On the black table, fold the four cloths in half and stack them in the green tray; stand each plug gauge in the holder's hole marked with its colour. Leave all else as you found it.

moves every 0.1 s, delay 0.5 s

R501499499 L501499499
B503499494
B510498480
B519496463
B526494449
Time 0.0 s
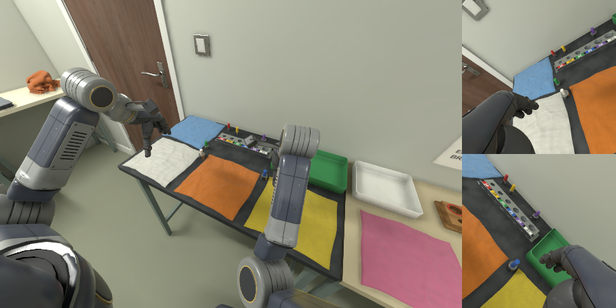C541 R542602348500600500522500597096t515488623i521606624m504606625r487607622l472604602e522606271 L446580358500600500478500402096t515512623i521394624m504394625r487393622l472396602e396579291 E513542

B530493441
B529493442
R500499497 B525494450
B518496464
B508498482
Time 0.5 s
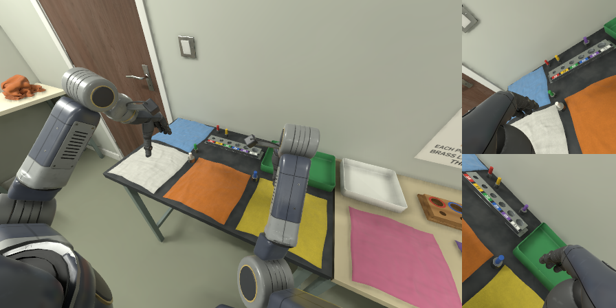C541 R542602349501600500522500597096t515488623i521606624m504606625r487607622l472604602e523606273 L446580359500600500478500402096t515512623i521394624m504394625r487393622l472396602e397579292 E513542

hold
hold
L500499498
hold
hold
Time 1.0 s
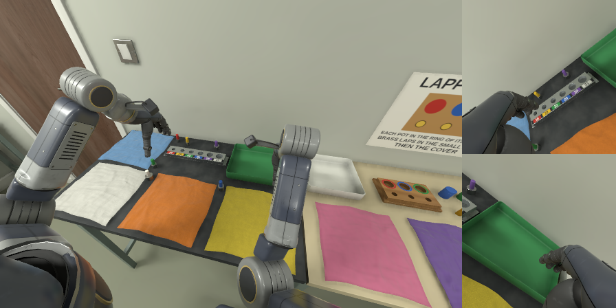C542 R541603347500600499522501597096t515488623i521606624m504606625r487607622l472604602e521606270 L445580357500600499478499402096t515512623i521394624m504394625r487393622l472396602e395578290 E513542

hold
hold
hold
hold
hold
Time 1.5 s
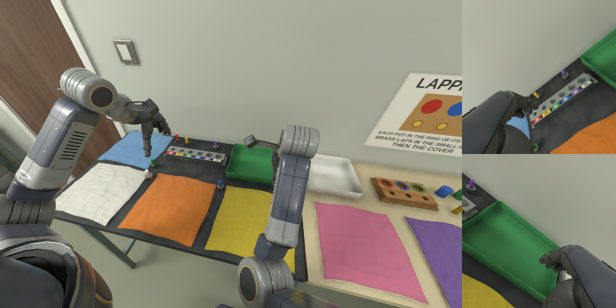C541 R542603348500600500522500597096t515488623i521606624m504606625r487607622l472604602e522606271 L446580358500600500478500402096t515512623i521394624m504394625r487393622l472396602e396578291 E513542

E489505
E469516
E451525
E449526
hold
hold
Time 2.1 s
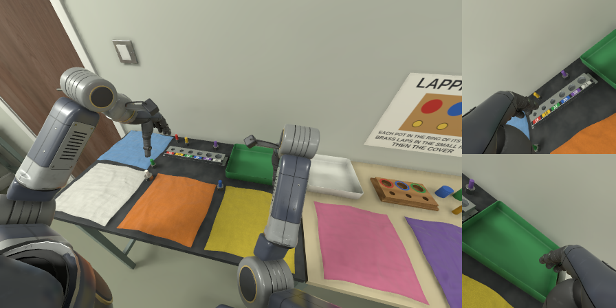C541 R542602348500600500522500597096t515488623i521606624m504606625r487607622l472604602e522606272 L446580358500600500478500402096t515512623i521394624m504394625r487393622l472396602e396579291 E513542

hold
hold
hold
hold
hold
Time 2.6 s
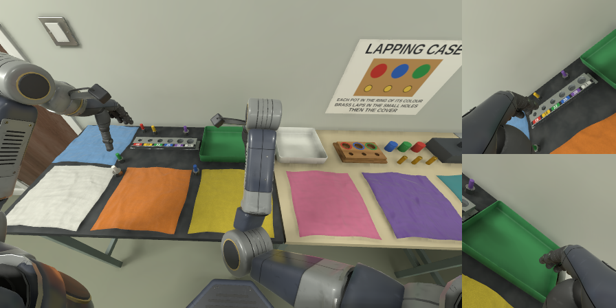C548 R515600355500600500501500600096t515488623i521606624m504606625r487607622l472604602e512604276 L419578344500600500499500400096t515512623i521394624m504394625r487393622l472396602e385576269 E501548

hold
Lr500504501
Li501500500m501500500r500524499l501512505
Li502500500m502500500r501558481l504543504
Li502500500r502560455l507563481
Lr503538450l506550456
Lr501511464l503523458
Lr501501486l500501475
Lr500500495l500499494
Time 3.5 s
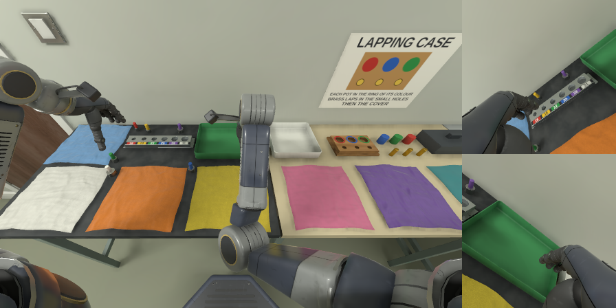C548 R514600355500600500500500600096t515488623i521606624m504606625r487607622l472604602e511604276 L418578344500600500500500400096t515512623i522395624m505394625r487409622l473403606e385576268 E500548

Ll501500498
Rr500497501 Ll501500498
Ri501500500m501500500r500476499l501488505
Ri502500500m502500500r501442481l505457504
Ri502500500r502440455l507437481 Ll500500499
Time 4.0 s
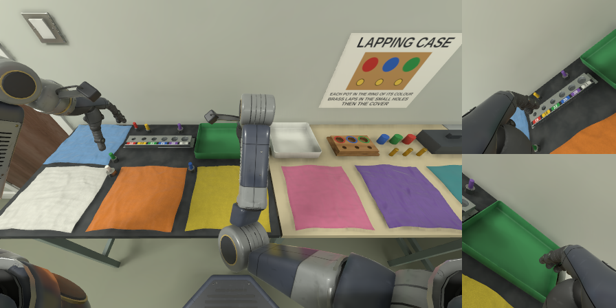C548 R514600355500600500500500600096t515488623i521606624m504606625r487607622l472604602e511604276 L418578344500600500500500400096t515512623i523394624m506394625r490460568l478462564e385576268 E500548

Rr502462451l505450456
Rr501489467l503477458
Rr501499488l501498477
Rl500501491
R502500498t500501500i500497501m500499500r500500495l500501495 L503501498t500499500i501503501m500501500r500500499
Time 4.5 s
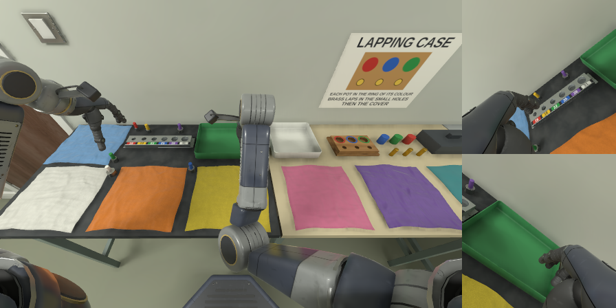C548 R514600355500600500500500600096t515488623i523605624m506606625r488551603l476561605e511604276 L418578344500600500500500400096t515512623i523394624m506394625r490460567l479461560e385576268 E500548

R504502495t500506502i500495502m500497501 L510505496t500494502i500505502m500503501r500499498l500500499
R505504491500499500500t500504501i501496501m500495500 L516509494500501500500t500496501i500504501m500505500r500499500l501500500
R506505488500498500500t500506502i500495501 L521512493500502500500t500494502i500505501r500499500l500500499
R508506487500498500500t500499500i500500499m500501500 L524514492500502500500t500499500i501500500m500499500r500500501l500500501
R509507487500498500500t500502500i500502499m500497500 L526516491500502500500t500497501i501500500m500501500
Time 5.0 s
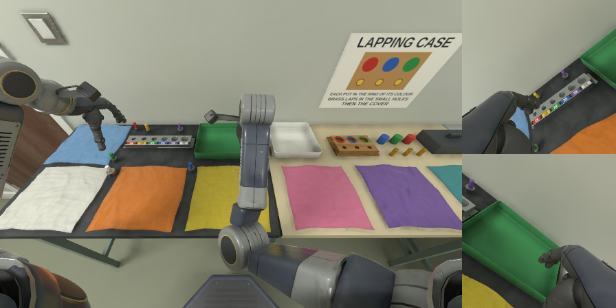C548 R514600355500600500500500600096t515488623i523605624m506606625r490540570l479538561e511604276 L418578344500600500500500400096t515512623i523394624m506394625r490460567l479461560e385576268 E500548

R508507486500498500500t500503500m500496500 L528518490t500490502i500503501m500505500r500500498l500500499
R509508484500498500500 L530519490500502500500t500496500i500504500m500504500r500501500l501500500e506511502
R510508483500498501500i501498498m500496500 L531519490500502500500t500499499m500504500r500501500e506510503
R510509483500498500500m501495500 L532520489500502500500t500502498i500501499m500505500r500500501l500500501e507511505
R510509483500498500500t500498500i500505499 L533521489500502500500t500499499i500502499
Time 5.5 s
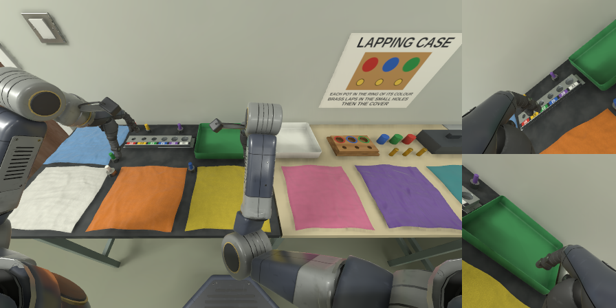C548 R517603349500600500497500600092t515492624i523596627m506603626r490540566l478539559e514608272 L429586340500600500497500400093t515506625i524399626m506397626r490460566l479461560e387582268 E500548

R510509483500498500500t500494499i500511499m500495500 L532521489500503500500t500496500i500503500m500505500
R510509483500498500500t500505501i500497500m500497500 L532520489500503500500t500495500i500504500m501505500
R510509483500498500500t500499500i500497500m500499500 L532520489500502500500t500495500i500505500
R510508484499497500500t500507500i500494500m500495500 L531520490500502500500t500496500m500505500
R509508485t500507499i500491499 L529519490500502500500t500496500i500504500m500504500e511508508
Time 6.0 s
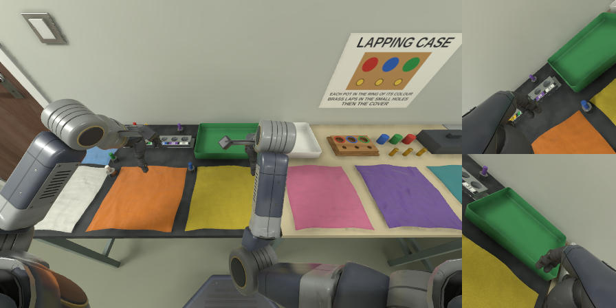C548 R522608341500600500493500600084t515496625i524596626m507594625r490540566l478539559e518615266 L446597335500600500493500400081t515501624i524404626m506406625r490460566l479461560e391588271 E500548

R509507486500498500500m500495500 L527517491500502500500t500495500i500505500m500505500e510506508
R508507486t500507499i500491499m500496500 L526515492e511507509
R507506487500499501500t500509500m500495500 L524514492500502500500t500496500i500504500m500505500
R506505489500499501500t500501500i500499500m500499500 L520513493t499500500i499500500m500501500
R505504492500499500500t500509500i500494500m500494499r500501499l501500499 L515510494501501500500t500492500i499504500m500504499r500500499l501500499
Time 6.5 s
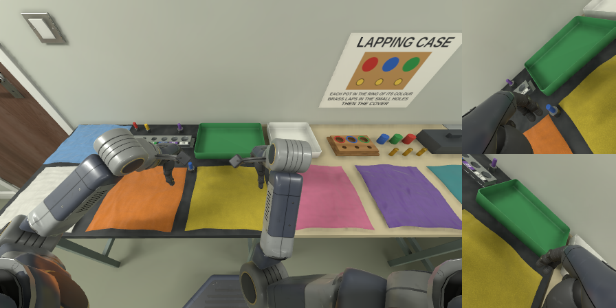C548 R527613332500600500489500599075t515500625i524593626m506588626r490540566l478539559e524621259 L463609329500600500489500401068t515495624i524411625m506412626r490460566l478461560e397595275 E500548

R503502496t500503500i500497501m500498500r500501500l501500500 L508505496t500497500i500503500m500501500r500500499
R501500498i500498500 Lt501492500i500504500m500505500
Rl500500501 Lt500501500i501501500m500500501
L500499500m500499500r500500501
Lm500498500
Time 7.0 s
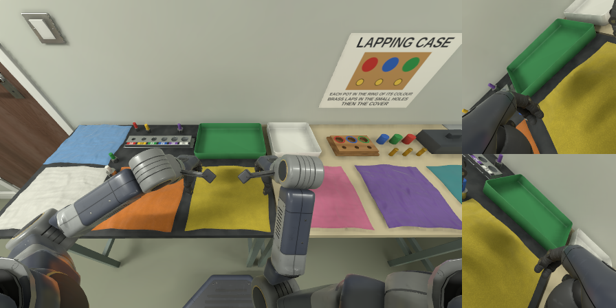C548 R530617326500600500487500599059t515509625i524584625m506583625r490540566l479539559e530625253 L475617326500600500486500401058t515490624i523416626m506417625r490460566l479461560e403599279 E500548

hold
R501500499 L501499499t500501500
R501500498
hold
hold
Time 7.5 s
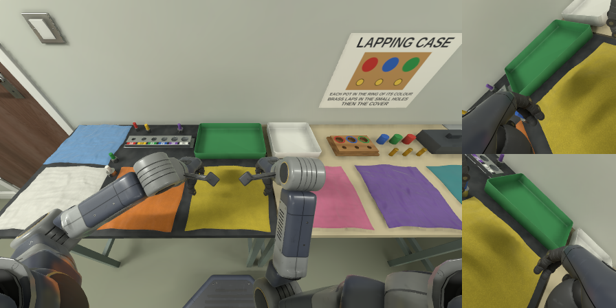C548 R530617326500600500487500599054t515512625i524581625m506582626r490541566l479539560e531625253 L475617326500600500486500401053t515486625i524419626m506419626r490460566l479461559e403599279 E500548

R501505500 L501505499
R501511500 L501511500
R501516499 L501516500
R501519499 L501518500
R501520499500499500500 L501519500500500500500e498505490
R501519500 L500519501
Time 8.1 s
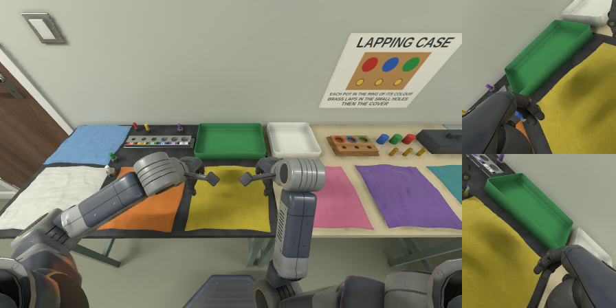C548 R530617326500600500487500599054t515512625i524581625m506582626r490541566l479539560e531625253 L476617326500600501486501401054t515488625i524419626m506419626r490460566l479461559e403599279 E500548

R501516500 L500517501
R501513499 L501514500
R501508499 L501507499
R501502499
hold
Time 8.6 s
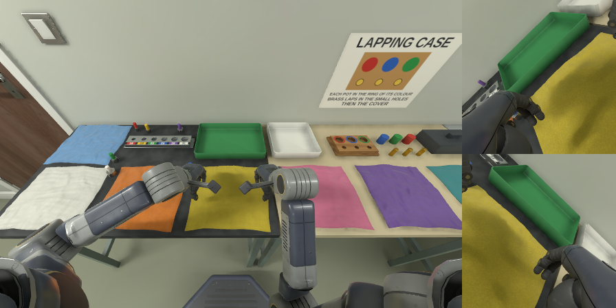C548 R531627326500600500486500599054t515512625i524581625m506582626r490541566l479539560e540629246 L476627326500600500486500401054t515488625i524419626m506419626r490460566l479461559e403602274 E500548

hold
L500500499
R500500499
R500501499 L501501499
hold
L500501500
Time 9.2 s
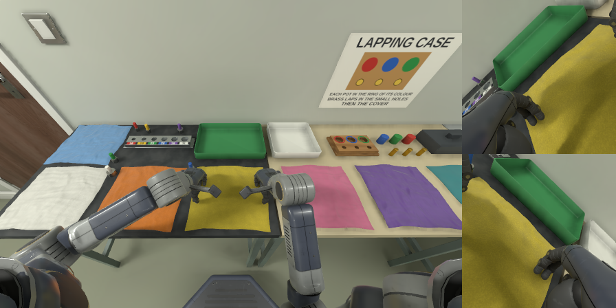C548 R531632326500600500486500599054t515512625i524581625m506582626r490541566l479539560e546630242 L476632327500600500486500401054t515488625i524419626m506419626r490460566l479461559e403604271 E500548

R500501499
L500501499
hold
R501501499 L501501499
hold
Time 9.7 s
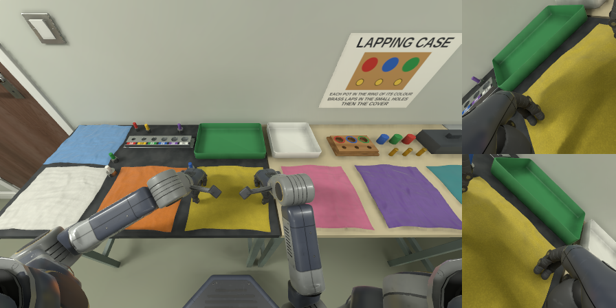C548 R531632326500600500486500599054t515512625i524581625m506582626r490541566l479539560e546630242 L476632327500600500486500401054t515488625i524419626m506419626r490460566l479461559e403605271 E500548

R501501499 L501501499
R500501499 L500501499
R500501499 L500501499
hold
hold
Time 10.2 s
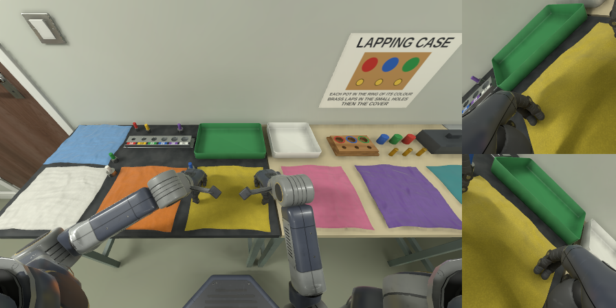C548 R531633326500600500486500599054t515512625i524581625m506582626r490541566l479539560e547630241 L476633327500600500486500401054t515488625i524419626m506419626r490460566l479461559e403605270 E500548

hold
L500501499
R500501500
L500502499
hold
R501501499 L500502499499500500500
hold
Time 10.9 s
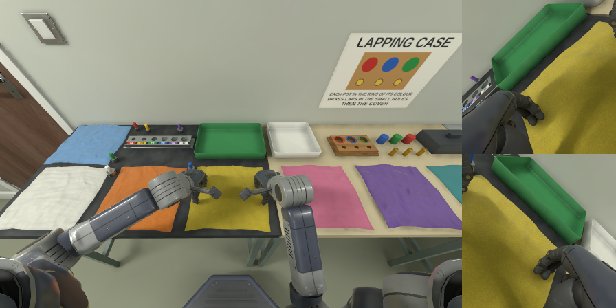C548 R531634326500600500486500599054t515512625i524581625m506582626r490541566l479539560e548630241 L476634327500600500486500401054t515488625i524419626m506419625r490460566l479461559e403605270 E500548

Rt500500499 Li499500500
hold
L500503499
hold
R500502499 L500502499
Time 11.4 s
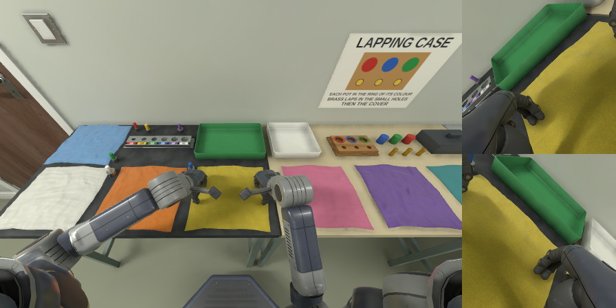C548 R531634326500600500486500599054t515512624i524581625m506581625r490541566l479539560e548630241 L476634327500600500486500401054t515488624i523419625m506419625r490460566l479461559e403605270 E500548

hold
hold
Rt500500501
R501501499 L500503499
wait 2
L500502499t499501500
hold
Rm500499500 Li501500500
Lm499501501
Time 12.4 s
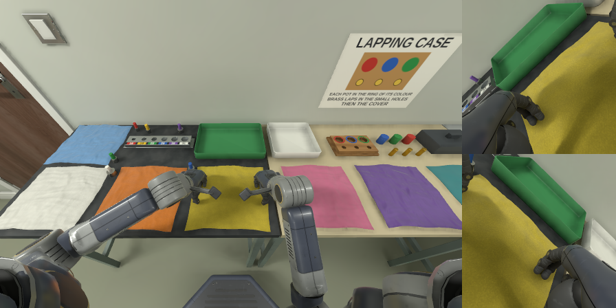C548 R531634326500600500486500599054t515513625i524581625m506582625r490541566l479539560e548630241 L476634327500600500486500401054t515488624i523419625m506418625r490460566l479461559e403605270 E500548

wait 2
L500503499
L500503499500500501500
R500502499501500500500 Li499500500
L500503499500500500500m500501500
Rt500506499i500497500m500497499r500500499l500500499 Lt501494500i499503500m500503500r500500499
Rt501512499i500494500m500494499r500500497l501500497 Lt501489499i500506500m500505499r500500497l500500498
Rt501516498i499492500m500493499 Lt501485498i500507499m500507498l500500497
Rt501518497i499492499m500493499r500500497l501501497 L500502499t501483498i500507499m500509498r500500497
Rt501515498i500493499m500494499r500500497l501500497 Lt501483498i500507499m500508499r500500497l501499497
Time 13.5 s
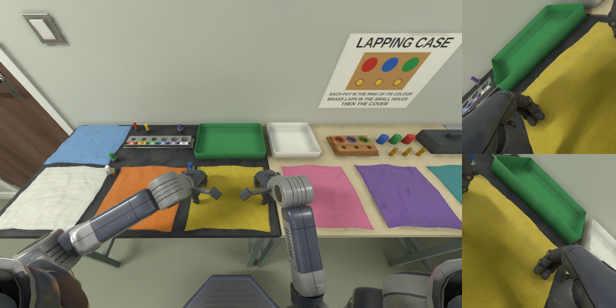C548 R531634326500600501486499599054t515513625i524581625m506581625r490541566l479539560e549630241 L476634327500600501486501401054t515488624i524419625m506419626r490460566l479461559e403605270 E500548

Rt501507499m500496500l500500498 Lr500500497
Rt500499501i500498500m500499501r500500499l501500500 L500502500t501494500i500505500r500500497l501499498
R501502498t499492501i500501500m500503501r500500502l500500503 Lt500500501r500500497l500500498
Rt499488502i500503501m500505501r500499503 L500503498t500503501m501501501r500499498
Rt499488502r500499503l500500503 L500503498l499499499
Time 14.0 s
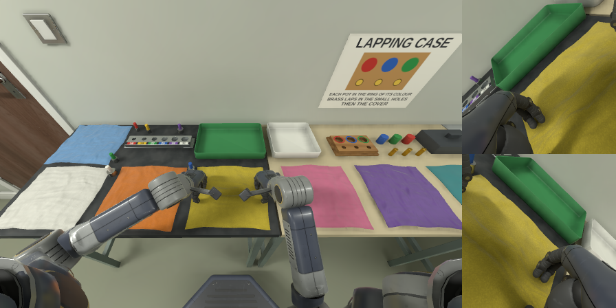C548 R531634326500600501486499599036t515524623i523575625m506574624r490540563l479539557e549630241 L476634327500600501486501401040t515480624i523425625m506426624r490460563l479461557e403605270 E500548

Rt499488502i500503501m500504501r500500502l500500502 Lt500504501r499498500l500499501
Rt499488502m500503501 Li500503500r499499502l500500502
Rt500487501i501503500m500503501r500501501l500500501 Lt499505501r500500503l501501503
Rt500486501i501503500 Lr500501503
Rt500486501 Lr500500503l500501502
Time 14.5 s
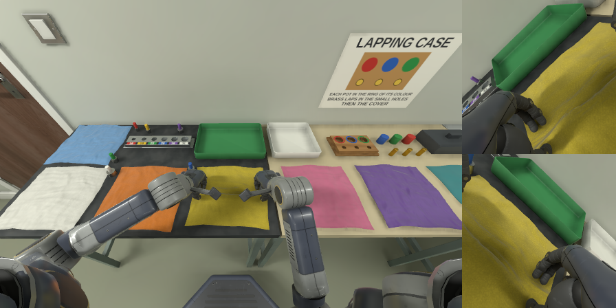C548 R531634326500600501486499599032t515526623i523573625m506573625r490540564l479539557e549630240 L476634327500600502486502401025t516470623i524429625m506431624r491460559l479460553e403606269 E500548

R501502498t500494501i499500500m500501500 Li500502500r500500502
Rt500502500i499497500m500498500 Lt499506501i500501500m500499501r500500502l500500502
Rt500508499i499495499m500495499r500500497l500500498 Lt499508501i500499500m500496501r500500502
Rt501511498i500494499m500494499l501500497 Lt499509501i500497500m500495500r500500502l500500502
Rt500509499r500500497 L500503498m500495500r500500502
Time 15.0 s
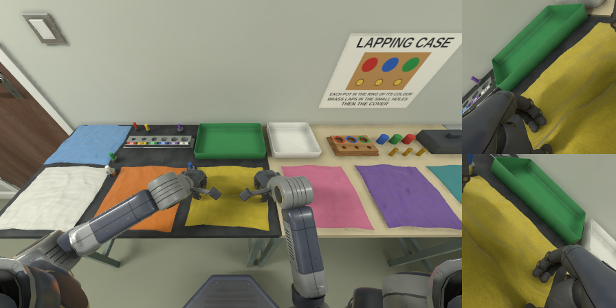C548 R531634326500600501486499599039t515522624i524576625m506575625r490540566l479539559e549630240 L476634327501600502486502401025t516471623i524429625m507432625r490459562l479460556e403606269 E500548

Rt500506499r500500497l501501498 Lt500509501i500498500m500495500
Rt500502500r500500497l500500498 Lt500510502l501500501
R501502501t500501500l500500498 Lt500511502m500497501
Rt500500501i500500501r500501499l500500498 Lt500512501i500498500
R501503500t500499501m500501501l500501500 Lt500512501m500500501
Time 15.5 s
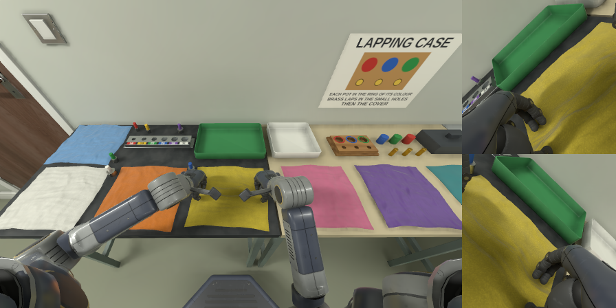C548 R531634326500600501486499599029t515527623i523571625m506571624r490540563l479539557e549630241 L476634327500600502486502401031t515473623i524428625m507428625r490459565l478461559e403606269 E500548

Rr500501501l500500501 Lt500507501i500502500m500503500
R501503500t500498500i500501500r500500502 Lt500497500m500502500
R501502500t500497500l500500502 Lt500490499i499505500m500504499r500500497l500500498
Rt500496500m500501500r500500502l500500502 Lt501484497i499506499m499507498
Rt499497500i500499500m500499500r500500502 Lt501482496i499507499m499509498r500500497l501500497
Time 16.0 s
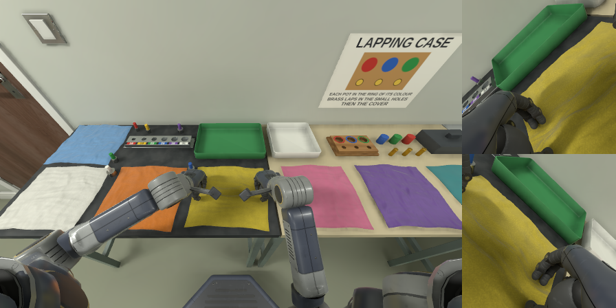C548 R531634326500600501486499599029t515526624i523570625m506570624r490541560l479540554e549630241 L476634327500600501486501401037t515477624i524426625m507425625r490459566l479461560e403605269 E500548

Rt499497501l500500502 Lt502482495i500507498m500507498r500500497l501500497
Rt500501500r500499503l501499502 L500502499t500494499i500506499r500500497
R501502499t500506500i500498500m500498500r499500500l501499500 Lt500502502i500504500m500501501r500500497l500500498
Rt500509498i500497499m500497499r500500497l501500498 L500502498t499506502i500502500m500499501r500500497l500500498
Rt501514497i500494499m500494498r500500497 L500503498t499506502m500499501l500500498
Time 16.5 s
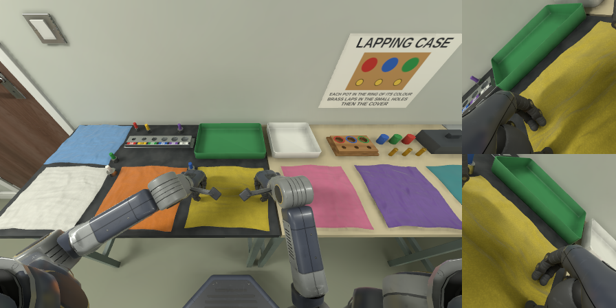C548 R531634326500600501486499599029t515526624i523570625m506570625r490541563l478540557e549630241 L476634327500600501486501401019t516466622i523431625m506432624r490459563l479461557e403606269 E500548

Rt501518495i499492498m500492497r500500497l501500498 Li500503500r500499498l500499498
Rt501517495i499492498m500493498r500500497l500500498 Ll500499499
R501502499m500495499l500500498 Lr499498499l500499500
R501502498t500501501i500497500m500498501r500501497l500500498 Lr499499500
R501502498t499482505i501505502m500506503r499501505l500500502 Lm500500501
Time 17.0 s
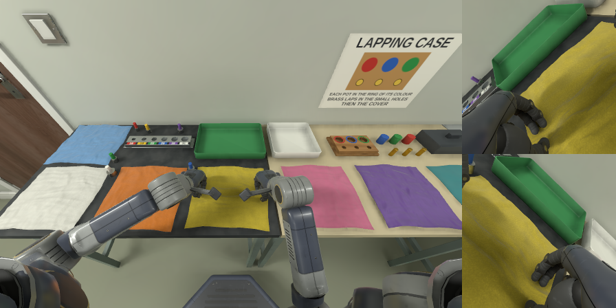C548 R531634326500600501486499599025t515528624i523567625m506567624r490540563l479540557e549630241 L476634327500600502486502401014t516463622i524432625m506435624r490460559l479461554e403606269 E500548

Rt499482506i501506503r500500507 Lt500501501i500502500r500500501l500500501
R500500500500500500500i501506502 L500500499500500500500r500500502
R500500500t499491502i501507502m500504501r500500502l500500502 Ll501500501
Rt499492501i501506501m500502501r500500501 L501500500i500502500m500501500
Rt499492501l500500502 Lt500499500i500502500r500501501l501500501
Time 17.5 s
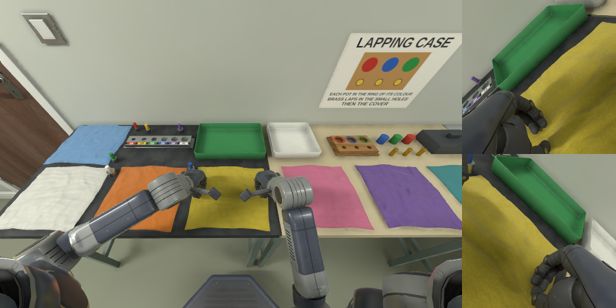C548 R531634326500600501486499599004t516542621i523562624m506560623r490541560l479540554e550630240 L476634327501600502486502401017t515466623i524433625m506434624r490458558l478459553e403606269 E500548

Rt499492501i501504501 L500500499
Rt499493501 Lt501500500
Rl501500501 Lt500501500r500500501l500501501
Rt499500501i500498500m500497500 Lt500499500i500501500m500501500
R501503499t500507499i499495499m500495499r500500499l501500500 L500502500t500495499i499503499m500503499r500500499l500500499
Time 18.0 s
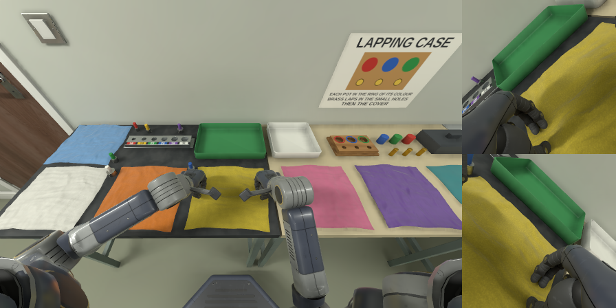C548 R531634326500600502486498599020t515531624i524566625m506566625r490540566l478540558e549630240 L476634327501600502486502401016t515466624i524435625m506435625r490458560l479459554e403606269 E500548

Rt502518495i499490497m500491496r500500497l500500497 Lt501494498r500499497l500499498
Rt502524492i498487496m499489495 L500503499m500503499l501499498
Rt502518494i499491497m499493497r500500497 Lt500496499m500501500r500499497l501499498
Rt500505498i500496499m500497500r500500497l501500498 L501503500t500498500l500499498
R501502499t499484506i501508503m501508504r500500502l500499503
R500500499i501509503r500500502l500499503 L500499499500500500500
Rt499487504i501510503r500501503
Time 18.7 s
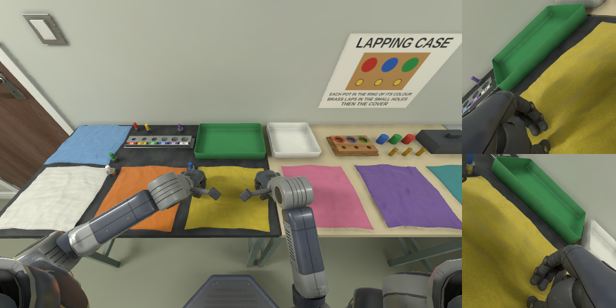C548 R531634326500600501486499599000t516543620i523558623m506557622r490540564l479540557e550630241 L476634327501600502486502401009t516462622i523439624m506438624r490458559l478459554e403606269 E500548

Rt499490502i502509502r500500502l500500501 Li500501500
R501501499t499491502m500502501 Lm500501500
Rt499491502i501507502
Rt499496502i501504502m500500501 Lr500500501l501500501
Rt500502500i500496500m500496500 L501501499t501491497i500504499m500504498l501501501
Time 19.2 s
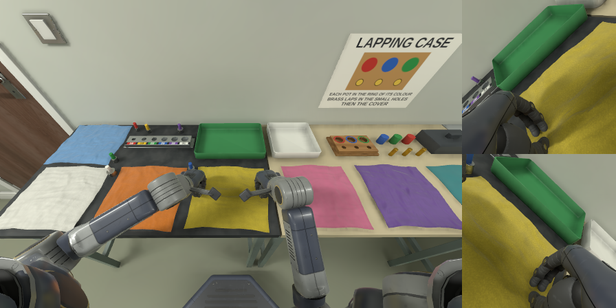C548 R531634326500600502486498599008t516538623i523560625m506561624r490540564l479539559e550630240 L476634327501600502486502401007t516461622i523439624m506439624r490458557l478458552e403606269 E500548

R501503499t500504500i500494500m500495500 L501502499t502481492i499509497m499509496
Rt500505500i500492499m500494500 L501502499t503478489i499512496m499511495r500500499
Ri499497499m500495500 L501503499t502484492r500499498l500499499
R500503499t500505500m500495500 Li498511496m500506498
R500500499500500500500t500506500m500494500 L500500499500500500500t498512506i500500502m501497504r500502509l500502507
R501500500t500506500m500494500 Lt498510506i500495502m501497504
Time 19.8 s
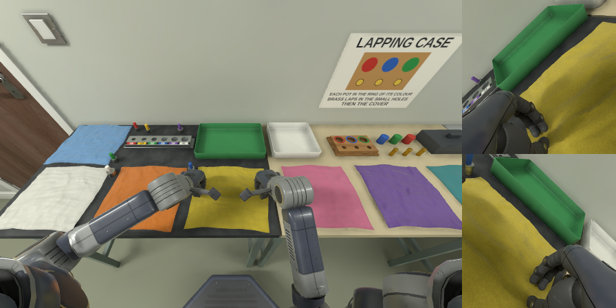C548 R531634326500600502486498599013t515534624i524563626m506561625r490540566l479539559e549630241 L476634327501600502486503401000t516456621i523441624m506441623r490458558l479459553e403606268 E500548

Rt500508499m500494499 Lt498508505m501499503
R501500500t500508499m500495499 Lt499501502m500503501
Rm500498499 Lt499499502
Rt500505498i500498500m499498499r500500499 L501501499t499502501i500504500m500497500
R500497500t500503498m499499499 L501499499t499509500m500496500
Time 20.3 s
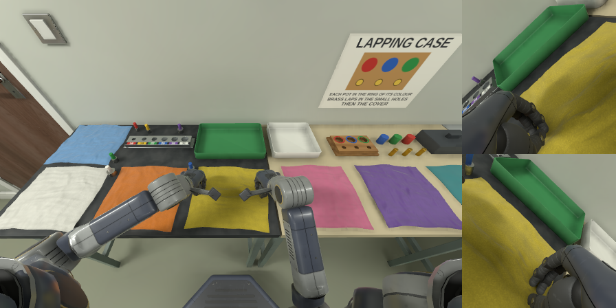C548 R531634326499600502486498599002t515539625i523559625m506553626r490540566l479539559e549630241 L476634328501600503486503401000t516453621i523443625m506446623r490459561l479460556e403606268 E500548

R500493500t500500498i500497500m500501499 L500495500t499511499i500505500m500497500
R500493499t499492499i500502500m500510499r500500501 L500494499t500514499i500498500m500495500
Rt499497500i500498500m500505500 Lt500504500i500498500m500498500
R500499497t499490500i500506500m500511500 L501498499t500505500i500493500m500494500
Rt500497500i500501500m500503500 Lt500502500i500496500m500496500
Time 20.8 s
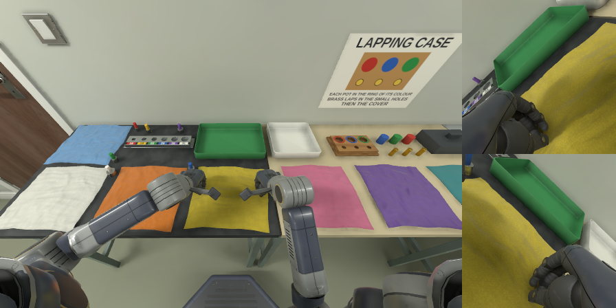C548 R531634327499600502486498599000t515542625i523559625m506550626r491540566l479539559e548630241 L476634328501600503486503401000t515456625i523440626m506445625r490460566l478461559e403606269 E500548

Rt500489500i500510500m500510500 Lt500506500i500492500m500492500
R501499498t500498500i500502500m500502500 L500499499t500502500i500498500m500498500
Rt500491500i500509500m500509500 L500498499499500501500t500507500i500493500m500493500
R500499497t500498500i500501500m500501500 Lt500502500i500498500m500498500
Rt500490500i500509500m500509500 L501499499t500509500i500491500m500491500
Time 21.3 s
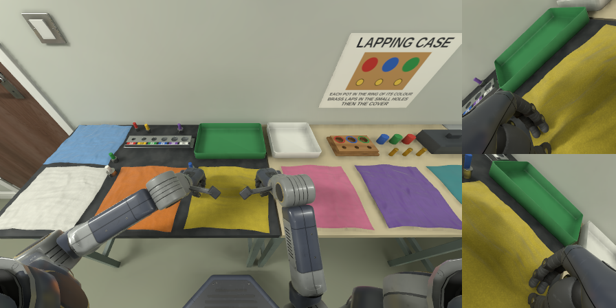C548 R531631326499600502486498599010t515535624i523559625m506559625r491540566l479539559e547630242 L476632328501600503486503401015t515468624i523439625m506439625r490460566l478461560e403606269 E500548

R500499498t500498500i500501500m500501500 L501498499t500502500i500498500m500498500
R500498498t500491500i500509500m500509500 Lt500509500i500491500m500491500
R500498498t500499500i500501500m500501500 L501499499499500500500t500502500i500498500m500498500
R500499498t501491500i500509500m500509500 Lt500510500i500491500m500491500
R500499498t501499500i500501500m500501500 L500499500t500502500i500499500m500499500
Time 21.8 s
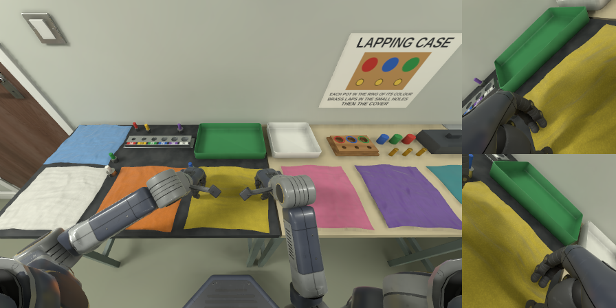C548 R531631325499600502486498599026t515527624i523567626m506567625r491540566l479539559e548630241 L476632328500600502486502401028t515475624i523432625m506431625r490460566l478461560e403605270 E500548

R500499498t500491500i500509500m500509500 Lt501510500i500491500m500491500
Rt500499500i500501500m500501500 L501498499t501502500i500498500m500499500
Rt500491500i500509500m500509500 L501499499t500509500i500491500m500491500
R501501499499500500500t500492500i500508500m500508500 Lt500506500m500494500
Rt500492500
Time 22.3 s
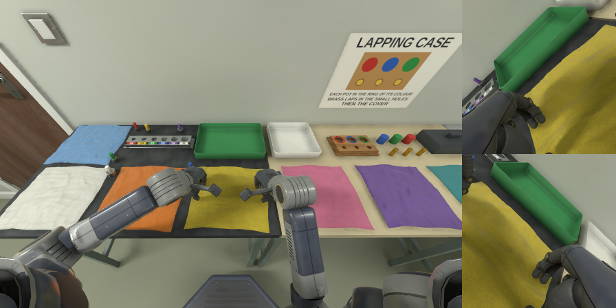C548 R531631325499600502486498599043t515518624i523576626m506576625r491540566l479539559e548630241 L476631327500600501486501401048t514484624i524422626m506422625r490460566l478461560e403605271 E500548

R500500499 L500500499
hold
Rt500497500i500502500m500503500 Lt500502500i500498500m500498500
Rt500497500i500503500 L501500499t500503500i500497500m500497500
R501500499t500497500m500503500 Lt500502500i500498500m500498500
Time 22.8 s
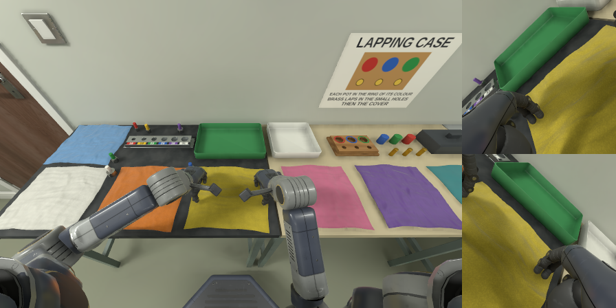C548 R531631324499600501486499599063t515508625i524586626m506586626r491540566l479539559e548630241 L476631328500600501486501401066t515493624i524413626m506413625r490460566l478461560e404605271 E500548

R501501499t500496500i500504500m500504500 L500501499t500504500i500496500m500496500
L500501499t500502500i500498500m500498500
R500501499t500495500i500505500m500505500 L500501499t500505500i500495500m500495500
R500502499 L500501499t500503500i500498500m500498500
Rt500495500i500505500m500505500 L500501499t500506500i500495500m500495500
R500501499 L501501500t500503500i500498500m500497500
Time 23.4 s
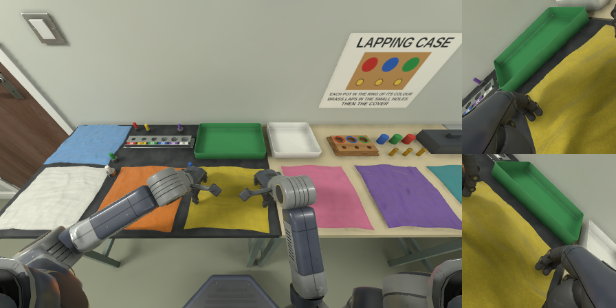C548 R531631324499600501486499599073t515503625i524590626m506591625r491540566l479539559e548630241 L476631327500600501486501401072t515497624i524409626m506409625r490460566l478461560e403605271 E500548

Rt500496500i500504500m500504500 L501501500t500505500i500495500m500494500
R500501499t500497500i500503500m500503500 L500501499t500502500i500497500m500497500
R501501499t500496499i500504499m500505500 L500501499t500505500i500495500m500494500
R501501499 Lt500502500m500497500
Rt500496499i500504499m500505500 L500501499t500505499i500496499m500495500
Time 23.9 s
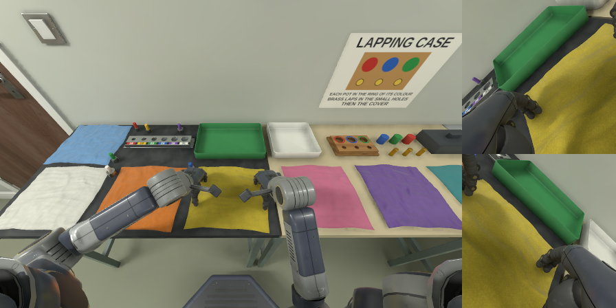C548 R530632324499600501486499599087t515496625i524598626m507598626r491540566l479539559e549630240 L476632327500600501486501401085t515503624i524403626m507404625r490460566l478461560e404605270 E500548

R500501500 Li500497499
hold
hold
hold
hold
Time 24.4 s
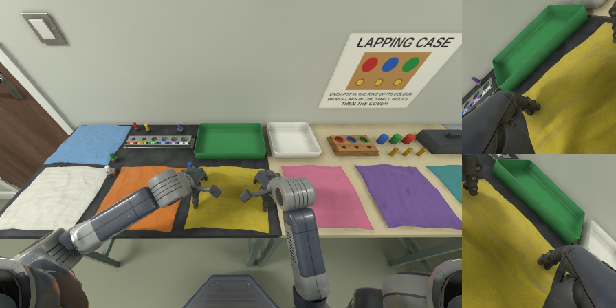C548 R530633324499600501486499599096t515491624i524603625m507604626r491540566l479539559e550630240 L476633328500600501486501401096t515509624i524398626m507397626r490460566l478461560e403606270 E500548

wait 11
R501500499 L501500499
R501501499 L501501499
R501502499 L501502499
R500503499 L500503499
R500503499 L500503499
L500503499
R500502499 L500503500m499499500
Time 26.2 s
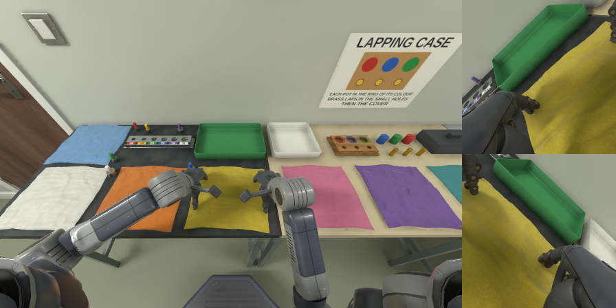C548 R530633324499600501486499599096t515488623i524606624m507606626r491540566l479539559e550630240 L476633327500600501486501401096t515512623i524394624m507394626r490460566l478461560e404606270 E500548

Rt501499500 L500503500
R500503500 L500504500t501500500
hold
hold
hold
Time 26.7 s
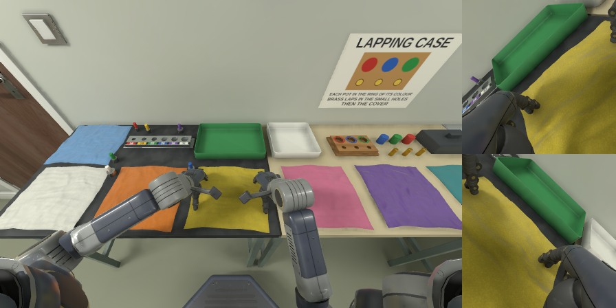C548 R530634325499600501486499599096t515488623i524606624m506607626r491540566l479539559e552631239 L476634328500600502486502401096t515512623i524394624m507394625r490460566l478461560e403606269 E500548

R500503499 L500504499t501499501
Rt502499500 Lm500498501
Lm500497501
hold
Lt502499500
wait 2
L500504500
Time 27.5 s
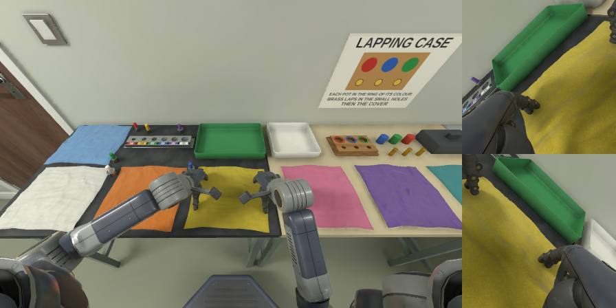C548 R530634325499600502486498599096t514488623i524606624m506606625r491540566l479539559e552631239 L476634328500600502486502401096t514512623i524394624m506395625r490460566l478461560e403606269 E500548

Rt503499500 Lm499496500
hold
Lt502500500m499496499
Rm500500499 Lt502501500
hold
Lm500495500
hold
Rm500500501
Rt503499500
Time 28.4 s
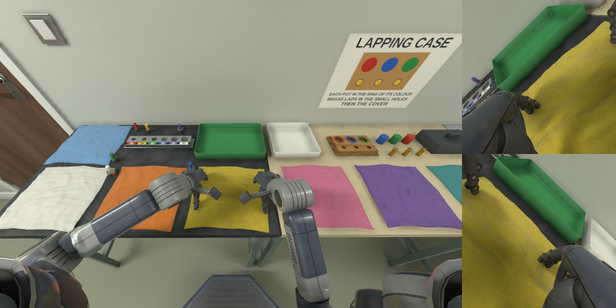C548 R530634325500600502486498599096t515488623i524606624m506606625r491540566l479539559e552631240 L476634328500600502486502401096t515512623i524394624m506394625r490460566l478461560e403606269 E500548

Lt501501499
Rt503500500i500499500m501499501 Lt501500499i500501500m500496499
Rt503501500m501498501 Lt501501498
Rt502503501i500498501m500497501 Lt500499501i500502501m499500500
Rt500508502i500493501m500494500r500500499 Lt499492503i500504501m500502500r500500499
Rt500513504i500490502m500491501r500500497l500501498 Lt499489504i500505502m500504501r500500497l501499498
Rl501500497 Lt499486504i500505501m500505501
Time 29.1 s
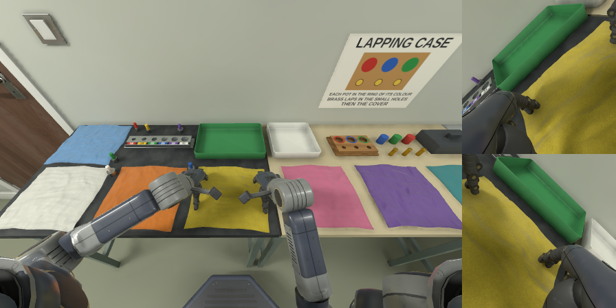C548 R530634325499600502486498599096t515488623i524606624m506606625r491540566l479539559e552631240 L476634328500600502486502401096t516512622i524395624m506394625r490460566l478461560e403606269 E500548

Rt500513503i500495501m500492501r500500497l501501497 Lt500486503i500505501m500506501r500500497l501500497
Rt501512503m500492501r500500497l501501497 Lt500481504i499508502m500510502r500500497l500500498
R501503500t501514503i500495501m500491501 Lt500475503i499510502m500513501r500500497l500500498
Rt501522503i499492500m500489500r499500497l500500498 Lt501471503i499512502m500516501r500500497l500500498
R501503500t501525503i499490501m500488500r499500497l500500498 L500504499t501471502i499512502m500515501r500500497l501499498
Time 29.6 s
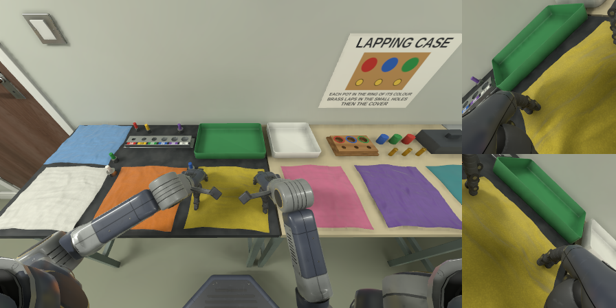C548 R530634325499600502486498599095t515490624i524597626m506604625r491540565l479539558e552631240 L476634328500600502486502401096t515510623i524398626m506395625r490460564l479461558e403606269 E500548

R501503500t501530501i499489500m500486499l500500498 L500504500t502473499i500511501m500512500l501499498
Rt502527500i500491500m500489500r500501497l500501498 Lt502475498i500509500m500508500r500499497l500499498
R501503503t502522499i500493499 L500504503t502477496i500508499m500506499l500500498
R501503504t502517498m500498500l500501499 L500504503t502481496i500506498l500500498
Rt501512497i500497498m500498499r500501499l500501499 Lt502490497i500505498m500503499r499499499l500499498
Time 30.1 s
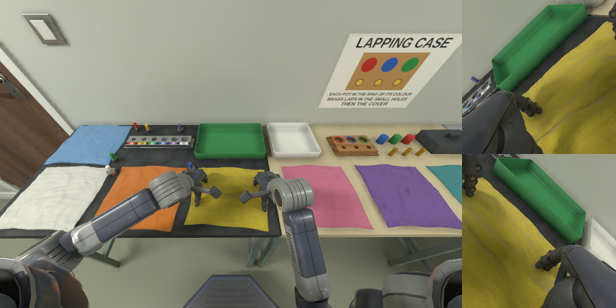C548 R530634325499600501486499599084t515496625i524592627m506598626r490540561l479540555e551631240 L476634328500600501486501401078t515497626i523406627m506402625r490460561l479460555e404606270 E500548

Rt501509498i500499499m500499499 Lt501490496i500514497m500512498l500499499
Rt500504499i500503500m500501500r500501501l500500501 Lt500500499i500509499m500508499r500500501l500500501
Rt500496500i501509501m500506501r500498503 Lt499515502i500498500m500496501r500499504l501502505
Rt500491500i501512500m500509501r500499506l501497506 Lt499529503i500487500m500485502r500501505
Rt500490499i501510499m500508500l501498506 Lt499527502i500485500m500485501l500501506
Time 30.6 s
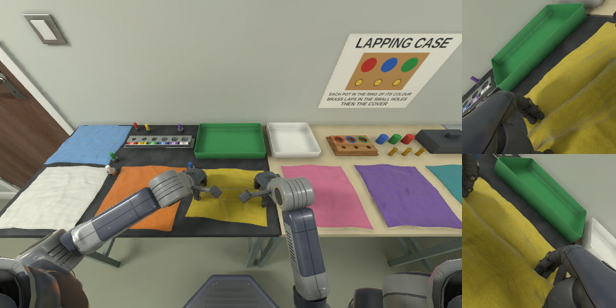C548 R530634324499600500486500599055t515511626i523579626m506583625r490541557l478541552e550630241 L476634328500600501486501401039t516471624i523418627m506416625r491459557l479459552e404606270 E500548

R501502499t500489499r500500504 Lt500526500i500487499m500489500r500503504
Rt500489499i500502500m500503500l500500503 Lt500524498i500496499m500493499r500501503l500500503
Rt500489499r500500502 L500503497t500523497m500498500
Rt500490499r500500502 Lt501519497i500501500r500499502
Rt500492499r500500502 Lm500501501
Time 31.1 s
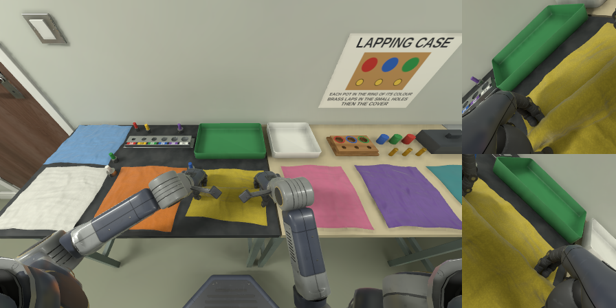C548 R530634325499600501486499599064t515510625i524588626m506588625r490540561l479540555e550630240 L476634328500600501486502401050t515480624i524415626m506415626r490459561l479461556e404606270 E500548

R500502499 L500503499t500494502i500504501m500503501
Rt500499500 Lt500484503i500506501m500505500r500499499l500500499
R500503499t500508501i500498500m500497500r500500499 Lt500491502i500501500m500501500r500500501l500500501
Rt501513501i499495500m500495500r500500497l500500497 L501504499t500490501i500502500m500504500r499500500l501500500
Rt501515501m500494500l501500497 Lt500485501i500505500m500508500r500500497l501500498
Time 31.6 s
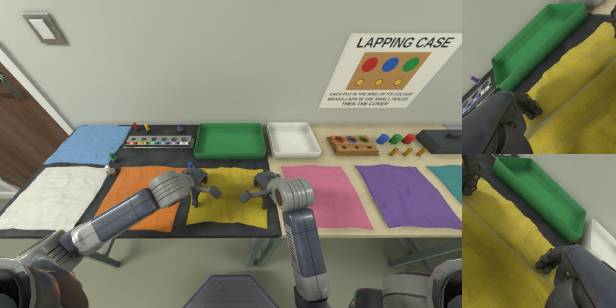C548 R530634325499600501486499599077t515500624i524592625m506592625r490540565l479539559e551630240 L476634328500600501486501401085t515507623i524408625m507406625r490460565l478461559e404606269 E500548

R501504500r500500497 Lt501481501i500508500m500510500r500500497
Rt501511501i500498500m500495500r500500497l501501498 Lt501481501i500508500m500510500r500500497
R501503501t501509501m500496500l500500498 L500504500t501482501i499507500m500509500r500500497l501500498
Rt501510501r500500497l500500498 L500503500t501485500l501500498
Rt501514500i500497500m500494500r500501498l500500498 Lt501488500i500504500m500504500r500500497l500500498
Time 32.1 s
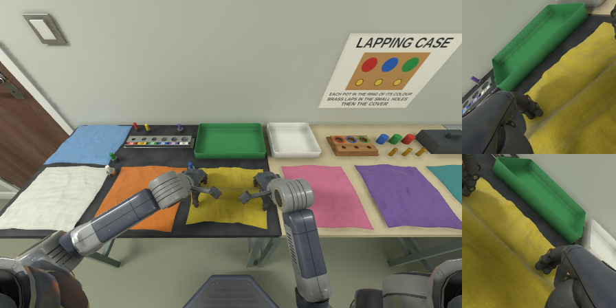C548 R530634325499600501486499599078t514498624i524590625m506592625r490540565l479539559e552631240 L476634328500600501486501401080t515503624i524411625m506406625r490460566l479461560e404606269 E500548

Rt501517500i500496500m500493500r500501498l500501498 Lm500502500r500500497l500500498
Rt501524499i500492500m500489499 Lt501493500l500500498
R501502500t501524499i500492500m500489499r499501498l500501498 Lt501494500r500499498l500499498
Rt501520498 Lt501495500r500498499
Ri500496500m500496500 Lt501494500r500498500l500499500
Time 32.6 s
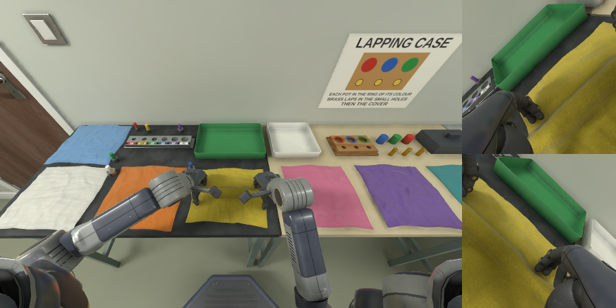C548 R530634325499600501486499599071t515501624i523586625m506589625r490540560l479540555e551631240 L476634328500600500486500401063t514495625i523418626m506416625r490460561l479461556e404606270 E500548

Rt501506499i500499499m500499500r500500501l500500501 Lt501488499i500505499m500504499
R500502501t500496501i500504500m500504501r500500504l501499504 Lt501485499i500506499m500505499r499499499l500499499
Rt500489501i500507500m500507501r500499508l501498507
Rt500488501i500507500m500507501 Lt501488499i500504500m500503500
Rt500486501l500499504 Lt501491500r500499499
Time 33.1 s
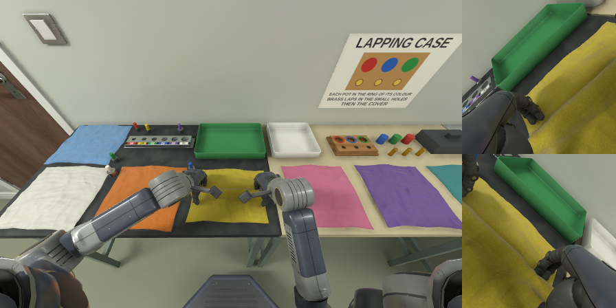C548 R530634324499600500486500599044t515518624i523577626m506577624r490541557l478541552e551631240 L476634328500600501486501401061t514494625i524419626m506417625r490459558l478460553e404606270 E500548

Rt500486500r500500502 Lt501493500m500501501r500499500
Rt500485500 Lt501495500r500500502l501501501
Rt500486500 Lt501496500r500501503l501501502
Rt500488500 Lr500502504l501501503
Rt500496500i500499500 L500504500m500499500l501501502
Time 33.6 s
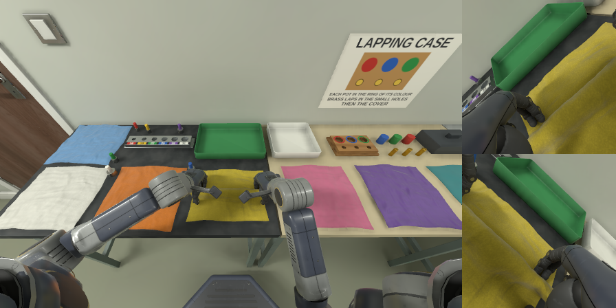C548 R530634325499600501486499599047t515519624i523582625m506582625r490540564l479539558e551630240 L476634328500600500486500401052t514490624i524423625m506422624r490458557l478459552e404606270 E500548

Rt500505500i500497500m500498500r500500499 Lt501497500i500499500r500500502l500500502
Rt501512499i500495500m500495499r500500497l501501498 L500503500t501498500i500496500m500496500r500500502l500500502
Rt501516499i500494500m500493499 Li500494500m500495500r500499503l500500502
Rt501514499r500500497l501500497 Lm500495501r500500502
Rt500510500r500500497l501500497 Li500494500r500500502l500500502
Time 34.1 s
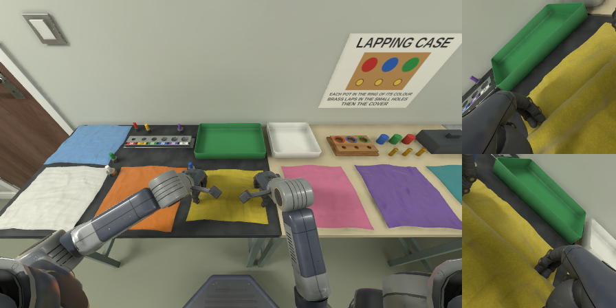C548 R530634325499600501486499599059t515509624i523584625m506583625r490540566l479539560e551630240 L476634328500600500486500401051t514489624i524424625m506423625r490458560l479460554e404606270 E500548

Rl500500498 Li500499501m500499501r500501503l500501503
Rt500504500m500500501r500500499 L500504500t501497501
Rt500501500i500502500m500502501r500500502l500500502 Li500500501
Rt500498500i500503500m500503501r500500504l500499503 Lt501493500i500502500m500502500r500500499l501500499
Rt500497500m500503500r500500504 L501504500t501489499i500504499m500504499r500500497l501500497
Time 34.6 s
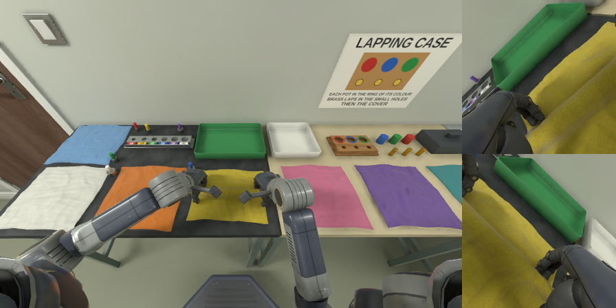C548 R530634324499600500486499599047t515515624i523577625m506578624r490540563l479539557e551631240 L476634328500600500486500401054t515489624i524420625m507420625r490458563l478460557e404606270 E500548

Rm500503500r500500502l500500502 Lt501487499i500505499m500505499
Rm500503500r500500502 L500503500r500500497l501500497
Rr500500501 Lt501489499r500500497l501499497
Rt500498500 Lt501492499
Lt501493499r500500497l500499498
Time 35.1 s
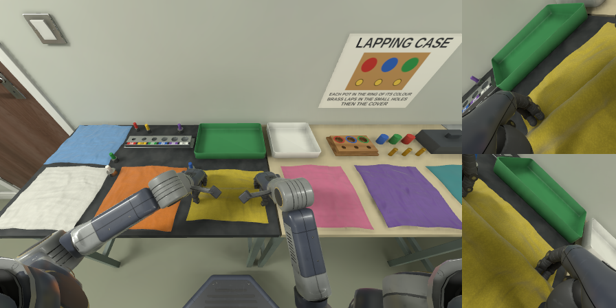C548 R530634325499600501486499599048t515515624i523578625m506578625r490540563l479539557e551631240 L476634328500600501486501401055t515489625i524419626m507420625r490459566l478461560e404606270 E500548

Rt500497501 Lt501495500m500499501r500499498
Rt500500501i500499501m500499501 Li500500501r500499499l500499500
R501502500t500504500i500498500m500498500 Lt500495500m500498501r500500501l500500501
R501502501t501509499i500496500m500496499r500500498l501500498 L500503502t500498500m500499500r500501507l500501506
R501502502t501516498i500493499m500493498r500500497 Lt500497500i500499500m500498500r500501506
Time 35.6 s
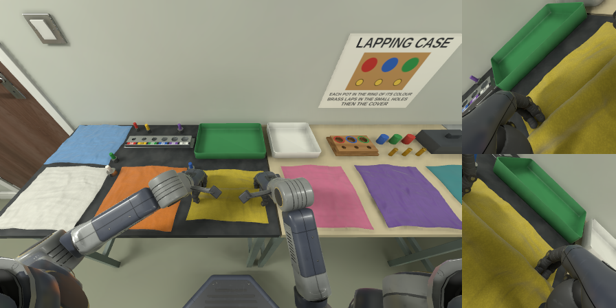C548 R530634325499600501486499599051t515514624i523580625m506581625r490540566l478539559e551630240 L476634328500600500486500401048t515487624i524423625m507425624r490459560l479460554e404606270 E500548

Rt501520497i500492499m500492498l501500497 L500503502t501497500i500501500m500499500
R501502503t501519497i500492499m500492499r500500497 L500502503t501492500i500503500m500502500l500500501
Rt501511498r500500497l501500498 Lt501486498i499506499m500506499r500500497l500500498
R500501502t500503500m500497501r500500497l500500498 L500502502t502477496i499509498m499509498
R500501501i500498500 L500503502t502471494i499512497m499511497l501500497
R501502501t499496501i500500501m500500501r500501500 L500502501t502479496m500509498r500500497l501499497
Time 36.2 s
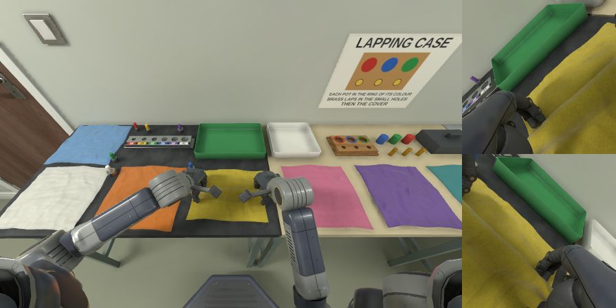C548 R530634325499600500486499599035t515523624i523573625m506574624r490540563l479539557e550630241 L476634328500600501486501401049t515488624i524424625m507423625r490460566l479461559e404606270 E500548

Rt499493502i500502501m500502501r500500503l500500503 L500501500t500494499i499508499m500505500
R501502500t499490502i500504501m500503501r500500504 L500501500t499504502i500503501r500500497l501499498
R501502501t499491502i500504501m500502501r500499503l500499503 L500502501i500502501m500501501l500500498
R501502501t499490502m500502501r500500502l500500502 Lt499506502i500499501m500499501r500500499l500500499
Rt499493502i501500501m500500501r500501502l500500502 L499503500t499508503i500496502m500496502r500500502l500500502
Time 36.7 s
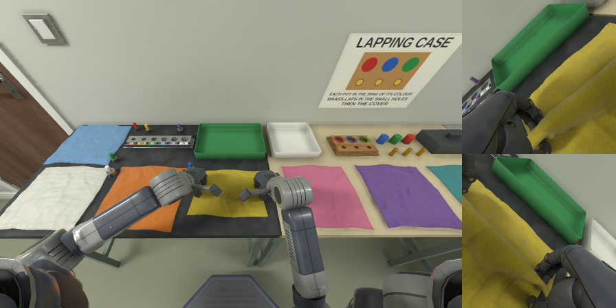C548 R530634326499600501486499599021t516532622i523567624m506568624r490540560l479539554e550630240 L476634329500600501486501401011t517461620i523435623m506436622r490460562l479461556e404606270 E500548

R501502500r500501501 L499503501t499510503i501493502m500494502r500500506l500500504
R501503501t499496501i500498500m500498500r500500501 Lt499508503m500495502
R501503501t499501500i500498499 L500504501t499509502r499499503
R501502501t500507499i499496499m500496499r499500498l500501498 L500503501m501498501r499500502l500500502
Rt500513497i499494498m500494498r500500497l501500497 L499503501t498510502m501498501
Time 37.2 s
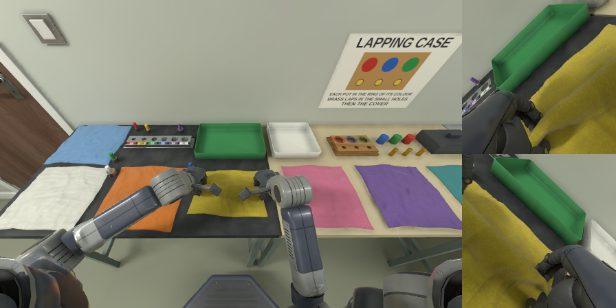C548 R530634327499600501486499599026t516529623i523570625m506570625r491540564l479539558e549630241 L476634330501600501486501401013t516466622i523439624m506437623r491460560l479460554e404606270 E500548

R501502502t501517495i499492498m500493497r500500497l501501497 L499503501t498506502i500498501m500500501l500501501
Rt501519494i499492498m500493498r500500497l501501498 L500503501t499500500i500499500r500500499
R500501501t501512496i500494499m500494499r500500497l501501498 L500503501t499493498i500503499m500503499r500500497l501500498
R500501500r500500497l500500498 L499502501t500485496i499507498m500506498
R500501501i500496499m500496499r500500497l500500498 L499502502t501480494i499509498m500508497r500500497l501500497
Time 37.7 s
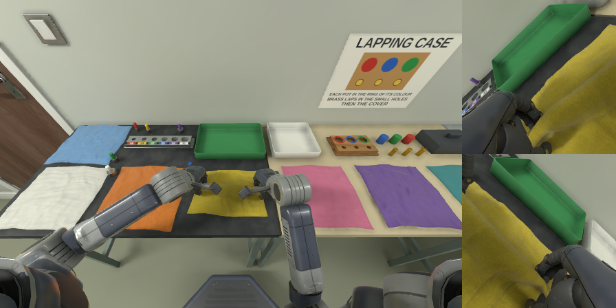C548 R530634328499600501486499599022t516529624i523566625m506566625r490540565l478539558e547630242 L476634331501600501486501401018t516468623i524436625m506434624r490460566l479460559e404606271 E500548

R500502501t500505499l500500498 Lt502478491i499510497m499510496r500500497l500500498
Ri500496500r500501497l500501498 L500501501t502485494i499509498l500500498
R500502501l500501498 Lt501488495r500500497l500500498
Rt501507497i499496499m499496499 L500502501t501486494i498509497m500507497l501499498
R500502501t501509497i499496499m499495499r499501499l500501499 L499503501i498509497m500507498r500499497l501499498
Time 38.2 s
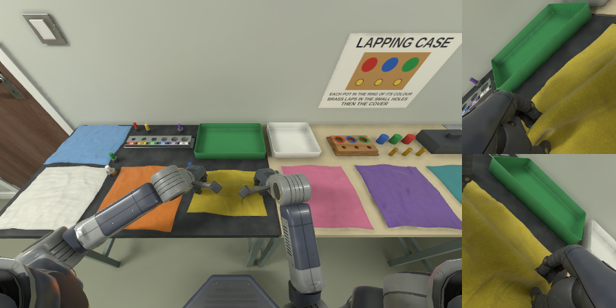C548 R530634329499600501486499599000t517544620i523558623m506559623r490540560l479540554e547630242 L476634332500600501486501401003t516458621i523440624m506440623r490460564l479460557e404606271 E500548

R500502502t501511495i499495498m500494498 L499503502t501485494i499510497m500507498r500499497l500499498
Rt502515494i499493498m500493497r499502499 Lt502485493m500508497l500500498
R500502502t502518492i499491497m500492496 L499503502t502482492i498512496m500508496r500499498l500499498
R500502503t502520491i499490497m499491496 L499503502m499509496
Rt502521490i498489496m499491496 L499503502t501481491r500499499l500499499
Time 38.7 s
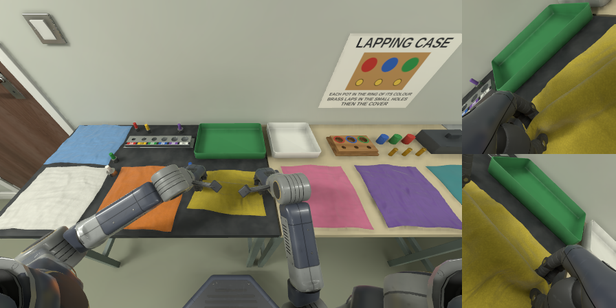C548 R530634329499600501486499599000t516543621i523556623m506557623r490541557l478541551e546630243 L476634332500600501486501401000t516456620i523442624m506443622r490460560l479459554e404606272 E500548

R500502502m499491496 L499503502t502480491i498513495m499509496r500499499
R500502503t502522490m500491496 L498503502t502480490m500509496
Li498514495r500498499
R501503501i499489496 Lt502479490m500510495
Rt503523489i499488495m499490495
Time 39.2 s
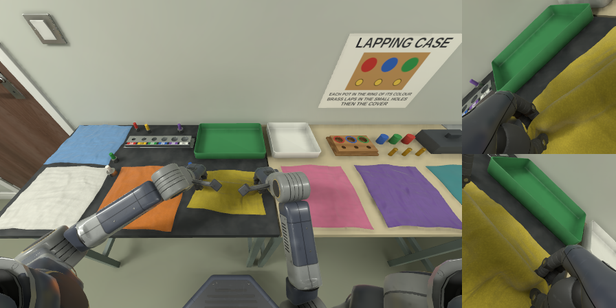C548 R530634330499600501486499599000t516543621i523555624m506555623r490543556l478542551e545630244 L476634333501600501486501401000t516456621i523442624m506445623r490459557l478458551e404606272 E500548

R501502501i498488495 Li497514495
Lm499511495
Li497515494
R500502500 Lt502478489
Ri498487495
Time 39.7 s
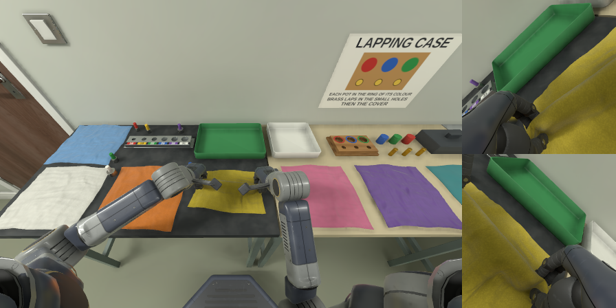C548 R530634331499600501486499599000t516543622i524555624m506555623r490543556l478542551e545630244 L476634334500600501486501401000t517455621i524442625m507445623r490457556l478458551e405606273 E500548

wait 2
R500498501 L499500500
R500494501 L499496500
R500491501t502523489 L499492499
R501488500 L500488499
R501486500m500490495 L500486499
R501485501t502523488 L500485499
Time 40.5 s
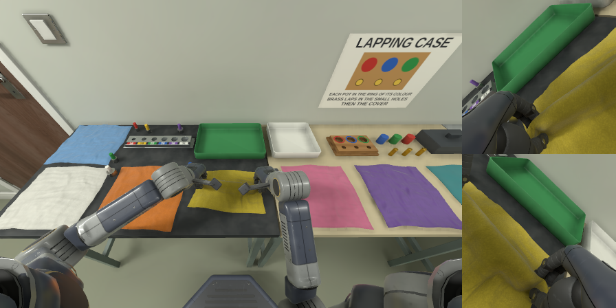C548 R530634331499600501486499599000t517544622i524555624m505554623r490543556l478542551e545630244 L476634334500600501486501401000t517455622i523442625m507445624r490457556l478458551e404606273 E500548

R500485502500501499500i497486494 L500485500
R501484502 L501484500
R501484501500500500500 L500483499499501501500
R500483501 L500483499e499489512
R501483501 L500484500500500500500e499490510
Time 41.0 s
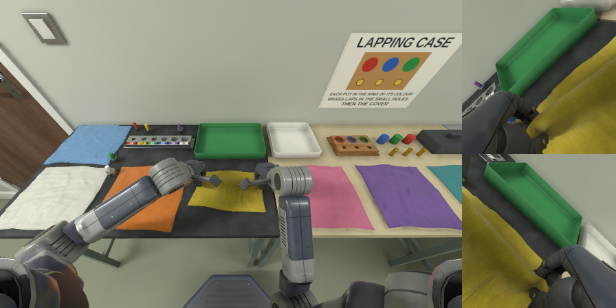C548 R530628331499600501486499599000t517544622i524556625m506554623r490543556l478542551e538628248 L475629334500600501486501401000t517455622i523442625m507445624r490457556l478458551e405603275 E500548

R501484502 L500484500e500491509
R501484502 L500484499
R501484501 L500484499
R501485501499500500500 L500484500
R501486501 L500485500
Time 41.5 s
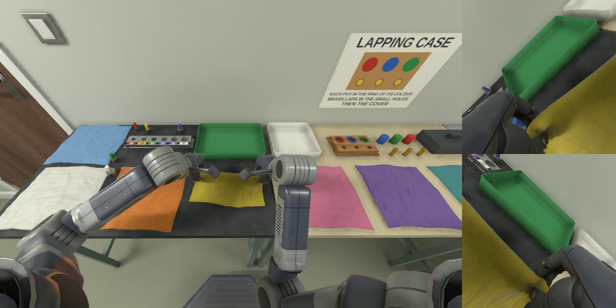C548 R530620332500600501487499599000t517544622i525556625m506554623r490543556l478542551e532625254 L475621334499600500485500401000t517455622i523442625m507445624r490457556l478458551e405600280 E500548

R501487501 L500487499
R501488500 L501488499499500500500
R501489500 L500489499
R501491500 L500491500
R501495500
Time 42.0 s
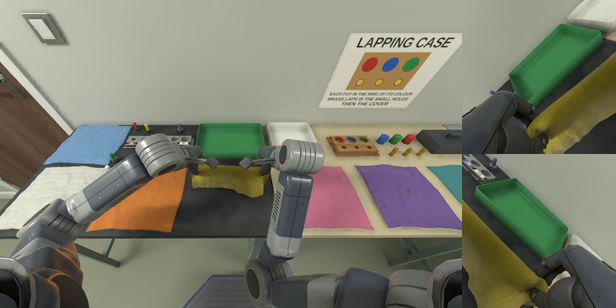C548 R531612333500600500486500599000t517544622i525556625m506554623r490543556l478542551e526620263 L475612334500600500486500401000t517455622i523442625m507445624r490457556l478458551e405596285 E500548

L500498499
hold
hold
hold
hold
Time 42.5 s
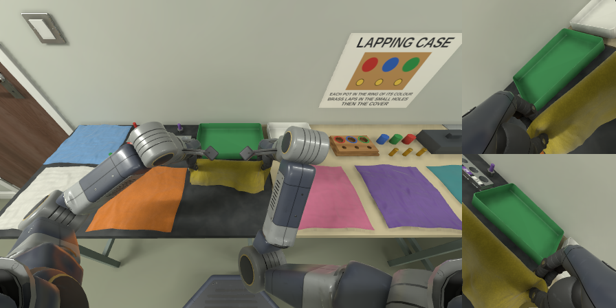C548 R531605334500600500486500599000t517544622i525556625m506554623r490543556l478542551e522617268 L475606334500600499486499401000t517455622i523442625m507445624r490457556l478458551e406592288 E500548

hold
hold
R501499505e496497502 L501500505
R501499510 L501500510
R501500513 L500499513501500500500
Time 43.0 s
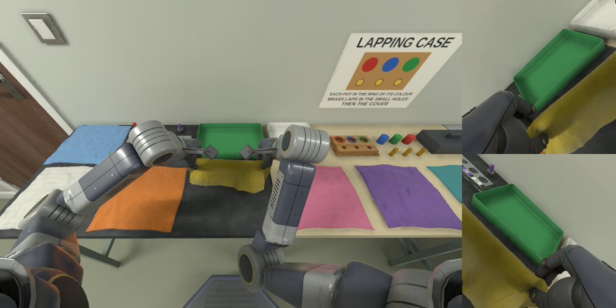C548 R531605334500600500486500599000t517544622i525556625m506554623r490543556l478542551e522616268 L475605334500600499486499401000t517455622i523442625m507445624r490457556l478458551e406592288 E500548

R501500515 L501499515
R501500516 L501500516
R502500516 L500500516e501494505
R501500517 L501499517
R501500518 L501500518
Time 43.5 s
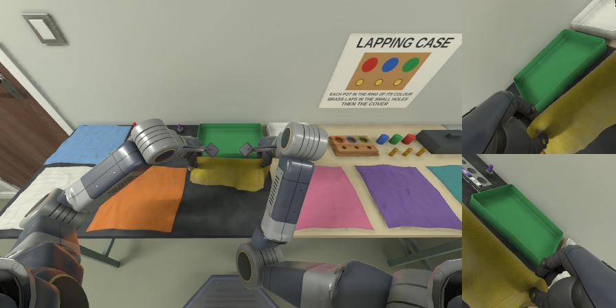C548 R531605337500600500486500599000t517544622i525556625m506554623r490543556l478542551e521615270 L475606337500600499486499401000t517455622i523442625m507445624r490457556l478458551e406592289 E500548

R501500519 L501500519
R501500519 L501500520
R501501520 L500500520
R501502520 L500501520
R501504520499500499500 L501503520500500500500
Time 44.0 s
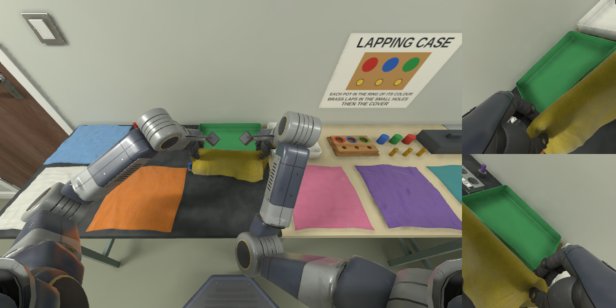C548 R531605347500600500486500599000t517544622i525556625m506554623r490543556l478542551e520611276 L475606347500600500486500401000t517455622i523442625m507445624r490457556l478458551e408589292 E500548

R501507520498500499500 L500506520499500500500e505494507
R501509520498500500500 L500509520498500501500
R501511519498500500500 L500511520498499501500
R501511519498500500500 L501511519498500500500
R501511519498501500500e500491510 L501511518497500500500
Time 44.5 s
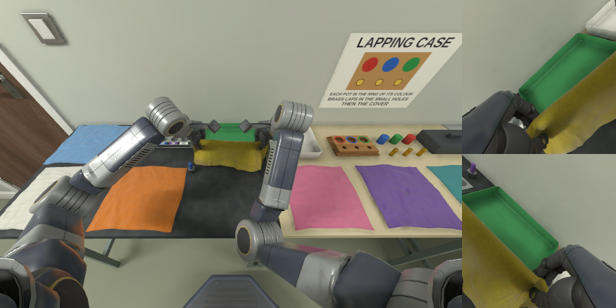C548 R531606359500600499486501599000t517544622i525556625m506554623r490543556l478542551e521607282 L475606359500600499486499401000t517455622i523442625m507445624r490457556l478458551e411587296 E500548

R501511517498501499500 L501511518497500501500
R500510517498500499500 L500510518498500501500
R501509517498500500500 L500509517498500500500
R501509516498500500500 L500509516498500500500
R501508515498500500500 L500508515
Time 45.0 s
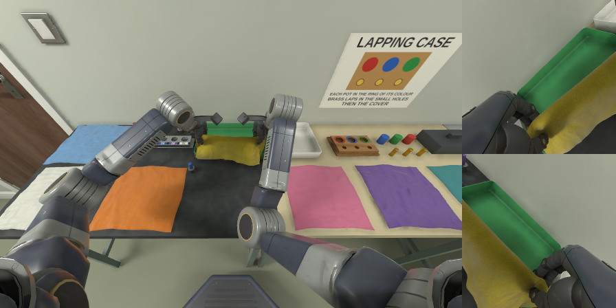C548 R531612370501600494486506599000t517544622i525556625m506554623r490543556l478542551e522603287 L475612370499600494486494401000t517455622i523442625m507445624r490457556l478458551e416585300 E500548

R501506515499500500500 L500506515499500500500
R501505514499500500500 L501505514
R501505513 L501505513499500501500
R500504512500500500500 L500504512e510492507
R500503510499500499500 L500502510
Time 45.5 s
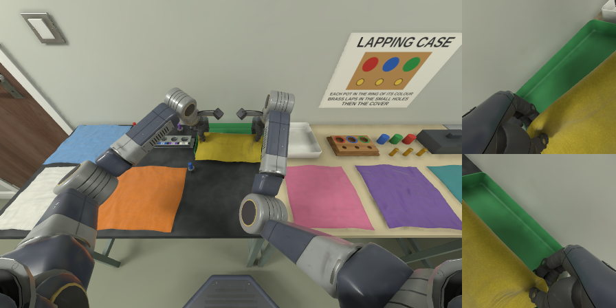C548 R531618379502599489487511598000t517544622i525556625m506554623r490543556l478542551e524599292 L475618379498599489486489402000t517455622i523442625m507445624r490457556l478458551e420584303 E500548

R501501505 L500501505500499500500
hold
R501499499 L500499499
hold
hold
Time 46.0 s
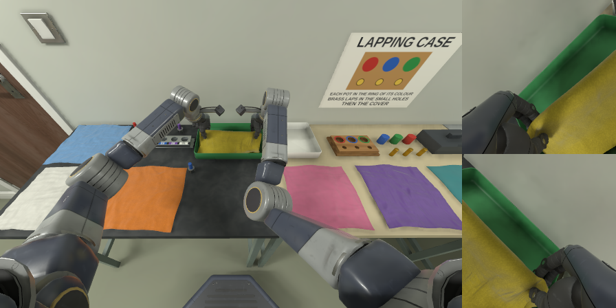C548 R531621387502599487487514598000t517544622i525556625m506554623r490543556l478542551e526594297 L475621387497599487486486402000t517455622i523442625m507445624r490457556l478458551e426581306 E500548

R500502502 L500501502
R500504504500500501500 L500503504499501500500
R501505506499500501500 L500505506
R501505507 L500506507499500500500
R500506507499500500500 L501506507498500500500
R501507507499500500500 L500506507
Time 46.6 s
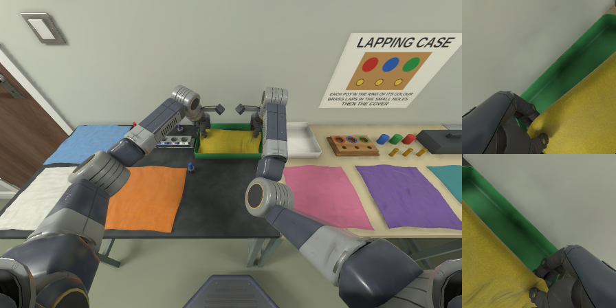C548 R531622389503599486487514598000t517544622i525556625m506554623r490543556l478542551e527593299 L475622389498599487486486402000t517455622i523442625m507445624r490457556l478458551e427580307 E500548

R501508507499500500500 L500507507499500500500
R500508507499500500500 L500508507498500500500
R501508506498500500500 L501508506498500500500
R501507505 L500508505
R501506504499500500500 L500507504499500501500
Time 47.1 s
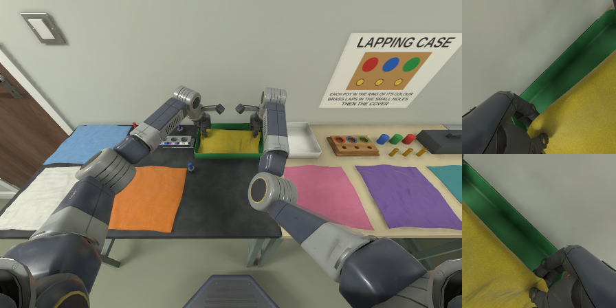C548 R531626393502599484487516598000t517544622i525556625m506554623r490543556l478542551e530590302 L475625393498599483486483402000t517455622i523442625m507445624r490457556l478458551e432579309 E500548

R500505502 L500505502
R500502501 L500502500
L500500499500500500500
hold
hold
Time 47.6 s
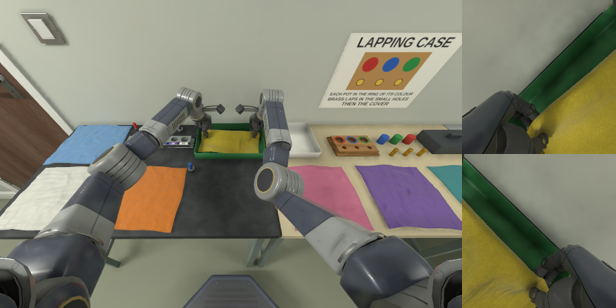C548 R531630397502598481486519597000t517544622i525556625m506554623r490543556l478542551e533586304 L475630397498598481486480403000t517455622i523442625m507445624r490457556l478458551e437578311 E500548

hold
hold
hold
L500499498
hold
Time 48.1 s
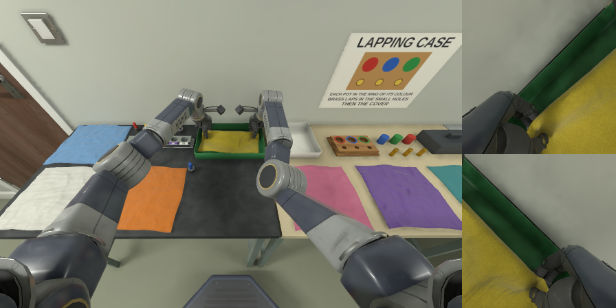C548 R531631398502598480486520597000t517544622i525556625m506554623r490543556l478542551e534585306 L475631398497598480486479403000t517455622i523442625m507445624r490457556l478458551e440577311 E500548

hold
Rt501521490i496487495m499491496 L499499498501500500500t501480491i498514495m498510495r499500501l500500501
R501499499501500500500t499509496i497494497m499497498r500499502l500500502 L500499498502500500500t500492497i499508498m499504498r499500503
R501499499502500500500t498495501i499501500m500503501r500498505l501497505 L500499499502500499500t499506502i500501500m500498501r500501505l501501504
R501499498503500500500t498489502i500504500m501507502r500498509l501498504 L499499499502500499500t498512502i500497500m501494501r500502505l501502505
R501499499503500500500t498485502i500506500m501510502l501498506 L499499499502500500500t498515502i500495500m500492501r500501504
R500499499502500500500t499489502m500507502 L500499498503500500500t499510501m500495501
R500499499502500500500t500493501i500505501m500505501r500500502 Lt500507500i500495500m500495500r500500502l500500502
R500499499503500500500i500504500m500503500 L501499499502500500500t500503500i500496500m500497500r500500502
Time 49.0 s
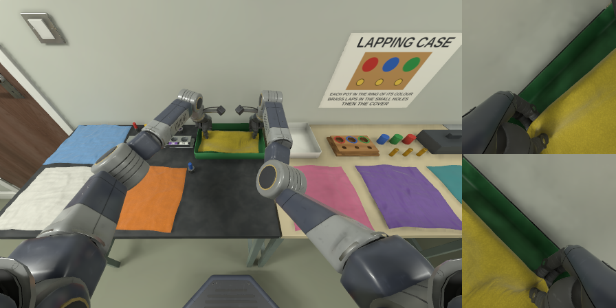C548 R531631398502598481486519597000t517544622i524556625m506554623r490542557l478542552e534585305 L476631398497598481486481403000t517456622i524442625m506445624r490457557l478458552e439578311 E500548

Rt500497500i500504501m500504500l500500501 L501498499503500500500t500504500i500495500m500496500r500500502l500500502
R500499498502500501500i500503500m500502500 Lt500503500i500496500m500496500
R501498498502500501500t500495500i500504500m500504500 L500499499502500499500t500504500i500496500m500495500r500501501
R501499499502500500500t500497500m500502500 L500499499503500499500t500504500i500497500r500501501l501501501
R500499499502500500500t500495500i500505500m500505500 L500499499t500505500i500496500m500496500
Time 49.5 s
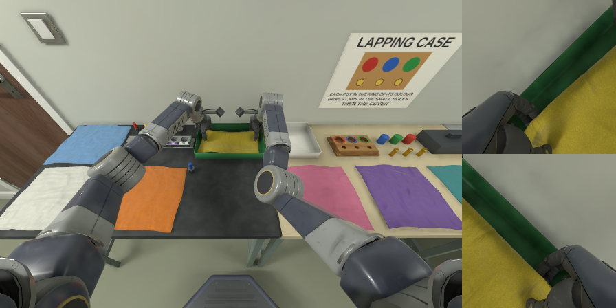C548 R531631398502599486486514598020t515529625i524564625m506564626r490540566l479539559e533588304 L475631398498599485486485402019t515471624i524437625m506436625r490458563l478460557e436580310 E500548

R500499499502500500500t500497500i500503500m500503500 L500499499502500500500i500496500m500497500r500501501
R501499499503500500500t500494500i500505500m500506500 L500498499503500500500t500505500i500495500m500495500
R501499499503500500500t500497500i500502500m500503500 L500499499
R500499498502500501500t500494500i500506500m500506500 L501499499502500499500t500505500i500495500m500495500
R500499499502500501500t500497500i500503500m500502500 L500499499502500499500
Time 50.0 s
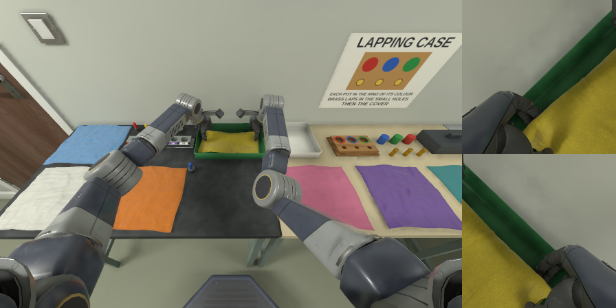C548 R531631398501599490486510599030t515524625i524570625m506569626r490540566l478539560e532591302 L475631398499599490486490402032t515477624i524430625m506429625r490459565l479461559e434582308 E500548

R500499499502500500500t500494500i500506500m500505500 L500499499502499500500t500505500i500495500m500495500
R501499499502500500500t500497500i500502500m500502500 L500499499503500500500m500497500
R501499499502500500500t500494500i500506500m500506500 L500499499503500500500t500505500i500495500m500495500
R500499499502500500500t500497500i500503500m500503500 L500499499502500500500i500497500m500497500
R500499499503500500500t500494500i500506500m500506500 L501499499502500500500t500505500i500495500m500495500
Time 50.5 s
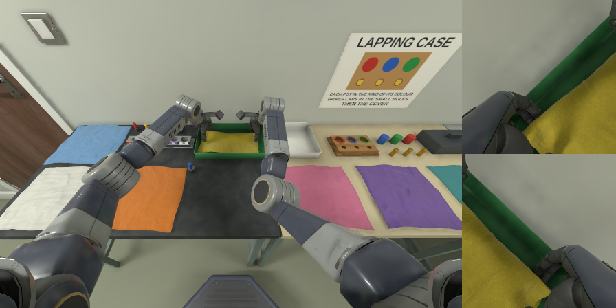C548 R531631398501600494486506599043t515518625i524576625m506576626r490540566l478539560e531593300 L475631399500600494485494401044t515482624i524424625m506423625r490460566l479461559e432583308 E500548

R501498499 L500499499502500500500e497498500
R501496498501500501500 L500496498
R500493499 L500492499
R500490499 L501488499
R500485499 L501485499
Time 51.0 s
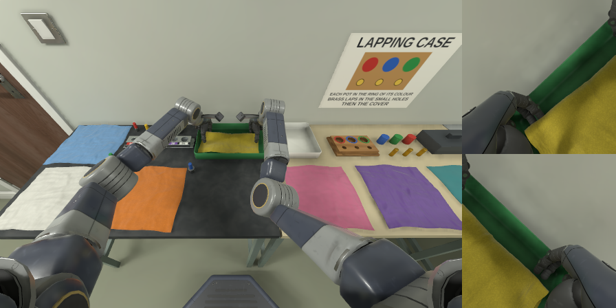C548 R531631399501600498486502599055t514512625i524582625m507582626r490540566l478539560e531595299 L475631399500600498486498401056t515488624i524418625m507417625r490460566l479461559e431585307 E500548

R501481499 L500482499
R500478498e496489505 L500479498
R501477499 L500476498
R501478499 L500477499
R501482499 L500482499
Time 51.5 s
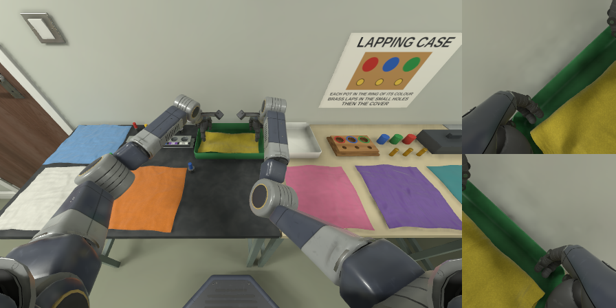C548 R531626399500600500486500599062t514508625i524585625m507585626r490540566l478539560e530594299 L475626399500600500486500401062t514491624i524414625m507415625r490460566l479461559e429582307 E500548

R500487499 L501487499
R500492499 L501493499
R501497499
hold
hold
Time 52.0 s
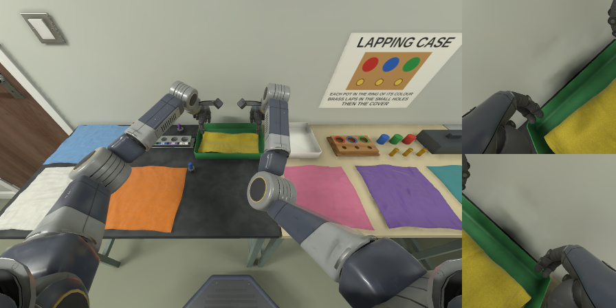C548 R531615399500600500486500599062t514508625i524585625m507585626r490540566l478539560e528590301 L475615399500600500486500401062t514491624i524414625m507415625r490460566l479461559e428578308 E500548

R495499492t501499500i500501500m500501500 L495498493t501502500i500499500m500499500
R489498486t501498500i500502500m500502500 L489497487t501503500i500498500m500498500
R485497483 L485497483
R484496483t500498500i500502500m500503500 L484497482t500502500i500498500m500498500
R483498482 L484497482e480505488
R483498481t500497500i500503500m500503500 L483497481500500500500t500503500i500497500m500497500e480505487
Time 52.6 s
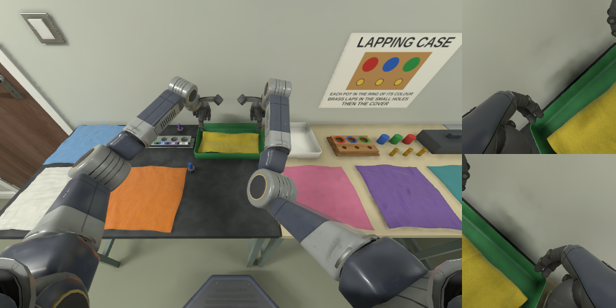C548 R531613399500600500486500599062t514508625i524585625m507585626r490540566l478539560e528589301 L475613399500600500486499401062t514491624i524414625m507415625r490460566l479461559e428577309 E500548

R482498479i500502500 L482498479t500502500i500498500e480507485
R481497478t500497500i500503500m500502500 L481497478t500503500i500497500m500497500
R479497477 L479497478
R478497477t500497500i500503500m500503500 L479498477t500503500i500497500m500497500
R478498477 L478498476500500500500
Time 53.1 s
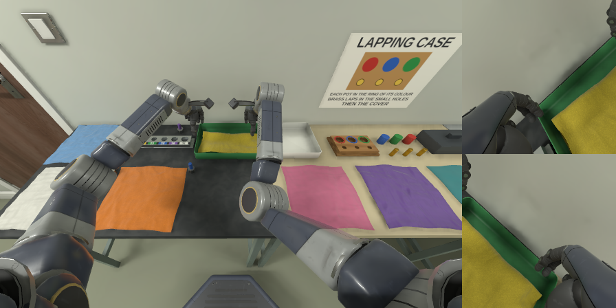C548 R523612391500600500486500599067t515506625i524588625m507588626r490540566l478539560e523594296 L467612391500600500486500401067t515494624i524412625m507412625r490460566l479461559e418580303 E500548

R478499476t500497500i500503500m500503500e488506483 L477498476t500503500i500497500m500497500
R476499475500500500500 L477498476
R475499475t500497500i500503500m500503500 L476499475t500503500i500497500m500497500e483506476
R475499475 L475499475500500500500e483506474
R475499474t500497500i500503500m500503500 L475500475t500503500i500497500m500497500
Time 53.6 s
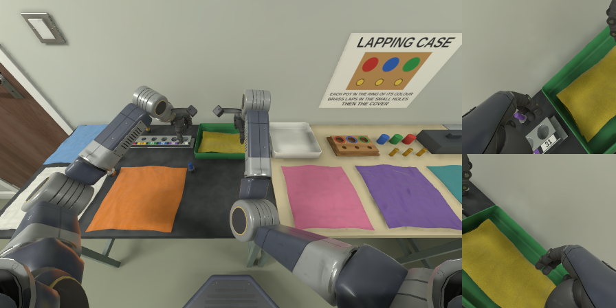C548 R510611378500600500486500599075t515502625i524592626m507592626r490540566l478539560e516600285 L455611378500600500486500401075t515498624i524408626m507408625r490460566l479461559e405586291 E500548

R473500474500500500500 L474500474
R472500474t500497500i500503500m500503500 L472500474t500503500i500497500m500497500
R471501474 L471500474500500500500
R470501474t500497500i500503500m499503500 L471500473t500503500i500498500m499497500
R471501474 L471501474e492506468
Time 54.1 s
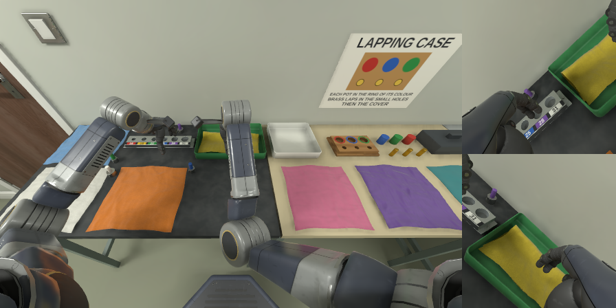C548 R498611366500600500486500599083t515498625i524596626m507596626r490540566l478539560e512603277 L442611366500600501486501401082t515502624i524404626m507404625r490460566l479461559e398590280 E500548

R472502475501500500500t500497500i500502500m500503500 L472502475500500500500t500503500i499498500m500497500e494505469
R473502476 L473502475
R474503476t500498499i500502499m500503499 L474502476t500502500i500497500m500497500
R475503477t500499500i500501500 L476502478
R477503478t500498500i500502500m500503500 L477503479t500502499i500498499m500498500
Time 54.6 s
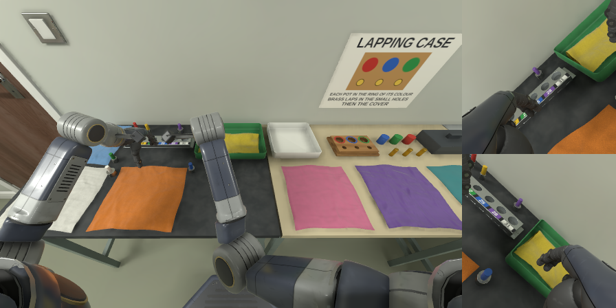C548 R480611350500600500486500599092t515493625i524601626m506600626r490540566l478539560e508607266 L425611350501600501486501401091t515506624i524400625m506400625r490460566l479461559e391596259 E500548

R480503480 L480504481
R483504481t500498499i500501499m500502500 L482504482t500502499i500497499m500498500
R485509481 L483508483e504505480
R485514481t500499500i500504499m500501500 L485513484t500502500i500495499m500498500e507507480
R488519484t500499500 L488519487e511511483
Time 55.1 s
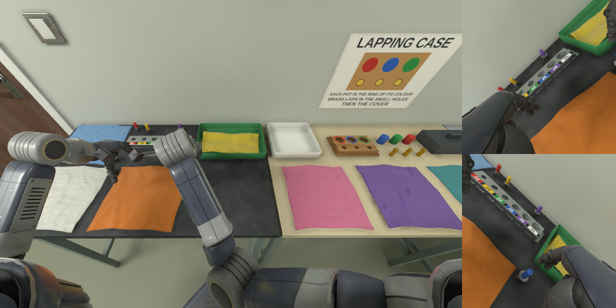C548 R466613339500600501487499599096t515491624i524603625m506603625r490540566l478539560e506607260 L411613339501600501486502401096t515509624i524397625m506397625r490460566l479461559e391600247 E500548

R492522488 L491523490e513513486
R496523493 L496523494e512512490
R500522497 L500521498e511511493
R501520499 L501520499e510509495
R501517499 L501517499
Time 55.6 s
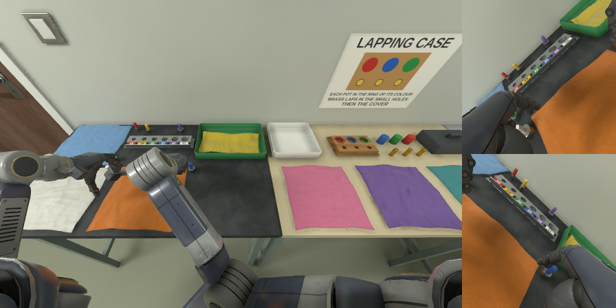C548 R455619328500600501487499599096t515488623i524602625m506606625r490540566l478539560e507610253 L400619329501600501486502401096t515512623i523396625m506394625r490460566l479461559e396605234 E500548

R501510499 L500510499501500500500
hold
hold
R501499499
hold
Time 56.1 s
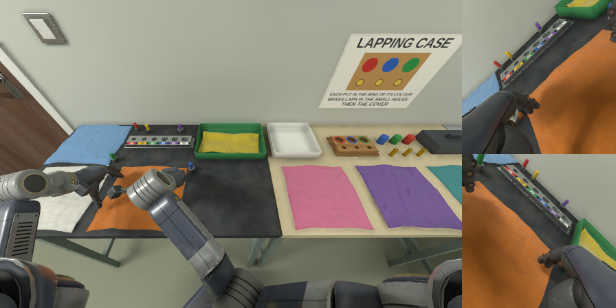C548 R453630325500600501487499599096t515488623i524604625m506606625r490540566l478539560e510613251 L398630327501600501486501401096t515513623i523394624m506394625r490460566l479461559e401609230 E500548

hold
hold
L502499500
hold
hold
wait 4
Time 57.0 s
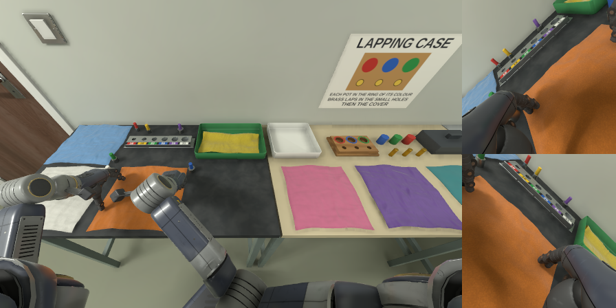C548 R453633325500600501487499599096t515488623i524604625m506606625r490540566l478539560e511614251 L398633327501600502486502401096t515513623i523394624m506394625r490460566l479461559e402611230 E500548

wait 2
R501501499 L501500499
R501502499 L501502499
R501502499 L501504499
L501503499
R501501499 L500503499
R501502499 L500503499
R500502500 L500503499t501499500
R500502500 L500504499
hold
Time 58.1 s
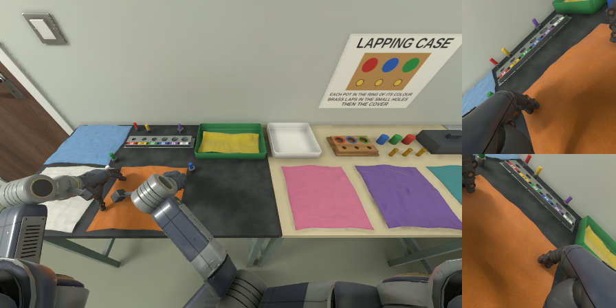C548 R453634325500600501487499599096t515488623i524604625m506606625r490540566l478539560e511615251 L398634327501600502486502401096t515513623i523394624m506394625r490460566l479461559e403612230 E500548

R501503499
Rt501500500
hold
hold
R500504500 Lt501498500
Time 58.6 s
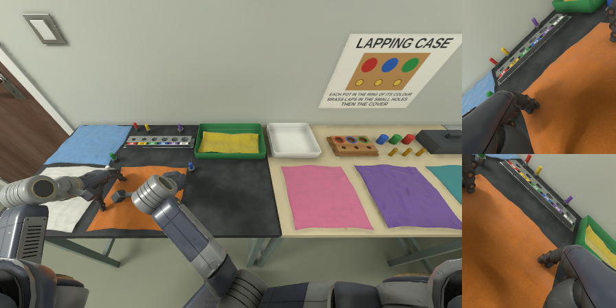C548 R453634325500600502487498599096t515488623i524604625m506606625r490540566l478539560e511615251 L398635327501600502486502401096t515513622i523394624m507393625r490460566l479461559e403612230 E500548

hold
R501504499m501501500
Rt502501500 L501503500t501497501m499501501
Lt501495501
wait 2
Rt502500500m501501500
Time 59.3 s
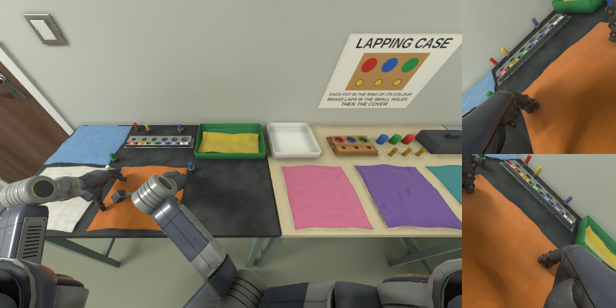C548 R453635326500600502487498599096t514487623i524604625m506606625r490540566l478539560e511615251 L398635327501600502486503401096t515513622i523394624m507393625r490460566l479461559e403612230 E500548

hold
Lt502497501m500502501
Rt502499500
Rt502499499
Rt502498499
Rt502496498m500502501
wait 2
Rt499501501 Lm499502500
Rt498502502
Rt498503502
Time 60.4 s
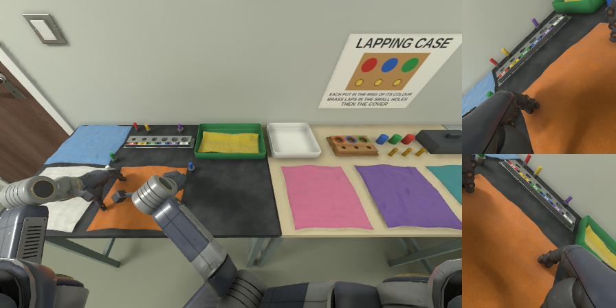C548 R453635326500600502487498599096t516487622i524604625m506606625r490540566l478539560e511615251 L398635327501600503486503401096t515511622i523394624m506393626r490460566l479461559e403612230 E500548

hold
Rt499504502m501501500
hold
Rt499505502
hold
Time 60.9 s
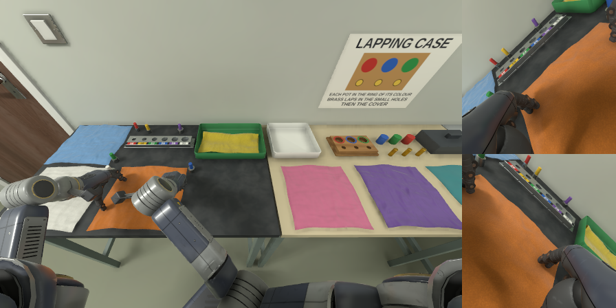C548 R453635325500600503487497599096t516485622i524604625m506607626r490540566l478539560e512615251 L398635327501600503486503401096t515511622i523394624m506393625r490460566l479461559e403612230 E500548

Rt499506502m502501500
Lm500503501
hold
Rt499505501
hold
Rt499505501
Rm501500499
hold
Rm501500500
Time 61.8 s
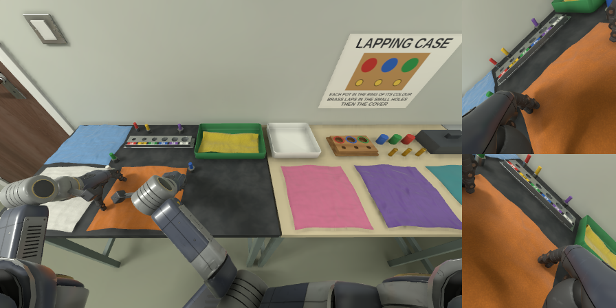C548 R453635325500600502487498599096t515487623i524604625m506607625r490540566l478539560e511615251 L398635327501600502486502401096t515511622i523394624m506393625r490460566l479461559e403612230 E500548

hold
hold
hold
Rt500503502
hold
Rt501503501m501499501
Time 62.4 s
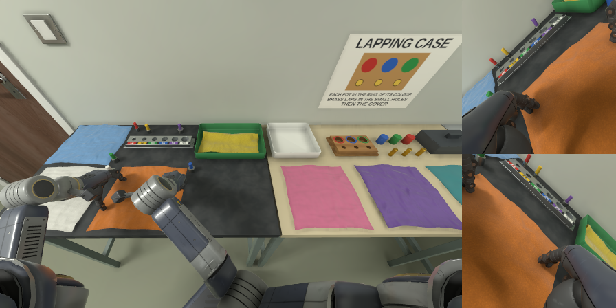C548 R453635325500600502487498599096t514488623i524604625m506607625r490540566l478539560e511615251 L398635327501600502486503401096t515511622i523394624m506393625r490460566l479461559e403612230 E500548

Lm500503501
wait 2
Rt501502501
Rt501501501 Lm499504501
hold
Rm501500500
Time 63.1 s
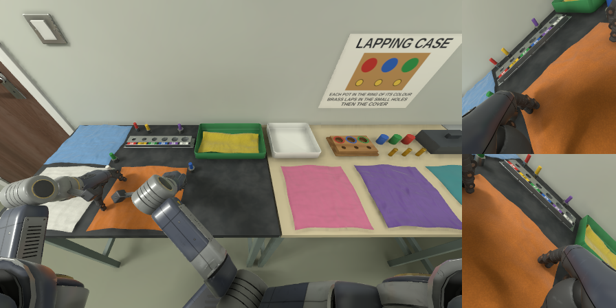C548 R453634326500600502487498599096t515489623i524604625m506606625r490540566l478539560e511615251 L398635327501600503486503401096t515511622i523394624m506393625r490460566l479461559e403612230 E500548

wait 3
Rt501501501
hold
hold
Rm501501501
hold
Rt501502501i499500500m501499501 Lt501495501i500501501m500506501
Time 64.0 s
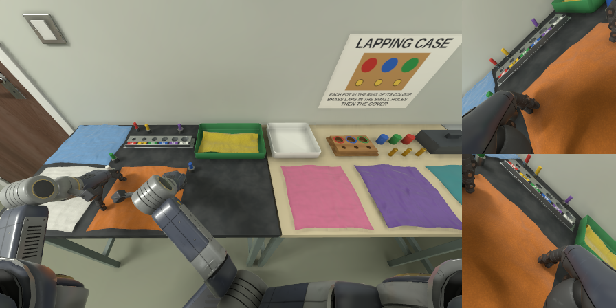C548 R453635326500600502487498599096t515488623i524604625m506606625r490540566l478539560e511615251 L398635327501600503486503401096t515511622i523394624m506394625r490460566l479461559e403612230 E500548

Ri499500500
Ri500499500m501498500
Ri501500500 Lm500507500
R500503499t501503501
Ri500503499
Rm501497500 Lm500506501
Rt501504501
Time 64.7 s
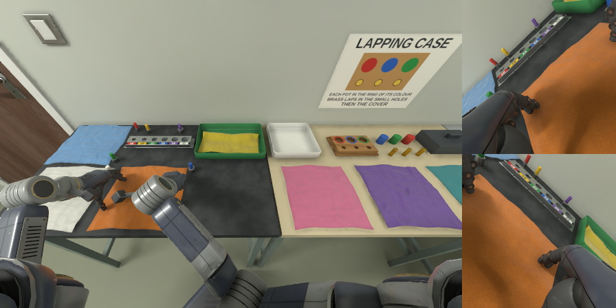C548 R453634326500600502487498599096t515488623i523604625m506606626r490540566l478539560e511615251 L398635327501600503486503401096t515510623i523396625m506394625r490460566l479461559e403612230 E500548

hold
R501503499m500497501 Lt501495501
Rt501505501m500496501
hold
R500504499
Rt501504502 Lm500506502
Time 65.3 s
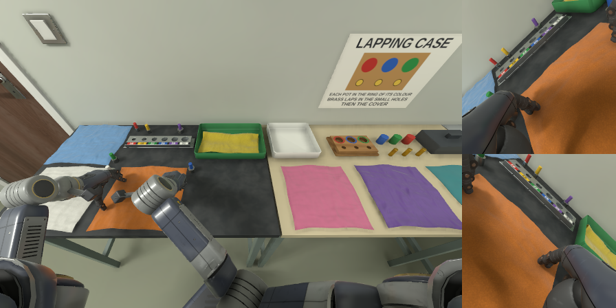C548 R453635325500600502487498599096t515488623i523603625m507606625r490540566l478539560e511615251 L398635327501600502486502401096t515511622i523397625m506395625r490460566l479461559e403612230 E500548

Rm500495501
R501503499
Lm500506501
Rm501495501 L500504499499500500500
R501504499
R501504499500500500500
hold
Rm500495501 L500503499
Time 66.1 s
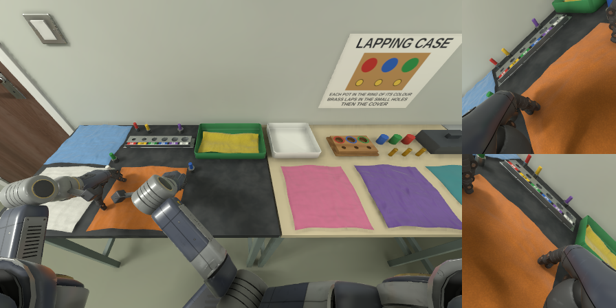C548 R453634325500600502487498599096t515490624i523603625m506605625r490540566l478539560e511615251 L398635327501600503486503401096t515510623i523397625m506396626r490460566l479461559e403612230 E500548

R500503499
hold
Rm500495501
hold
R501504499 Lt500496501
hold
Rt501505501m500494501
Lt499496501m499505500
hold
R501503499
Lm499505501
L500503499
Rt501505501
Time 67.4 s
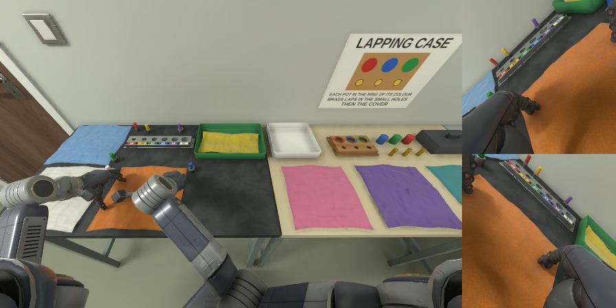C548 R453634326500600502487498599096t515489623i523603625m506605625r490540566l478539560e511615251 L398635327501600503486503401096t516510623i523397625m507396625r490460566l479461559e403612230 E500548

R501504499 Lm500504501
hold
Rt501504501
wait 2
Lt500497500
hold
Lt500497501
Rm501495501 Lt500497501
Lt500496501
hold
Rm500495501
hold
Lm500503502
hold
Rt501506501i501500500m500493501 Li501500500m500505501
Lm499506501
Rt500506502i500499500m500498500 Lt499494502i500501500m499508500
Rt500510502m500497500r500500499l501500499 L500503499t499494502
Rt500514503i500498501m500495501r500500497l501500497 Lt500495503i500502500m500501500
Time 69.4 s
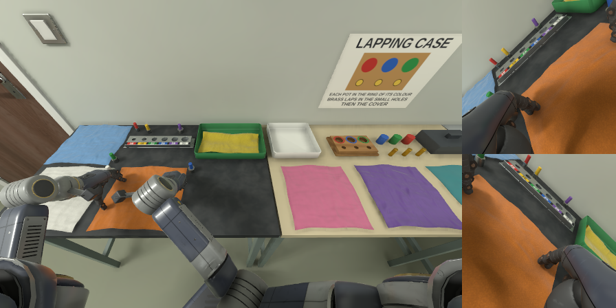C548 R453634326500600502487498599096t515490623i523603625m507604625r490540566l478539560e511615251 L398635327501600502486502401096t515509623i523397625m506396625r490460566l479461559e403612230 E500548

R501504499t500520503i500496501m500492501 Lt500497501i500500499m500498500
R501503499t501525502i500494501m500489501r500500497l501500497 Li500498499
Rt501523502r500500497l501500498
Ri500496501l501500498
Rt501513500i500498500r500500497l500500498 Lm500498500
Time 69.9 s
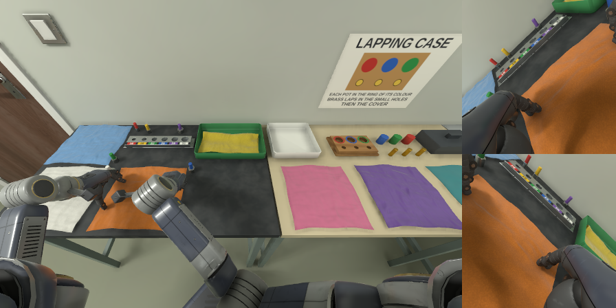C548 R453634326500600502487498599094t515492624i523599626m506604625r490540565l479539558e511615251 L398634327501600502486502401093t515508624i523402627m506398626r490460566l479461559e403612230 E500548

Rt501507500i500500499m500501500l500500498 Lt500494501i500495499m500502500
Rt501503500i500502499m500503500r500501497l500500498 Lt500487502i500499500m500506500r500500498l500500498
R501504501t501502500l500501498 Lt500479503i500503501m500509501r500500497
Rt501501499i500502499m500503499l500501499 Lt500478502i500505501m500510501l501500497
Rr500501500l500501500 Lt501473501i500508501m500511500r500500497
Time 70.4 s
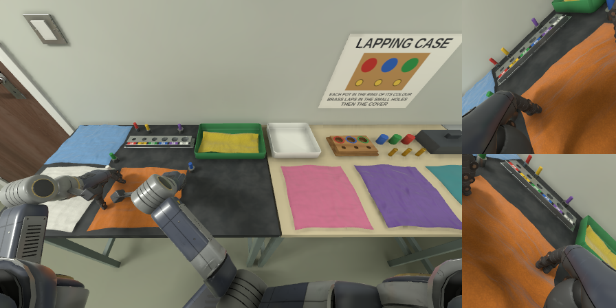C548 R453634325500600501486499599076t514504626i523594627m506594626r490540561l479539555e511615251 L398634327501600502486502401092t515507624i523403627m506397626r490460566l479461559e403612230 E500548

Rt501499500r500500502l501500502 L501503501t501472500i499508501m500511500r500500497l501499497
Rt501497500i500500499m500499500r500500506l500499505 Lt501471499i499509501m500511500
Rt501496500i500499500r500499505l500499504 Lt501476498i500508500m500507500r500500497l500500498
R501504500t501499500r500500506l500499505 Lt501481497i500505499m500504499l500500498
Rt501504500i500498500m500498500r500500503 L501503502t501487497r500499497l500500498
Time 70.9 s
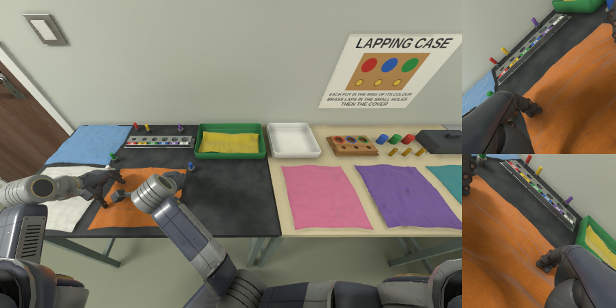C548 R453634325500600501486499599078t514503624i524596626m506596625r490541558l479540552e511615252 L398634327501600501486501401079t515499626i523406627m506404626r490460563l479461557e402611230 E500548

Rt501509500i500496500m500496500r500501499l501501499 L501503501i500505498m500504499l500499498
Rt501510500m500495500r500500497l501501497 Lt500497499m500504500r500499498
R502504499t501515501i500495501m500493500 Lt500501500
Rt501514500m500493500r500500497l500500498 Lt500507501i500499499m500498500r500500502l500500502
Rt501512500l500500498 Lt500516502i501494500m500493501r500501506l500501503
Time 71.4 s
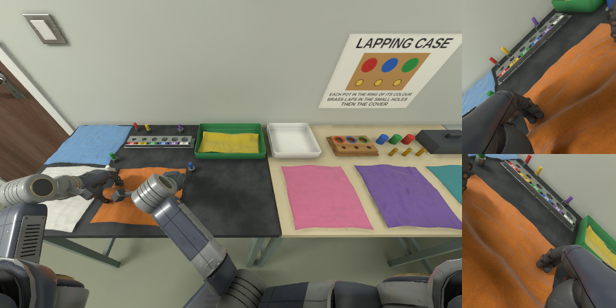C548 R453634326500600501487499599079t515501625i523595626m506596625r490540565l479539558e511615252 L398634327500600501486501401052t515482625i523414627m506415625r490460559l479460553e402611230 E500548

Rt501509500i500500499m500498500r500500497l500500498 Lt500521501i501491500m500490500l500501506
Rt501506500r500500497l500501498 Lt500523501
Rr499501498 Lt500523499r500500502l500500504
Rr499501500l500501500 L500503498t501521499r500500502
Rt500505500r500500502l500500502 Lt501518498r500500502
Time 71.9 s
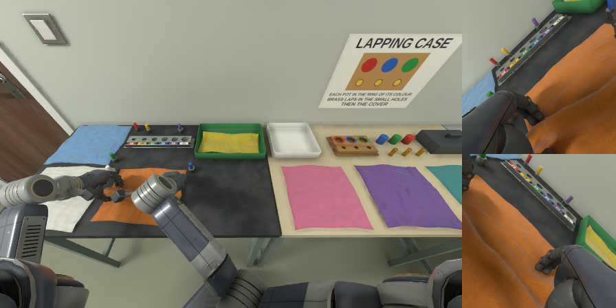C548 R453634325500600501486499599070t515505624i523589626m507590625r490541561l479540555e511615251 L398634327501600502486502401046t515477624i523416625m506416625r490460560l478460554e403612230 E500548

Lt501512498i500501500m500502500r500500502
Rt500503500r500500502l501499502
Rt500501500r500500502l501498503 Lt501499500
Rt501500500l500499504 Lt500485502i499506500m500507500r500499498l501500498
Rr500500502 L500503499t501475501i499510500m500511499r500500497
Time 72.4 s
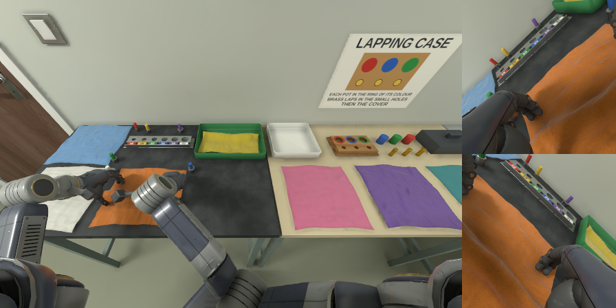C548 R453634325500600501486499599070t515504624i523589625m507590625r490541559l478541553e511615251 L398634327501600502486502401073t515497625i524409626m506409625r490460564l478460559e403611230 E500548

Rt501500501r500500502l500500502 Lt501474500i499510500m500512499l501500497
R501505499t500502501i500498500m500498500r500500502 L501503500t501473499i500508500m500510499r500500497
Rr500500502 L501503501t501479499i500506500m500506500r500500497l500500498
Ri500499500m500499500r500499502 Lt501485499l500500498
Rt501510500i500496500m500496500r500499500l500500499 Lt500493500i500499500m500498501r500500501l501500500
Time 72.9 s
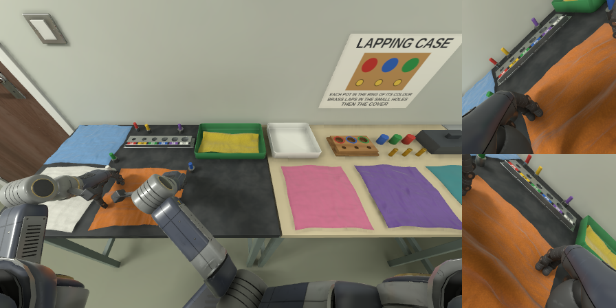C548 R453634325500600501487499599071t515504624i523589625m507589625r490541562l479539558e511615251 L398634327501600502486502401075t515502624i523413626m506411625r490460565l479460558e403612230 E500548

R502505500t502519499i500492500m499492499r500500497l501500497 Lt500501500i500494500m500493501l500500502
R502504500t502524498i499489500m499490499 Lt500505500i501492500m500491501r500500502
Rm500491499r500500497l501501497 L501503501t500506500r500500502
Rt501517499i500494500m500494500r500500497l501501497 Lt500506500r500500502l500500502
Rt501510499m500496500 Lt501506500r500500502
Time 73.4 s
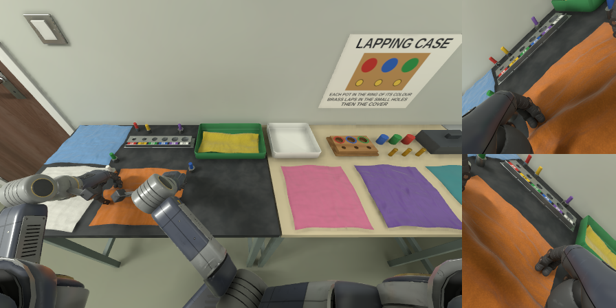C548 R453634326500600501487499599068t514505624i523587625m507588625r490540566l478539559e511615252 L398634327500600501486501401049t515487624i523423626m506423624r491460561l479460555e402611230 E500548

R501503501t501506500r500500497l500500498 Lt501506500l500500502
Lt501504500i500501500m500501500r500500502
Rt500502500i500502500m500503501r500500501l500500501
Rt500497500i500507500m500507501r500500504l501499503
Rt500494500i500509500m500509501l500499505 Ll500501500
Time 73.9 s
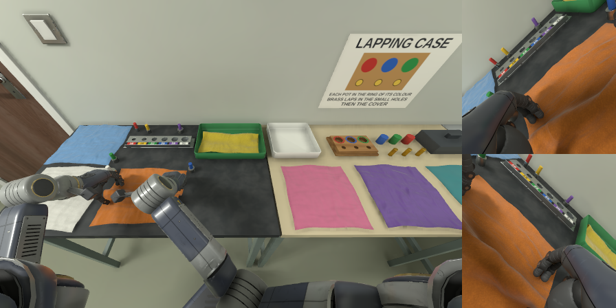C548 R453634325500600501486499599044t515517624i523576625m506576624r490540561l479540555e511615251 L398634327500600501486501401060t514489624i524415626m506415625r491460564l479460558e402611230 E500548

Rt500493500
Rt500493500r500500502l500500503 Lt502504500m500501500
Rt500493500r500500502
Rt500492500
Rr499500502
Rt500491500
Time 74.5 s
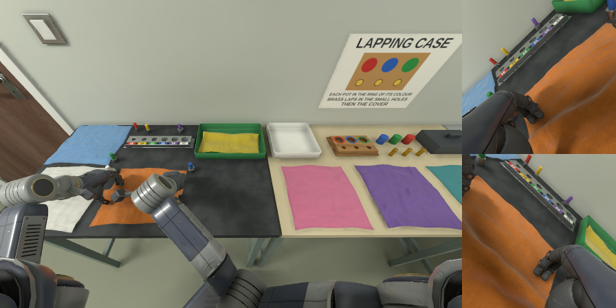C548 R453634325500600501487499599051t515515624i523581625m506581625r491540562l479539557e511615251 L398634327501600501486502401060t514490624i524416626m506415625r491460566l478461559e403611230 E500548

Rt500493500i500498500m500498500 Lt501500500
R501504498 Lt501493500i499503500m500503500r499499499
Rt500493500 Lt501487499i499506499m500506499r500500497l501499498
L501503499t501485499i499507499m500508499l501499497
Rt500498501 Lt501482498i500507499m500508498r500500497
R501505498t501505500i500497500m500497499r500500499l500500499 Lt501484499i500505500m500506500r500500497l501500498
Rt501510500i500495500m500495499r500500497l500500497 Lt501489499m500503500r500500497l500500498
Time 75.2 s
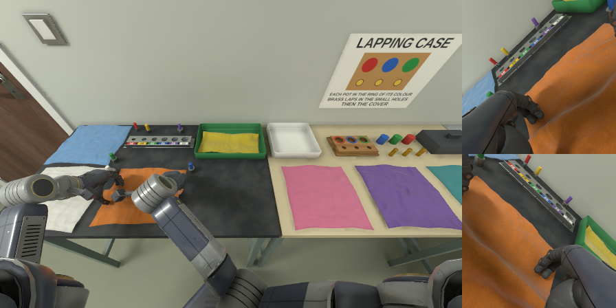C548 R453634326500600501487499599055t515512624i523583625m506583625r490540566l479539560e511615251 L398634327500600501486501401059t515490624i524416626m507416625r490460566l478461559e403611230 E500548

Rt501511499i500494500m500494499l501500497 Lt501494500r500500497l500500498
Rt501498500i500501500m500501501r500500501l500500501 Lt500496500m500500501r500500497l500500498
R500500501500500500500l500500502 L500500501500500500500r500499498l500499498
Lr499498499l500499499
Rt501497501 Lt501496500i500501500m500502500r499498500l500499500
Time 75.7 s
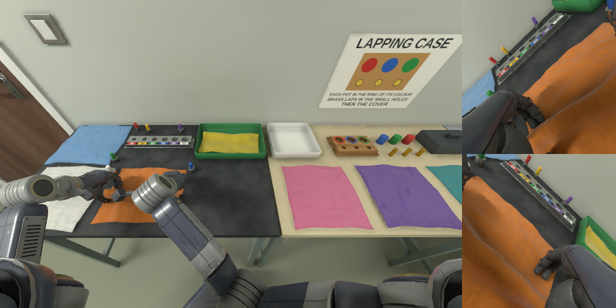C548 R453634326500600501487499599051t514514624i523581625m506581625r490540565l479539559e511615252 L398634327500600501486501401041t515481624i523425625m507426624r490460562l479460556e403611230 E500548

Lr500499501l500500501
Rm501502500 Lr500500501
Rt501499500i500499500m501500500 Lt500496500i500501501
R501501499 L501502499t500497499i501501500r500500501l501500501
R501502499m500499500 Lt500499500i501500500m500499500r500500502l501501503
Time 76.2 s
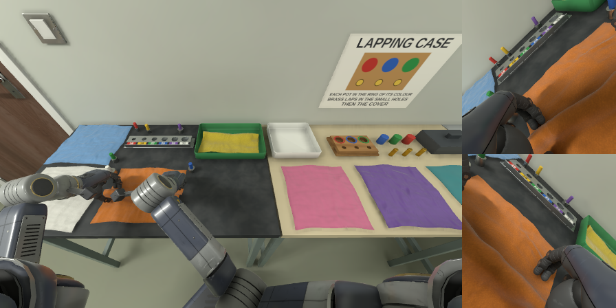C548 R453634325500600501486499599052t515513624i523580625m506579625r490540566l478539559e511614251 L398634327500600501486501401038t515480624i523426625m507427625r490459559l478459553e402611230 E500548

L501503500t500501500l500501504
R501503499 Li500499500m500498500r500500502l500501504
Lt500501500r500500502
L501503499t500501500r500500502
Lr500500502
Rt500501500i500499500m500499500 Lm500501500r500501503
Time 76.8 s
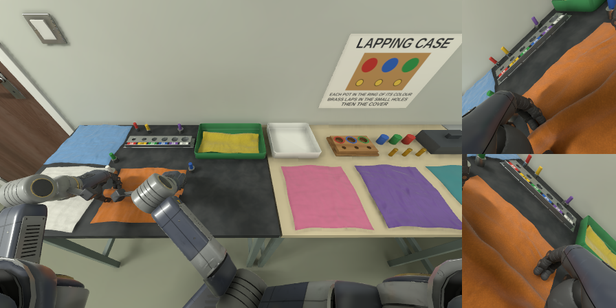C548 R453634325500600501486499599051t515514624i523580625m507580625r490540566l478539559e511614251 L398634327500600501486501401036t515479624i524428625m506428625r490459561l479460555e403611230 E500548

Rt500504500i500498500m500498500 L501503500t501497500i500501500r500501502
R501503500t500509499i500496500m499495499r500501498l501501498 Lt501492499i500503499m500503499r500500499l500500498
R501503501t501516498i500493499m499492498r500500497 Lt502485498i499506499m500506499r500500497
R501502502t502521497i500491499m500490498l501500497 L501503501t502481496i499508499m500508498l501500497
R501502503t502521496i500491498m500492498r500500497l501500498 L501503503t502478495i499508499m499508498r500500497
R501502504t501513497i500494499m500494499r500500497l501500498 Lt502485496i500507499m499506499r500500497l501499498
R501502503t500503500i500496500m500497501l500500498 L500502501t500496499i500504500m500503500l501499498
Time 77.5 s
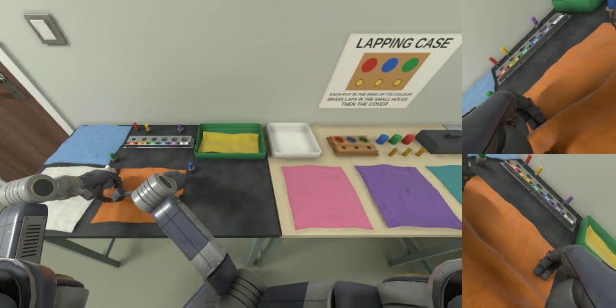C548 R453634325500600501486499599050t515514624i523578625m507579625r490540566l478539559e511614252 L398634327500600501486501401038t514480624i524427625m506427625r490460566l479461559e403611230 E500548

Rt499498501i500499501r500500498l500500498 Lt500503502i500501501m500501501r500500498l500500498
R502502500t499495502i500501501m500501501r500500499l500500499 L500502499t499506502i500499501m500499501r500500499l500500499
R502502501t499492502i500503501m500503501r500500502l500500502 Lt499509503i501497501m500497502r500500502l500500502
R502502502t499490502i500505501m500504501r500500504 L500503500t499512503i501495501m500495502l500501504
R502503502i500504501l500499505 L501503501i501495502m501496502l500501503
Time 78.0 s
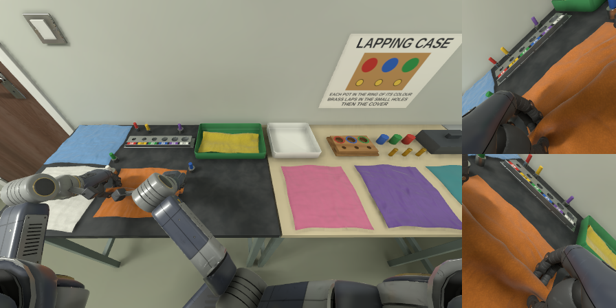C548 R453635326500600501486499599019t516534621i523568624m506568623r490540562l479540556e511614252 L398635327501600501486501401007t516459620i523437623m506437622r490459562l479461556e403611230 E500548

R501503502t499490502i501504501m500503501r500500502 Lt499510503r500500502
Rt499493502i501502501m500501501r500500503 L500503500t499508503i501496502m501497502r500500504l500500502
R502503501t499499501i500501500r500500502 L500503501r500500502
R502504501t499504500i500498500m500497500r500501499l501501498 Lt499506502i500498501m500499501r500500502
R501504501t500510498i499495499m500495499r500500497 L500503500t499505501m500500501
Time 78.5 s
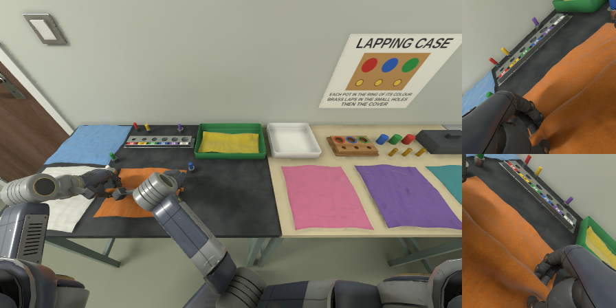C548 R453634327500600501486499599022t516531623i523567624m506568624r490540563l478540556e511614252 L398635328501600502486502401013t516465622i523438624m506437624r490460562l479461557e402611231 E500548

R502504502t500514497i499493499m500493498r500500497l501501497 L500503501t499504501i500500501m500501501
R502504503t501518495i499492498m500492497r500500497l501500497 Lt500499500i500501500m500501500
R502503504t501518495m500494498r500500497 L500504501t500493499i500503499m500503499r499500497l500499498
Rt501511496i500496499r500500497l500500498 L500503501t500491498i500504499m499504499l501500497
R501502502t500502499m500498500r500500497l500500498 L500503501t500490498m499504499r500500497l501499497
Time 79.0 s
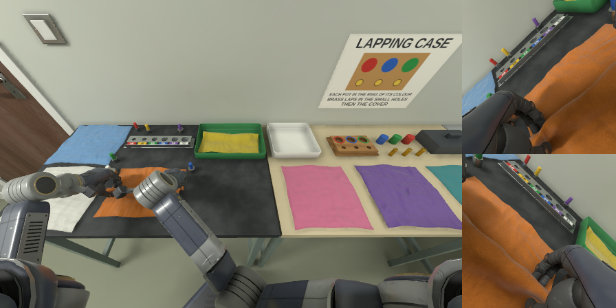C548 R453634328499600501486499599024t516529623i524568625m506568625r490540565l479539559e510614253 L398634329500600502486502401017t516467624i524436625m507435625r491460565l479461559e402611232 E500548

R501502502t500500501l500500498 Lt501487496i499504499m500504498r500500497l501499498
R501502502t500501500r500501498l500501498 L500502502t501486496i499504499m500503499l501499498
R502503502t500503499i500498500m500498500r500501498l500501498 L501502503m500503499r500500497l500500498
R502503502t500505499m500498500 Lt500494498l500500498
R502503502t500507498i500498500m500497500r499501499l500501499 L500502501t500492497i500503499m500503499r500499497l500500498
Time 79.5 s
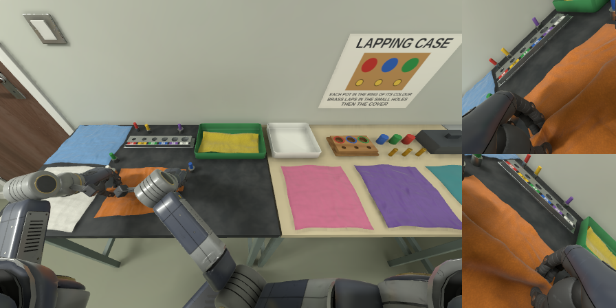C548 R453635329500600501486499599000t517545620i523559623m506559622r490540560l479540555e510614253 L398634329500600501486501401014t516468624i523440625m506439625r490460564l479460557e401611232 E500548

R502503503t500509497i500497500m500496499l500501499 Lt500490497i500504499m500504499l500499498
R502503504t501511495i499495499m500495498r499501499 L500503502t501488495i499505498m500505498r500499498l500499498
Rt501513495i499494499m499494498r500502499 Lt501486495i499506498m500505498r500499498
R502503504t501516493i499493498m499493497 L500503502t501485494i499506498m500506498l500499499
Rt502518492i499492497m499492497 Lt501484493i499507497m499506497r499499499
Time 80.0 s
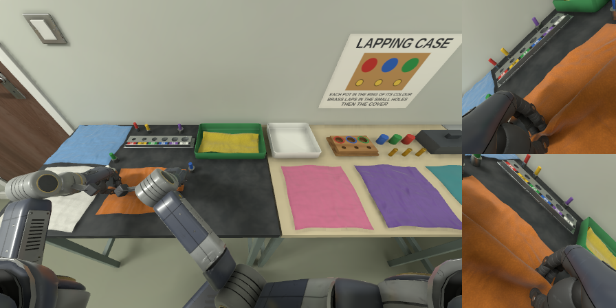C548 R453635330500600501486499599000t517543621i523557623m506557622r491541557l479541552e510614254 L398635330501600501486501401001t516459622i523444624m506443623r490460560l479460554e402611233 E500548

R502503504t502520491i499491497m500492497 L500503503t501481492i498509497m499508497r499499499
Rt502521490m500492496 Lt502479491m499508496
R501503504t502522490i498490496m500492496 Lt502477489i498511496m500509496
R501503504i498490496 L500503502t502476488i498512495m500509495r500499500
Rt502523489i498489496m499491496 Lt503475488
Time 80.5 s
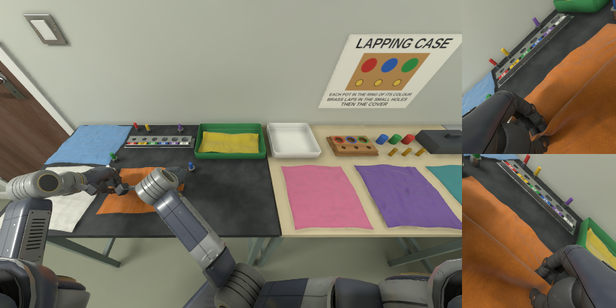C548 R453635331500600501486499599000t517543621i523555623m506555623r490543556l478542551e510613255 L398635331501600501486502401000t516458622i523445624m506444623r490458557l478459551e401611234 E500548

R502502503 L500503502
Lm499510495
Rt501524489
Ri497488495m500492495
R501503502
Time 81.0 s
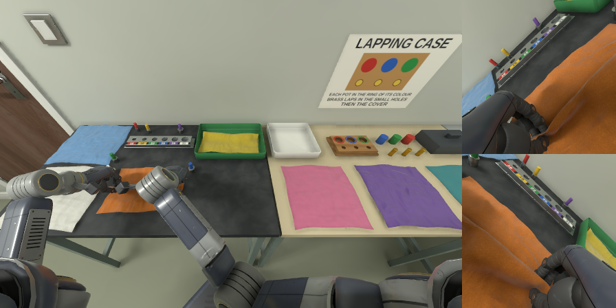C548 R453635332500600501486499599000t517543622i523555624m506554623r490543556l478542551e510613255 L398635331501600501486502401000t516458622i523445624m507446623r490457556l478458551e401611234 E500548

Rm500491495
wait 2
R502499502 L500499501
R502495502 L501495501
R502490501i498486495 L501490501i498513495
R501486499t502524488 L501486499
R501485498 L501485498
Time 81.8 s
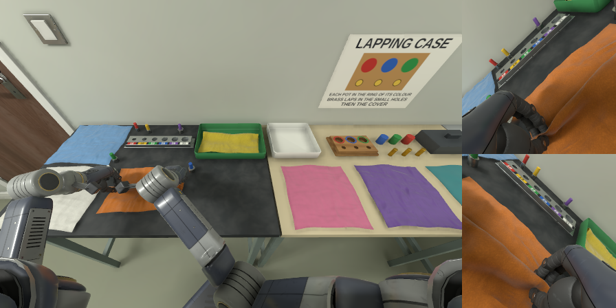C548 R453634332500600501486499599000t517544622i523556624m505553623r490543556l478542551e510613255 L398635331501600501486502401000t516458622i523445624m507446623r490457556l478458551e401611234 E500548

R501485498m500490495 L500484498
R501484499t501524488 L500484499t502475488
R501483499i496485494 L501484500499500500500
R501483499 L501483500
R501483499m498489495 L501482499m498511495
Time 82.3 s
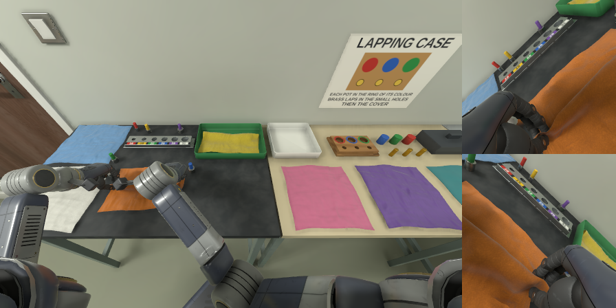C548 R453630332500600501486499599000t518545622i525556625m505553623r490543556l478542551e509612255 L398630331500600501486501401000t517457622i523444625m507446623r490457556l478458551e400609234 E500548

R501483499499500500500t500525487 L500482499i497514494
R501482499 L501483499e491489503
R501483499 L501483499
R502484499 L501483499i498515494
R502484499 L501484499
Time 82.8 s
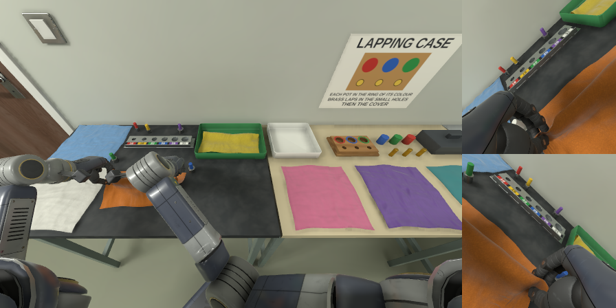C548 R453621331500600501486499599000t519545623i525556625m507553623r490543556l478542551e506609256 L398621331501600500486500401000t517457623i523444625m507445623r490457556l478458551e396605237 E500548

R501484499 L500484499499500501500
R501486499 L500486499t502475487m500511494
R501488499 L501487499
R501488499 L501488499
R501490499 L501490499
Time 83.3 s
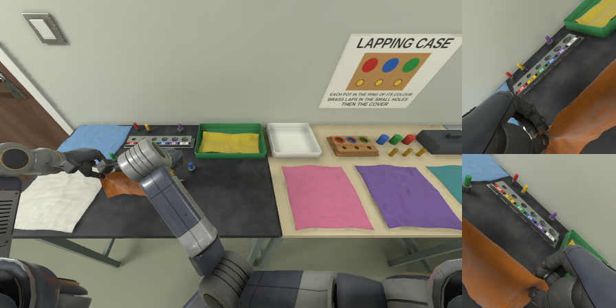C548 R453611331500600500486500599000t518545623i525556625m504550623r490543556l478542551e502604258 L398611331500600500486500401000t516457623i524444625m506446624r490457556l478458551e391599239 E500548

R501494499 L501494499
hold
hold
hold
hold
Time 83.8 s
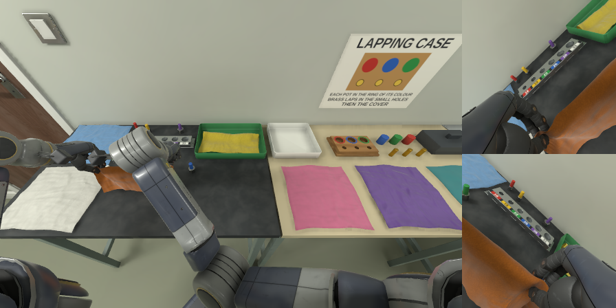C548 R453605331500600500486500599000t518545623i525556625m504550623r490543556l478542551e500601260 L398605331500600499486499401000t517456623i525445625m507446624r490457556l478458551e388595242 E500548

hold
L500500499
hold
hold
hold
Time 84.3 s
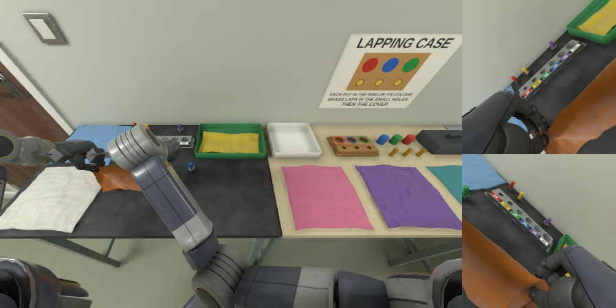C548 R453604331500600500486500599000t518545623i525556625m504550623r490543556l478542551e500600260 L398604331500600499486499401000t517456623i525445625m507446624r490457556l478458551e388595242 E500548

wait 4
R507499499 L506498498
R514499499 L513498498
R517499499 L516498499
R518498499e503504497 L517498500e499499502
R518498499 L518498499
R518498499 L519498499
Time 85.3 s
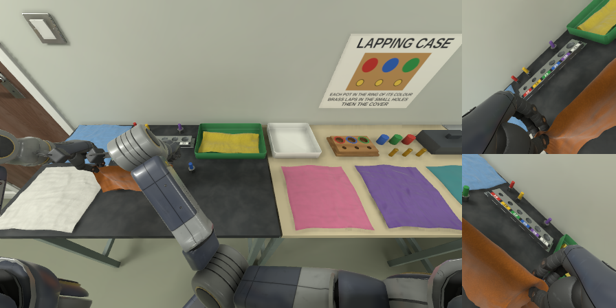C548 R453604331500600500486500599000t518545623i525556625m504550623r490543556l478542551e500600260 L398605331500600499486499401000t517456623i525445625m507446624r490457556l478458551e388595242 E500548

R520499499 L519498499
R521498499 L520498499
R522498499 L522498499
R523498499 L522498499501501500500
R523498499 L523498499
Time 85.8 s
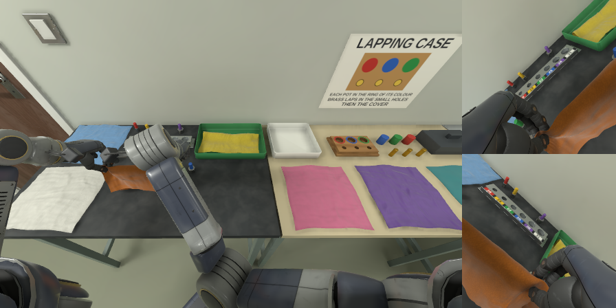C548 R462604331500600500486500599000t518545623i525556625m504550623r490543556l478542551e503604259 L407604331500600499486499401000t517456623i525445625m507446624r490457556l478458551e388595243 E500548

R523498499 L523498499500500500500e499497509
R525498499 L524498499
R526499500 L525497499
R526499500 L525498499
R526498499 L525498499
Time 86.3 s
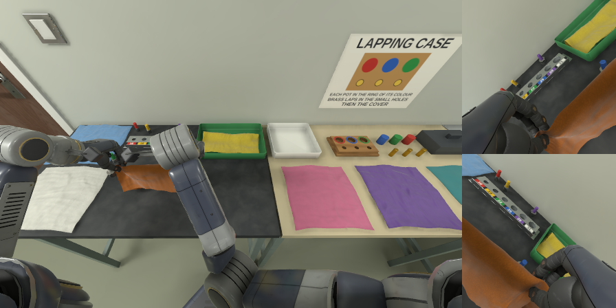C548 R473603331500600500486500599000t518545623i525556625m504550623r490543556l478542551e506607259 L417603331500600500486500401000t517456623i525445625m507446624r490457556l478458551e389596246 E500548

R526498499 L526498499
R527499499 L527498499
R528499499e504503502 L527498500e502495518
R529499500 L528499500e503494520
R530499500 L530499500e505495523
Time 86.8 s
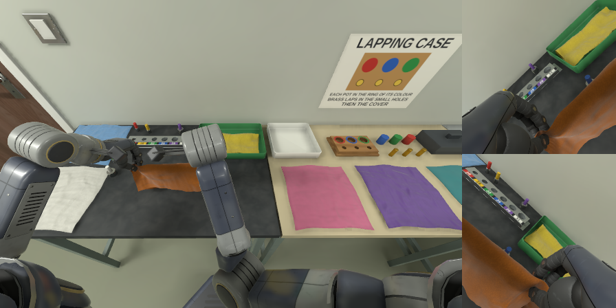C548 R487603331500600500486500599000t518545623i525556625m504550623r490543556l478542551e510611260 L432602331500600500486500401000t517456623i525445625m507446624r490457556l478458551e389595255 E500548

R531499501 L531499501
R531499502 L531498503
R531499503 L530498503
R530498504 L529499503
R528498505 L527499504
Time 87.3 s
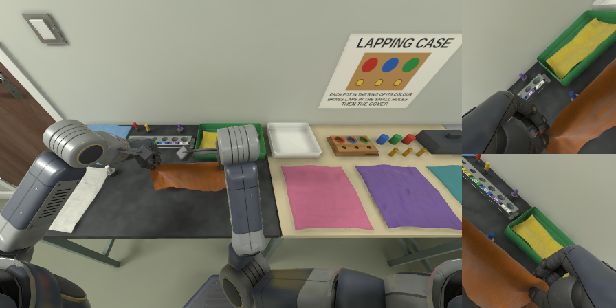C548 R500602331500600500486500599000t518545623i525556625m504550623r490543556l478542551e513613261 L445602331500600500486500401000t517456623i525445625m507446624r490457556l478458551e391593263 E500548

R525499506 L524499505e512493522
R522500507 L522499507e511492520
R520500513 L520500513
R518500519 L518500519
R514501524 L514501524
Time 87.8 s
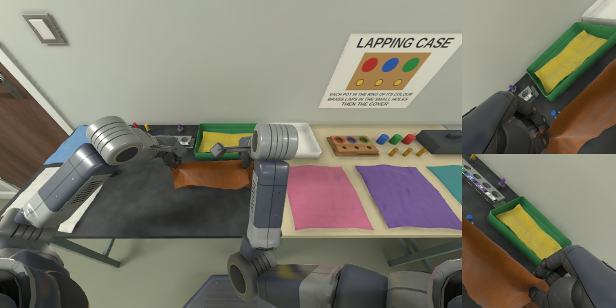C548 R519602333500600500486500599000t518545623i525556625m504550623r490543556l478542551e517614267 L463602333500600500486500401000t517456623i525445625m507446624r490457556l478458551e398590281 E500548

R510501526 L509501526
R506502526 L504502527
R502503526e498491511 L501503526
R500504525 L500504525
R500505524 L499505525e504496505
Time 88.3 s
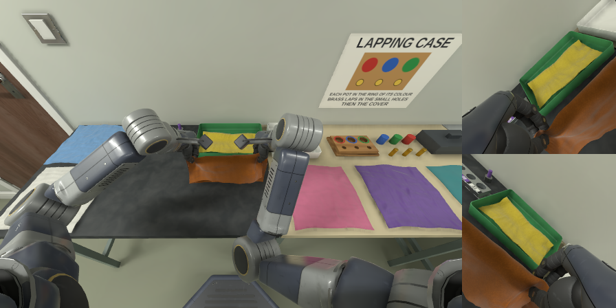C548 R529602341500600500486500599000t518545623i525556625m504550623r490543556l478542551e519611275 L474602341500600500486500401000t517456623i525445625m507446624r490457556l478458551e405586292 E500548

R501507523500500500500 L500507524500500500500e504496505
R501509522499500500500 L500509523499500500500
R501511521498500499500 L500511522498500500500
R500512520497500499500 L500511520498500501500
R501512519497500500500 L500511519498500501500
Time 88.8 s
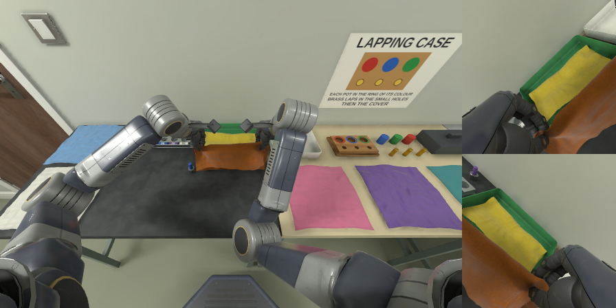C548 R531604355500600499486501599000t518545623i525556625m504550623r490543556l478542551e519607280 L476603354500600499486499401000t517456623i525445625m507446624r490457556l478458551e409585295 E500548

R501511519498500500500 L500512519497500500500
R501511518498500500500 L500512518497500500500
R501511517498500499500 L500511518498500501500
R501510517498500499500 L500510517498500501500
R501509517498500500500 L501508516e510494508
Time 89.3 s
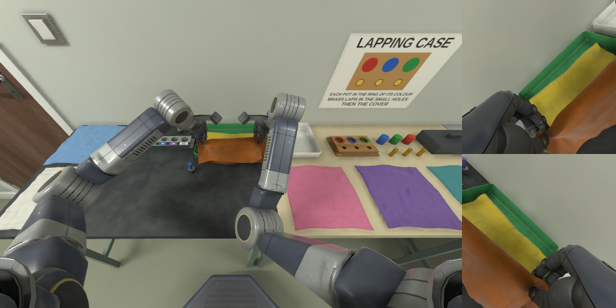C548 R531610368501600495486505599000t518545623i525556625m504550623r490543556l478542551e521603287 L475610368499600496486496401000t517456623i525445625m507446624r490457556l478458551e414584299 E500548

R500507516499500500500 L500507516499500500500
R501506515499501500500 L500506515498500500500
R501505515499501500500 L500505515
R501504514499500500500 L501504514499500500500
R501503514 L501503513
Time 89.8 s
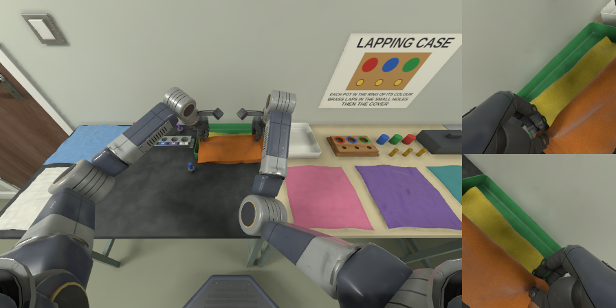C548 R531616378502599490486510598000t518545623i525556625m504550623r490543556l478542551e524600291 L475616378498600490486490402000t517456623i525445625m507446624r490457556l478458551e419583303 E500548

R501503512499500500500 L500502512
R500501506 L500501506500500501500
L500500501
hold
hold
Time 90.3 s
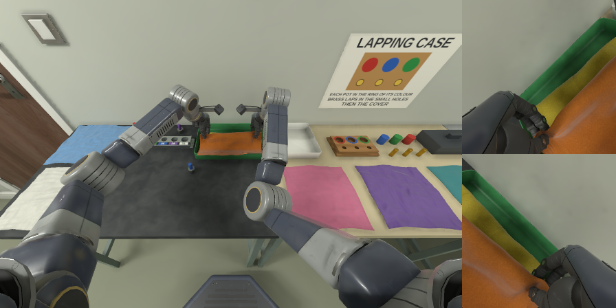C548 R531620387502599486487514598000t518545623i525556625m504550623r490543556l478542551e527593298 L476620387498599487486487402000t517456623i525445625m507446624r490457556l478458551e426579307 E500548

hold
hold
R501501501 L500501501
R501503503 L500503504499500500500
R500504505499500500500 L500504505
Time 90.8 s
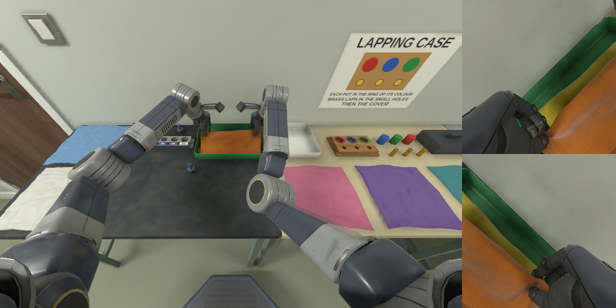C548 R531621390502599486487515598000t518545623i525556625m504550623r490543556l478542551e528591300 L475621390498599486486486402000t517456623i525445625m507446624r490457556l478458551e428579308 E500548

R500506506 L501505505499499500500
R501506506499500499500 L501506506498499500500
R501506506 L500507507
R501506507499500500500 L500507507499500500500
R500507506498500500500 L500506506498500500500
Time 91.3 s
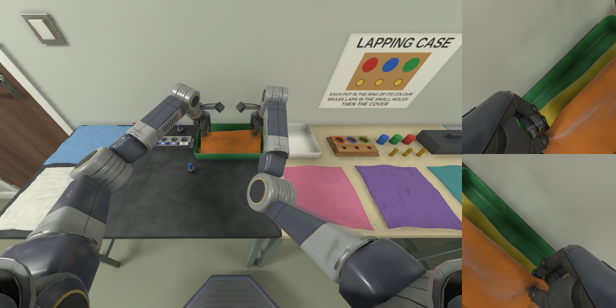C548 R531622392502599485487515598000t518545623i525556625m504550623r490543556l478542551e529590301 L475622392498599485486485402000t517456623i525445625m507446624r490457556l478458551e429578309 E500548

R500507506 L501506506
R501507505499500500500 L501506505499500500500
R501505503499500500500 L500506503499500500500
R500504502499500500500 L500504502499500500500
L499502501
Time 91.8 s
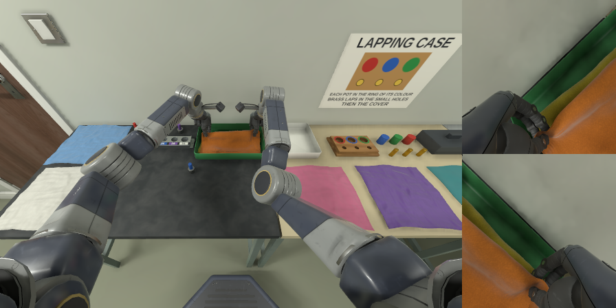C548 R531626396503598482487518597000t518545623i525556625m504550623r490543556l478542551e531588303 L475626396498598482487482403000t517456623i525445625m507446624r490457556l478458551e434577310 E500548

R501499499500500500500 L500500499
hold
R500499498
hold
hold
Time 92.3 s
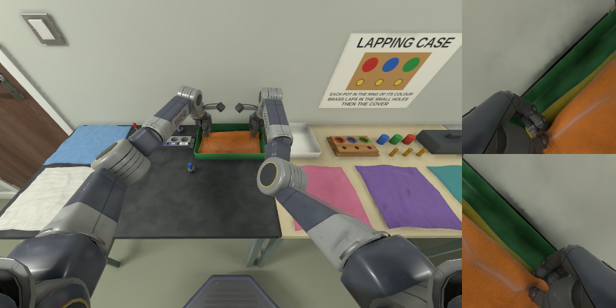C548 R531630398503598480487520597000t518545623i525556625m504550623r490543556l478542551e535583306 L475629399498598479487479403000t517456623i525445625m507446624r490457556l478458551e440576312 E500548

hold
R500499498 L499499498
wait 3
R500499499501500500500t500522489i496486494m501493495r500500501l500500501 Lt501478489i496513495m498510495
R500499499502500500500t499510496i497492497m501499499r500498503l501498502 L500499499502501500500t500490496i497506498m498504498r500502504l500501501
R501499498502500501500t497495500i498500499m502506501r500499505l501498504 L500499499503501500500t498504501i499499500m499497501r501504506l501502504
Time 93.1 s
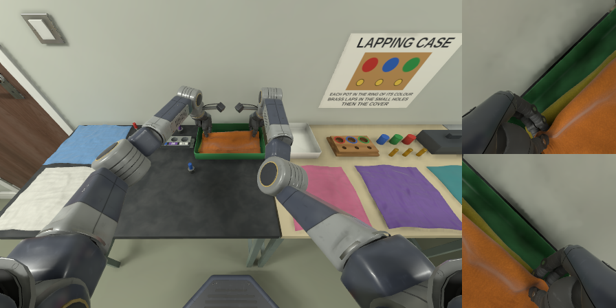C548 R531629398503598480487520597000t518545623i525556625m504550623r490543556l478542551e534583306 L475629398498598480487479403000t517456623i525445625m507446624r490457556l478458551e440576312 E500548

R501499498502500501500t497490502i499502500m501508502r500498505l501498507 L500499498502500500500t498510502i500496500m500494502r500502505l501502505
R501499498502500500500t496485502i499506500m501512502r500499504 L500498499502500500500t498514502i500494500m501491502r500500503
R500499499502500500500i500505501r500500502 L501498499503500500500t499510501i500495500m501494501r500500502
R500498499503500500500t499492500i500506500m500507500r500500502l500500502 Lt500507500i500494500m500494500r500500502l500500502
R500499498503500501500t500497500i500503500m500503500r500500502 L500499498502500500500t500502500i500497500m500498500r500500502
R500499498502500501500t500496500i500505500m500504500r500500502 L500499499503500500500t500504500i500495500m500496500r500500502l500500502
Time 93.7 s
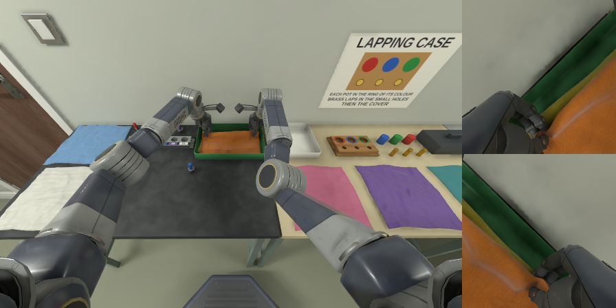C548 R531629398502598482486518597000t518543623i524557625m506554623r490542560l479540554e534585305 L475629399498598482486482403000t516458623i524443625m506444624r490460561l478460554e438577311 E500548

R500499499502500500500r500500502 Lm500497500r500500502
R501499499502500500500t500495500i500505500m500504500 L501499499502500499500t500505500i500495500m500495500l500500501
R501499499502500500500 L501499498503500499500t500503500i500497500
R500498499503500501500t500495500i500505500m500505500 L500499498t500505500i500495500m500495500l500501501
Ri500503500 L500498499502500500500i500497500
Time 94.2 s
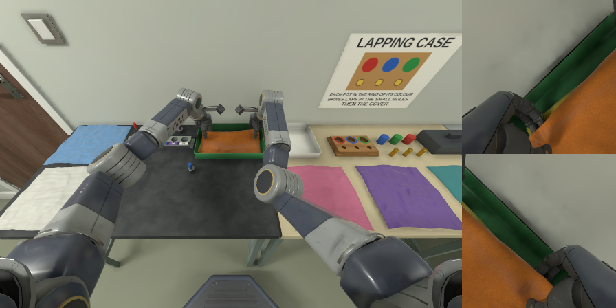C548 R531629398502599486486514598020t515529624i524564625m506565625r490541564l479539559e532588304 L475629399498599486486486402020t515471624i524436625m506436626r490460564l478460557e436578310 E500548

R501499499502500500500t500495500i500505500m500505500 L500498499503500500500t501506500i500495500m500495500
R501499499503500500500i500503500 Lt501503500i500497500m500497500l501500500
Rt501495500i500505500m500505500 L500500499502500500500t500505500i500495500m500495500
R500499499502500500500i500503500m500503500 L500499499503500500500t500503500i500497500e497500500
R500499499503500501500t500495500i500505500m500505500 Lt500506500i500495500m500495500e497499500
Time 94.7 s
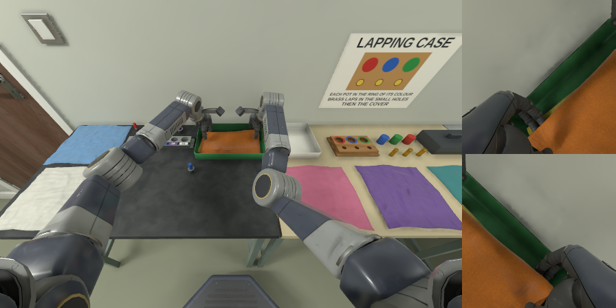C548 R531629399501600491486509599033t515523624i524571626m506571625r490541566l479539560e532590302 L475629399499600490486490401033t514477624i524429625m506429626r490460566l478461559e434580309 E500548

Ri500503500m500503500e497501498 L500498499502500500500t500503500i500497500m500497500
R501498499502500500500t500494500i500505500m500505500 L501499499502500499500t500506500i500495500m500495500
R500498499502500500500t500497500i500503500m500503500 L501499499502500499500t500503500i500497500m500497500
R500499499502500500500t500495500i500505500m500505500 L500499499503500500500t500506500i500494500m500495500
R501499499502500500500t500496500 L500498499i500496500
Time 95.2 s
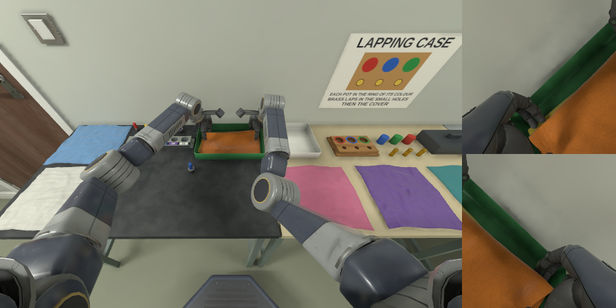C548 R531629399501600495486505599045t515517624i524577626m506577625r490541566l479539560e531593300 L475629399499600495486495401045t515483624i524423625m507423626r490460566l479461559e431581308 E500548

R501497499 L500496499501500500500
R500493499501500501500 L501493499
R501489499 L500490498
R501486498 L500486498
R500482498 L501482499
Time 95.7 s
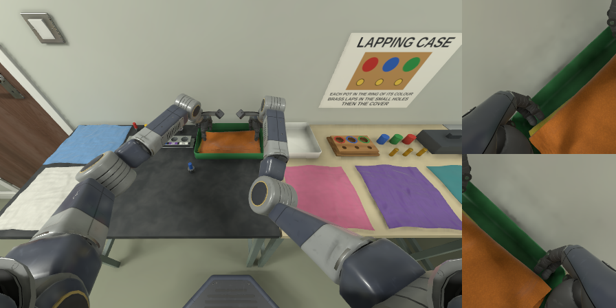C548 R531628399500600499486501599058t515510624i524584626m506584625r490541566l479539560e529594299 L475628400499600499486499401058t515490624i524416625m507417626r490460566l479461559e430582307 E500548

R500480499 L501480499
R501479499 L501479499
R501479499 L500479499
R501483499 L501482498
R501487499 L501487498
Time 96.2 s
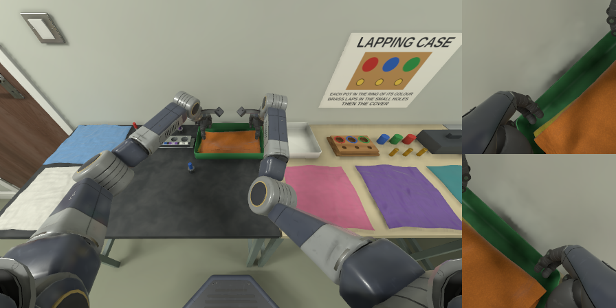C548 R531624399499600500486500599062t515508624i524585626m506585625r490541566l479539560e529593299 L475624400499600500486500401062t515492624i524415625m507415626r490460566l479461559e429580308 E500548

R500493499 L500493499
R500497499
hold
hold
R500502497t500504500i500499500m500499500 L501501497t500496500i500502500m500502499
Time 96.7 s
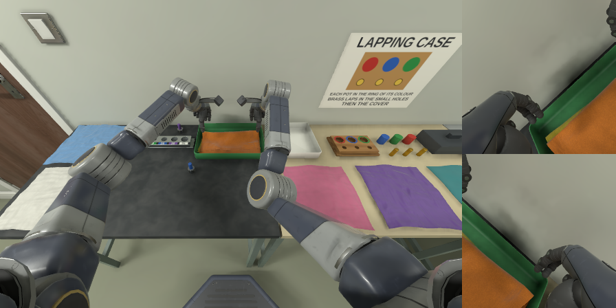C548 R531613399499600500486500599062t515508624i524585626m506585625r490541566l479539560e528589301 L475614400500600500486500401062t515492624i524415625m507415626r490460566l479461559e429576309 E500548

R500504496t501509500i500497500m500496500r500500499l500500499 L501503496t501491500i500504500m500504499r500500498l500500499
R500505495t500502500i500499500m500499500r500499500l501500500 L500505495t500497500i500502500m500501500r500500501l500500501e498501499
R500505495500500499500t500509499i499495499m500495499r500500499l500500499 L500506494t500490499i500505500m500505500r500500499l500500499
R500506494t500502500i500497500m500497500r500500501l500500501 L501506494t500499500m500503500r500500501l500500501
R500507494t500504500i500495500m500495500 L501507494t500495500l500500499
R500508494i500495500m500496500 L501507494t501486498i499508499m500507499r500499498l500500498
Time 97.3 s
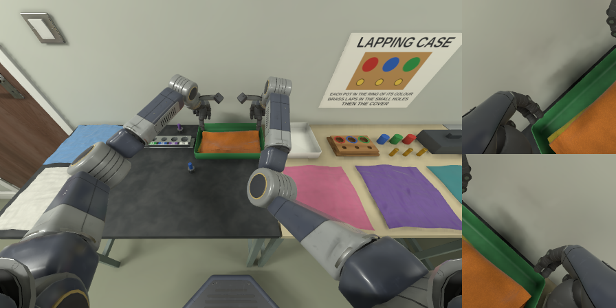C548 R531612399500600500486500599061t515509624i524585626m506585625r490541566l479539560e528588302 L476612399500600500486500401061t515491624i524415625m507415625r490460566l479461559e429576309 E500548

R500508494t500503500i500495500m500496500 L501507494t500497500i500505500m500505500r500500501l500500501
R500508495t500503500i500495500m500496500 L501508495t500499500i500504500m500504500r500500501l500500501
R500508495t500504500i500495500m500496500 L500508495501500500500t499501500
R500509495t500504500i500495500m500496500 L500509495t501489498i500505499m500504499r500500498l500500498
R500509495t500504500i500495500m500496500 L500509495t500497500i500504500m500504500r499500500l501500500
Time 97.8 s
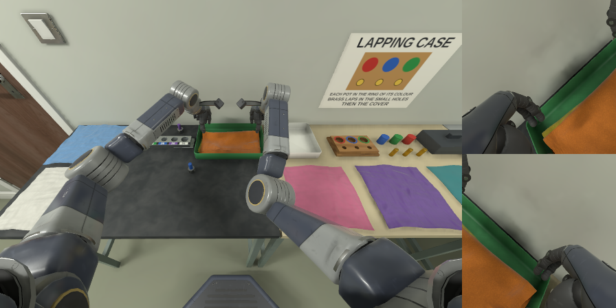C548 R531616397500600500486500599048t515517624i524580625m506579625r490540566l478539560e528592299 L476616397499600500486500401047t515483624i524421625m507421625r490460566l479461559e427578308 E500548

R500509495t500504500i500495500m500496500 L501509495t500499501m500504501r500500501
R501509495t500504500i500495500m500496500 L501509495t499501501i500503501m500503501r500500501l500500501
R501509495t500504500i500496500m500496500 L500509495i500504501m500504501
R500509496t500504500i500496500m500496500e498502497 L500508496t500497500i500504500m500505500
R500508497t500504500m500496500 L500508497t500497500i500505500m500505500
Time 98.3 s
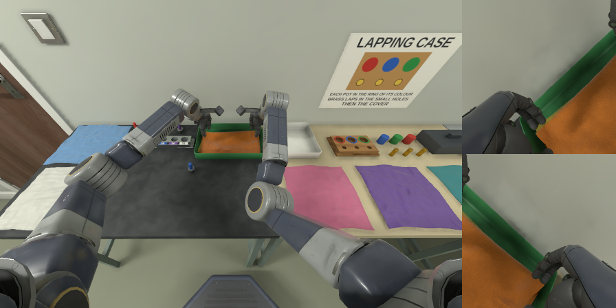C548 R530622394500600500486500599035t515522624i524571625m506572625r490540566l478539560e527597296 L476622394500600500486500401029t516472623i523429625m506428624r490460565l478461559e425582305 E500548

R500508498t500504500i500498500m500496500 L500508498t500495499i500504499m500503499r500500499
R501508498t500504499i500498499m500499500l501500499 L500507499t500499500i500503500m500503500r499500500
R501507499t500509498i499494499m500497499r500500497l501500497 L501506499t500497499i500502499m500503499r500500499
R500506499t500501500i500499500m500500501r500499500l500500499 L501506499t501492498i500504499m500505498r500500497l501499498
R500505499t500504499i500498500m500497500r500500499l500500499 L501505499t500501500i500501500m500501500r501500500l501500500
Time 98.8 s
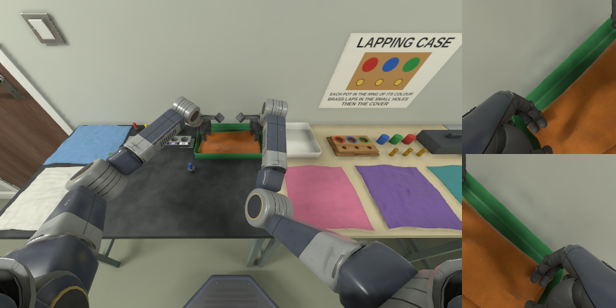C548 R530627392500600500486500599024t515527624i524565625m506567625r490540566l478539560e527599294 L476627393499600500486500401024t515472624i523434626m506433626r490460566l478461559e424585304 E500548

Rt499497501i501503501m500499501r500500502l500500502 L500503498t500497500i500502500m500502500r500500499l500500499
Rl500500501 Lt499503501i500498500m500499501r500500502l500500501
L500499499t500496499i500502499m500502499r500500499l500500499
Lt500503501i500498501m500498501r500500501l500500501
Rt500499500 Lt500503501r500500501
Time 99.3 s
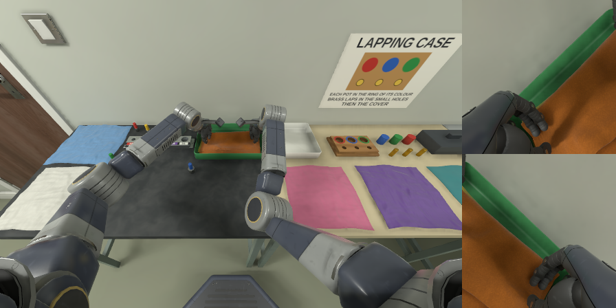C548 R530631392500600500486500599012t515534623i523560625m506563625r490540565l479539558e527601292 L476631392500600500486500401010t516465623i523440624m506440624r490460564l479461558e425587303 E500548

hold
hold
R500500498 L500499498
R501500496 Le499497501
R501499496 L500499497
R500499496
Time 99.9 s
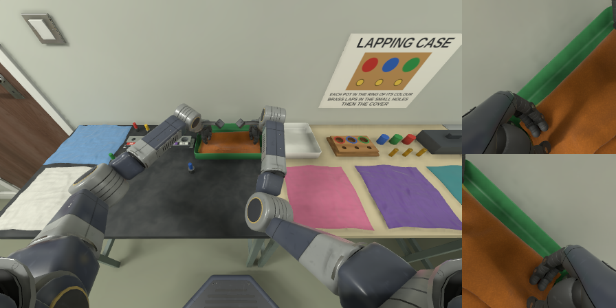C548 R530632392500600500486500599015t515532624i524562626m506562626r490540566l478539559e527601292 L476632392500600500486500401013t515467624i524438625m506439625r490460565l478461559e425588303 E500548

R500499496 L501499497
R500499496 L501499497500500499500
hold
R501499497 L500499498
R501499496 L500499497
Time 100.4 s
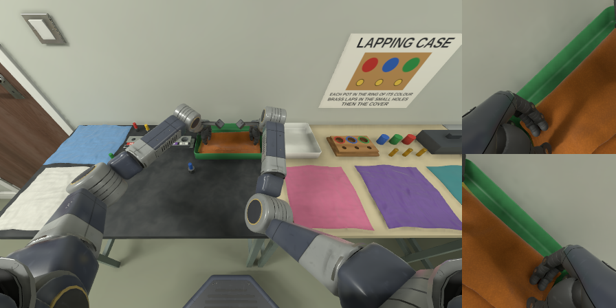C548 R530632391500600500486500599016t515531624i524562626m506562626r490540566l478539559e527602292 L476632392500600500486500401015t515468624i523438626m506438625r490460566l478461559e424587303 E500548

R501500496
hold
hold
R500499499
hold
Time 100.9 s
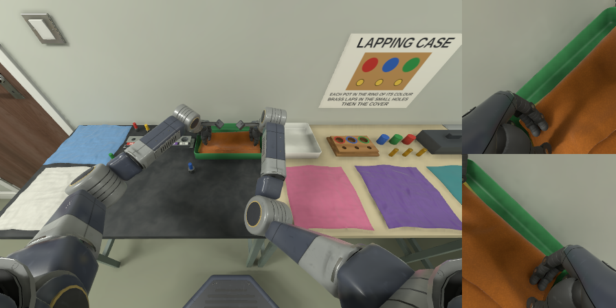C548 R530632390500600500486500599016t515531624i524562626m506562626r490540566l478539559e527603290 L476632391501600500486500401015t515468624i523438626m506438625r490460566l478461559e423587302 E500548

hold
R501500499 L501500498
hold
L500501499
R500501499
L501501499
L501501499
L500501499
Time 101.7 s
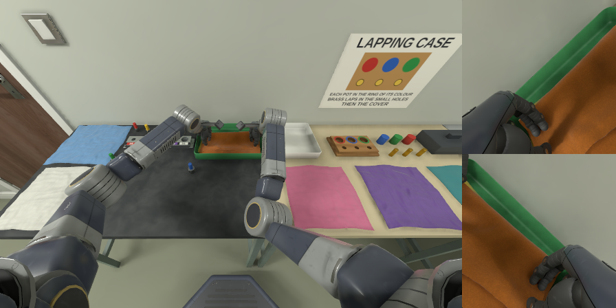C548 R530632389500600500486500599016t515531624i524562626m506562626r490540566l478539559e527603290 L476632391500600500486500401015t515468624i523438626m506438625r490460566l478461559e423588302 E500548

R501501499m500501500
L500501499
hold
L500502499
R500500499t501500501 Lm500499500
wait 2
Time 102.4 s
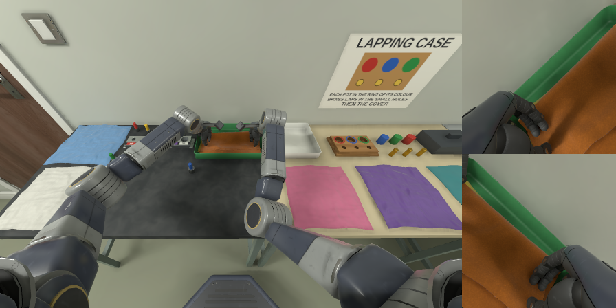C548 R530632389500600500486500599016t515532624i524562626m506562625r490540566l478539559e527603290 L476632391500600500486501401015t515468624i523438626m506438625r490460566l478461559e423588302 E500548

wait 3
R500500498t501499500m501500500 L500502498
R500500497 Lt500500501i501500499
R500500497t500498500 L500502497m499499501
R501500497
R501500497t500498500 L500502497
Rm499500500 Lt500502500
R500501497 L500503497i499500501
R500501497 Lm501500500
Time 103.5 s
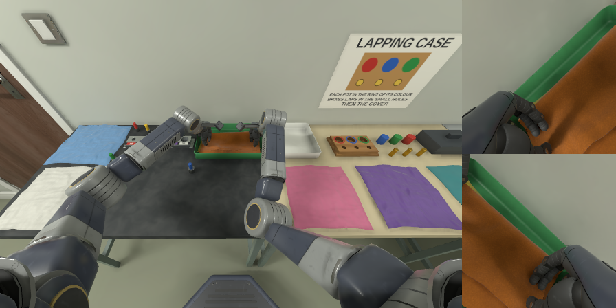C548 R530632389500600500486500599015t515532625i524562626m507562625r490540566l478539559e527604290 L476633391501600501486501401015t515468625i524438625m506438625r490460566l478461559e423588302 E500548

R500501497t499498500 L500502497t500503500
R500501497 L500502497
R500501497 L500502497
L499502497
R501501498
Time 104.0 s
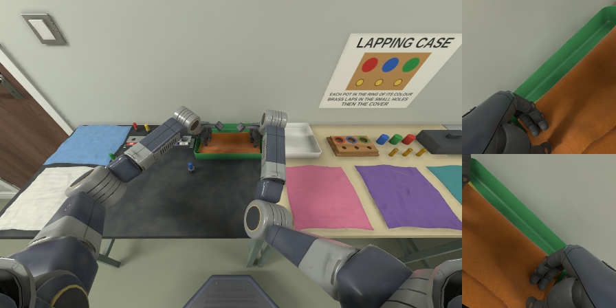C548 R530632388500600500486500599016t516532624i524562626m506562625r490540566l478539559e526604289 L476633390501600501486501401015t515467624i524438626m506437625r490460566l478461559e423589302 E500548

L500502498
hold
Lt501502501
Rt500499501i499500499
R501502501 L500503499i501499499
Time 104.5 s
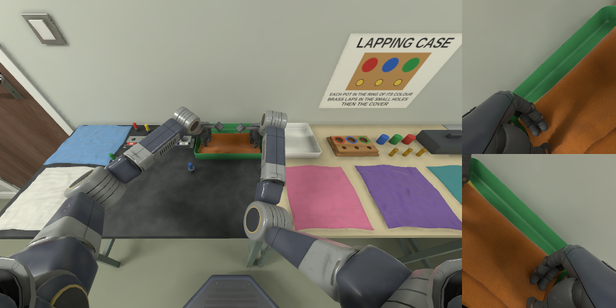C548 R530632387500600500486500599016t515531624i524562626m506562625r490540566l478539559e526605288 L476633389501600501486501401015t515468624i523438626m506438625r490460566l478461559e423589302 E500548

R501502502m500500501 L500503500t501503501m500500501
R501502502 L500502501
R501502503i501500501 Li500500501
R501502503 L500503501
R501501503 L500503501
R501501503m501502501 L500503501
Rt500501500m501503501 Lt501500500m500497501
L500502500i499500500
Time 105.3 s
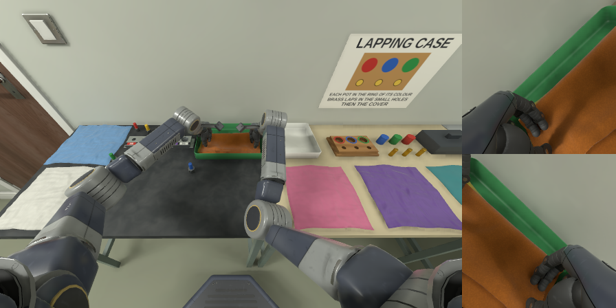C548 R530632388500600500486500599016t515530625i523562625m506561625r490540566l478539559e527604290 L476633390500600501486501401016t515469625i524437625m506439625r490460566l478461559e423589302 E500548

Lm500496501
Rt500501499 Lt500499500
Rm500503500 Lm500496501
R500500500 L500501499
R499496500500500501500 L501498499t500499500
R499492501m499502501 L501494500t500499499i501500500
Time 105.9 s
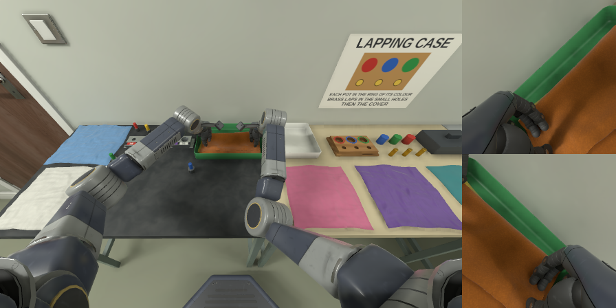C548 R530632389500600500486500599016t515531624i524562626m507562625r490540566l478539559e527603291 L476632391500600500486500401016t515470625i523438626m506438625r490460566l478461559e424588303 E500548

R499489501m499500500 L502491500500500501500
R499489500m500498500 L502489500m500501500
R499489501 L502489500500500500500
R500490504 L502490502m500502499
R500492508 L501491506
R500493511 L501492509
R500494513 L501493510
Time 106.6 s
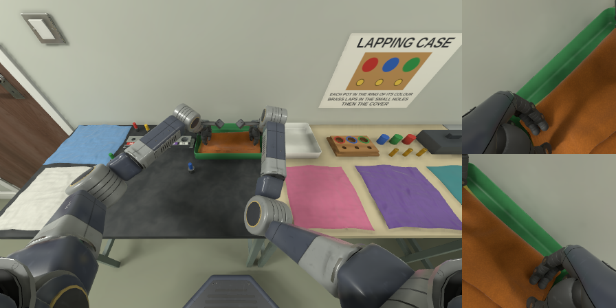C548 R530630389500600500486500599017t515532624i524562626m506564626r490540566l478539559e527602291 L476631391500600500486500401016t515468624i524438626m506436626r490460566l478461559e424587303 E500548

R501497512 L501497509
R501501511 L500501509
R500504508 L500505506
R500506503 L500507502
R500507500 L501507499
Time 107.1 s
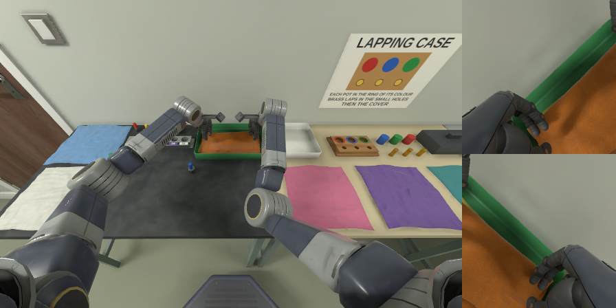C548 R529625394500600500486500599016t515532624i524562626m507562625r490540566l478539559e527597296 L477625394500600500486500401015t515468624i524438626m506438625r490460566l478461559e427583306 E500548

R501508499 L500507499
R501506499 L500505499
hold
L501500499
hold
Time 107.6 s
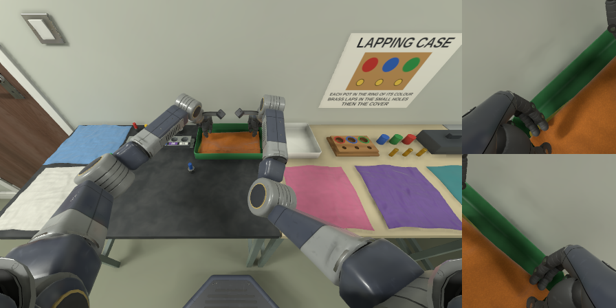C548 R529627399500600500486500599016t515532624i524562626m507562625r490540566l478539559e529595298 L477627398500600500486500401015t515468624i524438626m506438625r490460566l478461559e429583306 E500548

hold
R500500497 L500499498
R500500496 L500499497
R500500495 L500499496
R500499495 L500499496
R500499496 L500499496
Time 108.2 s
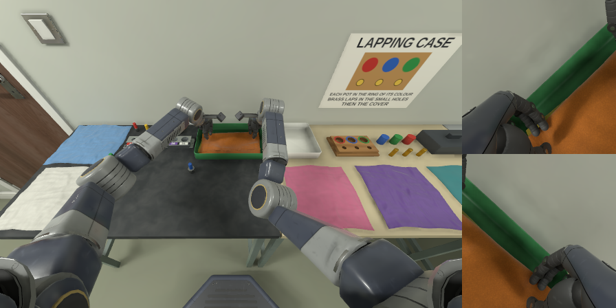C548 R529629399500600500486500599016t515532624i524562626m507562625r490540566l478539559e529595298 L477629398500600500486500401015t515468624i524438626m506438625r490460566l478461559e429584306 E500548

R500499496
R500500495 L500499497
R501500495 L500499496
R501500495
R500499496 L501500497
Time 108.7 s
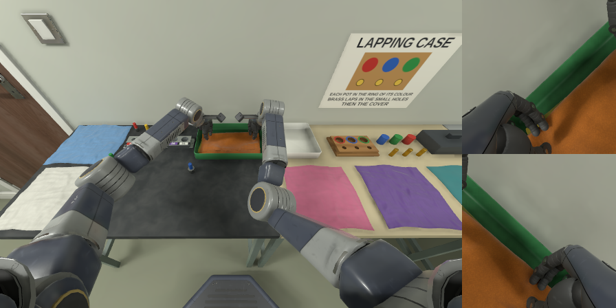C548 R529629397500600500486500599016t515532624i524562626m507562625r490540566l478539559e529596297 L477629397500600500486500401015t515468624i524438626m506438625r490460566l478461559e429585306 E500548

R500499496 L501499496
R501499496
L500499498
R500500498
hold
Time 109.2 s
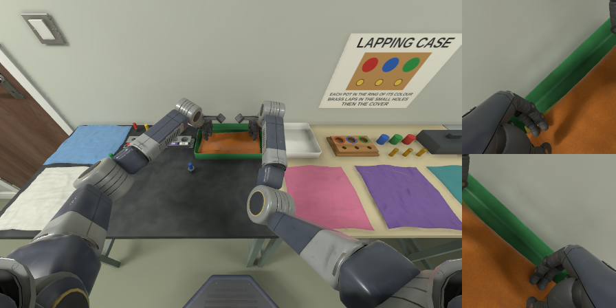C548 R529629395500600500486500599016t515532624i524562626m507562625r490540566l478539559e528598295 L477629396500600500486500401015t515468624i524438626m506438625r490460566l478461559e428585305 E500548

hold
R502493499t500499501i500501500m500501500 L499493498t500502500i500499499m500499500
R504486498501500499500t500496501i500504500m500504500 L498486497t500504500i500496499m500496500e495493501
R503481498 L498482496i500496500e494490502
R501480497500500500500t500497500 L499481494t500505500i500495500m500495500
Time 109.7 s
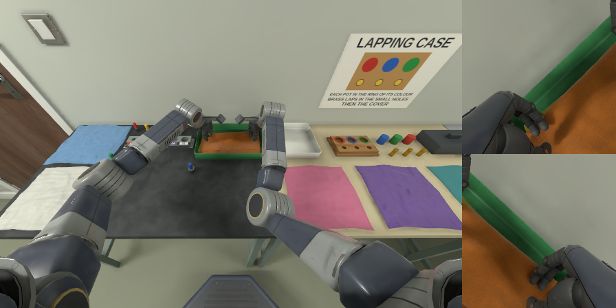C548 R529629394500600500486500599016t515532624i524562626m507562625r490540566l478539559e528599295 L477629395500600500486500401015t515468624i524438626m506438625r490460566l478461559e427585305 E500548

R501479495t500495500i500504500m500504500 L500479494t500505500i500496500m500496500
R501480493t500497500i500502500m500502500 L500480493i500496500m500496500
R501482493t500494500i500506500m500506500 L500482493t500505500i500495500m500495500
R500485493e495494501 L500486494
R500491496 L501492496m500498500
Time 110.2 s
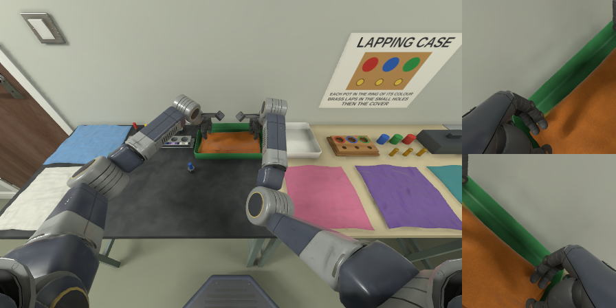C548 R530624394501600501486499599021t515529625i524565626m507565625r490540566l478539559e528598295 L476624394500600500486500401021t515471624i524435625m506435625r490460566l478461559e425583305 E500548

hold
L501499499
hold
hold
hold
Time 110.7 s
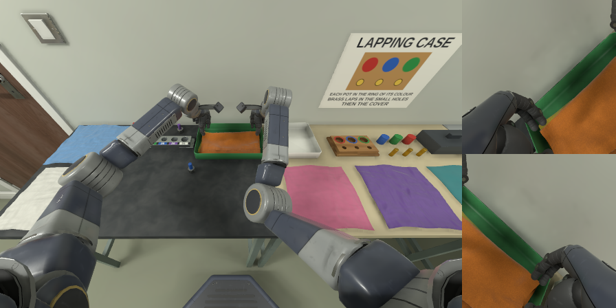C548 R530614391500600501486499599035t515522625i524572626m507572625r490540566l478539559e525595296 L476615391500600500486500401036t515478624i524428625m506427625r490460566l478461559e423580306 E500548

R496499492t500498500i500502500m500502500 L496498492t500502500i500498500m500498500
R492498485t500497500 L491497486t500504500i500496500m500496500
R489497481t500496500i500504500m500504500 L488497482
R488496480i500502500m500502500 L487497480t500504500i500496500m500496500
R487497478t500496500i500504500m500504500 L486497478t500504500i500497500m500497500
R486497477 L485497477t500504500i500496500m500496500
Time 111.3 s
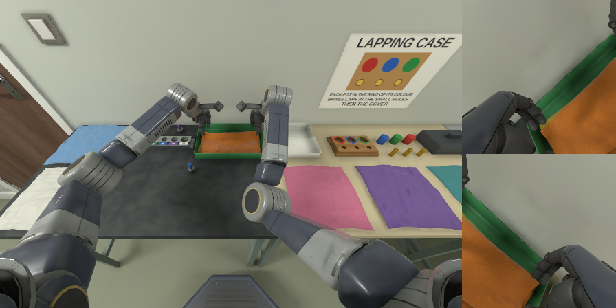C548 R530614391500600500486500599036t515521625i524573626m507573625r490540566l478539559e525596295 L476614391500600500486500401036t515479624i524428625m506427625r490460566l478461559e422580305 E500548

R484497476t501495500i500505500m500505500 L484496476500501500500t500505500i500496500m500496500e480505484
R483497474t501497500i500502500m500502500 L483497475i500496500e480504483
R483498473t500494500i500506500m500506500 L482498474t500505500i500495500m500495500
R483498473t500497500i500503500m500503500 L482498474m500497500
R482499473t500493500i500507500m500507500 L481499473t501506500i500494500m500494500
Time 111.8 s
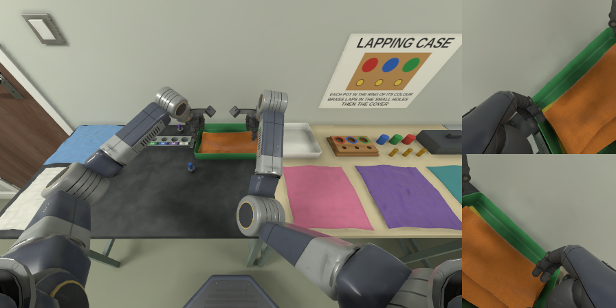C548 R523613380500600501486499599046t514516625i524577626m507577626r490540566l478539559e520601288 L469613380500600500486500401048t515484624i524422625m506422625r490460566l478461559e412585298 E500548

R481500473t500497500i500503500m500503500 L480499472t501503500i500497500m500497500
R480500472t500493500i500507500m500507500e492507481 L480499472t500506500i499494500m500494500
R480499472 L480499473500500500500t500503500i499498500m500498500e485506474
R480499472t500492500i500507500m500507500 L480500472t500507500i500494500m500493500e486506473
R481500472 L480500472t500502500i500498500m500498500e488508471
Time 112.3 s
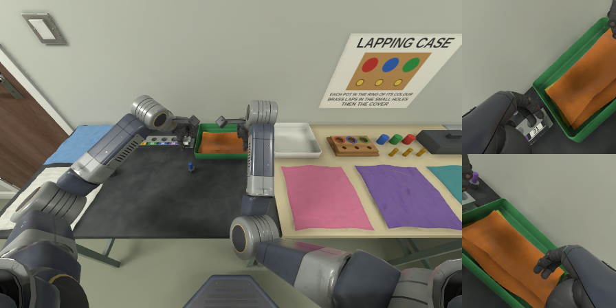C548 R515612368500600501486499599058t515511625i524583626m507583626r490540566l478539559e517606280 L459612368500600501485501401059t514490624i524416625m506416625r490460566l478461559e404588289 E500548

R481501473t500494500i500506500m499506500 L480500473t500507500i500493500m500493500e491508471
R481501474t500495500i499505500m499506500 L481500474t500503500i500497500m500498500e492507471
R481500475500500501500t500495500i499505500m500506500 L481500475500500500500t500507500i500493500m500493500
R481500476t500495499i500505499m500505499 L482501476t500502500i500498500m500497500
R482501477500500500500 L483501477t500506500i500497501m500493500
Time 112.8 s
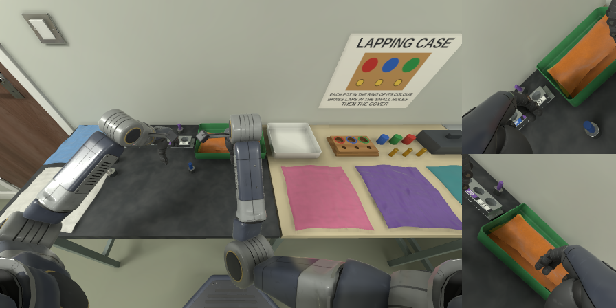C548 R502612351500600501486499599077t515501625i524593626m507593626r490540566l478539559e514612267 L447612352500600501485501401075t515498624i524408625m507408625r490460566l478461559e394594270 E500548

R483501478t500496499i500504499m500504500 L483501478t500503500i500497500m500497500
R485501480 L484501480t500505499i500497500m500495500
R486501482 L486501481i500496499m500496500
R487502484501500500500t500498500i500502500m500502500 L488501483t500504499i500495499m500496500
R489502486m500502500 L489501486e501502481
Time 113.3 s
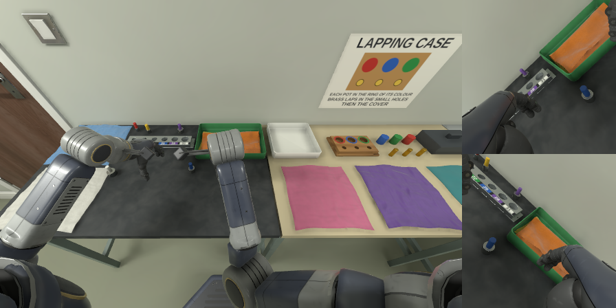C548 R491612338500600501486499599093t515493624i524601625m506601625r490540566l478539559e514615258 L436612338501600501485501401089t515505624i524401625m507402625r490460566l478461559e391599254 E500548

R494500491 L494500492501500500500e500500488
L499499497
hold
hold
hold
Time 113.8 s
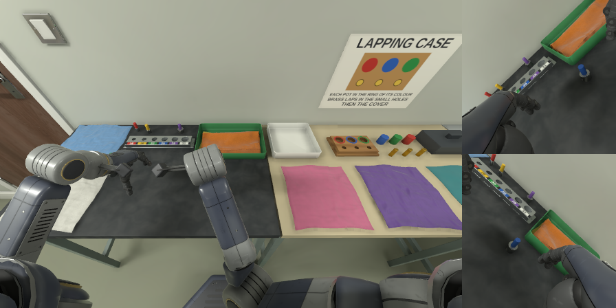C548 R483613329500600502487498599096t515489623i524605625m506605625r490540566l478539559e515616254 L428613329501600501485501401096t515511623i524395625m507395625r490460566l478461559e392602243 E500548

hold
hold
hold
R502500499
hold
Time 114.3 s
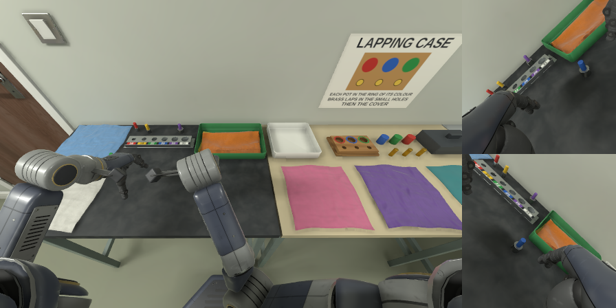C548 R481613327500600502486498599096t515488623i524604625m506606625r490540566l478539559e515617253 L426613327501600502485502401096t515512623i524395625m507394625r490460566l478461559e392602239 E500548

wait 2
B500502500
B500507500
R500499500 B500515500
B500524500
B500532500
B500538500
B500544500
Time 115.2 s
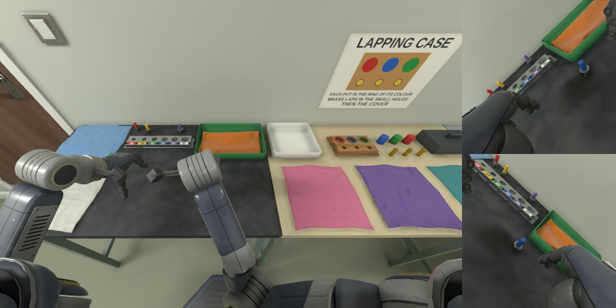C548 R482613326500600502486498599096t515488623i524604625m506606625r490540566l478539559e514617252 L426613327501600502485502401096t515512623i524395625m507394625r490460566l478461559e391602239 E500548

B500549500
B500553500
B500557500
B500560500
B500562500
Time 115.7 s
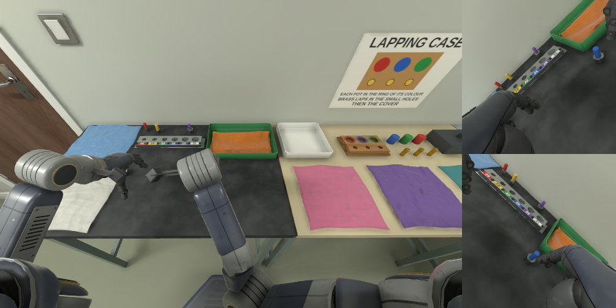C548 R481613327500600502486498599096t515488623i524604625m506606625r490540566l478539559e514617253 L426613327501600502486502401096t515512623i524395625m507394625r490460566l478461559e392602239 E500548

B500562500
B500562500
B500560500
B500558499
B500554499
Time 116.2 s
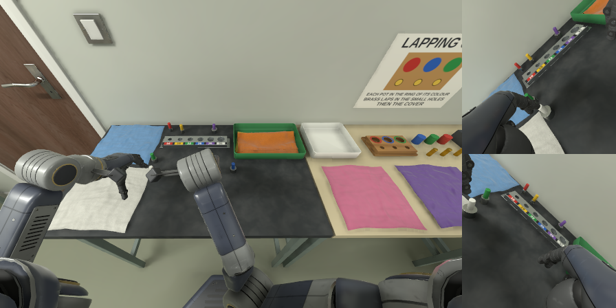C548 R482613327500600502486498599096t515488623i524604625m506606625r490540566l478539559e511617253 L426613327501600502485502401096t515512623i524395625m507394625r490460566l478461559e389602239 E500548

B500550500
B500544501
B500538500
B500531500
B500524500
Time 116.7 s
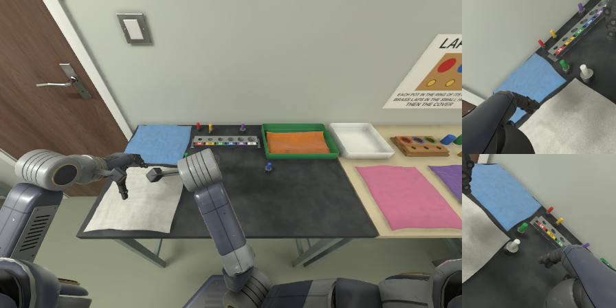C548 R482613327500600502486498599096t515488623i524604625m506606625r490540566l478539559e512617253 L426613327501600502485502401096t515512623i524395625m507394625r490460566l478461559e390602240 E500548

B500517500
B500509500
hold
hold
R503504498 L503504499
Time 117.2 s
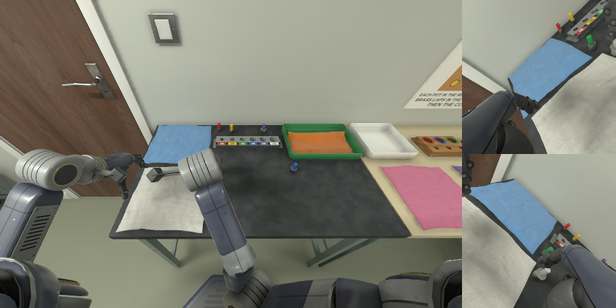C548 R482613327500600502486498599096t515488623i524604625m506606625r490540566l478539559e515617253 L427613327501600502485502401096t515512623i524395625m507394625r490460566l478461559e392601240 E500548

R502509497 L502509499
R501513497 L502513499
R502515497 L503514499
R504516497 L504515499500500501500
R504516497 L504516499
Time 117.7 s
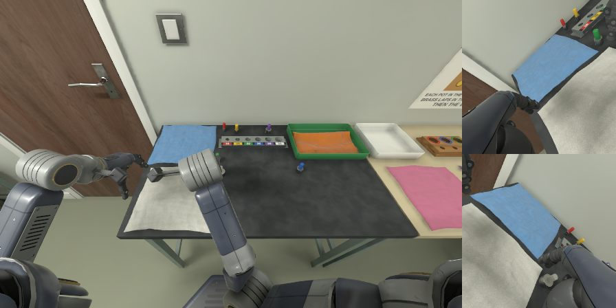C548 R482613327500600502487498599096t515488623i524604625m506606625r490540566l478539559e515617252 L426613327500600502485502401096t515512623i524395625m507394625r490460566l478461559e393602239 E500548

R503517498 L502517499
R502517499 L501517499
R501516499 L501516499
R500515499 L501514499e505504494
R500513499 L501512499e503502495
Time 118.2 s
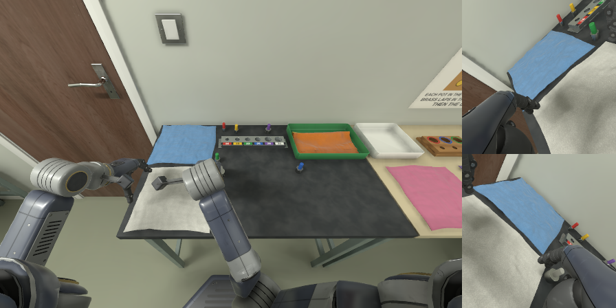C548 R483621326500600502486498599096t515488623i524604625m506606625r490540566l478539559e520621250 L428620327500600502485502401096t515512623i524395625m507394625r490460566l478461559e396606237 E500548

R501511499 L501510499
R501506499 L501506500
hold
L501499499
hold
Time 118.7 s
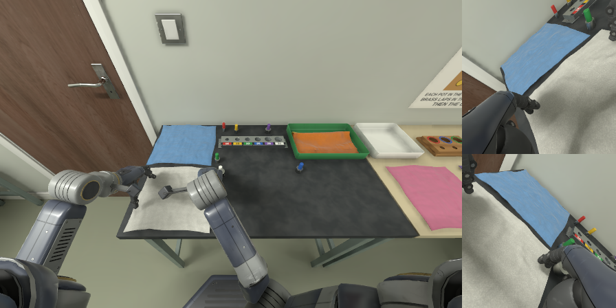C548 R483630325500600502487498599096t515488623i524604625m506606625r490540566l478539559e526624247 L428630327500600502485502401096t515512623i524395625m507394625r490460566l478461559e401610233 E500548

hold
hold
R501499500
hold
L501499500
R500499499
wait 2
R501501499 L501500499
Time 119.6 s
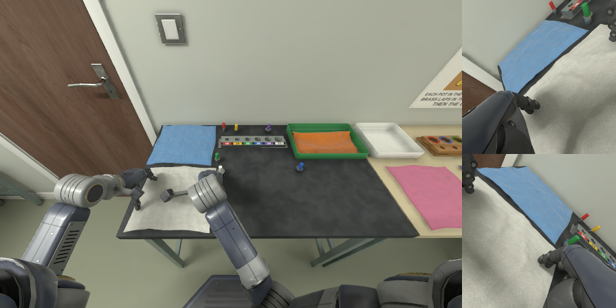C548 R483633325500600502486498599096t515488623i524604625m506606625r490540566l478539559e528625247 L428633327500600502485502401096t515512623i524395625m507394625r490460566l478461559e402611231 E500548

R501502499 L501502499
R501502499
R501501500 L500501499
R501502500 L500501499500499500500
R501502499 L501501499
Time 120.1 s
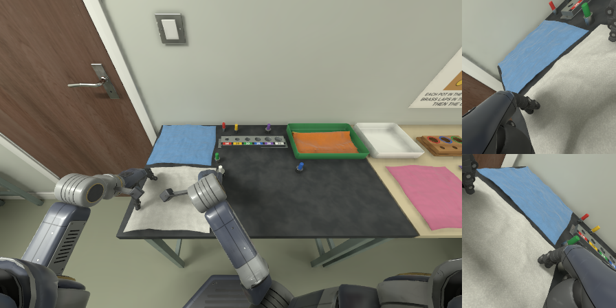C548 R483633325500600502486498599096t515488623i524604625m506606625r490540566l478539559e528625247 L428633327500600502485502401096t515512623i524395625m507394625r490460566l478461559e402611232 E500548

R501502499 L501501499
R501502499 L501501500
R501503499t501500500 L501502500
Lm499499500
R501504499 L501503499t501499500
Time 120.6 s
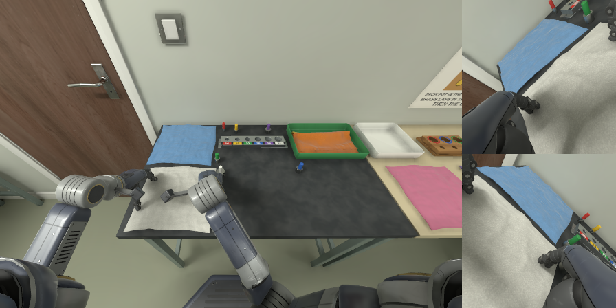C548 R483634326500600502486498599096t515488623i524604625m506606625r490540566l478539559e528625247 L428634327500600502486502401096t515512623i524395625m507394625r490460566l478461559e403611231 E500548

hold
R501504499499500500500
Lm500498500
hold
Rt502500500 Lt502500501
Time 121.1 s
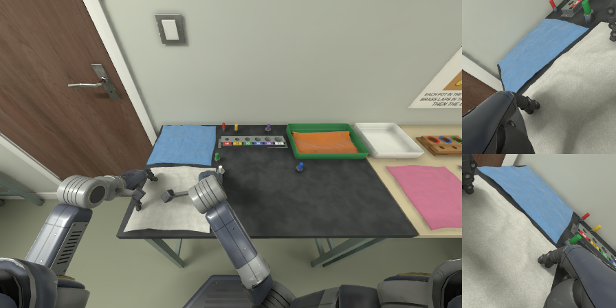C548 R483634326500600502486498599096t515488623i524604625m506606625r490540566l478539559e528625247 L428634327500600502486502401096t514513623i524395625m506395625r490460566l478461559e403612231 E500548

hold
L501504500
L501504500m500498500
hold
hold
Lt502498501
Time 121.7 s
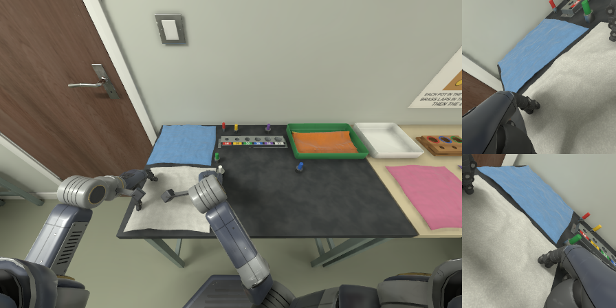C548 R483634326500600502486498599096t515488623i524604625m506606625r490540566l478539559e528625247 L428634327500600502486502401096t515512623i524395625m506394625r490460566l478461559e403612231 E500548

Lm499497501
hold
Lt503498501m499496500
Rt503501499
Rt503503500i500501500m500497500 Lt502497501i500501500m499498499
Lm500499499
Rt503504501m500497501 L501503500i500499500
Rt503505501 L501503500499500500500
Rm500497501
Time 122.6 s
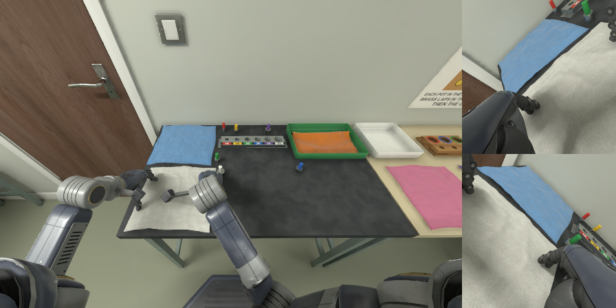C548 R483634326500600502486498599096t515488623i524604625m506607625r490540566l478539559e528625247 L428634327500600503486503401096t515513623i524395625m506394626r490460566l478461559e403612231 E500548

Rm500496501 Li500496499m500500501
Rt501503501 Lt502496501
Rm500495501
Rt500504501 Li500501500
Rm500495501 Lt502496502
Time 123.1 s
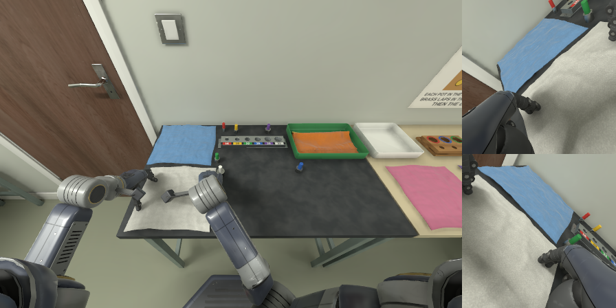C548 R483634326500600502486498599096t517490623i524605625m506607625r490540566l478539559e528625247 L428634327500600502486502401096t515512623i524397625m506394625r490460566l478461559e402612232 E500548

Lm499500501
Rm500494502
Rt500504501 Lt501495501m499501500
L501503500
Rm501494501
Rm501494501
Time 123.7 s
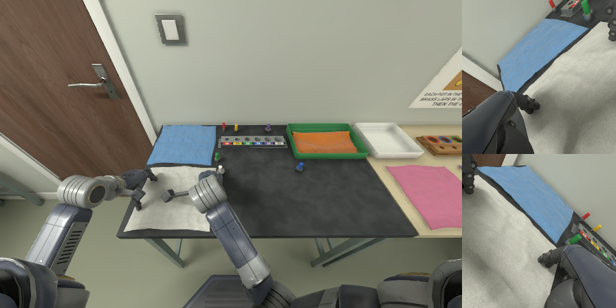C548 R483634326500600502486498599096t517490623i524605625m506607625r490540566l478539559e528625247 L428634327500600502486502401096t515512623i523396624m506394625r490460566l478461559e403612232 E500548

Rt499504501m501493501
Lm500501501
Lt502495501
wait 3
Rt498504500 Lt501497500
R501503499m500493500
Rt498503500
Rm500493500
R501503499m500494501 Lt500498501
Rm500495501 Lt500497501
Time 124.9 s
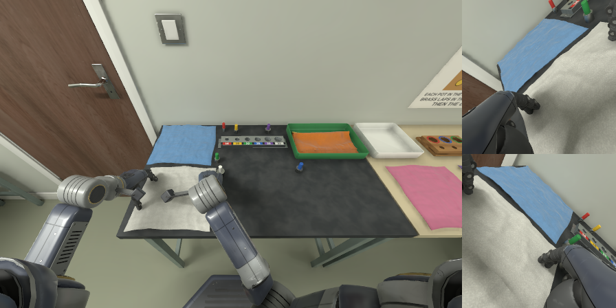C548 R483634326500600502487498599096t516491623i524605625m506606625r490540566l478539559e528625247 L428634327500600502486502401096t516509623i523396624m506394625r490460566l478461559e402612232 E500548

hold
hold
Rm500496501 Lt500498500
hold
Lm500501500
Rm500496501
Rm500497501
hold
hold
Lt499498501
hold
Rm500498501
Lm501501501
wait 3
Rm501499501
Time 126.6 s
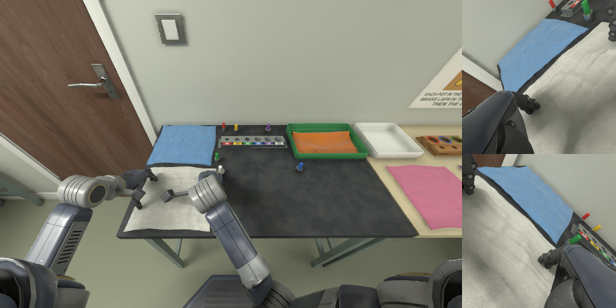C548 R483634326500600502487498599096t516492622i524605625m506604625r490540566l478539559e528625247 L428634327500600502486502401096t516508623i523396624m506395625r490460566l478461559e402612232 E500548

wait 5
Rt499505502i500497501m500496500 Lt499496501i500502501m500504501
Rt499502501i500499501m500498500 Lt499497500i500501500m500503500
hold
Rt499502500 Lt498497500m500503501
Li500499500m500504501
hold
hold
hold
Lm500505501
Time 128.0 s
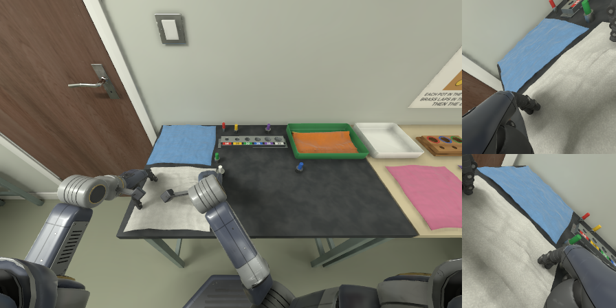C548 R483634326500600502487498599096t516492623i524603625m506604625r490540566l478539559e528625247 L428634327500600502486502401096t515508623i523397625m506395625r490460566l478461559e402612232 E500548

Lt499498501
hold
hold
hold
hold
Lm500505501
hold
Lt500498500
Rm500497500
Lm501506501
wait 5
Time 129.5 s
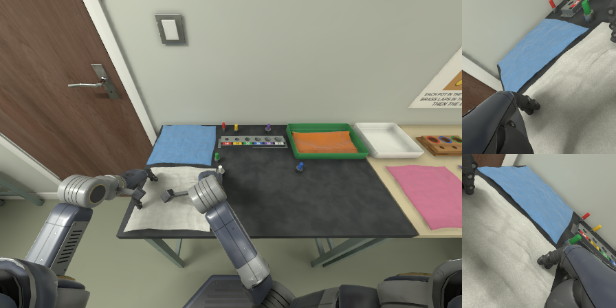C548 R483634326500600502487498599096t516492623i523602626m506604625r490540566l478539559e528625247 L428634328500600502486502401096t515508623i523396625m506396625r490460566l478461559e402612232 E500548

Ri500502499
Rm501497501
Ri500503499
Lt499498500m500507500
Ri501504498
Ri500502499m500497501
Lm500506501
Ri500502499 Lm500505501
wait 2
Ri501504498 Lm500505502
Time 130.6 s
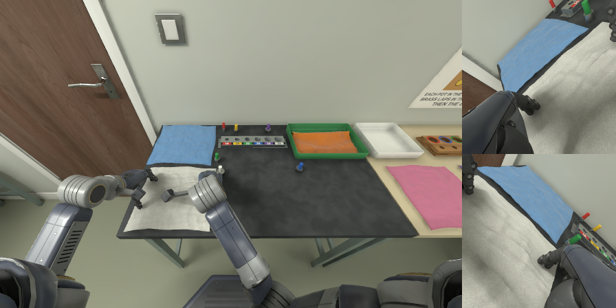C548 R483634326500600502487498599096t516492623i524602626m507604625r490540566l478539559e528625247 L428634327500600502486502401096t515508623i523396625m507397625r490460566l478461559e402612232 E500548

Ri501505498 Lm500504502
Ri501506498 Lt500497501
Rm500496501
Ri500504499
Ri500501500 Lt500498500
Lm499503500
hold
Lt500498501m499502500
hold
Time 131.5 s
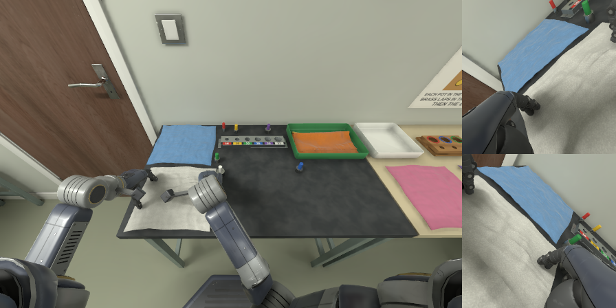C548 R483634326500600502487498599096t516493623i524603625m506604625r490540566l478539559e528625247 L428634328500600502486502401096t515507623i523396625m507398626r490460566l478461559e403612232 E500548

hold
hold
Lm500501501
L500503499
hold
L500503499
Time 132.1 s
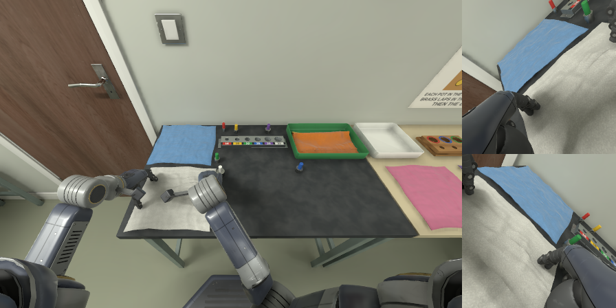C548 R483634326499600502487498599096t515492623i524603625m506604625r490540566l478539559e528625247 L428634328500600502486502401095t515507624i523396625m506397625r490460566l478461559e402612232 E500548

Rt499505501i500499500m500494500 Lt500498500i500502500m500503500
R501504499 Lm500502500
Li500501500
Ri500503499
Lm500503500
Ri500504498
Rt499504501
Rm501496501 Lm500503501
Ri501505498 Lm500504501
Rt499503500i501505497
Ri501505497 Lt501498500
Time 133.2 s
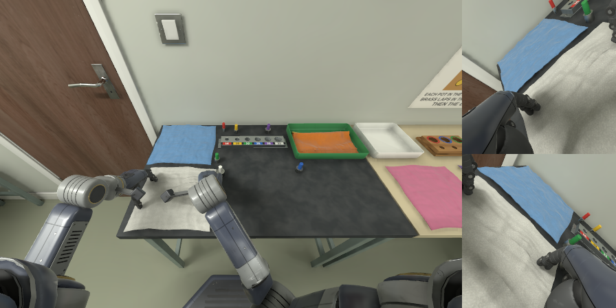C548 R483634326499600502487498599094t515493623i523600626m506602625r490540566l478539559e528625247 L428634327500600502486502401094t515506624i523398625m506397625r490460566l478461559e402612232 E500548

R501503499i500506496
Rt499503501i500508496m500496501
Ri500502499
Rt500503501i500498501 Lm499505501
Ri500496502m500496501
Rt500502500
Ri500499501 Lt500499500
hold
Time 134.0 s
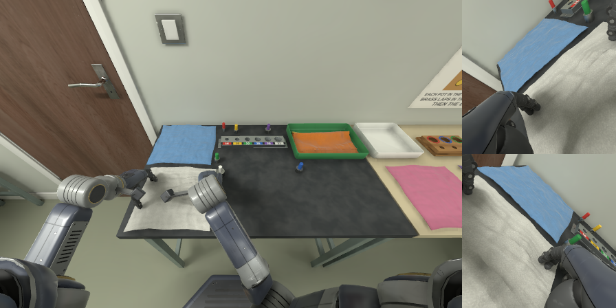C548 R483634326500600502487498599096t515493623i524607623m506602625r490540566l478539559e528625247 L428634327500600502486502401094t516506623i523398625m507397625r490460566l478461559e402612232 E500548

hold
hold
Lt500498501
Lm500505502
R501504499
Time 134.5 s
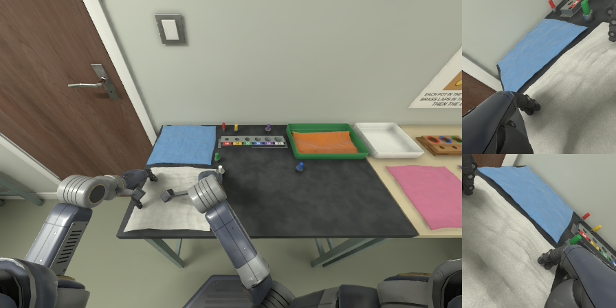C548 R483634326500600502487498599094t515494623i524604625m506602626r490540566l478539559e528625247 L428634327500600502486502401094t515506623i523398625m506397625r490460566l478461559e402612232 E500548

hold
Rm500496500
Lm499505500
Rt501502500
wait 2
Rm500496501 Lm500505500
Lt501498500
hold
Lm500504501
hold
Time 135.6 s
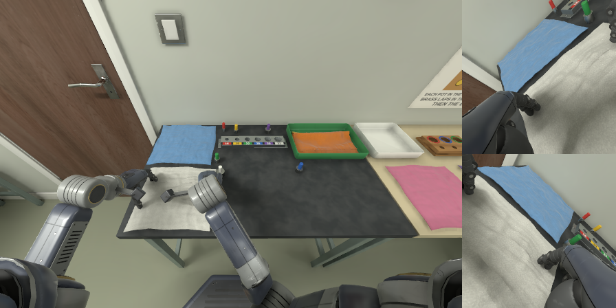C548 R483634326500600502486498599094t515493623i524603625m506603625r490540566l478539559e528625247 L428634327500600502486502401093t515506624i523398625m506398625r490460566l478461559e402612232 E500548

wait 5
Rt501502501
hold
hold
Rt502502500
hold
hold
Lt500499500
hold
Rm499496501
hold
Rt502503502i500498500m499495501 Lt500497501i500502500m500507500
Li500501501m500506501
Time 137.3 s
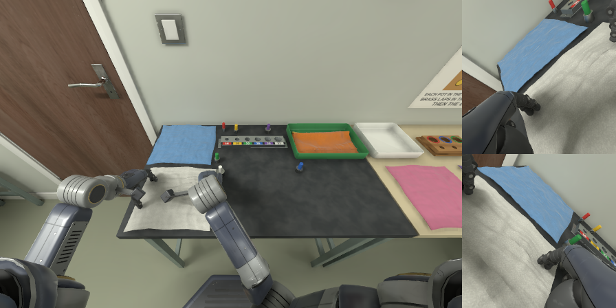C548 R483634326500600502486498599094t516494623i524603625m506602625r490540566l478539559e528625247 L428634327500600502486502401093t515506624i523398625m506398625r490460566l478461559e402612232 E500548

R501504499499500500500i500499500
L500504499t500497501m500505501
Rt501504501i500499500m500494500 Lt500496501i500502500m500507500
R501504499 L500503498
Rm500496500 Li500499499m500504500
Rt500505501i500499500m500498500 Lt500495501i500499500
Rt500509502i500497501m500497501r500500498l500500499 Lt500491502i500502501m500504501r500500499l501500499
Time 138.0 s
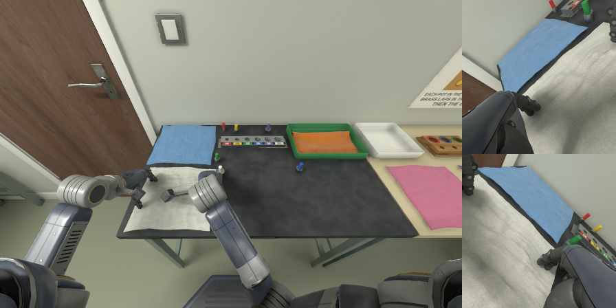C548 R483634326499600502486498599092t516494624i524601625m506601626r490540566l478539559e528625247 L428634327500600502486502401093t515506624i523398626m506399625r490460566l478461559e402612232 E500548

R501503499t500515502i500494501m500494500r500500497l501500497 Lt500487502i500506502m500506501r500500497l501500497
Rt500519501i500493501m500492500 Lt500483502i500507502m500509501
Rt500528501i499490501m500487500r500500497l501501497 L501503500t500475500i500510501m500513500r500500497
Rt501527500i499490501m500489500r500500497l501501497 Lt501469499i499513501m499515499r500500497l500500498
R502504501t501523499i500492500m500491500 L500503501t501470498i499512500m499513499l501500498
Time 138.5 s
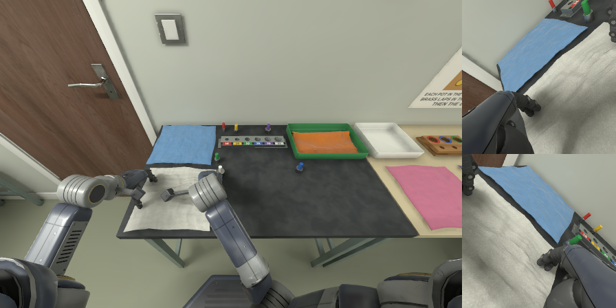C548 R483634326499600501486499599090t516494624i524599626m506600625r490540566l478539559e528625247 L428634327500600501486501401091t515505624i523399625m507400625r490460566l478461559e402612232 E500548

Rt501515499i500496500m500497500r500500497l500500498 Lt502475497i500510499m500508499r500500497l501499498
Rt501510499i500499499l500500498 Li500510498m500508499r500500497l500499498
R501504503t501507499i500500499 Lt501493498i500509498m500507500
R502503502t501505499i500501499m500501500 Lt500502500i500506499m500503500r500500499l500500499
Rt500500499i500505499m500504500r500500502l500500503 Lt499514502i500499500m500494501r500500503l501501502
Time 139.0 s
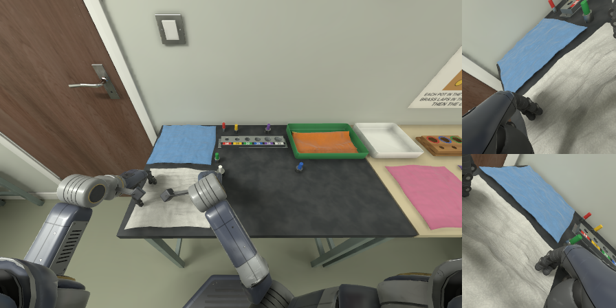C548 R483634326499600500486499599064t515508626i523587627m506587625r490540561l479540555e527625248 L428634327500600501486501401063t514490625i523410627m506414625r490460562l479461556e402611233 E500548

Rt500493499i501507499m500507500r499501505l500499503 Lt499524502i501492500m500486501r500500504l500501506
Rt500492500i501506500 Lt499526501i501491500m500486501r500501504
Rt499492500m500506500r500500504l500500502 Lt499529500i501492499r500500502
Rt499492500m500505500r500500502l500500502 Lt500528499i500497500r500500502
Rt499492499r500500502 Lt500527498
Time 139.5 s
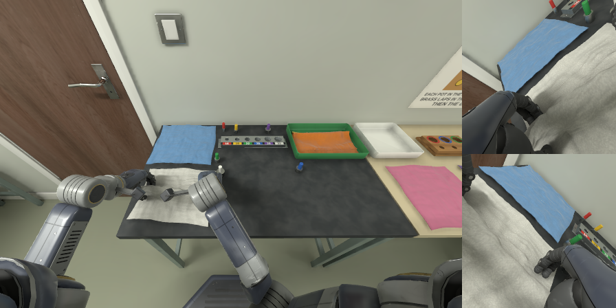C548 R483634325499600500486500599060t515510625i523584626m506585625r491540559l479540553e528625247 L428634327500600502486502401037t516472623i523417625m506423624r491460559l479460553e402612232 E500548

Rt498491499m500501500l500500502 Lt501524497r499500502
R501503498m500499500 Lt501518497
Rt498492499l501500502 Lt501500500m500502500r500499501
R501503498t499493499 Lt500482503i500504500m500506500r500499499l500500499
Rt499493499m500499500 L501503499t500471503i499509501m500511500r500499497l501500497
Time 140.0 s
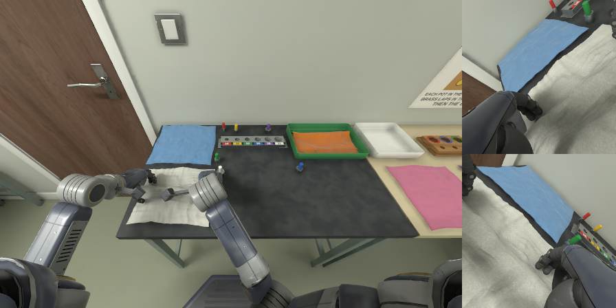C548 R483634326499600501486499599072t516505625i524592626m506593625r490540565l478539557e528625247 L428634327500600501486501401070t514493625i524407625m506408625r491461564l479461559e402611232 E500548

R501504498t499493499 Lt501466501i499512500m500514499
Rt500497499m500498500 L500504499t501471500r500500497
Rt501504501 Lr500500497l501500498
Rt501511501i499496500m500495500r500500498l500500498 L500504502t501483499i500505499m500502500l501500498
Rt501517501i499493500m500491500r500500497l500500497 L501503502t501488500i500503500m500501501r500500497l500500498
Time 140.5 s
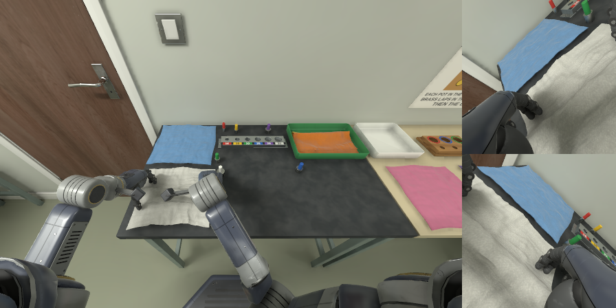C548 R483634326499600501486499599076t515502624i524592626m506593625r490541566l479539560e528625247 L428634327500600502486502401086t515508623i524408626m507406625r490460565l478461559e403612231 E500548

Rt501517500l501500497 Lt501491500i500503500l500500498
Rt502519499i500494500m500492499r500500497l501501497 Lt501493500i501500500m500499501r500500499l500500499
Rt502517499r500500497 Lt501499500i501496500m500495501r500500502l500500502
Rt501512500m500496500l500500498 Lt501503500i500492500m500491501r500499505l500501503
Rt501509500r500500497l500500498 Lt501504500i500492500m500491500
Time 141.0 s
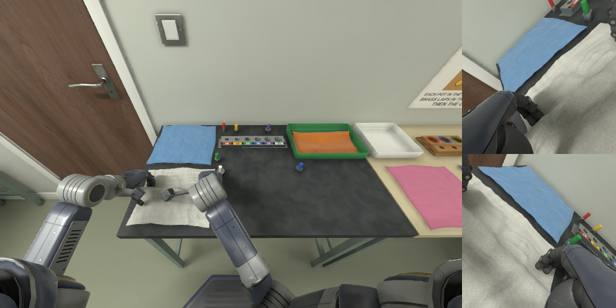C548 R483634326499600501486499599074t514502624i524591626m506592625r490541566l479539559e528625248 L428634327500600500486500401058t514492625i523418625m506420624r490460561l479461555e402611233 E500548

R501503502t501506500l500500498 Lt501504500m500491500r500500504l500500502
Rt501505500i500499500r500501498l500501499 Lt501504500m500492500l500500502
Rr500501500 Lt502504500r500500502
Rt501505500m500501501r500501501l500500501 L500503499500500500500t502502500i500501500m500499500l500500502
R502504500t501504500i500501500m500502501r500500502l500500502 Lt501497500i500502500m500502500
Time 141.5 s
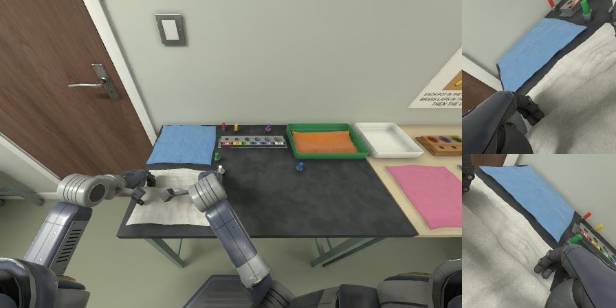C548 R483634326499600500486499599059t514509624i523584626m506582625r490540561l479540555e528625248 L428634327500600501486501401062t514493625i524414626m506416625r490460562l479461556e402611233 E500548

Rt501501500i500503500m500504500r500500503l501498503 Lt501492500i500504500m500505500r500500498l501499499
R501503500t500498500i500505500m500506500r500500504l501498503 Lt501491500i500504500m500506500r500500497l501499497
Rt500497500m500506500l501498503 Lt501493500
Rm500505500l500500502 Lt501494500r500500497l500500498
Rt501498500i500500499m500503500r500500502 Lt501495500l500500498
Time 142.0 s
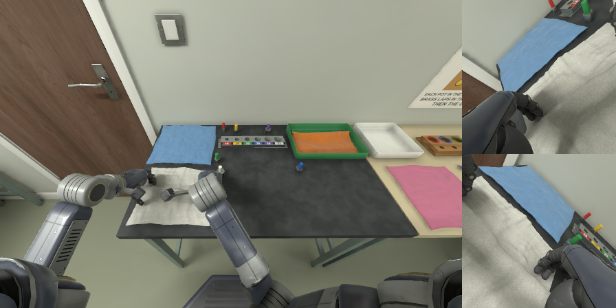C548 R483634326499600501486499599059t515508624i523583626m506582625r490541560l478540554e528625247 L428634327500600501486501401069t514494625i524412625m507409625r490459566l478461559e402611233 E500548

R501504500l500500501 Ll500500499
Rt501500500m500500501r500499502l500501502 Lt501500500i500499500m499502500r500500504l500501504
Rt501504500i500499500m500499500l500501501 Lt501496500i500502500
R501503499500500500500t501509500i500496501m500496500r500500499l500501499 Lt501492500i500504500m500504500r499500501l500500501
Rt501514500i500494501m500494500r500500497l501500497 Lt501486500i500507500m500506500r499500497l501499498
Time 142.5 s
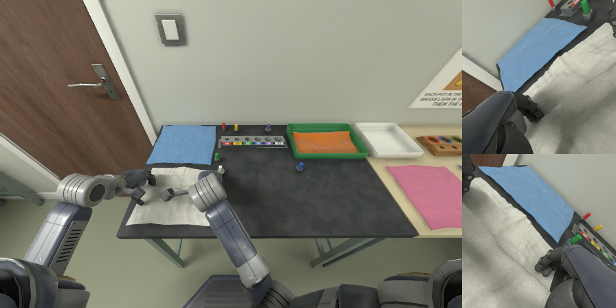C548 R483634326499600501486499599065t514507624i523587625m506588625r490541565l479539558e528625247 L428634327500600501486501401065t514493624i524415625m507412625r491459561l479460555e402611232 E500548

R501504500t501517499i500493500m500492499l501500497 Lt501482499i499508499m500508499
Rt501520498i500493499m500490499r500500497 L500502500t502479498i499509499m500510499r500500497l501499498
Rt502518498i500494499r500500497l500500498 Lm500508499r500500497l500500498
Rt502515499i500495500m500495500l500500498 Li500505500m500506500l500500498
Rt501510499r499500497l500500498 L501503501t500495499i500504500r500499497l500500498
R502503501t501507499m500499500l500501498 Lt500499500l500499498
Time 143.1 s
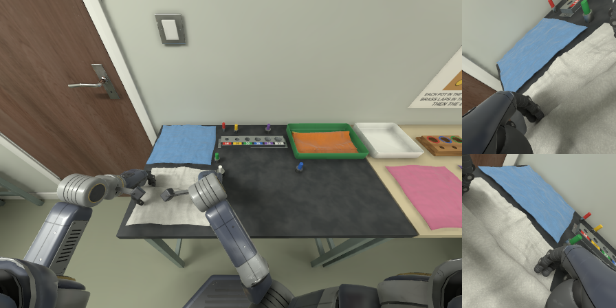C548 R483634326499600501486499599059t515510624i523582626m506585625r490541564l479539558e528625248 L428634327500600501486501401060t514492624i524420625m507414625r490460563l479461557e402611232 E500548

Rt501505500r500501498l500501498 Lt500501501
Rt500503500m500500501l500501499 Lt500502501m500500501r500499500
Rr500501500l500500501 Li501501501r500500501l500500501
Rt500501500i500501500m500501501r500500501 L501504500t500503501i501499501m500499501r500500502
Rt500498500i500503500m500503500r500500504l501498503 Lt500506501i501495501m500497501l500500503
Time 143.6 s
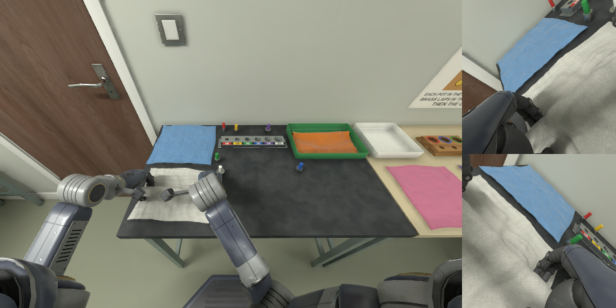C548 R483634326499600500486500599043t515518624i524576625m506576624r490540560l479539555e528625248 L428634327500600501486501401035t516476623i523427625m506425624r490460559l479460554e402611232 E500548

Rt500495500i500505500m500505500l501498503 L501503499t499509501i501491500m500494500r500503504l500500503
Rt500494500r500500503l501498503 Lt499510501i501490500r500503504l500500503
Rt500494501i500503500m500504501r500500502l500500502 Lt499512501i500490500m500494500r500502503
Rt500493501i500502500m500503501r500500502 Lt499513501i500493500m500496501r500500502l500500502
Rt500493501i500502500m500503501r500500502l500500501 Lt500515501m500497501r500498503l501501503
Rt500492500i500501500m500503500l500500501 Lt500516501i500501500
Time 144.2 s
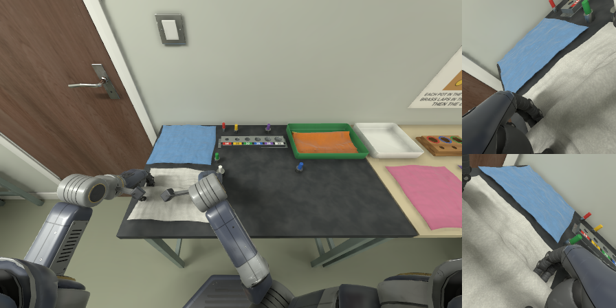C548 R483634326499600501486499599044t515519624i524577625m506577625r490541562l479539556e528625248 L428634327500600501486501401036t516477624i523427625m506425625r490459561l478459555e402611232 E500548

Rm500503500r500500502l500500501 L500502498t500517500r500499501l501501501
Rt499491500m500503500r500499501 Lt500516500
Rt499491501i500499500l500501501 L500503498t500513500
Rt499490501
Rm500502501 Lt500496500i500502500m500502500
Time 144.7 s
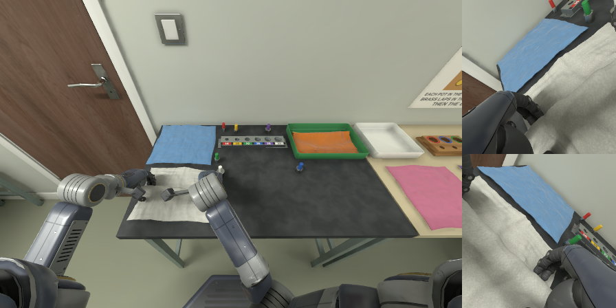C548 R483634326499600501486499599048t515517624i524581625m506580625r490541565l479538558e528625247 L428634327500600501486501401048t515481624i524417625m506420625r490460566l479460559e402611232 E500548

Rt499490500m500500501 Lt501490500i500504500m500504499r500499498l500500498
Rt499489500m500499500 Lt501484499i500506500m500507499r500500497
R501504498 Lt501485499r500500497l501500497
Rm500498499 Lt501488499r500500497
Rt500499500i500499500 Lt500492499i500503500r500500497l501499498
Rt501506500i500497500m500497500r500501498l500500498 Lt500494500r500500497l500500498
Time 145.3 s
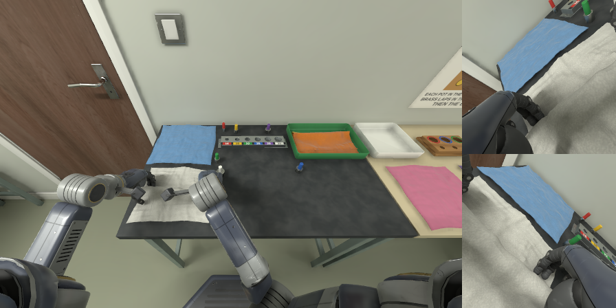C548 R483634326499600501486499599051t515515624i524580625m506582625r491540566l479539560e528625247 L428634327500600501486501401056t515490624i524420625m507419625r490460566l479461559e402611232 E500548

Rt501508500i500496500m500497500r500500497l501500497 Lt500496500i500502500r500499498l500500498
Lm500500501l500500499
Rt501508500i500497500m500497500r500500497l501500498
Rr500500497l500500498 L501503501t500498500i499500500m500499501r500500502l500500501
R501503501t501509499i500497500m500497500l500500498 L501503502t500499500i500499500m500498500r499500504l500501504
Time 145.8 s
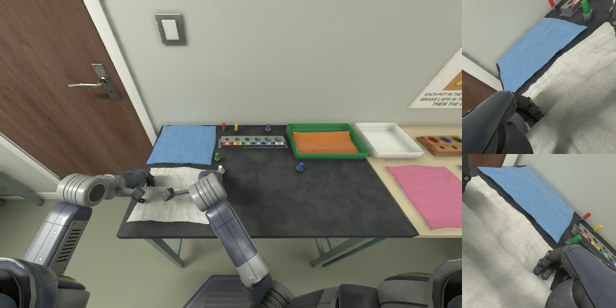C548 R483634326499600501486499599053t514512624i524580625m506581625r491540566l479539560e528625248 L428634327500600501486501401044t515484624i524424625m506426624r490460562l479460556e402611232 E500548

R501503502t501510499i500497500m500497500r499500497l500500498 Lt501500500i500498500m500496500
Rt501512498i500496499m500496499l500501498 L500502502t501497500i500499500m500498500r500499503l500500504
R502503502t501513498i500496499m500495499r500501498l500501498 L500502503t501496500r500500502l500500502
Rt501514498i499495499m500495499r500501498l500501498 Lt500494500i500502500m500502500
Rl500501498 L501503503t501485498i500506499m500505499r500501499l501500498
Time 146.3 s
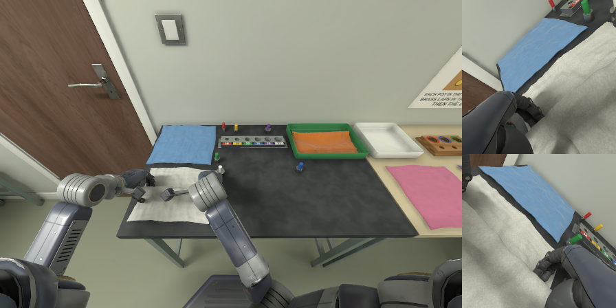C548 R483634326499600500486500599047t514515625i524575625m506577625r491540562l479539556e528625248 L428634327500600501486501401043t515484624i524425625m506427625r491459560l479460554e402611233 E500548

R501502502t501512499i500496500m500496500r500501498 L501502503t501476496i499510499m500509498r500500497
Rt501509499i500497500l500501499 L500502503t503465491i499514497m499513496l501499497
R501502502i500497500m500497500r500501499 L500502503t503471491i499513497m499513496r500500497l501500497
R502503502m500498500r499502499 L500501502t501487496m500509498r500500497l501500498
Rt501505499 L501501501t499502502i500504500m500503501l500500498
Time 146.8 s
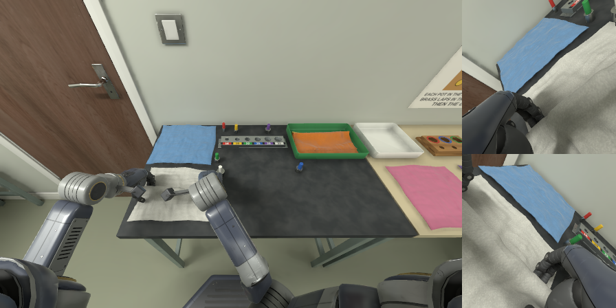C548 R483634326500600500486500599032t515523623i523569624m506571624r490541558l478541553e528625248 L428634328500600500486500401046t515487625i523425625m506425625r490459565l478461559e402611234 E500548

R502502502 L501501501t499507504i500502501m500499502r500499497l500500498
Rt500507499i500498500m500499500r500500501 L501502501t499508504i500500501m500498502r500500498
R501503502t500509499i500497500m500497500 L500502501t499508503i500498501m500497502r500500501l500500501
L500502501t499511503i501493502m500494502
Ri500498500r500500499 Lt499512503i501491502m500493502r500500506l500500505
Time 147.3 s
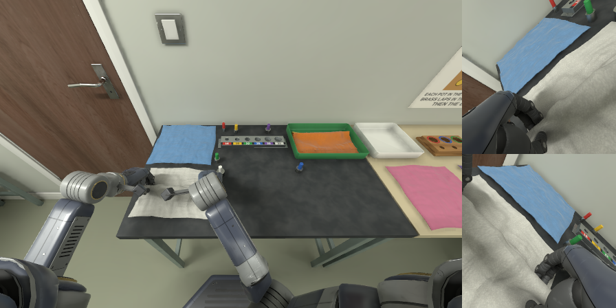C548 R483634326499600500486500599024t515527624i523565624m506567624r490543556l478542551e527625248 L428635330500600501486501401000t517455618i523439623m506441621r490460560l479461555e402611235 E500548

Rt501507499 Lt499512503i501491502m501493502
Rt501504499r500500501 Lt499513503i501491502m501494502r500500504l500500504
Rt500503500i500501501l501499502 Lt498513503i501492502m501494502r500500502
Rt500502500m500501501r500499503l501499503 Lt498514502i501493502
Rt500502500r500499504l501499503 Lt498515502i501494502
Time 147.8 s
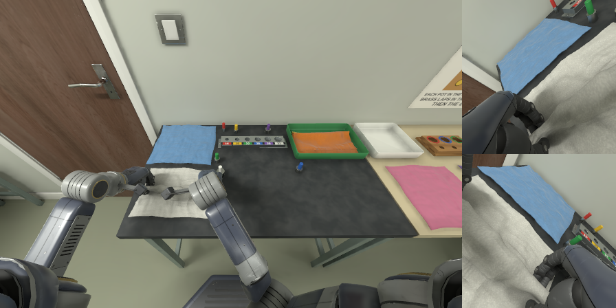C548 R483634327499600500486500599020t515528624i523562624m506564624r490543557l478542551e527624248 L428635331500600501486501401007t516462622i523441623m506439623r490459560l479460555e401611235 E500548

Ri501500500r500499504l500499503 Lt498515502
Rr500499503l500499503 Lt498513502i501494502
Rt500502500r500499503 Lt499512501i501494501m500497501
Rl501499502 Lt499512501
Lm499498501
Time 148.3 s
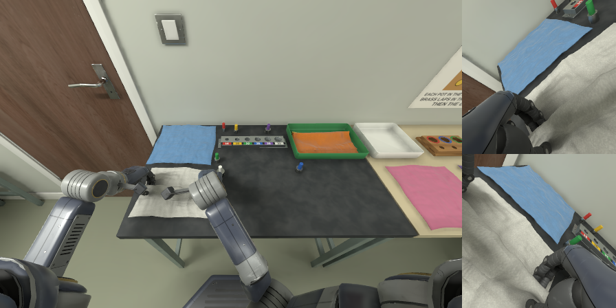C548 R483634327499600500486499599020t515528624i523563625m506564625r490542559l479541553e527624248 L428634331500600502486502401021t516469623i524434625m507433625r490460566l478461560e401611236 E500548

Rr500500501 Lm499499501
R502504501t500501500i500501500r500500501l500500501 Lt500501501i500501500m500501500
R502504503i500502500r500500502 L500503500t501494499i499505499m500503499r500500499l501500499
R502503504t500500499i500503500m500501500l500500502 Lt501488498i499508498m500506498r500500497l501500497
R502503504t500501499 Lt502484496i499509497m500508497
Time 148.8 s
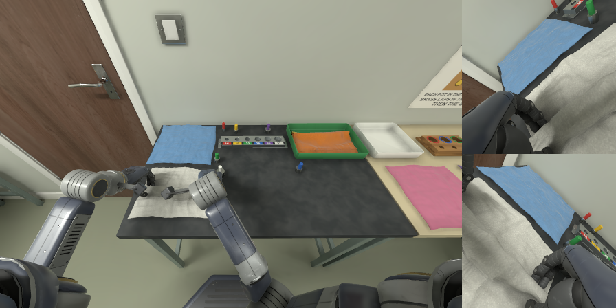C548 R483634327499600501486499599021t515528625i524562625m506565625r490541564l479539558e527624248 L428634331500600502486502401028t515475624i524433626m506431625r490460566l478461560e401611236 E500548

R502504504t500503499r500500501 L501502501r500500497
R502503505t499502500 Lm500503499r500500497l500500498
R502503505t500507499i499499500m500499500 L501501502t500497500i500501501l500500498
R502503504t500514497i499496499m500496499r500500498l500501498 L501501502t499501501i500500501m500500501r500500497l501499498
R502503504t501521495i499493498m500493498r500500497l501500497 L501502501t499502501r500500497l501499498
R502503505t501522494i499493498m500493497l501500497 L501503501t499503501i501499501m500500501l500500498
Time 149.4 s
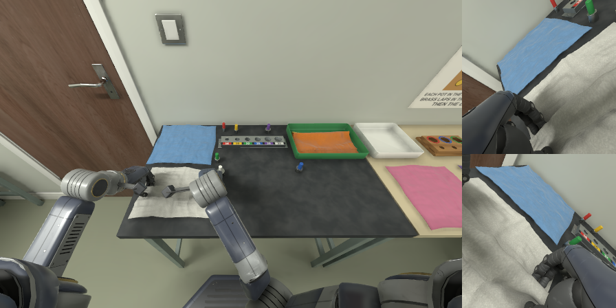C548 R483634328499600500486499599027t515524624i524565625m506565625r490541566l479539560e527624249 L428634331500600501486501401013t516468623i523441623m506438623r490460563l479461557e401611236 E500548

R502502505t501516496i499494499m500495498r500500497l501501497 Li501498501m500499501r500500499l500500499
R501501503t500506499i500497500r500500497l501500497 L500503501t499504502i501496502m500498502r500500502l500500502
R501502503t500501500m500499500l500500498 Lt499506502i501493502m500496502r499500506l500501503
R501502503t500499501m500499501r500500497l500500498 L500502501t499506502r499500505
R501502503t499498501i501502501m500500501l500500498 Lt499507502i501492501m500496501
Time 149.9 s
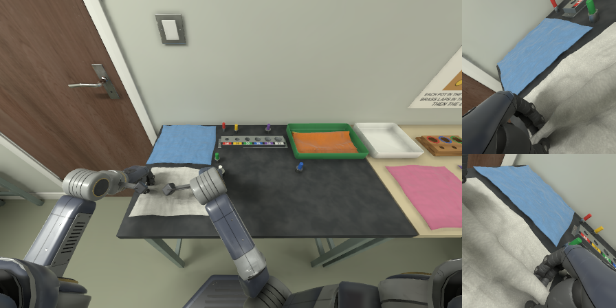C548 R483634330500600500486500599011t516534622i523560624m506561624r490540564l479539558e526624250 L428634331500600501486501401006t516463622i523443623m506440623r491460559l479460554e401611236 E500548

Rt499497502m500501502r500501497l500501498 Lt499508502i501493501m500496501r500500502l500500502
Rt499497501r500501499 Lt498509502i500493501m500496501r500500502
Rt499496501i500502501l500501501 Lt498509502r500500502
Rt499496501i500502501m500502501r500500502l500500502 Lt498510502i500496501m500497501l501500502
Rt499496502r500500503l500499503 Lt498511502
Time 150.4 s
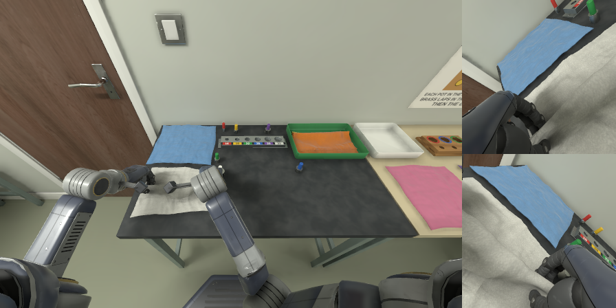C548 R483634332499600501486499599002t516540621i523556623m506557623r490540560l479540554e525623250 L428634332500600501486501401010t516465623i523441624m506439624r490460563l478461556e401611237 E500548

Rt499496502l500500502 Lt498509502i500496501
Ri501503501r500500502l500500502 L500503499t499502500i500499500m500500501
Rt499495501m500502501r500500502l501499502 L500503500t500494499i500503500m500503499r500499498l500500499
R502503499m500503501r500498503l501498503 Lt501485495i499507498m500508497r500500497l500500497
R502502500t499496501i500502501m500501501r500499504l500499503 L500502501t502475490i499512496m500512495
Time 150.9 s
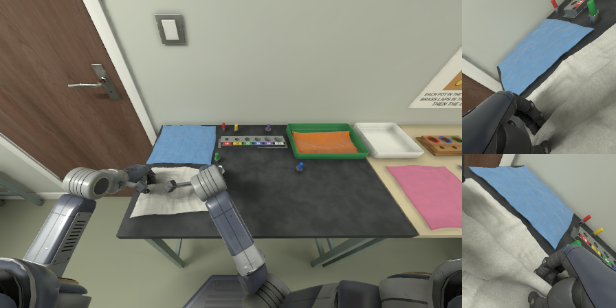C548 R483634332499600501486499599004t516538622i523557624m506557624r490541559l478541553e525623250 L428634332500600501486501401015t516466623i523435625m506436625r490460566l478461558e401611237 E500548

Rt499499501i500501501l500500502 Lt502476489i498514495m499511495r500500497l501499497
Rt499504500i500499500m500498500r499501500l500501500 L500501500t502486494r500500497
R502503499t500511496i499496498m500495498r500500497l501501498 L500501500t501486493m499508497l501499498
R502503500t501516494i499492497m500492496 L500502501t502485493i499511497m500508497r500500497l500500498
Rt501518492i499492497m500492496r500500497l501500497 Lm500509497l500500498
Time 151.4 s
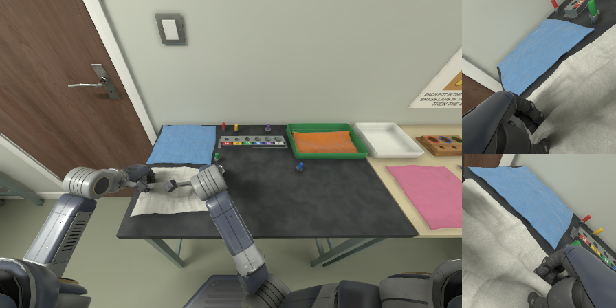C548 R483634332499600501486499599006t516537623i524558624m506558624r491540564l479539558e525623250 L428634333500600501486501401004t516458621i523437625m506441623r490460564l479461557e401611237 E500548

R501502501t501518493i499492498m499493497r500500497 L500502501t502484492i498511496m500509496r500499497l500500498
R501503501t502522490i498490496m499491496l500500498 L500503501t502483492i498512496m500510496l500499498
R501503501t502524489r500500497l500500498 L500503502r500499498
Rt503525488i498489495m499490495l500500498 Lt502482492r500499499l500499499
Rr500501497l500501498 Lr500499499l500499499
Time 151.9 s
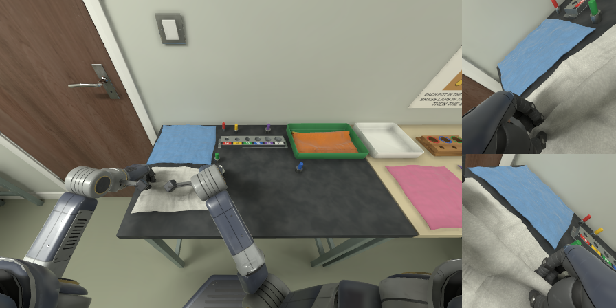C548 R483634332499600501486499599000t516541622i523555624m506554623r490540563l479540557e525623251 L428634333500600501486501401000t517453620i523441624m506444623r490460560l479460554e401611238 E500548

Rl500501498 Lt501481491i497512496m499510495
Rl500501498 L500502501t501480491r499499499
Rm501490495r499501499 Lr499499499
Rl500501499 L500503501t502480490i498513495m499511494
Ri497489496r499501499 Lt502479490
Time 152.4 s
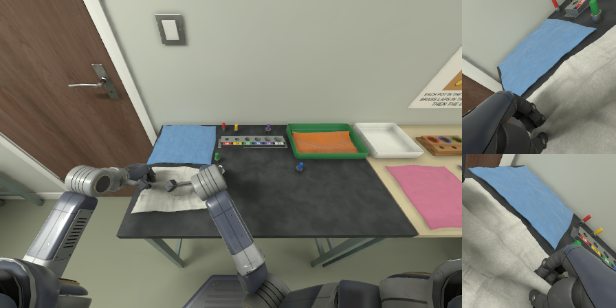C548 R483634333499600501486499599000t516542622i524554624m505553623r490540559l479540554e525623251 L428634334500600501486501401000t517454620i524443624m506445624r490459557l478459552e401611239 E500548

Rr500502499 Lr500499500
Rt502525488i497488496
R502504501i498488495m499490495
Lt501479489m500511494
Li497514494
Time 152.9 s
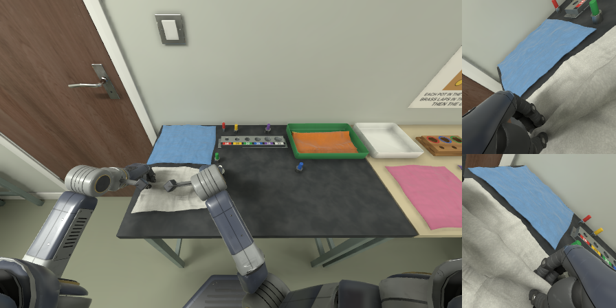C548 R483634333499600501486499599000t516542622i524554624m506552623r490541557l478541551e525623251 L428634334500600501486501401000t517454621i524442625m506445624r490458556l478458551e400611239 E500548

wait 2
R502501500 L501500500499500500500m498512494
R502497500 L501496500
R501492500 L501492499
R501488499t502525488 L501487498
R502485498 L501485497
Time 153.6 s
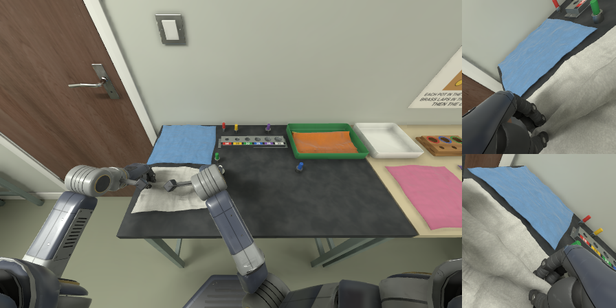C548 R483634333499600501486499599000t516542623i524554624m504552623r490543556l478542551e525623251 L428634334500600501486501401000t518454621i525442625m507445624r490457556l478458551e400611239 E500548

R502485498 L501484497
R501484498 L500484498
R501484498i496487495 L500484498
R501483498m501489494 L500483498
R501482498 L500482498
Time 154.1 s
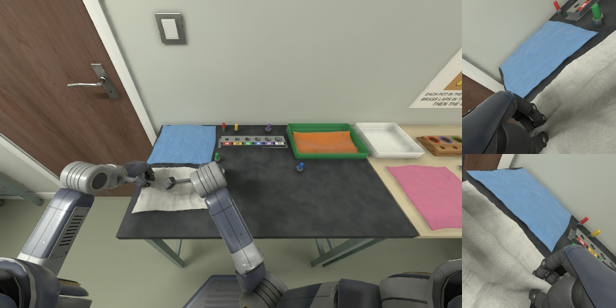C548 R483631332500600501486499599000t517543623i524554624m504552623r490543556l478542551e524622251 L428630333500600500486500401000t518453621i525442625m505447624r490457556l478458551e399609240 E500548

R501482498t502525487i498486494 L501482497499500500500
R501482499499500500500 L501483497e491488508
R501483499t501526487 L501483498e491488506
R501484498 L501483498
R501483498 L501483498
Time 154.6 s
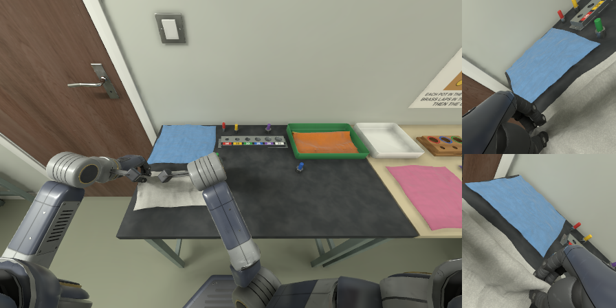C548 R483621332500600501486499599000t518543623i523555625m508552624r490543556l478542551e519619254 L428620332500600501486501401000t518453621i525442625m505447624r490457556l478458551e395605243 E500548

R501484498i496485494 L501484497
R501485498 L501485498
R501486498 L501486498
R501488499m496488494 L501488498
R501489499 L501489498
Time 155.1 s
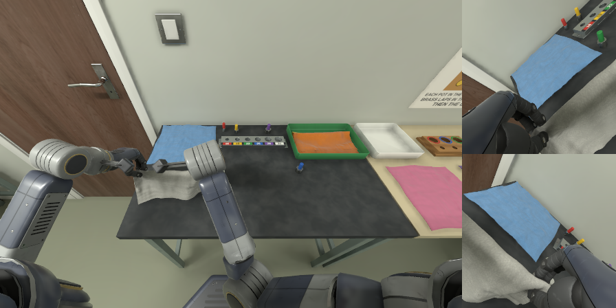C548 R483612331500600500486500599000t519543623i525555625m509552624r490543556l478542551e515616257 L428612332500600500486500401000t518453621i525442625m505447624r490457556l478458551e392600247 E500548

R501493499 L501492499
R501497499 L501497499
hold
hold
hold
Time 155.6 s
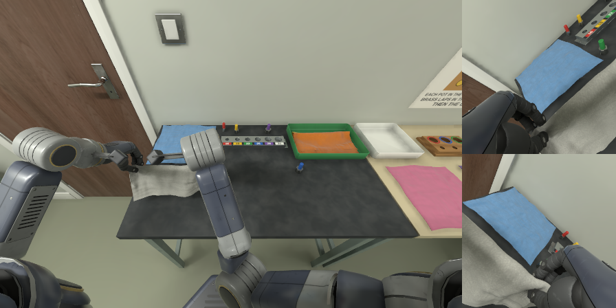C548 R483605331500600500486500599000t519543623i525555625m504549623r490543556l478542551e511612259 L428605331500600500486500401000t518453621i525442625m505447624r490457556l478458551e389596250 E500548

hold
hold
hold
hold
hold
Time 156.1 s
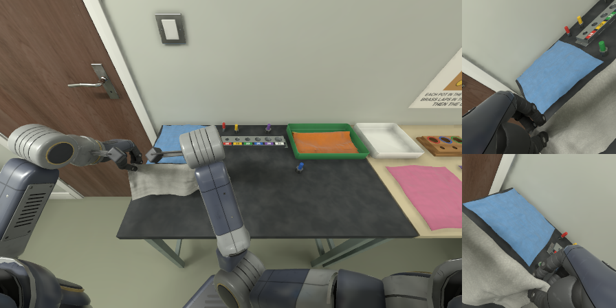C548 R483604331500600500486500599000t519544623i525555625m503547622r490543556l478542551e510611260 L428604331500600500486500401000t518453621i525442625m505447624r490457556l478458551e389595251 E500548

hold
hold
hold
hold
B500499500
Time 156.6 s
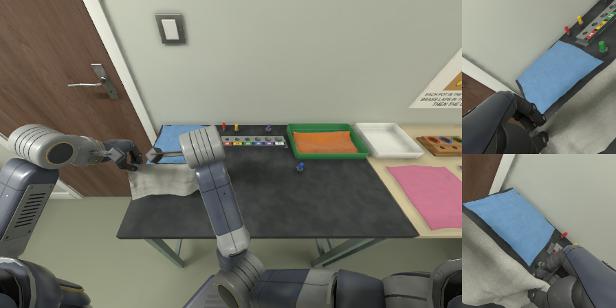C548 R483604331500600500486500599000t519544623i525555625m503547622r490543556l478542551e510611260 L428604331500600500486500401000t518453621i525442625m505447624r490457556l478458551e389595251 E500548

B500492500
B500482500
R504499499500500500500 L503498499500500501500 B500472500
B500464500
Rt500526487 L503498499 B500456500
B500449500
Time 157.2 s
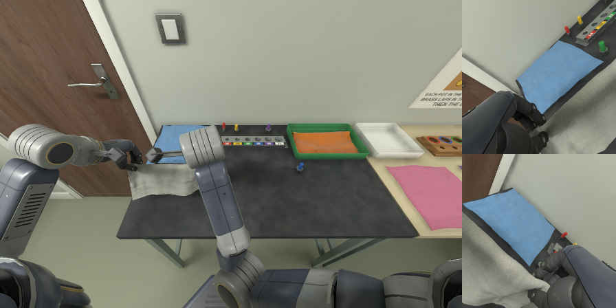C548 R483604331500600500486500599000t519544623i525555625m503547622r490543556l478542551e511611260 L428604331500600500486500401000t518453621i525442625m505447624r490457556l478458551e390595251 E500548

B500444500
B501439500
B501436500
B500434500
B500433500
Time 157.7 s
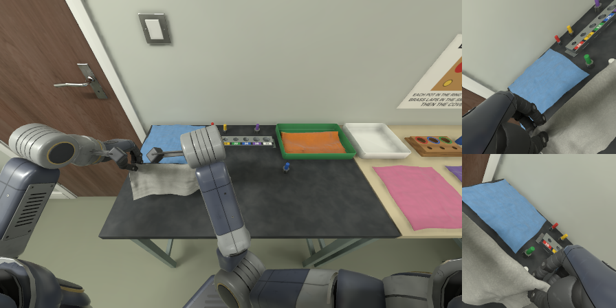C548 R484604331500600500486500599000t519544623i525555625m503547622r490543556l478542551e510611260 L429603331500600499486499401000t518453621i525442625m505447624r490457556l478458551e389595251 E500548

B500433500
B500435500
B500439500
B501444501
B501449501
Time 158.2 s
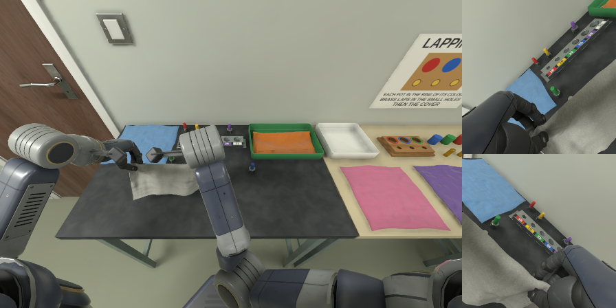C548 R483604331500600500486500599000t519544623i525555626m502547622r490543556l478542551e514611260 L428603331500600499486499401000t518453621i525442625m505447624r490457556l478458551e392595251 E500548

B500456500
B500463499
B500472500
B500481500
B500490500
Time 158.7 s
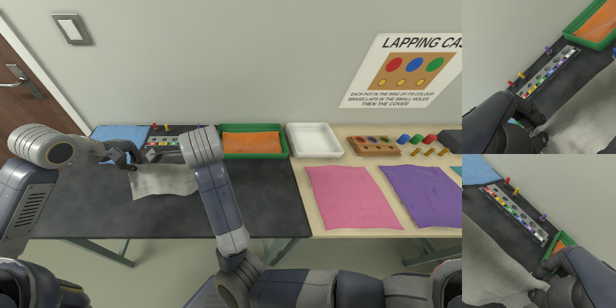C548 R483604331500600500486500599000t519544623i525555626m502547622r490543556l478542551e509611260 L427603331500600500486499401000t518453621i525442625m505447624r490457556l478458551e388595251 E500548

hold
hold
hold
hold
hold
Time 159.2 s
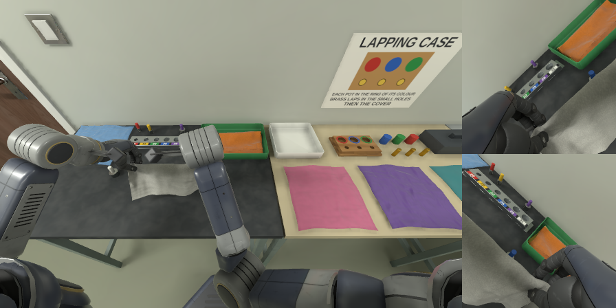C548 R483604331500600500486500599000t519544623i525555626m502547622r490543556l478542551e509611260 L427603331499600499486499401000t518453621i525442625m505447624r490457556l478458551e388595251 E500548

hold
hold
hold
R506499499 L506499499
R512498499 L512498499
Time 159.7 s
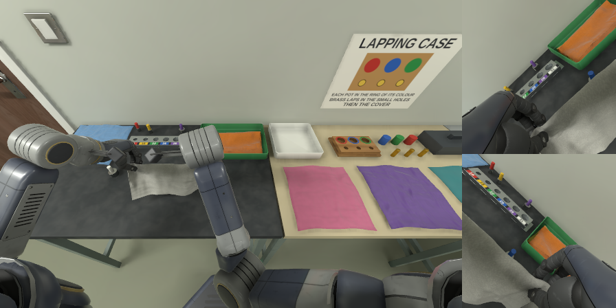C548 R483604331500600500486500599000t519544623i525555626m502547622r490543556l478542551e510611260 L428603331500600499486499401000t518453621i525442625m505447624r490457556l478458551e389595251 E500548

R516498499 L515498499
R517498499 L516498499
R517498499 L517498500
R518498499 L518497500
R519498500 L519497500
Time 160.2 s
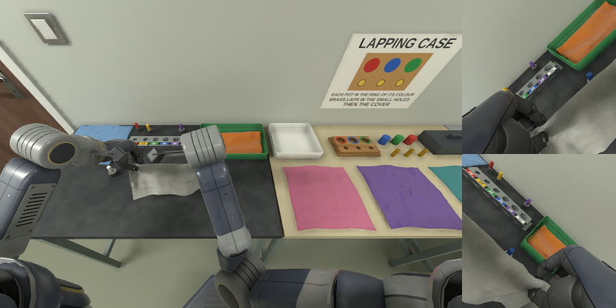C548 R485604331500600500486500599000t519544623i525555626m502547622r490543556l478542551e510611260 L430603331500600499486500401000t518453621i525442625m505447624r490457556l478458551e389595251 E500548

R520498500 L520498500
R521498500 L521498500
R522498500 L522498500e501496515
R523498500 L522498500e503495517
R523498500 L523498500e505496519
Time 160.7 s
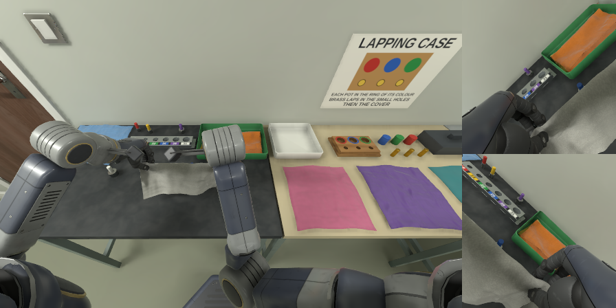C548 R495603331500600500486500599000t519544623i525555626m502547622r490543556l478542551e513613262 L439602331500600500486499401000t518453621i525442625m505447624r490457556l478458551e390594259 E500548

R524498501 L524499501e507496520
R525499501 L525499501e509496522
R526500502 L526499502e510495523
R528499503 L527499503e511494524
R527499504 L527499505
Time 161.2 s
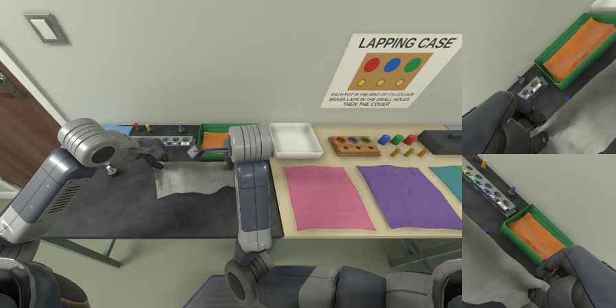C548 R507602331500600500486500599000t519544623i525555626m502547622r490543556l478542551e516614264 L451602332500600500486500401000t518453621i525442625m505447624r490457556l478458551e392591269 E500548

R526499506 L526499505
R523499507 L523499507
R520500509 L520499509
R518500514 L517500514
R516500520 L515500519
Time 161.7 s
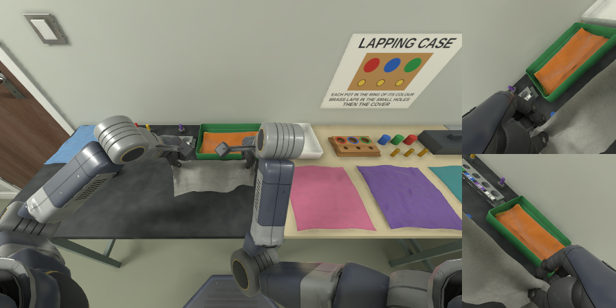C548 R519602333500600500486500599000t519544623i525555626m502547622r490543556l478542551e518614267 L464602333500600500486500401000t518453621i525442625m505447624r490457556l478458551e396589280 E500548

R511501524e499492513 L511501523
R506501525 L506501525
R503502524 L502502525e504495506
R501503524 L501503524e503496505
R501505524 L501505524e505498505
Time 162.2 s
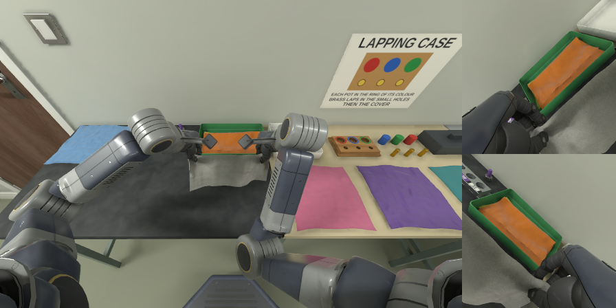C548 R531602341500600499486501599000t519544623i525555626m502547622r490543556l478542551e521612275 L476602341500600499486499401000t518453621i525442625m505447624r490457556l478458551e406586293 E500548

R501506523 L500506524e505499505
R501508522 L500507522
R500509521499500500500 L501509521499500500500
R500510520498500500500 L501511520498500500500
R501512520497500500500 L500512520497500501500
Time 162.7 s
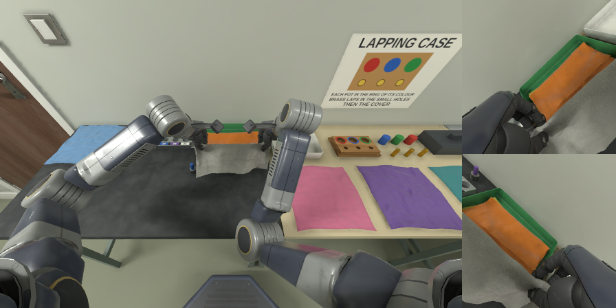C548 R533604355500600499486501599000t519544623i525555626m502548622r490543556l478542551e521608281 L478604355500600499486499401000t518453621i525442625m505447624r490457556l478458551e409583297 E500548

R501512519497500500500 L500511519497500501500
R501511519498500499500 L501510518498500500500
R501510518498501499500 L501510518498500500500
R500510517498501500500 L500510517498500500500
R500509517498500500500 L500509517498500500500e510495507
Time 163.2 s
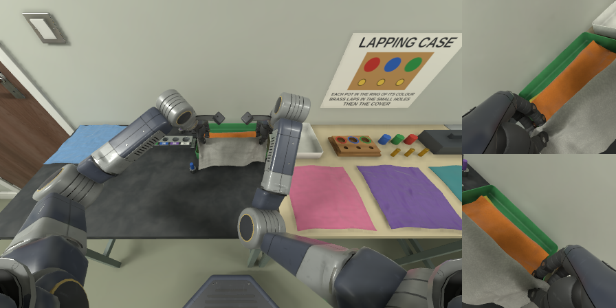C548 R533609366500600496486504599000t519544623i525555626m502548622r490543556l478542551e522605285 L477609366499600496486496401000t518453621i525442625m505447624r490457556l478458551e413583299 E500548

R501508516498500500500 L501508517498500501500e511493508
R501506516499500500500 L501507516498500501500e512494508
R501506515499500499500 L500505515
R500504514499500499500 L500504514499500500500
R500504514499500500500 L500504513
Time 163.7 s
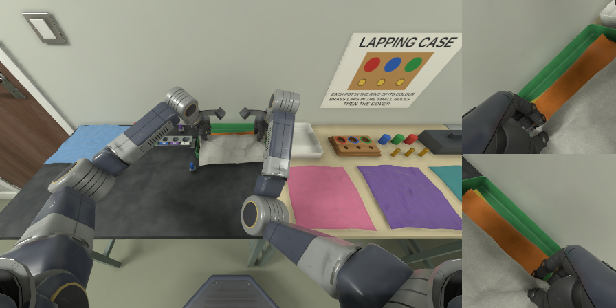C548 R533615377501600491487509599000t519544623i525555626m502548622r490543556l478542551e525601291 L477615377499600491486491401000t518453621i525442625m505447624r490457556l478458551e418582303 E500548

R501503513 L500503513
R501502511500500500500 L501502511500500500500
R500501506 L501501505
L500500501
R501499498 L500499499500500500500
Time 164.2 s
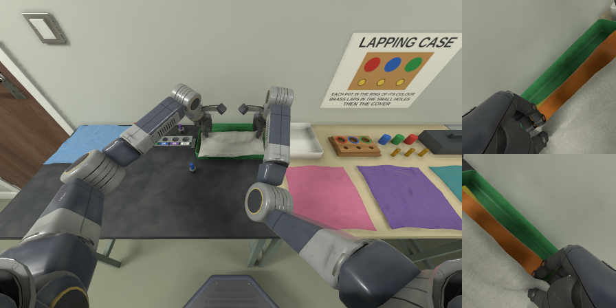C548 R533619387502599487487513598000t519544623i525555626m502548622r490543556l478542551e528594298 L477619387498599487486487402000t518453621i525442625m505447624r490457556l478458551e426579307 E500548

hold
hold
R500501500499500500500 L500501501
R499503502 L499503503499500500500
R500504503499500500500 L499504504
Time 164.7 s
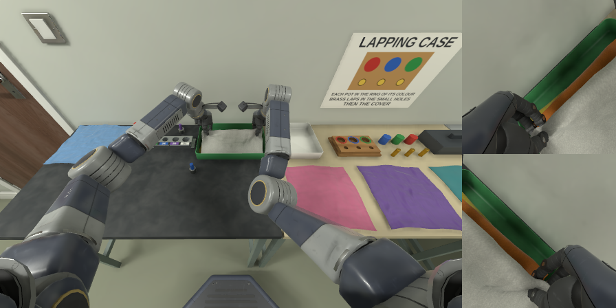C548 R533620390502599487487514598000t519544623i525555626m502548622r490543556l478542551e529592300 L477620390498599486486486402000t518453621i525442625m505447624r490457556l478458551e428578308 E500548

R500505503499500500500 L500504505499499501500
R500505503499500500500 L500505505498499501500
R500506503498500500500 L500505505
R500506504498500500500 L500505505499500500500
R500506504499500500500 L500506505498500500500
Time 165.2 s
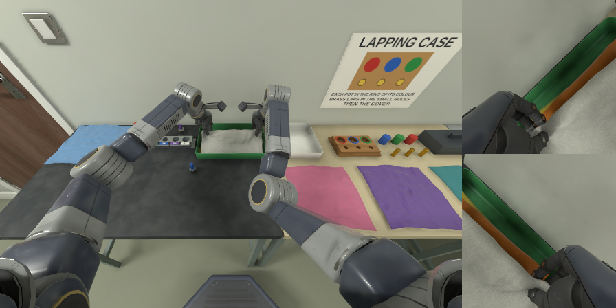C548 R533621391502599485486515598000t519544623i525555626m502548622r490543556l478542551e530591300 L477621391498599485486485402000t518453621i525442625m505447624r490457556l478458551e430578309 E500548

R500506503499500500500 L500506504
R500505503498500500500 L500506503499500501500
R501504503 L500505502499500501500
R501503502499500500500 L500504502499500500500
R500502500
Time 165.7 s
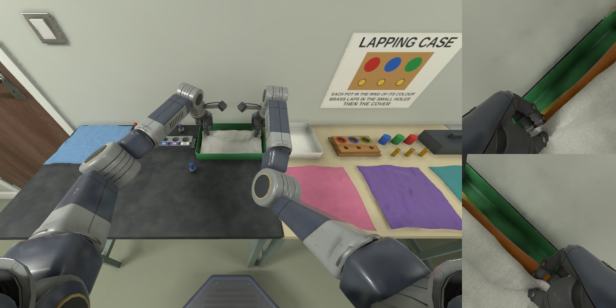C548 R532625393502598482487518597000t519544623i525555626m502548622r490543556l478542551e531589302 L477624395498598482487482403000t518453621i525442625m505447624r490457556l478458551e434577310 E500548

L500500499
hold
hold
hold
hold
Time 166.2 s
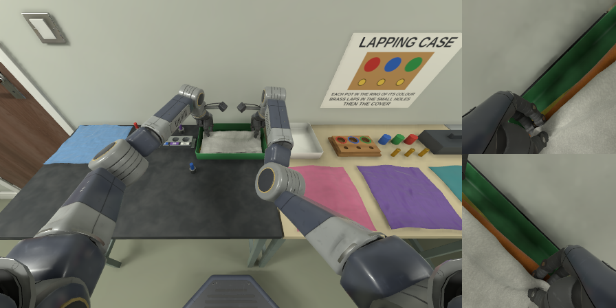C548 R532628395502598479486521597000t519544623i525555626m502547622r490543556l478542551e533587304 L477628397497598479487479403000t518453621i525442625m505447624r490457556l478458551e439576312 E500548

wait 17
R501499499501500500500t500522489i496486494m502494497 Lt500482491i496513495m500509495l500500501
R501499499502500500500t498510495i497493497m503499499r500498503l501499503 L500499499502500500500t499494497i497507498m500503498r500500503
R500499499503500500500t496495500i499501499m503508502r500499505l501498507 Lt498507502i499501500m501496501r500502505l501501504
Rt496491502i499502500m502510503r500498506l500498505 L499499499502500500500t497514503i500498500m501492501r500503508l501502505
R500499499502500500500t495486502i500506500m502515503 L500499499503500499500t497517503i500496500m501490502
R501499499503500500500i500505500r500500502l500500502 L500499499503500499500i500496500r500501505
R500499498t499492500i500506500m501508500r500500502 L500499499502500500500t499507500i500495500m500495500r500500502l500500502
R500499499502500501500t500498500i500502500m500501500r500500502 L500498499502500500500t500503500m500497500
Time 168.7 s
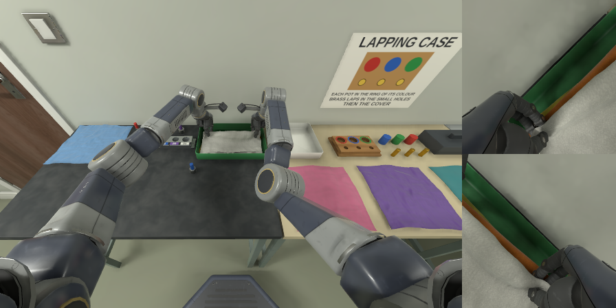C548 R532628395502598481487519597000t519544623i524557626m504548623r490542558l479541553e533587304 L477628397497598481487481403000t518454621i524441625m505447624r490457558l478458552e438576311 E500548

R500499499503500501500t501496500i500505500m499503500r500500502l500500501 L500498499502500500500t500503500i500495500m500496500r500500501l500500502
Rr500500502 L500499499502500500500t500504500i500496500m500496500
R500499499502500500500t500494500i500506500m500505500l501500501 L501499499503500499500t500505500i500495500m500496500
R500499499503500500500t500497500i500503500m500503500 Lm500497500l501501501
R500499499503500500500t500495500i500505500m500505500 L500499499502500500500t500504500i500496500m500496500
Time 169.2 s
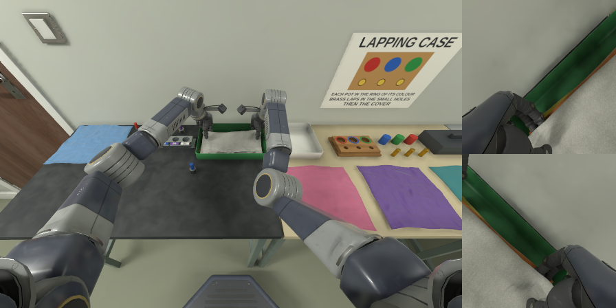C548 R532627396502599486486514598020t514530624i524563626m507565625r490541564l478540558e532590302 L477627397498599486487485402021t515471624i524436625m506435625r490460566l478460558e435578310 E500548

R501499499502500500500t500497500i500503500m500503500 L500499499503501500500t500504500i500496500m500496500
R501499499502500501500t500494500i500505500m500506500 Lt500505500i500495500m500495500
R500499499502500501500t500497500i500503500m500503500 L500499499502500500500
R500499499502500500500t500494500i500505500m500506500 L500499499503500500500t500505500i500496500m500495500
R501499499503500500500t500497500i500503500m500503500 L500499499503500499500i500497500
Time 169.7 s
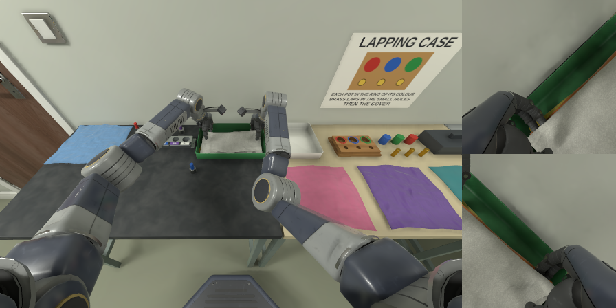C548 R532627396502600490486510599030t515524624i524570625m506570626r490541566l479540559e531593300 L477627398499599490486490401032t515477624i524430625m506430625r490460566l479461559e433579309 E500548

R500499499503500500500t500494500i500506500m500505500e497500498 Lt500505500i500495500m500495500e497499500
R500499499502500500500t500497500i500503500m500502500 L500499499502500500500
R500498500502500500500t500494500i500506500m500505500 L500498499503500500500t501505500i500495500m500495500
R501499499502500501500t500497500i500502500m500503500 Lm500497500
R501500499502500501500t500494500i500505500m500506500 L500499499502500500500t500505500i500495500m500495500
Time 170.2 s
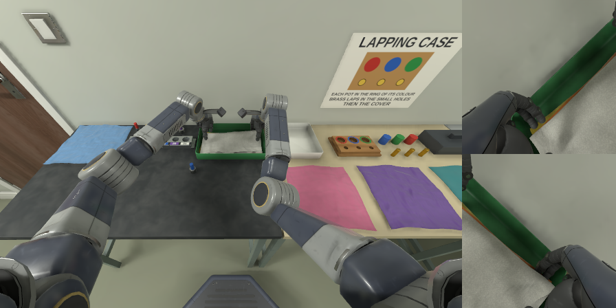C548 R532627396501600494486506599043t515518624i524576626m506576626r490541566l479540559e531594299 L477627398499600494486494401044t515483624i524424625m507424625r490460566l479461559e432580308 E500548

R501499499502500500500 L501498499503500500500
R500496499502500500500 L501496499
R500493499 L500493499
R500490499i500501500 L500489499
R500486499 L500486499
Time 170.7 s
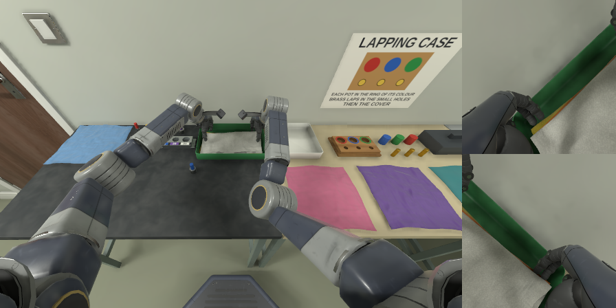C548 R532627397500600498486502599055t515512624i524582626m506582626r490541566l479540559e530596298 L477627398499600498486498401056t515489624i524418625m507418625r490460566l479461559e430581308 E500548

R500482499 L500483499
R500480499 L500480499
R501478499 L501478499
R501479499 L501478499
R501483499 L501483498
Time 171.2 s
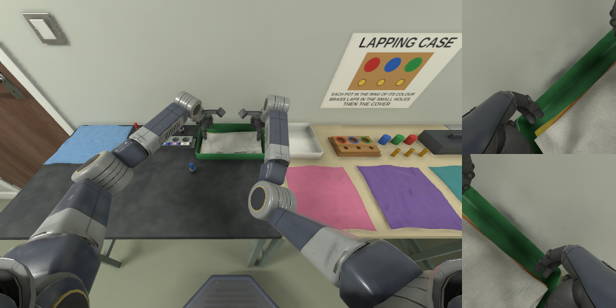C548 R532623397500600500486500599062t515508624i524585626m506585626r490541566l479540559e529595298 L477623398500600500486500401062t515491624i524415625m507414625r490460567l479461559e428580308 E500548

R501487499 L500487499
R501493498 L500493499
hold
R500499499
hold
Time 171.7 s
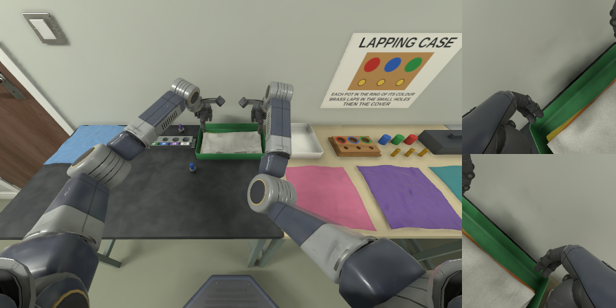C548 R532613397500600500486500599063t515508624i524585626m506585626r490541566l479540559e528591300 L477612398500600500486500401062t515491624i524415625m507414625r490460566l479461559e428576309 E500548

Rt500499500i500502500m500502500 Lt500502500i500498500m500498500
R500500498 L500499497
R499500497t500496500i500504500m500504500 L499499496t500503500i500497500m500497500
R498499496 L498500496t500504500i500497500m500497500e497499499
R498499496t500496500i500504500m500504500 L498500495i500497500m500497500e496498499
R498500495t501496500i500504500m500504500 L498499494500500499500t500505500i500496500m500496500
R497500495t501496500i500504500m500504500 L498499494t500503500
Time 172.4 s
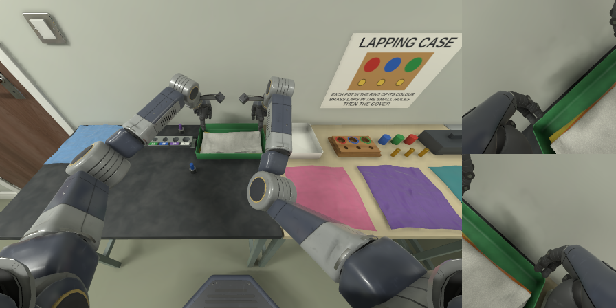C548 R532611397500600500486500599063t515508624i524586626m506586626r490541566l479540559e528590301 L477611398500600500486500401063t515492624i524414625m507414625r490460566l479461559e428575309 E500548

R497499495t500495500i500504500m500505500 L497499494t500506500i500495500m500495500
R498499495t500495500i500504500 L497499494501500500500t500503500i500497500
R498499495t500494500i500505500m500505500 L498499494t500506500i500494500m500494500
R498499495501500500500i500504500m500504500 L498500494t500503500i500497500m500497500
R498499495t500495500i500505500m500506500 L498499494t500506500i500496501m500494500
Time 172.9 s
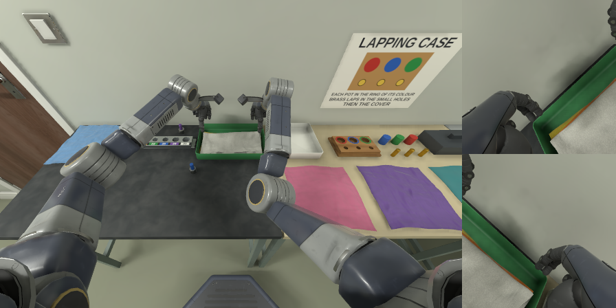C548 R531611395500600500486500599073t515503625i524591626m506591626r490541566l479540559e528591300 L476611396500600500486500401072t515497624i524409625m507410625r490460566l479461559e426575308 E500548

R498500496t500496500i500504500m500505500 L498499494t500503500i500497500m500496500
R498500496t500496499i500504499m500505499 L498499494t500505499i500495499m499494500
R498499496t500496499i500503499m500505500 L498499495t501504499i500496499m499496500
R499499496 L498499496t501504499i500493498m500496500
R499499497m500502500 L499500496m500497500
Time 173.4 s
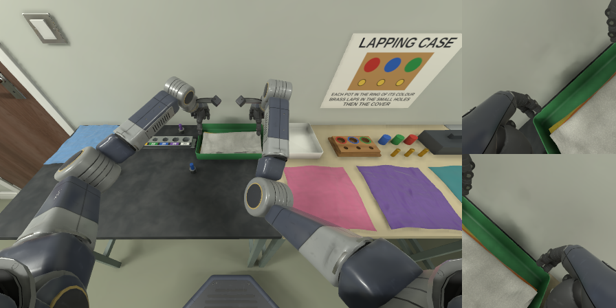C548 R530611393500600501486499599089t515495624i524599626m506598626r490541566l479540559e526593298 L474611394500600501486501401087t515504624i524402625m507402625r490460566l479461559e423577306 E500548

Lt500501500
R500499498
hold
hold
B500501500
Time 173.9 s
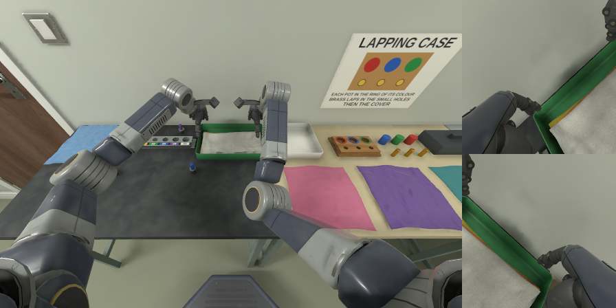C548 R528611391500600501486499599096t515488623i524604625m507606626r490541566l479540559e525594297 L473611391500600501486501401096t515511623i524396625m506395626r490460566l479461559e420578305 E500548

B500504500
B500509500
L499499499 B500516500
B500524500
R498499499 B500530500
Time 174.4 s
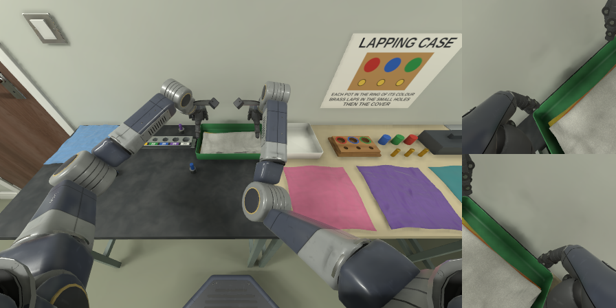C548 R528611391500600501486499599096t515488623i524605625m507606625r490541566l479540559e525594296 L473611391500600501486501401096t515512623i524394624m506394626r490460567l479461559e420578305 E500548

B500536500
B500542500
B499547500
B499551500
B500555500
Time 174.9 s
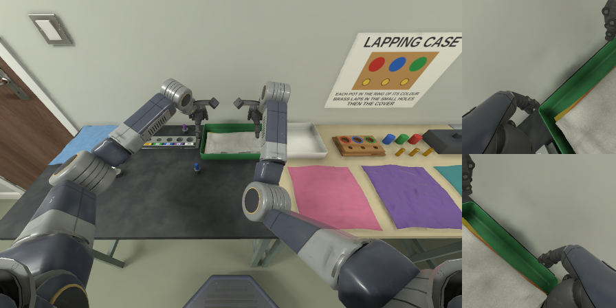C548 R528611391500600501486499599096t515488623i524605625m507606625r490541566l479540559e524594296 L472611391500600501486501401096t515512623i524394624m506394626r490460566l479461559e419578305 E500548

B500559500
B500563500
B500565500
B500567500
B499568500
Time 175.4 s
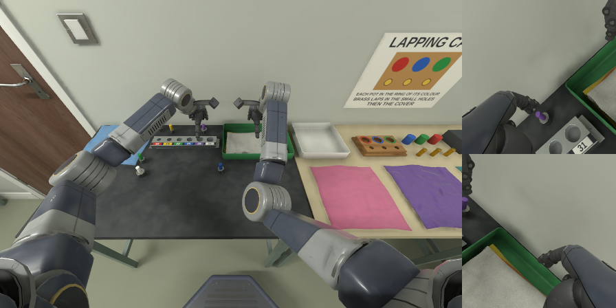C548 R528611391500600501486499599096t515488623i524605625m507606625r490541566l479540559e525594296 L472611391500600501486501401096t515512623i524394624m506394626r490460567l479461559e420578305 E500548

B499568500
B500568500
B500568500
B500566499
B500564500
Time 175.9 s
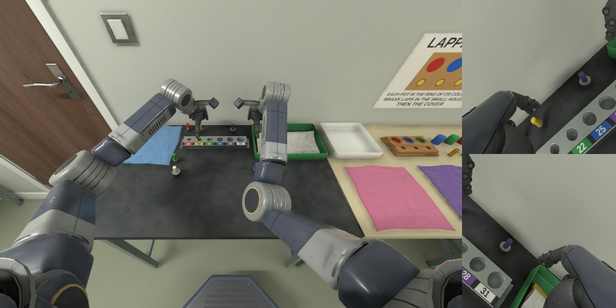C548 R528611391500600501486499599096t515488623i524605625m507606625r490541566l479540559e525594296 L473611391500600501486501401096t515512623i524394624m506394626r490460566l479461559e420578305 E500548

B500561500
B499558500
B499553500
B500549500
B500544500
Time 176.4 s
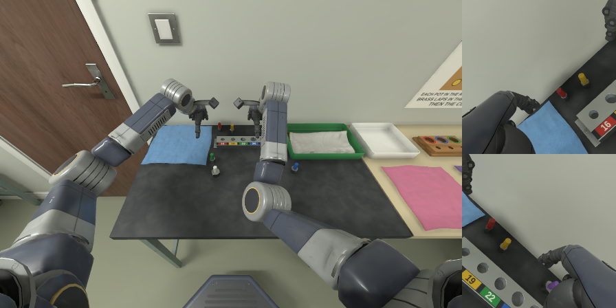C548 R528611391500600501486499599096t515488623i524605625m507606625r490541566l479540559e526594296 L473611391501600501486501401096t515512623i524394624m506394626r490460567l479461559e421578305 E500548

B500539500
B500533500
B500526500
B500520500
B500513500
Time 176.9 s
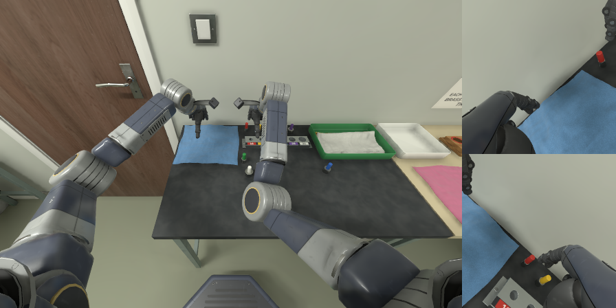C548 R528611391500600501486499599096t515488623i524605625m507606625r490541566l479540559e526594297 L473611391501600501486501401096t515512623i524394624m506394626r490460567l479461559e421578305 E500548

B500506499
hold
hold
hold
hold
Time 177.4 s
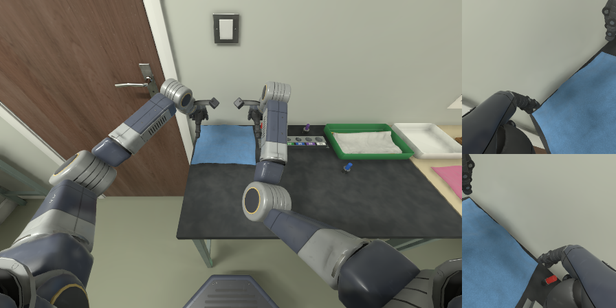C548 R528611391500600501486499599096t515488623i524605625m507606625r490541566l479540559e526594297 L473611391501600501486501401096t515512623i524394624m506394626r490460567l479461559e420578305 E500548

hold
hold
hold
R501500499 L501500499
R500505499 L500504500
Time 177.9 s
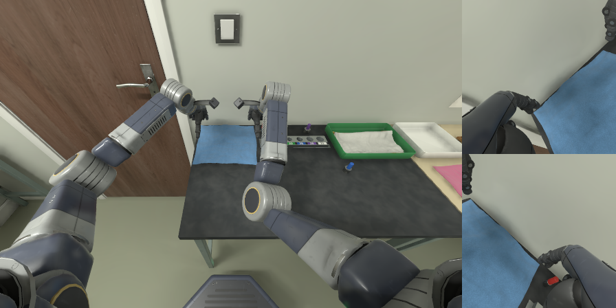C548 R528611391500600501486499599096t515488623i524605625m507606625r490541566l479540559e525594297 L473611391500600501486501401096t515512623i524394624m506394626r490460566l479461559e420578305 E500548

R499510499 L499510500
R499514499 L499514501
R499517498 L499516502
R499518499 L500517501
R500518499 L500518500501499500500
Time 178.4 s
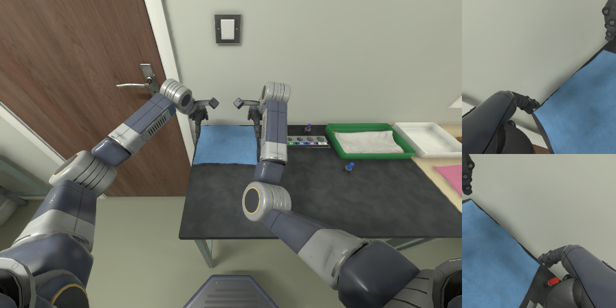C548 R528611391500600501486499599096t515488623i524605625m507606625r490541566l479540559e525594297 L473611391500600501486501401096t515512623i524394624m506394626r490460566l479461559e420578305 E500548

R500519499 L499519500
R500519499 L499519500
R501518499 L500518500
R501517499 L501517499e502504499
R500515498 L501514499
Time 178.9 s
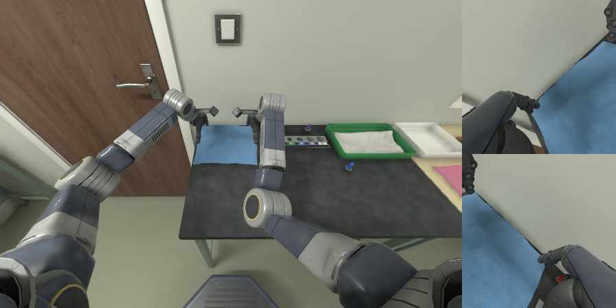C548 R527620391500600501486499599096t515488623i524605625m507606625r490541566l479540559e526598294 L472620392500600501486501401096t515512623i524394624m506394626r490460566l479461559e421582304 E500548

R500511499 L500511498
R500506499 L501506498
hold
hold
hold
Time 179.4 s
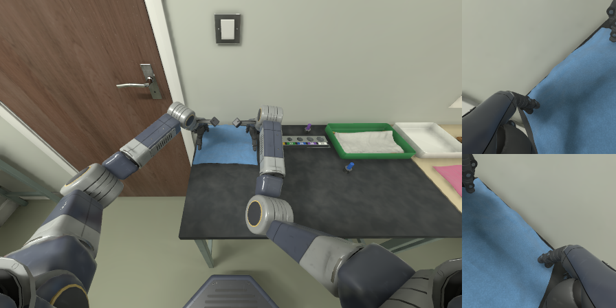C548 R527631391500600501486499599096t515488623i524605625m507606625r490541566l479540559e528603291 L472631393500600501487501401096t515512623i524394624m506394626r490460567l479461559e422587302 E500548

R501500499 L500500499
R501501499 L500502499
R501502499 L500503499
R500502499 L501504499
L501504499
R500502499 L501505499
hold
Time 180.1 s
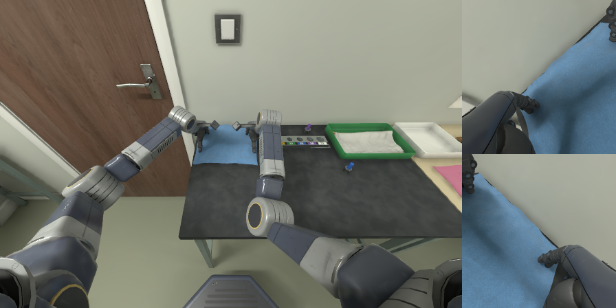C548 R527634391500600501486499599096t515488623i524605625m507606625r490541566l479540559e528603291 L472634393501600501487501401096t515512623i524394624m506394626r490460567l479461559e422588301 E500548

R501503499
L500505498m501499500
R501504499
L500506499
hold
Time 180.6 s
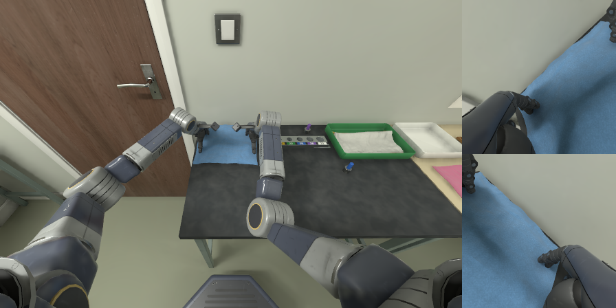C548 R527634392500600501486499599096t515488623i524605625m506606625r490541566l479540559e528604291 L472635393500600502487502401096t515513623i524394624m506394625r490460567l479461559e422589302 E500548

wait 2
R501505499m499500500 Lm501498500
Lt501498501
R501504499t500501500
hold
Rm500500501
Lm501498500
Lt500497501
Lm500497500
hold
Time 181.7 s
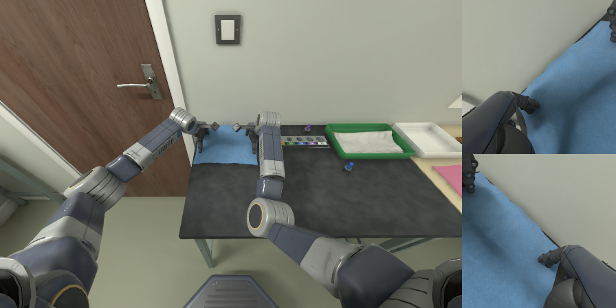C548 R527635392500600502486498599096t515487623i524605625m506607625r490541566l479540559e528604291 L472635394500600502487502401096t515513623i524394624m506394625r490460567l479461559e423589302 E500548

Rt501502501
Rt501502500m499499500
Rt501504500i499500500m499498500 Lt501496501i500501500m501499500
R501504500 Lt500495502i500502501m500503501r500500499
Rt501506502i500499501m499496501 Lt500490503i500505502m500506501r500500497l500500498
R501504501t501507502m499495501 L501505500t500484504i500508502m500510501
Rt500507502i500498501m499494501 Lt500483504i499508502m500511501r500500497l501500497
Rm500494501 L500506500t500480504i499506501m500512500r500500497
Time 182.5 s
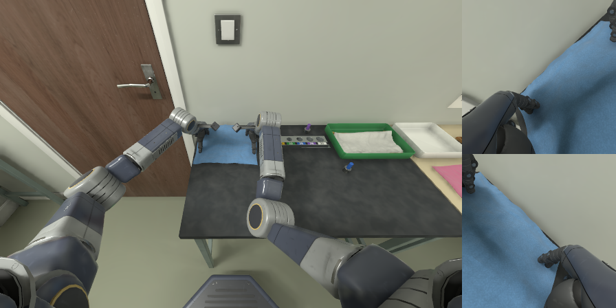C548 R527635392500600502486498599096t515487622i524605625m506607625r490541566l479540559e528604291 L472635394500600502487502401096t515513623i524394624m506394625r490460567l479461559e423589302 E500548

R501504501t500507502i500497500m500492500 L500506500r500500497l501499497
Rt499507502m500491500 L500506501m500506500r500500497
R502505501m500494501 Li500501499r500500497l500500498
Rt500509502i500499500m500498501 L499506501t501488502r500499497l500500498
R502505500500500500500t500513502i500497501m500497501r500500499l500500499 L499505501t501488501i501500499m500501500l500500498
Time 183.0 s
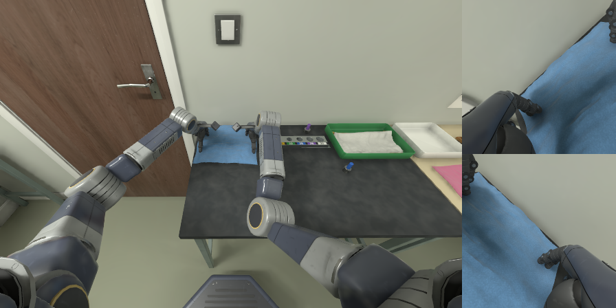C548 R527635393500600502486498599096t516490623i524603625m506605625r490541566l479540559e528604292 L472634394501600502486502401090t514508624i523405627m506401625r490460563l479461557e423588303 E500548

R502505501t500517503i500494502m500495501r500500497l500500497 L499505501500500501500t501483502i500502499m500503500r500499498l500499498
Rt500521503i500493502m500492501 Lt501483501i500503499m500504500r500499498
R501505501t500527501i499491501m499489500r500500497 L500505501t501481501i500505499m500506500l500499499
R501505501t500528501i499491501m499489500r500500497l501500498 L500504501t501480500i500506499m500505500r500499499l500499499
Rt501531499i499490500m499488499l501501498 L500504502t501479500i500507500m500505500r499499499
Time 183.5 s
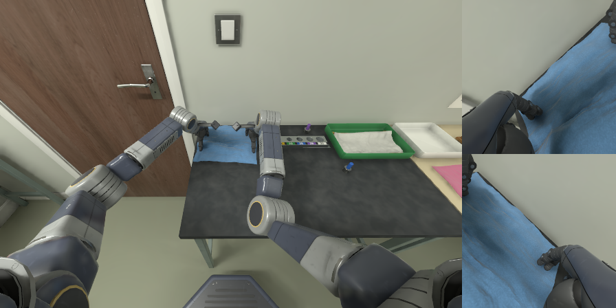C548 R527634393500600502486498599093t516491624i524599625m507600625r490541566l479540559e529603292 L472634395501600501486502401081t514503625i523407628m506407625r490460558l479460553e424588303 E500548

R502505503t501526498i500492499r500500497l501501498 Lt501484499i500504499
Rt501520498l500500498 L500504503t501489499r500498499
R501505503t501513498l500500498 Lt501493499i500500499
Rt501506499i500501500m500501500l500500499 L500504502t501495499i500500499
R500504502t500500499i500502499r500500503l500500503 L500504502m500501499
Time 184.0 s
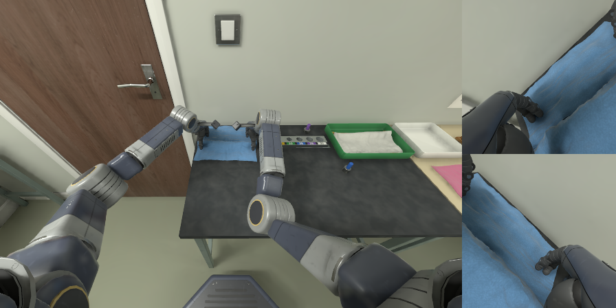C548 R527634394500600501486499599070t515505626i523590627m506589626r490541561l479540556e529602293 L472634395500600501486501401067t514495626i523412627m506413625r490459557l478459551e424588304 E500548

R500504502t500491499i501508499m501506500r500500504l500499504 L500504502t501496500m500499500r500501502l500500501
Rt500495500i501503500m501501501l500499503 Lt501498500i500498500m500497500r499500504l501502503
R501503501t500492500i501504500m500503501r500500502l500500502 L500504501t501501500i500496500m500495501r500504506l501502505
R501503500t500494500i500499500m500500501r500500502l500500502 L500504501t501499500i500497500m500496501r500502507l501502507
Rt500494500i500500499m500501500 L499503501i500497500m501496501
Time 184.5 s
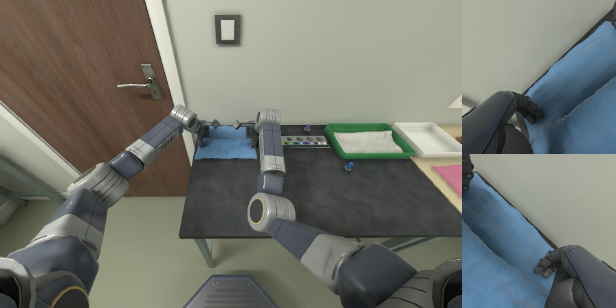C548 R527634394500600501486499599056t515513625i523583626m506585625r490540560l479540554e529602294 L472634396500600501486501401062t514493625i523416625m506417625r490457556l478458551e425587304 E500548

R501504499t500497500i500499500m500499500r500500503l500499502 Lt501496500i500501500m501498501r500500504
R501505500t500498500i500499500 L500504501t500495500i500502500m500501500
Rt500501500i500498500m500498500 Lt500490500i500505500m500504500r500500499l500500499
R501505500t500505500i500497500r499500500 L500504501t500481500i500508500m500507499r500500497l500500497
Rt500511500i499495500m500495499r500500497l501501498 L500504501t501474498i500510499m500511498l501500497
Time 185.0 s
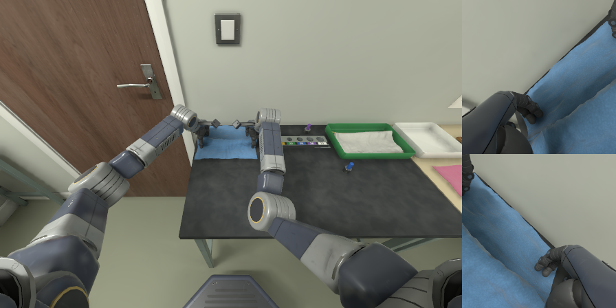C548 R527634395500600501486499599064t515508624i524587626m506587626r490540564l478540558e529601294 L472634396500600501486501401068t515497624i523413625m506415625r490460563l479461557e425587304 E500548

R501505500t500518499i499492500m500492499 L500504501t501473498i499510499m499511498r500500497
R501505501t501523498i499491500m500490499r500500497l501501497 L500505502t501478498i500508499m500507499r500500497l501499498
Rt501525497i500491499m500491498r500500497 Lt501487499i500506500m500505501l500500498
R501505503t501520497m500494499r500500497l500500498 L500504503t501491499r500500498l500500498
R501505503t501513499i500495500m500496500r500500497l500500498 L500504503t501494499i500500501m500500501r500500499l501500500
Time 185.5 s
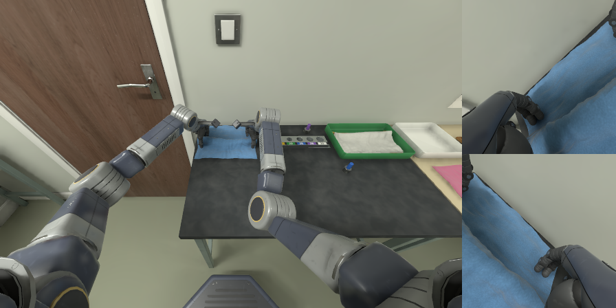C548 R527634396500600501486499599063t515507624i524584625m506585625r490540566l478539559e529601295 L472634397500600501486501401056t515492624i523420625m507423624r490460563l479461557e426587305 E500548

R501505503t500506500i500498500r500500497l500500498 Lt501500500i500495501m500494501r500500502l500500502
Rt500504500m500500501l500501498 L500504502t500504500i501491500m500490501r500500504l500500505
Rm500500501r500501498l500501498 Lt500505500i501491500m500491501r500501504
Rt500498500i501504501m500503501r500500504l500499503 Lt500505500i501492500r500500502
Rt500493501i501509501m500508501l500499504 Li500497500m500496500r500500502
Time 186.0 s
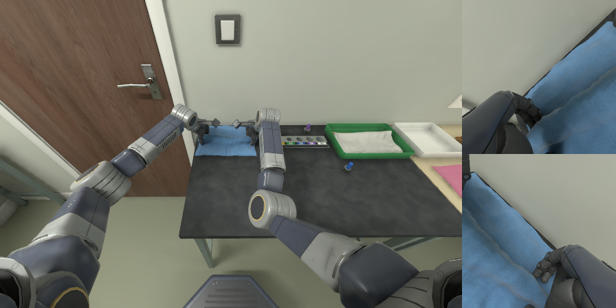C548 R527634396500600501486499599037t515521623i523573625m506573623r490540561l479540556e529600295 L472634398500600501486501401036t515481624i523429625m506431624r490460560l479461554e426587305 E500548

R500500500500500500500t499492500 L500500500m500496500l500500501
Rt499492500i500506500m500506500r500500502 Lt501504501i500501500m500496500
Rt499493500i500502500m500504500r500500502l500500502 Lm500497501
Rt500495500
R501500498r500500502 Lm500501500r500500501
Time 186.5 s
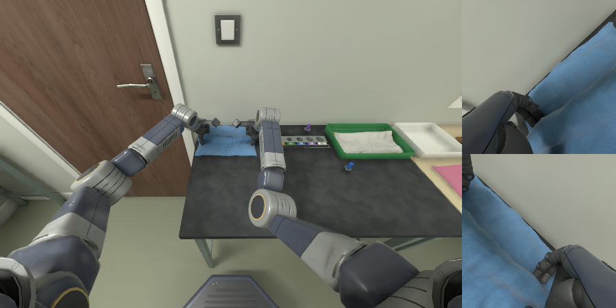C548 R527634397500600501486499599042t516518624i524575625m506575625r491540562l478539556e529600295 L472634398500600501486501401050t514485624i524419625m506422625r491460564l479461559e426586305 E500548

Ri500501500l501500501
Rt500498500
Rt500499500
hold
R501501499t500500501 L501502498
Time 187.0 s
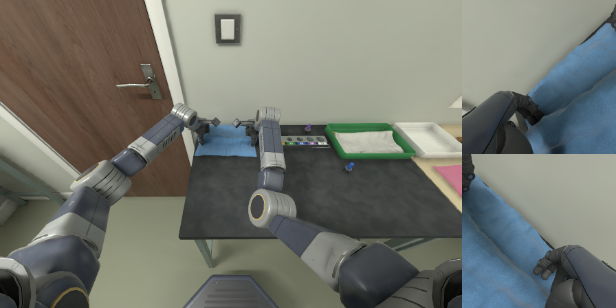C548 R527634396500600501486499599054t515511624i524580626m506581625r491540565l478539559e529600295 L472634398500600501486501401053t515487625i524420625m506418626r491460565l479461560e426586304 E500548

R501502499
Rt500501500m499500500 L500503498
R501503499m500499500
L500504499
Rt500501500 Lt501502500
R500504500t500502500m500498500 L500504500t501496500i499503500m500502500r500499499l500500499
R500504501 Lt501490499i499505500m500505499r500500498l500500498
R500504502 L500504501t501481497i499509499m500508498r500500497l501500497
Rt500504500 L500504502t502474495i499511498m500511497r500500497
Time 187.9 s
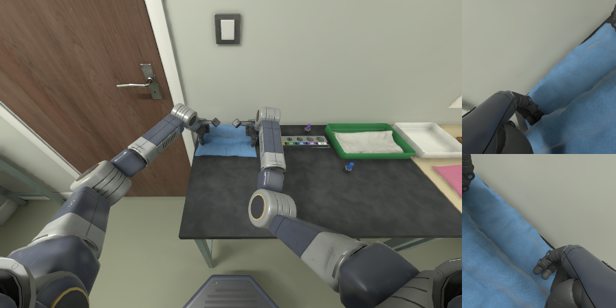C548 R527634396500600501486499599055t515512624i524581626m506582625r491540566l479539559e529600295 L472634398500600501486501401052t515486625i524420625m506419625r491460566l479461560e426586305 E500548

R501503502 L500504503i500510498m500509498r500500497l501499497
R501504503 L500503503t502484497m500506500r500500497
Rt500507500 L500502502t500498500i500503500r499500497l500500498
R500504502t500509500 L501502501t499504502i500502501m500501501l500500498
R500503502m500502501 L500503501t499507502i500499501m500499501r499500500l501500500
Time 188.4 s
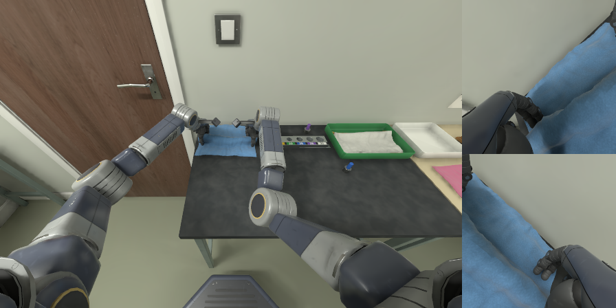C548 R527634397500600501486499599055t515510624i524580626m506580625r491540566l479539559e530600296 L472634399500600501486501401041t515482624i523426625m506426624r491460564l479461557e427586306 E500548

R501503502t500511500 L500503502t499510503i501496502m500496502r500500502l500500503
R501503503i500503500 L500504502t499512503i501493502m500495502r500499505
R500503503t500511500m500503501 Li501494502m500496502
R500503503 L500505501t499512503i501494502r500499503l500500502
R500502503t501510499i500499500m500504500 L499505501r500500502l500500502
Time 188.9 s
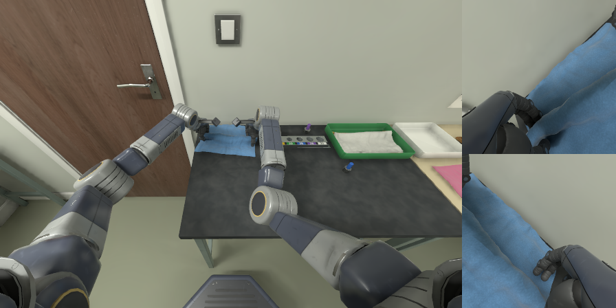C548 R527634398500600500486500599055t515509624i524579625m506579625r491540566l479539559e530599297 L472635400500600502486502401016t516465621i523435624m506434623r490460560l479460554e428586306 E500548

R501503503i500499500 L499505501t499512502m500499501
R501503503t501508499m500504500 L499505501t499506501i500499500l500501501
R500502503 L499505500t498506501m500502500
L499505500t499502501i500502500m500503500
R500503502 L499504501t499496499i500503499m500502499
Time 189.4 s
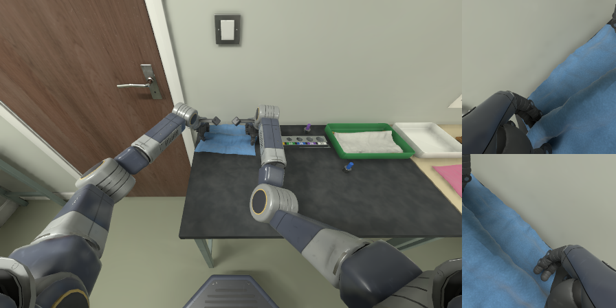C548 R527634399500600500486500599052t515513625i524581625m506579625r491540566l479539559e530598298 L472634401500600502486502401024t516470623i524432625m506431625r490459565l478460558e429586306 E500548

R500502503t500506500 Lt500488497i499507498m500505498r500500497l501499498
R500502503t500505500 L498504501t501479494i499510498m500508497
R500503503m500501501 L498504502t501478493i499509498m500508497r500500497l501499497
L500503502i499506499r500500497
Rt500505499 L500502500t500496499m500503500r500500497l500500498
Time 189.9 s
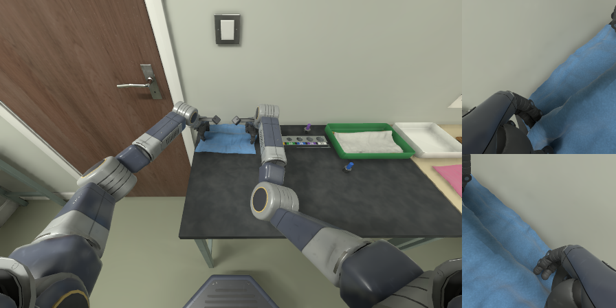C548 R527634400500600500486500599051t515515624i524580625m506581625r491540566l479539559e531597298 L472634402500600502486502401026t516473624i524432625m506433625r490460566l478461559e430585307 E500548

Rm500501500 Lt500501501i500501500m500500501r500500497l500500498
Lt500503502i500500501m500499502r500500497l500500498
Lt499504502l500499498
Lt499505502i501498501m500498501r500499498l500499498
Li501498501r500498499l500499499
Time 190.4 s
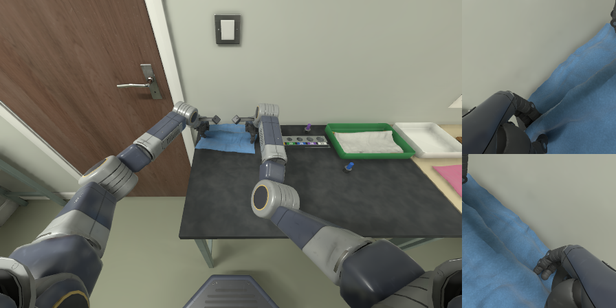C548 R527634401500600500486500599052t515514625i524580625m506581626r491540566l479539559e531596299 L472635403500600502486502401001t516457620i523441623m506441622r490460561l479460556e430585307 E500548

Rt500504500 Lt500504501m500498501r500499501l501500501
Rm500500501 Lr500500503l501501502
Rt499503500 L500503499t499505501i500497501r500501504l501501503
R500503501 L500503500m500498501r500500502
Lt499505501i500496501m500497501r500500502
R501503501 L500503501t499507502i501494502m500496502r500500502l500500502
R501503502 Lt500509502i501493502m500495502r500501503
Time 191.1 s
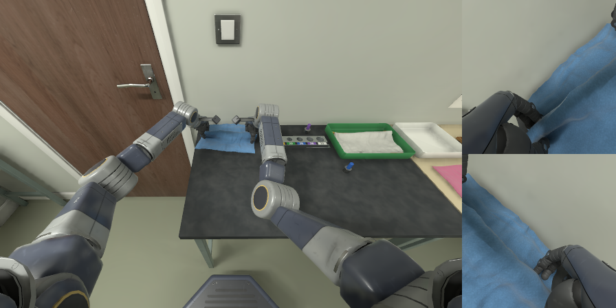C548 R527634401500600501486499599051t515515624i524580625m506581625r491540566l479539559e531596299 L472634403500600502486502401006t516461622i523442624m506440624r490458558l478459553e430585307 E500548

R501504502t500503500m500502500 L499502501t500509502i501492502m500494502r500501503
Lt499510502i501491501m500494501l500500502
R501503501m500504500 L500503501t499510502i501492501m500494501
R501503502 Li501493501
R501504502 L500503500t499510501i500495500m500496501l500501501
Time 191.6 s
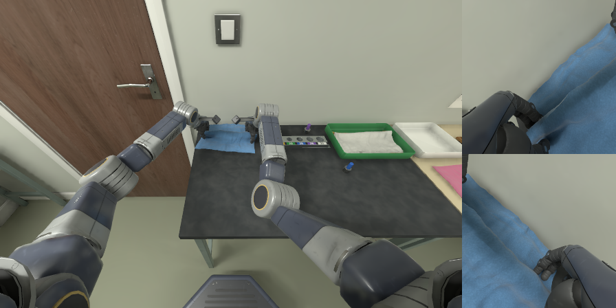C548 R527634402500600501486499599051t515514624i524580625m506579626r491540566l479539559e531595300 L472634404500600502486502401009t515464623i523441624m506439624r490459563l479460557e431584308 E500548

Rt499505500 L500504500
R501503502t499506500 L500503500t499510501
Rt499507500m500503501 L500503500i500501500m501498501
R501503502 L500504500t499500500i500501500m501500500
Rt499509500 L499504500t500493499i499503499m500503499r500499498l500500498
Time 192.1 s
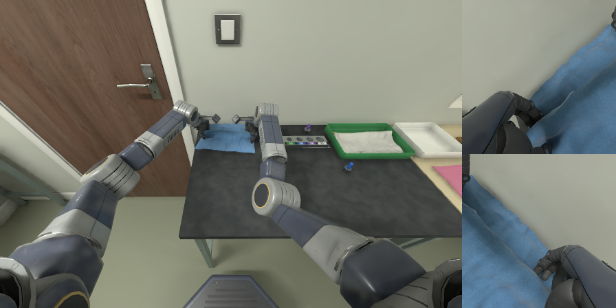C548 R527634402500600500486500599054t515511624i524580625m506580625r491540566l479539559e532594300 L472634404500600502486502401022t516469624i524433625m506433625r491460566l479460559e432584308 E500548

R500503502 L499504500t501489498i499505499m499505499r500500497l501500497
R500503502 L500504501
R501503502t499508499 L500504502t500491498i500502500m500502499r500500497l501499497
R501503503 L500503502t500494499r500500497
L500503502t500496500i500499501m500499501l500500498
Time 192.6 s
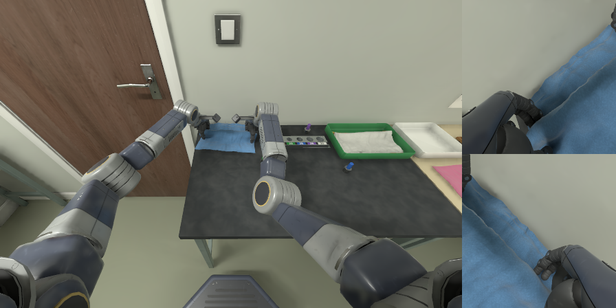C548 R527634403500600500486500599054t515511625i524580625m506580625r491540566l479539559e532594301 L472634405500600502486502401026t515473624i524431625m507433625r491460566l479461560e432583308 E500548

R500503501 Lt500498500i500498501m500498501r499499498l500499498
Lt500498500m500499501l500499499
Li501500500r499499501l500500501
Rt500504499 Li501500500r500500502l500501502
Rt501502500i500502500m500504500 Lt500498500r500500503l500501502
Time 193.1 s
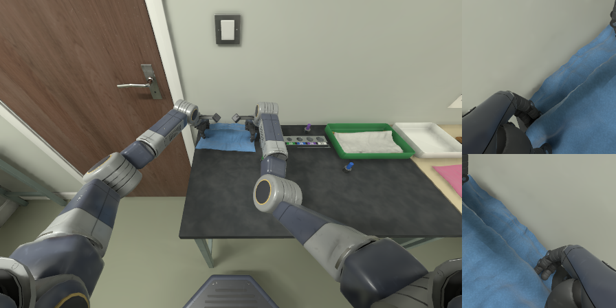C548 R527634404500600500486500599050t514515624i524580625m506580625r491540566l479539559e533593302 L472634405500600501486501401018t515470624i523435624m506438624r491460561l479460555e433583309 E500548

Rt501501500m500505500 Li500499500r500500503l500500502
Rt501499500i500503500m500507500
R500503499t501498500 Ll501500502
R500503498t501496500i500502500m500505500 Lr500500501
R500503497t501495500 Lt500498499
Rt501495501i500499500m500501501
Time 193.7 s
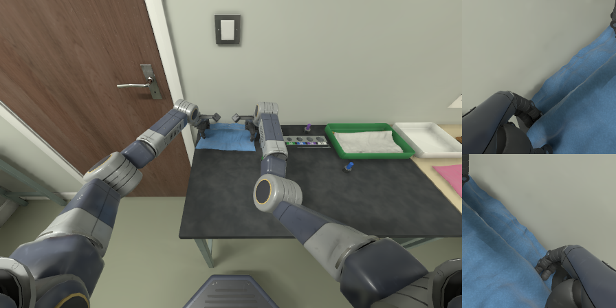C548 R527634404500600501486499599050t514515624i524581625m506581625r491540566l479539559e532593302 L472634406500600501486501401021t515471625i524434625m506436625r490459562l478460556e433583309 E500548

Ri500499500m500499501 Lr500500501
Rt500496501i500498500m500497500 Lt500498500
Rt500500501i500499500m500499500
Rt500505500i500497500m500497500r499500499l500500499
R500504499m500498500r500500497l500500497
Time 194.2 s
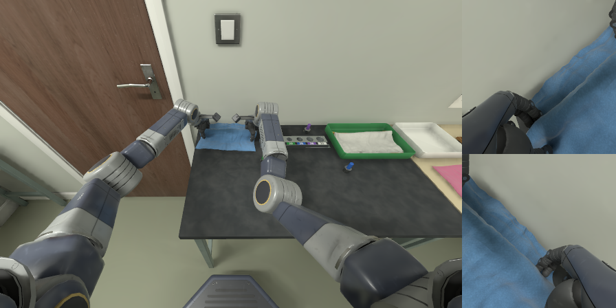C548 R527634404500600501486499599055t515515624i524584625m506587625r491540566l479539559e532594301 L472634406500600501486501401022t515472624i524433625m506436625r490459564l479460558e433583309 E500548

R500505499t501506499i500497500m500497499
Ri500497500r500500497
R499504500t500507499m500497500r500500497l500500498
Rt500507499i500497500m500497500l500500498
Rt501509499i500497500m500497500r500501497l500501498
Rt501512498i500495499m500496499l501501498
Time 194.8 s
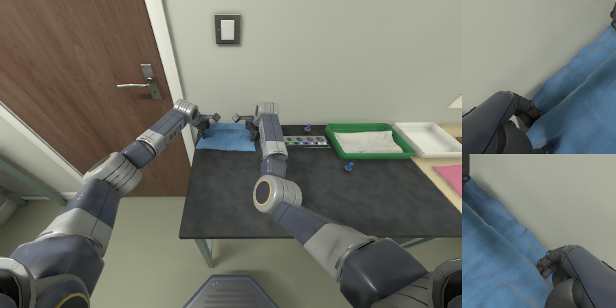C548 R527634404500600501486499599051t515517625i524580625m506584625r490540564l479539558e532593301 L472634406500600501486501401022t515471624i524433625m506436625r490459565l479460558e433583309 E500548

R500503500t501514498i499494499m500495499r500501498l501501498
Rt501513498i499494499m500495499r500501498l500501498
R500503500t501512498i499495500m500496500r499501498
Rt501508499i500496500m500497500r499501498l500501498
R500503500t500502500i500497500
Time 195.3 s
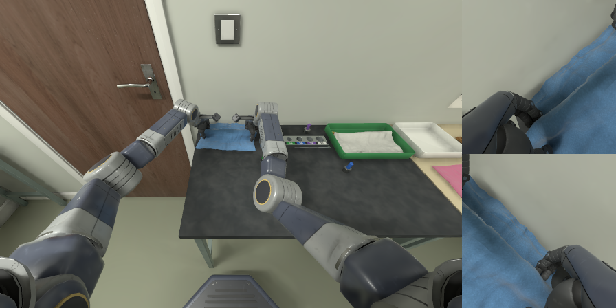C548 R527634404500600501486499599043t515520624i524577625m506579625r490541560l479540554e532593301 L472634406500600501486501401022t515471624i524433625m506436625r490459565l479460558e433583309 E500548

Rt500498501r500501499
R500504498t500496502m500500501r500501501l500499501
R500504498r500500502l500499502
Rt499495502i500500501
Rt499493501r500498503
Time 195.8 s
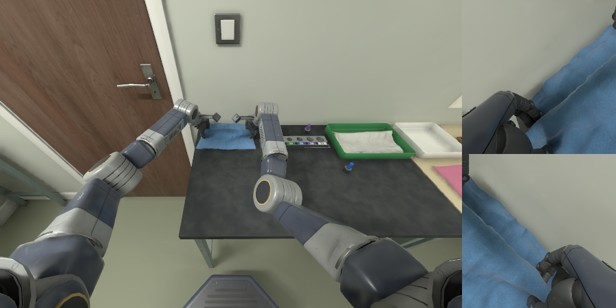C548 R527634404500600501486499599024t516533622i523570625m506573624r490542557l478542551e532593301 L472634406500600501486501401022t515472624i524433625m506436625r490459565l479460558e433583309 E500548

Rt499490501i501502500r500498504l500500502
Rt499489501i501503500r500497504l501498506
R500505498t500489501r500500506
Rt500488502i500503501r500501504
Ri500502501m500498501r500501503l500500502
Rt499489502
R500505498t500494501i500500501m500497500
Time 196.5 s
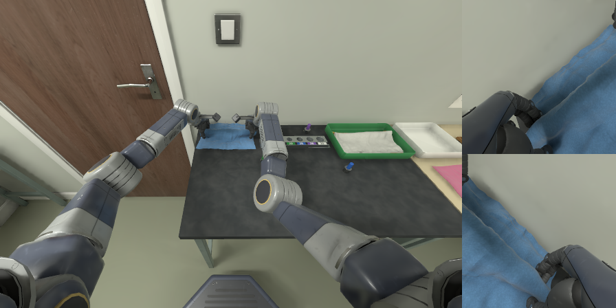C548 R527634405500600502486498599027t515530623i523570625m506573625r490540561l478541554e533593301 L472634406500600501486501401022t515472624i524433625m506436625r490459565l479460558e433583309 E500548

R500505498t500501500i500498499m500498499r500500499
Rt500506499i500495499m500496499r500500497l500500498
Rt501512497i499492498m500495498l501500497
R501505499t501516496i499491498m500493498r500500497
Rt502520495i499491498m500492498r500500497l501501497
Rt501515496i499491498m500493498r500500497
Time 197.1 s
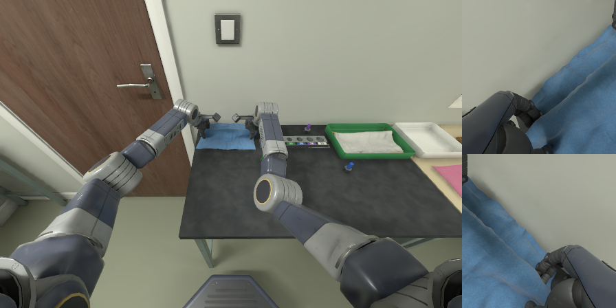C548 R527634405500600502486498599031t515525624i524571626m506572626r490540566l479539560e533593301 L472634406500600501486501401022t515472624i524433625m506436625r490459565l479460558e433583309 E500548

Rt501508498i499491498r500500497l500500498
R500504498t500501500i499494499m500498500r500500497l500500498
Rt499496502i500497500m500499501l500500498
Rt499494503i500498501m500500502r500501497l500501498
Rt499493503i501499501m500501501l500501498
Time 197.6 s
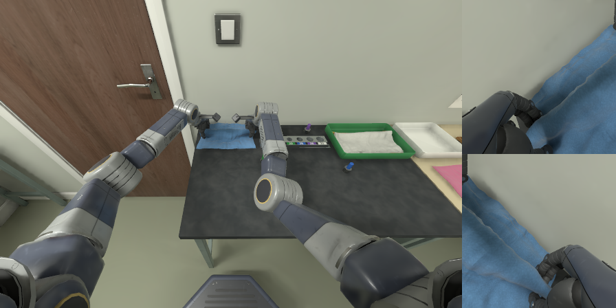C548 R527635405500600502486498599005t517543619i523564624m506562623r490540562l479540556e533593302 L472634406500600501486501401022t515472625i524433625m506436625r490459565l479460558e433583309 E500548

Rt500494503m500501501r500501499
Rt500496502r500501501l500500501
Rt500497501r500501502l500500502
Rr500500502
Rt499495501r500500502l501499502 L499504500m500499500l500500501
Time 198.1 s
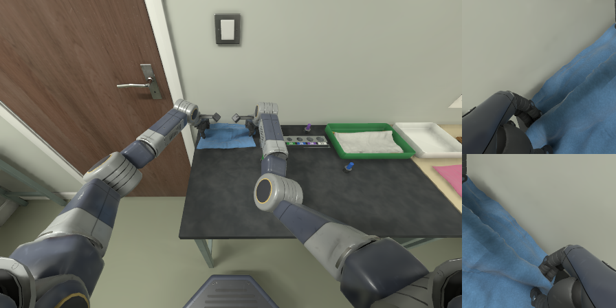C548 R527635405500600502486498599003t516543621i523560624m506560623r490540558l479540553e533593302 L472634406500600501486501401022t515472624i524433625m506436625r490459565l479460558e433583309 E500548

R500504498i500502501m500502501r500499507l501498506 L499504501i500503500m500500501r500501501
Rt500499500i499500500m500499500r500499506l501499505 L500503501t500495499i500501500m500501500
R500505499t500504499i500498499m500497499r499500501l500500501 L500503501t500488497i499504499m500504499r500500498l500500498
Rt501510497i499495498m500495498r500500497l500500497 L500504501t501480494i499507498m500508497r500500497
Rt502514495i499493498m499494497r500500497l500500497 L500504502t502474491i499510497m500510496r500500497l501500497
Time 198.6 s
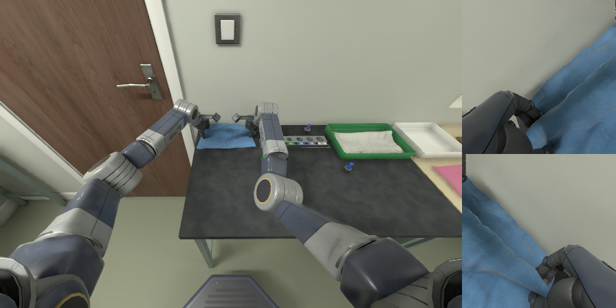C548 R527634405500600502487498599007t516539623i524560625m506561624r490541559l478540554e533593302 L472634406500600501486501401022t516472625i524433625m506436625r490459565l479460559e433583309 E500548

R500504500t502517493i499492497m499494497r500500497l501501498 Lt502478491i499510497m499510496r500500497l501499498
Rt502516493i499493498m499494498r500500497l501501498 L500502500t502485493i499510497m499508496r500500497l501499498
Rt502516493i499494498m500494498l501501498 L500503500t502484493m499509496r500500497l500500498
Rt502518492i499492498m500493497r500501497l500500498 L500503501t502483493i499510497r500500497l500500498
Rt503520491i499491497m500492497l500500498 Lt502482492i498511497m500510496l500500498
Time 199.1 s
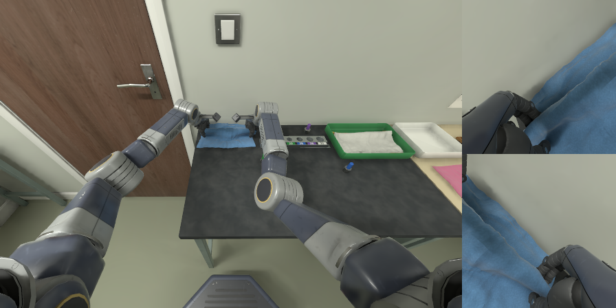C548 R527635405500600501486499599001t515541622i523557624m506557623r490540562l479539556e533592302 L472634407500600502486502401001t516457620i523439624m506443623r490460563l479460557e435582309 E500548

R500503500t503521490i499490496m500491496 Lm500511496r500499497l500499498
Rr499501498l500501498 L499504501t502481491i498512496m500512495l500499498
R500504500t502521490i498490496m499491496 L499504501t503480491l500499498
Rt502522489i498489496 L499504501i498513495r500499499
Rm499490495r500501499l500501500 L499503500m499512494
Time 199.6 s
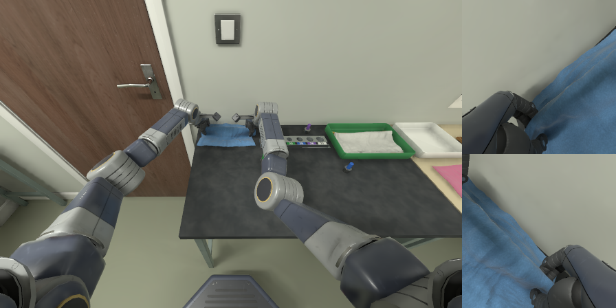C548 R527635406500600501486499599000t516543621i523556624m506556623r490541558l479540553e533592302 L472634408500600502486502401000t516456621i523441624m505443623r490460559l479460554e435582310 E500548

Lt502479490r499498499
Rt503523489 L499504499
hold
hold
hold
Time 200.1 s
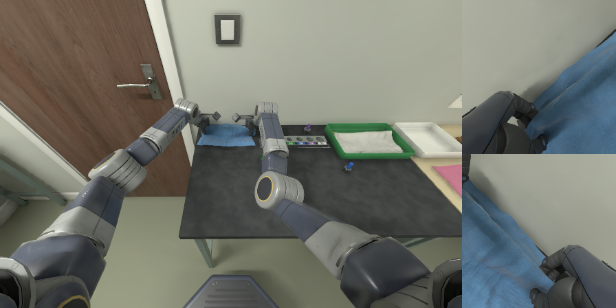C548 R527635406500600501486499599000t516544622i523555624m505555623r490542556l478541551e533592303 L472634409500600502486502401000t516456621i523441625m506444624r490459557l478458551e436582310 E500548

R499499500i497489496 L499499499499500500500
R499494500 L498495498
R500488499 L498490497499500500500
R500484498500500500500i498487495m500490496 L499485496
R501482497 L500482494
R501482497t503523489 L500482494499500500500
R500482498499500500500t503524488m500490495 L500482495
R500482498 L500482495
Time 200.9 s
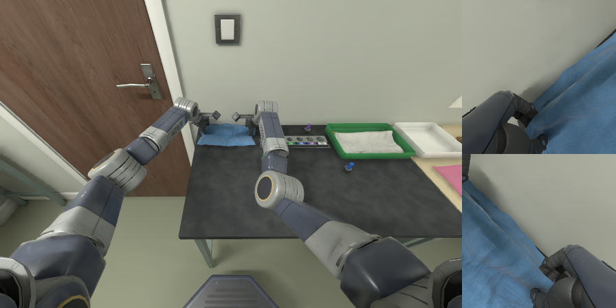C548 R527634406500600501486499599000t516544622i523556624m505555623r490543556l478542551e533591302 L472634408500600501486501401000t516456621i523441625m506444624r490457556l478458551e436581309 E500548

R501482497i498486495 L500482495
R501480496 L500481494
R501480495t503525488 L500480493
R500480495i497486494m498489494 L500480493
R500480494 L500480493e496489503
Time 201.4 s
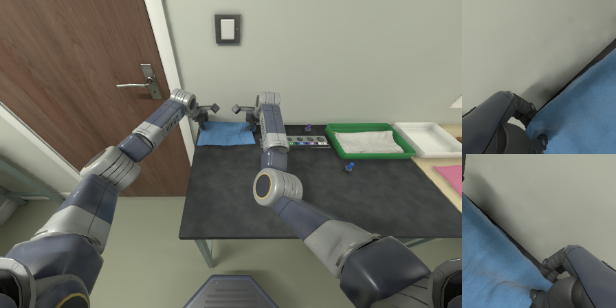C548 R527624405500600500486500599000t516544622i523556625m507554624r490543556l478542551e532588303 L471624405500600500486500401000t516456621i523441625m506444624r490457556l478458551e432578309 E500548

R501481493m498488494 L501481493
R501482492t503525487 L501482493
R501483491 L500483492
R500485490 L500484491
R500487490 L501486490
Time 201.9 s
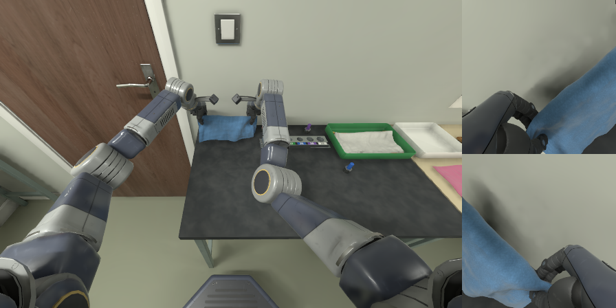C548 R527613403500600500486500599000t516544623i523555625m506555624r490543556l478542551e530586304 L471613403500600500486500401000t516456621i523441625m506444624r490457556l478458551e428575309 E500548

R501489489 L501488489
R501490488 L500490488
R500491489 L500491489
R500492491 L500493490
R501496494 L500496494
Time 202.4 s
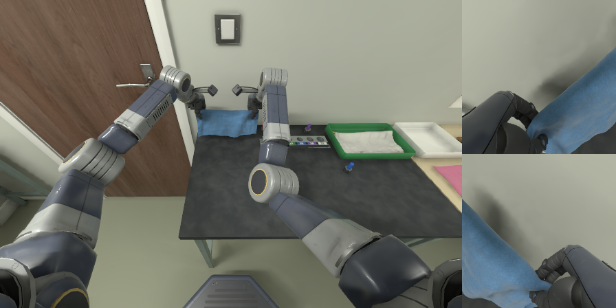C548 R527605399500600500486500599000t516544623i523556625m504553624r490543556l478542551e529585303 L471605399500600500486500401000t516456621i523441625m506444624r490457556l478458551e426572309 E500548

R501499497 L501498497499500501500
L501499499
L501500499500500500500
hold
L500499499
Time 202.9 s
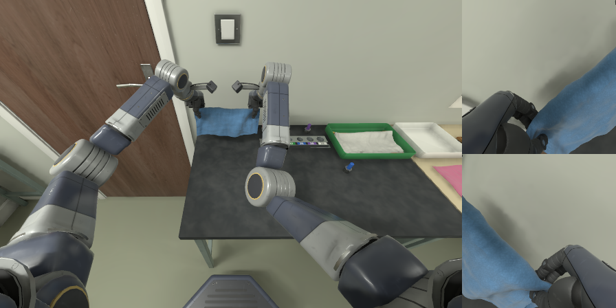C548 R527600394500600500486500599000t516544623i523556625m504553624r490543556l478542551e527586302 L471600394500600500486500401000t516456621i523441625m506444624r490457556l478458551e423572308 E500548

R501499499
hold
hold
hold
hold
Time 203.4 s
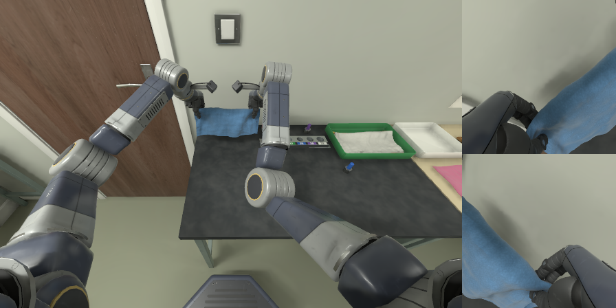C548 R527600394500600499486501599000t516544623i523556625m504553624r490543556l478542551e527587302 L471600393500600499486499401000t516456621i523441625m506444624r490457556l478458551e423572308 E500548

R501499498
R502498495 L501498495
R502497489e495503496 L502496489
R502495483 L502495483
R503494479 L502494479501500500500
R503494477500499500500 L502494477e489502494
R504495475 L503495475
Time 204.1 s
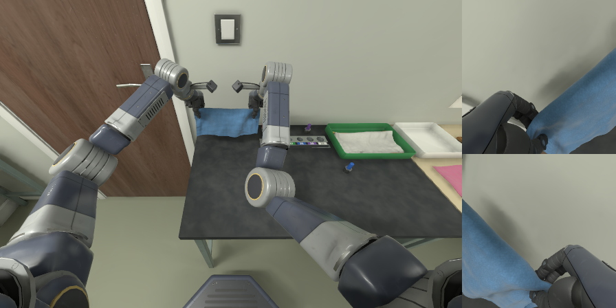C548 R527599394500600499486501599000t516544623i523556625m504553624r490543556l478542551e527587302 L471600394500600499486499401000t516456621i523441625m506444624r490457556l478458551e423572308 E500548

R504495474500500500500 L504495474
R504496473 L504496473
R504497472 L504496472500500500500
R505498472 L504497472
R504498473 L504498473e492503494
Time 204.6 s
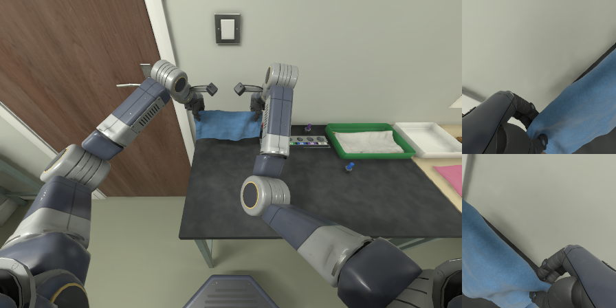C548 R528597385500600500486500599000t516544623i523556625m504553624r490543556l478542551e524591298 L472597385500600500486500401000t516456621i523441625m506444624r490457556l478458551e418574305 E500548

R504499474 L503499473e493501495
R504499475 L503499475
R504499476 L503499476
R504499478 L503499479
R503499481 L503499482
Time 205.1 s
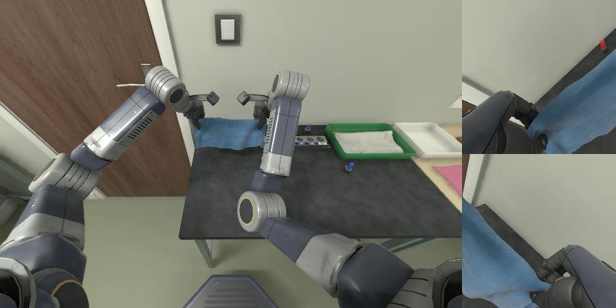C548 R530595370500600500486500599000t516544623i523556625m504553624r490543556l478542551e522598292 L474596370500600501486501401000t516456621i523441625m506444624r490457556l478458551e413577301 E500548

R502500487e497502495 L502499487
R502500494 L501499493
hold
hold
hold
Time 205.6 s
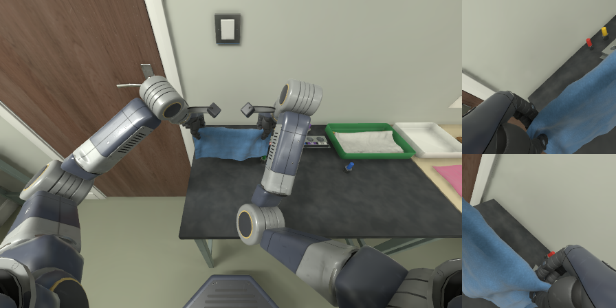C548 R532595356500600500486500599000t516544623i523556625m504553624r490543556l478542551e522604286 L476595356500600500486501401000t516456621i523441625m506444624r490457556l478458551e409579298 E500548

hold
hold
hold
hold
hold
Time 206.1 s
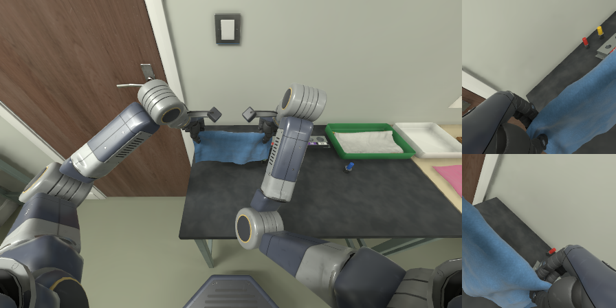C548 R532595354500600500486500599000t516544623i523556625m504553624r490543556l478542551e521604285 L476595354500600500486500401000t516456621i523441625m506444624r490457556l478458551e409580298 E500548

B500499500
B500495500
R501499499 B500489500
B500482500
B500474500
B500467500
B500462500
B501457500
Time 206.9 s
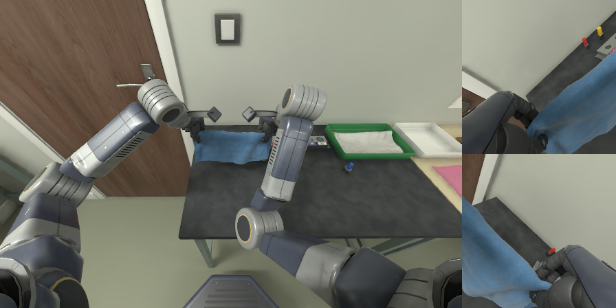C548 R532595354500600500486500599000t516544623i523556625m504553624r490543556l478542551e521604286 L477595354500600500486500401000t516456621i523441625m506444624r490457556l478458551e410580298 E500548

B501451500
B500446500
B500442500
B500438500
B501435499
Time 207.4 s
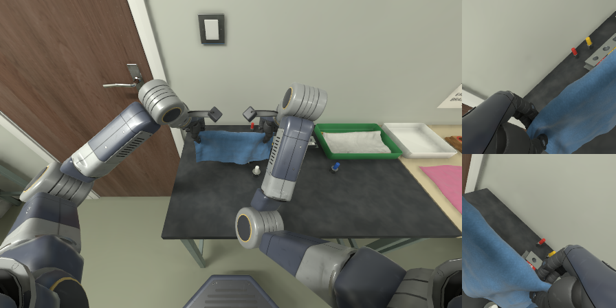C548 R532595354500600500486500599000t516544623i523556625m504553624r490543556l478542551e521604286 L477595354500600500486500401000t516456621i523441625m506444624r490457556l478458551e410580298 E500548

B501433499
B500431500
B500430500
B501430500
L501499499 B501430500
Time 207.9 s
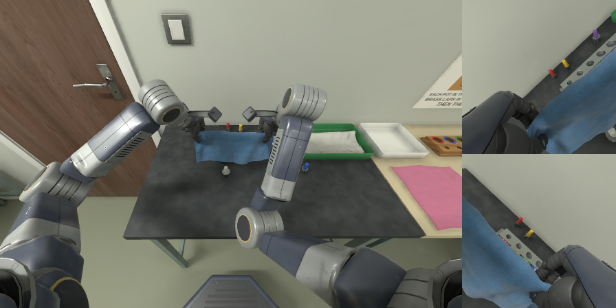C548 R532595354500600500486500599000t516544623i523556625m504553624r490543556l478542551e525604286 L477595354500600500486500401000t516456621i523441625m506444624r490457556l478458551e413580298 E500548

B500431500
B500434500
B500436500
B501439500
B501443500
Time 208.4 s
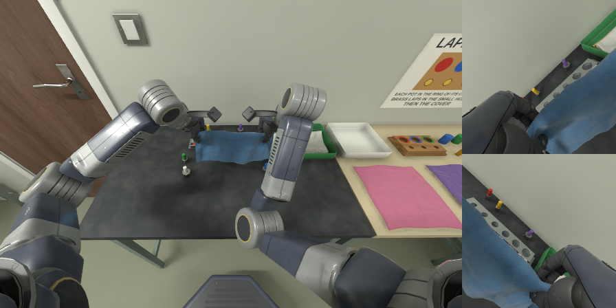C548 R532595354500600500486500599000t516544623i523556625m504553624r490543556l478542551e521604286 L476595354500600500486500401000t516456621i523441625m506444624r490457556l478458551e409580298 E500548

B500448500
B500452500
B500458500
B500464500
B500470500
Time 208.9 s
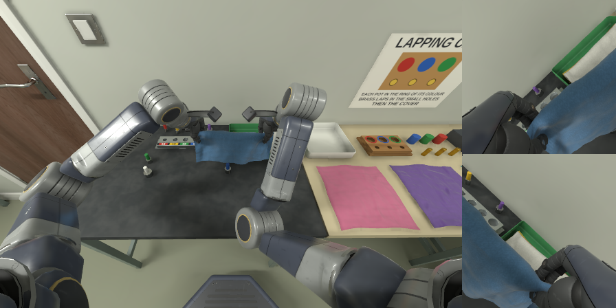C548 R532595354500600500486500599000t516544623i523556625m504553624r490543556l478542551e520604286 L476595354500600500486500401000t516456621i523441625m506444624r490457556l478458551e409580298 E500548

B501476500
B500484500
B500491500
hold
hold
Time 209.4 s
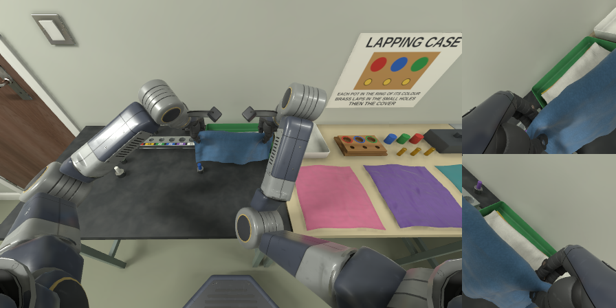C548 R532595354500600500486500599000t516544623i523556625m504553624r490543556l478542551e522604286 L476595354500600500486500401000t516456621i523441625m506444624r490457556l478458551e410580298 E500548

hold
hold
hold
hold
hold
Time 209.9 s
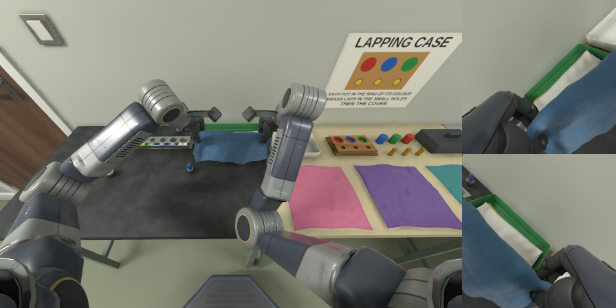C548 R532595354500600500486500599000t516544623i523556625m504553624r490543556l478542551e520604286 L476595354500600500486500401000t516456621i523441625m506444624r490457556l478458551e409580298 E500548

hold
R500503500 L500503500
R499507501 L499507501
R499510502 L499510502
R499511503 L499511503
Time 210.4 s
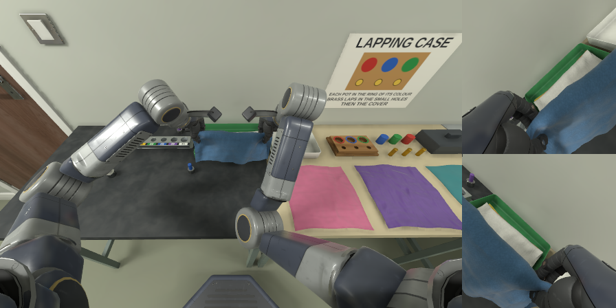C548 R532595354500600500486500599000t516544623i523556625m504553624r490543556l478542551e521604286 L476595354500600500486500401000t516456621i523441625m506444624r490457556l478458551e409580298 E500548

R499511504 L499511504
R499511505 L499511505
R500512505 L499511505
R500512506 L499511506
R500512508 L500511507
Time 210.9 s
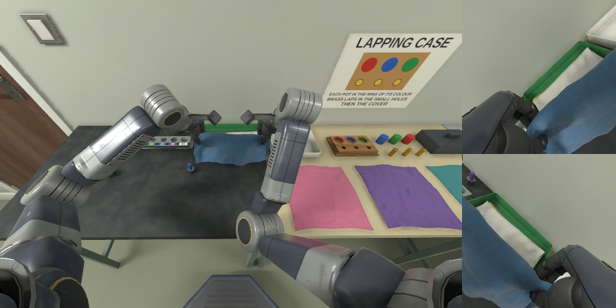C548 R531599355500600500486500599000t516544623i523556625m504553624r490543556l478542551e521605284 L476599355500600500486500401000t516456621i523441625m506444624r490457556l478458551e409581297 E500548

R501512508 L501512508
R501511510 L501511510499500500500
R501510512499500500500 L500510512498500501500
R501510513498500500500 L501510513498500501500e505497505
R501510513498500500500 L501510513498500500500e504496505
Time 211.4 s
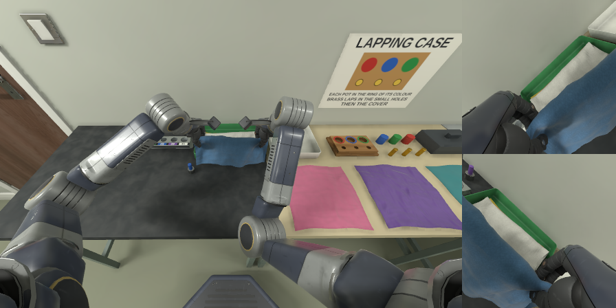C548 R531606359500600500486500599000t516544623i523556625m504553624r490543556l478542551e523609282 L475606359500600500486500401000t516456621i523441625m506444624r490457556l478458551e410586295 E500548

R500509513498500500500 L500509514498500500500
R500508514498500499500 L500508514498500500500
R501507515498500499500 L501506514498500500500
R501507514498500500500 L501506514498499501500
R501506514498500500500 L501506514498500501500
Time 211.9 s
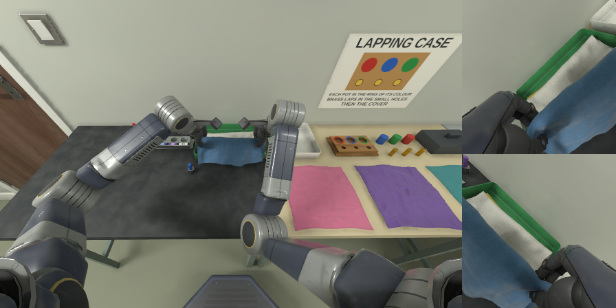C548 R531613366500600497486503599000t516544623i523556625m504553624r490543556l478542551e524608284 L475613366499600496486496401000t516456621i523441625m506444624r490457556l478458551e412586297 E500548

R501505514498500500500 L500505514498500500500
R500504514498500500500 L500504514498500500500
R500503514 L500503514
R500503513499500500500 L500503513499500500500
R501503512499500499500 L501503511
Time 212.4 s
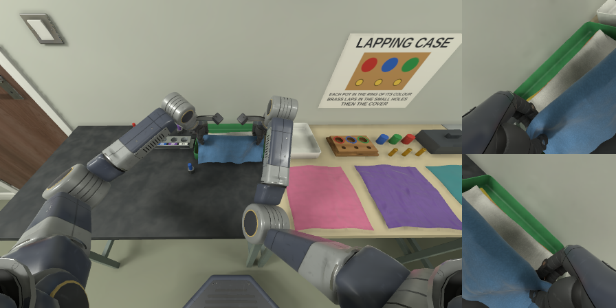C548 R531617374501600492486508599000t516544623i523556625m504553624r490543556l478542551e525604289 L475617374498600491486491401000t516456621i523441625m506444624r490457556l478458551e417584301 E500548

R501502511499500499500 L501502511499500501500
R501502510499500500500 L500501510499500501500
R501501509 L500501509
R500501507499500500500 L500501508500500500500
R500499504 L500500504
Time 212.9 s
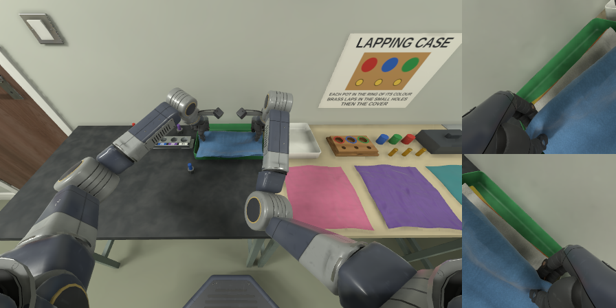C548 R531619382502599488486512598000t516544623i523556625m504553624r490543556l478542551e527599294 L475619382499599488486488402000t516456621i523441625m506444624r490457556l478458551e421582304 E500548

L501499500500500500500
hold
hold
hold
hold
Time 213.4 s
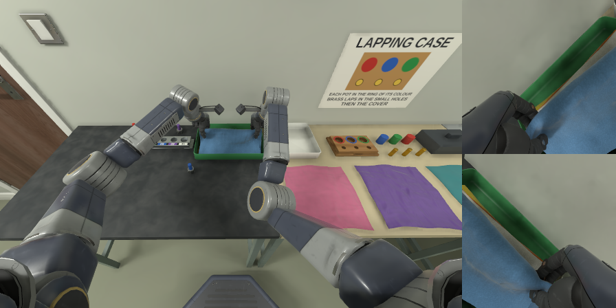C548 R531620387502599486486514598000t516544623i523556625m504553624r490543556l478542551e529595297 L475620387498599487486486402000t516456621i523441625m506444624r490457556l478458551e425580306 E500548

R500500499
hold
R500500499
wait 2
R500501501 L500500501499500500500
R500502503 L499502504
R501503504499501500500 L500503506499500500500
R500503504498501500500 L500503506
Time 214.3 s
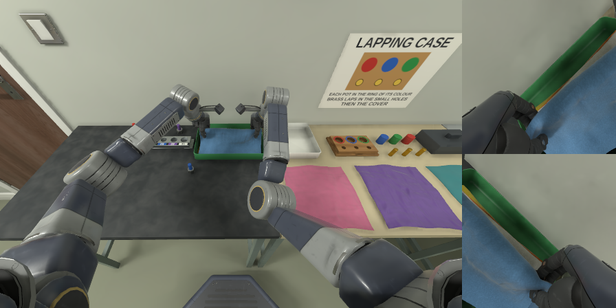C548 R530621387502599486486514598000t516544623i523556625m504553624r490543556l478542551e529595298 L475620387498599486486486402000t516456621i523441625m506444624r490457556l478458551e425580306 E500548

R500504504 L500503506499500500500
R501505504499500500500 L499504506499500500500
R501505504499500500500 L500505506499500500500
R501505504498500500500 L501506505498500500500
R500505504 L500506504498500501500
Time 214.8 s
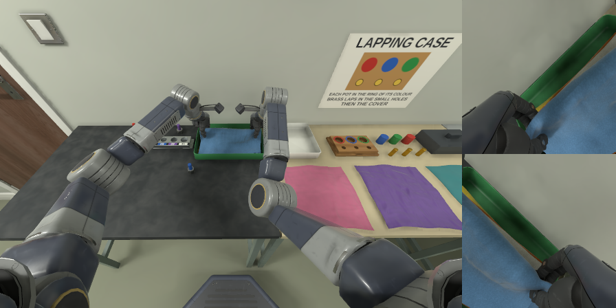C548 R530622389502599484486516598000t516544623i523556625m504553624r490543556l478542551e529593299 L475622389498599485486484402000t516456621i523441625m506444624r490457556l478458551e428579308 E500548

R500505503499500499500 L500506503499500501500
R501505502499500499500 L500505503499500500500
R501503501 L500504502499500500500
R500501500 L500502500
R500500499
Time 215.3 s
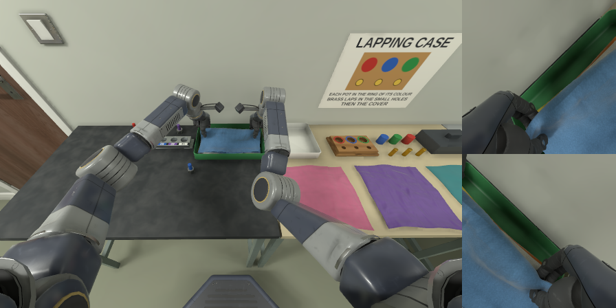C548 R530625392502598481486519597000t516544623i523556625m504553624r490543556l478542551e531591301 L475625393498598481486481403000t516456621i523441625m506444624r490457556l478458551e432578309 E500548

hold
hold
Rt502522489i498487494m501491495r500500501 L500499499t502484493i499511496m500510495
R501499499501500501500t501510495i499493497m501497498r500499504l500500502 L500499499501500500500t502486494i499510497m500509496
R501499499502500501500t499495501i500501500m501504501r500498508l501497505 L500498499502500500500t501492497i500508498m500506498r500501502l500501501
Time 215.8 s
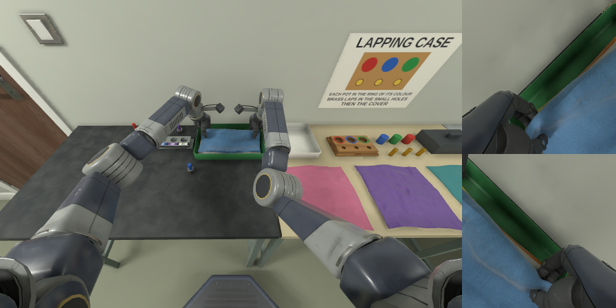C548 R530627393503598480487520597000t516544623i523556625m504553624r490543556l478542551e532589303 L475627394497598480486479403000t516456621i523441625m506444624r490457556l478458551e435578310 E500548

R500499499503500500500t498490502i500503501m501506502r500499506l501497507 L500499499503500500500t499504501i500501500m499499500r500501503l501502505
R500499499503500500500t498484502i500508500m501511502 L500499499503500499500t499512502i500496500m500494500r500502508e496501499
R500499499502500500500t499490501i500505500m501506501r500500502l500500504 L500499499502500499500t499512503m500494501r500501505l501501507e496499499
R500499499502500500500t500491500i500507500m500507500r500500502l500500502 L500498499502500500500t499514502i500493501m500491501
R501499499502500500500t500498500i500503500m500502500e497500498 L501499499502500500500t500507501m500495501r500500502l500501502
R501499499502500501500t500495500i500506500m500506500r500500502 L500499499502499500500t500507500i500494500m500494500r500500502l500500501
R500499499502500501500t500497500i500503500m500503500r500499501 L500499499503500500500t500502500i500498500m500498500r500500502
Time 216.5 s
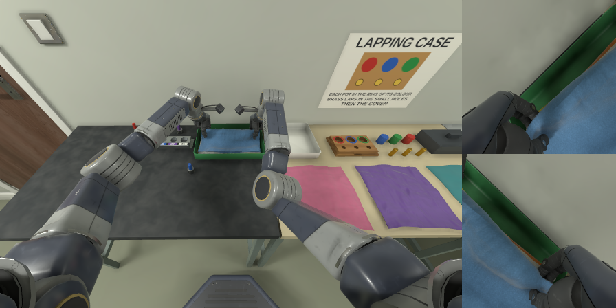C548 R530627393502598483487517598001t516541623i524557625m506557624r490541562l479539556e532591302 L475627394497598482486482403000t516457622i524441625m506443625r490458558l478459553e433579310 E500548

R500499499502500500500t500494500i500506500m500506500 L501499499503500499500t500506500i500494500m500494500r500500502
R500499499503500500500t500497500i500503500m500502500 L500499499502500499500t500503500i500497500m500497500
Rt500493500i500506500m500506500 L500498499502500500500t500507500i500493500m500494500
R501499499502500501500t500497500i500503500m500503500 L500498499502500500500t500503500i500498500m500498500
R501499499502500501500t500493500i500506500m500507500 L500499499502500500500t500507500i500494500m500494500
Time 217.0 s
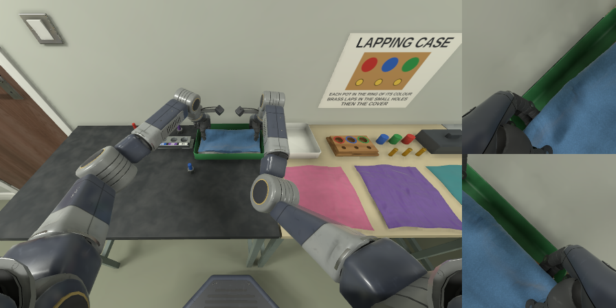C548 R530627393501599487487513598025t515527624i524567625m507567625r490541566l479539560e530593300 L474627395498599487487487402026t515474624i523433625m506433626r490459564l478461559e430579309 E500548

R501499499502499500500t500497500i500503500m500503500 L501499499503500500500t500503500i500498500m500497500
R501499499503499500500t500493500i500507500m500507500 Lt500507500i500493500m500493500
Rt500497500i500503500m500502500 L500499498502500500500t500503500i500497500m500497500
R500499499502501501500t500493500i500507500m500506500 L500499499503500500500t500507500i500493500m500493500
R500499499502500501500t501497500i500503500m500502500 Lt500503500i500497500m500498500
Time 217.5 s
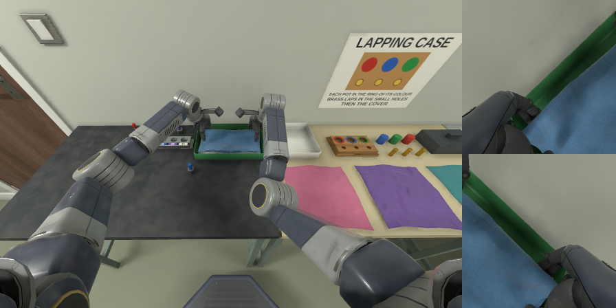C548 R530627394501600491486509599038t515521624i524573626m507573625r490540566l479539560e530595299 L475627395499600491487490401038t515480624i523426626m506427626r490460566l478461560e429580308 E500548

R500499499502500500500t501493500i500507500m500507500 L500499499502500499500t500507500i500493500m500493500
R501499500503500500500t500497500i500502500m500503500 L500498499503500499500t500503500i500497500m500497500
Rt500493500i500506500m500507500 Lt500507500i500493500m500493500
R500499499502500500500 L500499499502500500500
R500496499 L501497499
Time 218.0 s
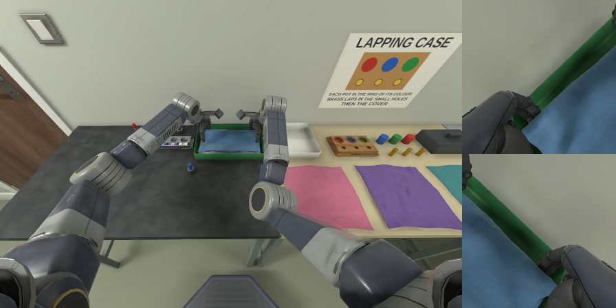C548 R530627394500600495486505599051t514514624i524580626m507580626r490540566l479539560e530596297 L475627395499600495487495401051t515486624i523420626m506420626r490459566l478461560e427582307 E500548

R501493498 L501494499
R501489499 L500489499
R500487499 L500486498
R501484499 L500483499
R501481499 L501480499
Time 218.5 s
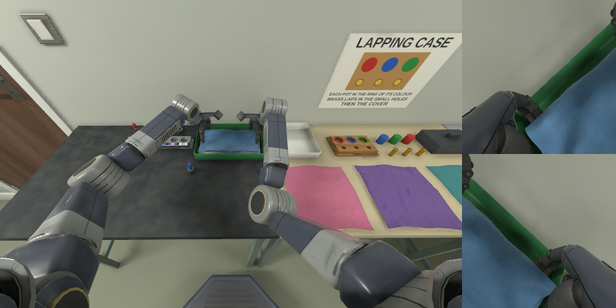C548 R530627394500600499486501599068t515506624i524588626m507588626r490540566l479539560e529598296 L475626396500600499486499401068t515495625i523411626m506412626r490459566l478461560e426583306 E500548

R501479499 L501479499
R500480498 L501480499
R500483499 L500484499
R500488499 L500488499
R501494499 L500493499
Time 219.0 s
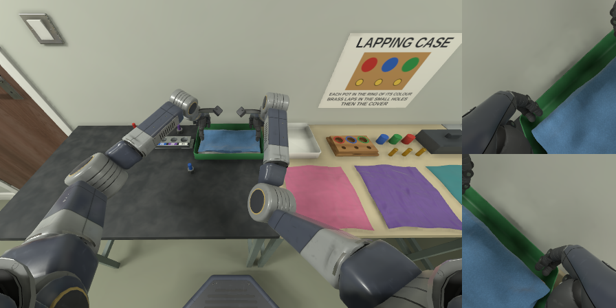C548 R531620394500600499486501599070t515504624i524589626m507589626r490540566l479539560e529595298 L474619396500600500487500401071t515496625i523410626m507411626r490459566l478461560e425580307 E500548

hold
hold
hold
R506497494 L502499497500499500500t500497500m500501500
R512495488 L504499496500497500500t501493500i500502500m500504499r500500498l501500499e501497501
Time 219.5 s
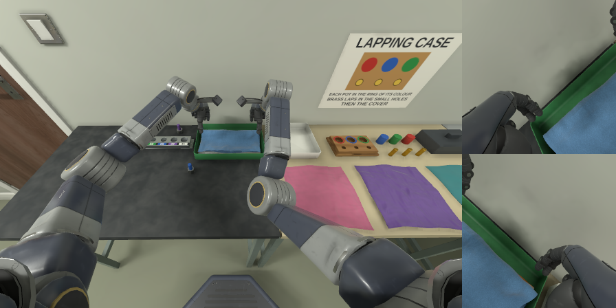C548 R530612394500600500486501599070t515504624i524589626m507589626r490540566l479539560e528592299 L474611396500600500487500401071t515496625i523410626m507411626r490459566l478461560e425577308 E500548

R516494485500501501500 L505499495501496500500t500499500i501500500m500501500r500501500l501500500
R517494484 L505498495501496500500t500493500i500504500m500504500r500500499l500500499
R518494483500501500500 L505499495500496500500t500501500i500502500m500501500r500500501l500500501
R519494482 L506499495500495500500t500496500i500501500m500502500l500500501
R520493480500501500500e501505497 L506499495500495500500t501489499i500505500m500506499r500500498l500500498
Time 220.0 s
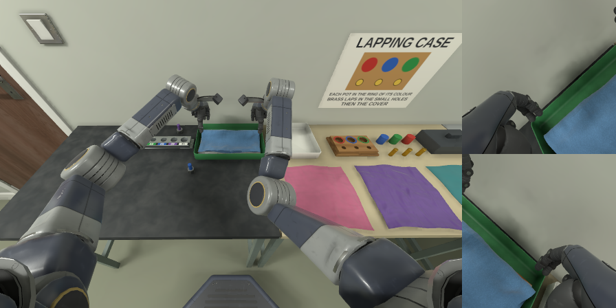C548 R533610392500600500486500599070t515504624i524589626m507589626r490540566l479539560e529593299 L475611395500600499489499401067t515493625i523410626m506412625r490459566l479461559e425576308 E500548

R521493478e500505497 L507498495500495500500t500498500i500504500m500503500r500500501l501500500
R521493477500501500500 L507498495500494500500i500504500r500500501
R522493477 L507499495500493501500t500499500m500502500r500500501l500500501
R522494475500502500500 L507500494500493501500t500501500i500503500m500502500
R521494474 L508500494500493500500t500498500i500504500m500503500
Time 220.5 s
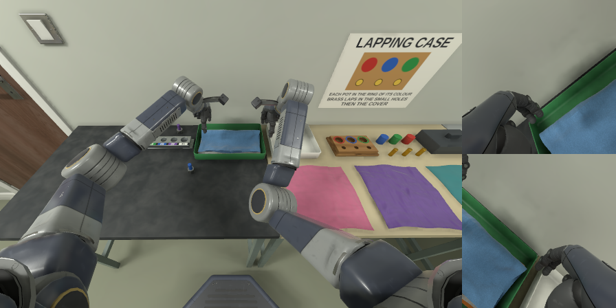C548 R542607384499600500488500599070t515504624i524589626m507589626r490540566l479539560e530597297 L478611393500600500497500400061t515490625i524413626m506415625r490460566l479461560e426576308 E500548

R521494474499501500500 L508500495500493500500t500497500i500502500
R522494473499502500500 L507500495500493500500t500491499i500503499m500504499r500500498l501500499
R522494473 L508500495500493500500t500498500i500502500m500501500r500500501l501500500
R521495472500501500500 L508500495500493500500t500492499i500506499m500505499r500500499l501500499
R520495472500502500500 L507501495500493500500t500501500i500501500m500500501r500500501l500500501
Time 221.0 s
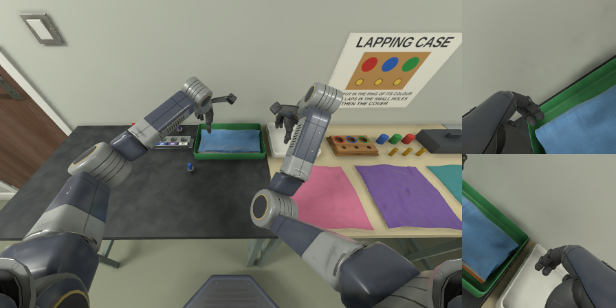C548 R555603370499600501490499600070t515504624i524589626m507589626r490540566l479539560e531602294 L482610391500600500510500401051t515486624i524419626m506420625r490460566l478461559e430576309 E500548

R520495472 L507501495500492500500t500493499i500503500m500503500r500500499l500500499
R519495473499501500500 L507501495500492500500t500502501i500502501m500502501r500500501l500500501
R518495473499502500500e506500502 L508501495500493500500t500497500i500502500m500502500e510496503
R517496473e503498502 L507502496500493500500t501489498i499506499m500506499r500499498l500500499
R517496474500501500500e489487507 L506501496500493500500t500499500i500501500m500501500r500500501l501500500
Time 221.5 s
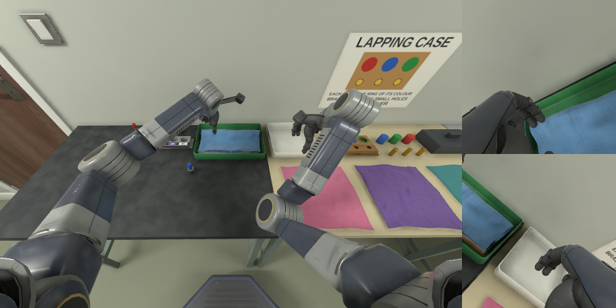C548 R567600355499600501494499600070t515504624i524589626m507589626r490540566l479539560e535605293 L486611389500600500524500403038t515478624i524425625m506424625r490460565l479461559e434576311 E500548

R516496475500502500500e475474512 L506501496500493500500t500496500i500504500m500503500r500500499l500500499
R513497476e474470513 L506501496500494500500t499504501i501501500m500502500r500500502l500500501
R512498477499501499500e481472512 L505502497500494500500t500499500i500501500m500501500r500500501
R511498479499501499500e487474511 L505502497500494501500t500494498i500503499m500504499r500500498l500500499
R510498481499501500500e492477510 L505501497500495501500t499500500i500500501m500500501r499500500l501500500
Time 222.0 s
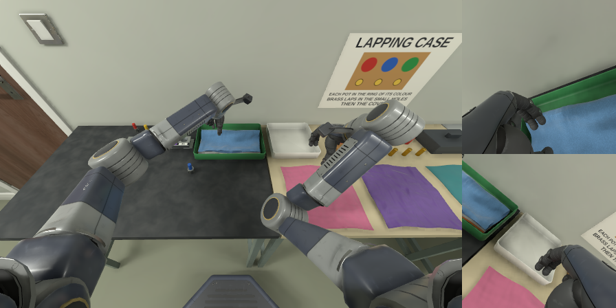C548 R576599342499600500496500600070t515504624i524589626m507589626r490540566l479539560e538606293 L490612387500600500537500407028t516472623i523429625m506428625r490459565l479461559e438575312 E500548

R509498483500501500500e496480509 L504500497500496500500t500496500i500502500m500502500r500500499l500500499
R505498490e498490505 L502500498t501493499i499504499m500504499r500500497l500500498
R501499496e499498501 L500500499500499500500t500503501i500501500m500501500r500500501l500500501
Lr500500502
L500499499r500500502
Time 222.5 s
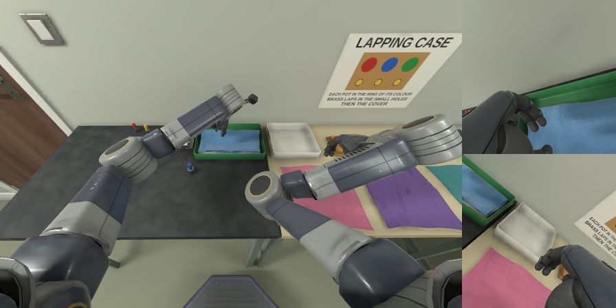C548 R583598329499600500499500600070t515504624i524589626m507589626r490540566l479539560e527591300 L493613385499600500547500412024t516470623i524431625m506431625r490460565l478461559e444575313 E500548

Lr500500501 B500501500
B502507500
Lt500501500 B506519500
B510532501
B513543501
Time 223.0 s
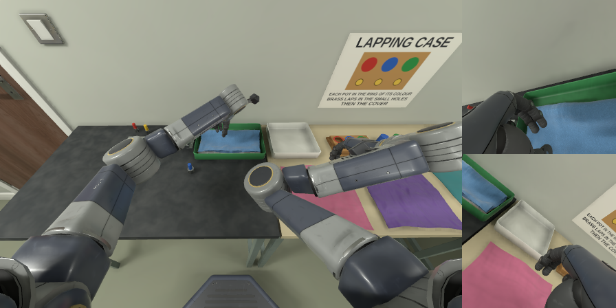C548 R585597326499600500499500600070t515504624i524589626m507589626r490540566l479539560e526586302 L494613385499600500550500414026t515473624i524432625m506432625r490460566l478461560e446574313 E500548

B515551501
B517556501
B517557501
B516554501
R501499499 B514548501
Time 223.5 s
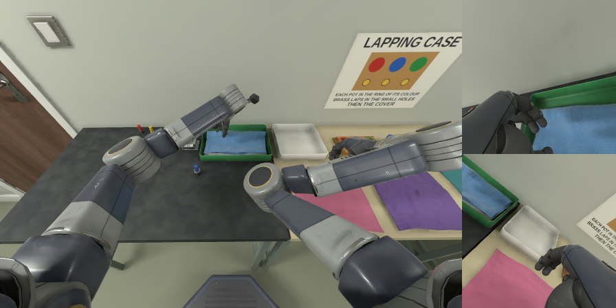C548 R584597326499600500499500600070t515504624i524589626m507589626r490540566l479539560e524586302 L493613386499600500550500414027t515474624i524432625m506432625r490460566l478461560e445574313 E500548

B512539501
B509529500
B505516500
hold
hold
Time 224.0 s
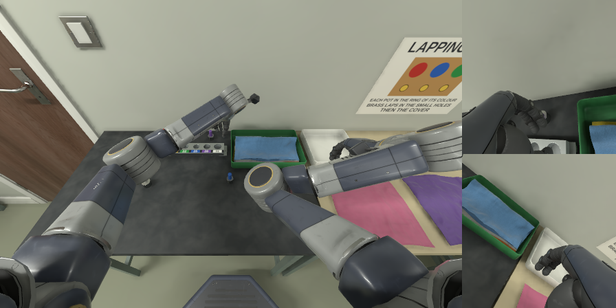C548 R585597326500600500499500600070t515504624i524589626m507589626r490540566l479539560e529586301 L494614385500600500550500414027t515474624i524432625m506432625r490460566l478461560e450574312 E500548

hold
hold
hold
hold
hold
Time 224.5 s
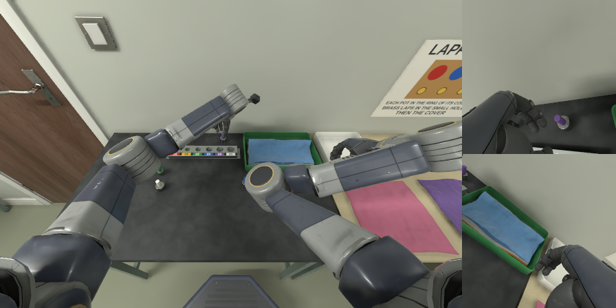C548 R585597326499600500499500600070t515504624i524589626m507589626r490540566l479539560e526586302 L494613385499600500550500413027t515474624i524432625m506432625r490460566l478461560e446574313 E500548

hold
L500500502
L499501506
L499501508
L499502509
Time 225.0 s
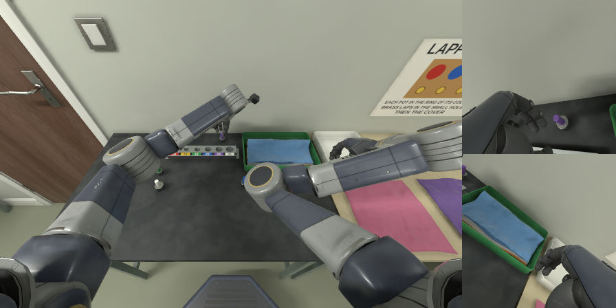C548 R585597326499600500499500600070t515504624i524589626m507589626r490540566l479539560e526586302 L494613385500600500550500414027t515474624i524432625m506432625r490460566l478461560e446574313 E500548

L500504509
L500505508501501500500
L500505508
L499507508
L499508508
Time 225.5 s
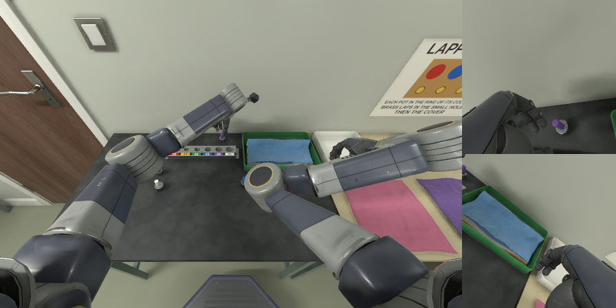C548 R585597326499600500499500600070t515504624i524589626m507589626r490540566l479539560e526586302 L493614389499600500550500414027t515474624i524432625m506432625r490460566l478461560e448573313 E500548

L500510506
L500510503
L500510501
L499509500
L499509499500500499500
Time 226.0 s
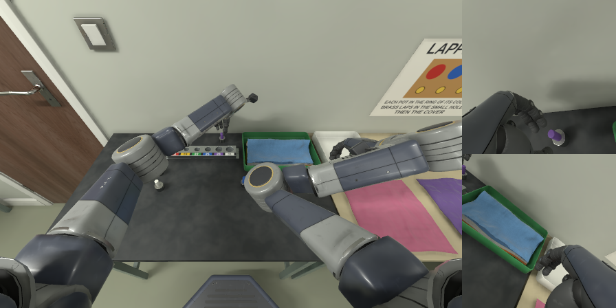C548 R585597326499600500499500600070t515504624i524589626m507589626r490540566l479539560e526586302 L494618394499600500549500413027t515474624i524432625m506432625r490460566l478461560e452573314 E500548

L500508499
L499507499
L500504498
hold
hold
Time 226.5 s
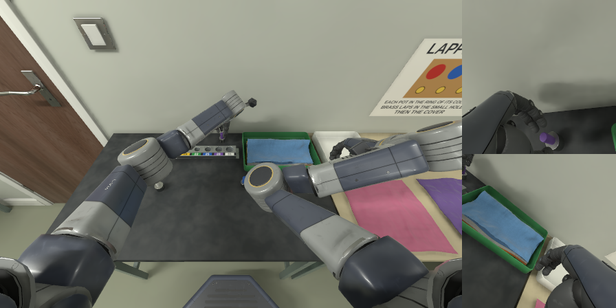C548 R585597326499600500499500600070t515504624i524589626m507589626r490540566l479539560e526586302 L494624396500600500549500413027t515474624i524432625m506432625r490460566l478461560e454575313 E500548

hold
Lt500495500i500505500m500505500
hold
Lt500495500i500506500m500505500
Lt500496500i500506500m500505500
Lt500496500i500506500m500505500
Lt500496500i500506500m500505500
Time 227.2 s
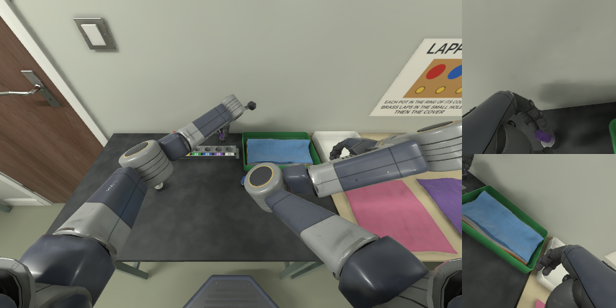C548 R585597326499600500499500600070t515504624i524589626m507589626r490540566l479539560e526586302 L494626395500600500549500413027t515474624i524432625m506432625r490460566l478461560e454577313 E500548

Lt500495500i500506500m500505500
Lt500495500i500506500m500503500
Lt500495499i499503499m500502499
Lt501488496i498505497m499506497r500500498l501500498
Lt502481492i498508496m499509495r500500497l501500497
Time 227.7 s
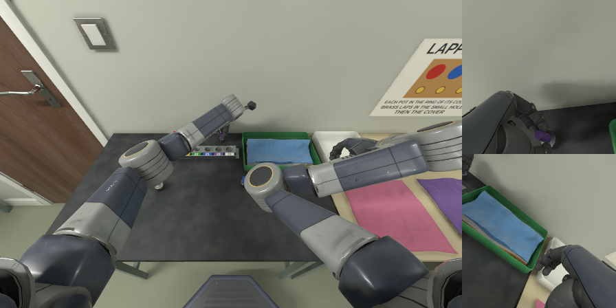C548 R585597326499600500499500600070t515504624i524589626m507589626r490540566l479539560e526586302 L494626395500600500549500413011t515467624i524441626m506440625r490460566l478461560e454577313 E500548

Lt502481492i498509496
Lt502481493i498511496m500511495r500500497l501500497
Lr500500497
Ll501500498
Lr500500497l500500498
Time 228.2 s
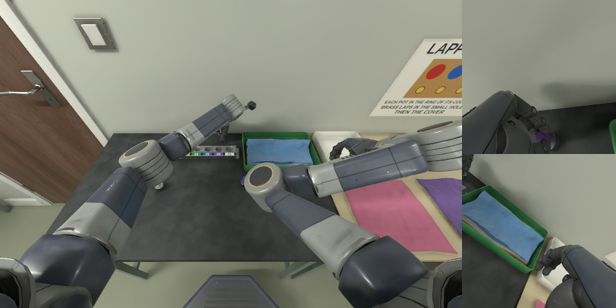C548 R585597326499600500499500600070t515504624i524589626m507589626r490540566l479539560e526586302 L494626395500600500549500413006t515464625i524444626m506442626r490460566l479461559e454577313 E500548

hold
Lr500499497l500500498
hold
hold
L499495499r500499498l500499499
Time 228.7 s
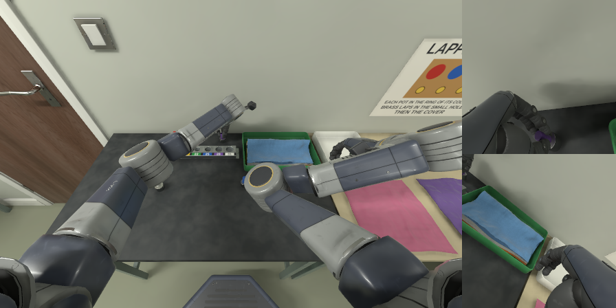C548 R585597326499600500499500600070t515504624i524589626m507589626r490540566l479539560e526586302 L494626395500600500549500413004t516463624i525446625m506443625r490460561l479461555e454577313 E500548

L499492499
L500489498
L500488497m499512494r499498499l500499499
L500488497
L499489496
L499488493
L498489490e493496502
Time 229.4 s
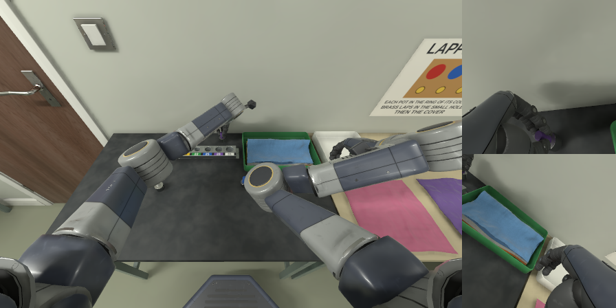C548 R585597326499600500499500600070t515504624i524589626m507589626r490540566l479539560e526586302 L494625396500600500549500413004t516463624i525446625m506443626r490459557l479460552e454576313 E500548

L498491488
L497494486500500501500
L496497485
L497498485
L497499486
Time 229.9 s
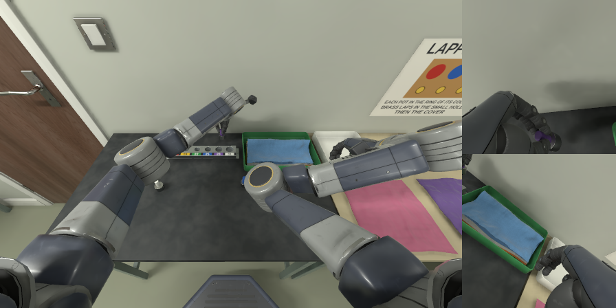C548 R585597326499600500499500600070t515504624i524589626m507589626r490540566l479539560e526586302 L494619394500600500549500413003t516463624i525446625m506443625r490457556l478459551e452575313 E500548

L497500486
L496499486
L497499487
L498501489
L499503491
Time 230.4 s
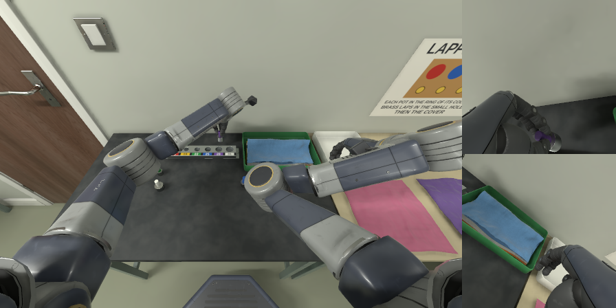C548 R585597326499600500499500600070t515504624i524589626m507589626r490540566l479539560e526586302 L492616387499600500550501413003t516463624i525446625m506443625r490457556l478459551e445576313 E500548

L498504492
L498504493
hold
L500500498
hold
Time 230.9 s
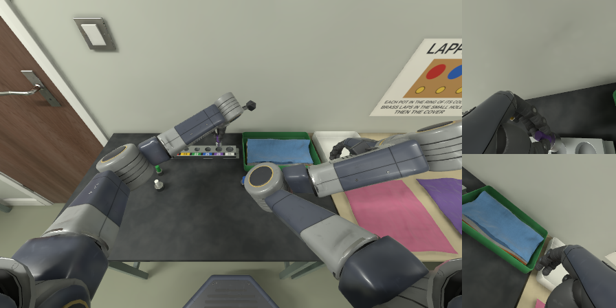C548 R585597326499600500499500600070t515504624i524589626m507589626r490540566l479539560e526586302 L491617380499600500550500413003t516463624i525446625m506443625r490457556l478459551e441579311 E500548

hold
L501500499e500497501
L501502500
L501504500
L501504499
L500502499
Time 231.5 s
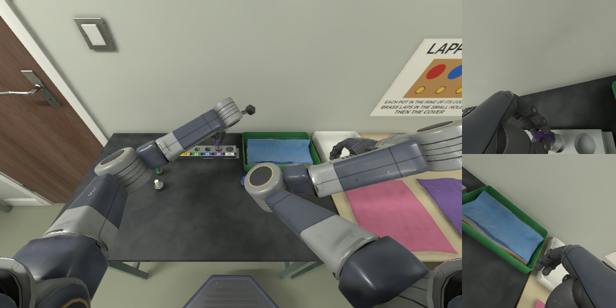C548 R585597326499600500499500600070t515504624i524589626m507589626r490540566l479539560e526586302 L490619378499600500550500413003t516463624i525446625m506443625r490457556l478459551e439581310 E500548

L500502499t500482493l500499500
L500502499
L500502499
L500502499
L500502499
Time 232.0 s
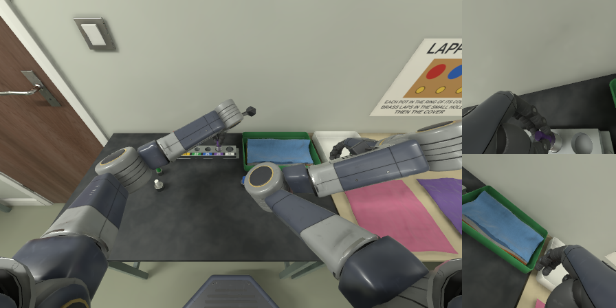C548 R585597326499600500499500600070t515504624i524589626m507589626r490540566l479539560e526586302 L491621378499600500550500413003t516463624i525446625m506443625r490457556l478459551e440581310 E500548

L500503499
L500503499
L500502499
L500502498
L500503498
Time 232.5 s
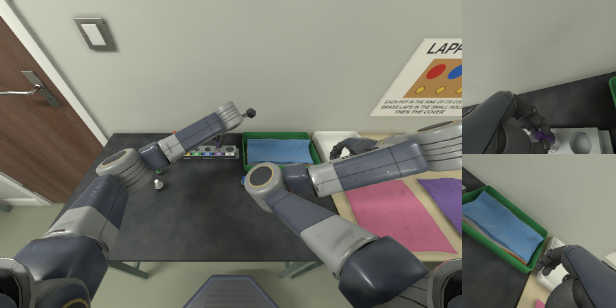C548 R585597326499600500499500600070t515504624i524589626m507589626r490540566l479539560e526586302 L491622378499600500550500413003t515463624i524446625m506443625r490457556l478458551e440582310 E500548

L499503499
L499502499
L500499499
hold
hold
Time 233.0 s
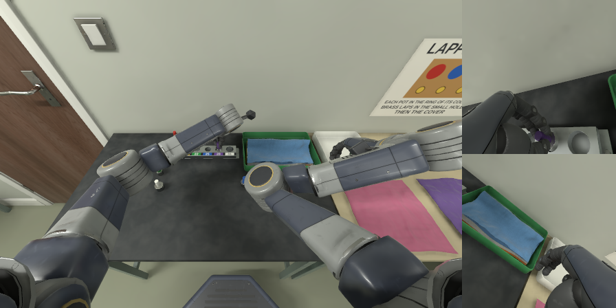C548 R585597326499600500499500600070t515504624i524589626m507589626r490540566l479539560e526586302 L491624378499600500550500413003t515463624i524446625m506443625r490457556l478458551e440583310 E500548

hold
hold
hold
Lt501485494i498507497m500510495
Lt500494498i499503499m500504498
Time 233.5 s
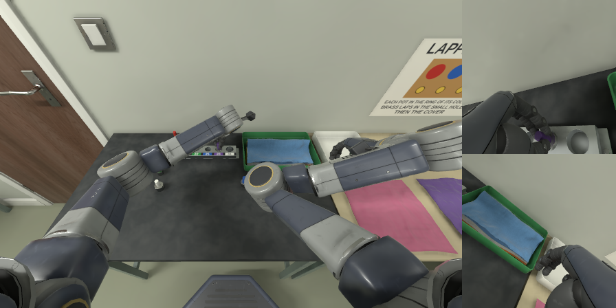C548 R585597326499600500499500600070t515504624i524589626m507589626r490540566l479539560e526586302 L491625378499600500550500413003t515463624i524446625m506443625r490457556l478458551e440583310 E500548

Lt500501500i500499500m500499500
Lt500502500i500498500m499498500
Lt500503500i500497500m500497500
Lt500503500i500496500m500496500
Lt500509500i500487500m500490500r500501502l500500502
Lt500507500i499489500m500493500r500502506l501502505
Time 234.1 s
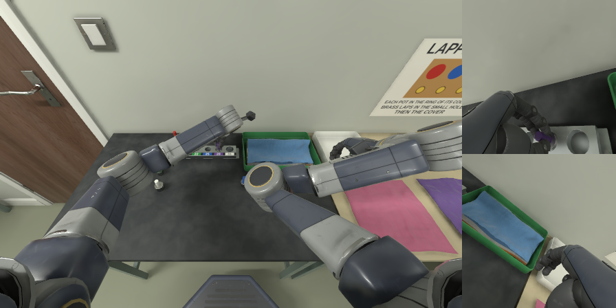C548 R585597326499600500499500600070t515504624i524589626m507589626r490540566l479539560e526586302 L491625378499600500550500413005t515464624i525446625m507443625r490457556l478458551e440583310 E500548

Lr500501504l501503505
Li499498500r500501503l501502505
Lr500502504l500500503
Ll500500502
Ll501500502
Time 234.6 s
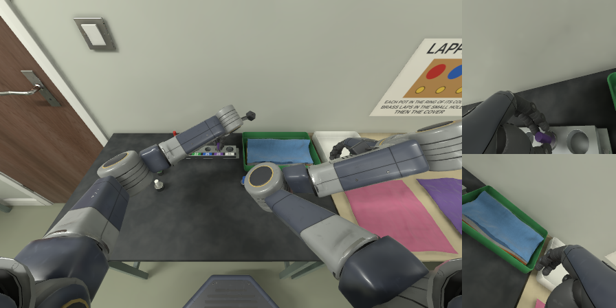C548 R585597326499600500499500600070t515504624i524589626m507589626r490540566l479539560e526586302 L491625378499600500550500413024t515473624i524434625m506433626r490458558l478459553e440583310 E500548

Lr500500502
hold
L499499499r500499501
L499495499r500499501
L500490499500500499500
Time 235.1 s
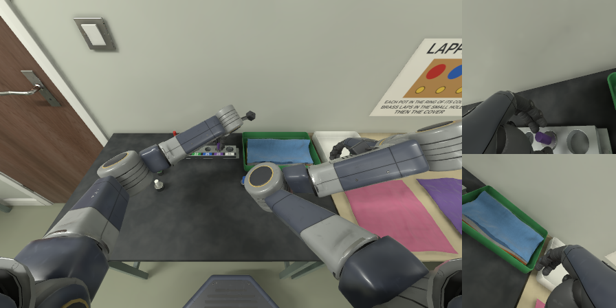C548 R585597326499600500499500600070t515504624i524589626m507589626r490540566l479539560e526586302 L491625378499600500550500413027t515474624i524432625m506432626r490461565l479461559e440583310 E500548

L500487499
L499487499
L496486501
L491486503
L487489504
L484493505
L483496505
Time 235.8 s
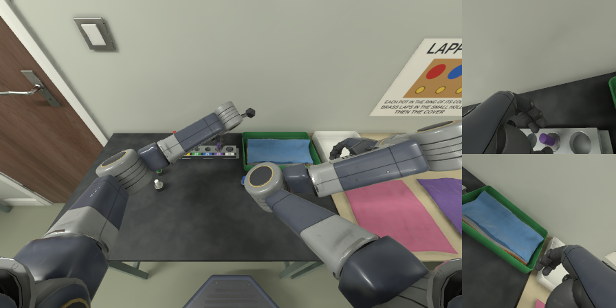C548 R585597326499600500499500600070t515504624i524589626m507589626r490540566l479539560e526586302 L491621378500600500550500413027t515474624i524432625m506432626r490460566l479461560e440582310 E500548

L484498505
L484499506
L483500506e490497498
L482500506
L482500506
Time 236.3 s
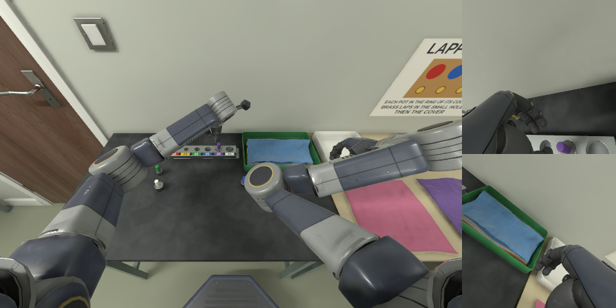C548 R585597326499600500499500600070t515504624i524589626m507589626r490540566l479539560e526586302 L485615380500600500550500413027t515474624i524432625m506432626r490460566l479461560e435579310 E500548

L482500506
L482500506
L482501506
L482501506
L482501506
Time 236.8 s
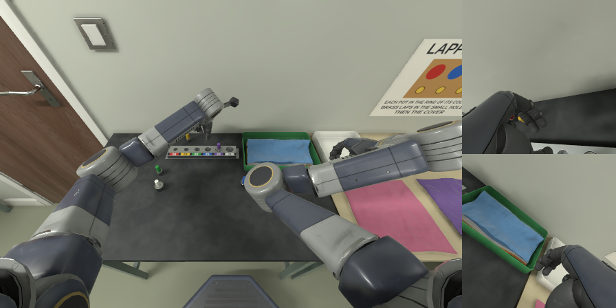C548 R585597326499600500499500600070t515504624i524589626m507589626r490540566l479539560e526586302 L475615384500600500550500413027t515474624i524432625m506432626r490460566l479461560e430579309 E500548

L484501506
L485502505
L486502505
L486502504e494497499
L488501503
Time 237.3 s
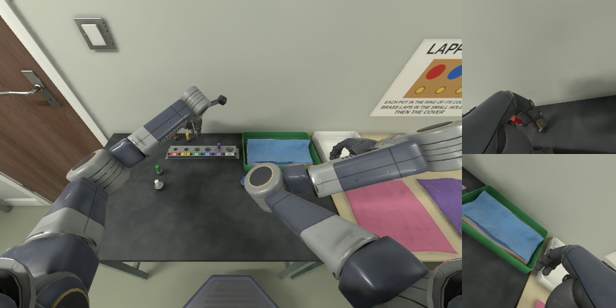C548 R585597326499600500499500600070t515504624i524589626m507589626r490540566l479539560e526586302 L466616388500600500550500413027t515474624i524432625m506432626r490460566l479461560e426580307 E500548

L493500502
hold
hold
hold
L500501501
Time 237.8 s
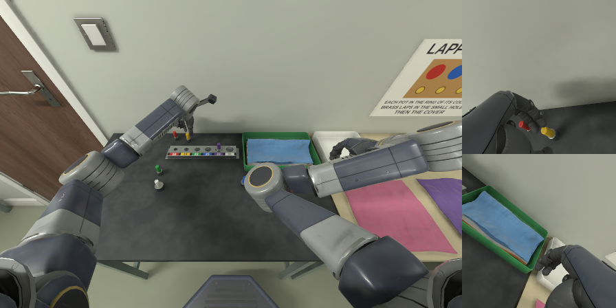C548 R585597326499600500499500600070t515504624i524589626m507589626r490540566l479539560e526586302 L457617391500600500550500413027t515474624i524432625m506432626r490460566l479461560e422579306 E500548

L499502503
L498503504
L498504504501499500500
L498506503
L499507501
L500507500
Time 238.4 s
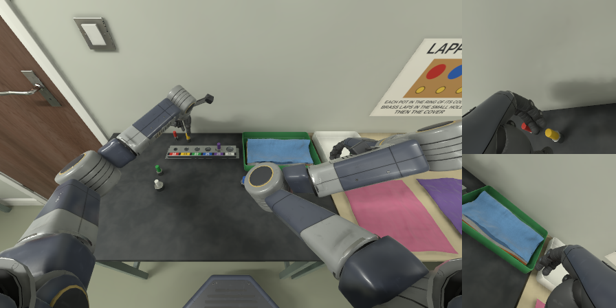C548 R585597326499600500499500600070t515504624i524589626m507589626r490540566l479539560e526586302 L456618393500600500550500413027t515474624i524432625m506432626r490460566l479461560e423579306 E500548

L500507499
L500507498
L500507499
L500506499
L500505499
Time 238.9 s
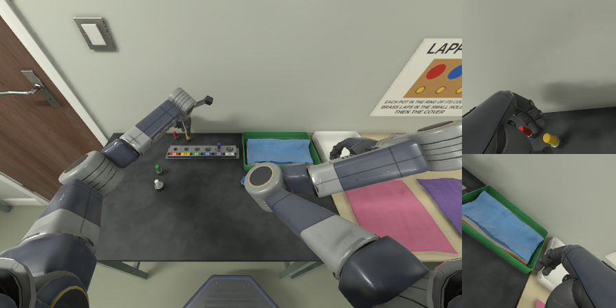C548 R585597326499600500499500600070t515504624i524589626m507589626r490540566l479539560e526586302 L455621395500600500550500414027t515474624i524432625m506432626r490460566l479461560e424580306 E500548

L500503499
hold
hold
hold
Lt500495500i500505500m500505500
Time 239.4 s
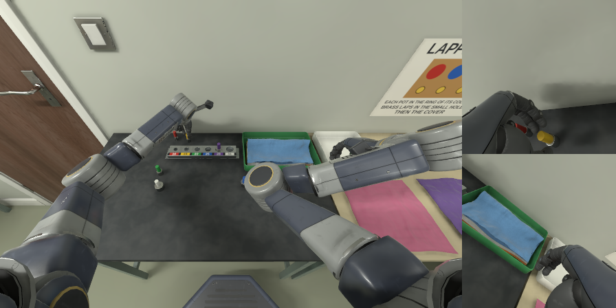C548 R585597326499600500499500600070t515504624i524589626m507589626r490540566l479539560e526586302 L455626395500600500550500414027t515474624i524432625m506432626r490460566l479461560e424582305 E500548

hold
Li500505500m500506500
Lt500496500i500505500m500506500
Lt500496500i500505500m500506500
Lt500496500i500505500m500506500
Lt500496500i500505500m500506500
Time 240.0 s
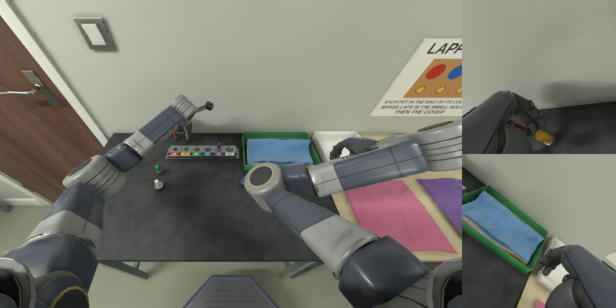C548 R585597326499600500499500600070t515504624i524589626m507589626r490540566l479539560e526586302 L455626395500600500550500414020t515471624i524436625m506436626r490460566l479461560e424582305 E500548

Lt500498500i500505500m500506499
Lt500497499i500502499m500502498
Lt501488496i499504498m500504497r500500498l500500498
Lt502481493i498507497m499507496r500500497
Lt502480492i498509496m499508496l501500497
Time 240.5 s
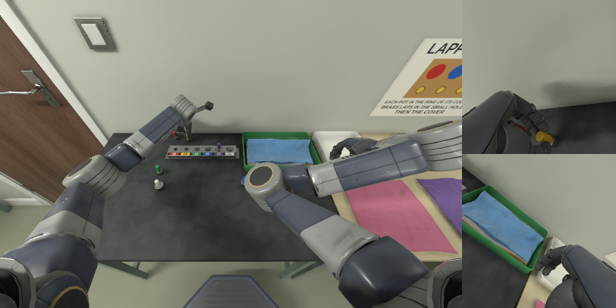C548 R585597326499600500499500600070t515504624i524589626m507589626r490540566l479539560e526586302 L455626395500600500550500414008t515466625i524442626m506444626r490460566l479461560e424582305 E500548

Lt502481493i498510496m499509496r500500497
Lt502483494i498512496r500500497l501499498
Lt501484494i497513495m500506497l500500498
Lt501488496m501501500r500500497l500500498
Lt501491497i496512495m501497501l500500498
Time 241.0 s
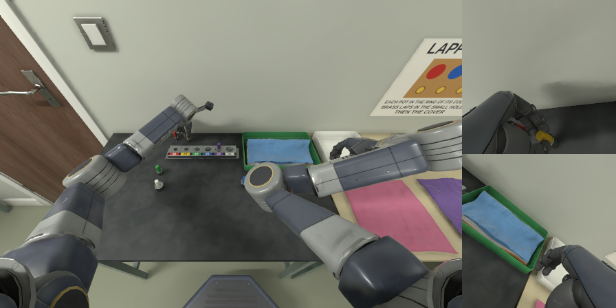C548 R585597326499600500499500600070t515504624i524589626m507589626r490540566l479539560e526586302 L455626395500600500550500414004t515463623i524442626m506447625r490460564l479461557e424582305 E500548

Lm501497502r500499497l500499498
Li497513495l500499498
L500497499r500499498l500499498
L500494499
L501491498500501500500t501490496i496514495r500499499l500499499
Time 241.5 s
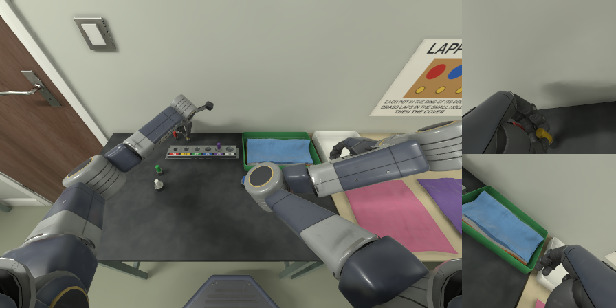C548 R585597326499600500499500600070t515504624i524589626m507589626r490540566l479539560e526586302 L455626395500600500550500414000t515461623i525441626m506451623r490460560l479460554e424582305 E500548

L500489498t501489496l500499499
L500489498i496515494r499499499
L500489498r499499499
L500489496t501488496r500499499
L500488493i497514495
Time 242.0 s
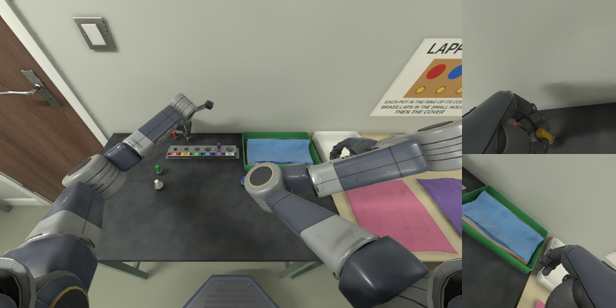C548 R585597326499600500499500600070t515504624i524589626m507589626r490540566l479539560e526586302 L455625395500600500550500413001t515461623i525441626m506451623r490459557l478459552e424582305 E500548

L500489491r500499500
L499492489499500500500t501487495i497515494e494497498
L499495487i496517493e493498497
L500497486i496518493
L500499486t501487495i496517494
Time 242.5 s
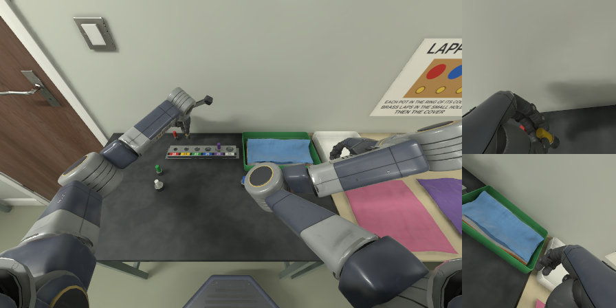C548 R585597326499600500499500600070t515504624i524589626m507589626r490540566l479539560e526586302 L455619393500600500550500413000t516461623i524440626m506451623r490458556l478458551e422580305 E500548

L499500486i496516494
L500500487i495517493
L499499488
L500500489t502487495i496515494
L500502490
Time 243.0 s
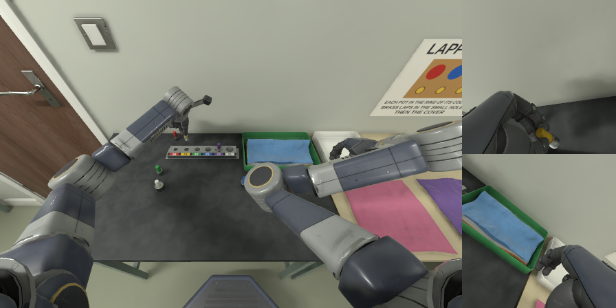C548 R585597326499600500499500600070t515504624i524589626m507589626r490540566l479539560e526586302 L454616386500600500550500413000t515461623i525441626m506450624r490457556l478458551e418581303 E500548

L500504491
L500505493
L500503495
L500501497
hold
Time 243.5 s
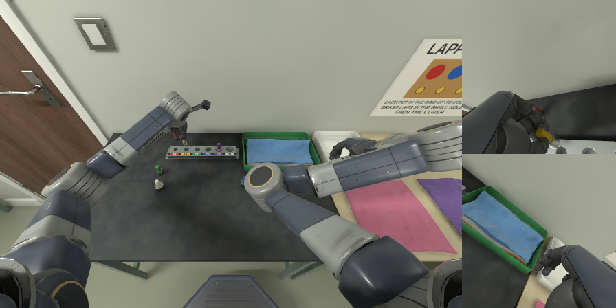C548 R585597326499600500499500600070t515504624i524589626m507589626r490540566l479539560e526586302 L454617381500600500550500413000t515461623i524440626m506450623r490457556l478458551e416583301 E500548

Lt502486495i496517493m500497502
hold
L500499499502500500500
L501500497504500501500
L502501496505500501500e496503496
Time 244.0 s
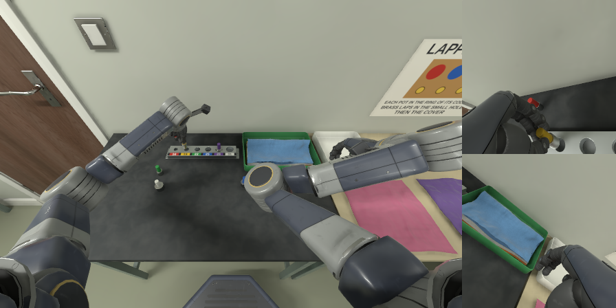C548 R585597326499600500499500600070t515504624i524589626m507589626r490540566l479539560e526586302 L454619378500600499550499413000t515461623i524440626m506450623r490457556l478458551e414585299 E500548

L503501495505500500500e495503495
L502500495506500500500
L502501495506500500500
L502500497504500500500
hold
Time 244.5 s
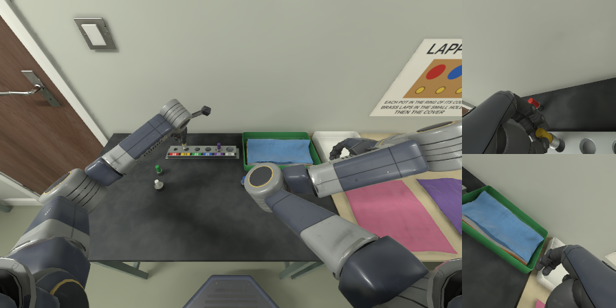C548 R585597326499600500499500600070t515504624i524589626m507589626r490540566l479539560e526586302 L454619378499600504550504413000t515460623i524440626m505450624r490457556l478458551e413586298 E500548

hold
hold
L501500498
L501502498
L501503498
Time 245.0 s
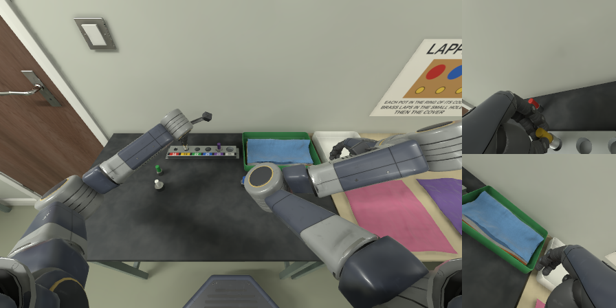C548 R585597326499600500499500600070t515504624i524589626m507589626r490540566l479539560e526586302 L455620377499599512550511414000t515460623i524440626m505450624r490457556l478458551e412589295 E500548

L501502499
L500502499
L500502499
L500502499
L500503499
L500503499
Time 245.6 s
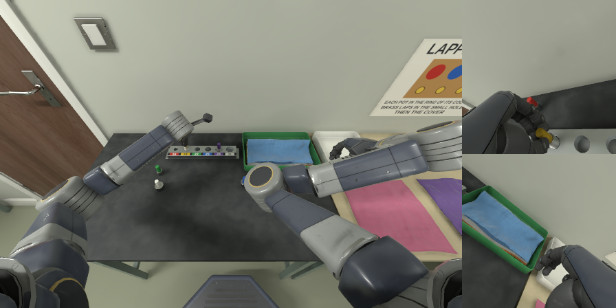C548 R585597326499600500499500600070t515504624i524589626m507589626r490540566l479539560e526586302 L456621376499599512550511414000t515460623i524440626m505450624r490457556l478458551e412590295 E500548

L500502499
L501502499
L501502499
L501503499
L500503499
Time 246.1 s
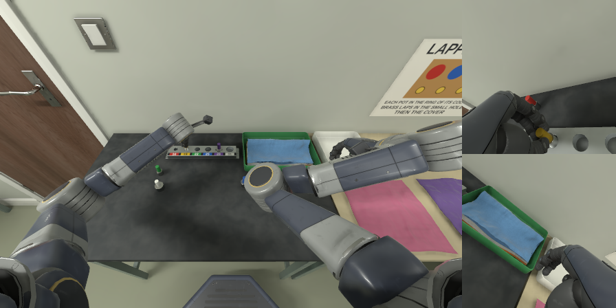C548 R585597326499600500499500600070t515504624i524589626m507589626r490540566l479539560e526586302 L455623376499599512550511414000t515460623i524440626m505450624r490457556l478458551e412591294 E500548

L500502499t501487495
L500502499
L500503499
L500504499
L500504499500500500500
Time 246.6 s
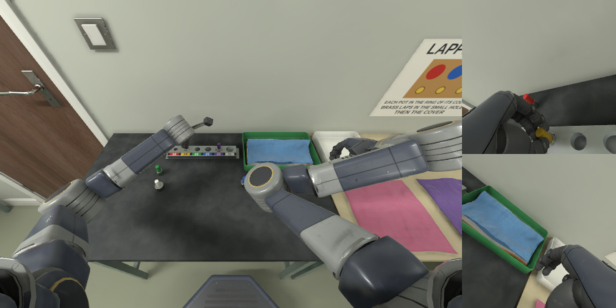C548 R585597326499600500499500600070t515504624i524589626m507589626r490540566l479539560e526586302 L456625376499599512550511414000t515460623i524440626m505450624r490457556l478458551e412591294 E500548

L500500500
hold
L500500499
hold
hold
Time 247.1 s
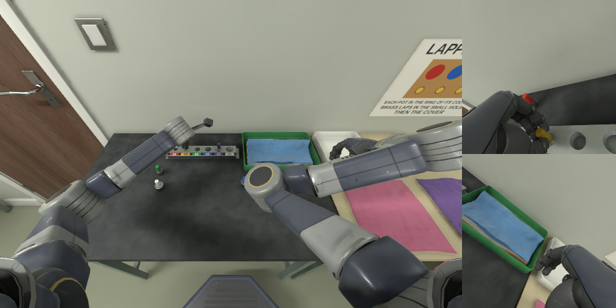C548 R585597326499600500499500600070t515504624i524589626m507589626r490540566l479539560e526586303 L456625377499599513550512414000t515461623i524440626m505451624r490457556l478458551e412592294 E500548

hold
Lt501490496i498513495m501498501
Lt500497499i499504499m500499501
Lt500501500i500499500m500499500
Lt500502500i499498500m500498500
Lt500503500i499497500m500496500
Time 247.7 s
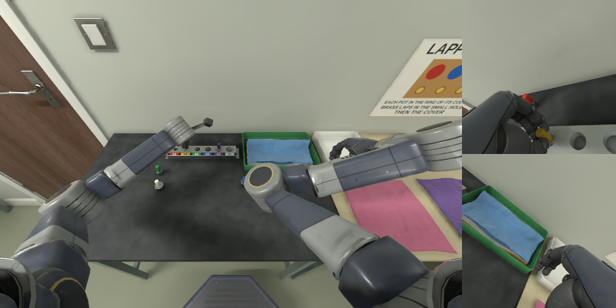C548 R585597326499600500499500600070t515504624i524589626m507589626r490540566l479539560e526586302 L456625377499599513550511414000t515460623i524440626m505450624r490457556l478458551e412592294 E500548

Lt500504500i499497500m500494501
Lt500510501i500492499m500483502r500502503l501502502
Lt500509501i500493499m500482501r500503504l500501503
Lt500507501i500497499m501487501r500501505l501502506
Lm501496500r500501503l500501503
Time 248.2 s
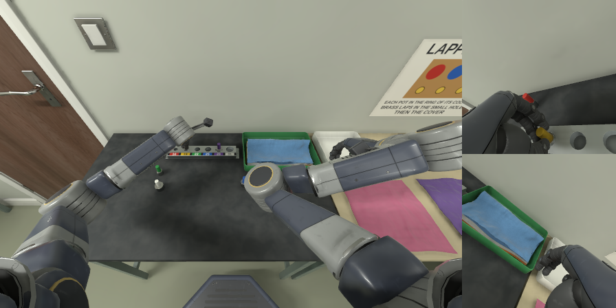C548 R585597326499600500499500600070t515504624i524589626m507589626r490540566l479539560e526586302 L456625377499599512550511414005t515463623i524437627m505449623r490457556l478458551e412592294 E500548

Lt500502500i500502500r500500502l501502503
Lm500502500r500500502l501501503
Lr500500502
Lr500500502
Lr500500502l500500501
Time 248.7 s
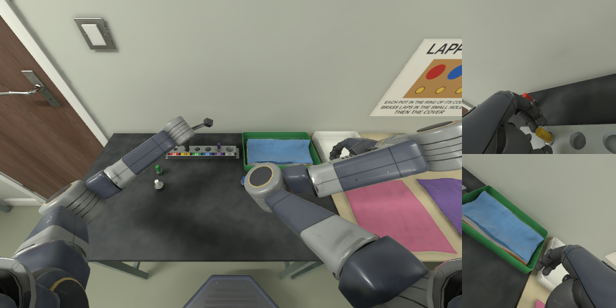C548 R585597326499600500499500600070t515504624i524589626m507589626r490540566l479539560e526586302 L456626377500599512550511414027t515473624i524430625m506431625r490459561l478460555e412592294 E500548

Lr500500502
L500495500497500500500r500500502
L500491500494500500500
L500489500493500500500
L501489500493500500500
L500488500495500500500
L499487501498499500500
L497486503499498500500
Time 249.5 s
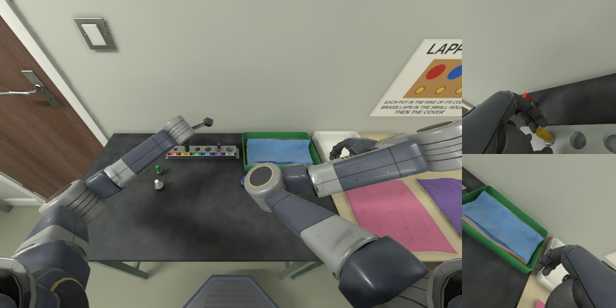C548 R585597326499600500499500600070t515504624i524589626m507589626r490540566l479539560e526586302 L456625377499599511549509414027t515474624i524432626m506433625r490460565l479461559e413591294 E500548

L495488506500497500500
L494492508500497500500
L493496508500496500500
L493498508500496500500
L492499508500496500500
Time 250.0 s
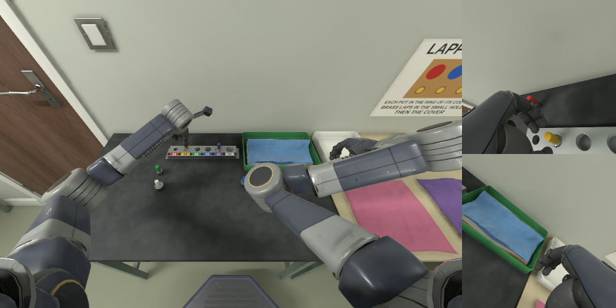C548 R585597326499600500499500600070t515504624i524589626m507589626r490540566l479539560e526586302 L455618377500600500551500414027t515474624i524432626m506433625r490460566l479461559e415585299 E500548

L492500509501496500500
L492500510501495500500
L492501510500495500500e505493506
L492501510500495500500
L491501510500495500500
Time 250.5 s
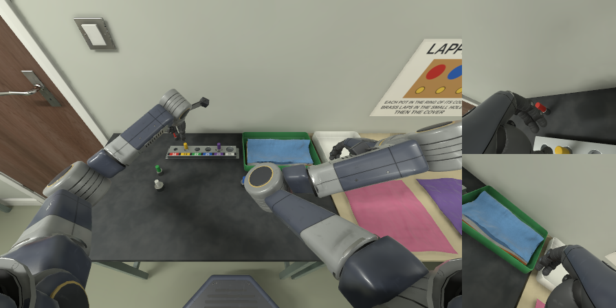C548 R585597326499600500499500600070t515504624i524589626m507589626r490540566l479539560e526586302 L451615382500600500556500417027t515474624i524432626m506433625r490460566l479461559e417582302 E500548

L492501510501496500500
L492502510501496500500
L492502509500496500500
L493502508500496501500
L494501507501497501500
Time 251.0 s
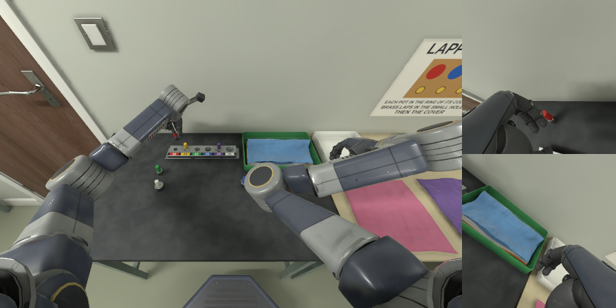C548 R585597326499600500499500600070t515504624i524589626m507589626r490540566l479539560e526586302 L446616388500600500564500423027t515474624i524432626m506433625r490460566l479461559e419580304 E500548

L496501504501498500500
L499500500
hold
hold
L499501501
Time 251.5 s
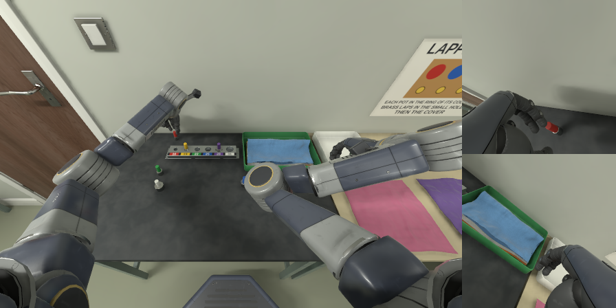C548 R585597326499600500499500600070t515504624i524589626m507589626r490540566l479539560e526586302 L442617394499600500569500428027t515474624i524432626m506433625r490460566l479461559e422578306 E500548

L498502504
L497503506499500500500
L497504505
L498505503
L499506502
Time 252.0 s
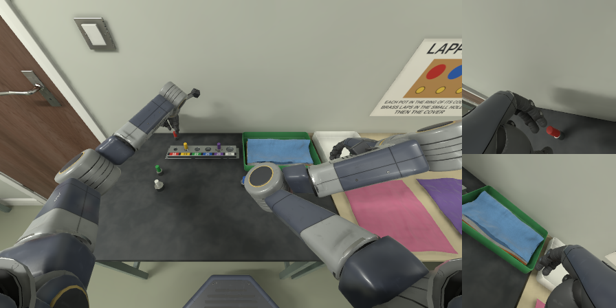C548 R585597326499600500499500600070t515504624i524589626m507589626r490540566l479539560e526586302 L441618395500600500570501429027t515474624i524432626m506433625r490460566l479461559e423578306 E500548

L499507501
L500507499
L500507498
L500507499
L500507499
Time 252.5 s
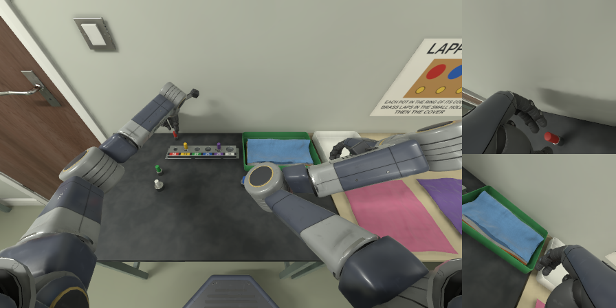C548 R585597326499600500499500600070t515504624i524589626m507589626r490540566l479539560e526586302 L440620397500600499570500429027t515474624i524432626m506433625r490460566l479461559e425578307 E500548

L500506499
L500503499
hold
hold
L500499499i500501500
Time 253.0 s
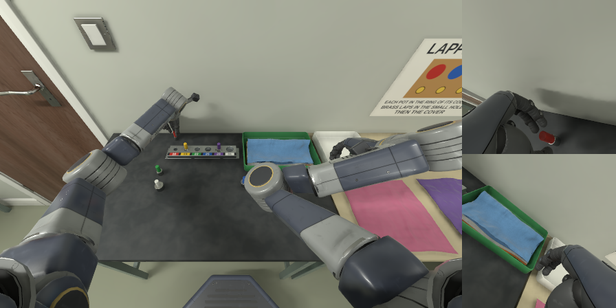C548 R585597326499600500499500600070t515504624i524589626m507589626r490540566l479539560e526586302 L440624398500600499570500429027t515474624i524432626m506433625r490460566l479461559e425579307 E500548

L500499500t501495499i500503499m500502499r500500499
Lt500497500i500504500m500503500r500501500
Lt500496500i500505500m500504500r500500501
Lt500497501m500503501r500500501
Lt500497500i500505500m500504500
Lt500496500i500505500m500504500
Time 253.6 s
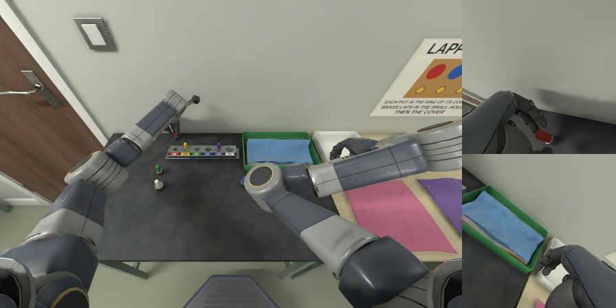C548 R585597326499600500499500600070t515504624i524589626m507589626r490540566l479539560e526586302 L440626398500600499570500429026t515474624i524432626m506433625r490460566l479461559e426580307 E500548

Lt500495500i500505500m500505500
Li500505500m500504500
Lt500496500i500506500m500505500
Lt500499500i500503500m500501500
Lt501491497i499503498m500503498r500500498
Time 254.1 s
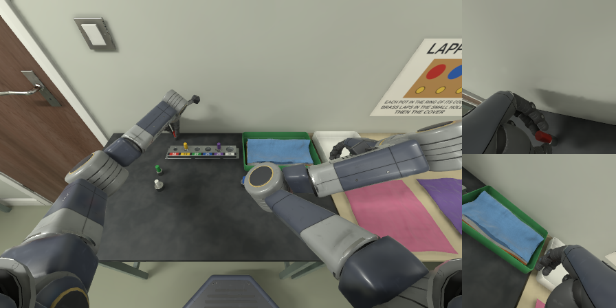C548 R585597326499600500499500600070t515504624i524589626m507589626r490540566l479539560e526586302 L440626398500600499570500429013t515468624i524440626m506439625r490460566l479461559e426580307 E500548

Lt501483494i498506497m500506497r500500497l500500498
Lt502479492i498508496m499509496l501500497
Lt502481493m499509496r500500497
Li498510496m499510495r500500497l501499497
Lr500500497
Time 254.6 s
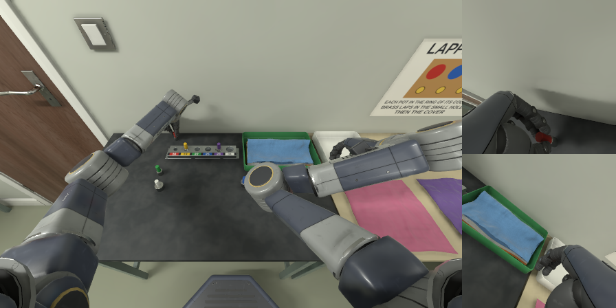C548 R585597326499600500499500600070t515504624i524589626m507589626r490540566l479539560e526586302 L440626398500600500570500429007t515466625i524445626m506442626r490460566l479461559e426580307 E500548

Lm500511495r500500497l500500498
Lt501483493r500500497l500500498
hold
Li497508497r500499497l500499498
hold
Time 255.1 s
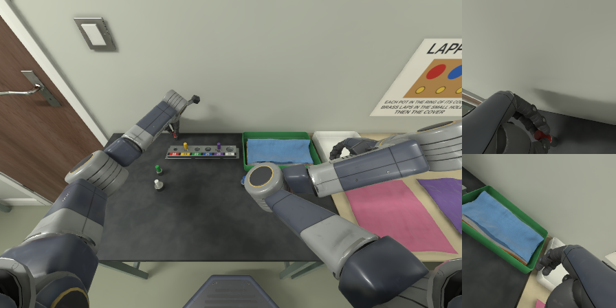C548 R585597326499600500499500600070t515504624i524589626m507589626r490540566l479539560e526586302 L440626398500600499570500429003t516462624i525445625m505442625r490460562l479461555e426580307 E500548

L500498499
L500495499
L500491499r499499499l500499499
L501488498
L501487498e499492502
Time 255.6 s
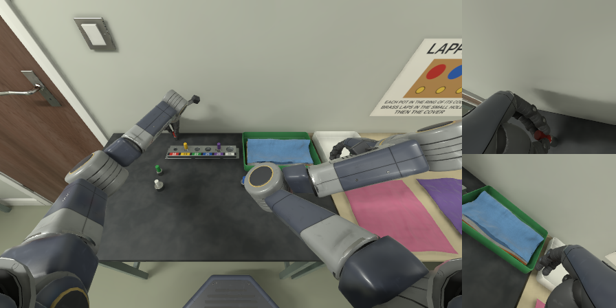C548 R585597326499600500499500600070t515504624i524589626m507589626r490540566l479539560e526586302 L440626398500600499570500429003t516462624i524445625m506442625r490460558l479460552e426580307 E500548

L501488497r500498499l500499500
L501489494
L502489490500502500500
L503489487500504500500
L503492485501506500500
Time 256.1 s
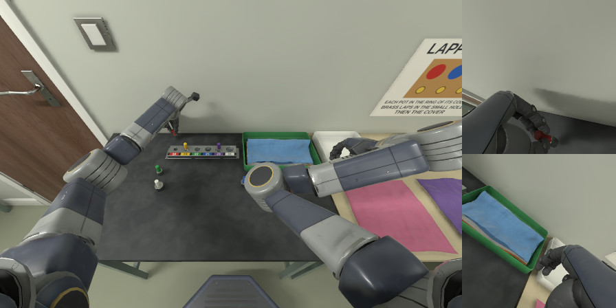C548 R585597326499600500499500600070t515504624i524589626m507589626r490540566l479539560e526586302 L440623398500600500570500429003t516462624i524445625m506442625r490458556l478459551e426579307 E500548

L504496484501506501500
L504498484500507501500
L504499484500509501500
L503500483501510501500
L503499484501509501500e486505489
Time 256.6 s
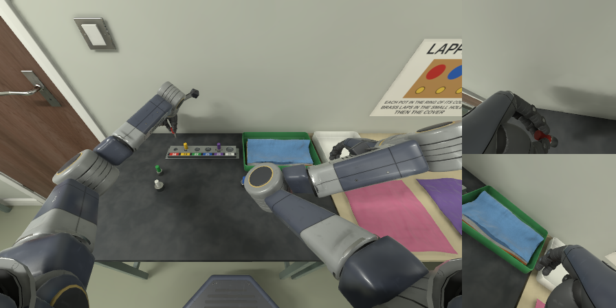C548 R585597326499600500499500600070t515504624i524589626m507589626r490540566l479539560e526586302 L441617394500600500567500426003t516462624i524445625m506442625r490457556l478458551e422578306 E500548

L503499485501506500500e489503491
L503499486500504500500
L503501487t500484494m500511494
L503503489500501500500
L503505491
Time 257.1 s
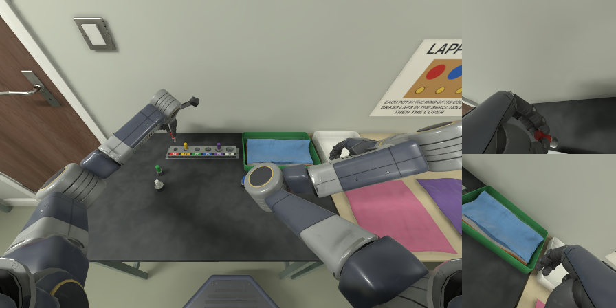C548 R585597326499600500499500600070t515504624i524589626m507589626r490540566l479539560e526586302 L443617384498600502553503415003t516462624i524445625m506442625r490457556l478458551e412583298 E500548

L502505493
L501502495
hold
hold
hold
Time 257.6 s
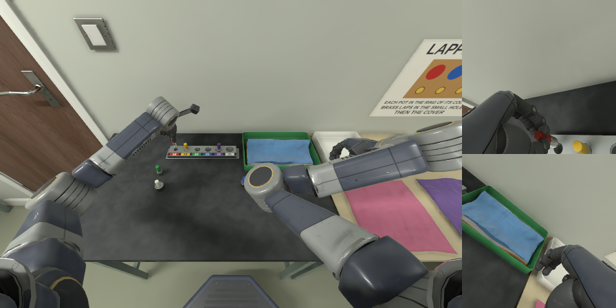C548 R585597326499600500499500600070t515504624i524589626m507589626r490540566l479539560e526586302 L444618378498600503550504413003t515462624i524445625m506442625r490457556l478458551e409586295 E500548

L501501500
L500503500
L500504500
L499503500
L500503499
L500503499
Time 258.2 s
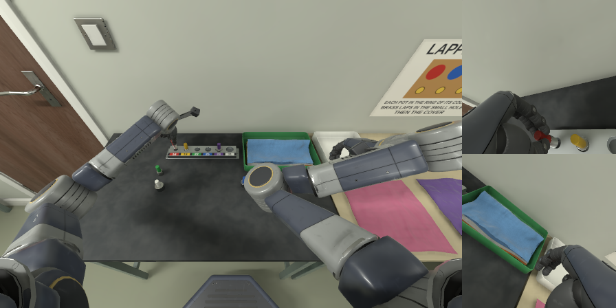C548 R585597326499600500499500600070t515504624i524589626m507589626r490540566l479539560e526586302 L444619377498600503550503413003t515462624i524445625m506442625r490457556l478458551e409587294 E500548

L500502499
L500502499
L500502499
L501503499
L501503499
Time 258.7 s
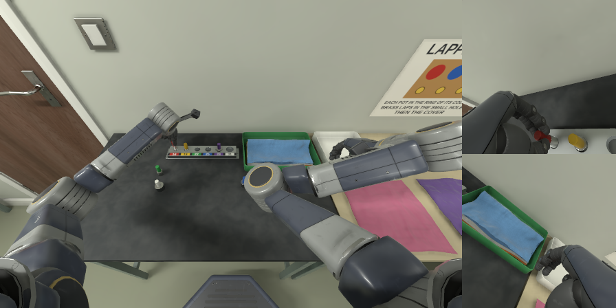C548 R585597326499600500499500600070t515504624i524589626m507589626r490540566l479539560e526586302 L444622378498600503550503413003t515462624i524445625m506442625r490457556l478458551e409588293 E500548

L501502499
L500502499
L500502499
L500502499
L500502499
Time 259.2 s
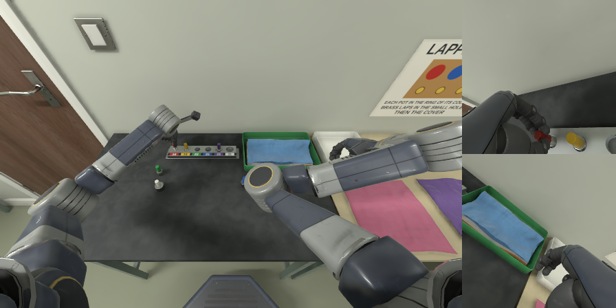C548 R585597326499600500499500600070t515504624i524589626m507589626r490540566l479539560e526586302 L444624378498600502550503413003t515462624i524445625m506442625r490457556l478458551e409589293 E500548

L500503499
L501503499
L501504498
hold
L500499499
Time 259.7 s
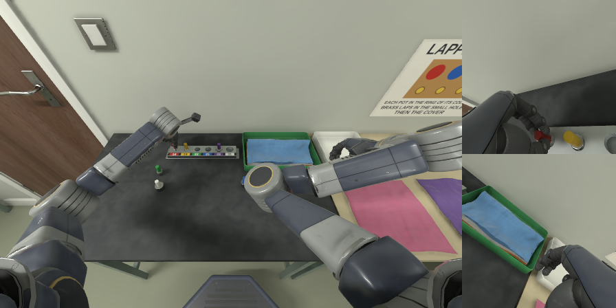C548 R585597326499600500499500600070t515504624i524589626m507589626r490540566l479539560e526586302 L444625378498600503550503413003t515462624i524445625m506442625r490457556l478458551e410590293 E500548

hold
hold
hold
L500500499
hold
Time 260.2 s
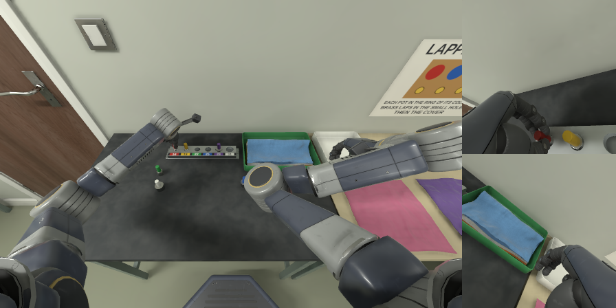C548 R585597326499600500499500600070t515504624i524589626m507589626r490540566l479539560e526586302 L444625378498600503550504413003t515462624i524445625m506442625r490457556l478458551e410590293 E500548

Lt500491497i499504498m500507497
Lt500499500i500501500m500501500
Lt500501500i500499500m500499500
Lt500502500i500497500m500497500
Lt500503500i500496500m500496500
Lt500507500i501491500m500493500r500501502l500501501
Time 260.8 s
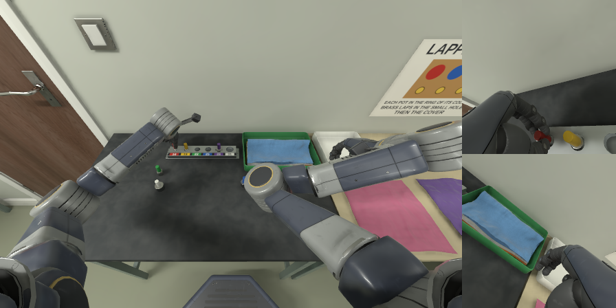C548 R585597326499600500499500600070t515504624i524589626m507589626r490540566l479539560e526586302 L444625378498600503550503413003t515462624i524445625m506442625r490457556l478458551e410590293 E500548

Lt500509500i500489500m500491500r500502504l501502503
Li499492500m500495500r500503505l501502506
Lr500501506l500501504
hold
Lr500499503l500500502
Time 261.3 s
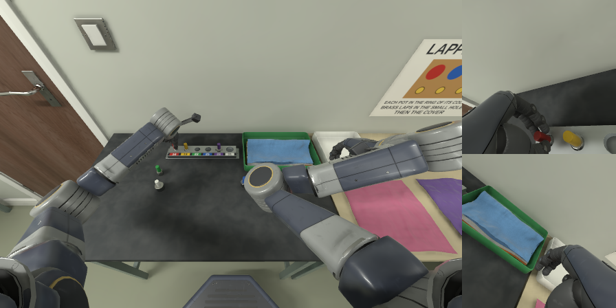C548 R585597326499600500499500600070t515504624i524589626m507589626r490540566l479539560e526586302 L444626378498600502550503413011t515466624i524442625m506438625r490457556l478458551e410590293 E500548

Lr500500502
Lr500500502
Ll501500501
Lr500501501l501500501
L500497499
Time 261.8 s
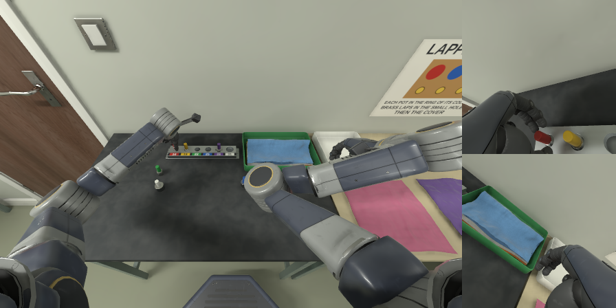C548 R585597326499600500499500600070t515504624i524589626m507589626r490540566l479539560e526586302 L444626378498600502550503413027t515474624i523432625m506432625r490459563l478460557e410590293 E500548

L500492499499500499500l500501501
L501488499498500499500
L501487499498500499500
L500487498
L498486495500501499500
L497486492500502500500
L496489488500503500500
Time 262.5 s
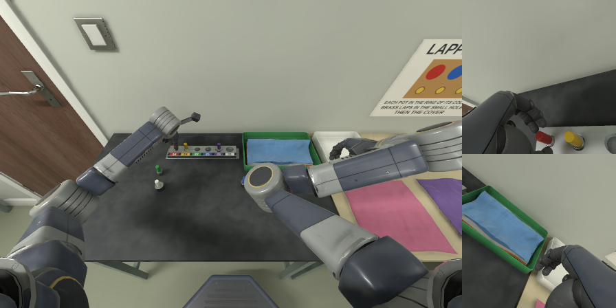C548 R585597326499600500499500600070t515504624i524589626m507589626r490540566l479539560e526586302 L444624378498600502550502413027t515474624i523432625m506432625r490460566l479461559e410590293 E500548

L496493485500504500500
L495497484500504500500
L495499484500504500500e490502489
L496500484500504500500e489502488
L495500484500504500500
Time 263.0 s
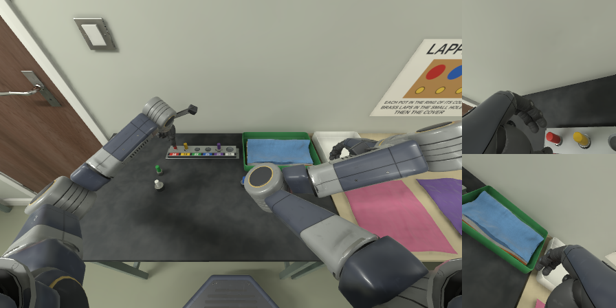C548 R585597326499600500499500600070t515504624i524589626m507589626r490540566l479539560e526586302 L443617376499600500549500413027t515474624i523432625m506432625r490460566l478461559e408587293 E500548

L495500483500504500500
L495500482500505500500
L495501482499505500500
L495502483499504500500
L495502484500504500500
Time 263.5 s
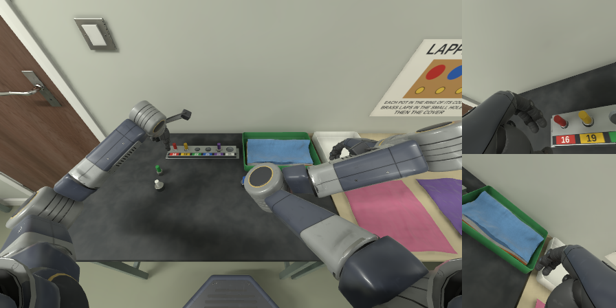C548 R585597326499600500499500600070t515504624i524589626m507589626r490540566l479539560e526586302 L441615367499600501541501409027t515474624i523432625m506432625r490460566l478461559e401590285 E500548

L495502484500504500500
L495502484500504500500e493503484
L496503485500504500500
L496503486500504500500
L497502490
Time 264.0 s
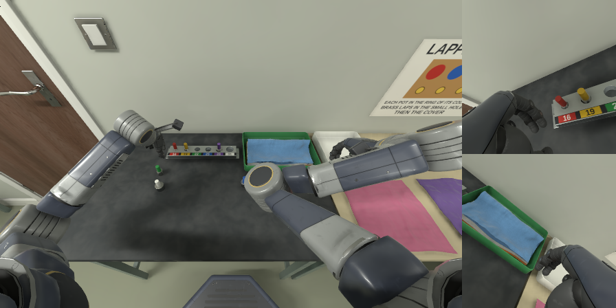C548 R585597326499600500499500600070t515504624i524589626m507589626r490540566l479539560e526586302 L438616359500600500534500406027t515474624i523432625m506432625r490460566l478461559e398593278 E500548

L499500495500501500500
hold
hold
L500501499500493500500
L499503498500485500500
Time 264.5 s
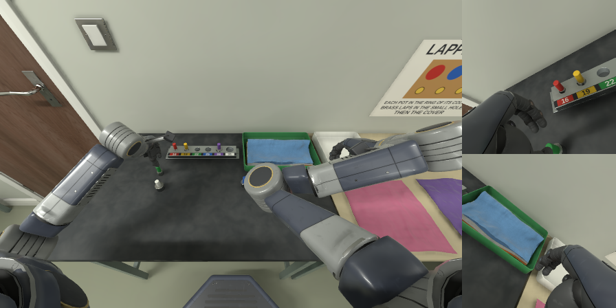C548 R585597326499600500499500600070t515504624i524589626m507589626r490540566l479539560e526586302 L435618351500600500526500404027t515474624i523432625m506432625r490460566l478461559e395596269 E500548

L500505497500483500500
L500505497500485500500
L500506498500491500500e504500506
L500507499500496500500
L500507499
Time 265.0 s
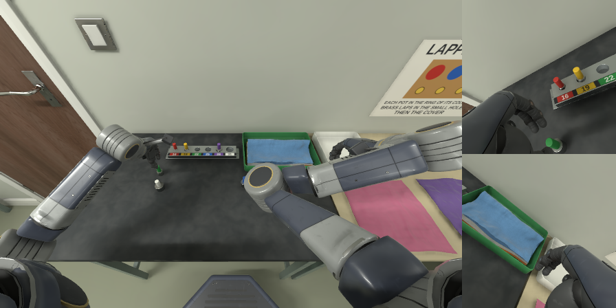C548 R585597326499600500499500600070t515504624i524589626m507589626r490540566l479539560e526586302 L434619350500600500530500404027t515474624i523432625m506432625r490460566l478461559e395597268 E500548

L500507499
L500506499
L501506499
L501505499
L500504499
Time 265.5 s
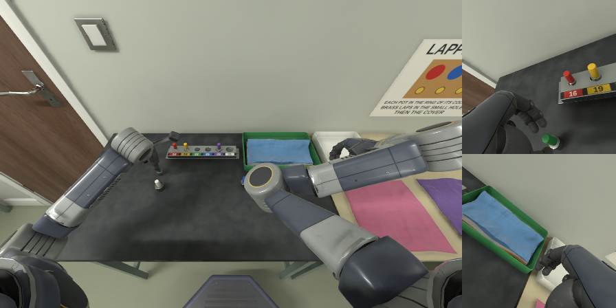C548 R585597326499600500499500600070t515504624i524589626m507589626r490540566l479539560e526586302 L434622349500600500550500413027t515474624i523432625m506432625r490460566l478461559e398598271 E500548

L500502499
hold
hold
Lt500496500i500503500m500504500
Li500504500m500505500
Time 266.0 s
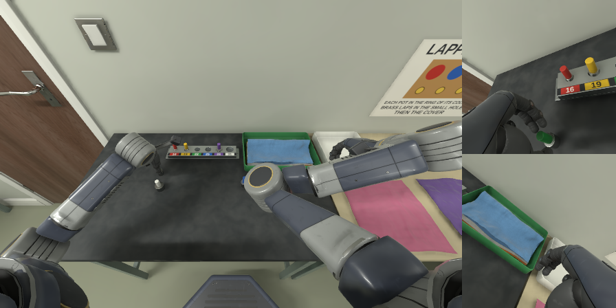C548 R585597326499600500499500600070t515504624i524589626m507589626r490540566l479539560e526586302 L434626349500600500550500413027t515474624i523432625m506432625r490460566l478461559e398600269 E500548

Lt500496500
Lt500496500i500504500m500505500
Li500504500m500505500
Lt500497500i500504500m500505500
Lt500496500i500504500m500505500
Lt500496500i500504500m500505500
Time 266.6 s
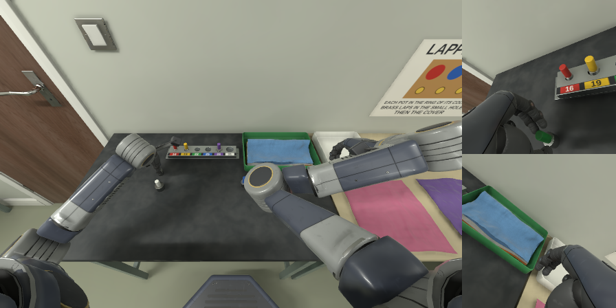C548 R585597326499600500499500600070t515504624i524589626m507589626r490540566l479539560e526586302 L434627349500600500550500413020t515471624i523435625m506436625r490460566l478461559e398601269 E500548

Lt500496500i500504500m500505500
Lt500501500i500505500m501500500
Lt500493498i500502499m500503498
Lt501485495i499505498m500506497r500500497l501499498
Lm499507497
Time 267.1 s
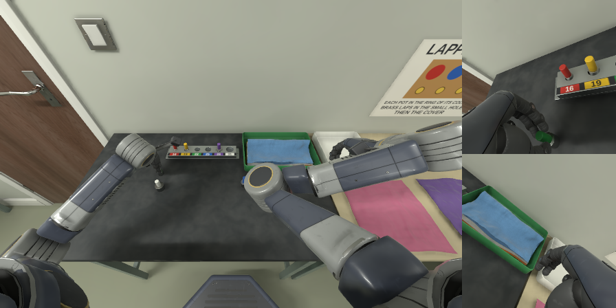C548 R585597326499600500499500600070t515504624i524589626m507589626r490540566l479539560e526586302 L434627349500600500550500413009t515466624i523441625m506443625r490460566l478461559e398601269 E500548

Li499505498r500500497l501499497
Li499507498m500507497r500500497
Lt501487496i498507497m500506497r500500497l500500498
Li498508497r500500497l500500498
hold
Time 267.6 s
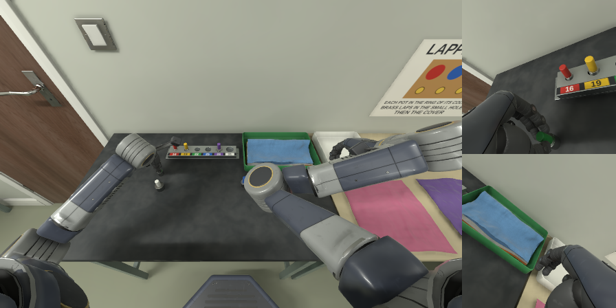C548 R585597326499600500499500600070t515504624i524589626m507589626r490540566l479539560e526586302 L434627349500600500550500413006t515465624i524443625m506444625r490460565l479461559e398601269 E500548

Lr500499497l500499498
hold
hold
L501494499t501486495r500499498l500499498
L501488499
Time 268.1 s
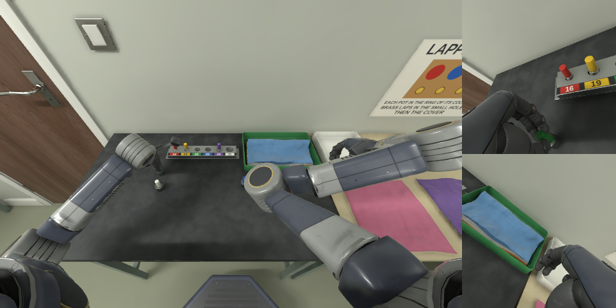C548 R585597326499600500499500600070t515504624i524589626m507589626r490540566l479539560e526586302 L434627349500600500550500413004t516463624i524442625m506446625r490460560l479460555e398601269 E500548

L501485500
L501484501r499499499
L504484502t501485495i498509497m500507497r499498499
L507485504500501500500t501483493i498510496m500508496
L510488508t501482493i498511496e502488517
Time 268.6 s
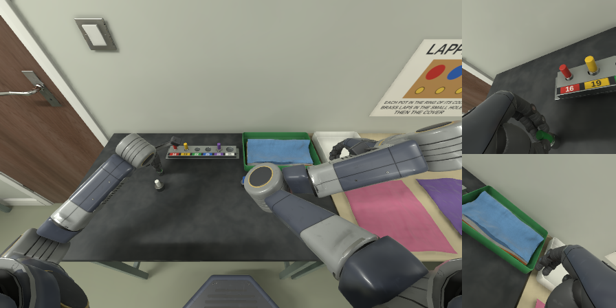C548 R585597326499600500499500600070t515504624i524589626m507589626r490540566l479539560e526586302 L434625349500600500550500413004t516463624i524442625m506446625r490459557l478459552e398600270 E500548

L513490511500502500500
L515494512
L516498512500502500500
L516499513
L517499513500502500500
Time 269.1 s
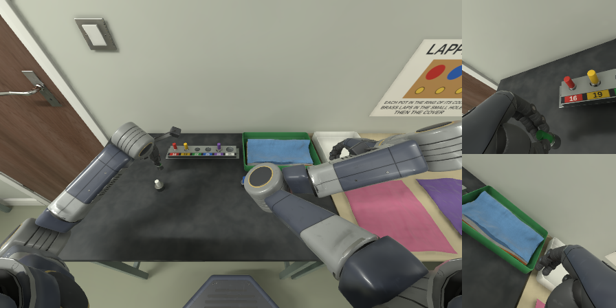C548 R585597326499600500499500600070t515504624i524589626m507589626r490540566l479539560e526586302 L436617351500600500549500413004t516463624i524442625m506445625r490457556l478458551e399595276 E500548

L518499514
L518499515501502500500
L518499515
L518499514500501500500
L518499514500501500500e513491516
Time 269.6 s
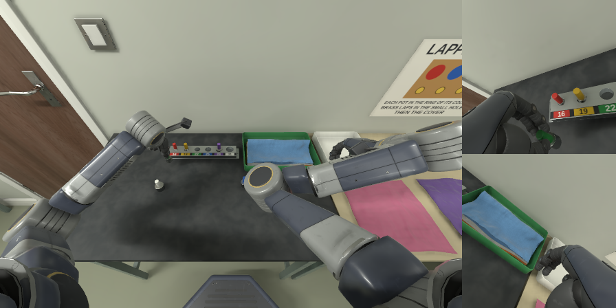C548 R585597326499600500499500600070t515504624i524589626m507589626r490540566l479539560e526586302 L445615358500600500546500411004t516463624i525443625m507445625r490457556l478458551e404592285 E500548

L517499514501501500500
L516499513501501500500
L515499511
L513499510
L512499509500501500500
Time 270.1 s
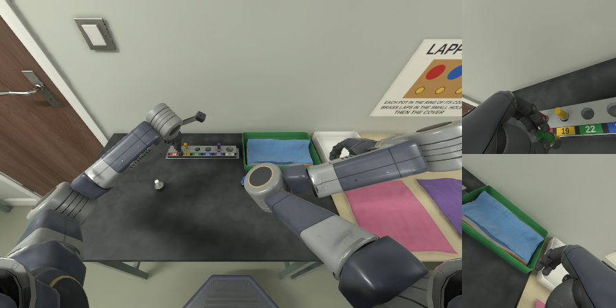C548 R585597326499600500499500600070t515504624i524589626m507589626r490540566l479539560e526586302 L455615367500600499544499410004t516463624i525443625m507445625r490457556l478458551e411589294 E500548

L510501508
L509504507
L508507505
L506509504
L503506502t502483494i497512496
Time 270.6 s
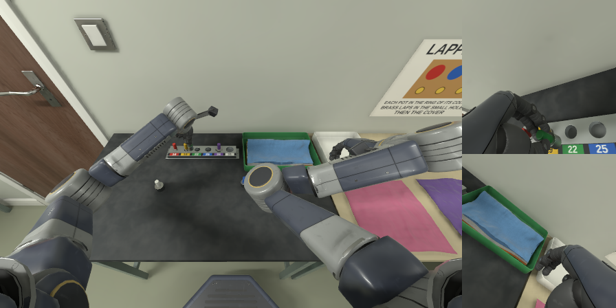C548 R585597326499600500499500600070t515504624i524589626m507589626r490540566l479539560e526586302 L463616374500600500542500409004t516463624i525443625m507445625r490457556l478458551e417586300 E500548

hold
hold
hold
L500500498501500501500
L500501498502500501500
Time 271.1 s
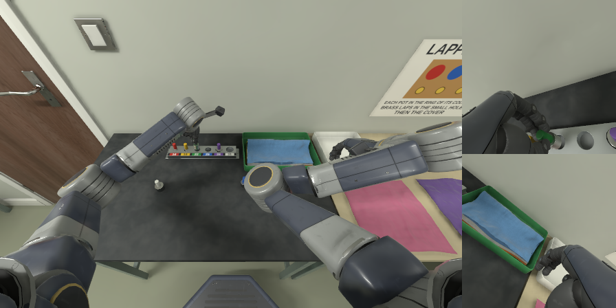C548 R585597326499600500499500600070t515504624i524589626m507589626r490540566l479539560e526586302 L467619378500600500542500409004t516463624i525443625m507445625r490457556l478458551e421587302 E500548

L500501498503500501500
L499501498503500501500
L499501498503500500500
L500502498
L501503499
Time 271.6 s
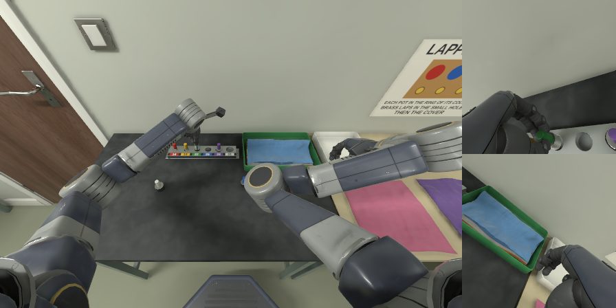C548 R585597326499600500499500600070t515504624i524589626m507589626r490540566l479539560e526586302 L467620377499600501542501409004t516463624i525443626m507446625r490457556l478458551e421588301 E500548

L500503499
L500502499e500497502
L500502499
L500502499
L500503499
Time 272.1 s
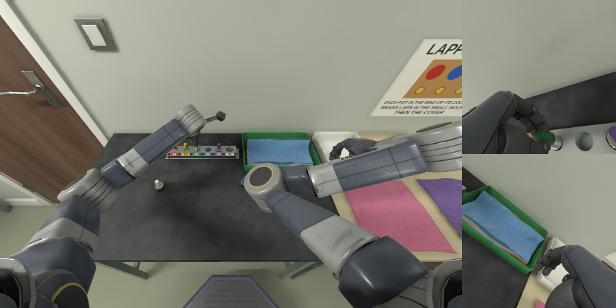C548 R585597326499600500499500600070t515504624i524589626m507589626r490540566l479539560e526586302 L467621377499600505542505409004t516463624i525443626m507446625r490457556l478458551e420589300 E500548

L500502499
L500502499
L500502499t502482493i497512494
L500502499
L500502499
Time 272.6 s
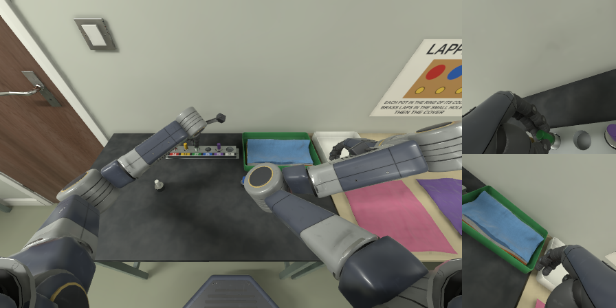C548 R585597326499600500499500600070t515504624i524589626m507589626r490540566l479539560e526586302 L467623377499600505542505409004t516463624i525443626m507446625r490457556l478458551e420589300 E500548

L500503499
L500503499
L500503499
hold
L500499499m499507497
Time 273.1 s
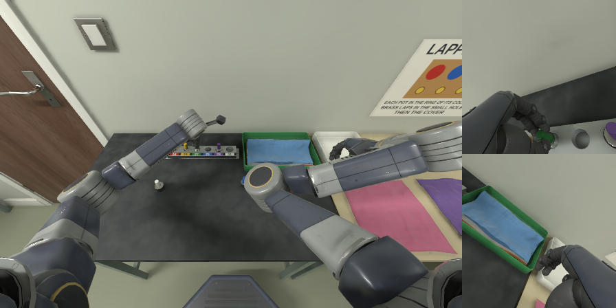C548 R585597326499600500499500600070t515504624i524589626m507589626r490540566l479539560e526586302 L467625377499600505542505409004t516463624i525443625m507446625r490457556l478458551e420590299 E500548

hold
hold
hold
hold
hold
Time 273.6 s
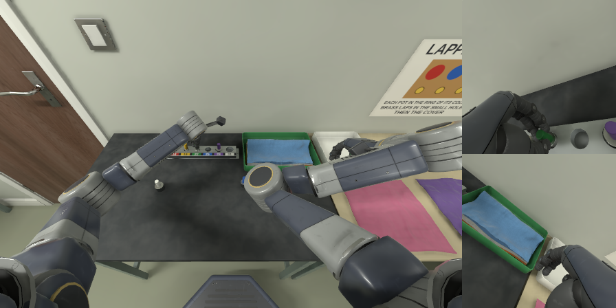C548 R585597326499600500499500600070t515504624i524589626m507589626r490540566l479539560e526586302 L467625378499600505542505409003t516463624i525443625m507446625r490457556l478458551e420591299 E500548

Lt501489496i497508497m500504498
Lt500497499i499502499m500501499
Lt500501500i500499500m500499500
Lt500502500i501498500m500497500
Lt500503500i500497500m500496500
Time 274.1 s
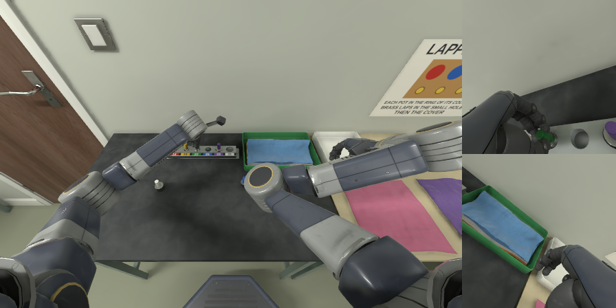C548 R585597326499600500499500600070t515504624i524589626m507589626r490540566l479539560e526586302 L467625377499600505542505409003t516463624i525443625m506447625r490457556l478458551e420591299 E500548

Lt500505500i500495500m500493500r500501501l500500501
Lt500509500i499491500m500487500r500502504l501502503
Lt499507500i499494500m500490500l500501503
Lr500501507l501502505
Ll500500503
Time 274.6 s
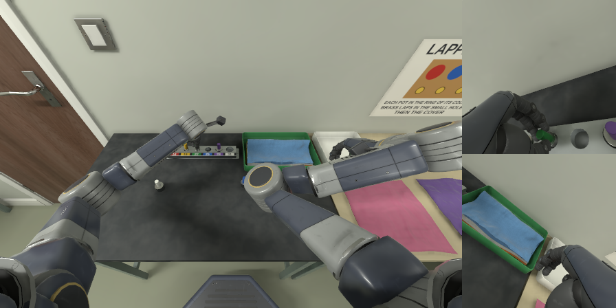C548 R585597326499600500499500600070t515504624i524589626m507589626r490540566l479539560e526586302 L467625377499600505542505409008t516465624i525440625m506445625r490457556l478458551e420591299 E500548

Ll500500503
Lr500500502l500500502
Lr500500502
hold
Ll501500501
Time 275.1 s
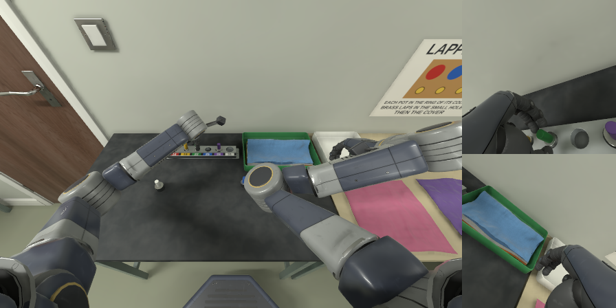C548 R585597326499600500499500600070t515504624i524589626m507589626r490540566l479539560e526586302 L467625377499600505542505409026t515473624i524432625m506432625r490459560l478460555e420591299 E500548

L500498499499500500500
L500492499498500500500
L500486499497500500500l500501501
L500485499497500499500
L499486497498500499500
L495486491499501500500
L491488486
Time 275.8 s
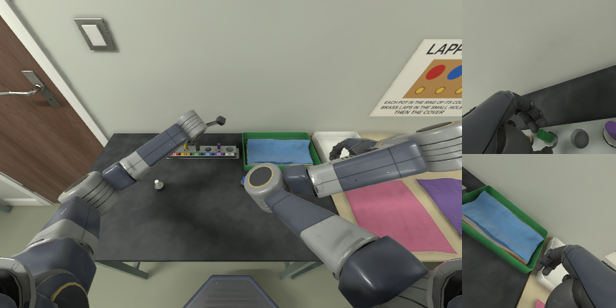C548 R585597326499600500499500600070t515504624i524589626m507589626r490540566l479539560e526586302 L467625377499600504542504409027t515474624i524432625m506432625r490459566l479460559e420590300 E500548

L490491482500502500500
L489495481500502500500
L488498481500502500500e485503488
L488499481500502500500
L488500480500502500500
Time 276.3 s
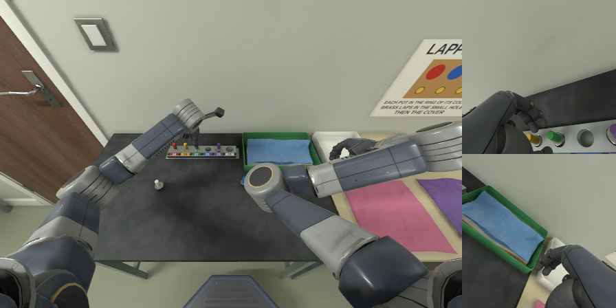C548 R585597326499600500499500600070t515504624i524589626m507589626r490540566l479539560e526586302 L465617375499600500541500409027t515474624i524432625m506432625r490459566l478461560e418587300 E500548

L488500480499502500500
L488500480499502500500
L488500479500503500500
L488500479
L488500479500502500500e487504482
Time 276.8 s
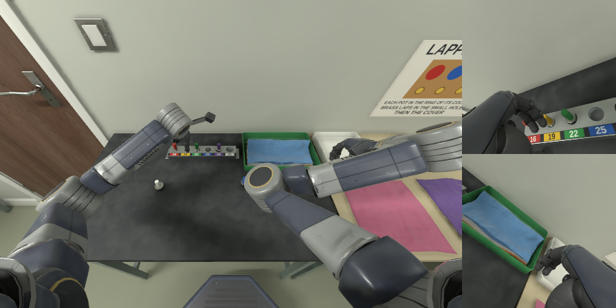C548 R585598326499600500499500600070t515504624i524589626m507589626r490540566l479539560e526586302 L459616366500600500538501407027t515474624i524432625m506432625r490459566l478461560e411590294 E500548

L488500479500502500500
L488501480499502500500
L488502480499503500500
L488502480
L489502481500502500500
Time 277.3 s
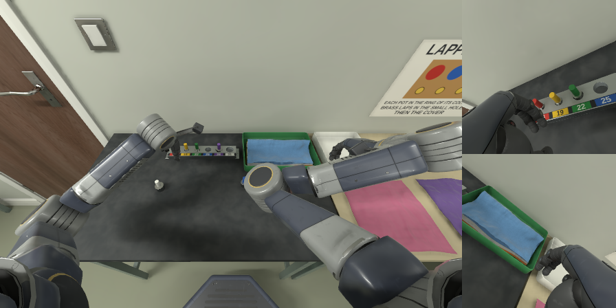C548 R585598326499600500499500600070t515504624i524589626m507589626r490540566l479539560e526586302 L452616354500600500534500406027t515474624i524432625m506432625r490459566l478461560e402595282 E500548

L490501482500502500500e491503480
L491502483500502500500
L491502485500502501500
L491502486
L493501488500501500500
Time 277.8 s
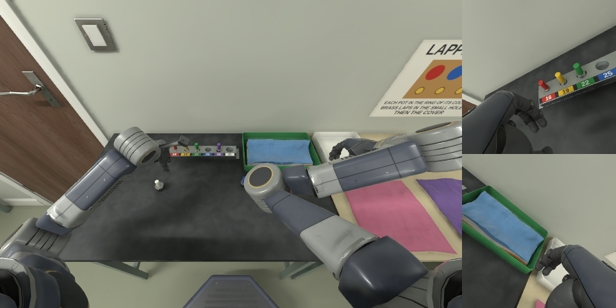C548 R585598326499600500499500600070t515504624i524589626m507589626r490540566l479539560e526586302 L445617343500600500529500404027t515474624i524432625m506432625r490459566l478461560e397599270 E500548

hold
L500500498
hold
hold
L499501498
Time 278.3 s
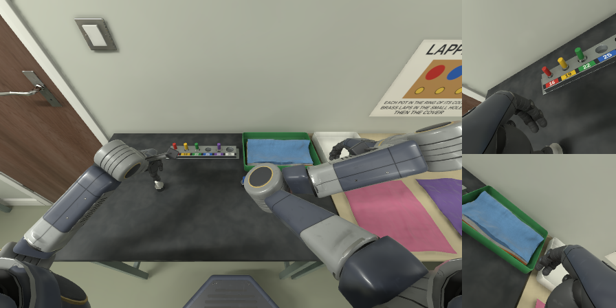C548 R585597326499600500499500600070t515504624i524589626m507589626r490540566l479539560e526586302 L440618335499600500527500404027t515474624i524432625m506432625r490459566l478461560e395600261 E500548

L498503497
L498504496
L499504496
L500506497
L500507498
L500507499
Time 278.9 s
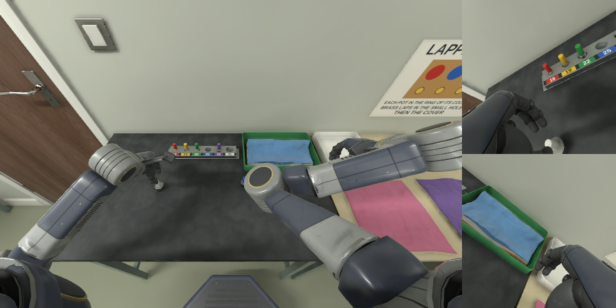C548 R585598326499600500499500600070t515504624i524589626m507589626r490540566l479539560e526586302 L439619333500600500526500403027t515474624i524432625m506432625r490459566l478461560e394602258 E500548

L500506499
L500506499
L501506499
L501506499
L500505499
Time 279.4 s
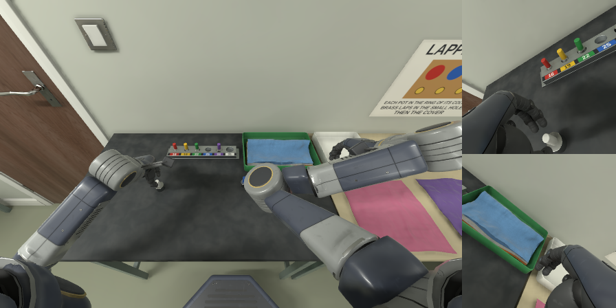C548 R585597326499600500499500600070t515504624i524589626m507589626r490540566l479539560e526586302 L438622332500600500526500403027t515474624i524432625m506432625r490459566l478461560e395603255 E500548

hold
hold
hold
L501500500t500499500
L502500500t501494499i499503500m500502500r500500499l501499498
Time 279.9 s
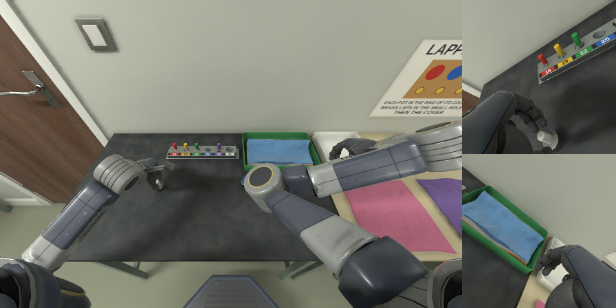C548 R585597326499600500499500600070t515504624i524589626m507589626r490540566l479539560e526586302 L438626332499600500526500403027t515474624i524432625m506432625r490459566l478461560e396605252 E500548

L502499500t500496500i500504500m500504500r500501500l501500500
Li500504500
Lt499499501i500504500m500504500r500500501l500500501
Lt500498500i500504500m500504500
Lt500497500i500504500m500504500
Lt500496500i500504500m500504500
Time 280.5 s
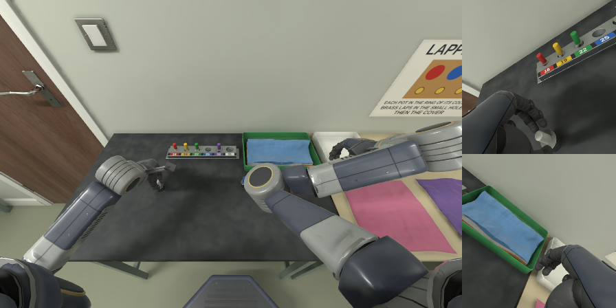C548 R585597326499600500499500600070t515504624i524589626m507589626r490540566l479539560e526586302 L438627333500600500526500403021t516470624i523434625m506434625r490459565l479461559e396605253 E500548

Li500504500m500504500
Lt500497500i500504500m500504500
Lt500496500i500505500m500499500
Lt500501500i500505500
Lt500496499i499502499m500502499
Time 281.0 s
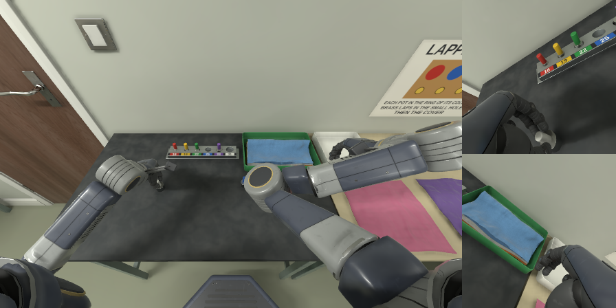C548 R585597326499600500499500600070t515504624i524589626m507589626r490540566l479539560e526586302 L438627333500600500526500403012t515467624i524440625m506440625r490460566l479461560e396605253 E500548

Lt501490496i499503498m500506498r500500497l500500497
Lt501491497l501500497
Lt501490497i499504498m500505498r500500497
Lt501489497i499505498m500506498r500500497l501499497
Lt501488496m500507497
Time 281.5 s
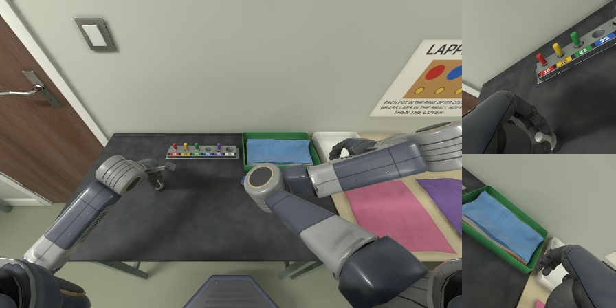C548 R585598326499600500499500600070t515504624i524589626m507589626r490540566l479539560e526586302 L438627333500600500526500403008t515466625i524445626m506440625r490460566l479461560e396605253 E500548

Li499505498r500500497
Lr500500497l500500498
Lt500489496l500500498
Lr500499497l500500498
hold
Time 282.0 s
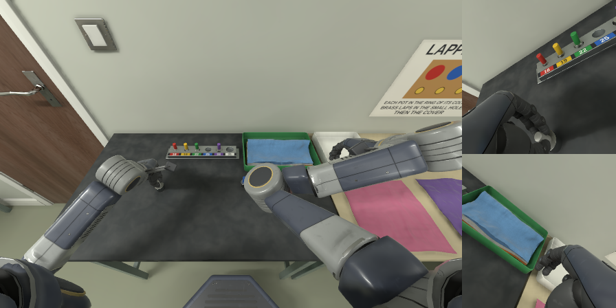C548 R585597326499600500499500600070t515504624i524589626m507589626r490540566l479539560e526586302 L438627333500600500526500403005t516464624i524445625m506442625r490460561l479460555e396605253 E500548

Ll500499498
L500498499
L500493499r500499499
L502486500e495492510
L504483501
L505483502t500488496m499508497r499499499l500499500
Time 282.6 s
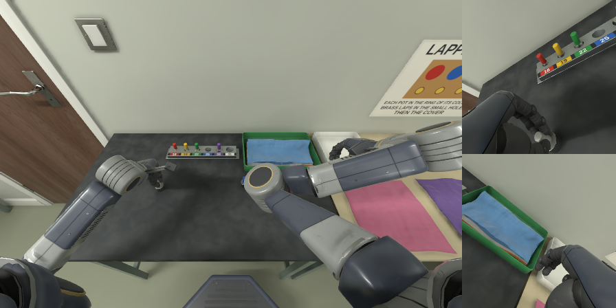C548 R585597326499600500499500600070t515504624i524589626m507589626r490540566l479539560e526586302 L438627333500600500526500403005t516464624i524445624m506442625r490459557l479460552e396605253 E500548

L509484504t500486495i499506498m499509496
L514485506t501484494m499510496
L518489508t501483494i498506498
L519493510t501483494m500511495
L520496510500500501500i498506498
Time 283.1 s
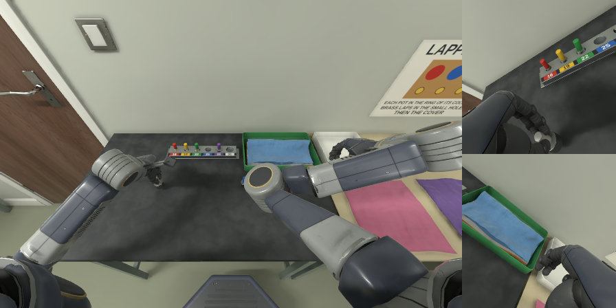C548 R585597326499600500499500600070t515504624i524589626m507589626r490540566l479539560e526586302 L440620333500600500526500403005t515464624i524445624m506442625r490458556l478459551e395602258 E500548

L521498510e509493525
L522499509e510493524
L523499510
L525499511
L526499511501500501500
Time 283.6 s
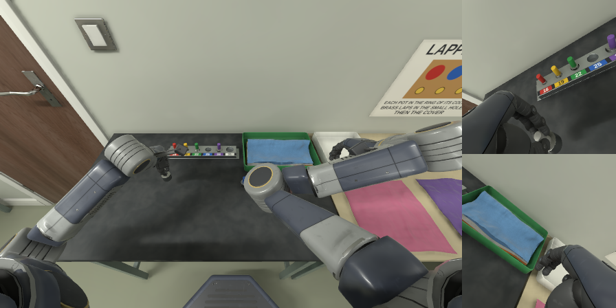C548 R585598326500600500499500600070t515504624i524589626m507589626r490540566l479539560e526586302 L449616338499600500526500403003t516462624i523446625m506442625r490457556l478458551e398599272 E500548

L527499511
L527499511
L527499512e518492521
L527499512
L526499512t500484494m500512494
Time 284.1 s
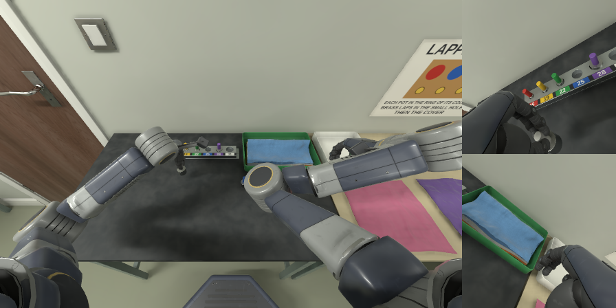C548 R585597326500600500499500600070t515504624i524589626m507589626r490540566l479539560e526586302 L462616345498600500526501403003t515462624i523446625m506442625r490457556l478458551e406596285 E500548

L526499513
L525499513
L524498513501501501500
L522498514e519490514
L521499514e518490513
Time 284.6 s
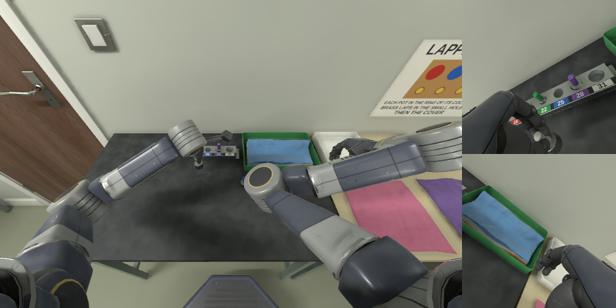C548 R585598326499600500499500600070t515504624i524589626m507589626r490540566l479539560e526586302 L477616352498600500526501403003t515463624i523446625m506442625r490457556l478458551e417592297 E500548

L519499515t499484494i499505498m499513493
L517499515
L515499516
L513499517
L512500518
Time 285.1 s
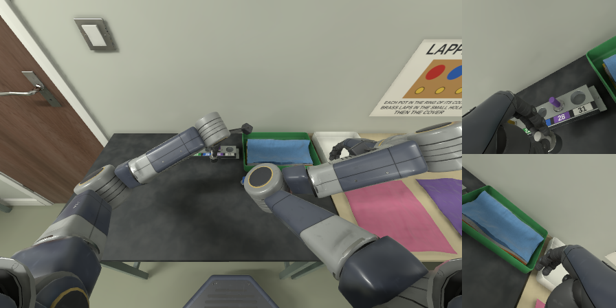C548 R585598326499600500499500600070t515504624i524589626m507589626r490540566l479539560e526586302 L488616359497600501525502403003t515463624i523447625m506442625r490457556l478458551e427589303 E500548

L511501517
L510501514
L508502512
L507505510
L506507508
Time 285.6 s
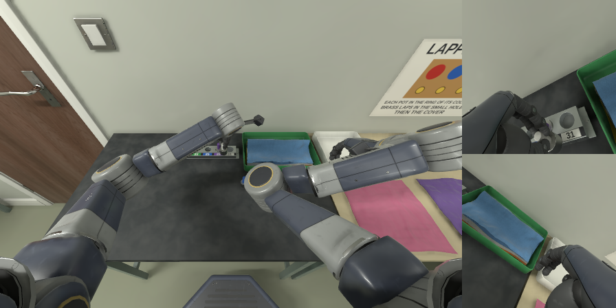C548 R585597326499600500499500600070t515504624i524589626m507589626r490540566l479539560e526586302 L497615369497600501525501403003t515463624i524447625m506442625r490457556l478458551e436585308 E500548

L503505504500500501500
Li499504499
hold
hold
L499500499501500500500
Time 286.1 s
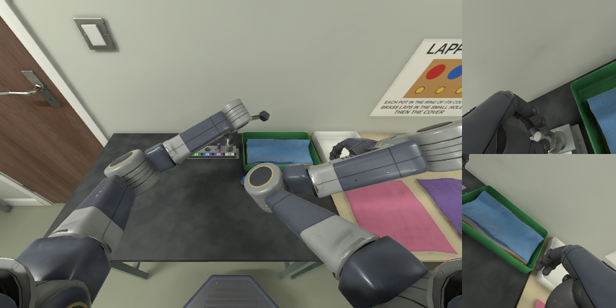C548 R585597326499600500499500600070t515504624i524589626m507589626r490540566l479539560e526586302 L503618377497600501525502403003t515463624i524447625m506442625r490457556l478458551e445583310 E500548

L499501499502500500500
L499501499502500499500
L499501499502500499500
L499501499502500500500e498499500
L500502499
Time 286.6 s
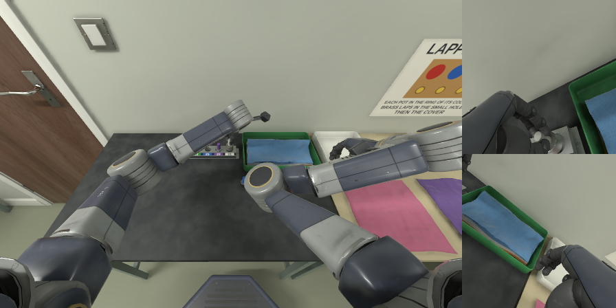C548 R585597326499600500499500600070t515504624i524589626m507589626r490540566l479539560e526586302 L503619378496600501525502403003t515463624i524447625m506442625r490457556l478458551e445583310 E500548

L500502499
L500502499
L500502499i499503498m499514492
L500503498
L499503498
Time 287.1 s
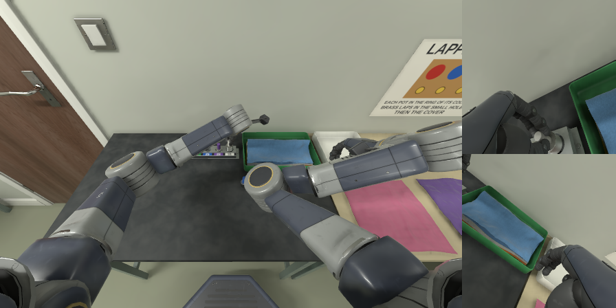C548 R585597326499600500499500600070t515504624i524589626m507589626r490540566l479539560e526586302 L503621378496600504525505403003t515463624i524447625m506442625r490457556l478458551e444584310 E500548

L499502499
L500502499
L500502499
L500502499
L500502499
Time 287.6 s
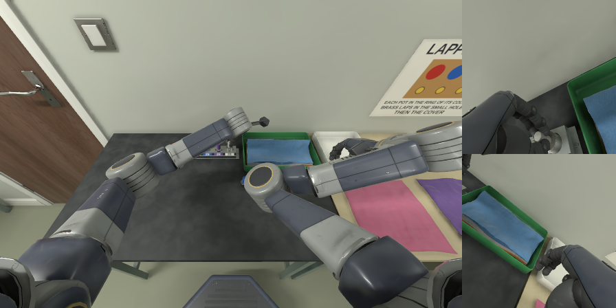C548 R585597326499600500499500600070t515504624i524589626m507589626r490540566l479539560e526586302 L503623378496600504525505403003t515463624i524447624m506442625r490457556l478458551e444584310 E500548

L500502499
L499502499
L499502499
L499503499
hold
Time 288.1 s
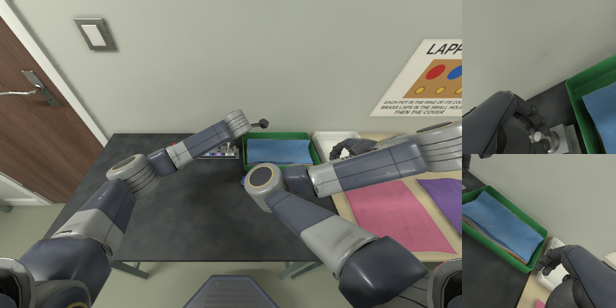C548 R585597326499600500499500600070t515504624i524589626m507589626r490540566l479539560e526586302 L503624378496600504525505403003t515463624i524447624m506442625r490457556l478458551e444585309 E500548

L500499499
hold
hold
hold
Li499502500
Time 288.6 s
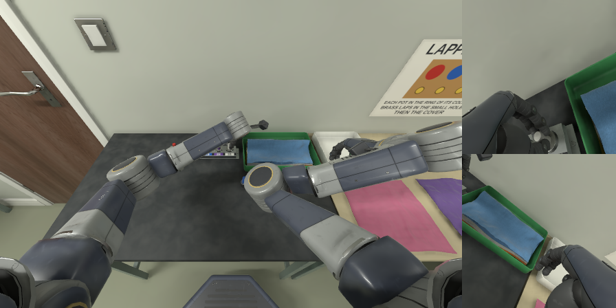C548 R585597326499600500499500600070t515504624i524589626m507589626r490540566l479539560e526586302 L503625378496600505525505403003t515463624i524447624m506442625r490457556l478458551e444586309 E500548

hold
L499500499t499488496m499511495
Lt500496499i500501499m500504498
Lt500501500i500499499m500499500
Lt500502500i500498500m501498500
Lt500503500i500496500m500497500
Lt500504500i500496500m500496500
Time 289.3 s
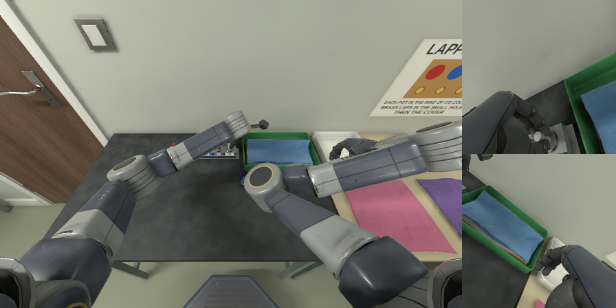C548 R585597326499600500499500600070t515504624i524589626m507589626r490540566l479539560e526586302 L503625378496600504525505403004t515463624i523446625m506442625r490457556l478458551e444586309 E500548

Lt500509500i501488500m500491500r500500503l501502503
Lt500507500i500490501m500494500r500501504l500501503
Lt500505500r500502507l500501504
Lr500501504l500501502
Li500499500r500499503l501502504
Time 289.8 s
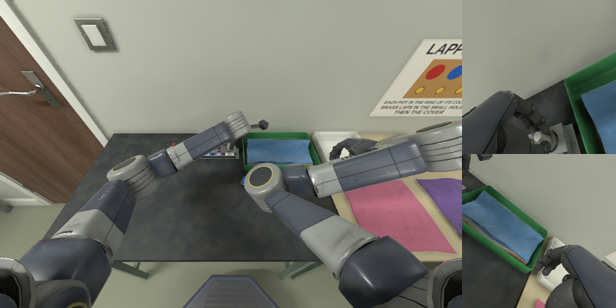C548 R585597326499600500499500600070t515504624i524589626m507589626r490540566l479539560e526586302 L503625378496600504525505403010t515466624i524443624m506439625r490457556l478458551e444586309 E500548

Lr500500502
Lr500500502l501501503
hold
Lr500500501l500500501
R499499499t500501500i500501500 L500498499r500501501
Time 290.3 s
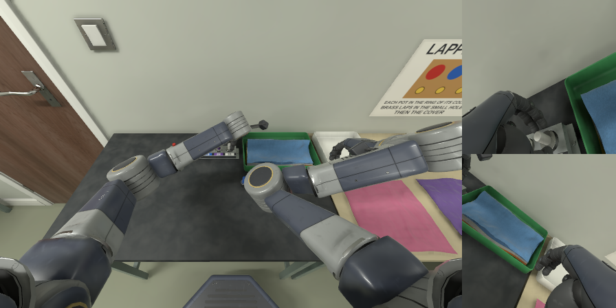C548 R585597326499600500499500600070t515504624i524589626m507589626r490540566l479539560e526586302 L503625378496600504525505403026t515474624i524433625m506432625r490459562l478460555e444586309 E500548

R495499500t500505500i500498500m500498500l500500499e493497498 L500491500498500498500
R490499500t500503500m500497500l501500500e487496495 L500483500497500497500r500501501
R487499501500499499500t500505500e484496493 L498480499497500497500
R486500501t500510500i500495500m499494499r500500498l500501498e482495492 L496480497t500502500i500499500m500498500
R485500501t500501500i500500499m500499500r500500501l499500500e480491491 L491481493
R484500501500499500500t500506500i500497500m500496500r500500499l500500499e477487490 L485482488t500503500i500498500m500497500
R483501501t500497500m500499500r500500501l500500501e479485489 L480484486i500498500
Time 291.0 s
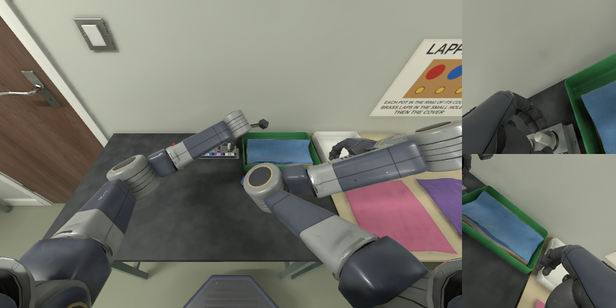C548 R583597326499600500499500600067t515507624i524589626m507589626r490540566l478539559e523585301 L503623378498600502525503403027t515474624i524432625m506432625r490460565l478461559e444584310 E500548

R483501500500498500500t500499500i500496500m500498500e478487488 L477486486t500502500i500497500m500498500
R482502500e479486486 L476489486i500498500
R482502501500499500500t500501500i500497500m500498500e478487484 L476490486t500502500i500498500m500498500
R481502502500498500500t500504500i500499500e480496483 L475490486
R480503501500498500500t500502500i500498500m500497500e484502482 L473490486t500502500i500498500m500498500
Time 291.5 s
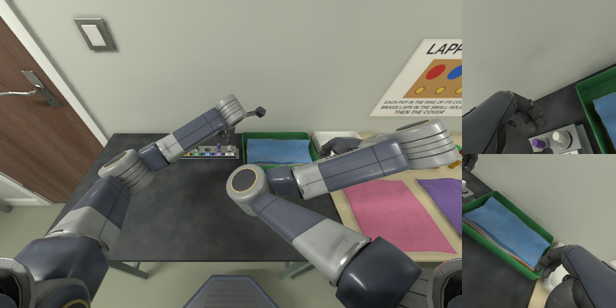C548 R576598327500600500498500600058t515512625i524586625m506584625r490540566l478539559e514581297 L499614375500600500525500403030t515476624i524431625m506430625r490460566l478461559e440582310 E500548

R480504501500498500500t500505500i500497500e486505481 L471491486
R480503502t500501500m500498500e487506481 L470491486t500503500i500498500m500498500
R480504502500499500500t500505500i500498500m500498500e488506480 L469492485
R479504502500498500500t500501500i500498500m500498500e489506480 L468492484t500503500i500498500m500498500
R479504502t500504500i500498500m500498500e489505479 L467492484
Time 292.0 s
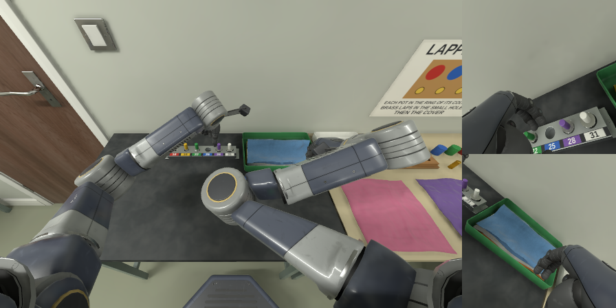C548 R566599328500600500495500600053t515513625i524581625m506581625r490540566l478539559e503575289 L486607368500600501525501403036t515478624i524428625m506428625r490460566l478461559e428584306 E500548

R480505502500499500500t500499500i500500501m500499500e489505479 L467494484499499500500t500502500i500498500m500498500
R480505502501498500500t500499500i500499500m500499500 L468494484i500498500
R479506502t499500500 L469495483t500502500i500497500m500497500
R480506502500499500500t500505499i500497499m500498499r500500499 L470496483i500498500
R481506503500499500500t500502500i500498500m500497500r500500501 L470496483t500503500i500498500m500498500
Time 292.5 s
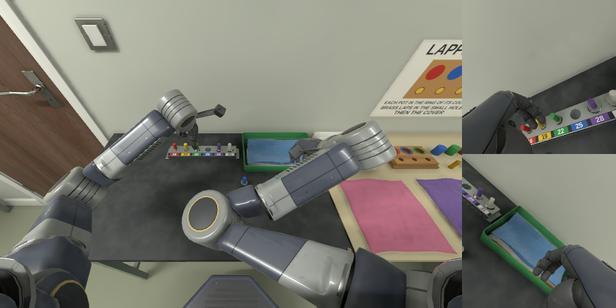C548 R554602330500600500491500600045t515518625i524577625m506578625r490540566l478539559e494578276 L467602359500600501525500403042t515482624i524425625m506425625r490460566l478461559e411587296 E500548

R481507503500498501500t500504500i500498500m500498500r500501500 L471496483e483504476
R481507502t500501500i500498500m500498500r500500501 L472496483500499500500t501503500i500498500m500498500e484503476
R482506502500499500500t500504500i500498500r500500499 L473497483i500498500e486504476
R483507501t500501500i500498500m500498500r500499500 L473497482500498501500t500502500i500497500m500497500
R483507501501499500500t500503500 L474497482
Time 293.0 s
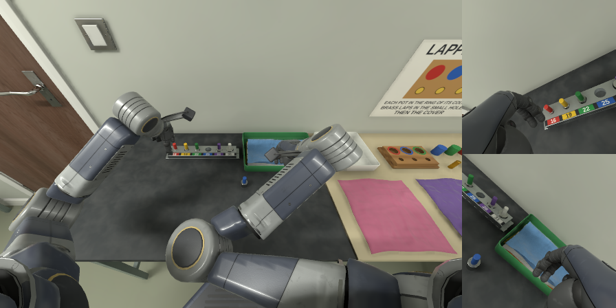C548 R542605332501600500489500599041t515520624i524575625m506576625r490540565l478539559e490582264 L449600350500600500526500403047t514484624i524422625m506421625r490460566l478461559e401590284 E500548

R484508501501498500500t499500500i500498500m500498500 L475497483500498500500t500502500i500498500m500498500
R485508501t500503500m500499500r500501500e499502488 L475498484
R486508501500499500500t501507499i500496500m500497500r500501498l501500498 L477498484500498500500t500502500i500498500m500498500
R487508501t500501500i500499500m500499500r500501500l501500500 L478498485
R488508501t500505499i500497500m500497500r500500499l500500499 L479498485499498500500t500502500i500498500m500498500
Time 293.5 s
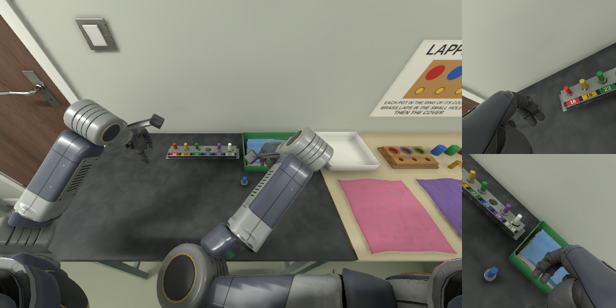C548 R531609334500600500487500599035t515523624i524572625m506573625r490540566l478539559e489585255 L433598341500600500528500404054t515487624i524419625m506419625r490460566l478461559e394593270 E500548

R489508501500499500500t500497500i500499500r500500501l500500501 L481498486e495501481
R489508500t500499500 L483499487500498501500t500502500i500498500m500498500
R490507500 L484499488
R492506500500499501500 L486499489500499500500
L493499493500499500500
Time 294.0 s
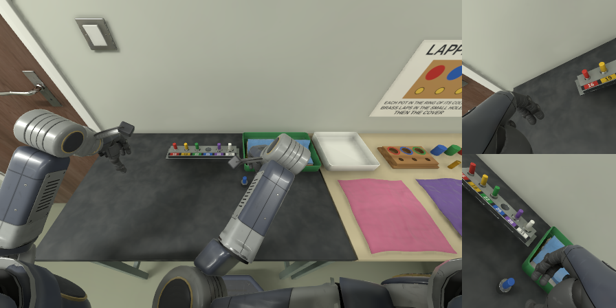C548 R523614335500600500485500599027t515527624i524569625m506570625r490541565l479539559e489587249 L419598333501600500531500405058t515490624i524416625m506416625r490460566l478461559e391596258 E500548

L499499497
R501500500
hold
hold
hold
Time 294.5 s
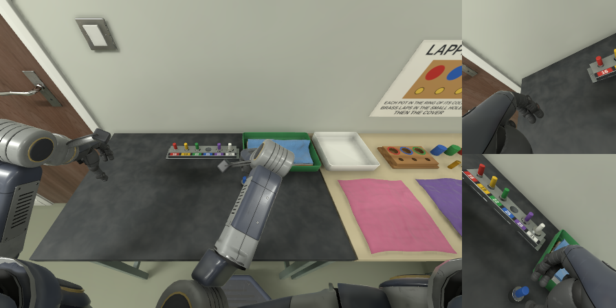C548 R517618335500600500483500599027t515526624i524568625m506568625r490540566l479540559e489588246 L410598327500600500534500406062t515492624i524414625m506414625r490460566l478461559e390597251 E500548

R502499499
L502499500
hold
hold
hold
R500501499
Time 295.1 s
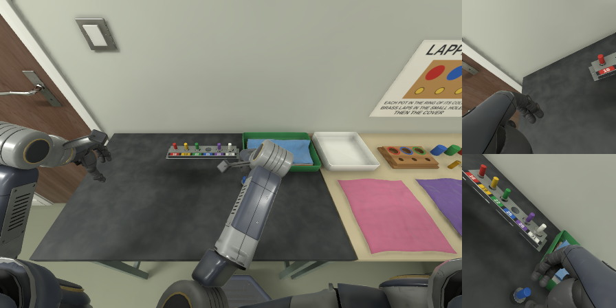C548 R517618336500600500483500599027t515526624i524568625m506568625r490540566l479540559e490589246 L410598326500600500534500406062t515492624i524414625m506414625r490460566l478461559e390598250 E500548

R499503500
R499505501
R500506501
R500507500
R500507499
R501507499
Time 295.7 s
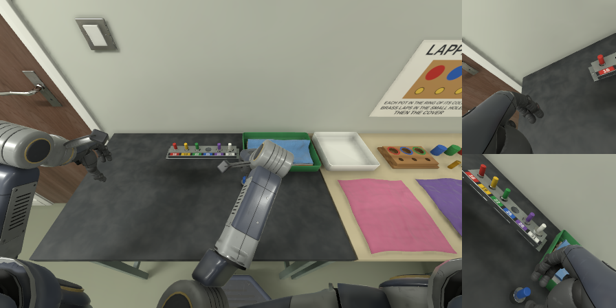C548 R517619336500600500483500599027t515526624i524568625m506568625r490540566l479540559e490589246 L410598326500600500534500406062t515492624i524414625m506414625r490460566l478461559e390597251 E500548

R501508499e500502496
R501507499
R500506499501500500500
R501506499
R501505499
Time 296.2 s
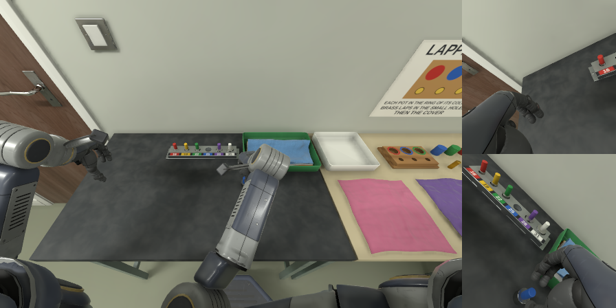C548 R517622336500600500483500599027t515526624i524568625m506568625r490540566l479540559e490591245 L410598326500600500534500406062t515492624i524414625m506414625r490460566l478461559e390597251 E500548

hold
hold
hold
R500500499t500501500i500499500
R499500499t500506499i500497499m500497499r500500499l500500499
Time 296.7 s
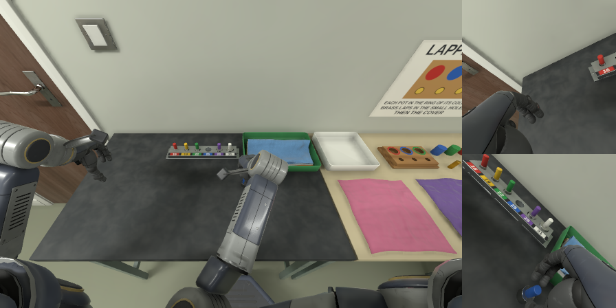C548 R517627336500600501483499599027t515526624i524568625m506568625r490540566l479540559e491593244 L410597326500600500534500406062t515492624i524414625m506414625r490460566l478461559e390597251 E500548

Rt500503500i500495500m500496500r500500501l500499500
Rt500503500
Rt500501501m500497501r500500501l500500501
Rt500502500i500496500m500496500
Rt500503500i500496500m500496500
Rt500504500i500495500m500495500
Ri500495500m500496500
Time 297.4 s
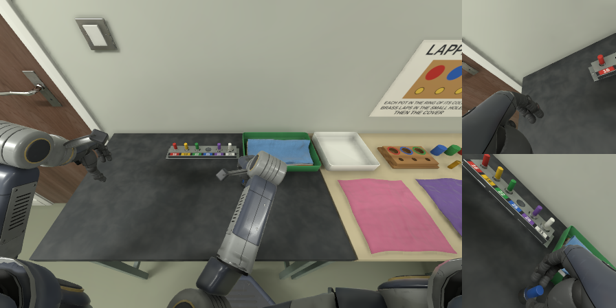C548 R516627336500600501483499599020t515530624i524565625m506565625r490540566l479539559e492593243 L410597326500600500534500406062t515492624i524414625m506414625r490460566l478461559e390597251 E500548

Rt500503500i500495500m500495500
Rt500504500i500495500m501500500
Rt500499500i500495500m500501500
Rt500502499i500499499m500498499
Rt501509497i499496498m499493497r500500498l501500499
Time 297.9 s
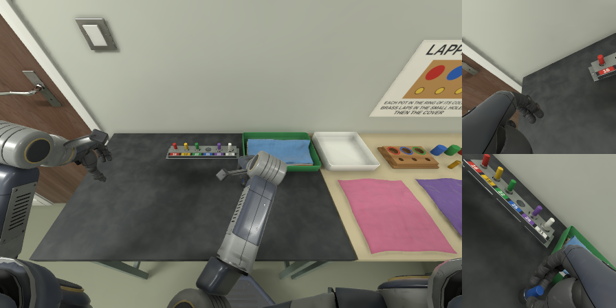C548 R516627336500600501483499599011t515533624i524559625m506560625r490540566l478539560e492593243 L410597326500600500534500406062t515492624i524414625m506414625r490460566l478461559e390597251 E500548

Rt501515495i498494497m499491496r500500497l501500497
Rm500493497
Rm500493497r500500497l501500497
Rt500512496r500500497l501500498
Rl500500498
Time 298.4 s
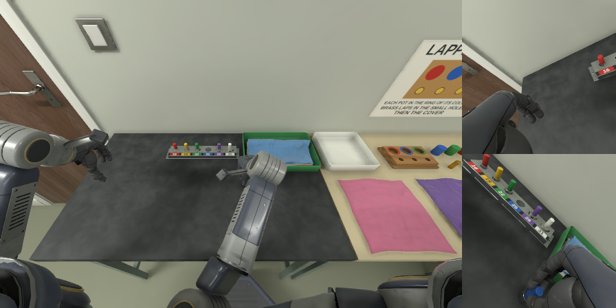C548 R516627336500600501483499599008t515534624i524554626m506559626r490540566l478539560e491593243 L410597326500600500534500406062t515492624i524414625m506414625r490460566l478461559e390597251 E500548

Ri499496498r500500497l500500498
hold
Rr500500497l500501498
hold
hold
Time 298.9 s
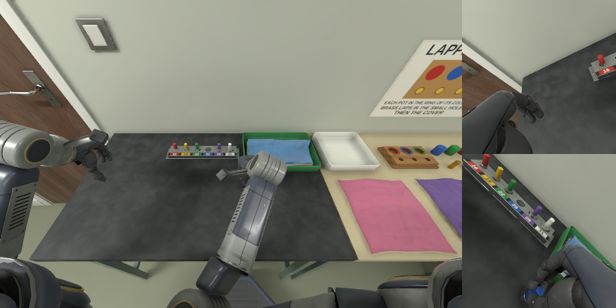C548 R516627336500600501483499599004t515536624i523553625m506558625r490540562l479539556e492593243 L410597326500600500534500406062t515492624i524414625m506414625r490460566l478461559e390597251 E500548

R500492500i499496499r499501498l500501498
R499486500
R498484501
R496484503t500513496m499491496r500502499l500501499
R492485507t501515495i499495498
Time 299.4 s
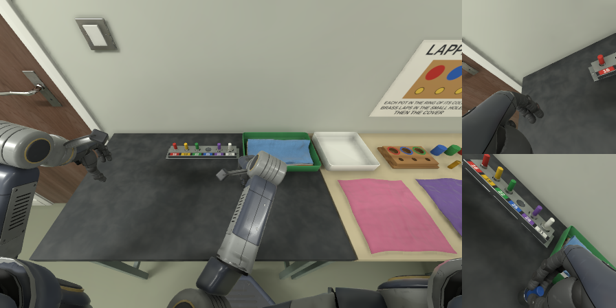C548 R516627336500600501483499599004t515536624i523553624m506558625r491540558l479540553e492593243 L410597326500600500534500406062t515492624i524414625m506414625r490460566l478461559e390597251 E500548

R488486510500500499500t501517494i498494497m499490495
R485490512501500499500i498493497m500489495e496490505
R483495513t501517494m500488495
R481498513501500500500
R480499513501500500500
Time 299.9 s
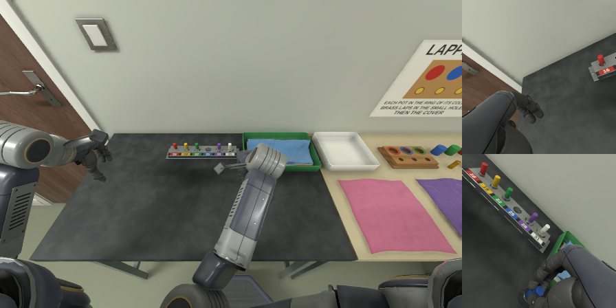C548 R514620338500600501483499599004t515536624i524553625m506558625r490542556l478542551e489589246 L410597326500600500534500406062t515492624i524414625m506414625r490460566l478461559e390597251 E500548

R479499514502500500500
R478499515
R477499515501500500500
R478499515501500500500e498493508
R479499516
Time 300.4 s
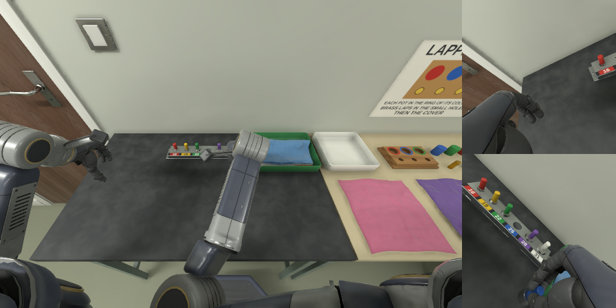C548 R506617344501600501483499599003t515537624i523552624m506558626r490543556l478542551e488586248 L410598326500600500534500406062t515492624i524414625m506414625r490460566l478461559e390598250 E500548

R480499516501500500500t500517494i499494498m500487494
R484499517
R486499518501500500500
R489499519502500500500
R491499519
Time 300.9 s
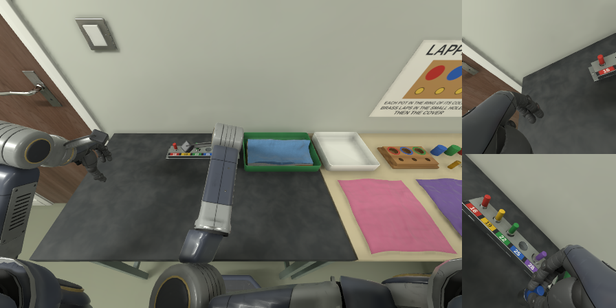C548 R492616354502600503483497599003t515537624i523552624m506558626r490543556l478542551e488583253 L410598326500600500534500406062t515492624i524414625m506414625r490460566l478461559e390597251 E500548

R493500520
R494500520e504492520
R496501518
R496501515
R496503513
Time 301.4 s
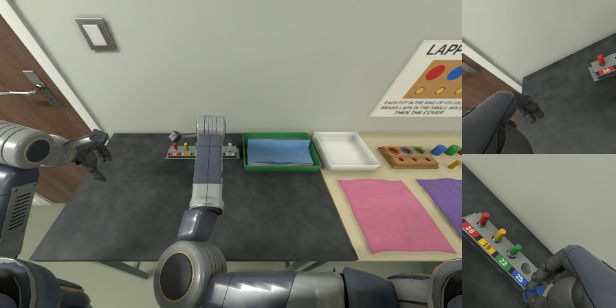C548 R484616364503600504483496598003t515537624i524552625m507558626r490543556l478542551e489581260 L410597326500600500534500406062t515492624i524414625m506414625r490460566l478461559e390597250 E500548

R497506510
R499504505
Rt499517493i498496498m499486493
hold
hold
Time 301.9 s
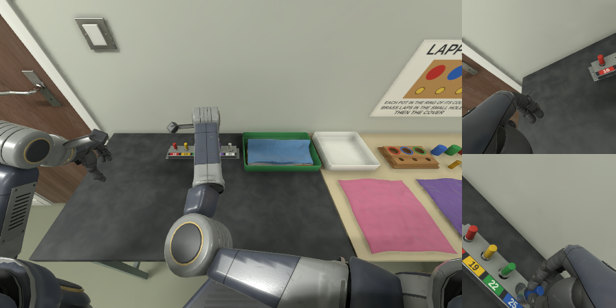C548 R480617375503600505483496598003t515537624i524552625m507558626r490543556l478542551e492578271 L410597326500600500534500406062t515492624i524414625m506414625r490460566l478461559e390597250 E500548

hold
R501501499
hold
R501501499
R501502499
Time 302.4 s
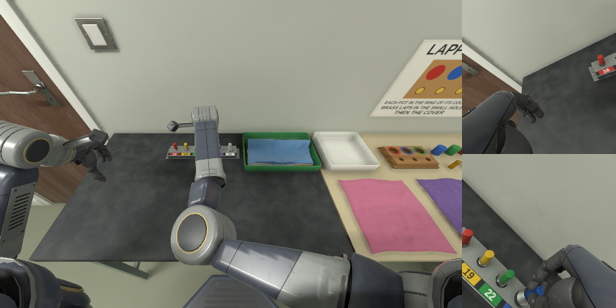C548 R479619378502600505483495598003t515537624i523552624m507558626r490543556l478542551e493578273 L410597326500600500534500406062t515492624i524414625m506414625r490460566l478461559e390597250 E500548

R501502499
R501502499
R501502499
R501502499
R501502499t501517494i500497499
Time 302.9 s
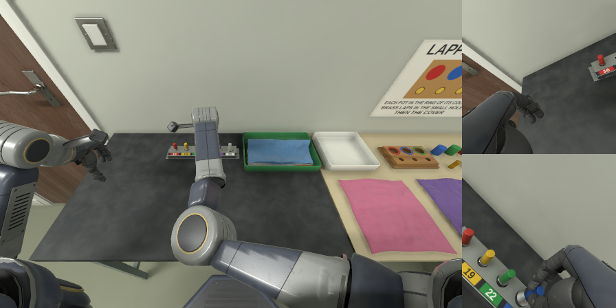C548 R479620378502600505483495598003t515537624i523552624m507558626r490543556l478542551e493579273 L410597326500600500534500406062t515492624i524414625m506414625r490460566l478461559e390597250 E500548

R501502499
R501503499
R501503499m498485492
R501502499
R501502499
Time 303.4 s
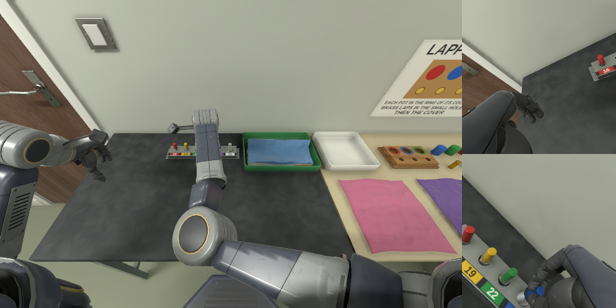C548 R479622378502600505483495598003t515537624i523552624m507558626r490543556l478542551e493580273 L410597326500600500534500406062t515492624i524414625m506414625r490460566l478461559e390597250 E500548

R501502499
R501502499
R501502499
R501502499
R501502499
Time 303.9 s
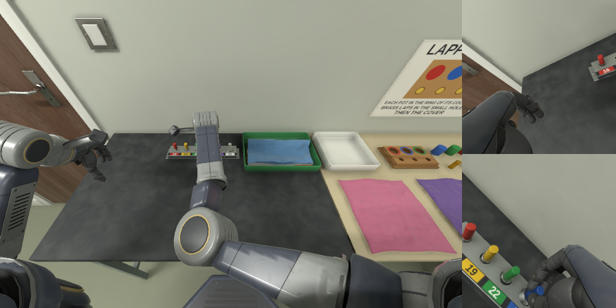C548 R479624378502600505483495598003t516537624i524552625m505558626r490543556l478542551e494581273 L410597326500600500534500406062t515492624i524414625m506414625r490460566l478461559e390597250 E500548

R501503498
hold
R501499499500500500500t499516493
hold
hold
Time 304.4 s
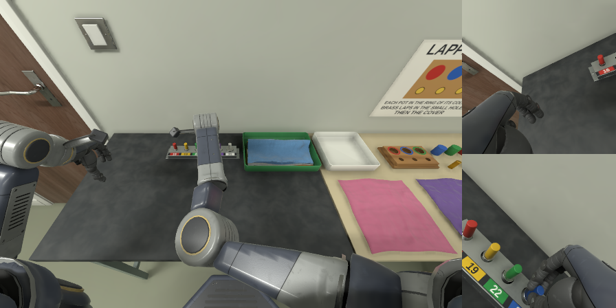C548 R479625378502600505483495598002t516537624i524552625m505558625r490543556l478542551e494581273 L410597326500600500534500406062t515492624i524414625m506414625r490460566l478461559e390597250 E500548

hold
hold
hold
Rt498514495m500487493
Rt499506498i499499500m500494497
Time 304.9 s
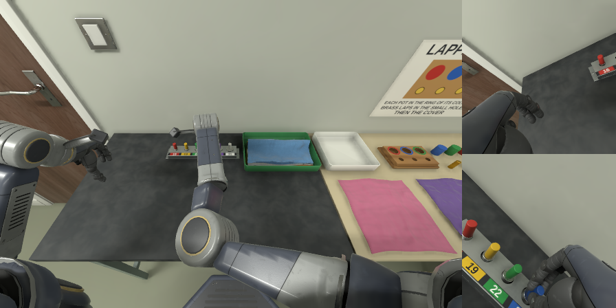C548 R479625378502600505483495598002t516537623i524552625m505558625r490543556l478542551e494582273 L410597326500600500534500406062t515492624i524414625m506414625r490460566l478461559e390597250 E500548

Rt500499500i500501500m500501500
Rt500499500i500502500m500502500
Rt500498500i501503500m500503500
Rt500497500i500504500m500503500
Rt500490500i501513500m500509500r500498502l500499501
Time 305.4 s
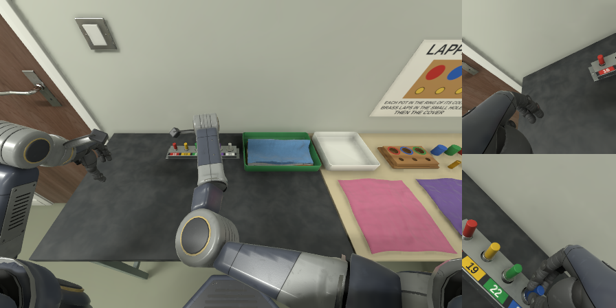C548 R479625378502600505483495598003t515537623i524552625m505558625r490543556l478542551e494582273 L410597326500600500534500406062t515492624i524414625m506414625r490460566l478461559e390597251 E500548

Ri500513501m501507500r500498506l501498505
Rt500494501r500500505l500498504
Rr500500503l501498504
Rr500500502l500499504
Rr500500502
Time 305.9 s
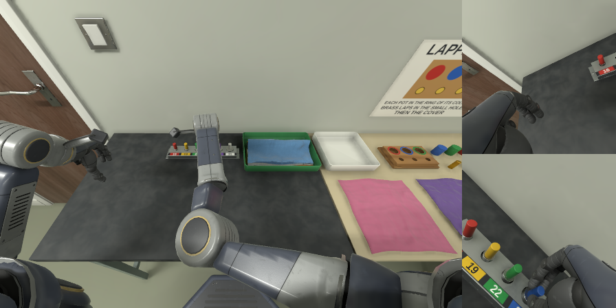C548 R479625378502600505483495598014t515532624i524558625m505563626r490542556l478542551e494582273 L410597326500600500534500406062t515492624i524414625m506414625r490460566l478461559e390597250 E500548

Rr500500502
Rr500500502l501500502
Rr500500502
Rr500500502 Lt500501500i500499500m500499500
R501494499498500501500 Lt500502500
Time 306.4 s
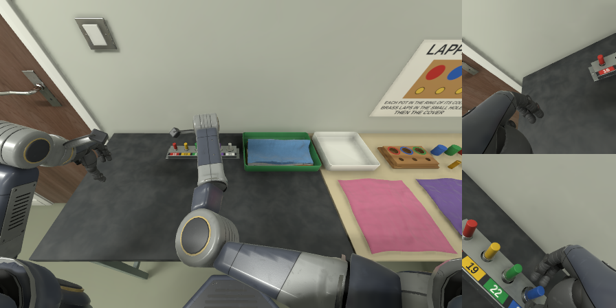C548 R479625378502600505483495598027t515526625i524568626m506568626r490541562l478539558e494582273 L410597326500600500534500406062t515492624i524414625m506414625r490460566l478461559e390597250 E500548

R501487499496500501500r500499501 Lt500501500
R501483500497500501500 Lt500502500i500498500m500498500
R502481499498500501500t500499500i499501500m500501500 Lt500501500i500499500m500499500
R503480495498500501500t500498500i499502500m500502500 Lt500503500i500497500m500497500
R505479491t500499500i500501500m500501500 Lt500501500i500499500m500499500
R508479487t500496500i500504500m500504500 Lt500504500i500497500m500497500
R510481485t500499500i500501500m500501500 Lt500501500i500499500m500499500
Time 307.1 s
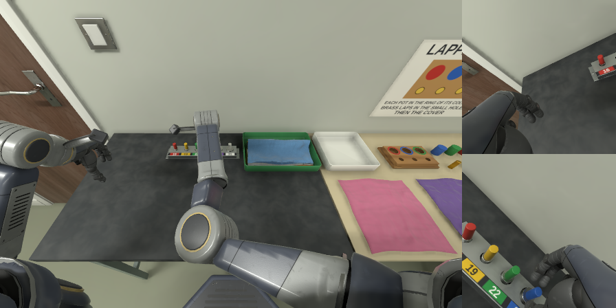C548 R479623378502600502483498599027t515526625i524568626m506568626r490541566l479539560e494579274 L410597326500600500534500406064t515493624i524414625m506413625r490460566l478461559e390597250 E500548

R512483483t500494500i500506500m500506500e493495488 Lt500504500i500497500m500497500
R515484483t500499500i500501500m501500500e493494488 Lt500501500i500499500m500499500
R518485482500501500500t500492500i500508500m500508500e494495488 Lt500504500i500496500m500496500
R520486481t500499500i500500499m500500499 Lt500501500i500499500m500499500
R522487480500501500500t500491500i500508500m500508500 Lt500504500i500496500m500496500
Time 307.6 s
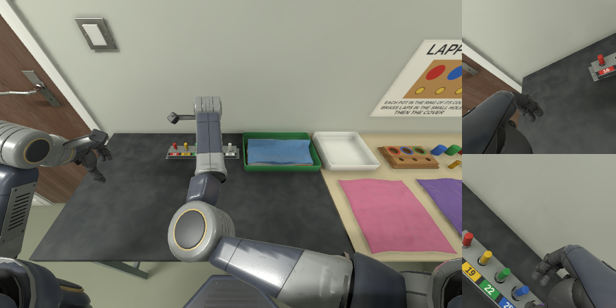C548 R481612374500600500483500599031t515524625i524570626m506570626r490540566l479539560e492575273 L410597326500600500534500406069t515495624i524411625m506411625r490460566l478461559e390597250 E500548

R523488480500502500500t500499500i500500499m500500499 Lt500501500i500499500m500499500
R523490480t500491500i500509500m500509500 Lt500503500i500497500m500497500
R523491480499501500500t500499500i500501500m500501500 Lt500501500i499499500m500499500
R523492480t500491499i500509500m500509500e497497493 Lt500503500i499497500m500496500
R523493480500501500500t500499499i500501500m500501500e497497492 Lt500501500i500499500m500499500
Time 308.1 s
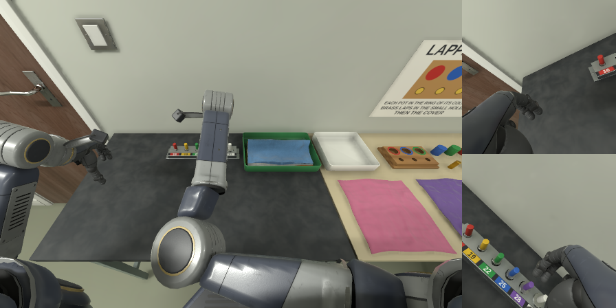C548 R489604365500600500484500599044t515518625i524576626m506577625r490540566l479539560e488573265 L410598326500600500534500406077t515499624i524407625m506407625r490460566l478461559e390597250 E500548

R523494480500502500500t500491500i500509500m500509500e498499493 Lt500503500i500497500m500496500
R522494480t500498500i500501500m500501500e498499493 Lt500501500i500499500m500499500
R522495481t500491500i500508500m500509500 Lt500504500i500497500m500497500
R522495481499501499500t500497500i500502500m500502500 Lt501501500i500499500m500499500
R522495482t500491500i500510500m500510500 Lt501503500i500497500m500497500
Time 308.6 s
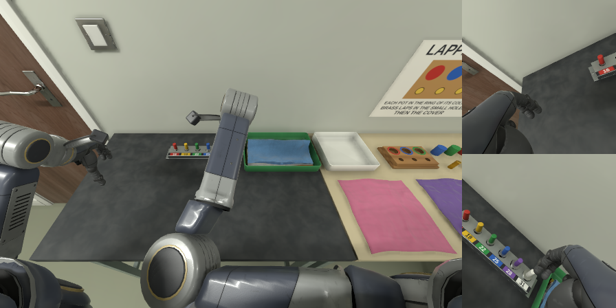C548 R503598353500600500487500599060t515509624i524584625m506584625r490540566l479539560e486573259 L410597326500600500534500406085t515503624i523403625m506403625r490460566l478461559e390597251 E500548

R521496483500501500500t500496500i500504500m500501500 Lt500501500i500499500m500499500
R520497483t500492500i500509500m500509500 Lt500503500i500497500m500496500
R519498484500501500500t500496500i500502500m500502500 Lt500501500i500499500m500499500
R518498485t501493499i500507499m500509500e500496501 Lt500503499i500497499m500496500
R518498486500501500500t501498500i500502500m500503500e500495502 Lt500501500i500499500m500499500
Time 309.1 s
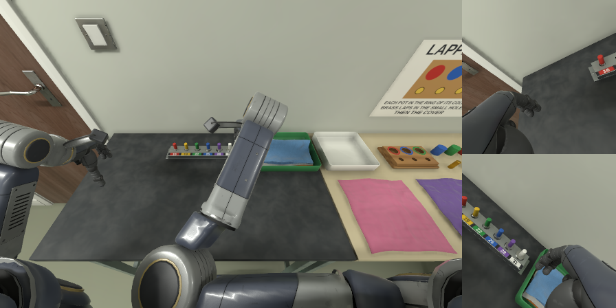C548 R514595344500600500489500599075t515502624i524591625m506592625r490540566l479539560e485573256 L410597326500600500534500406091t515507624i524400625m506400625r490460566l478461559e390597251 E500548

R516499487t500495499i500506499m500507500 Lt500503499i500497499m500496500
R514499488499501500500t500497499
R510499492
hold
hold
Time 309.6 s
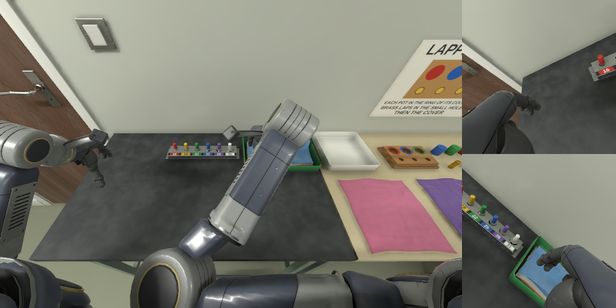C548 R525594334500600500490500600095t515491624i524602625m507601626r490540566l479539560e485572255 L410597326500600500534500406096t515510624i524397625m507396625r490460566l478461559e390597251 E500548

hold
R501500499
hold
hold
hold
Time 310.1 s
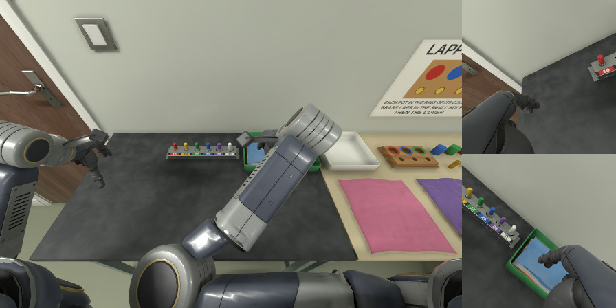C548 R530594330500600500492500600096t515488623i524604625m507606626r490540566l479539560e485571256 L410597326500600500534500406096t515512623i524394624m507393625r490460566l478461559e390597251 E500548

hold
hold
hold
hold
hold
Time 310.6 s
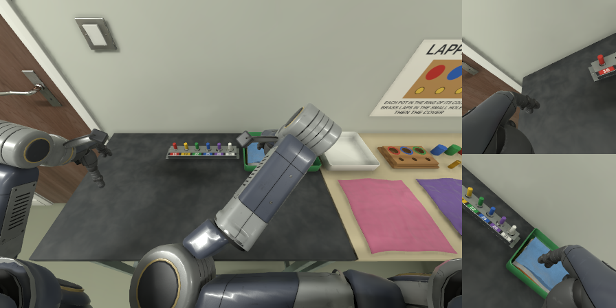C548 R530594330500600499492501600096t515488623i524604625m507606626r490540566l479539560e485572256 L410597326500600500534500406096t515512623i524394624m507393625r490460566l478461559e390597251 E500548

hold
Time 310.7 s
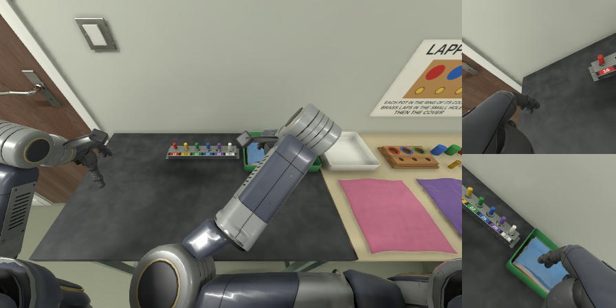C548 R530594330500600499492501600096t515488623i524604625m507606626r490540566l479539560e485572256 L410597326500600500534500406096t515512623i524394624m507393625r490460566l478461559e390597251 E500548

hold
hold
hold
hold
hold
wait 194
done
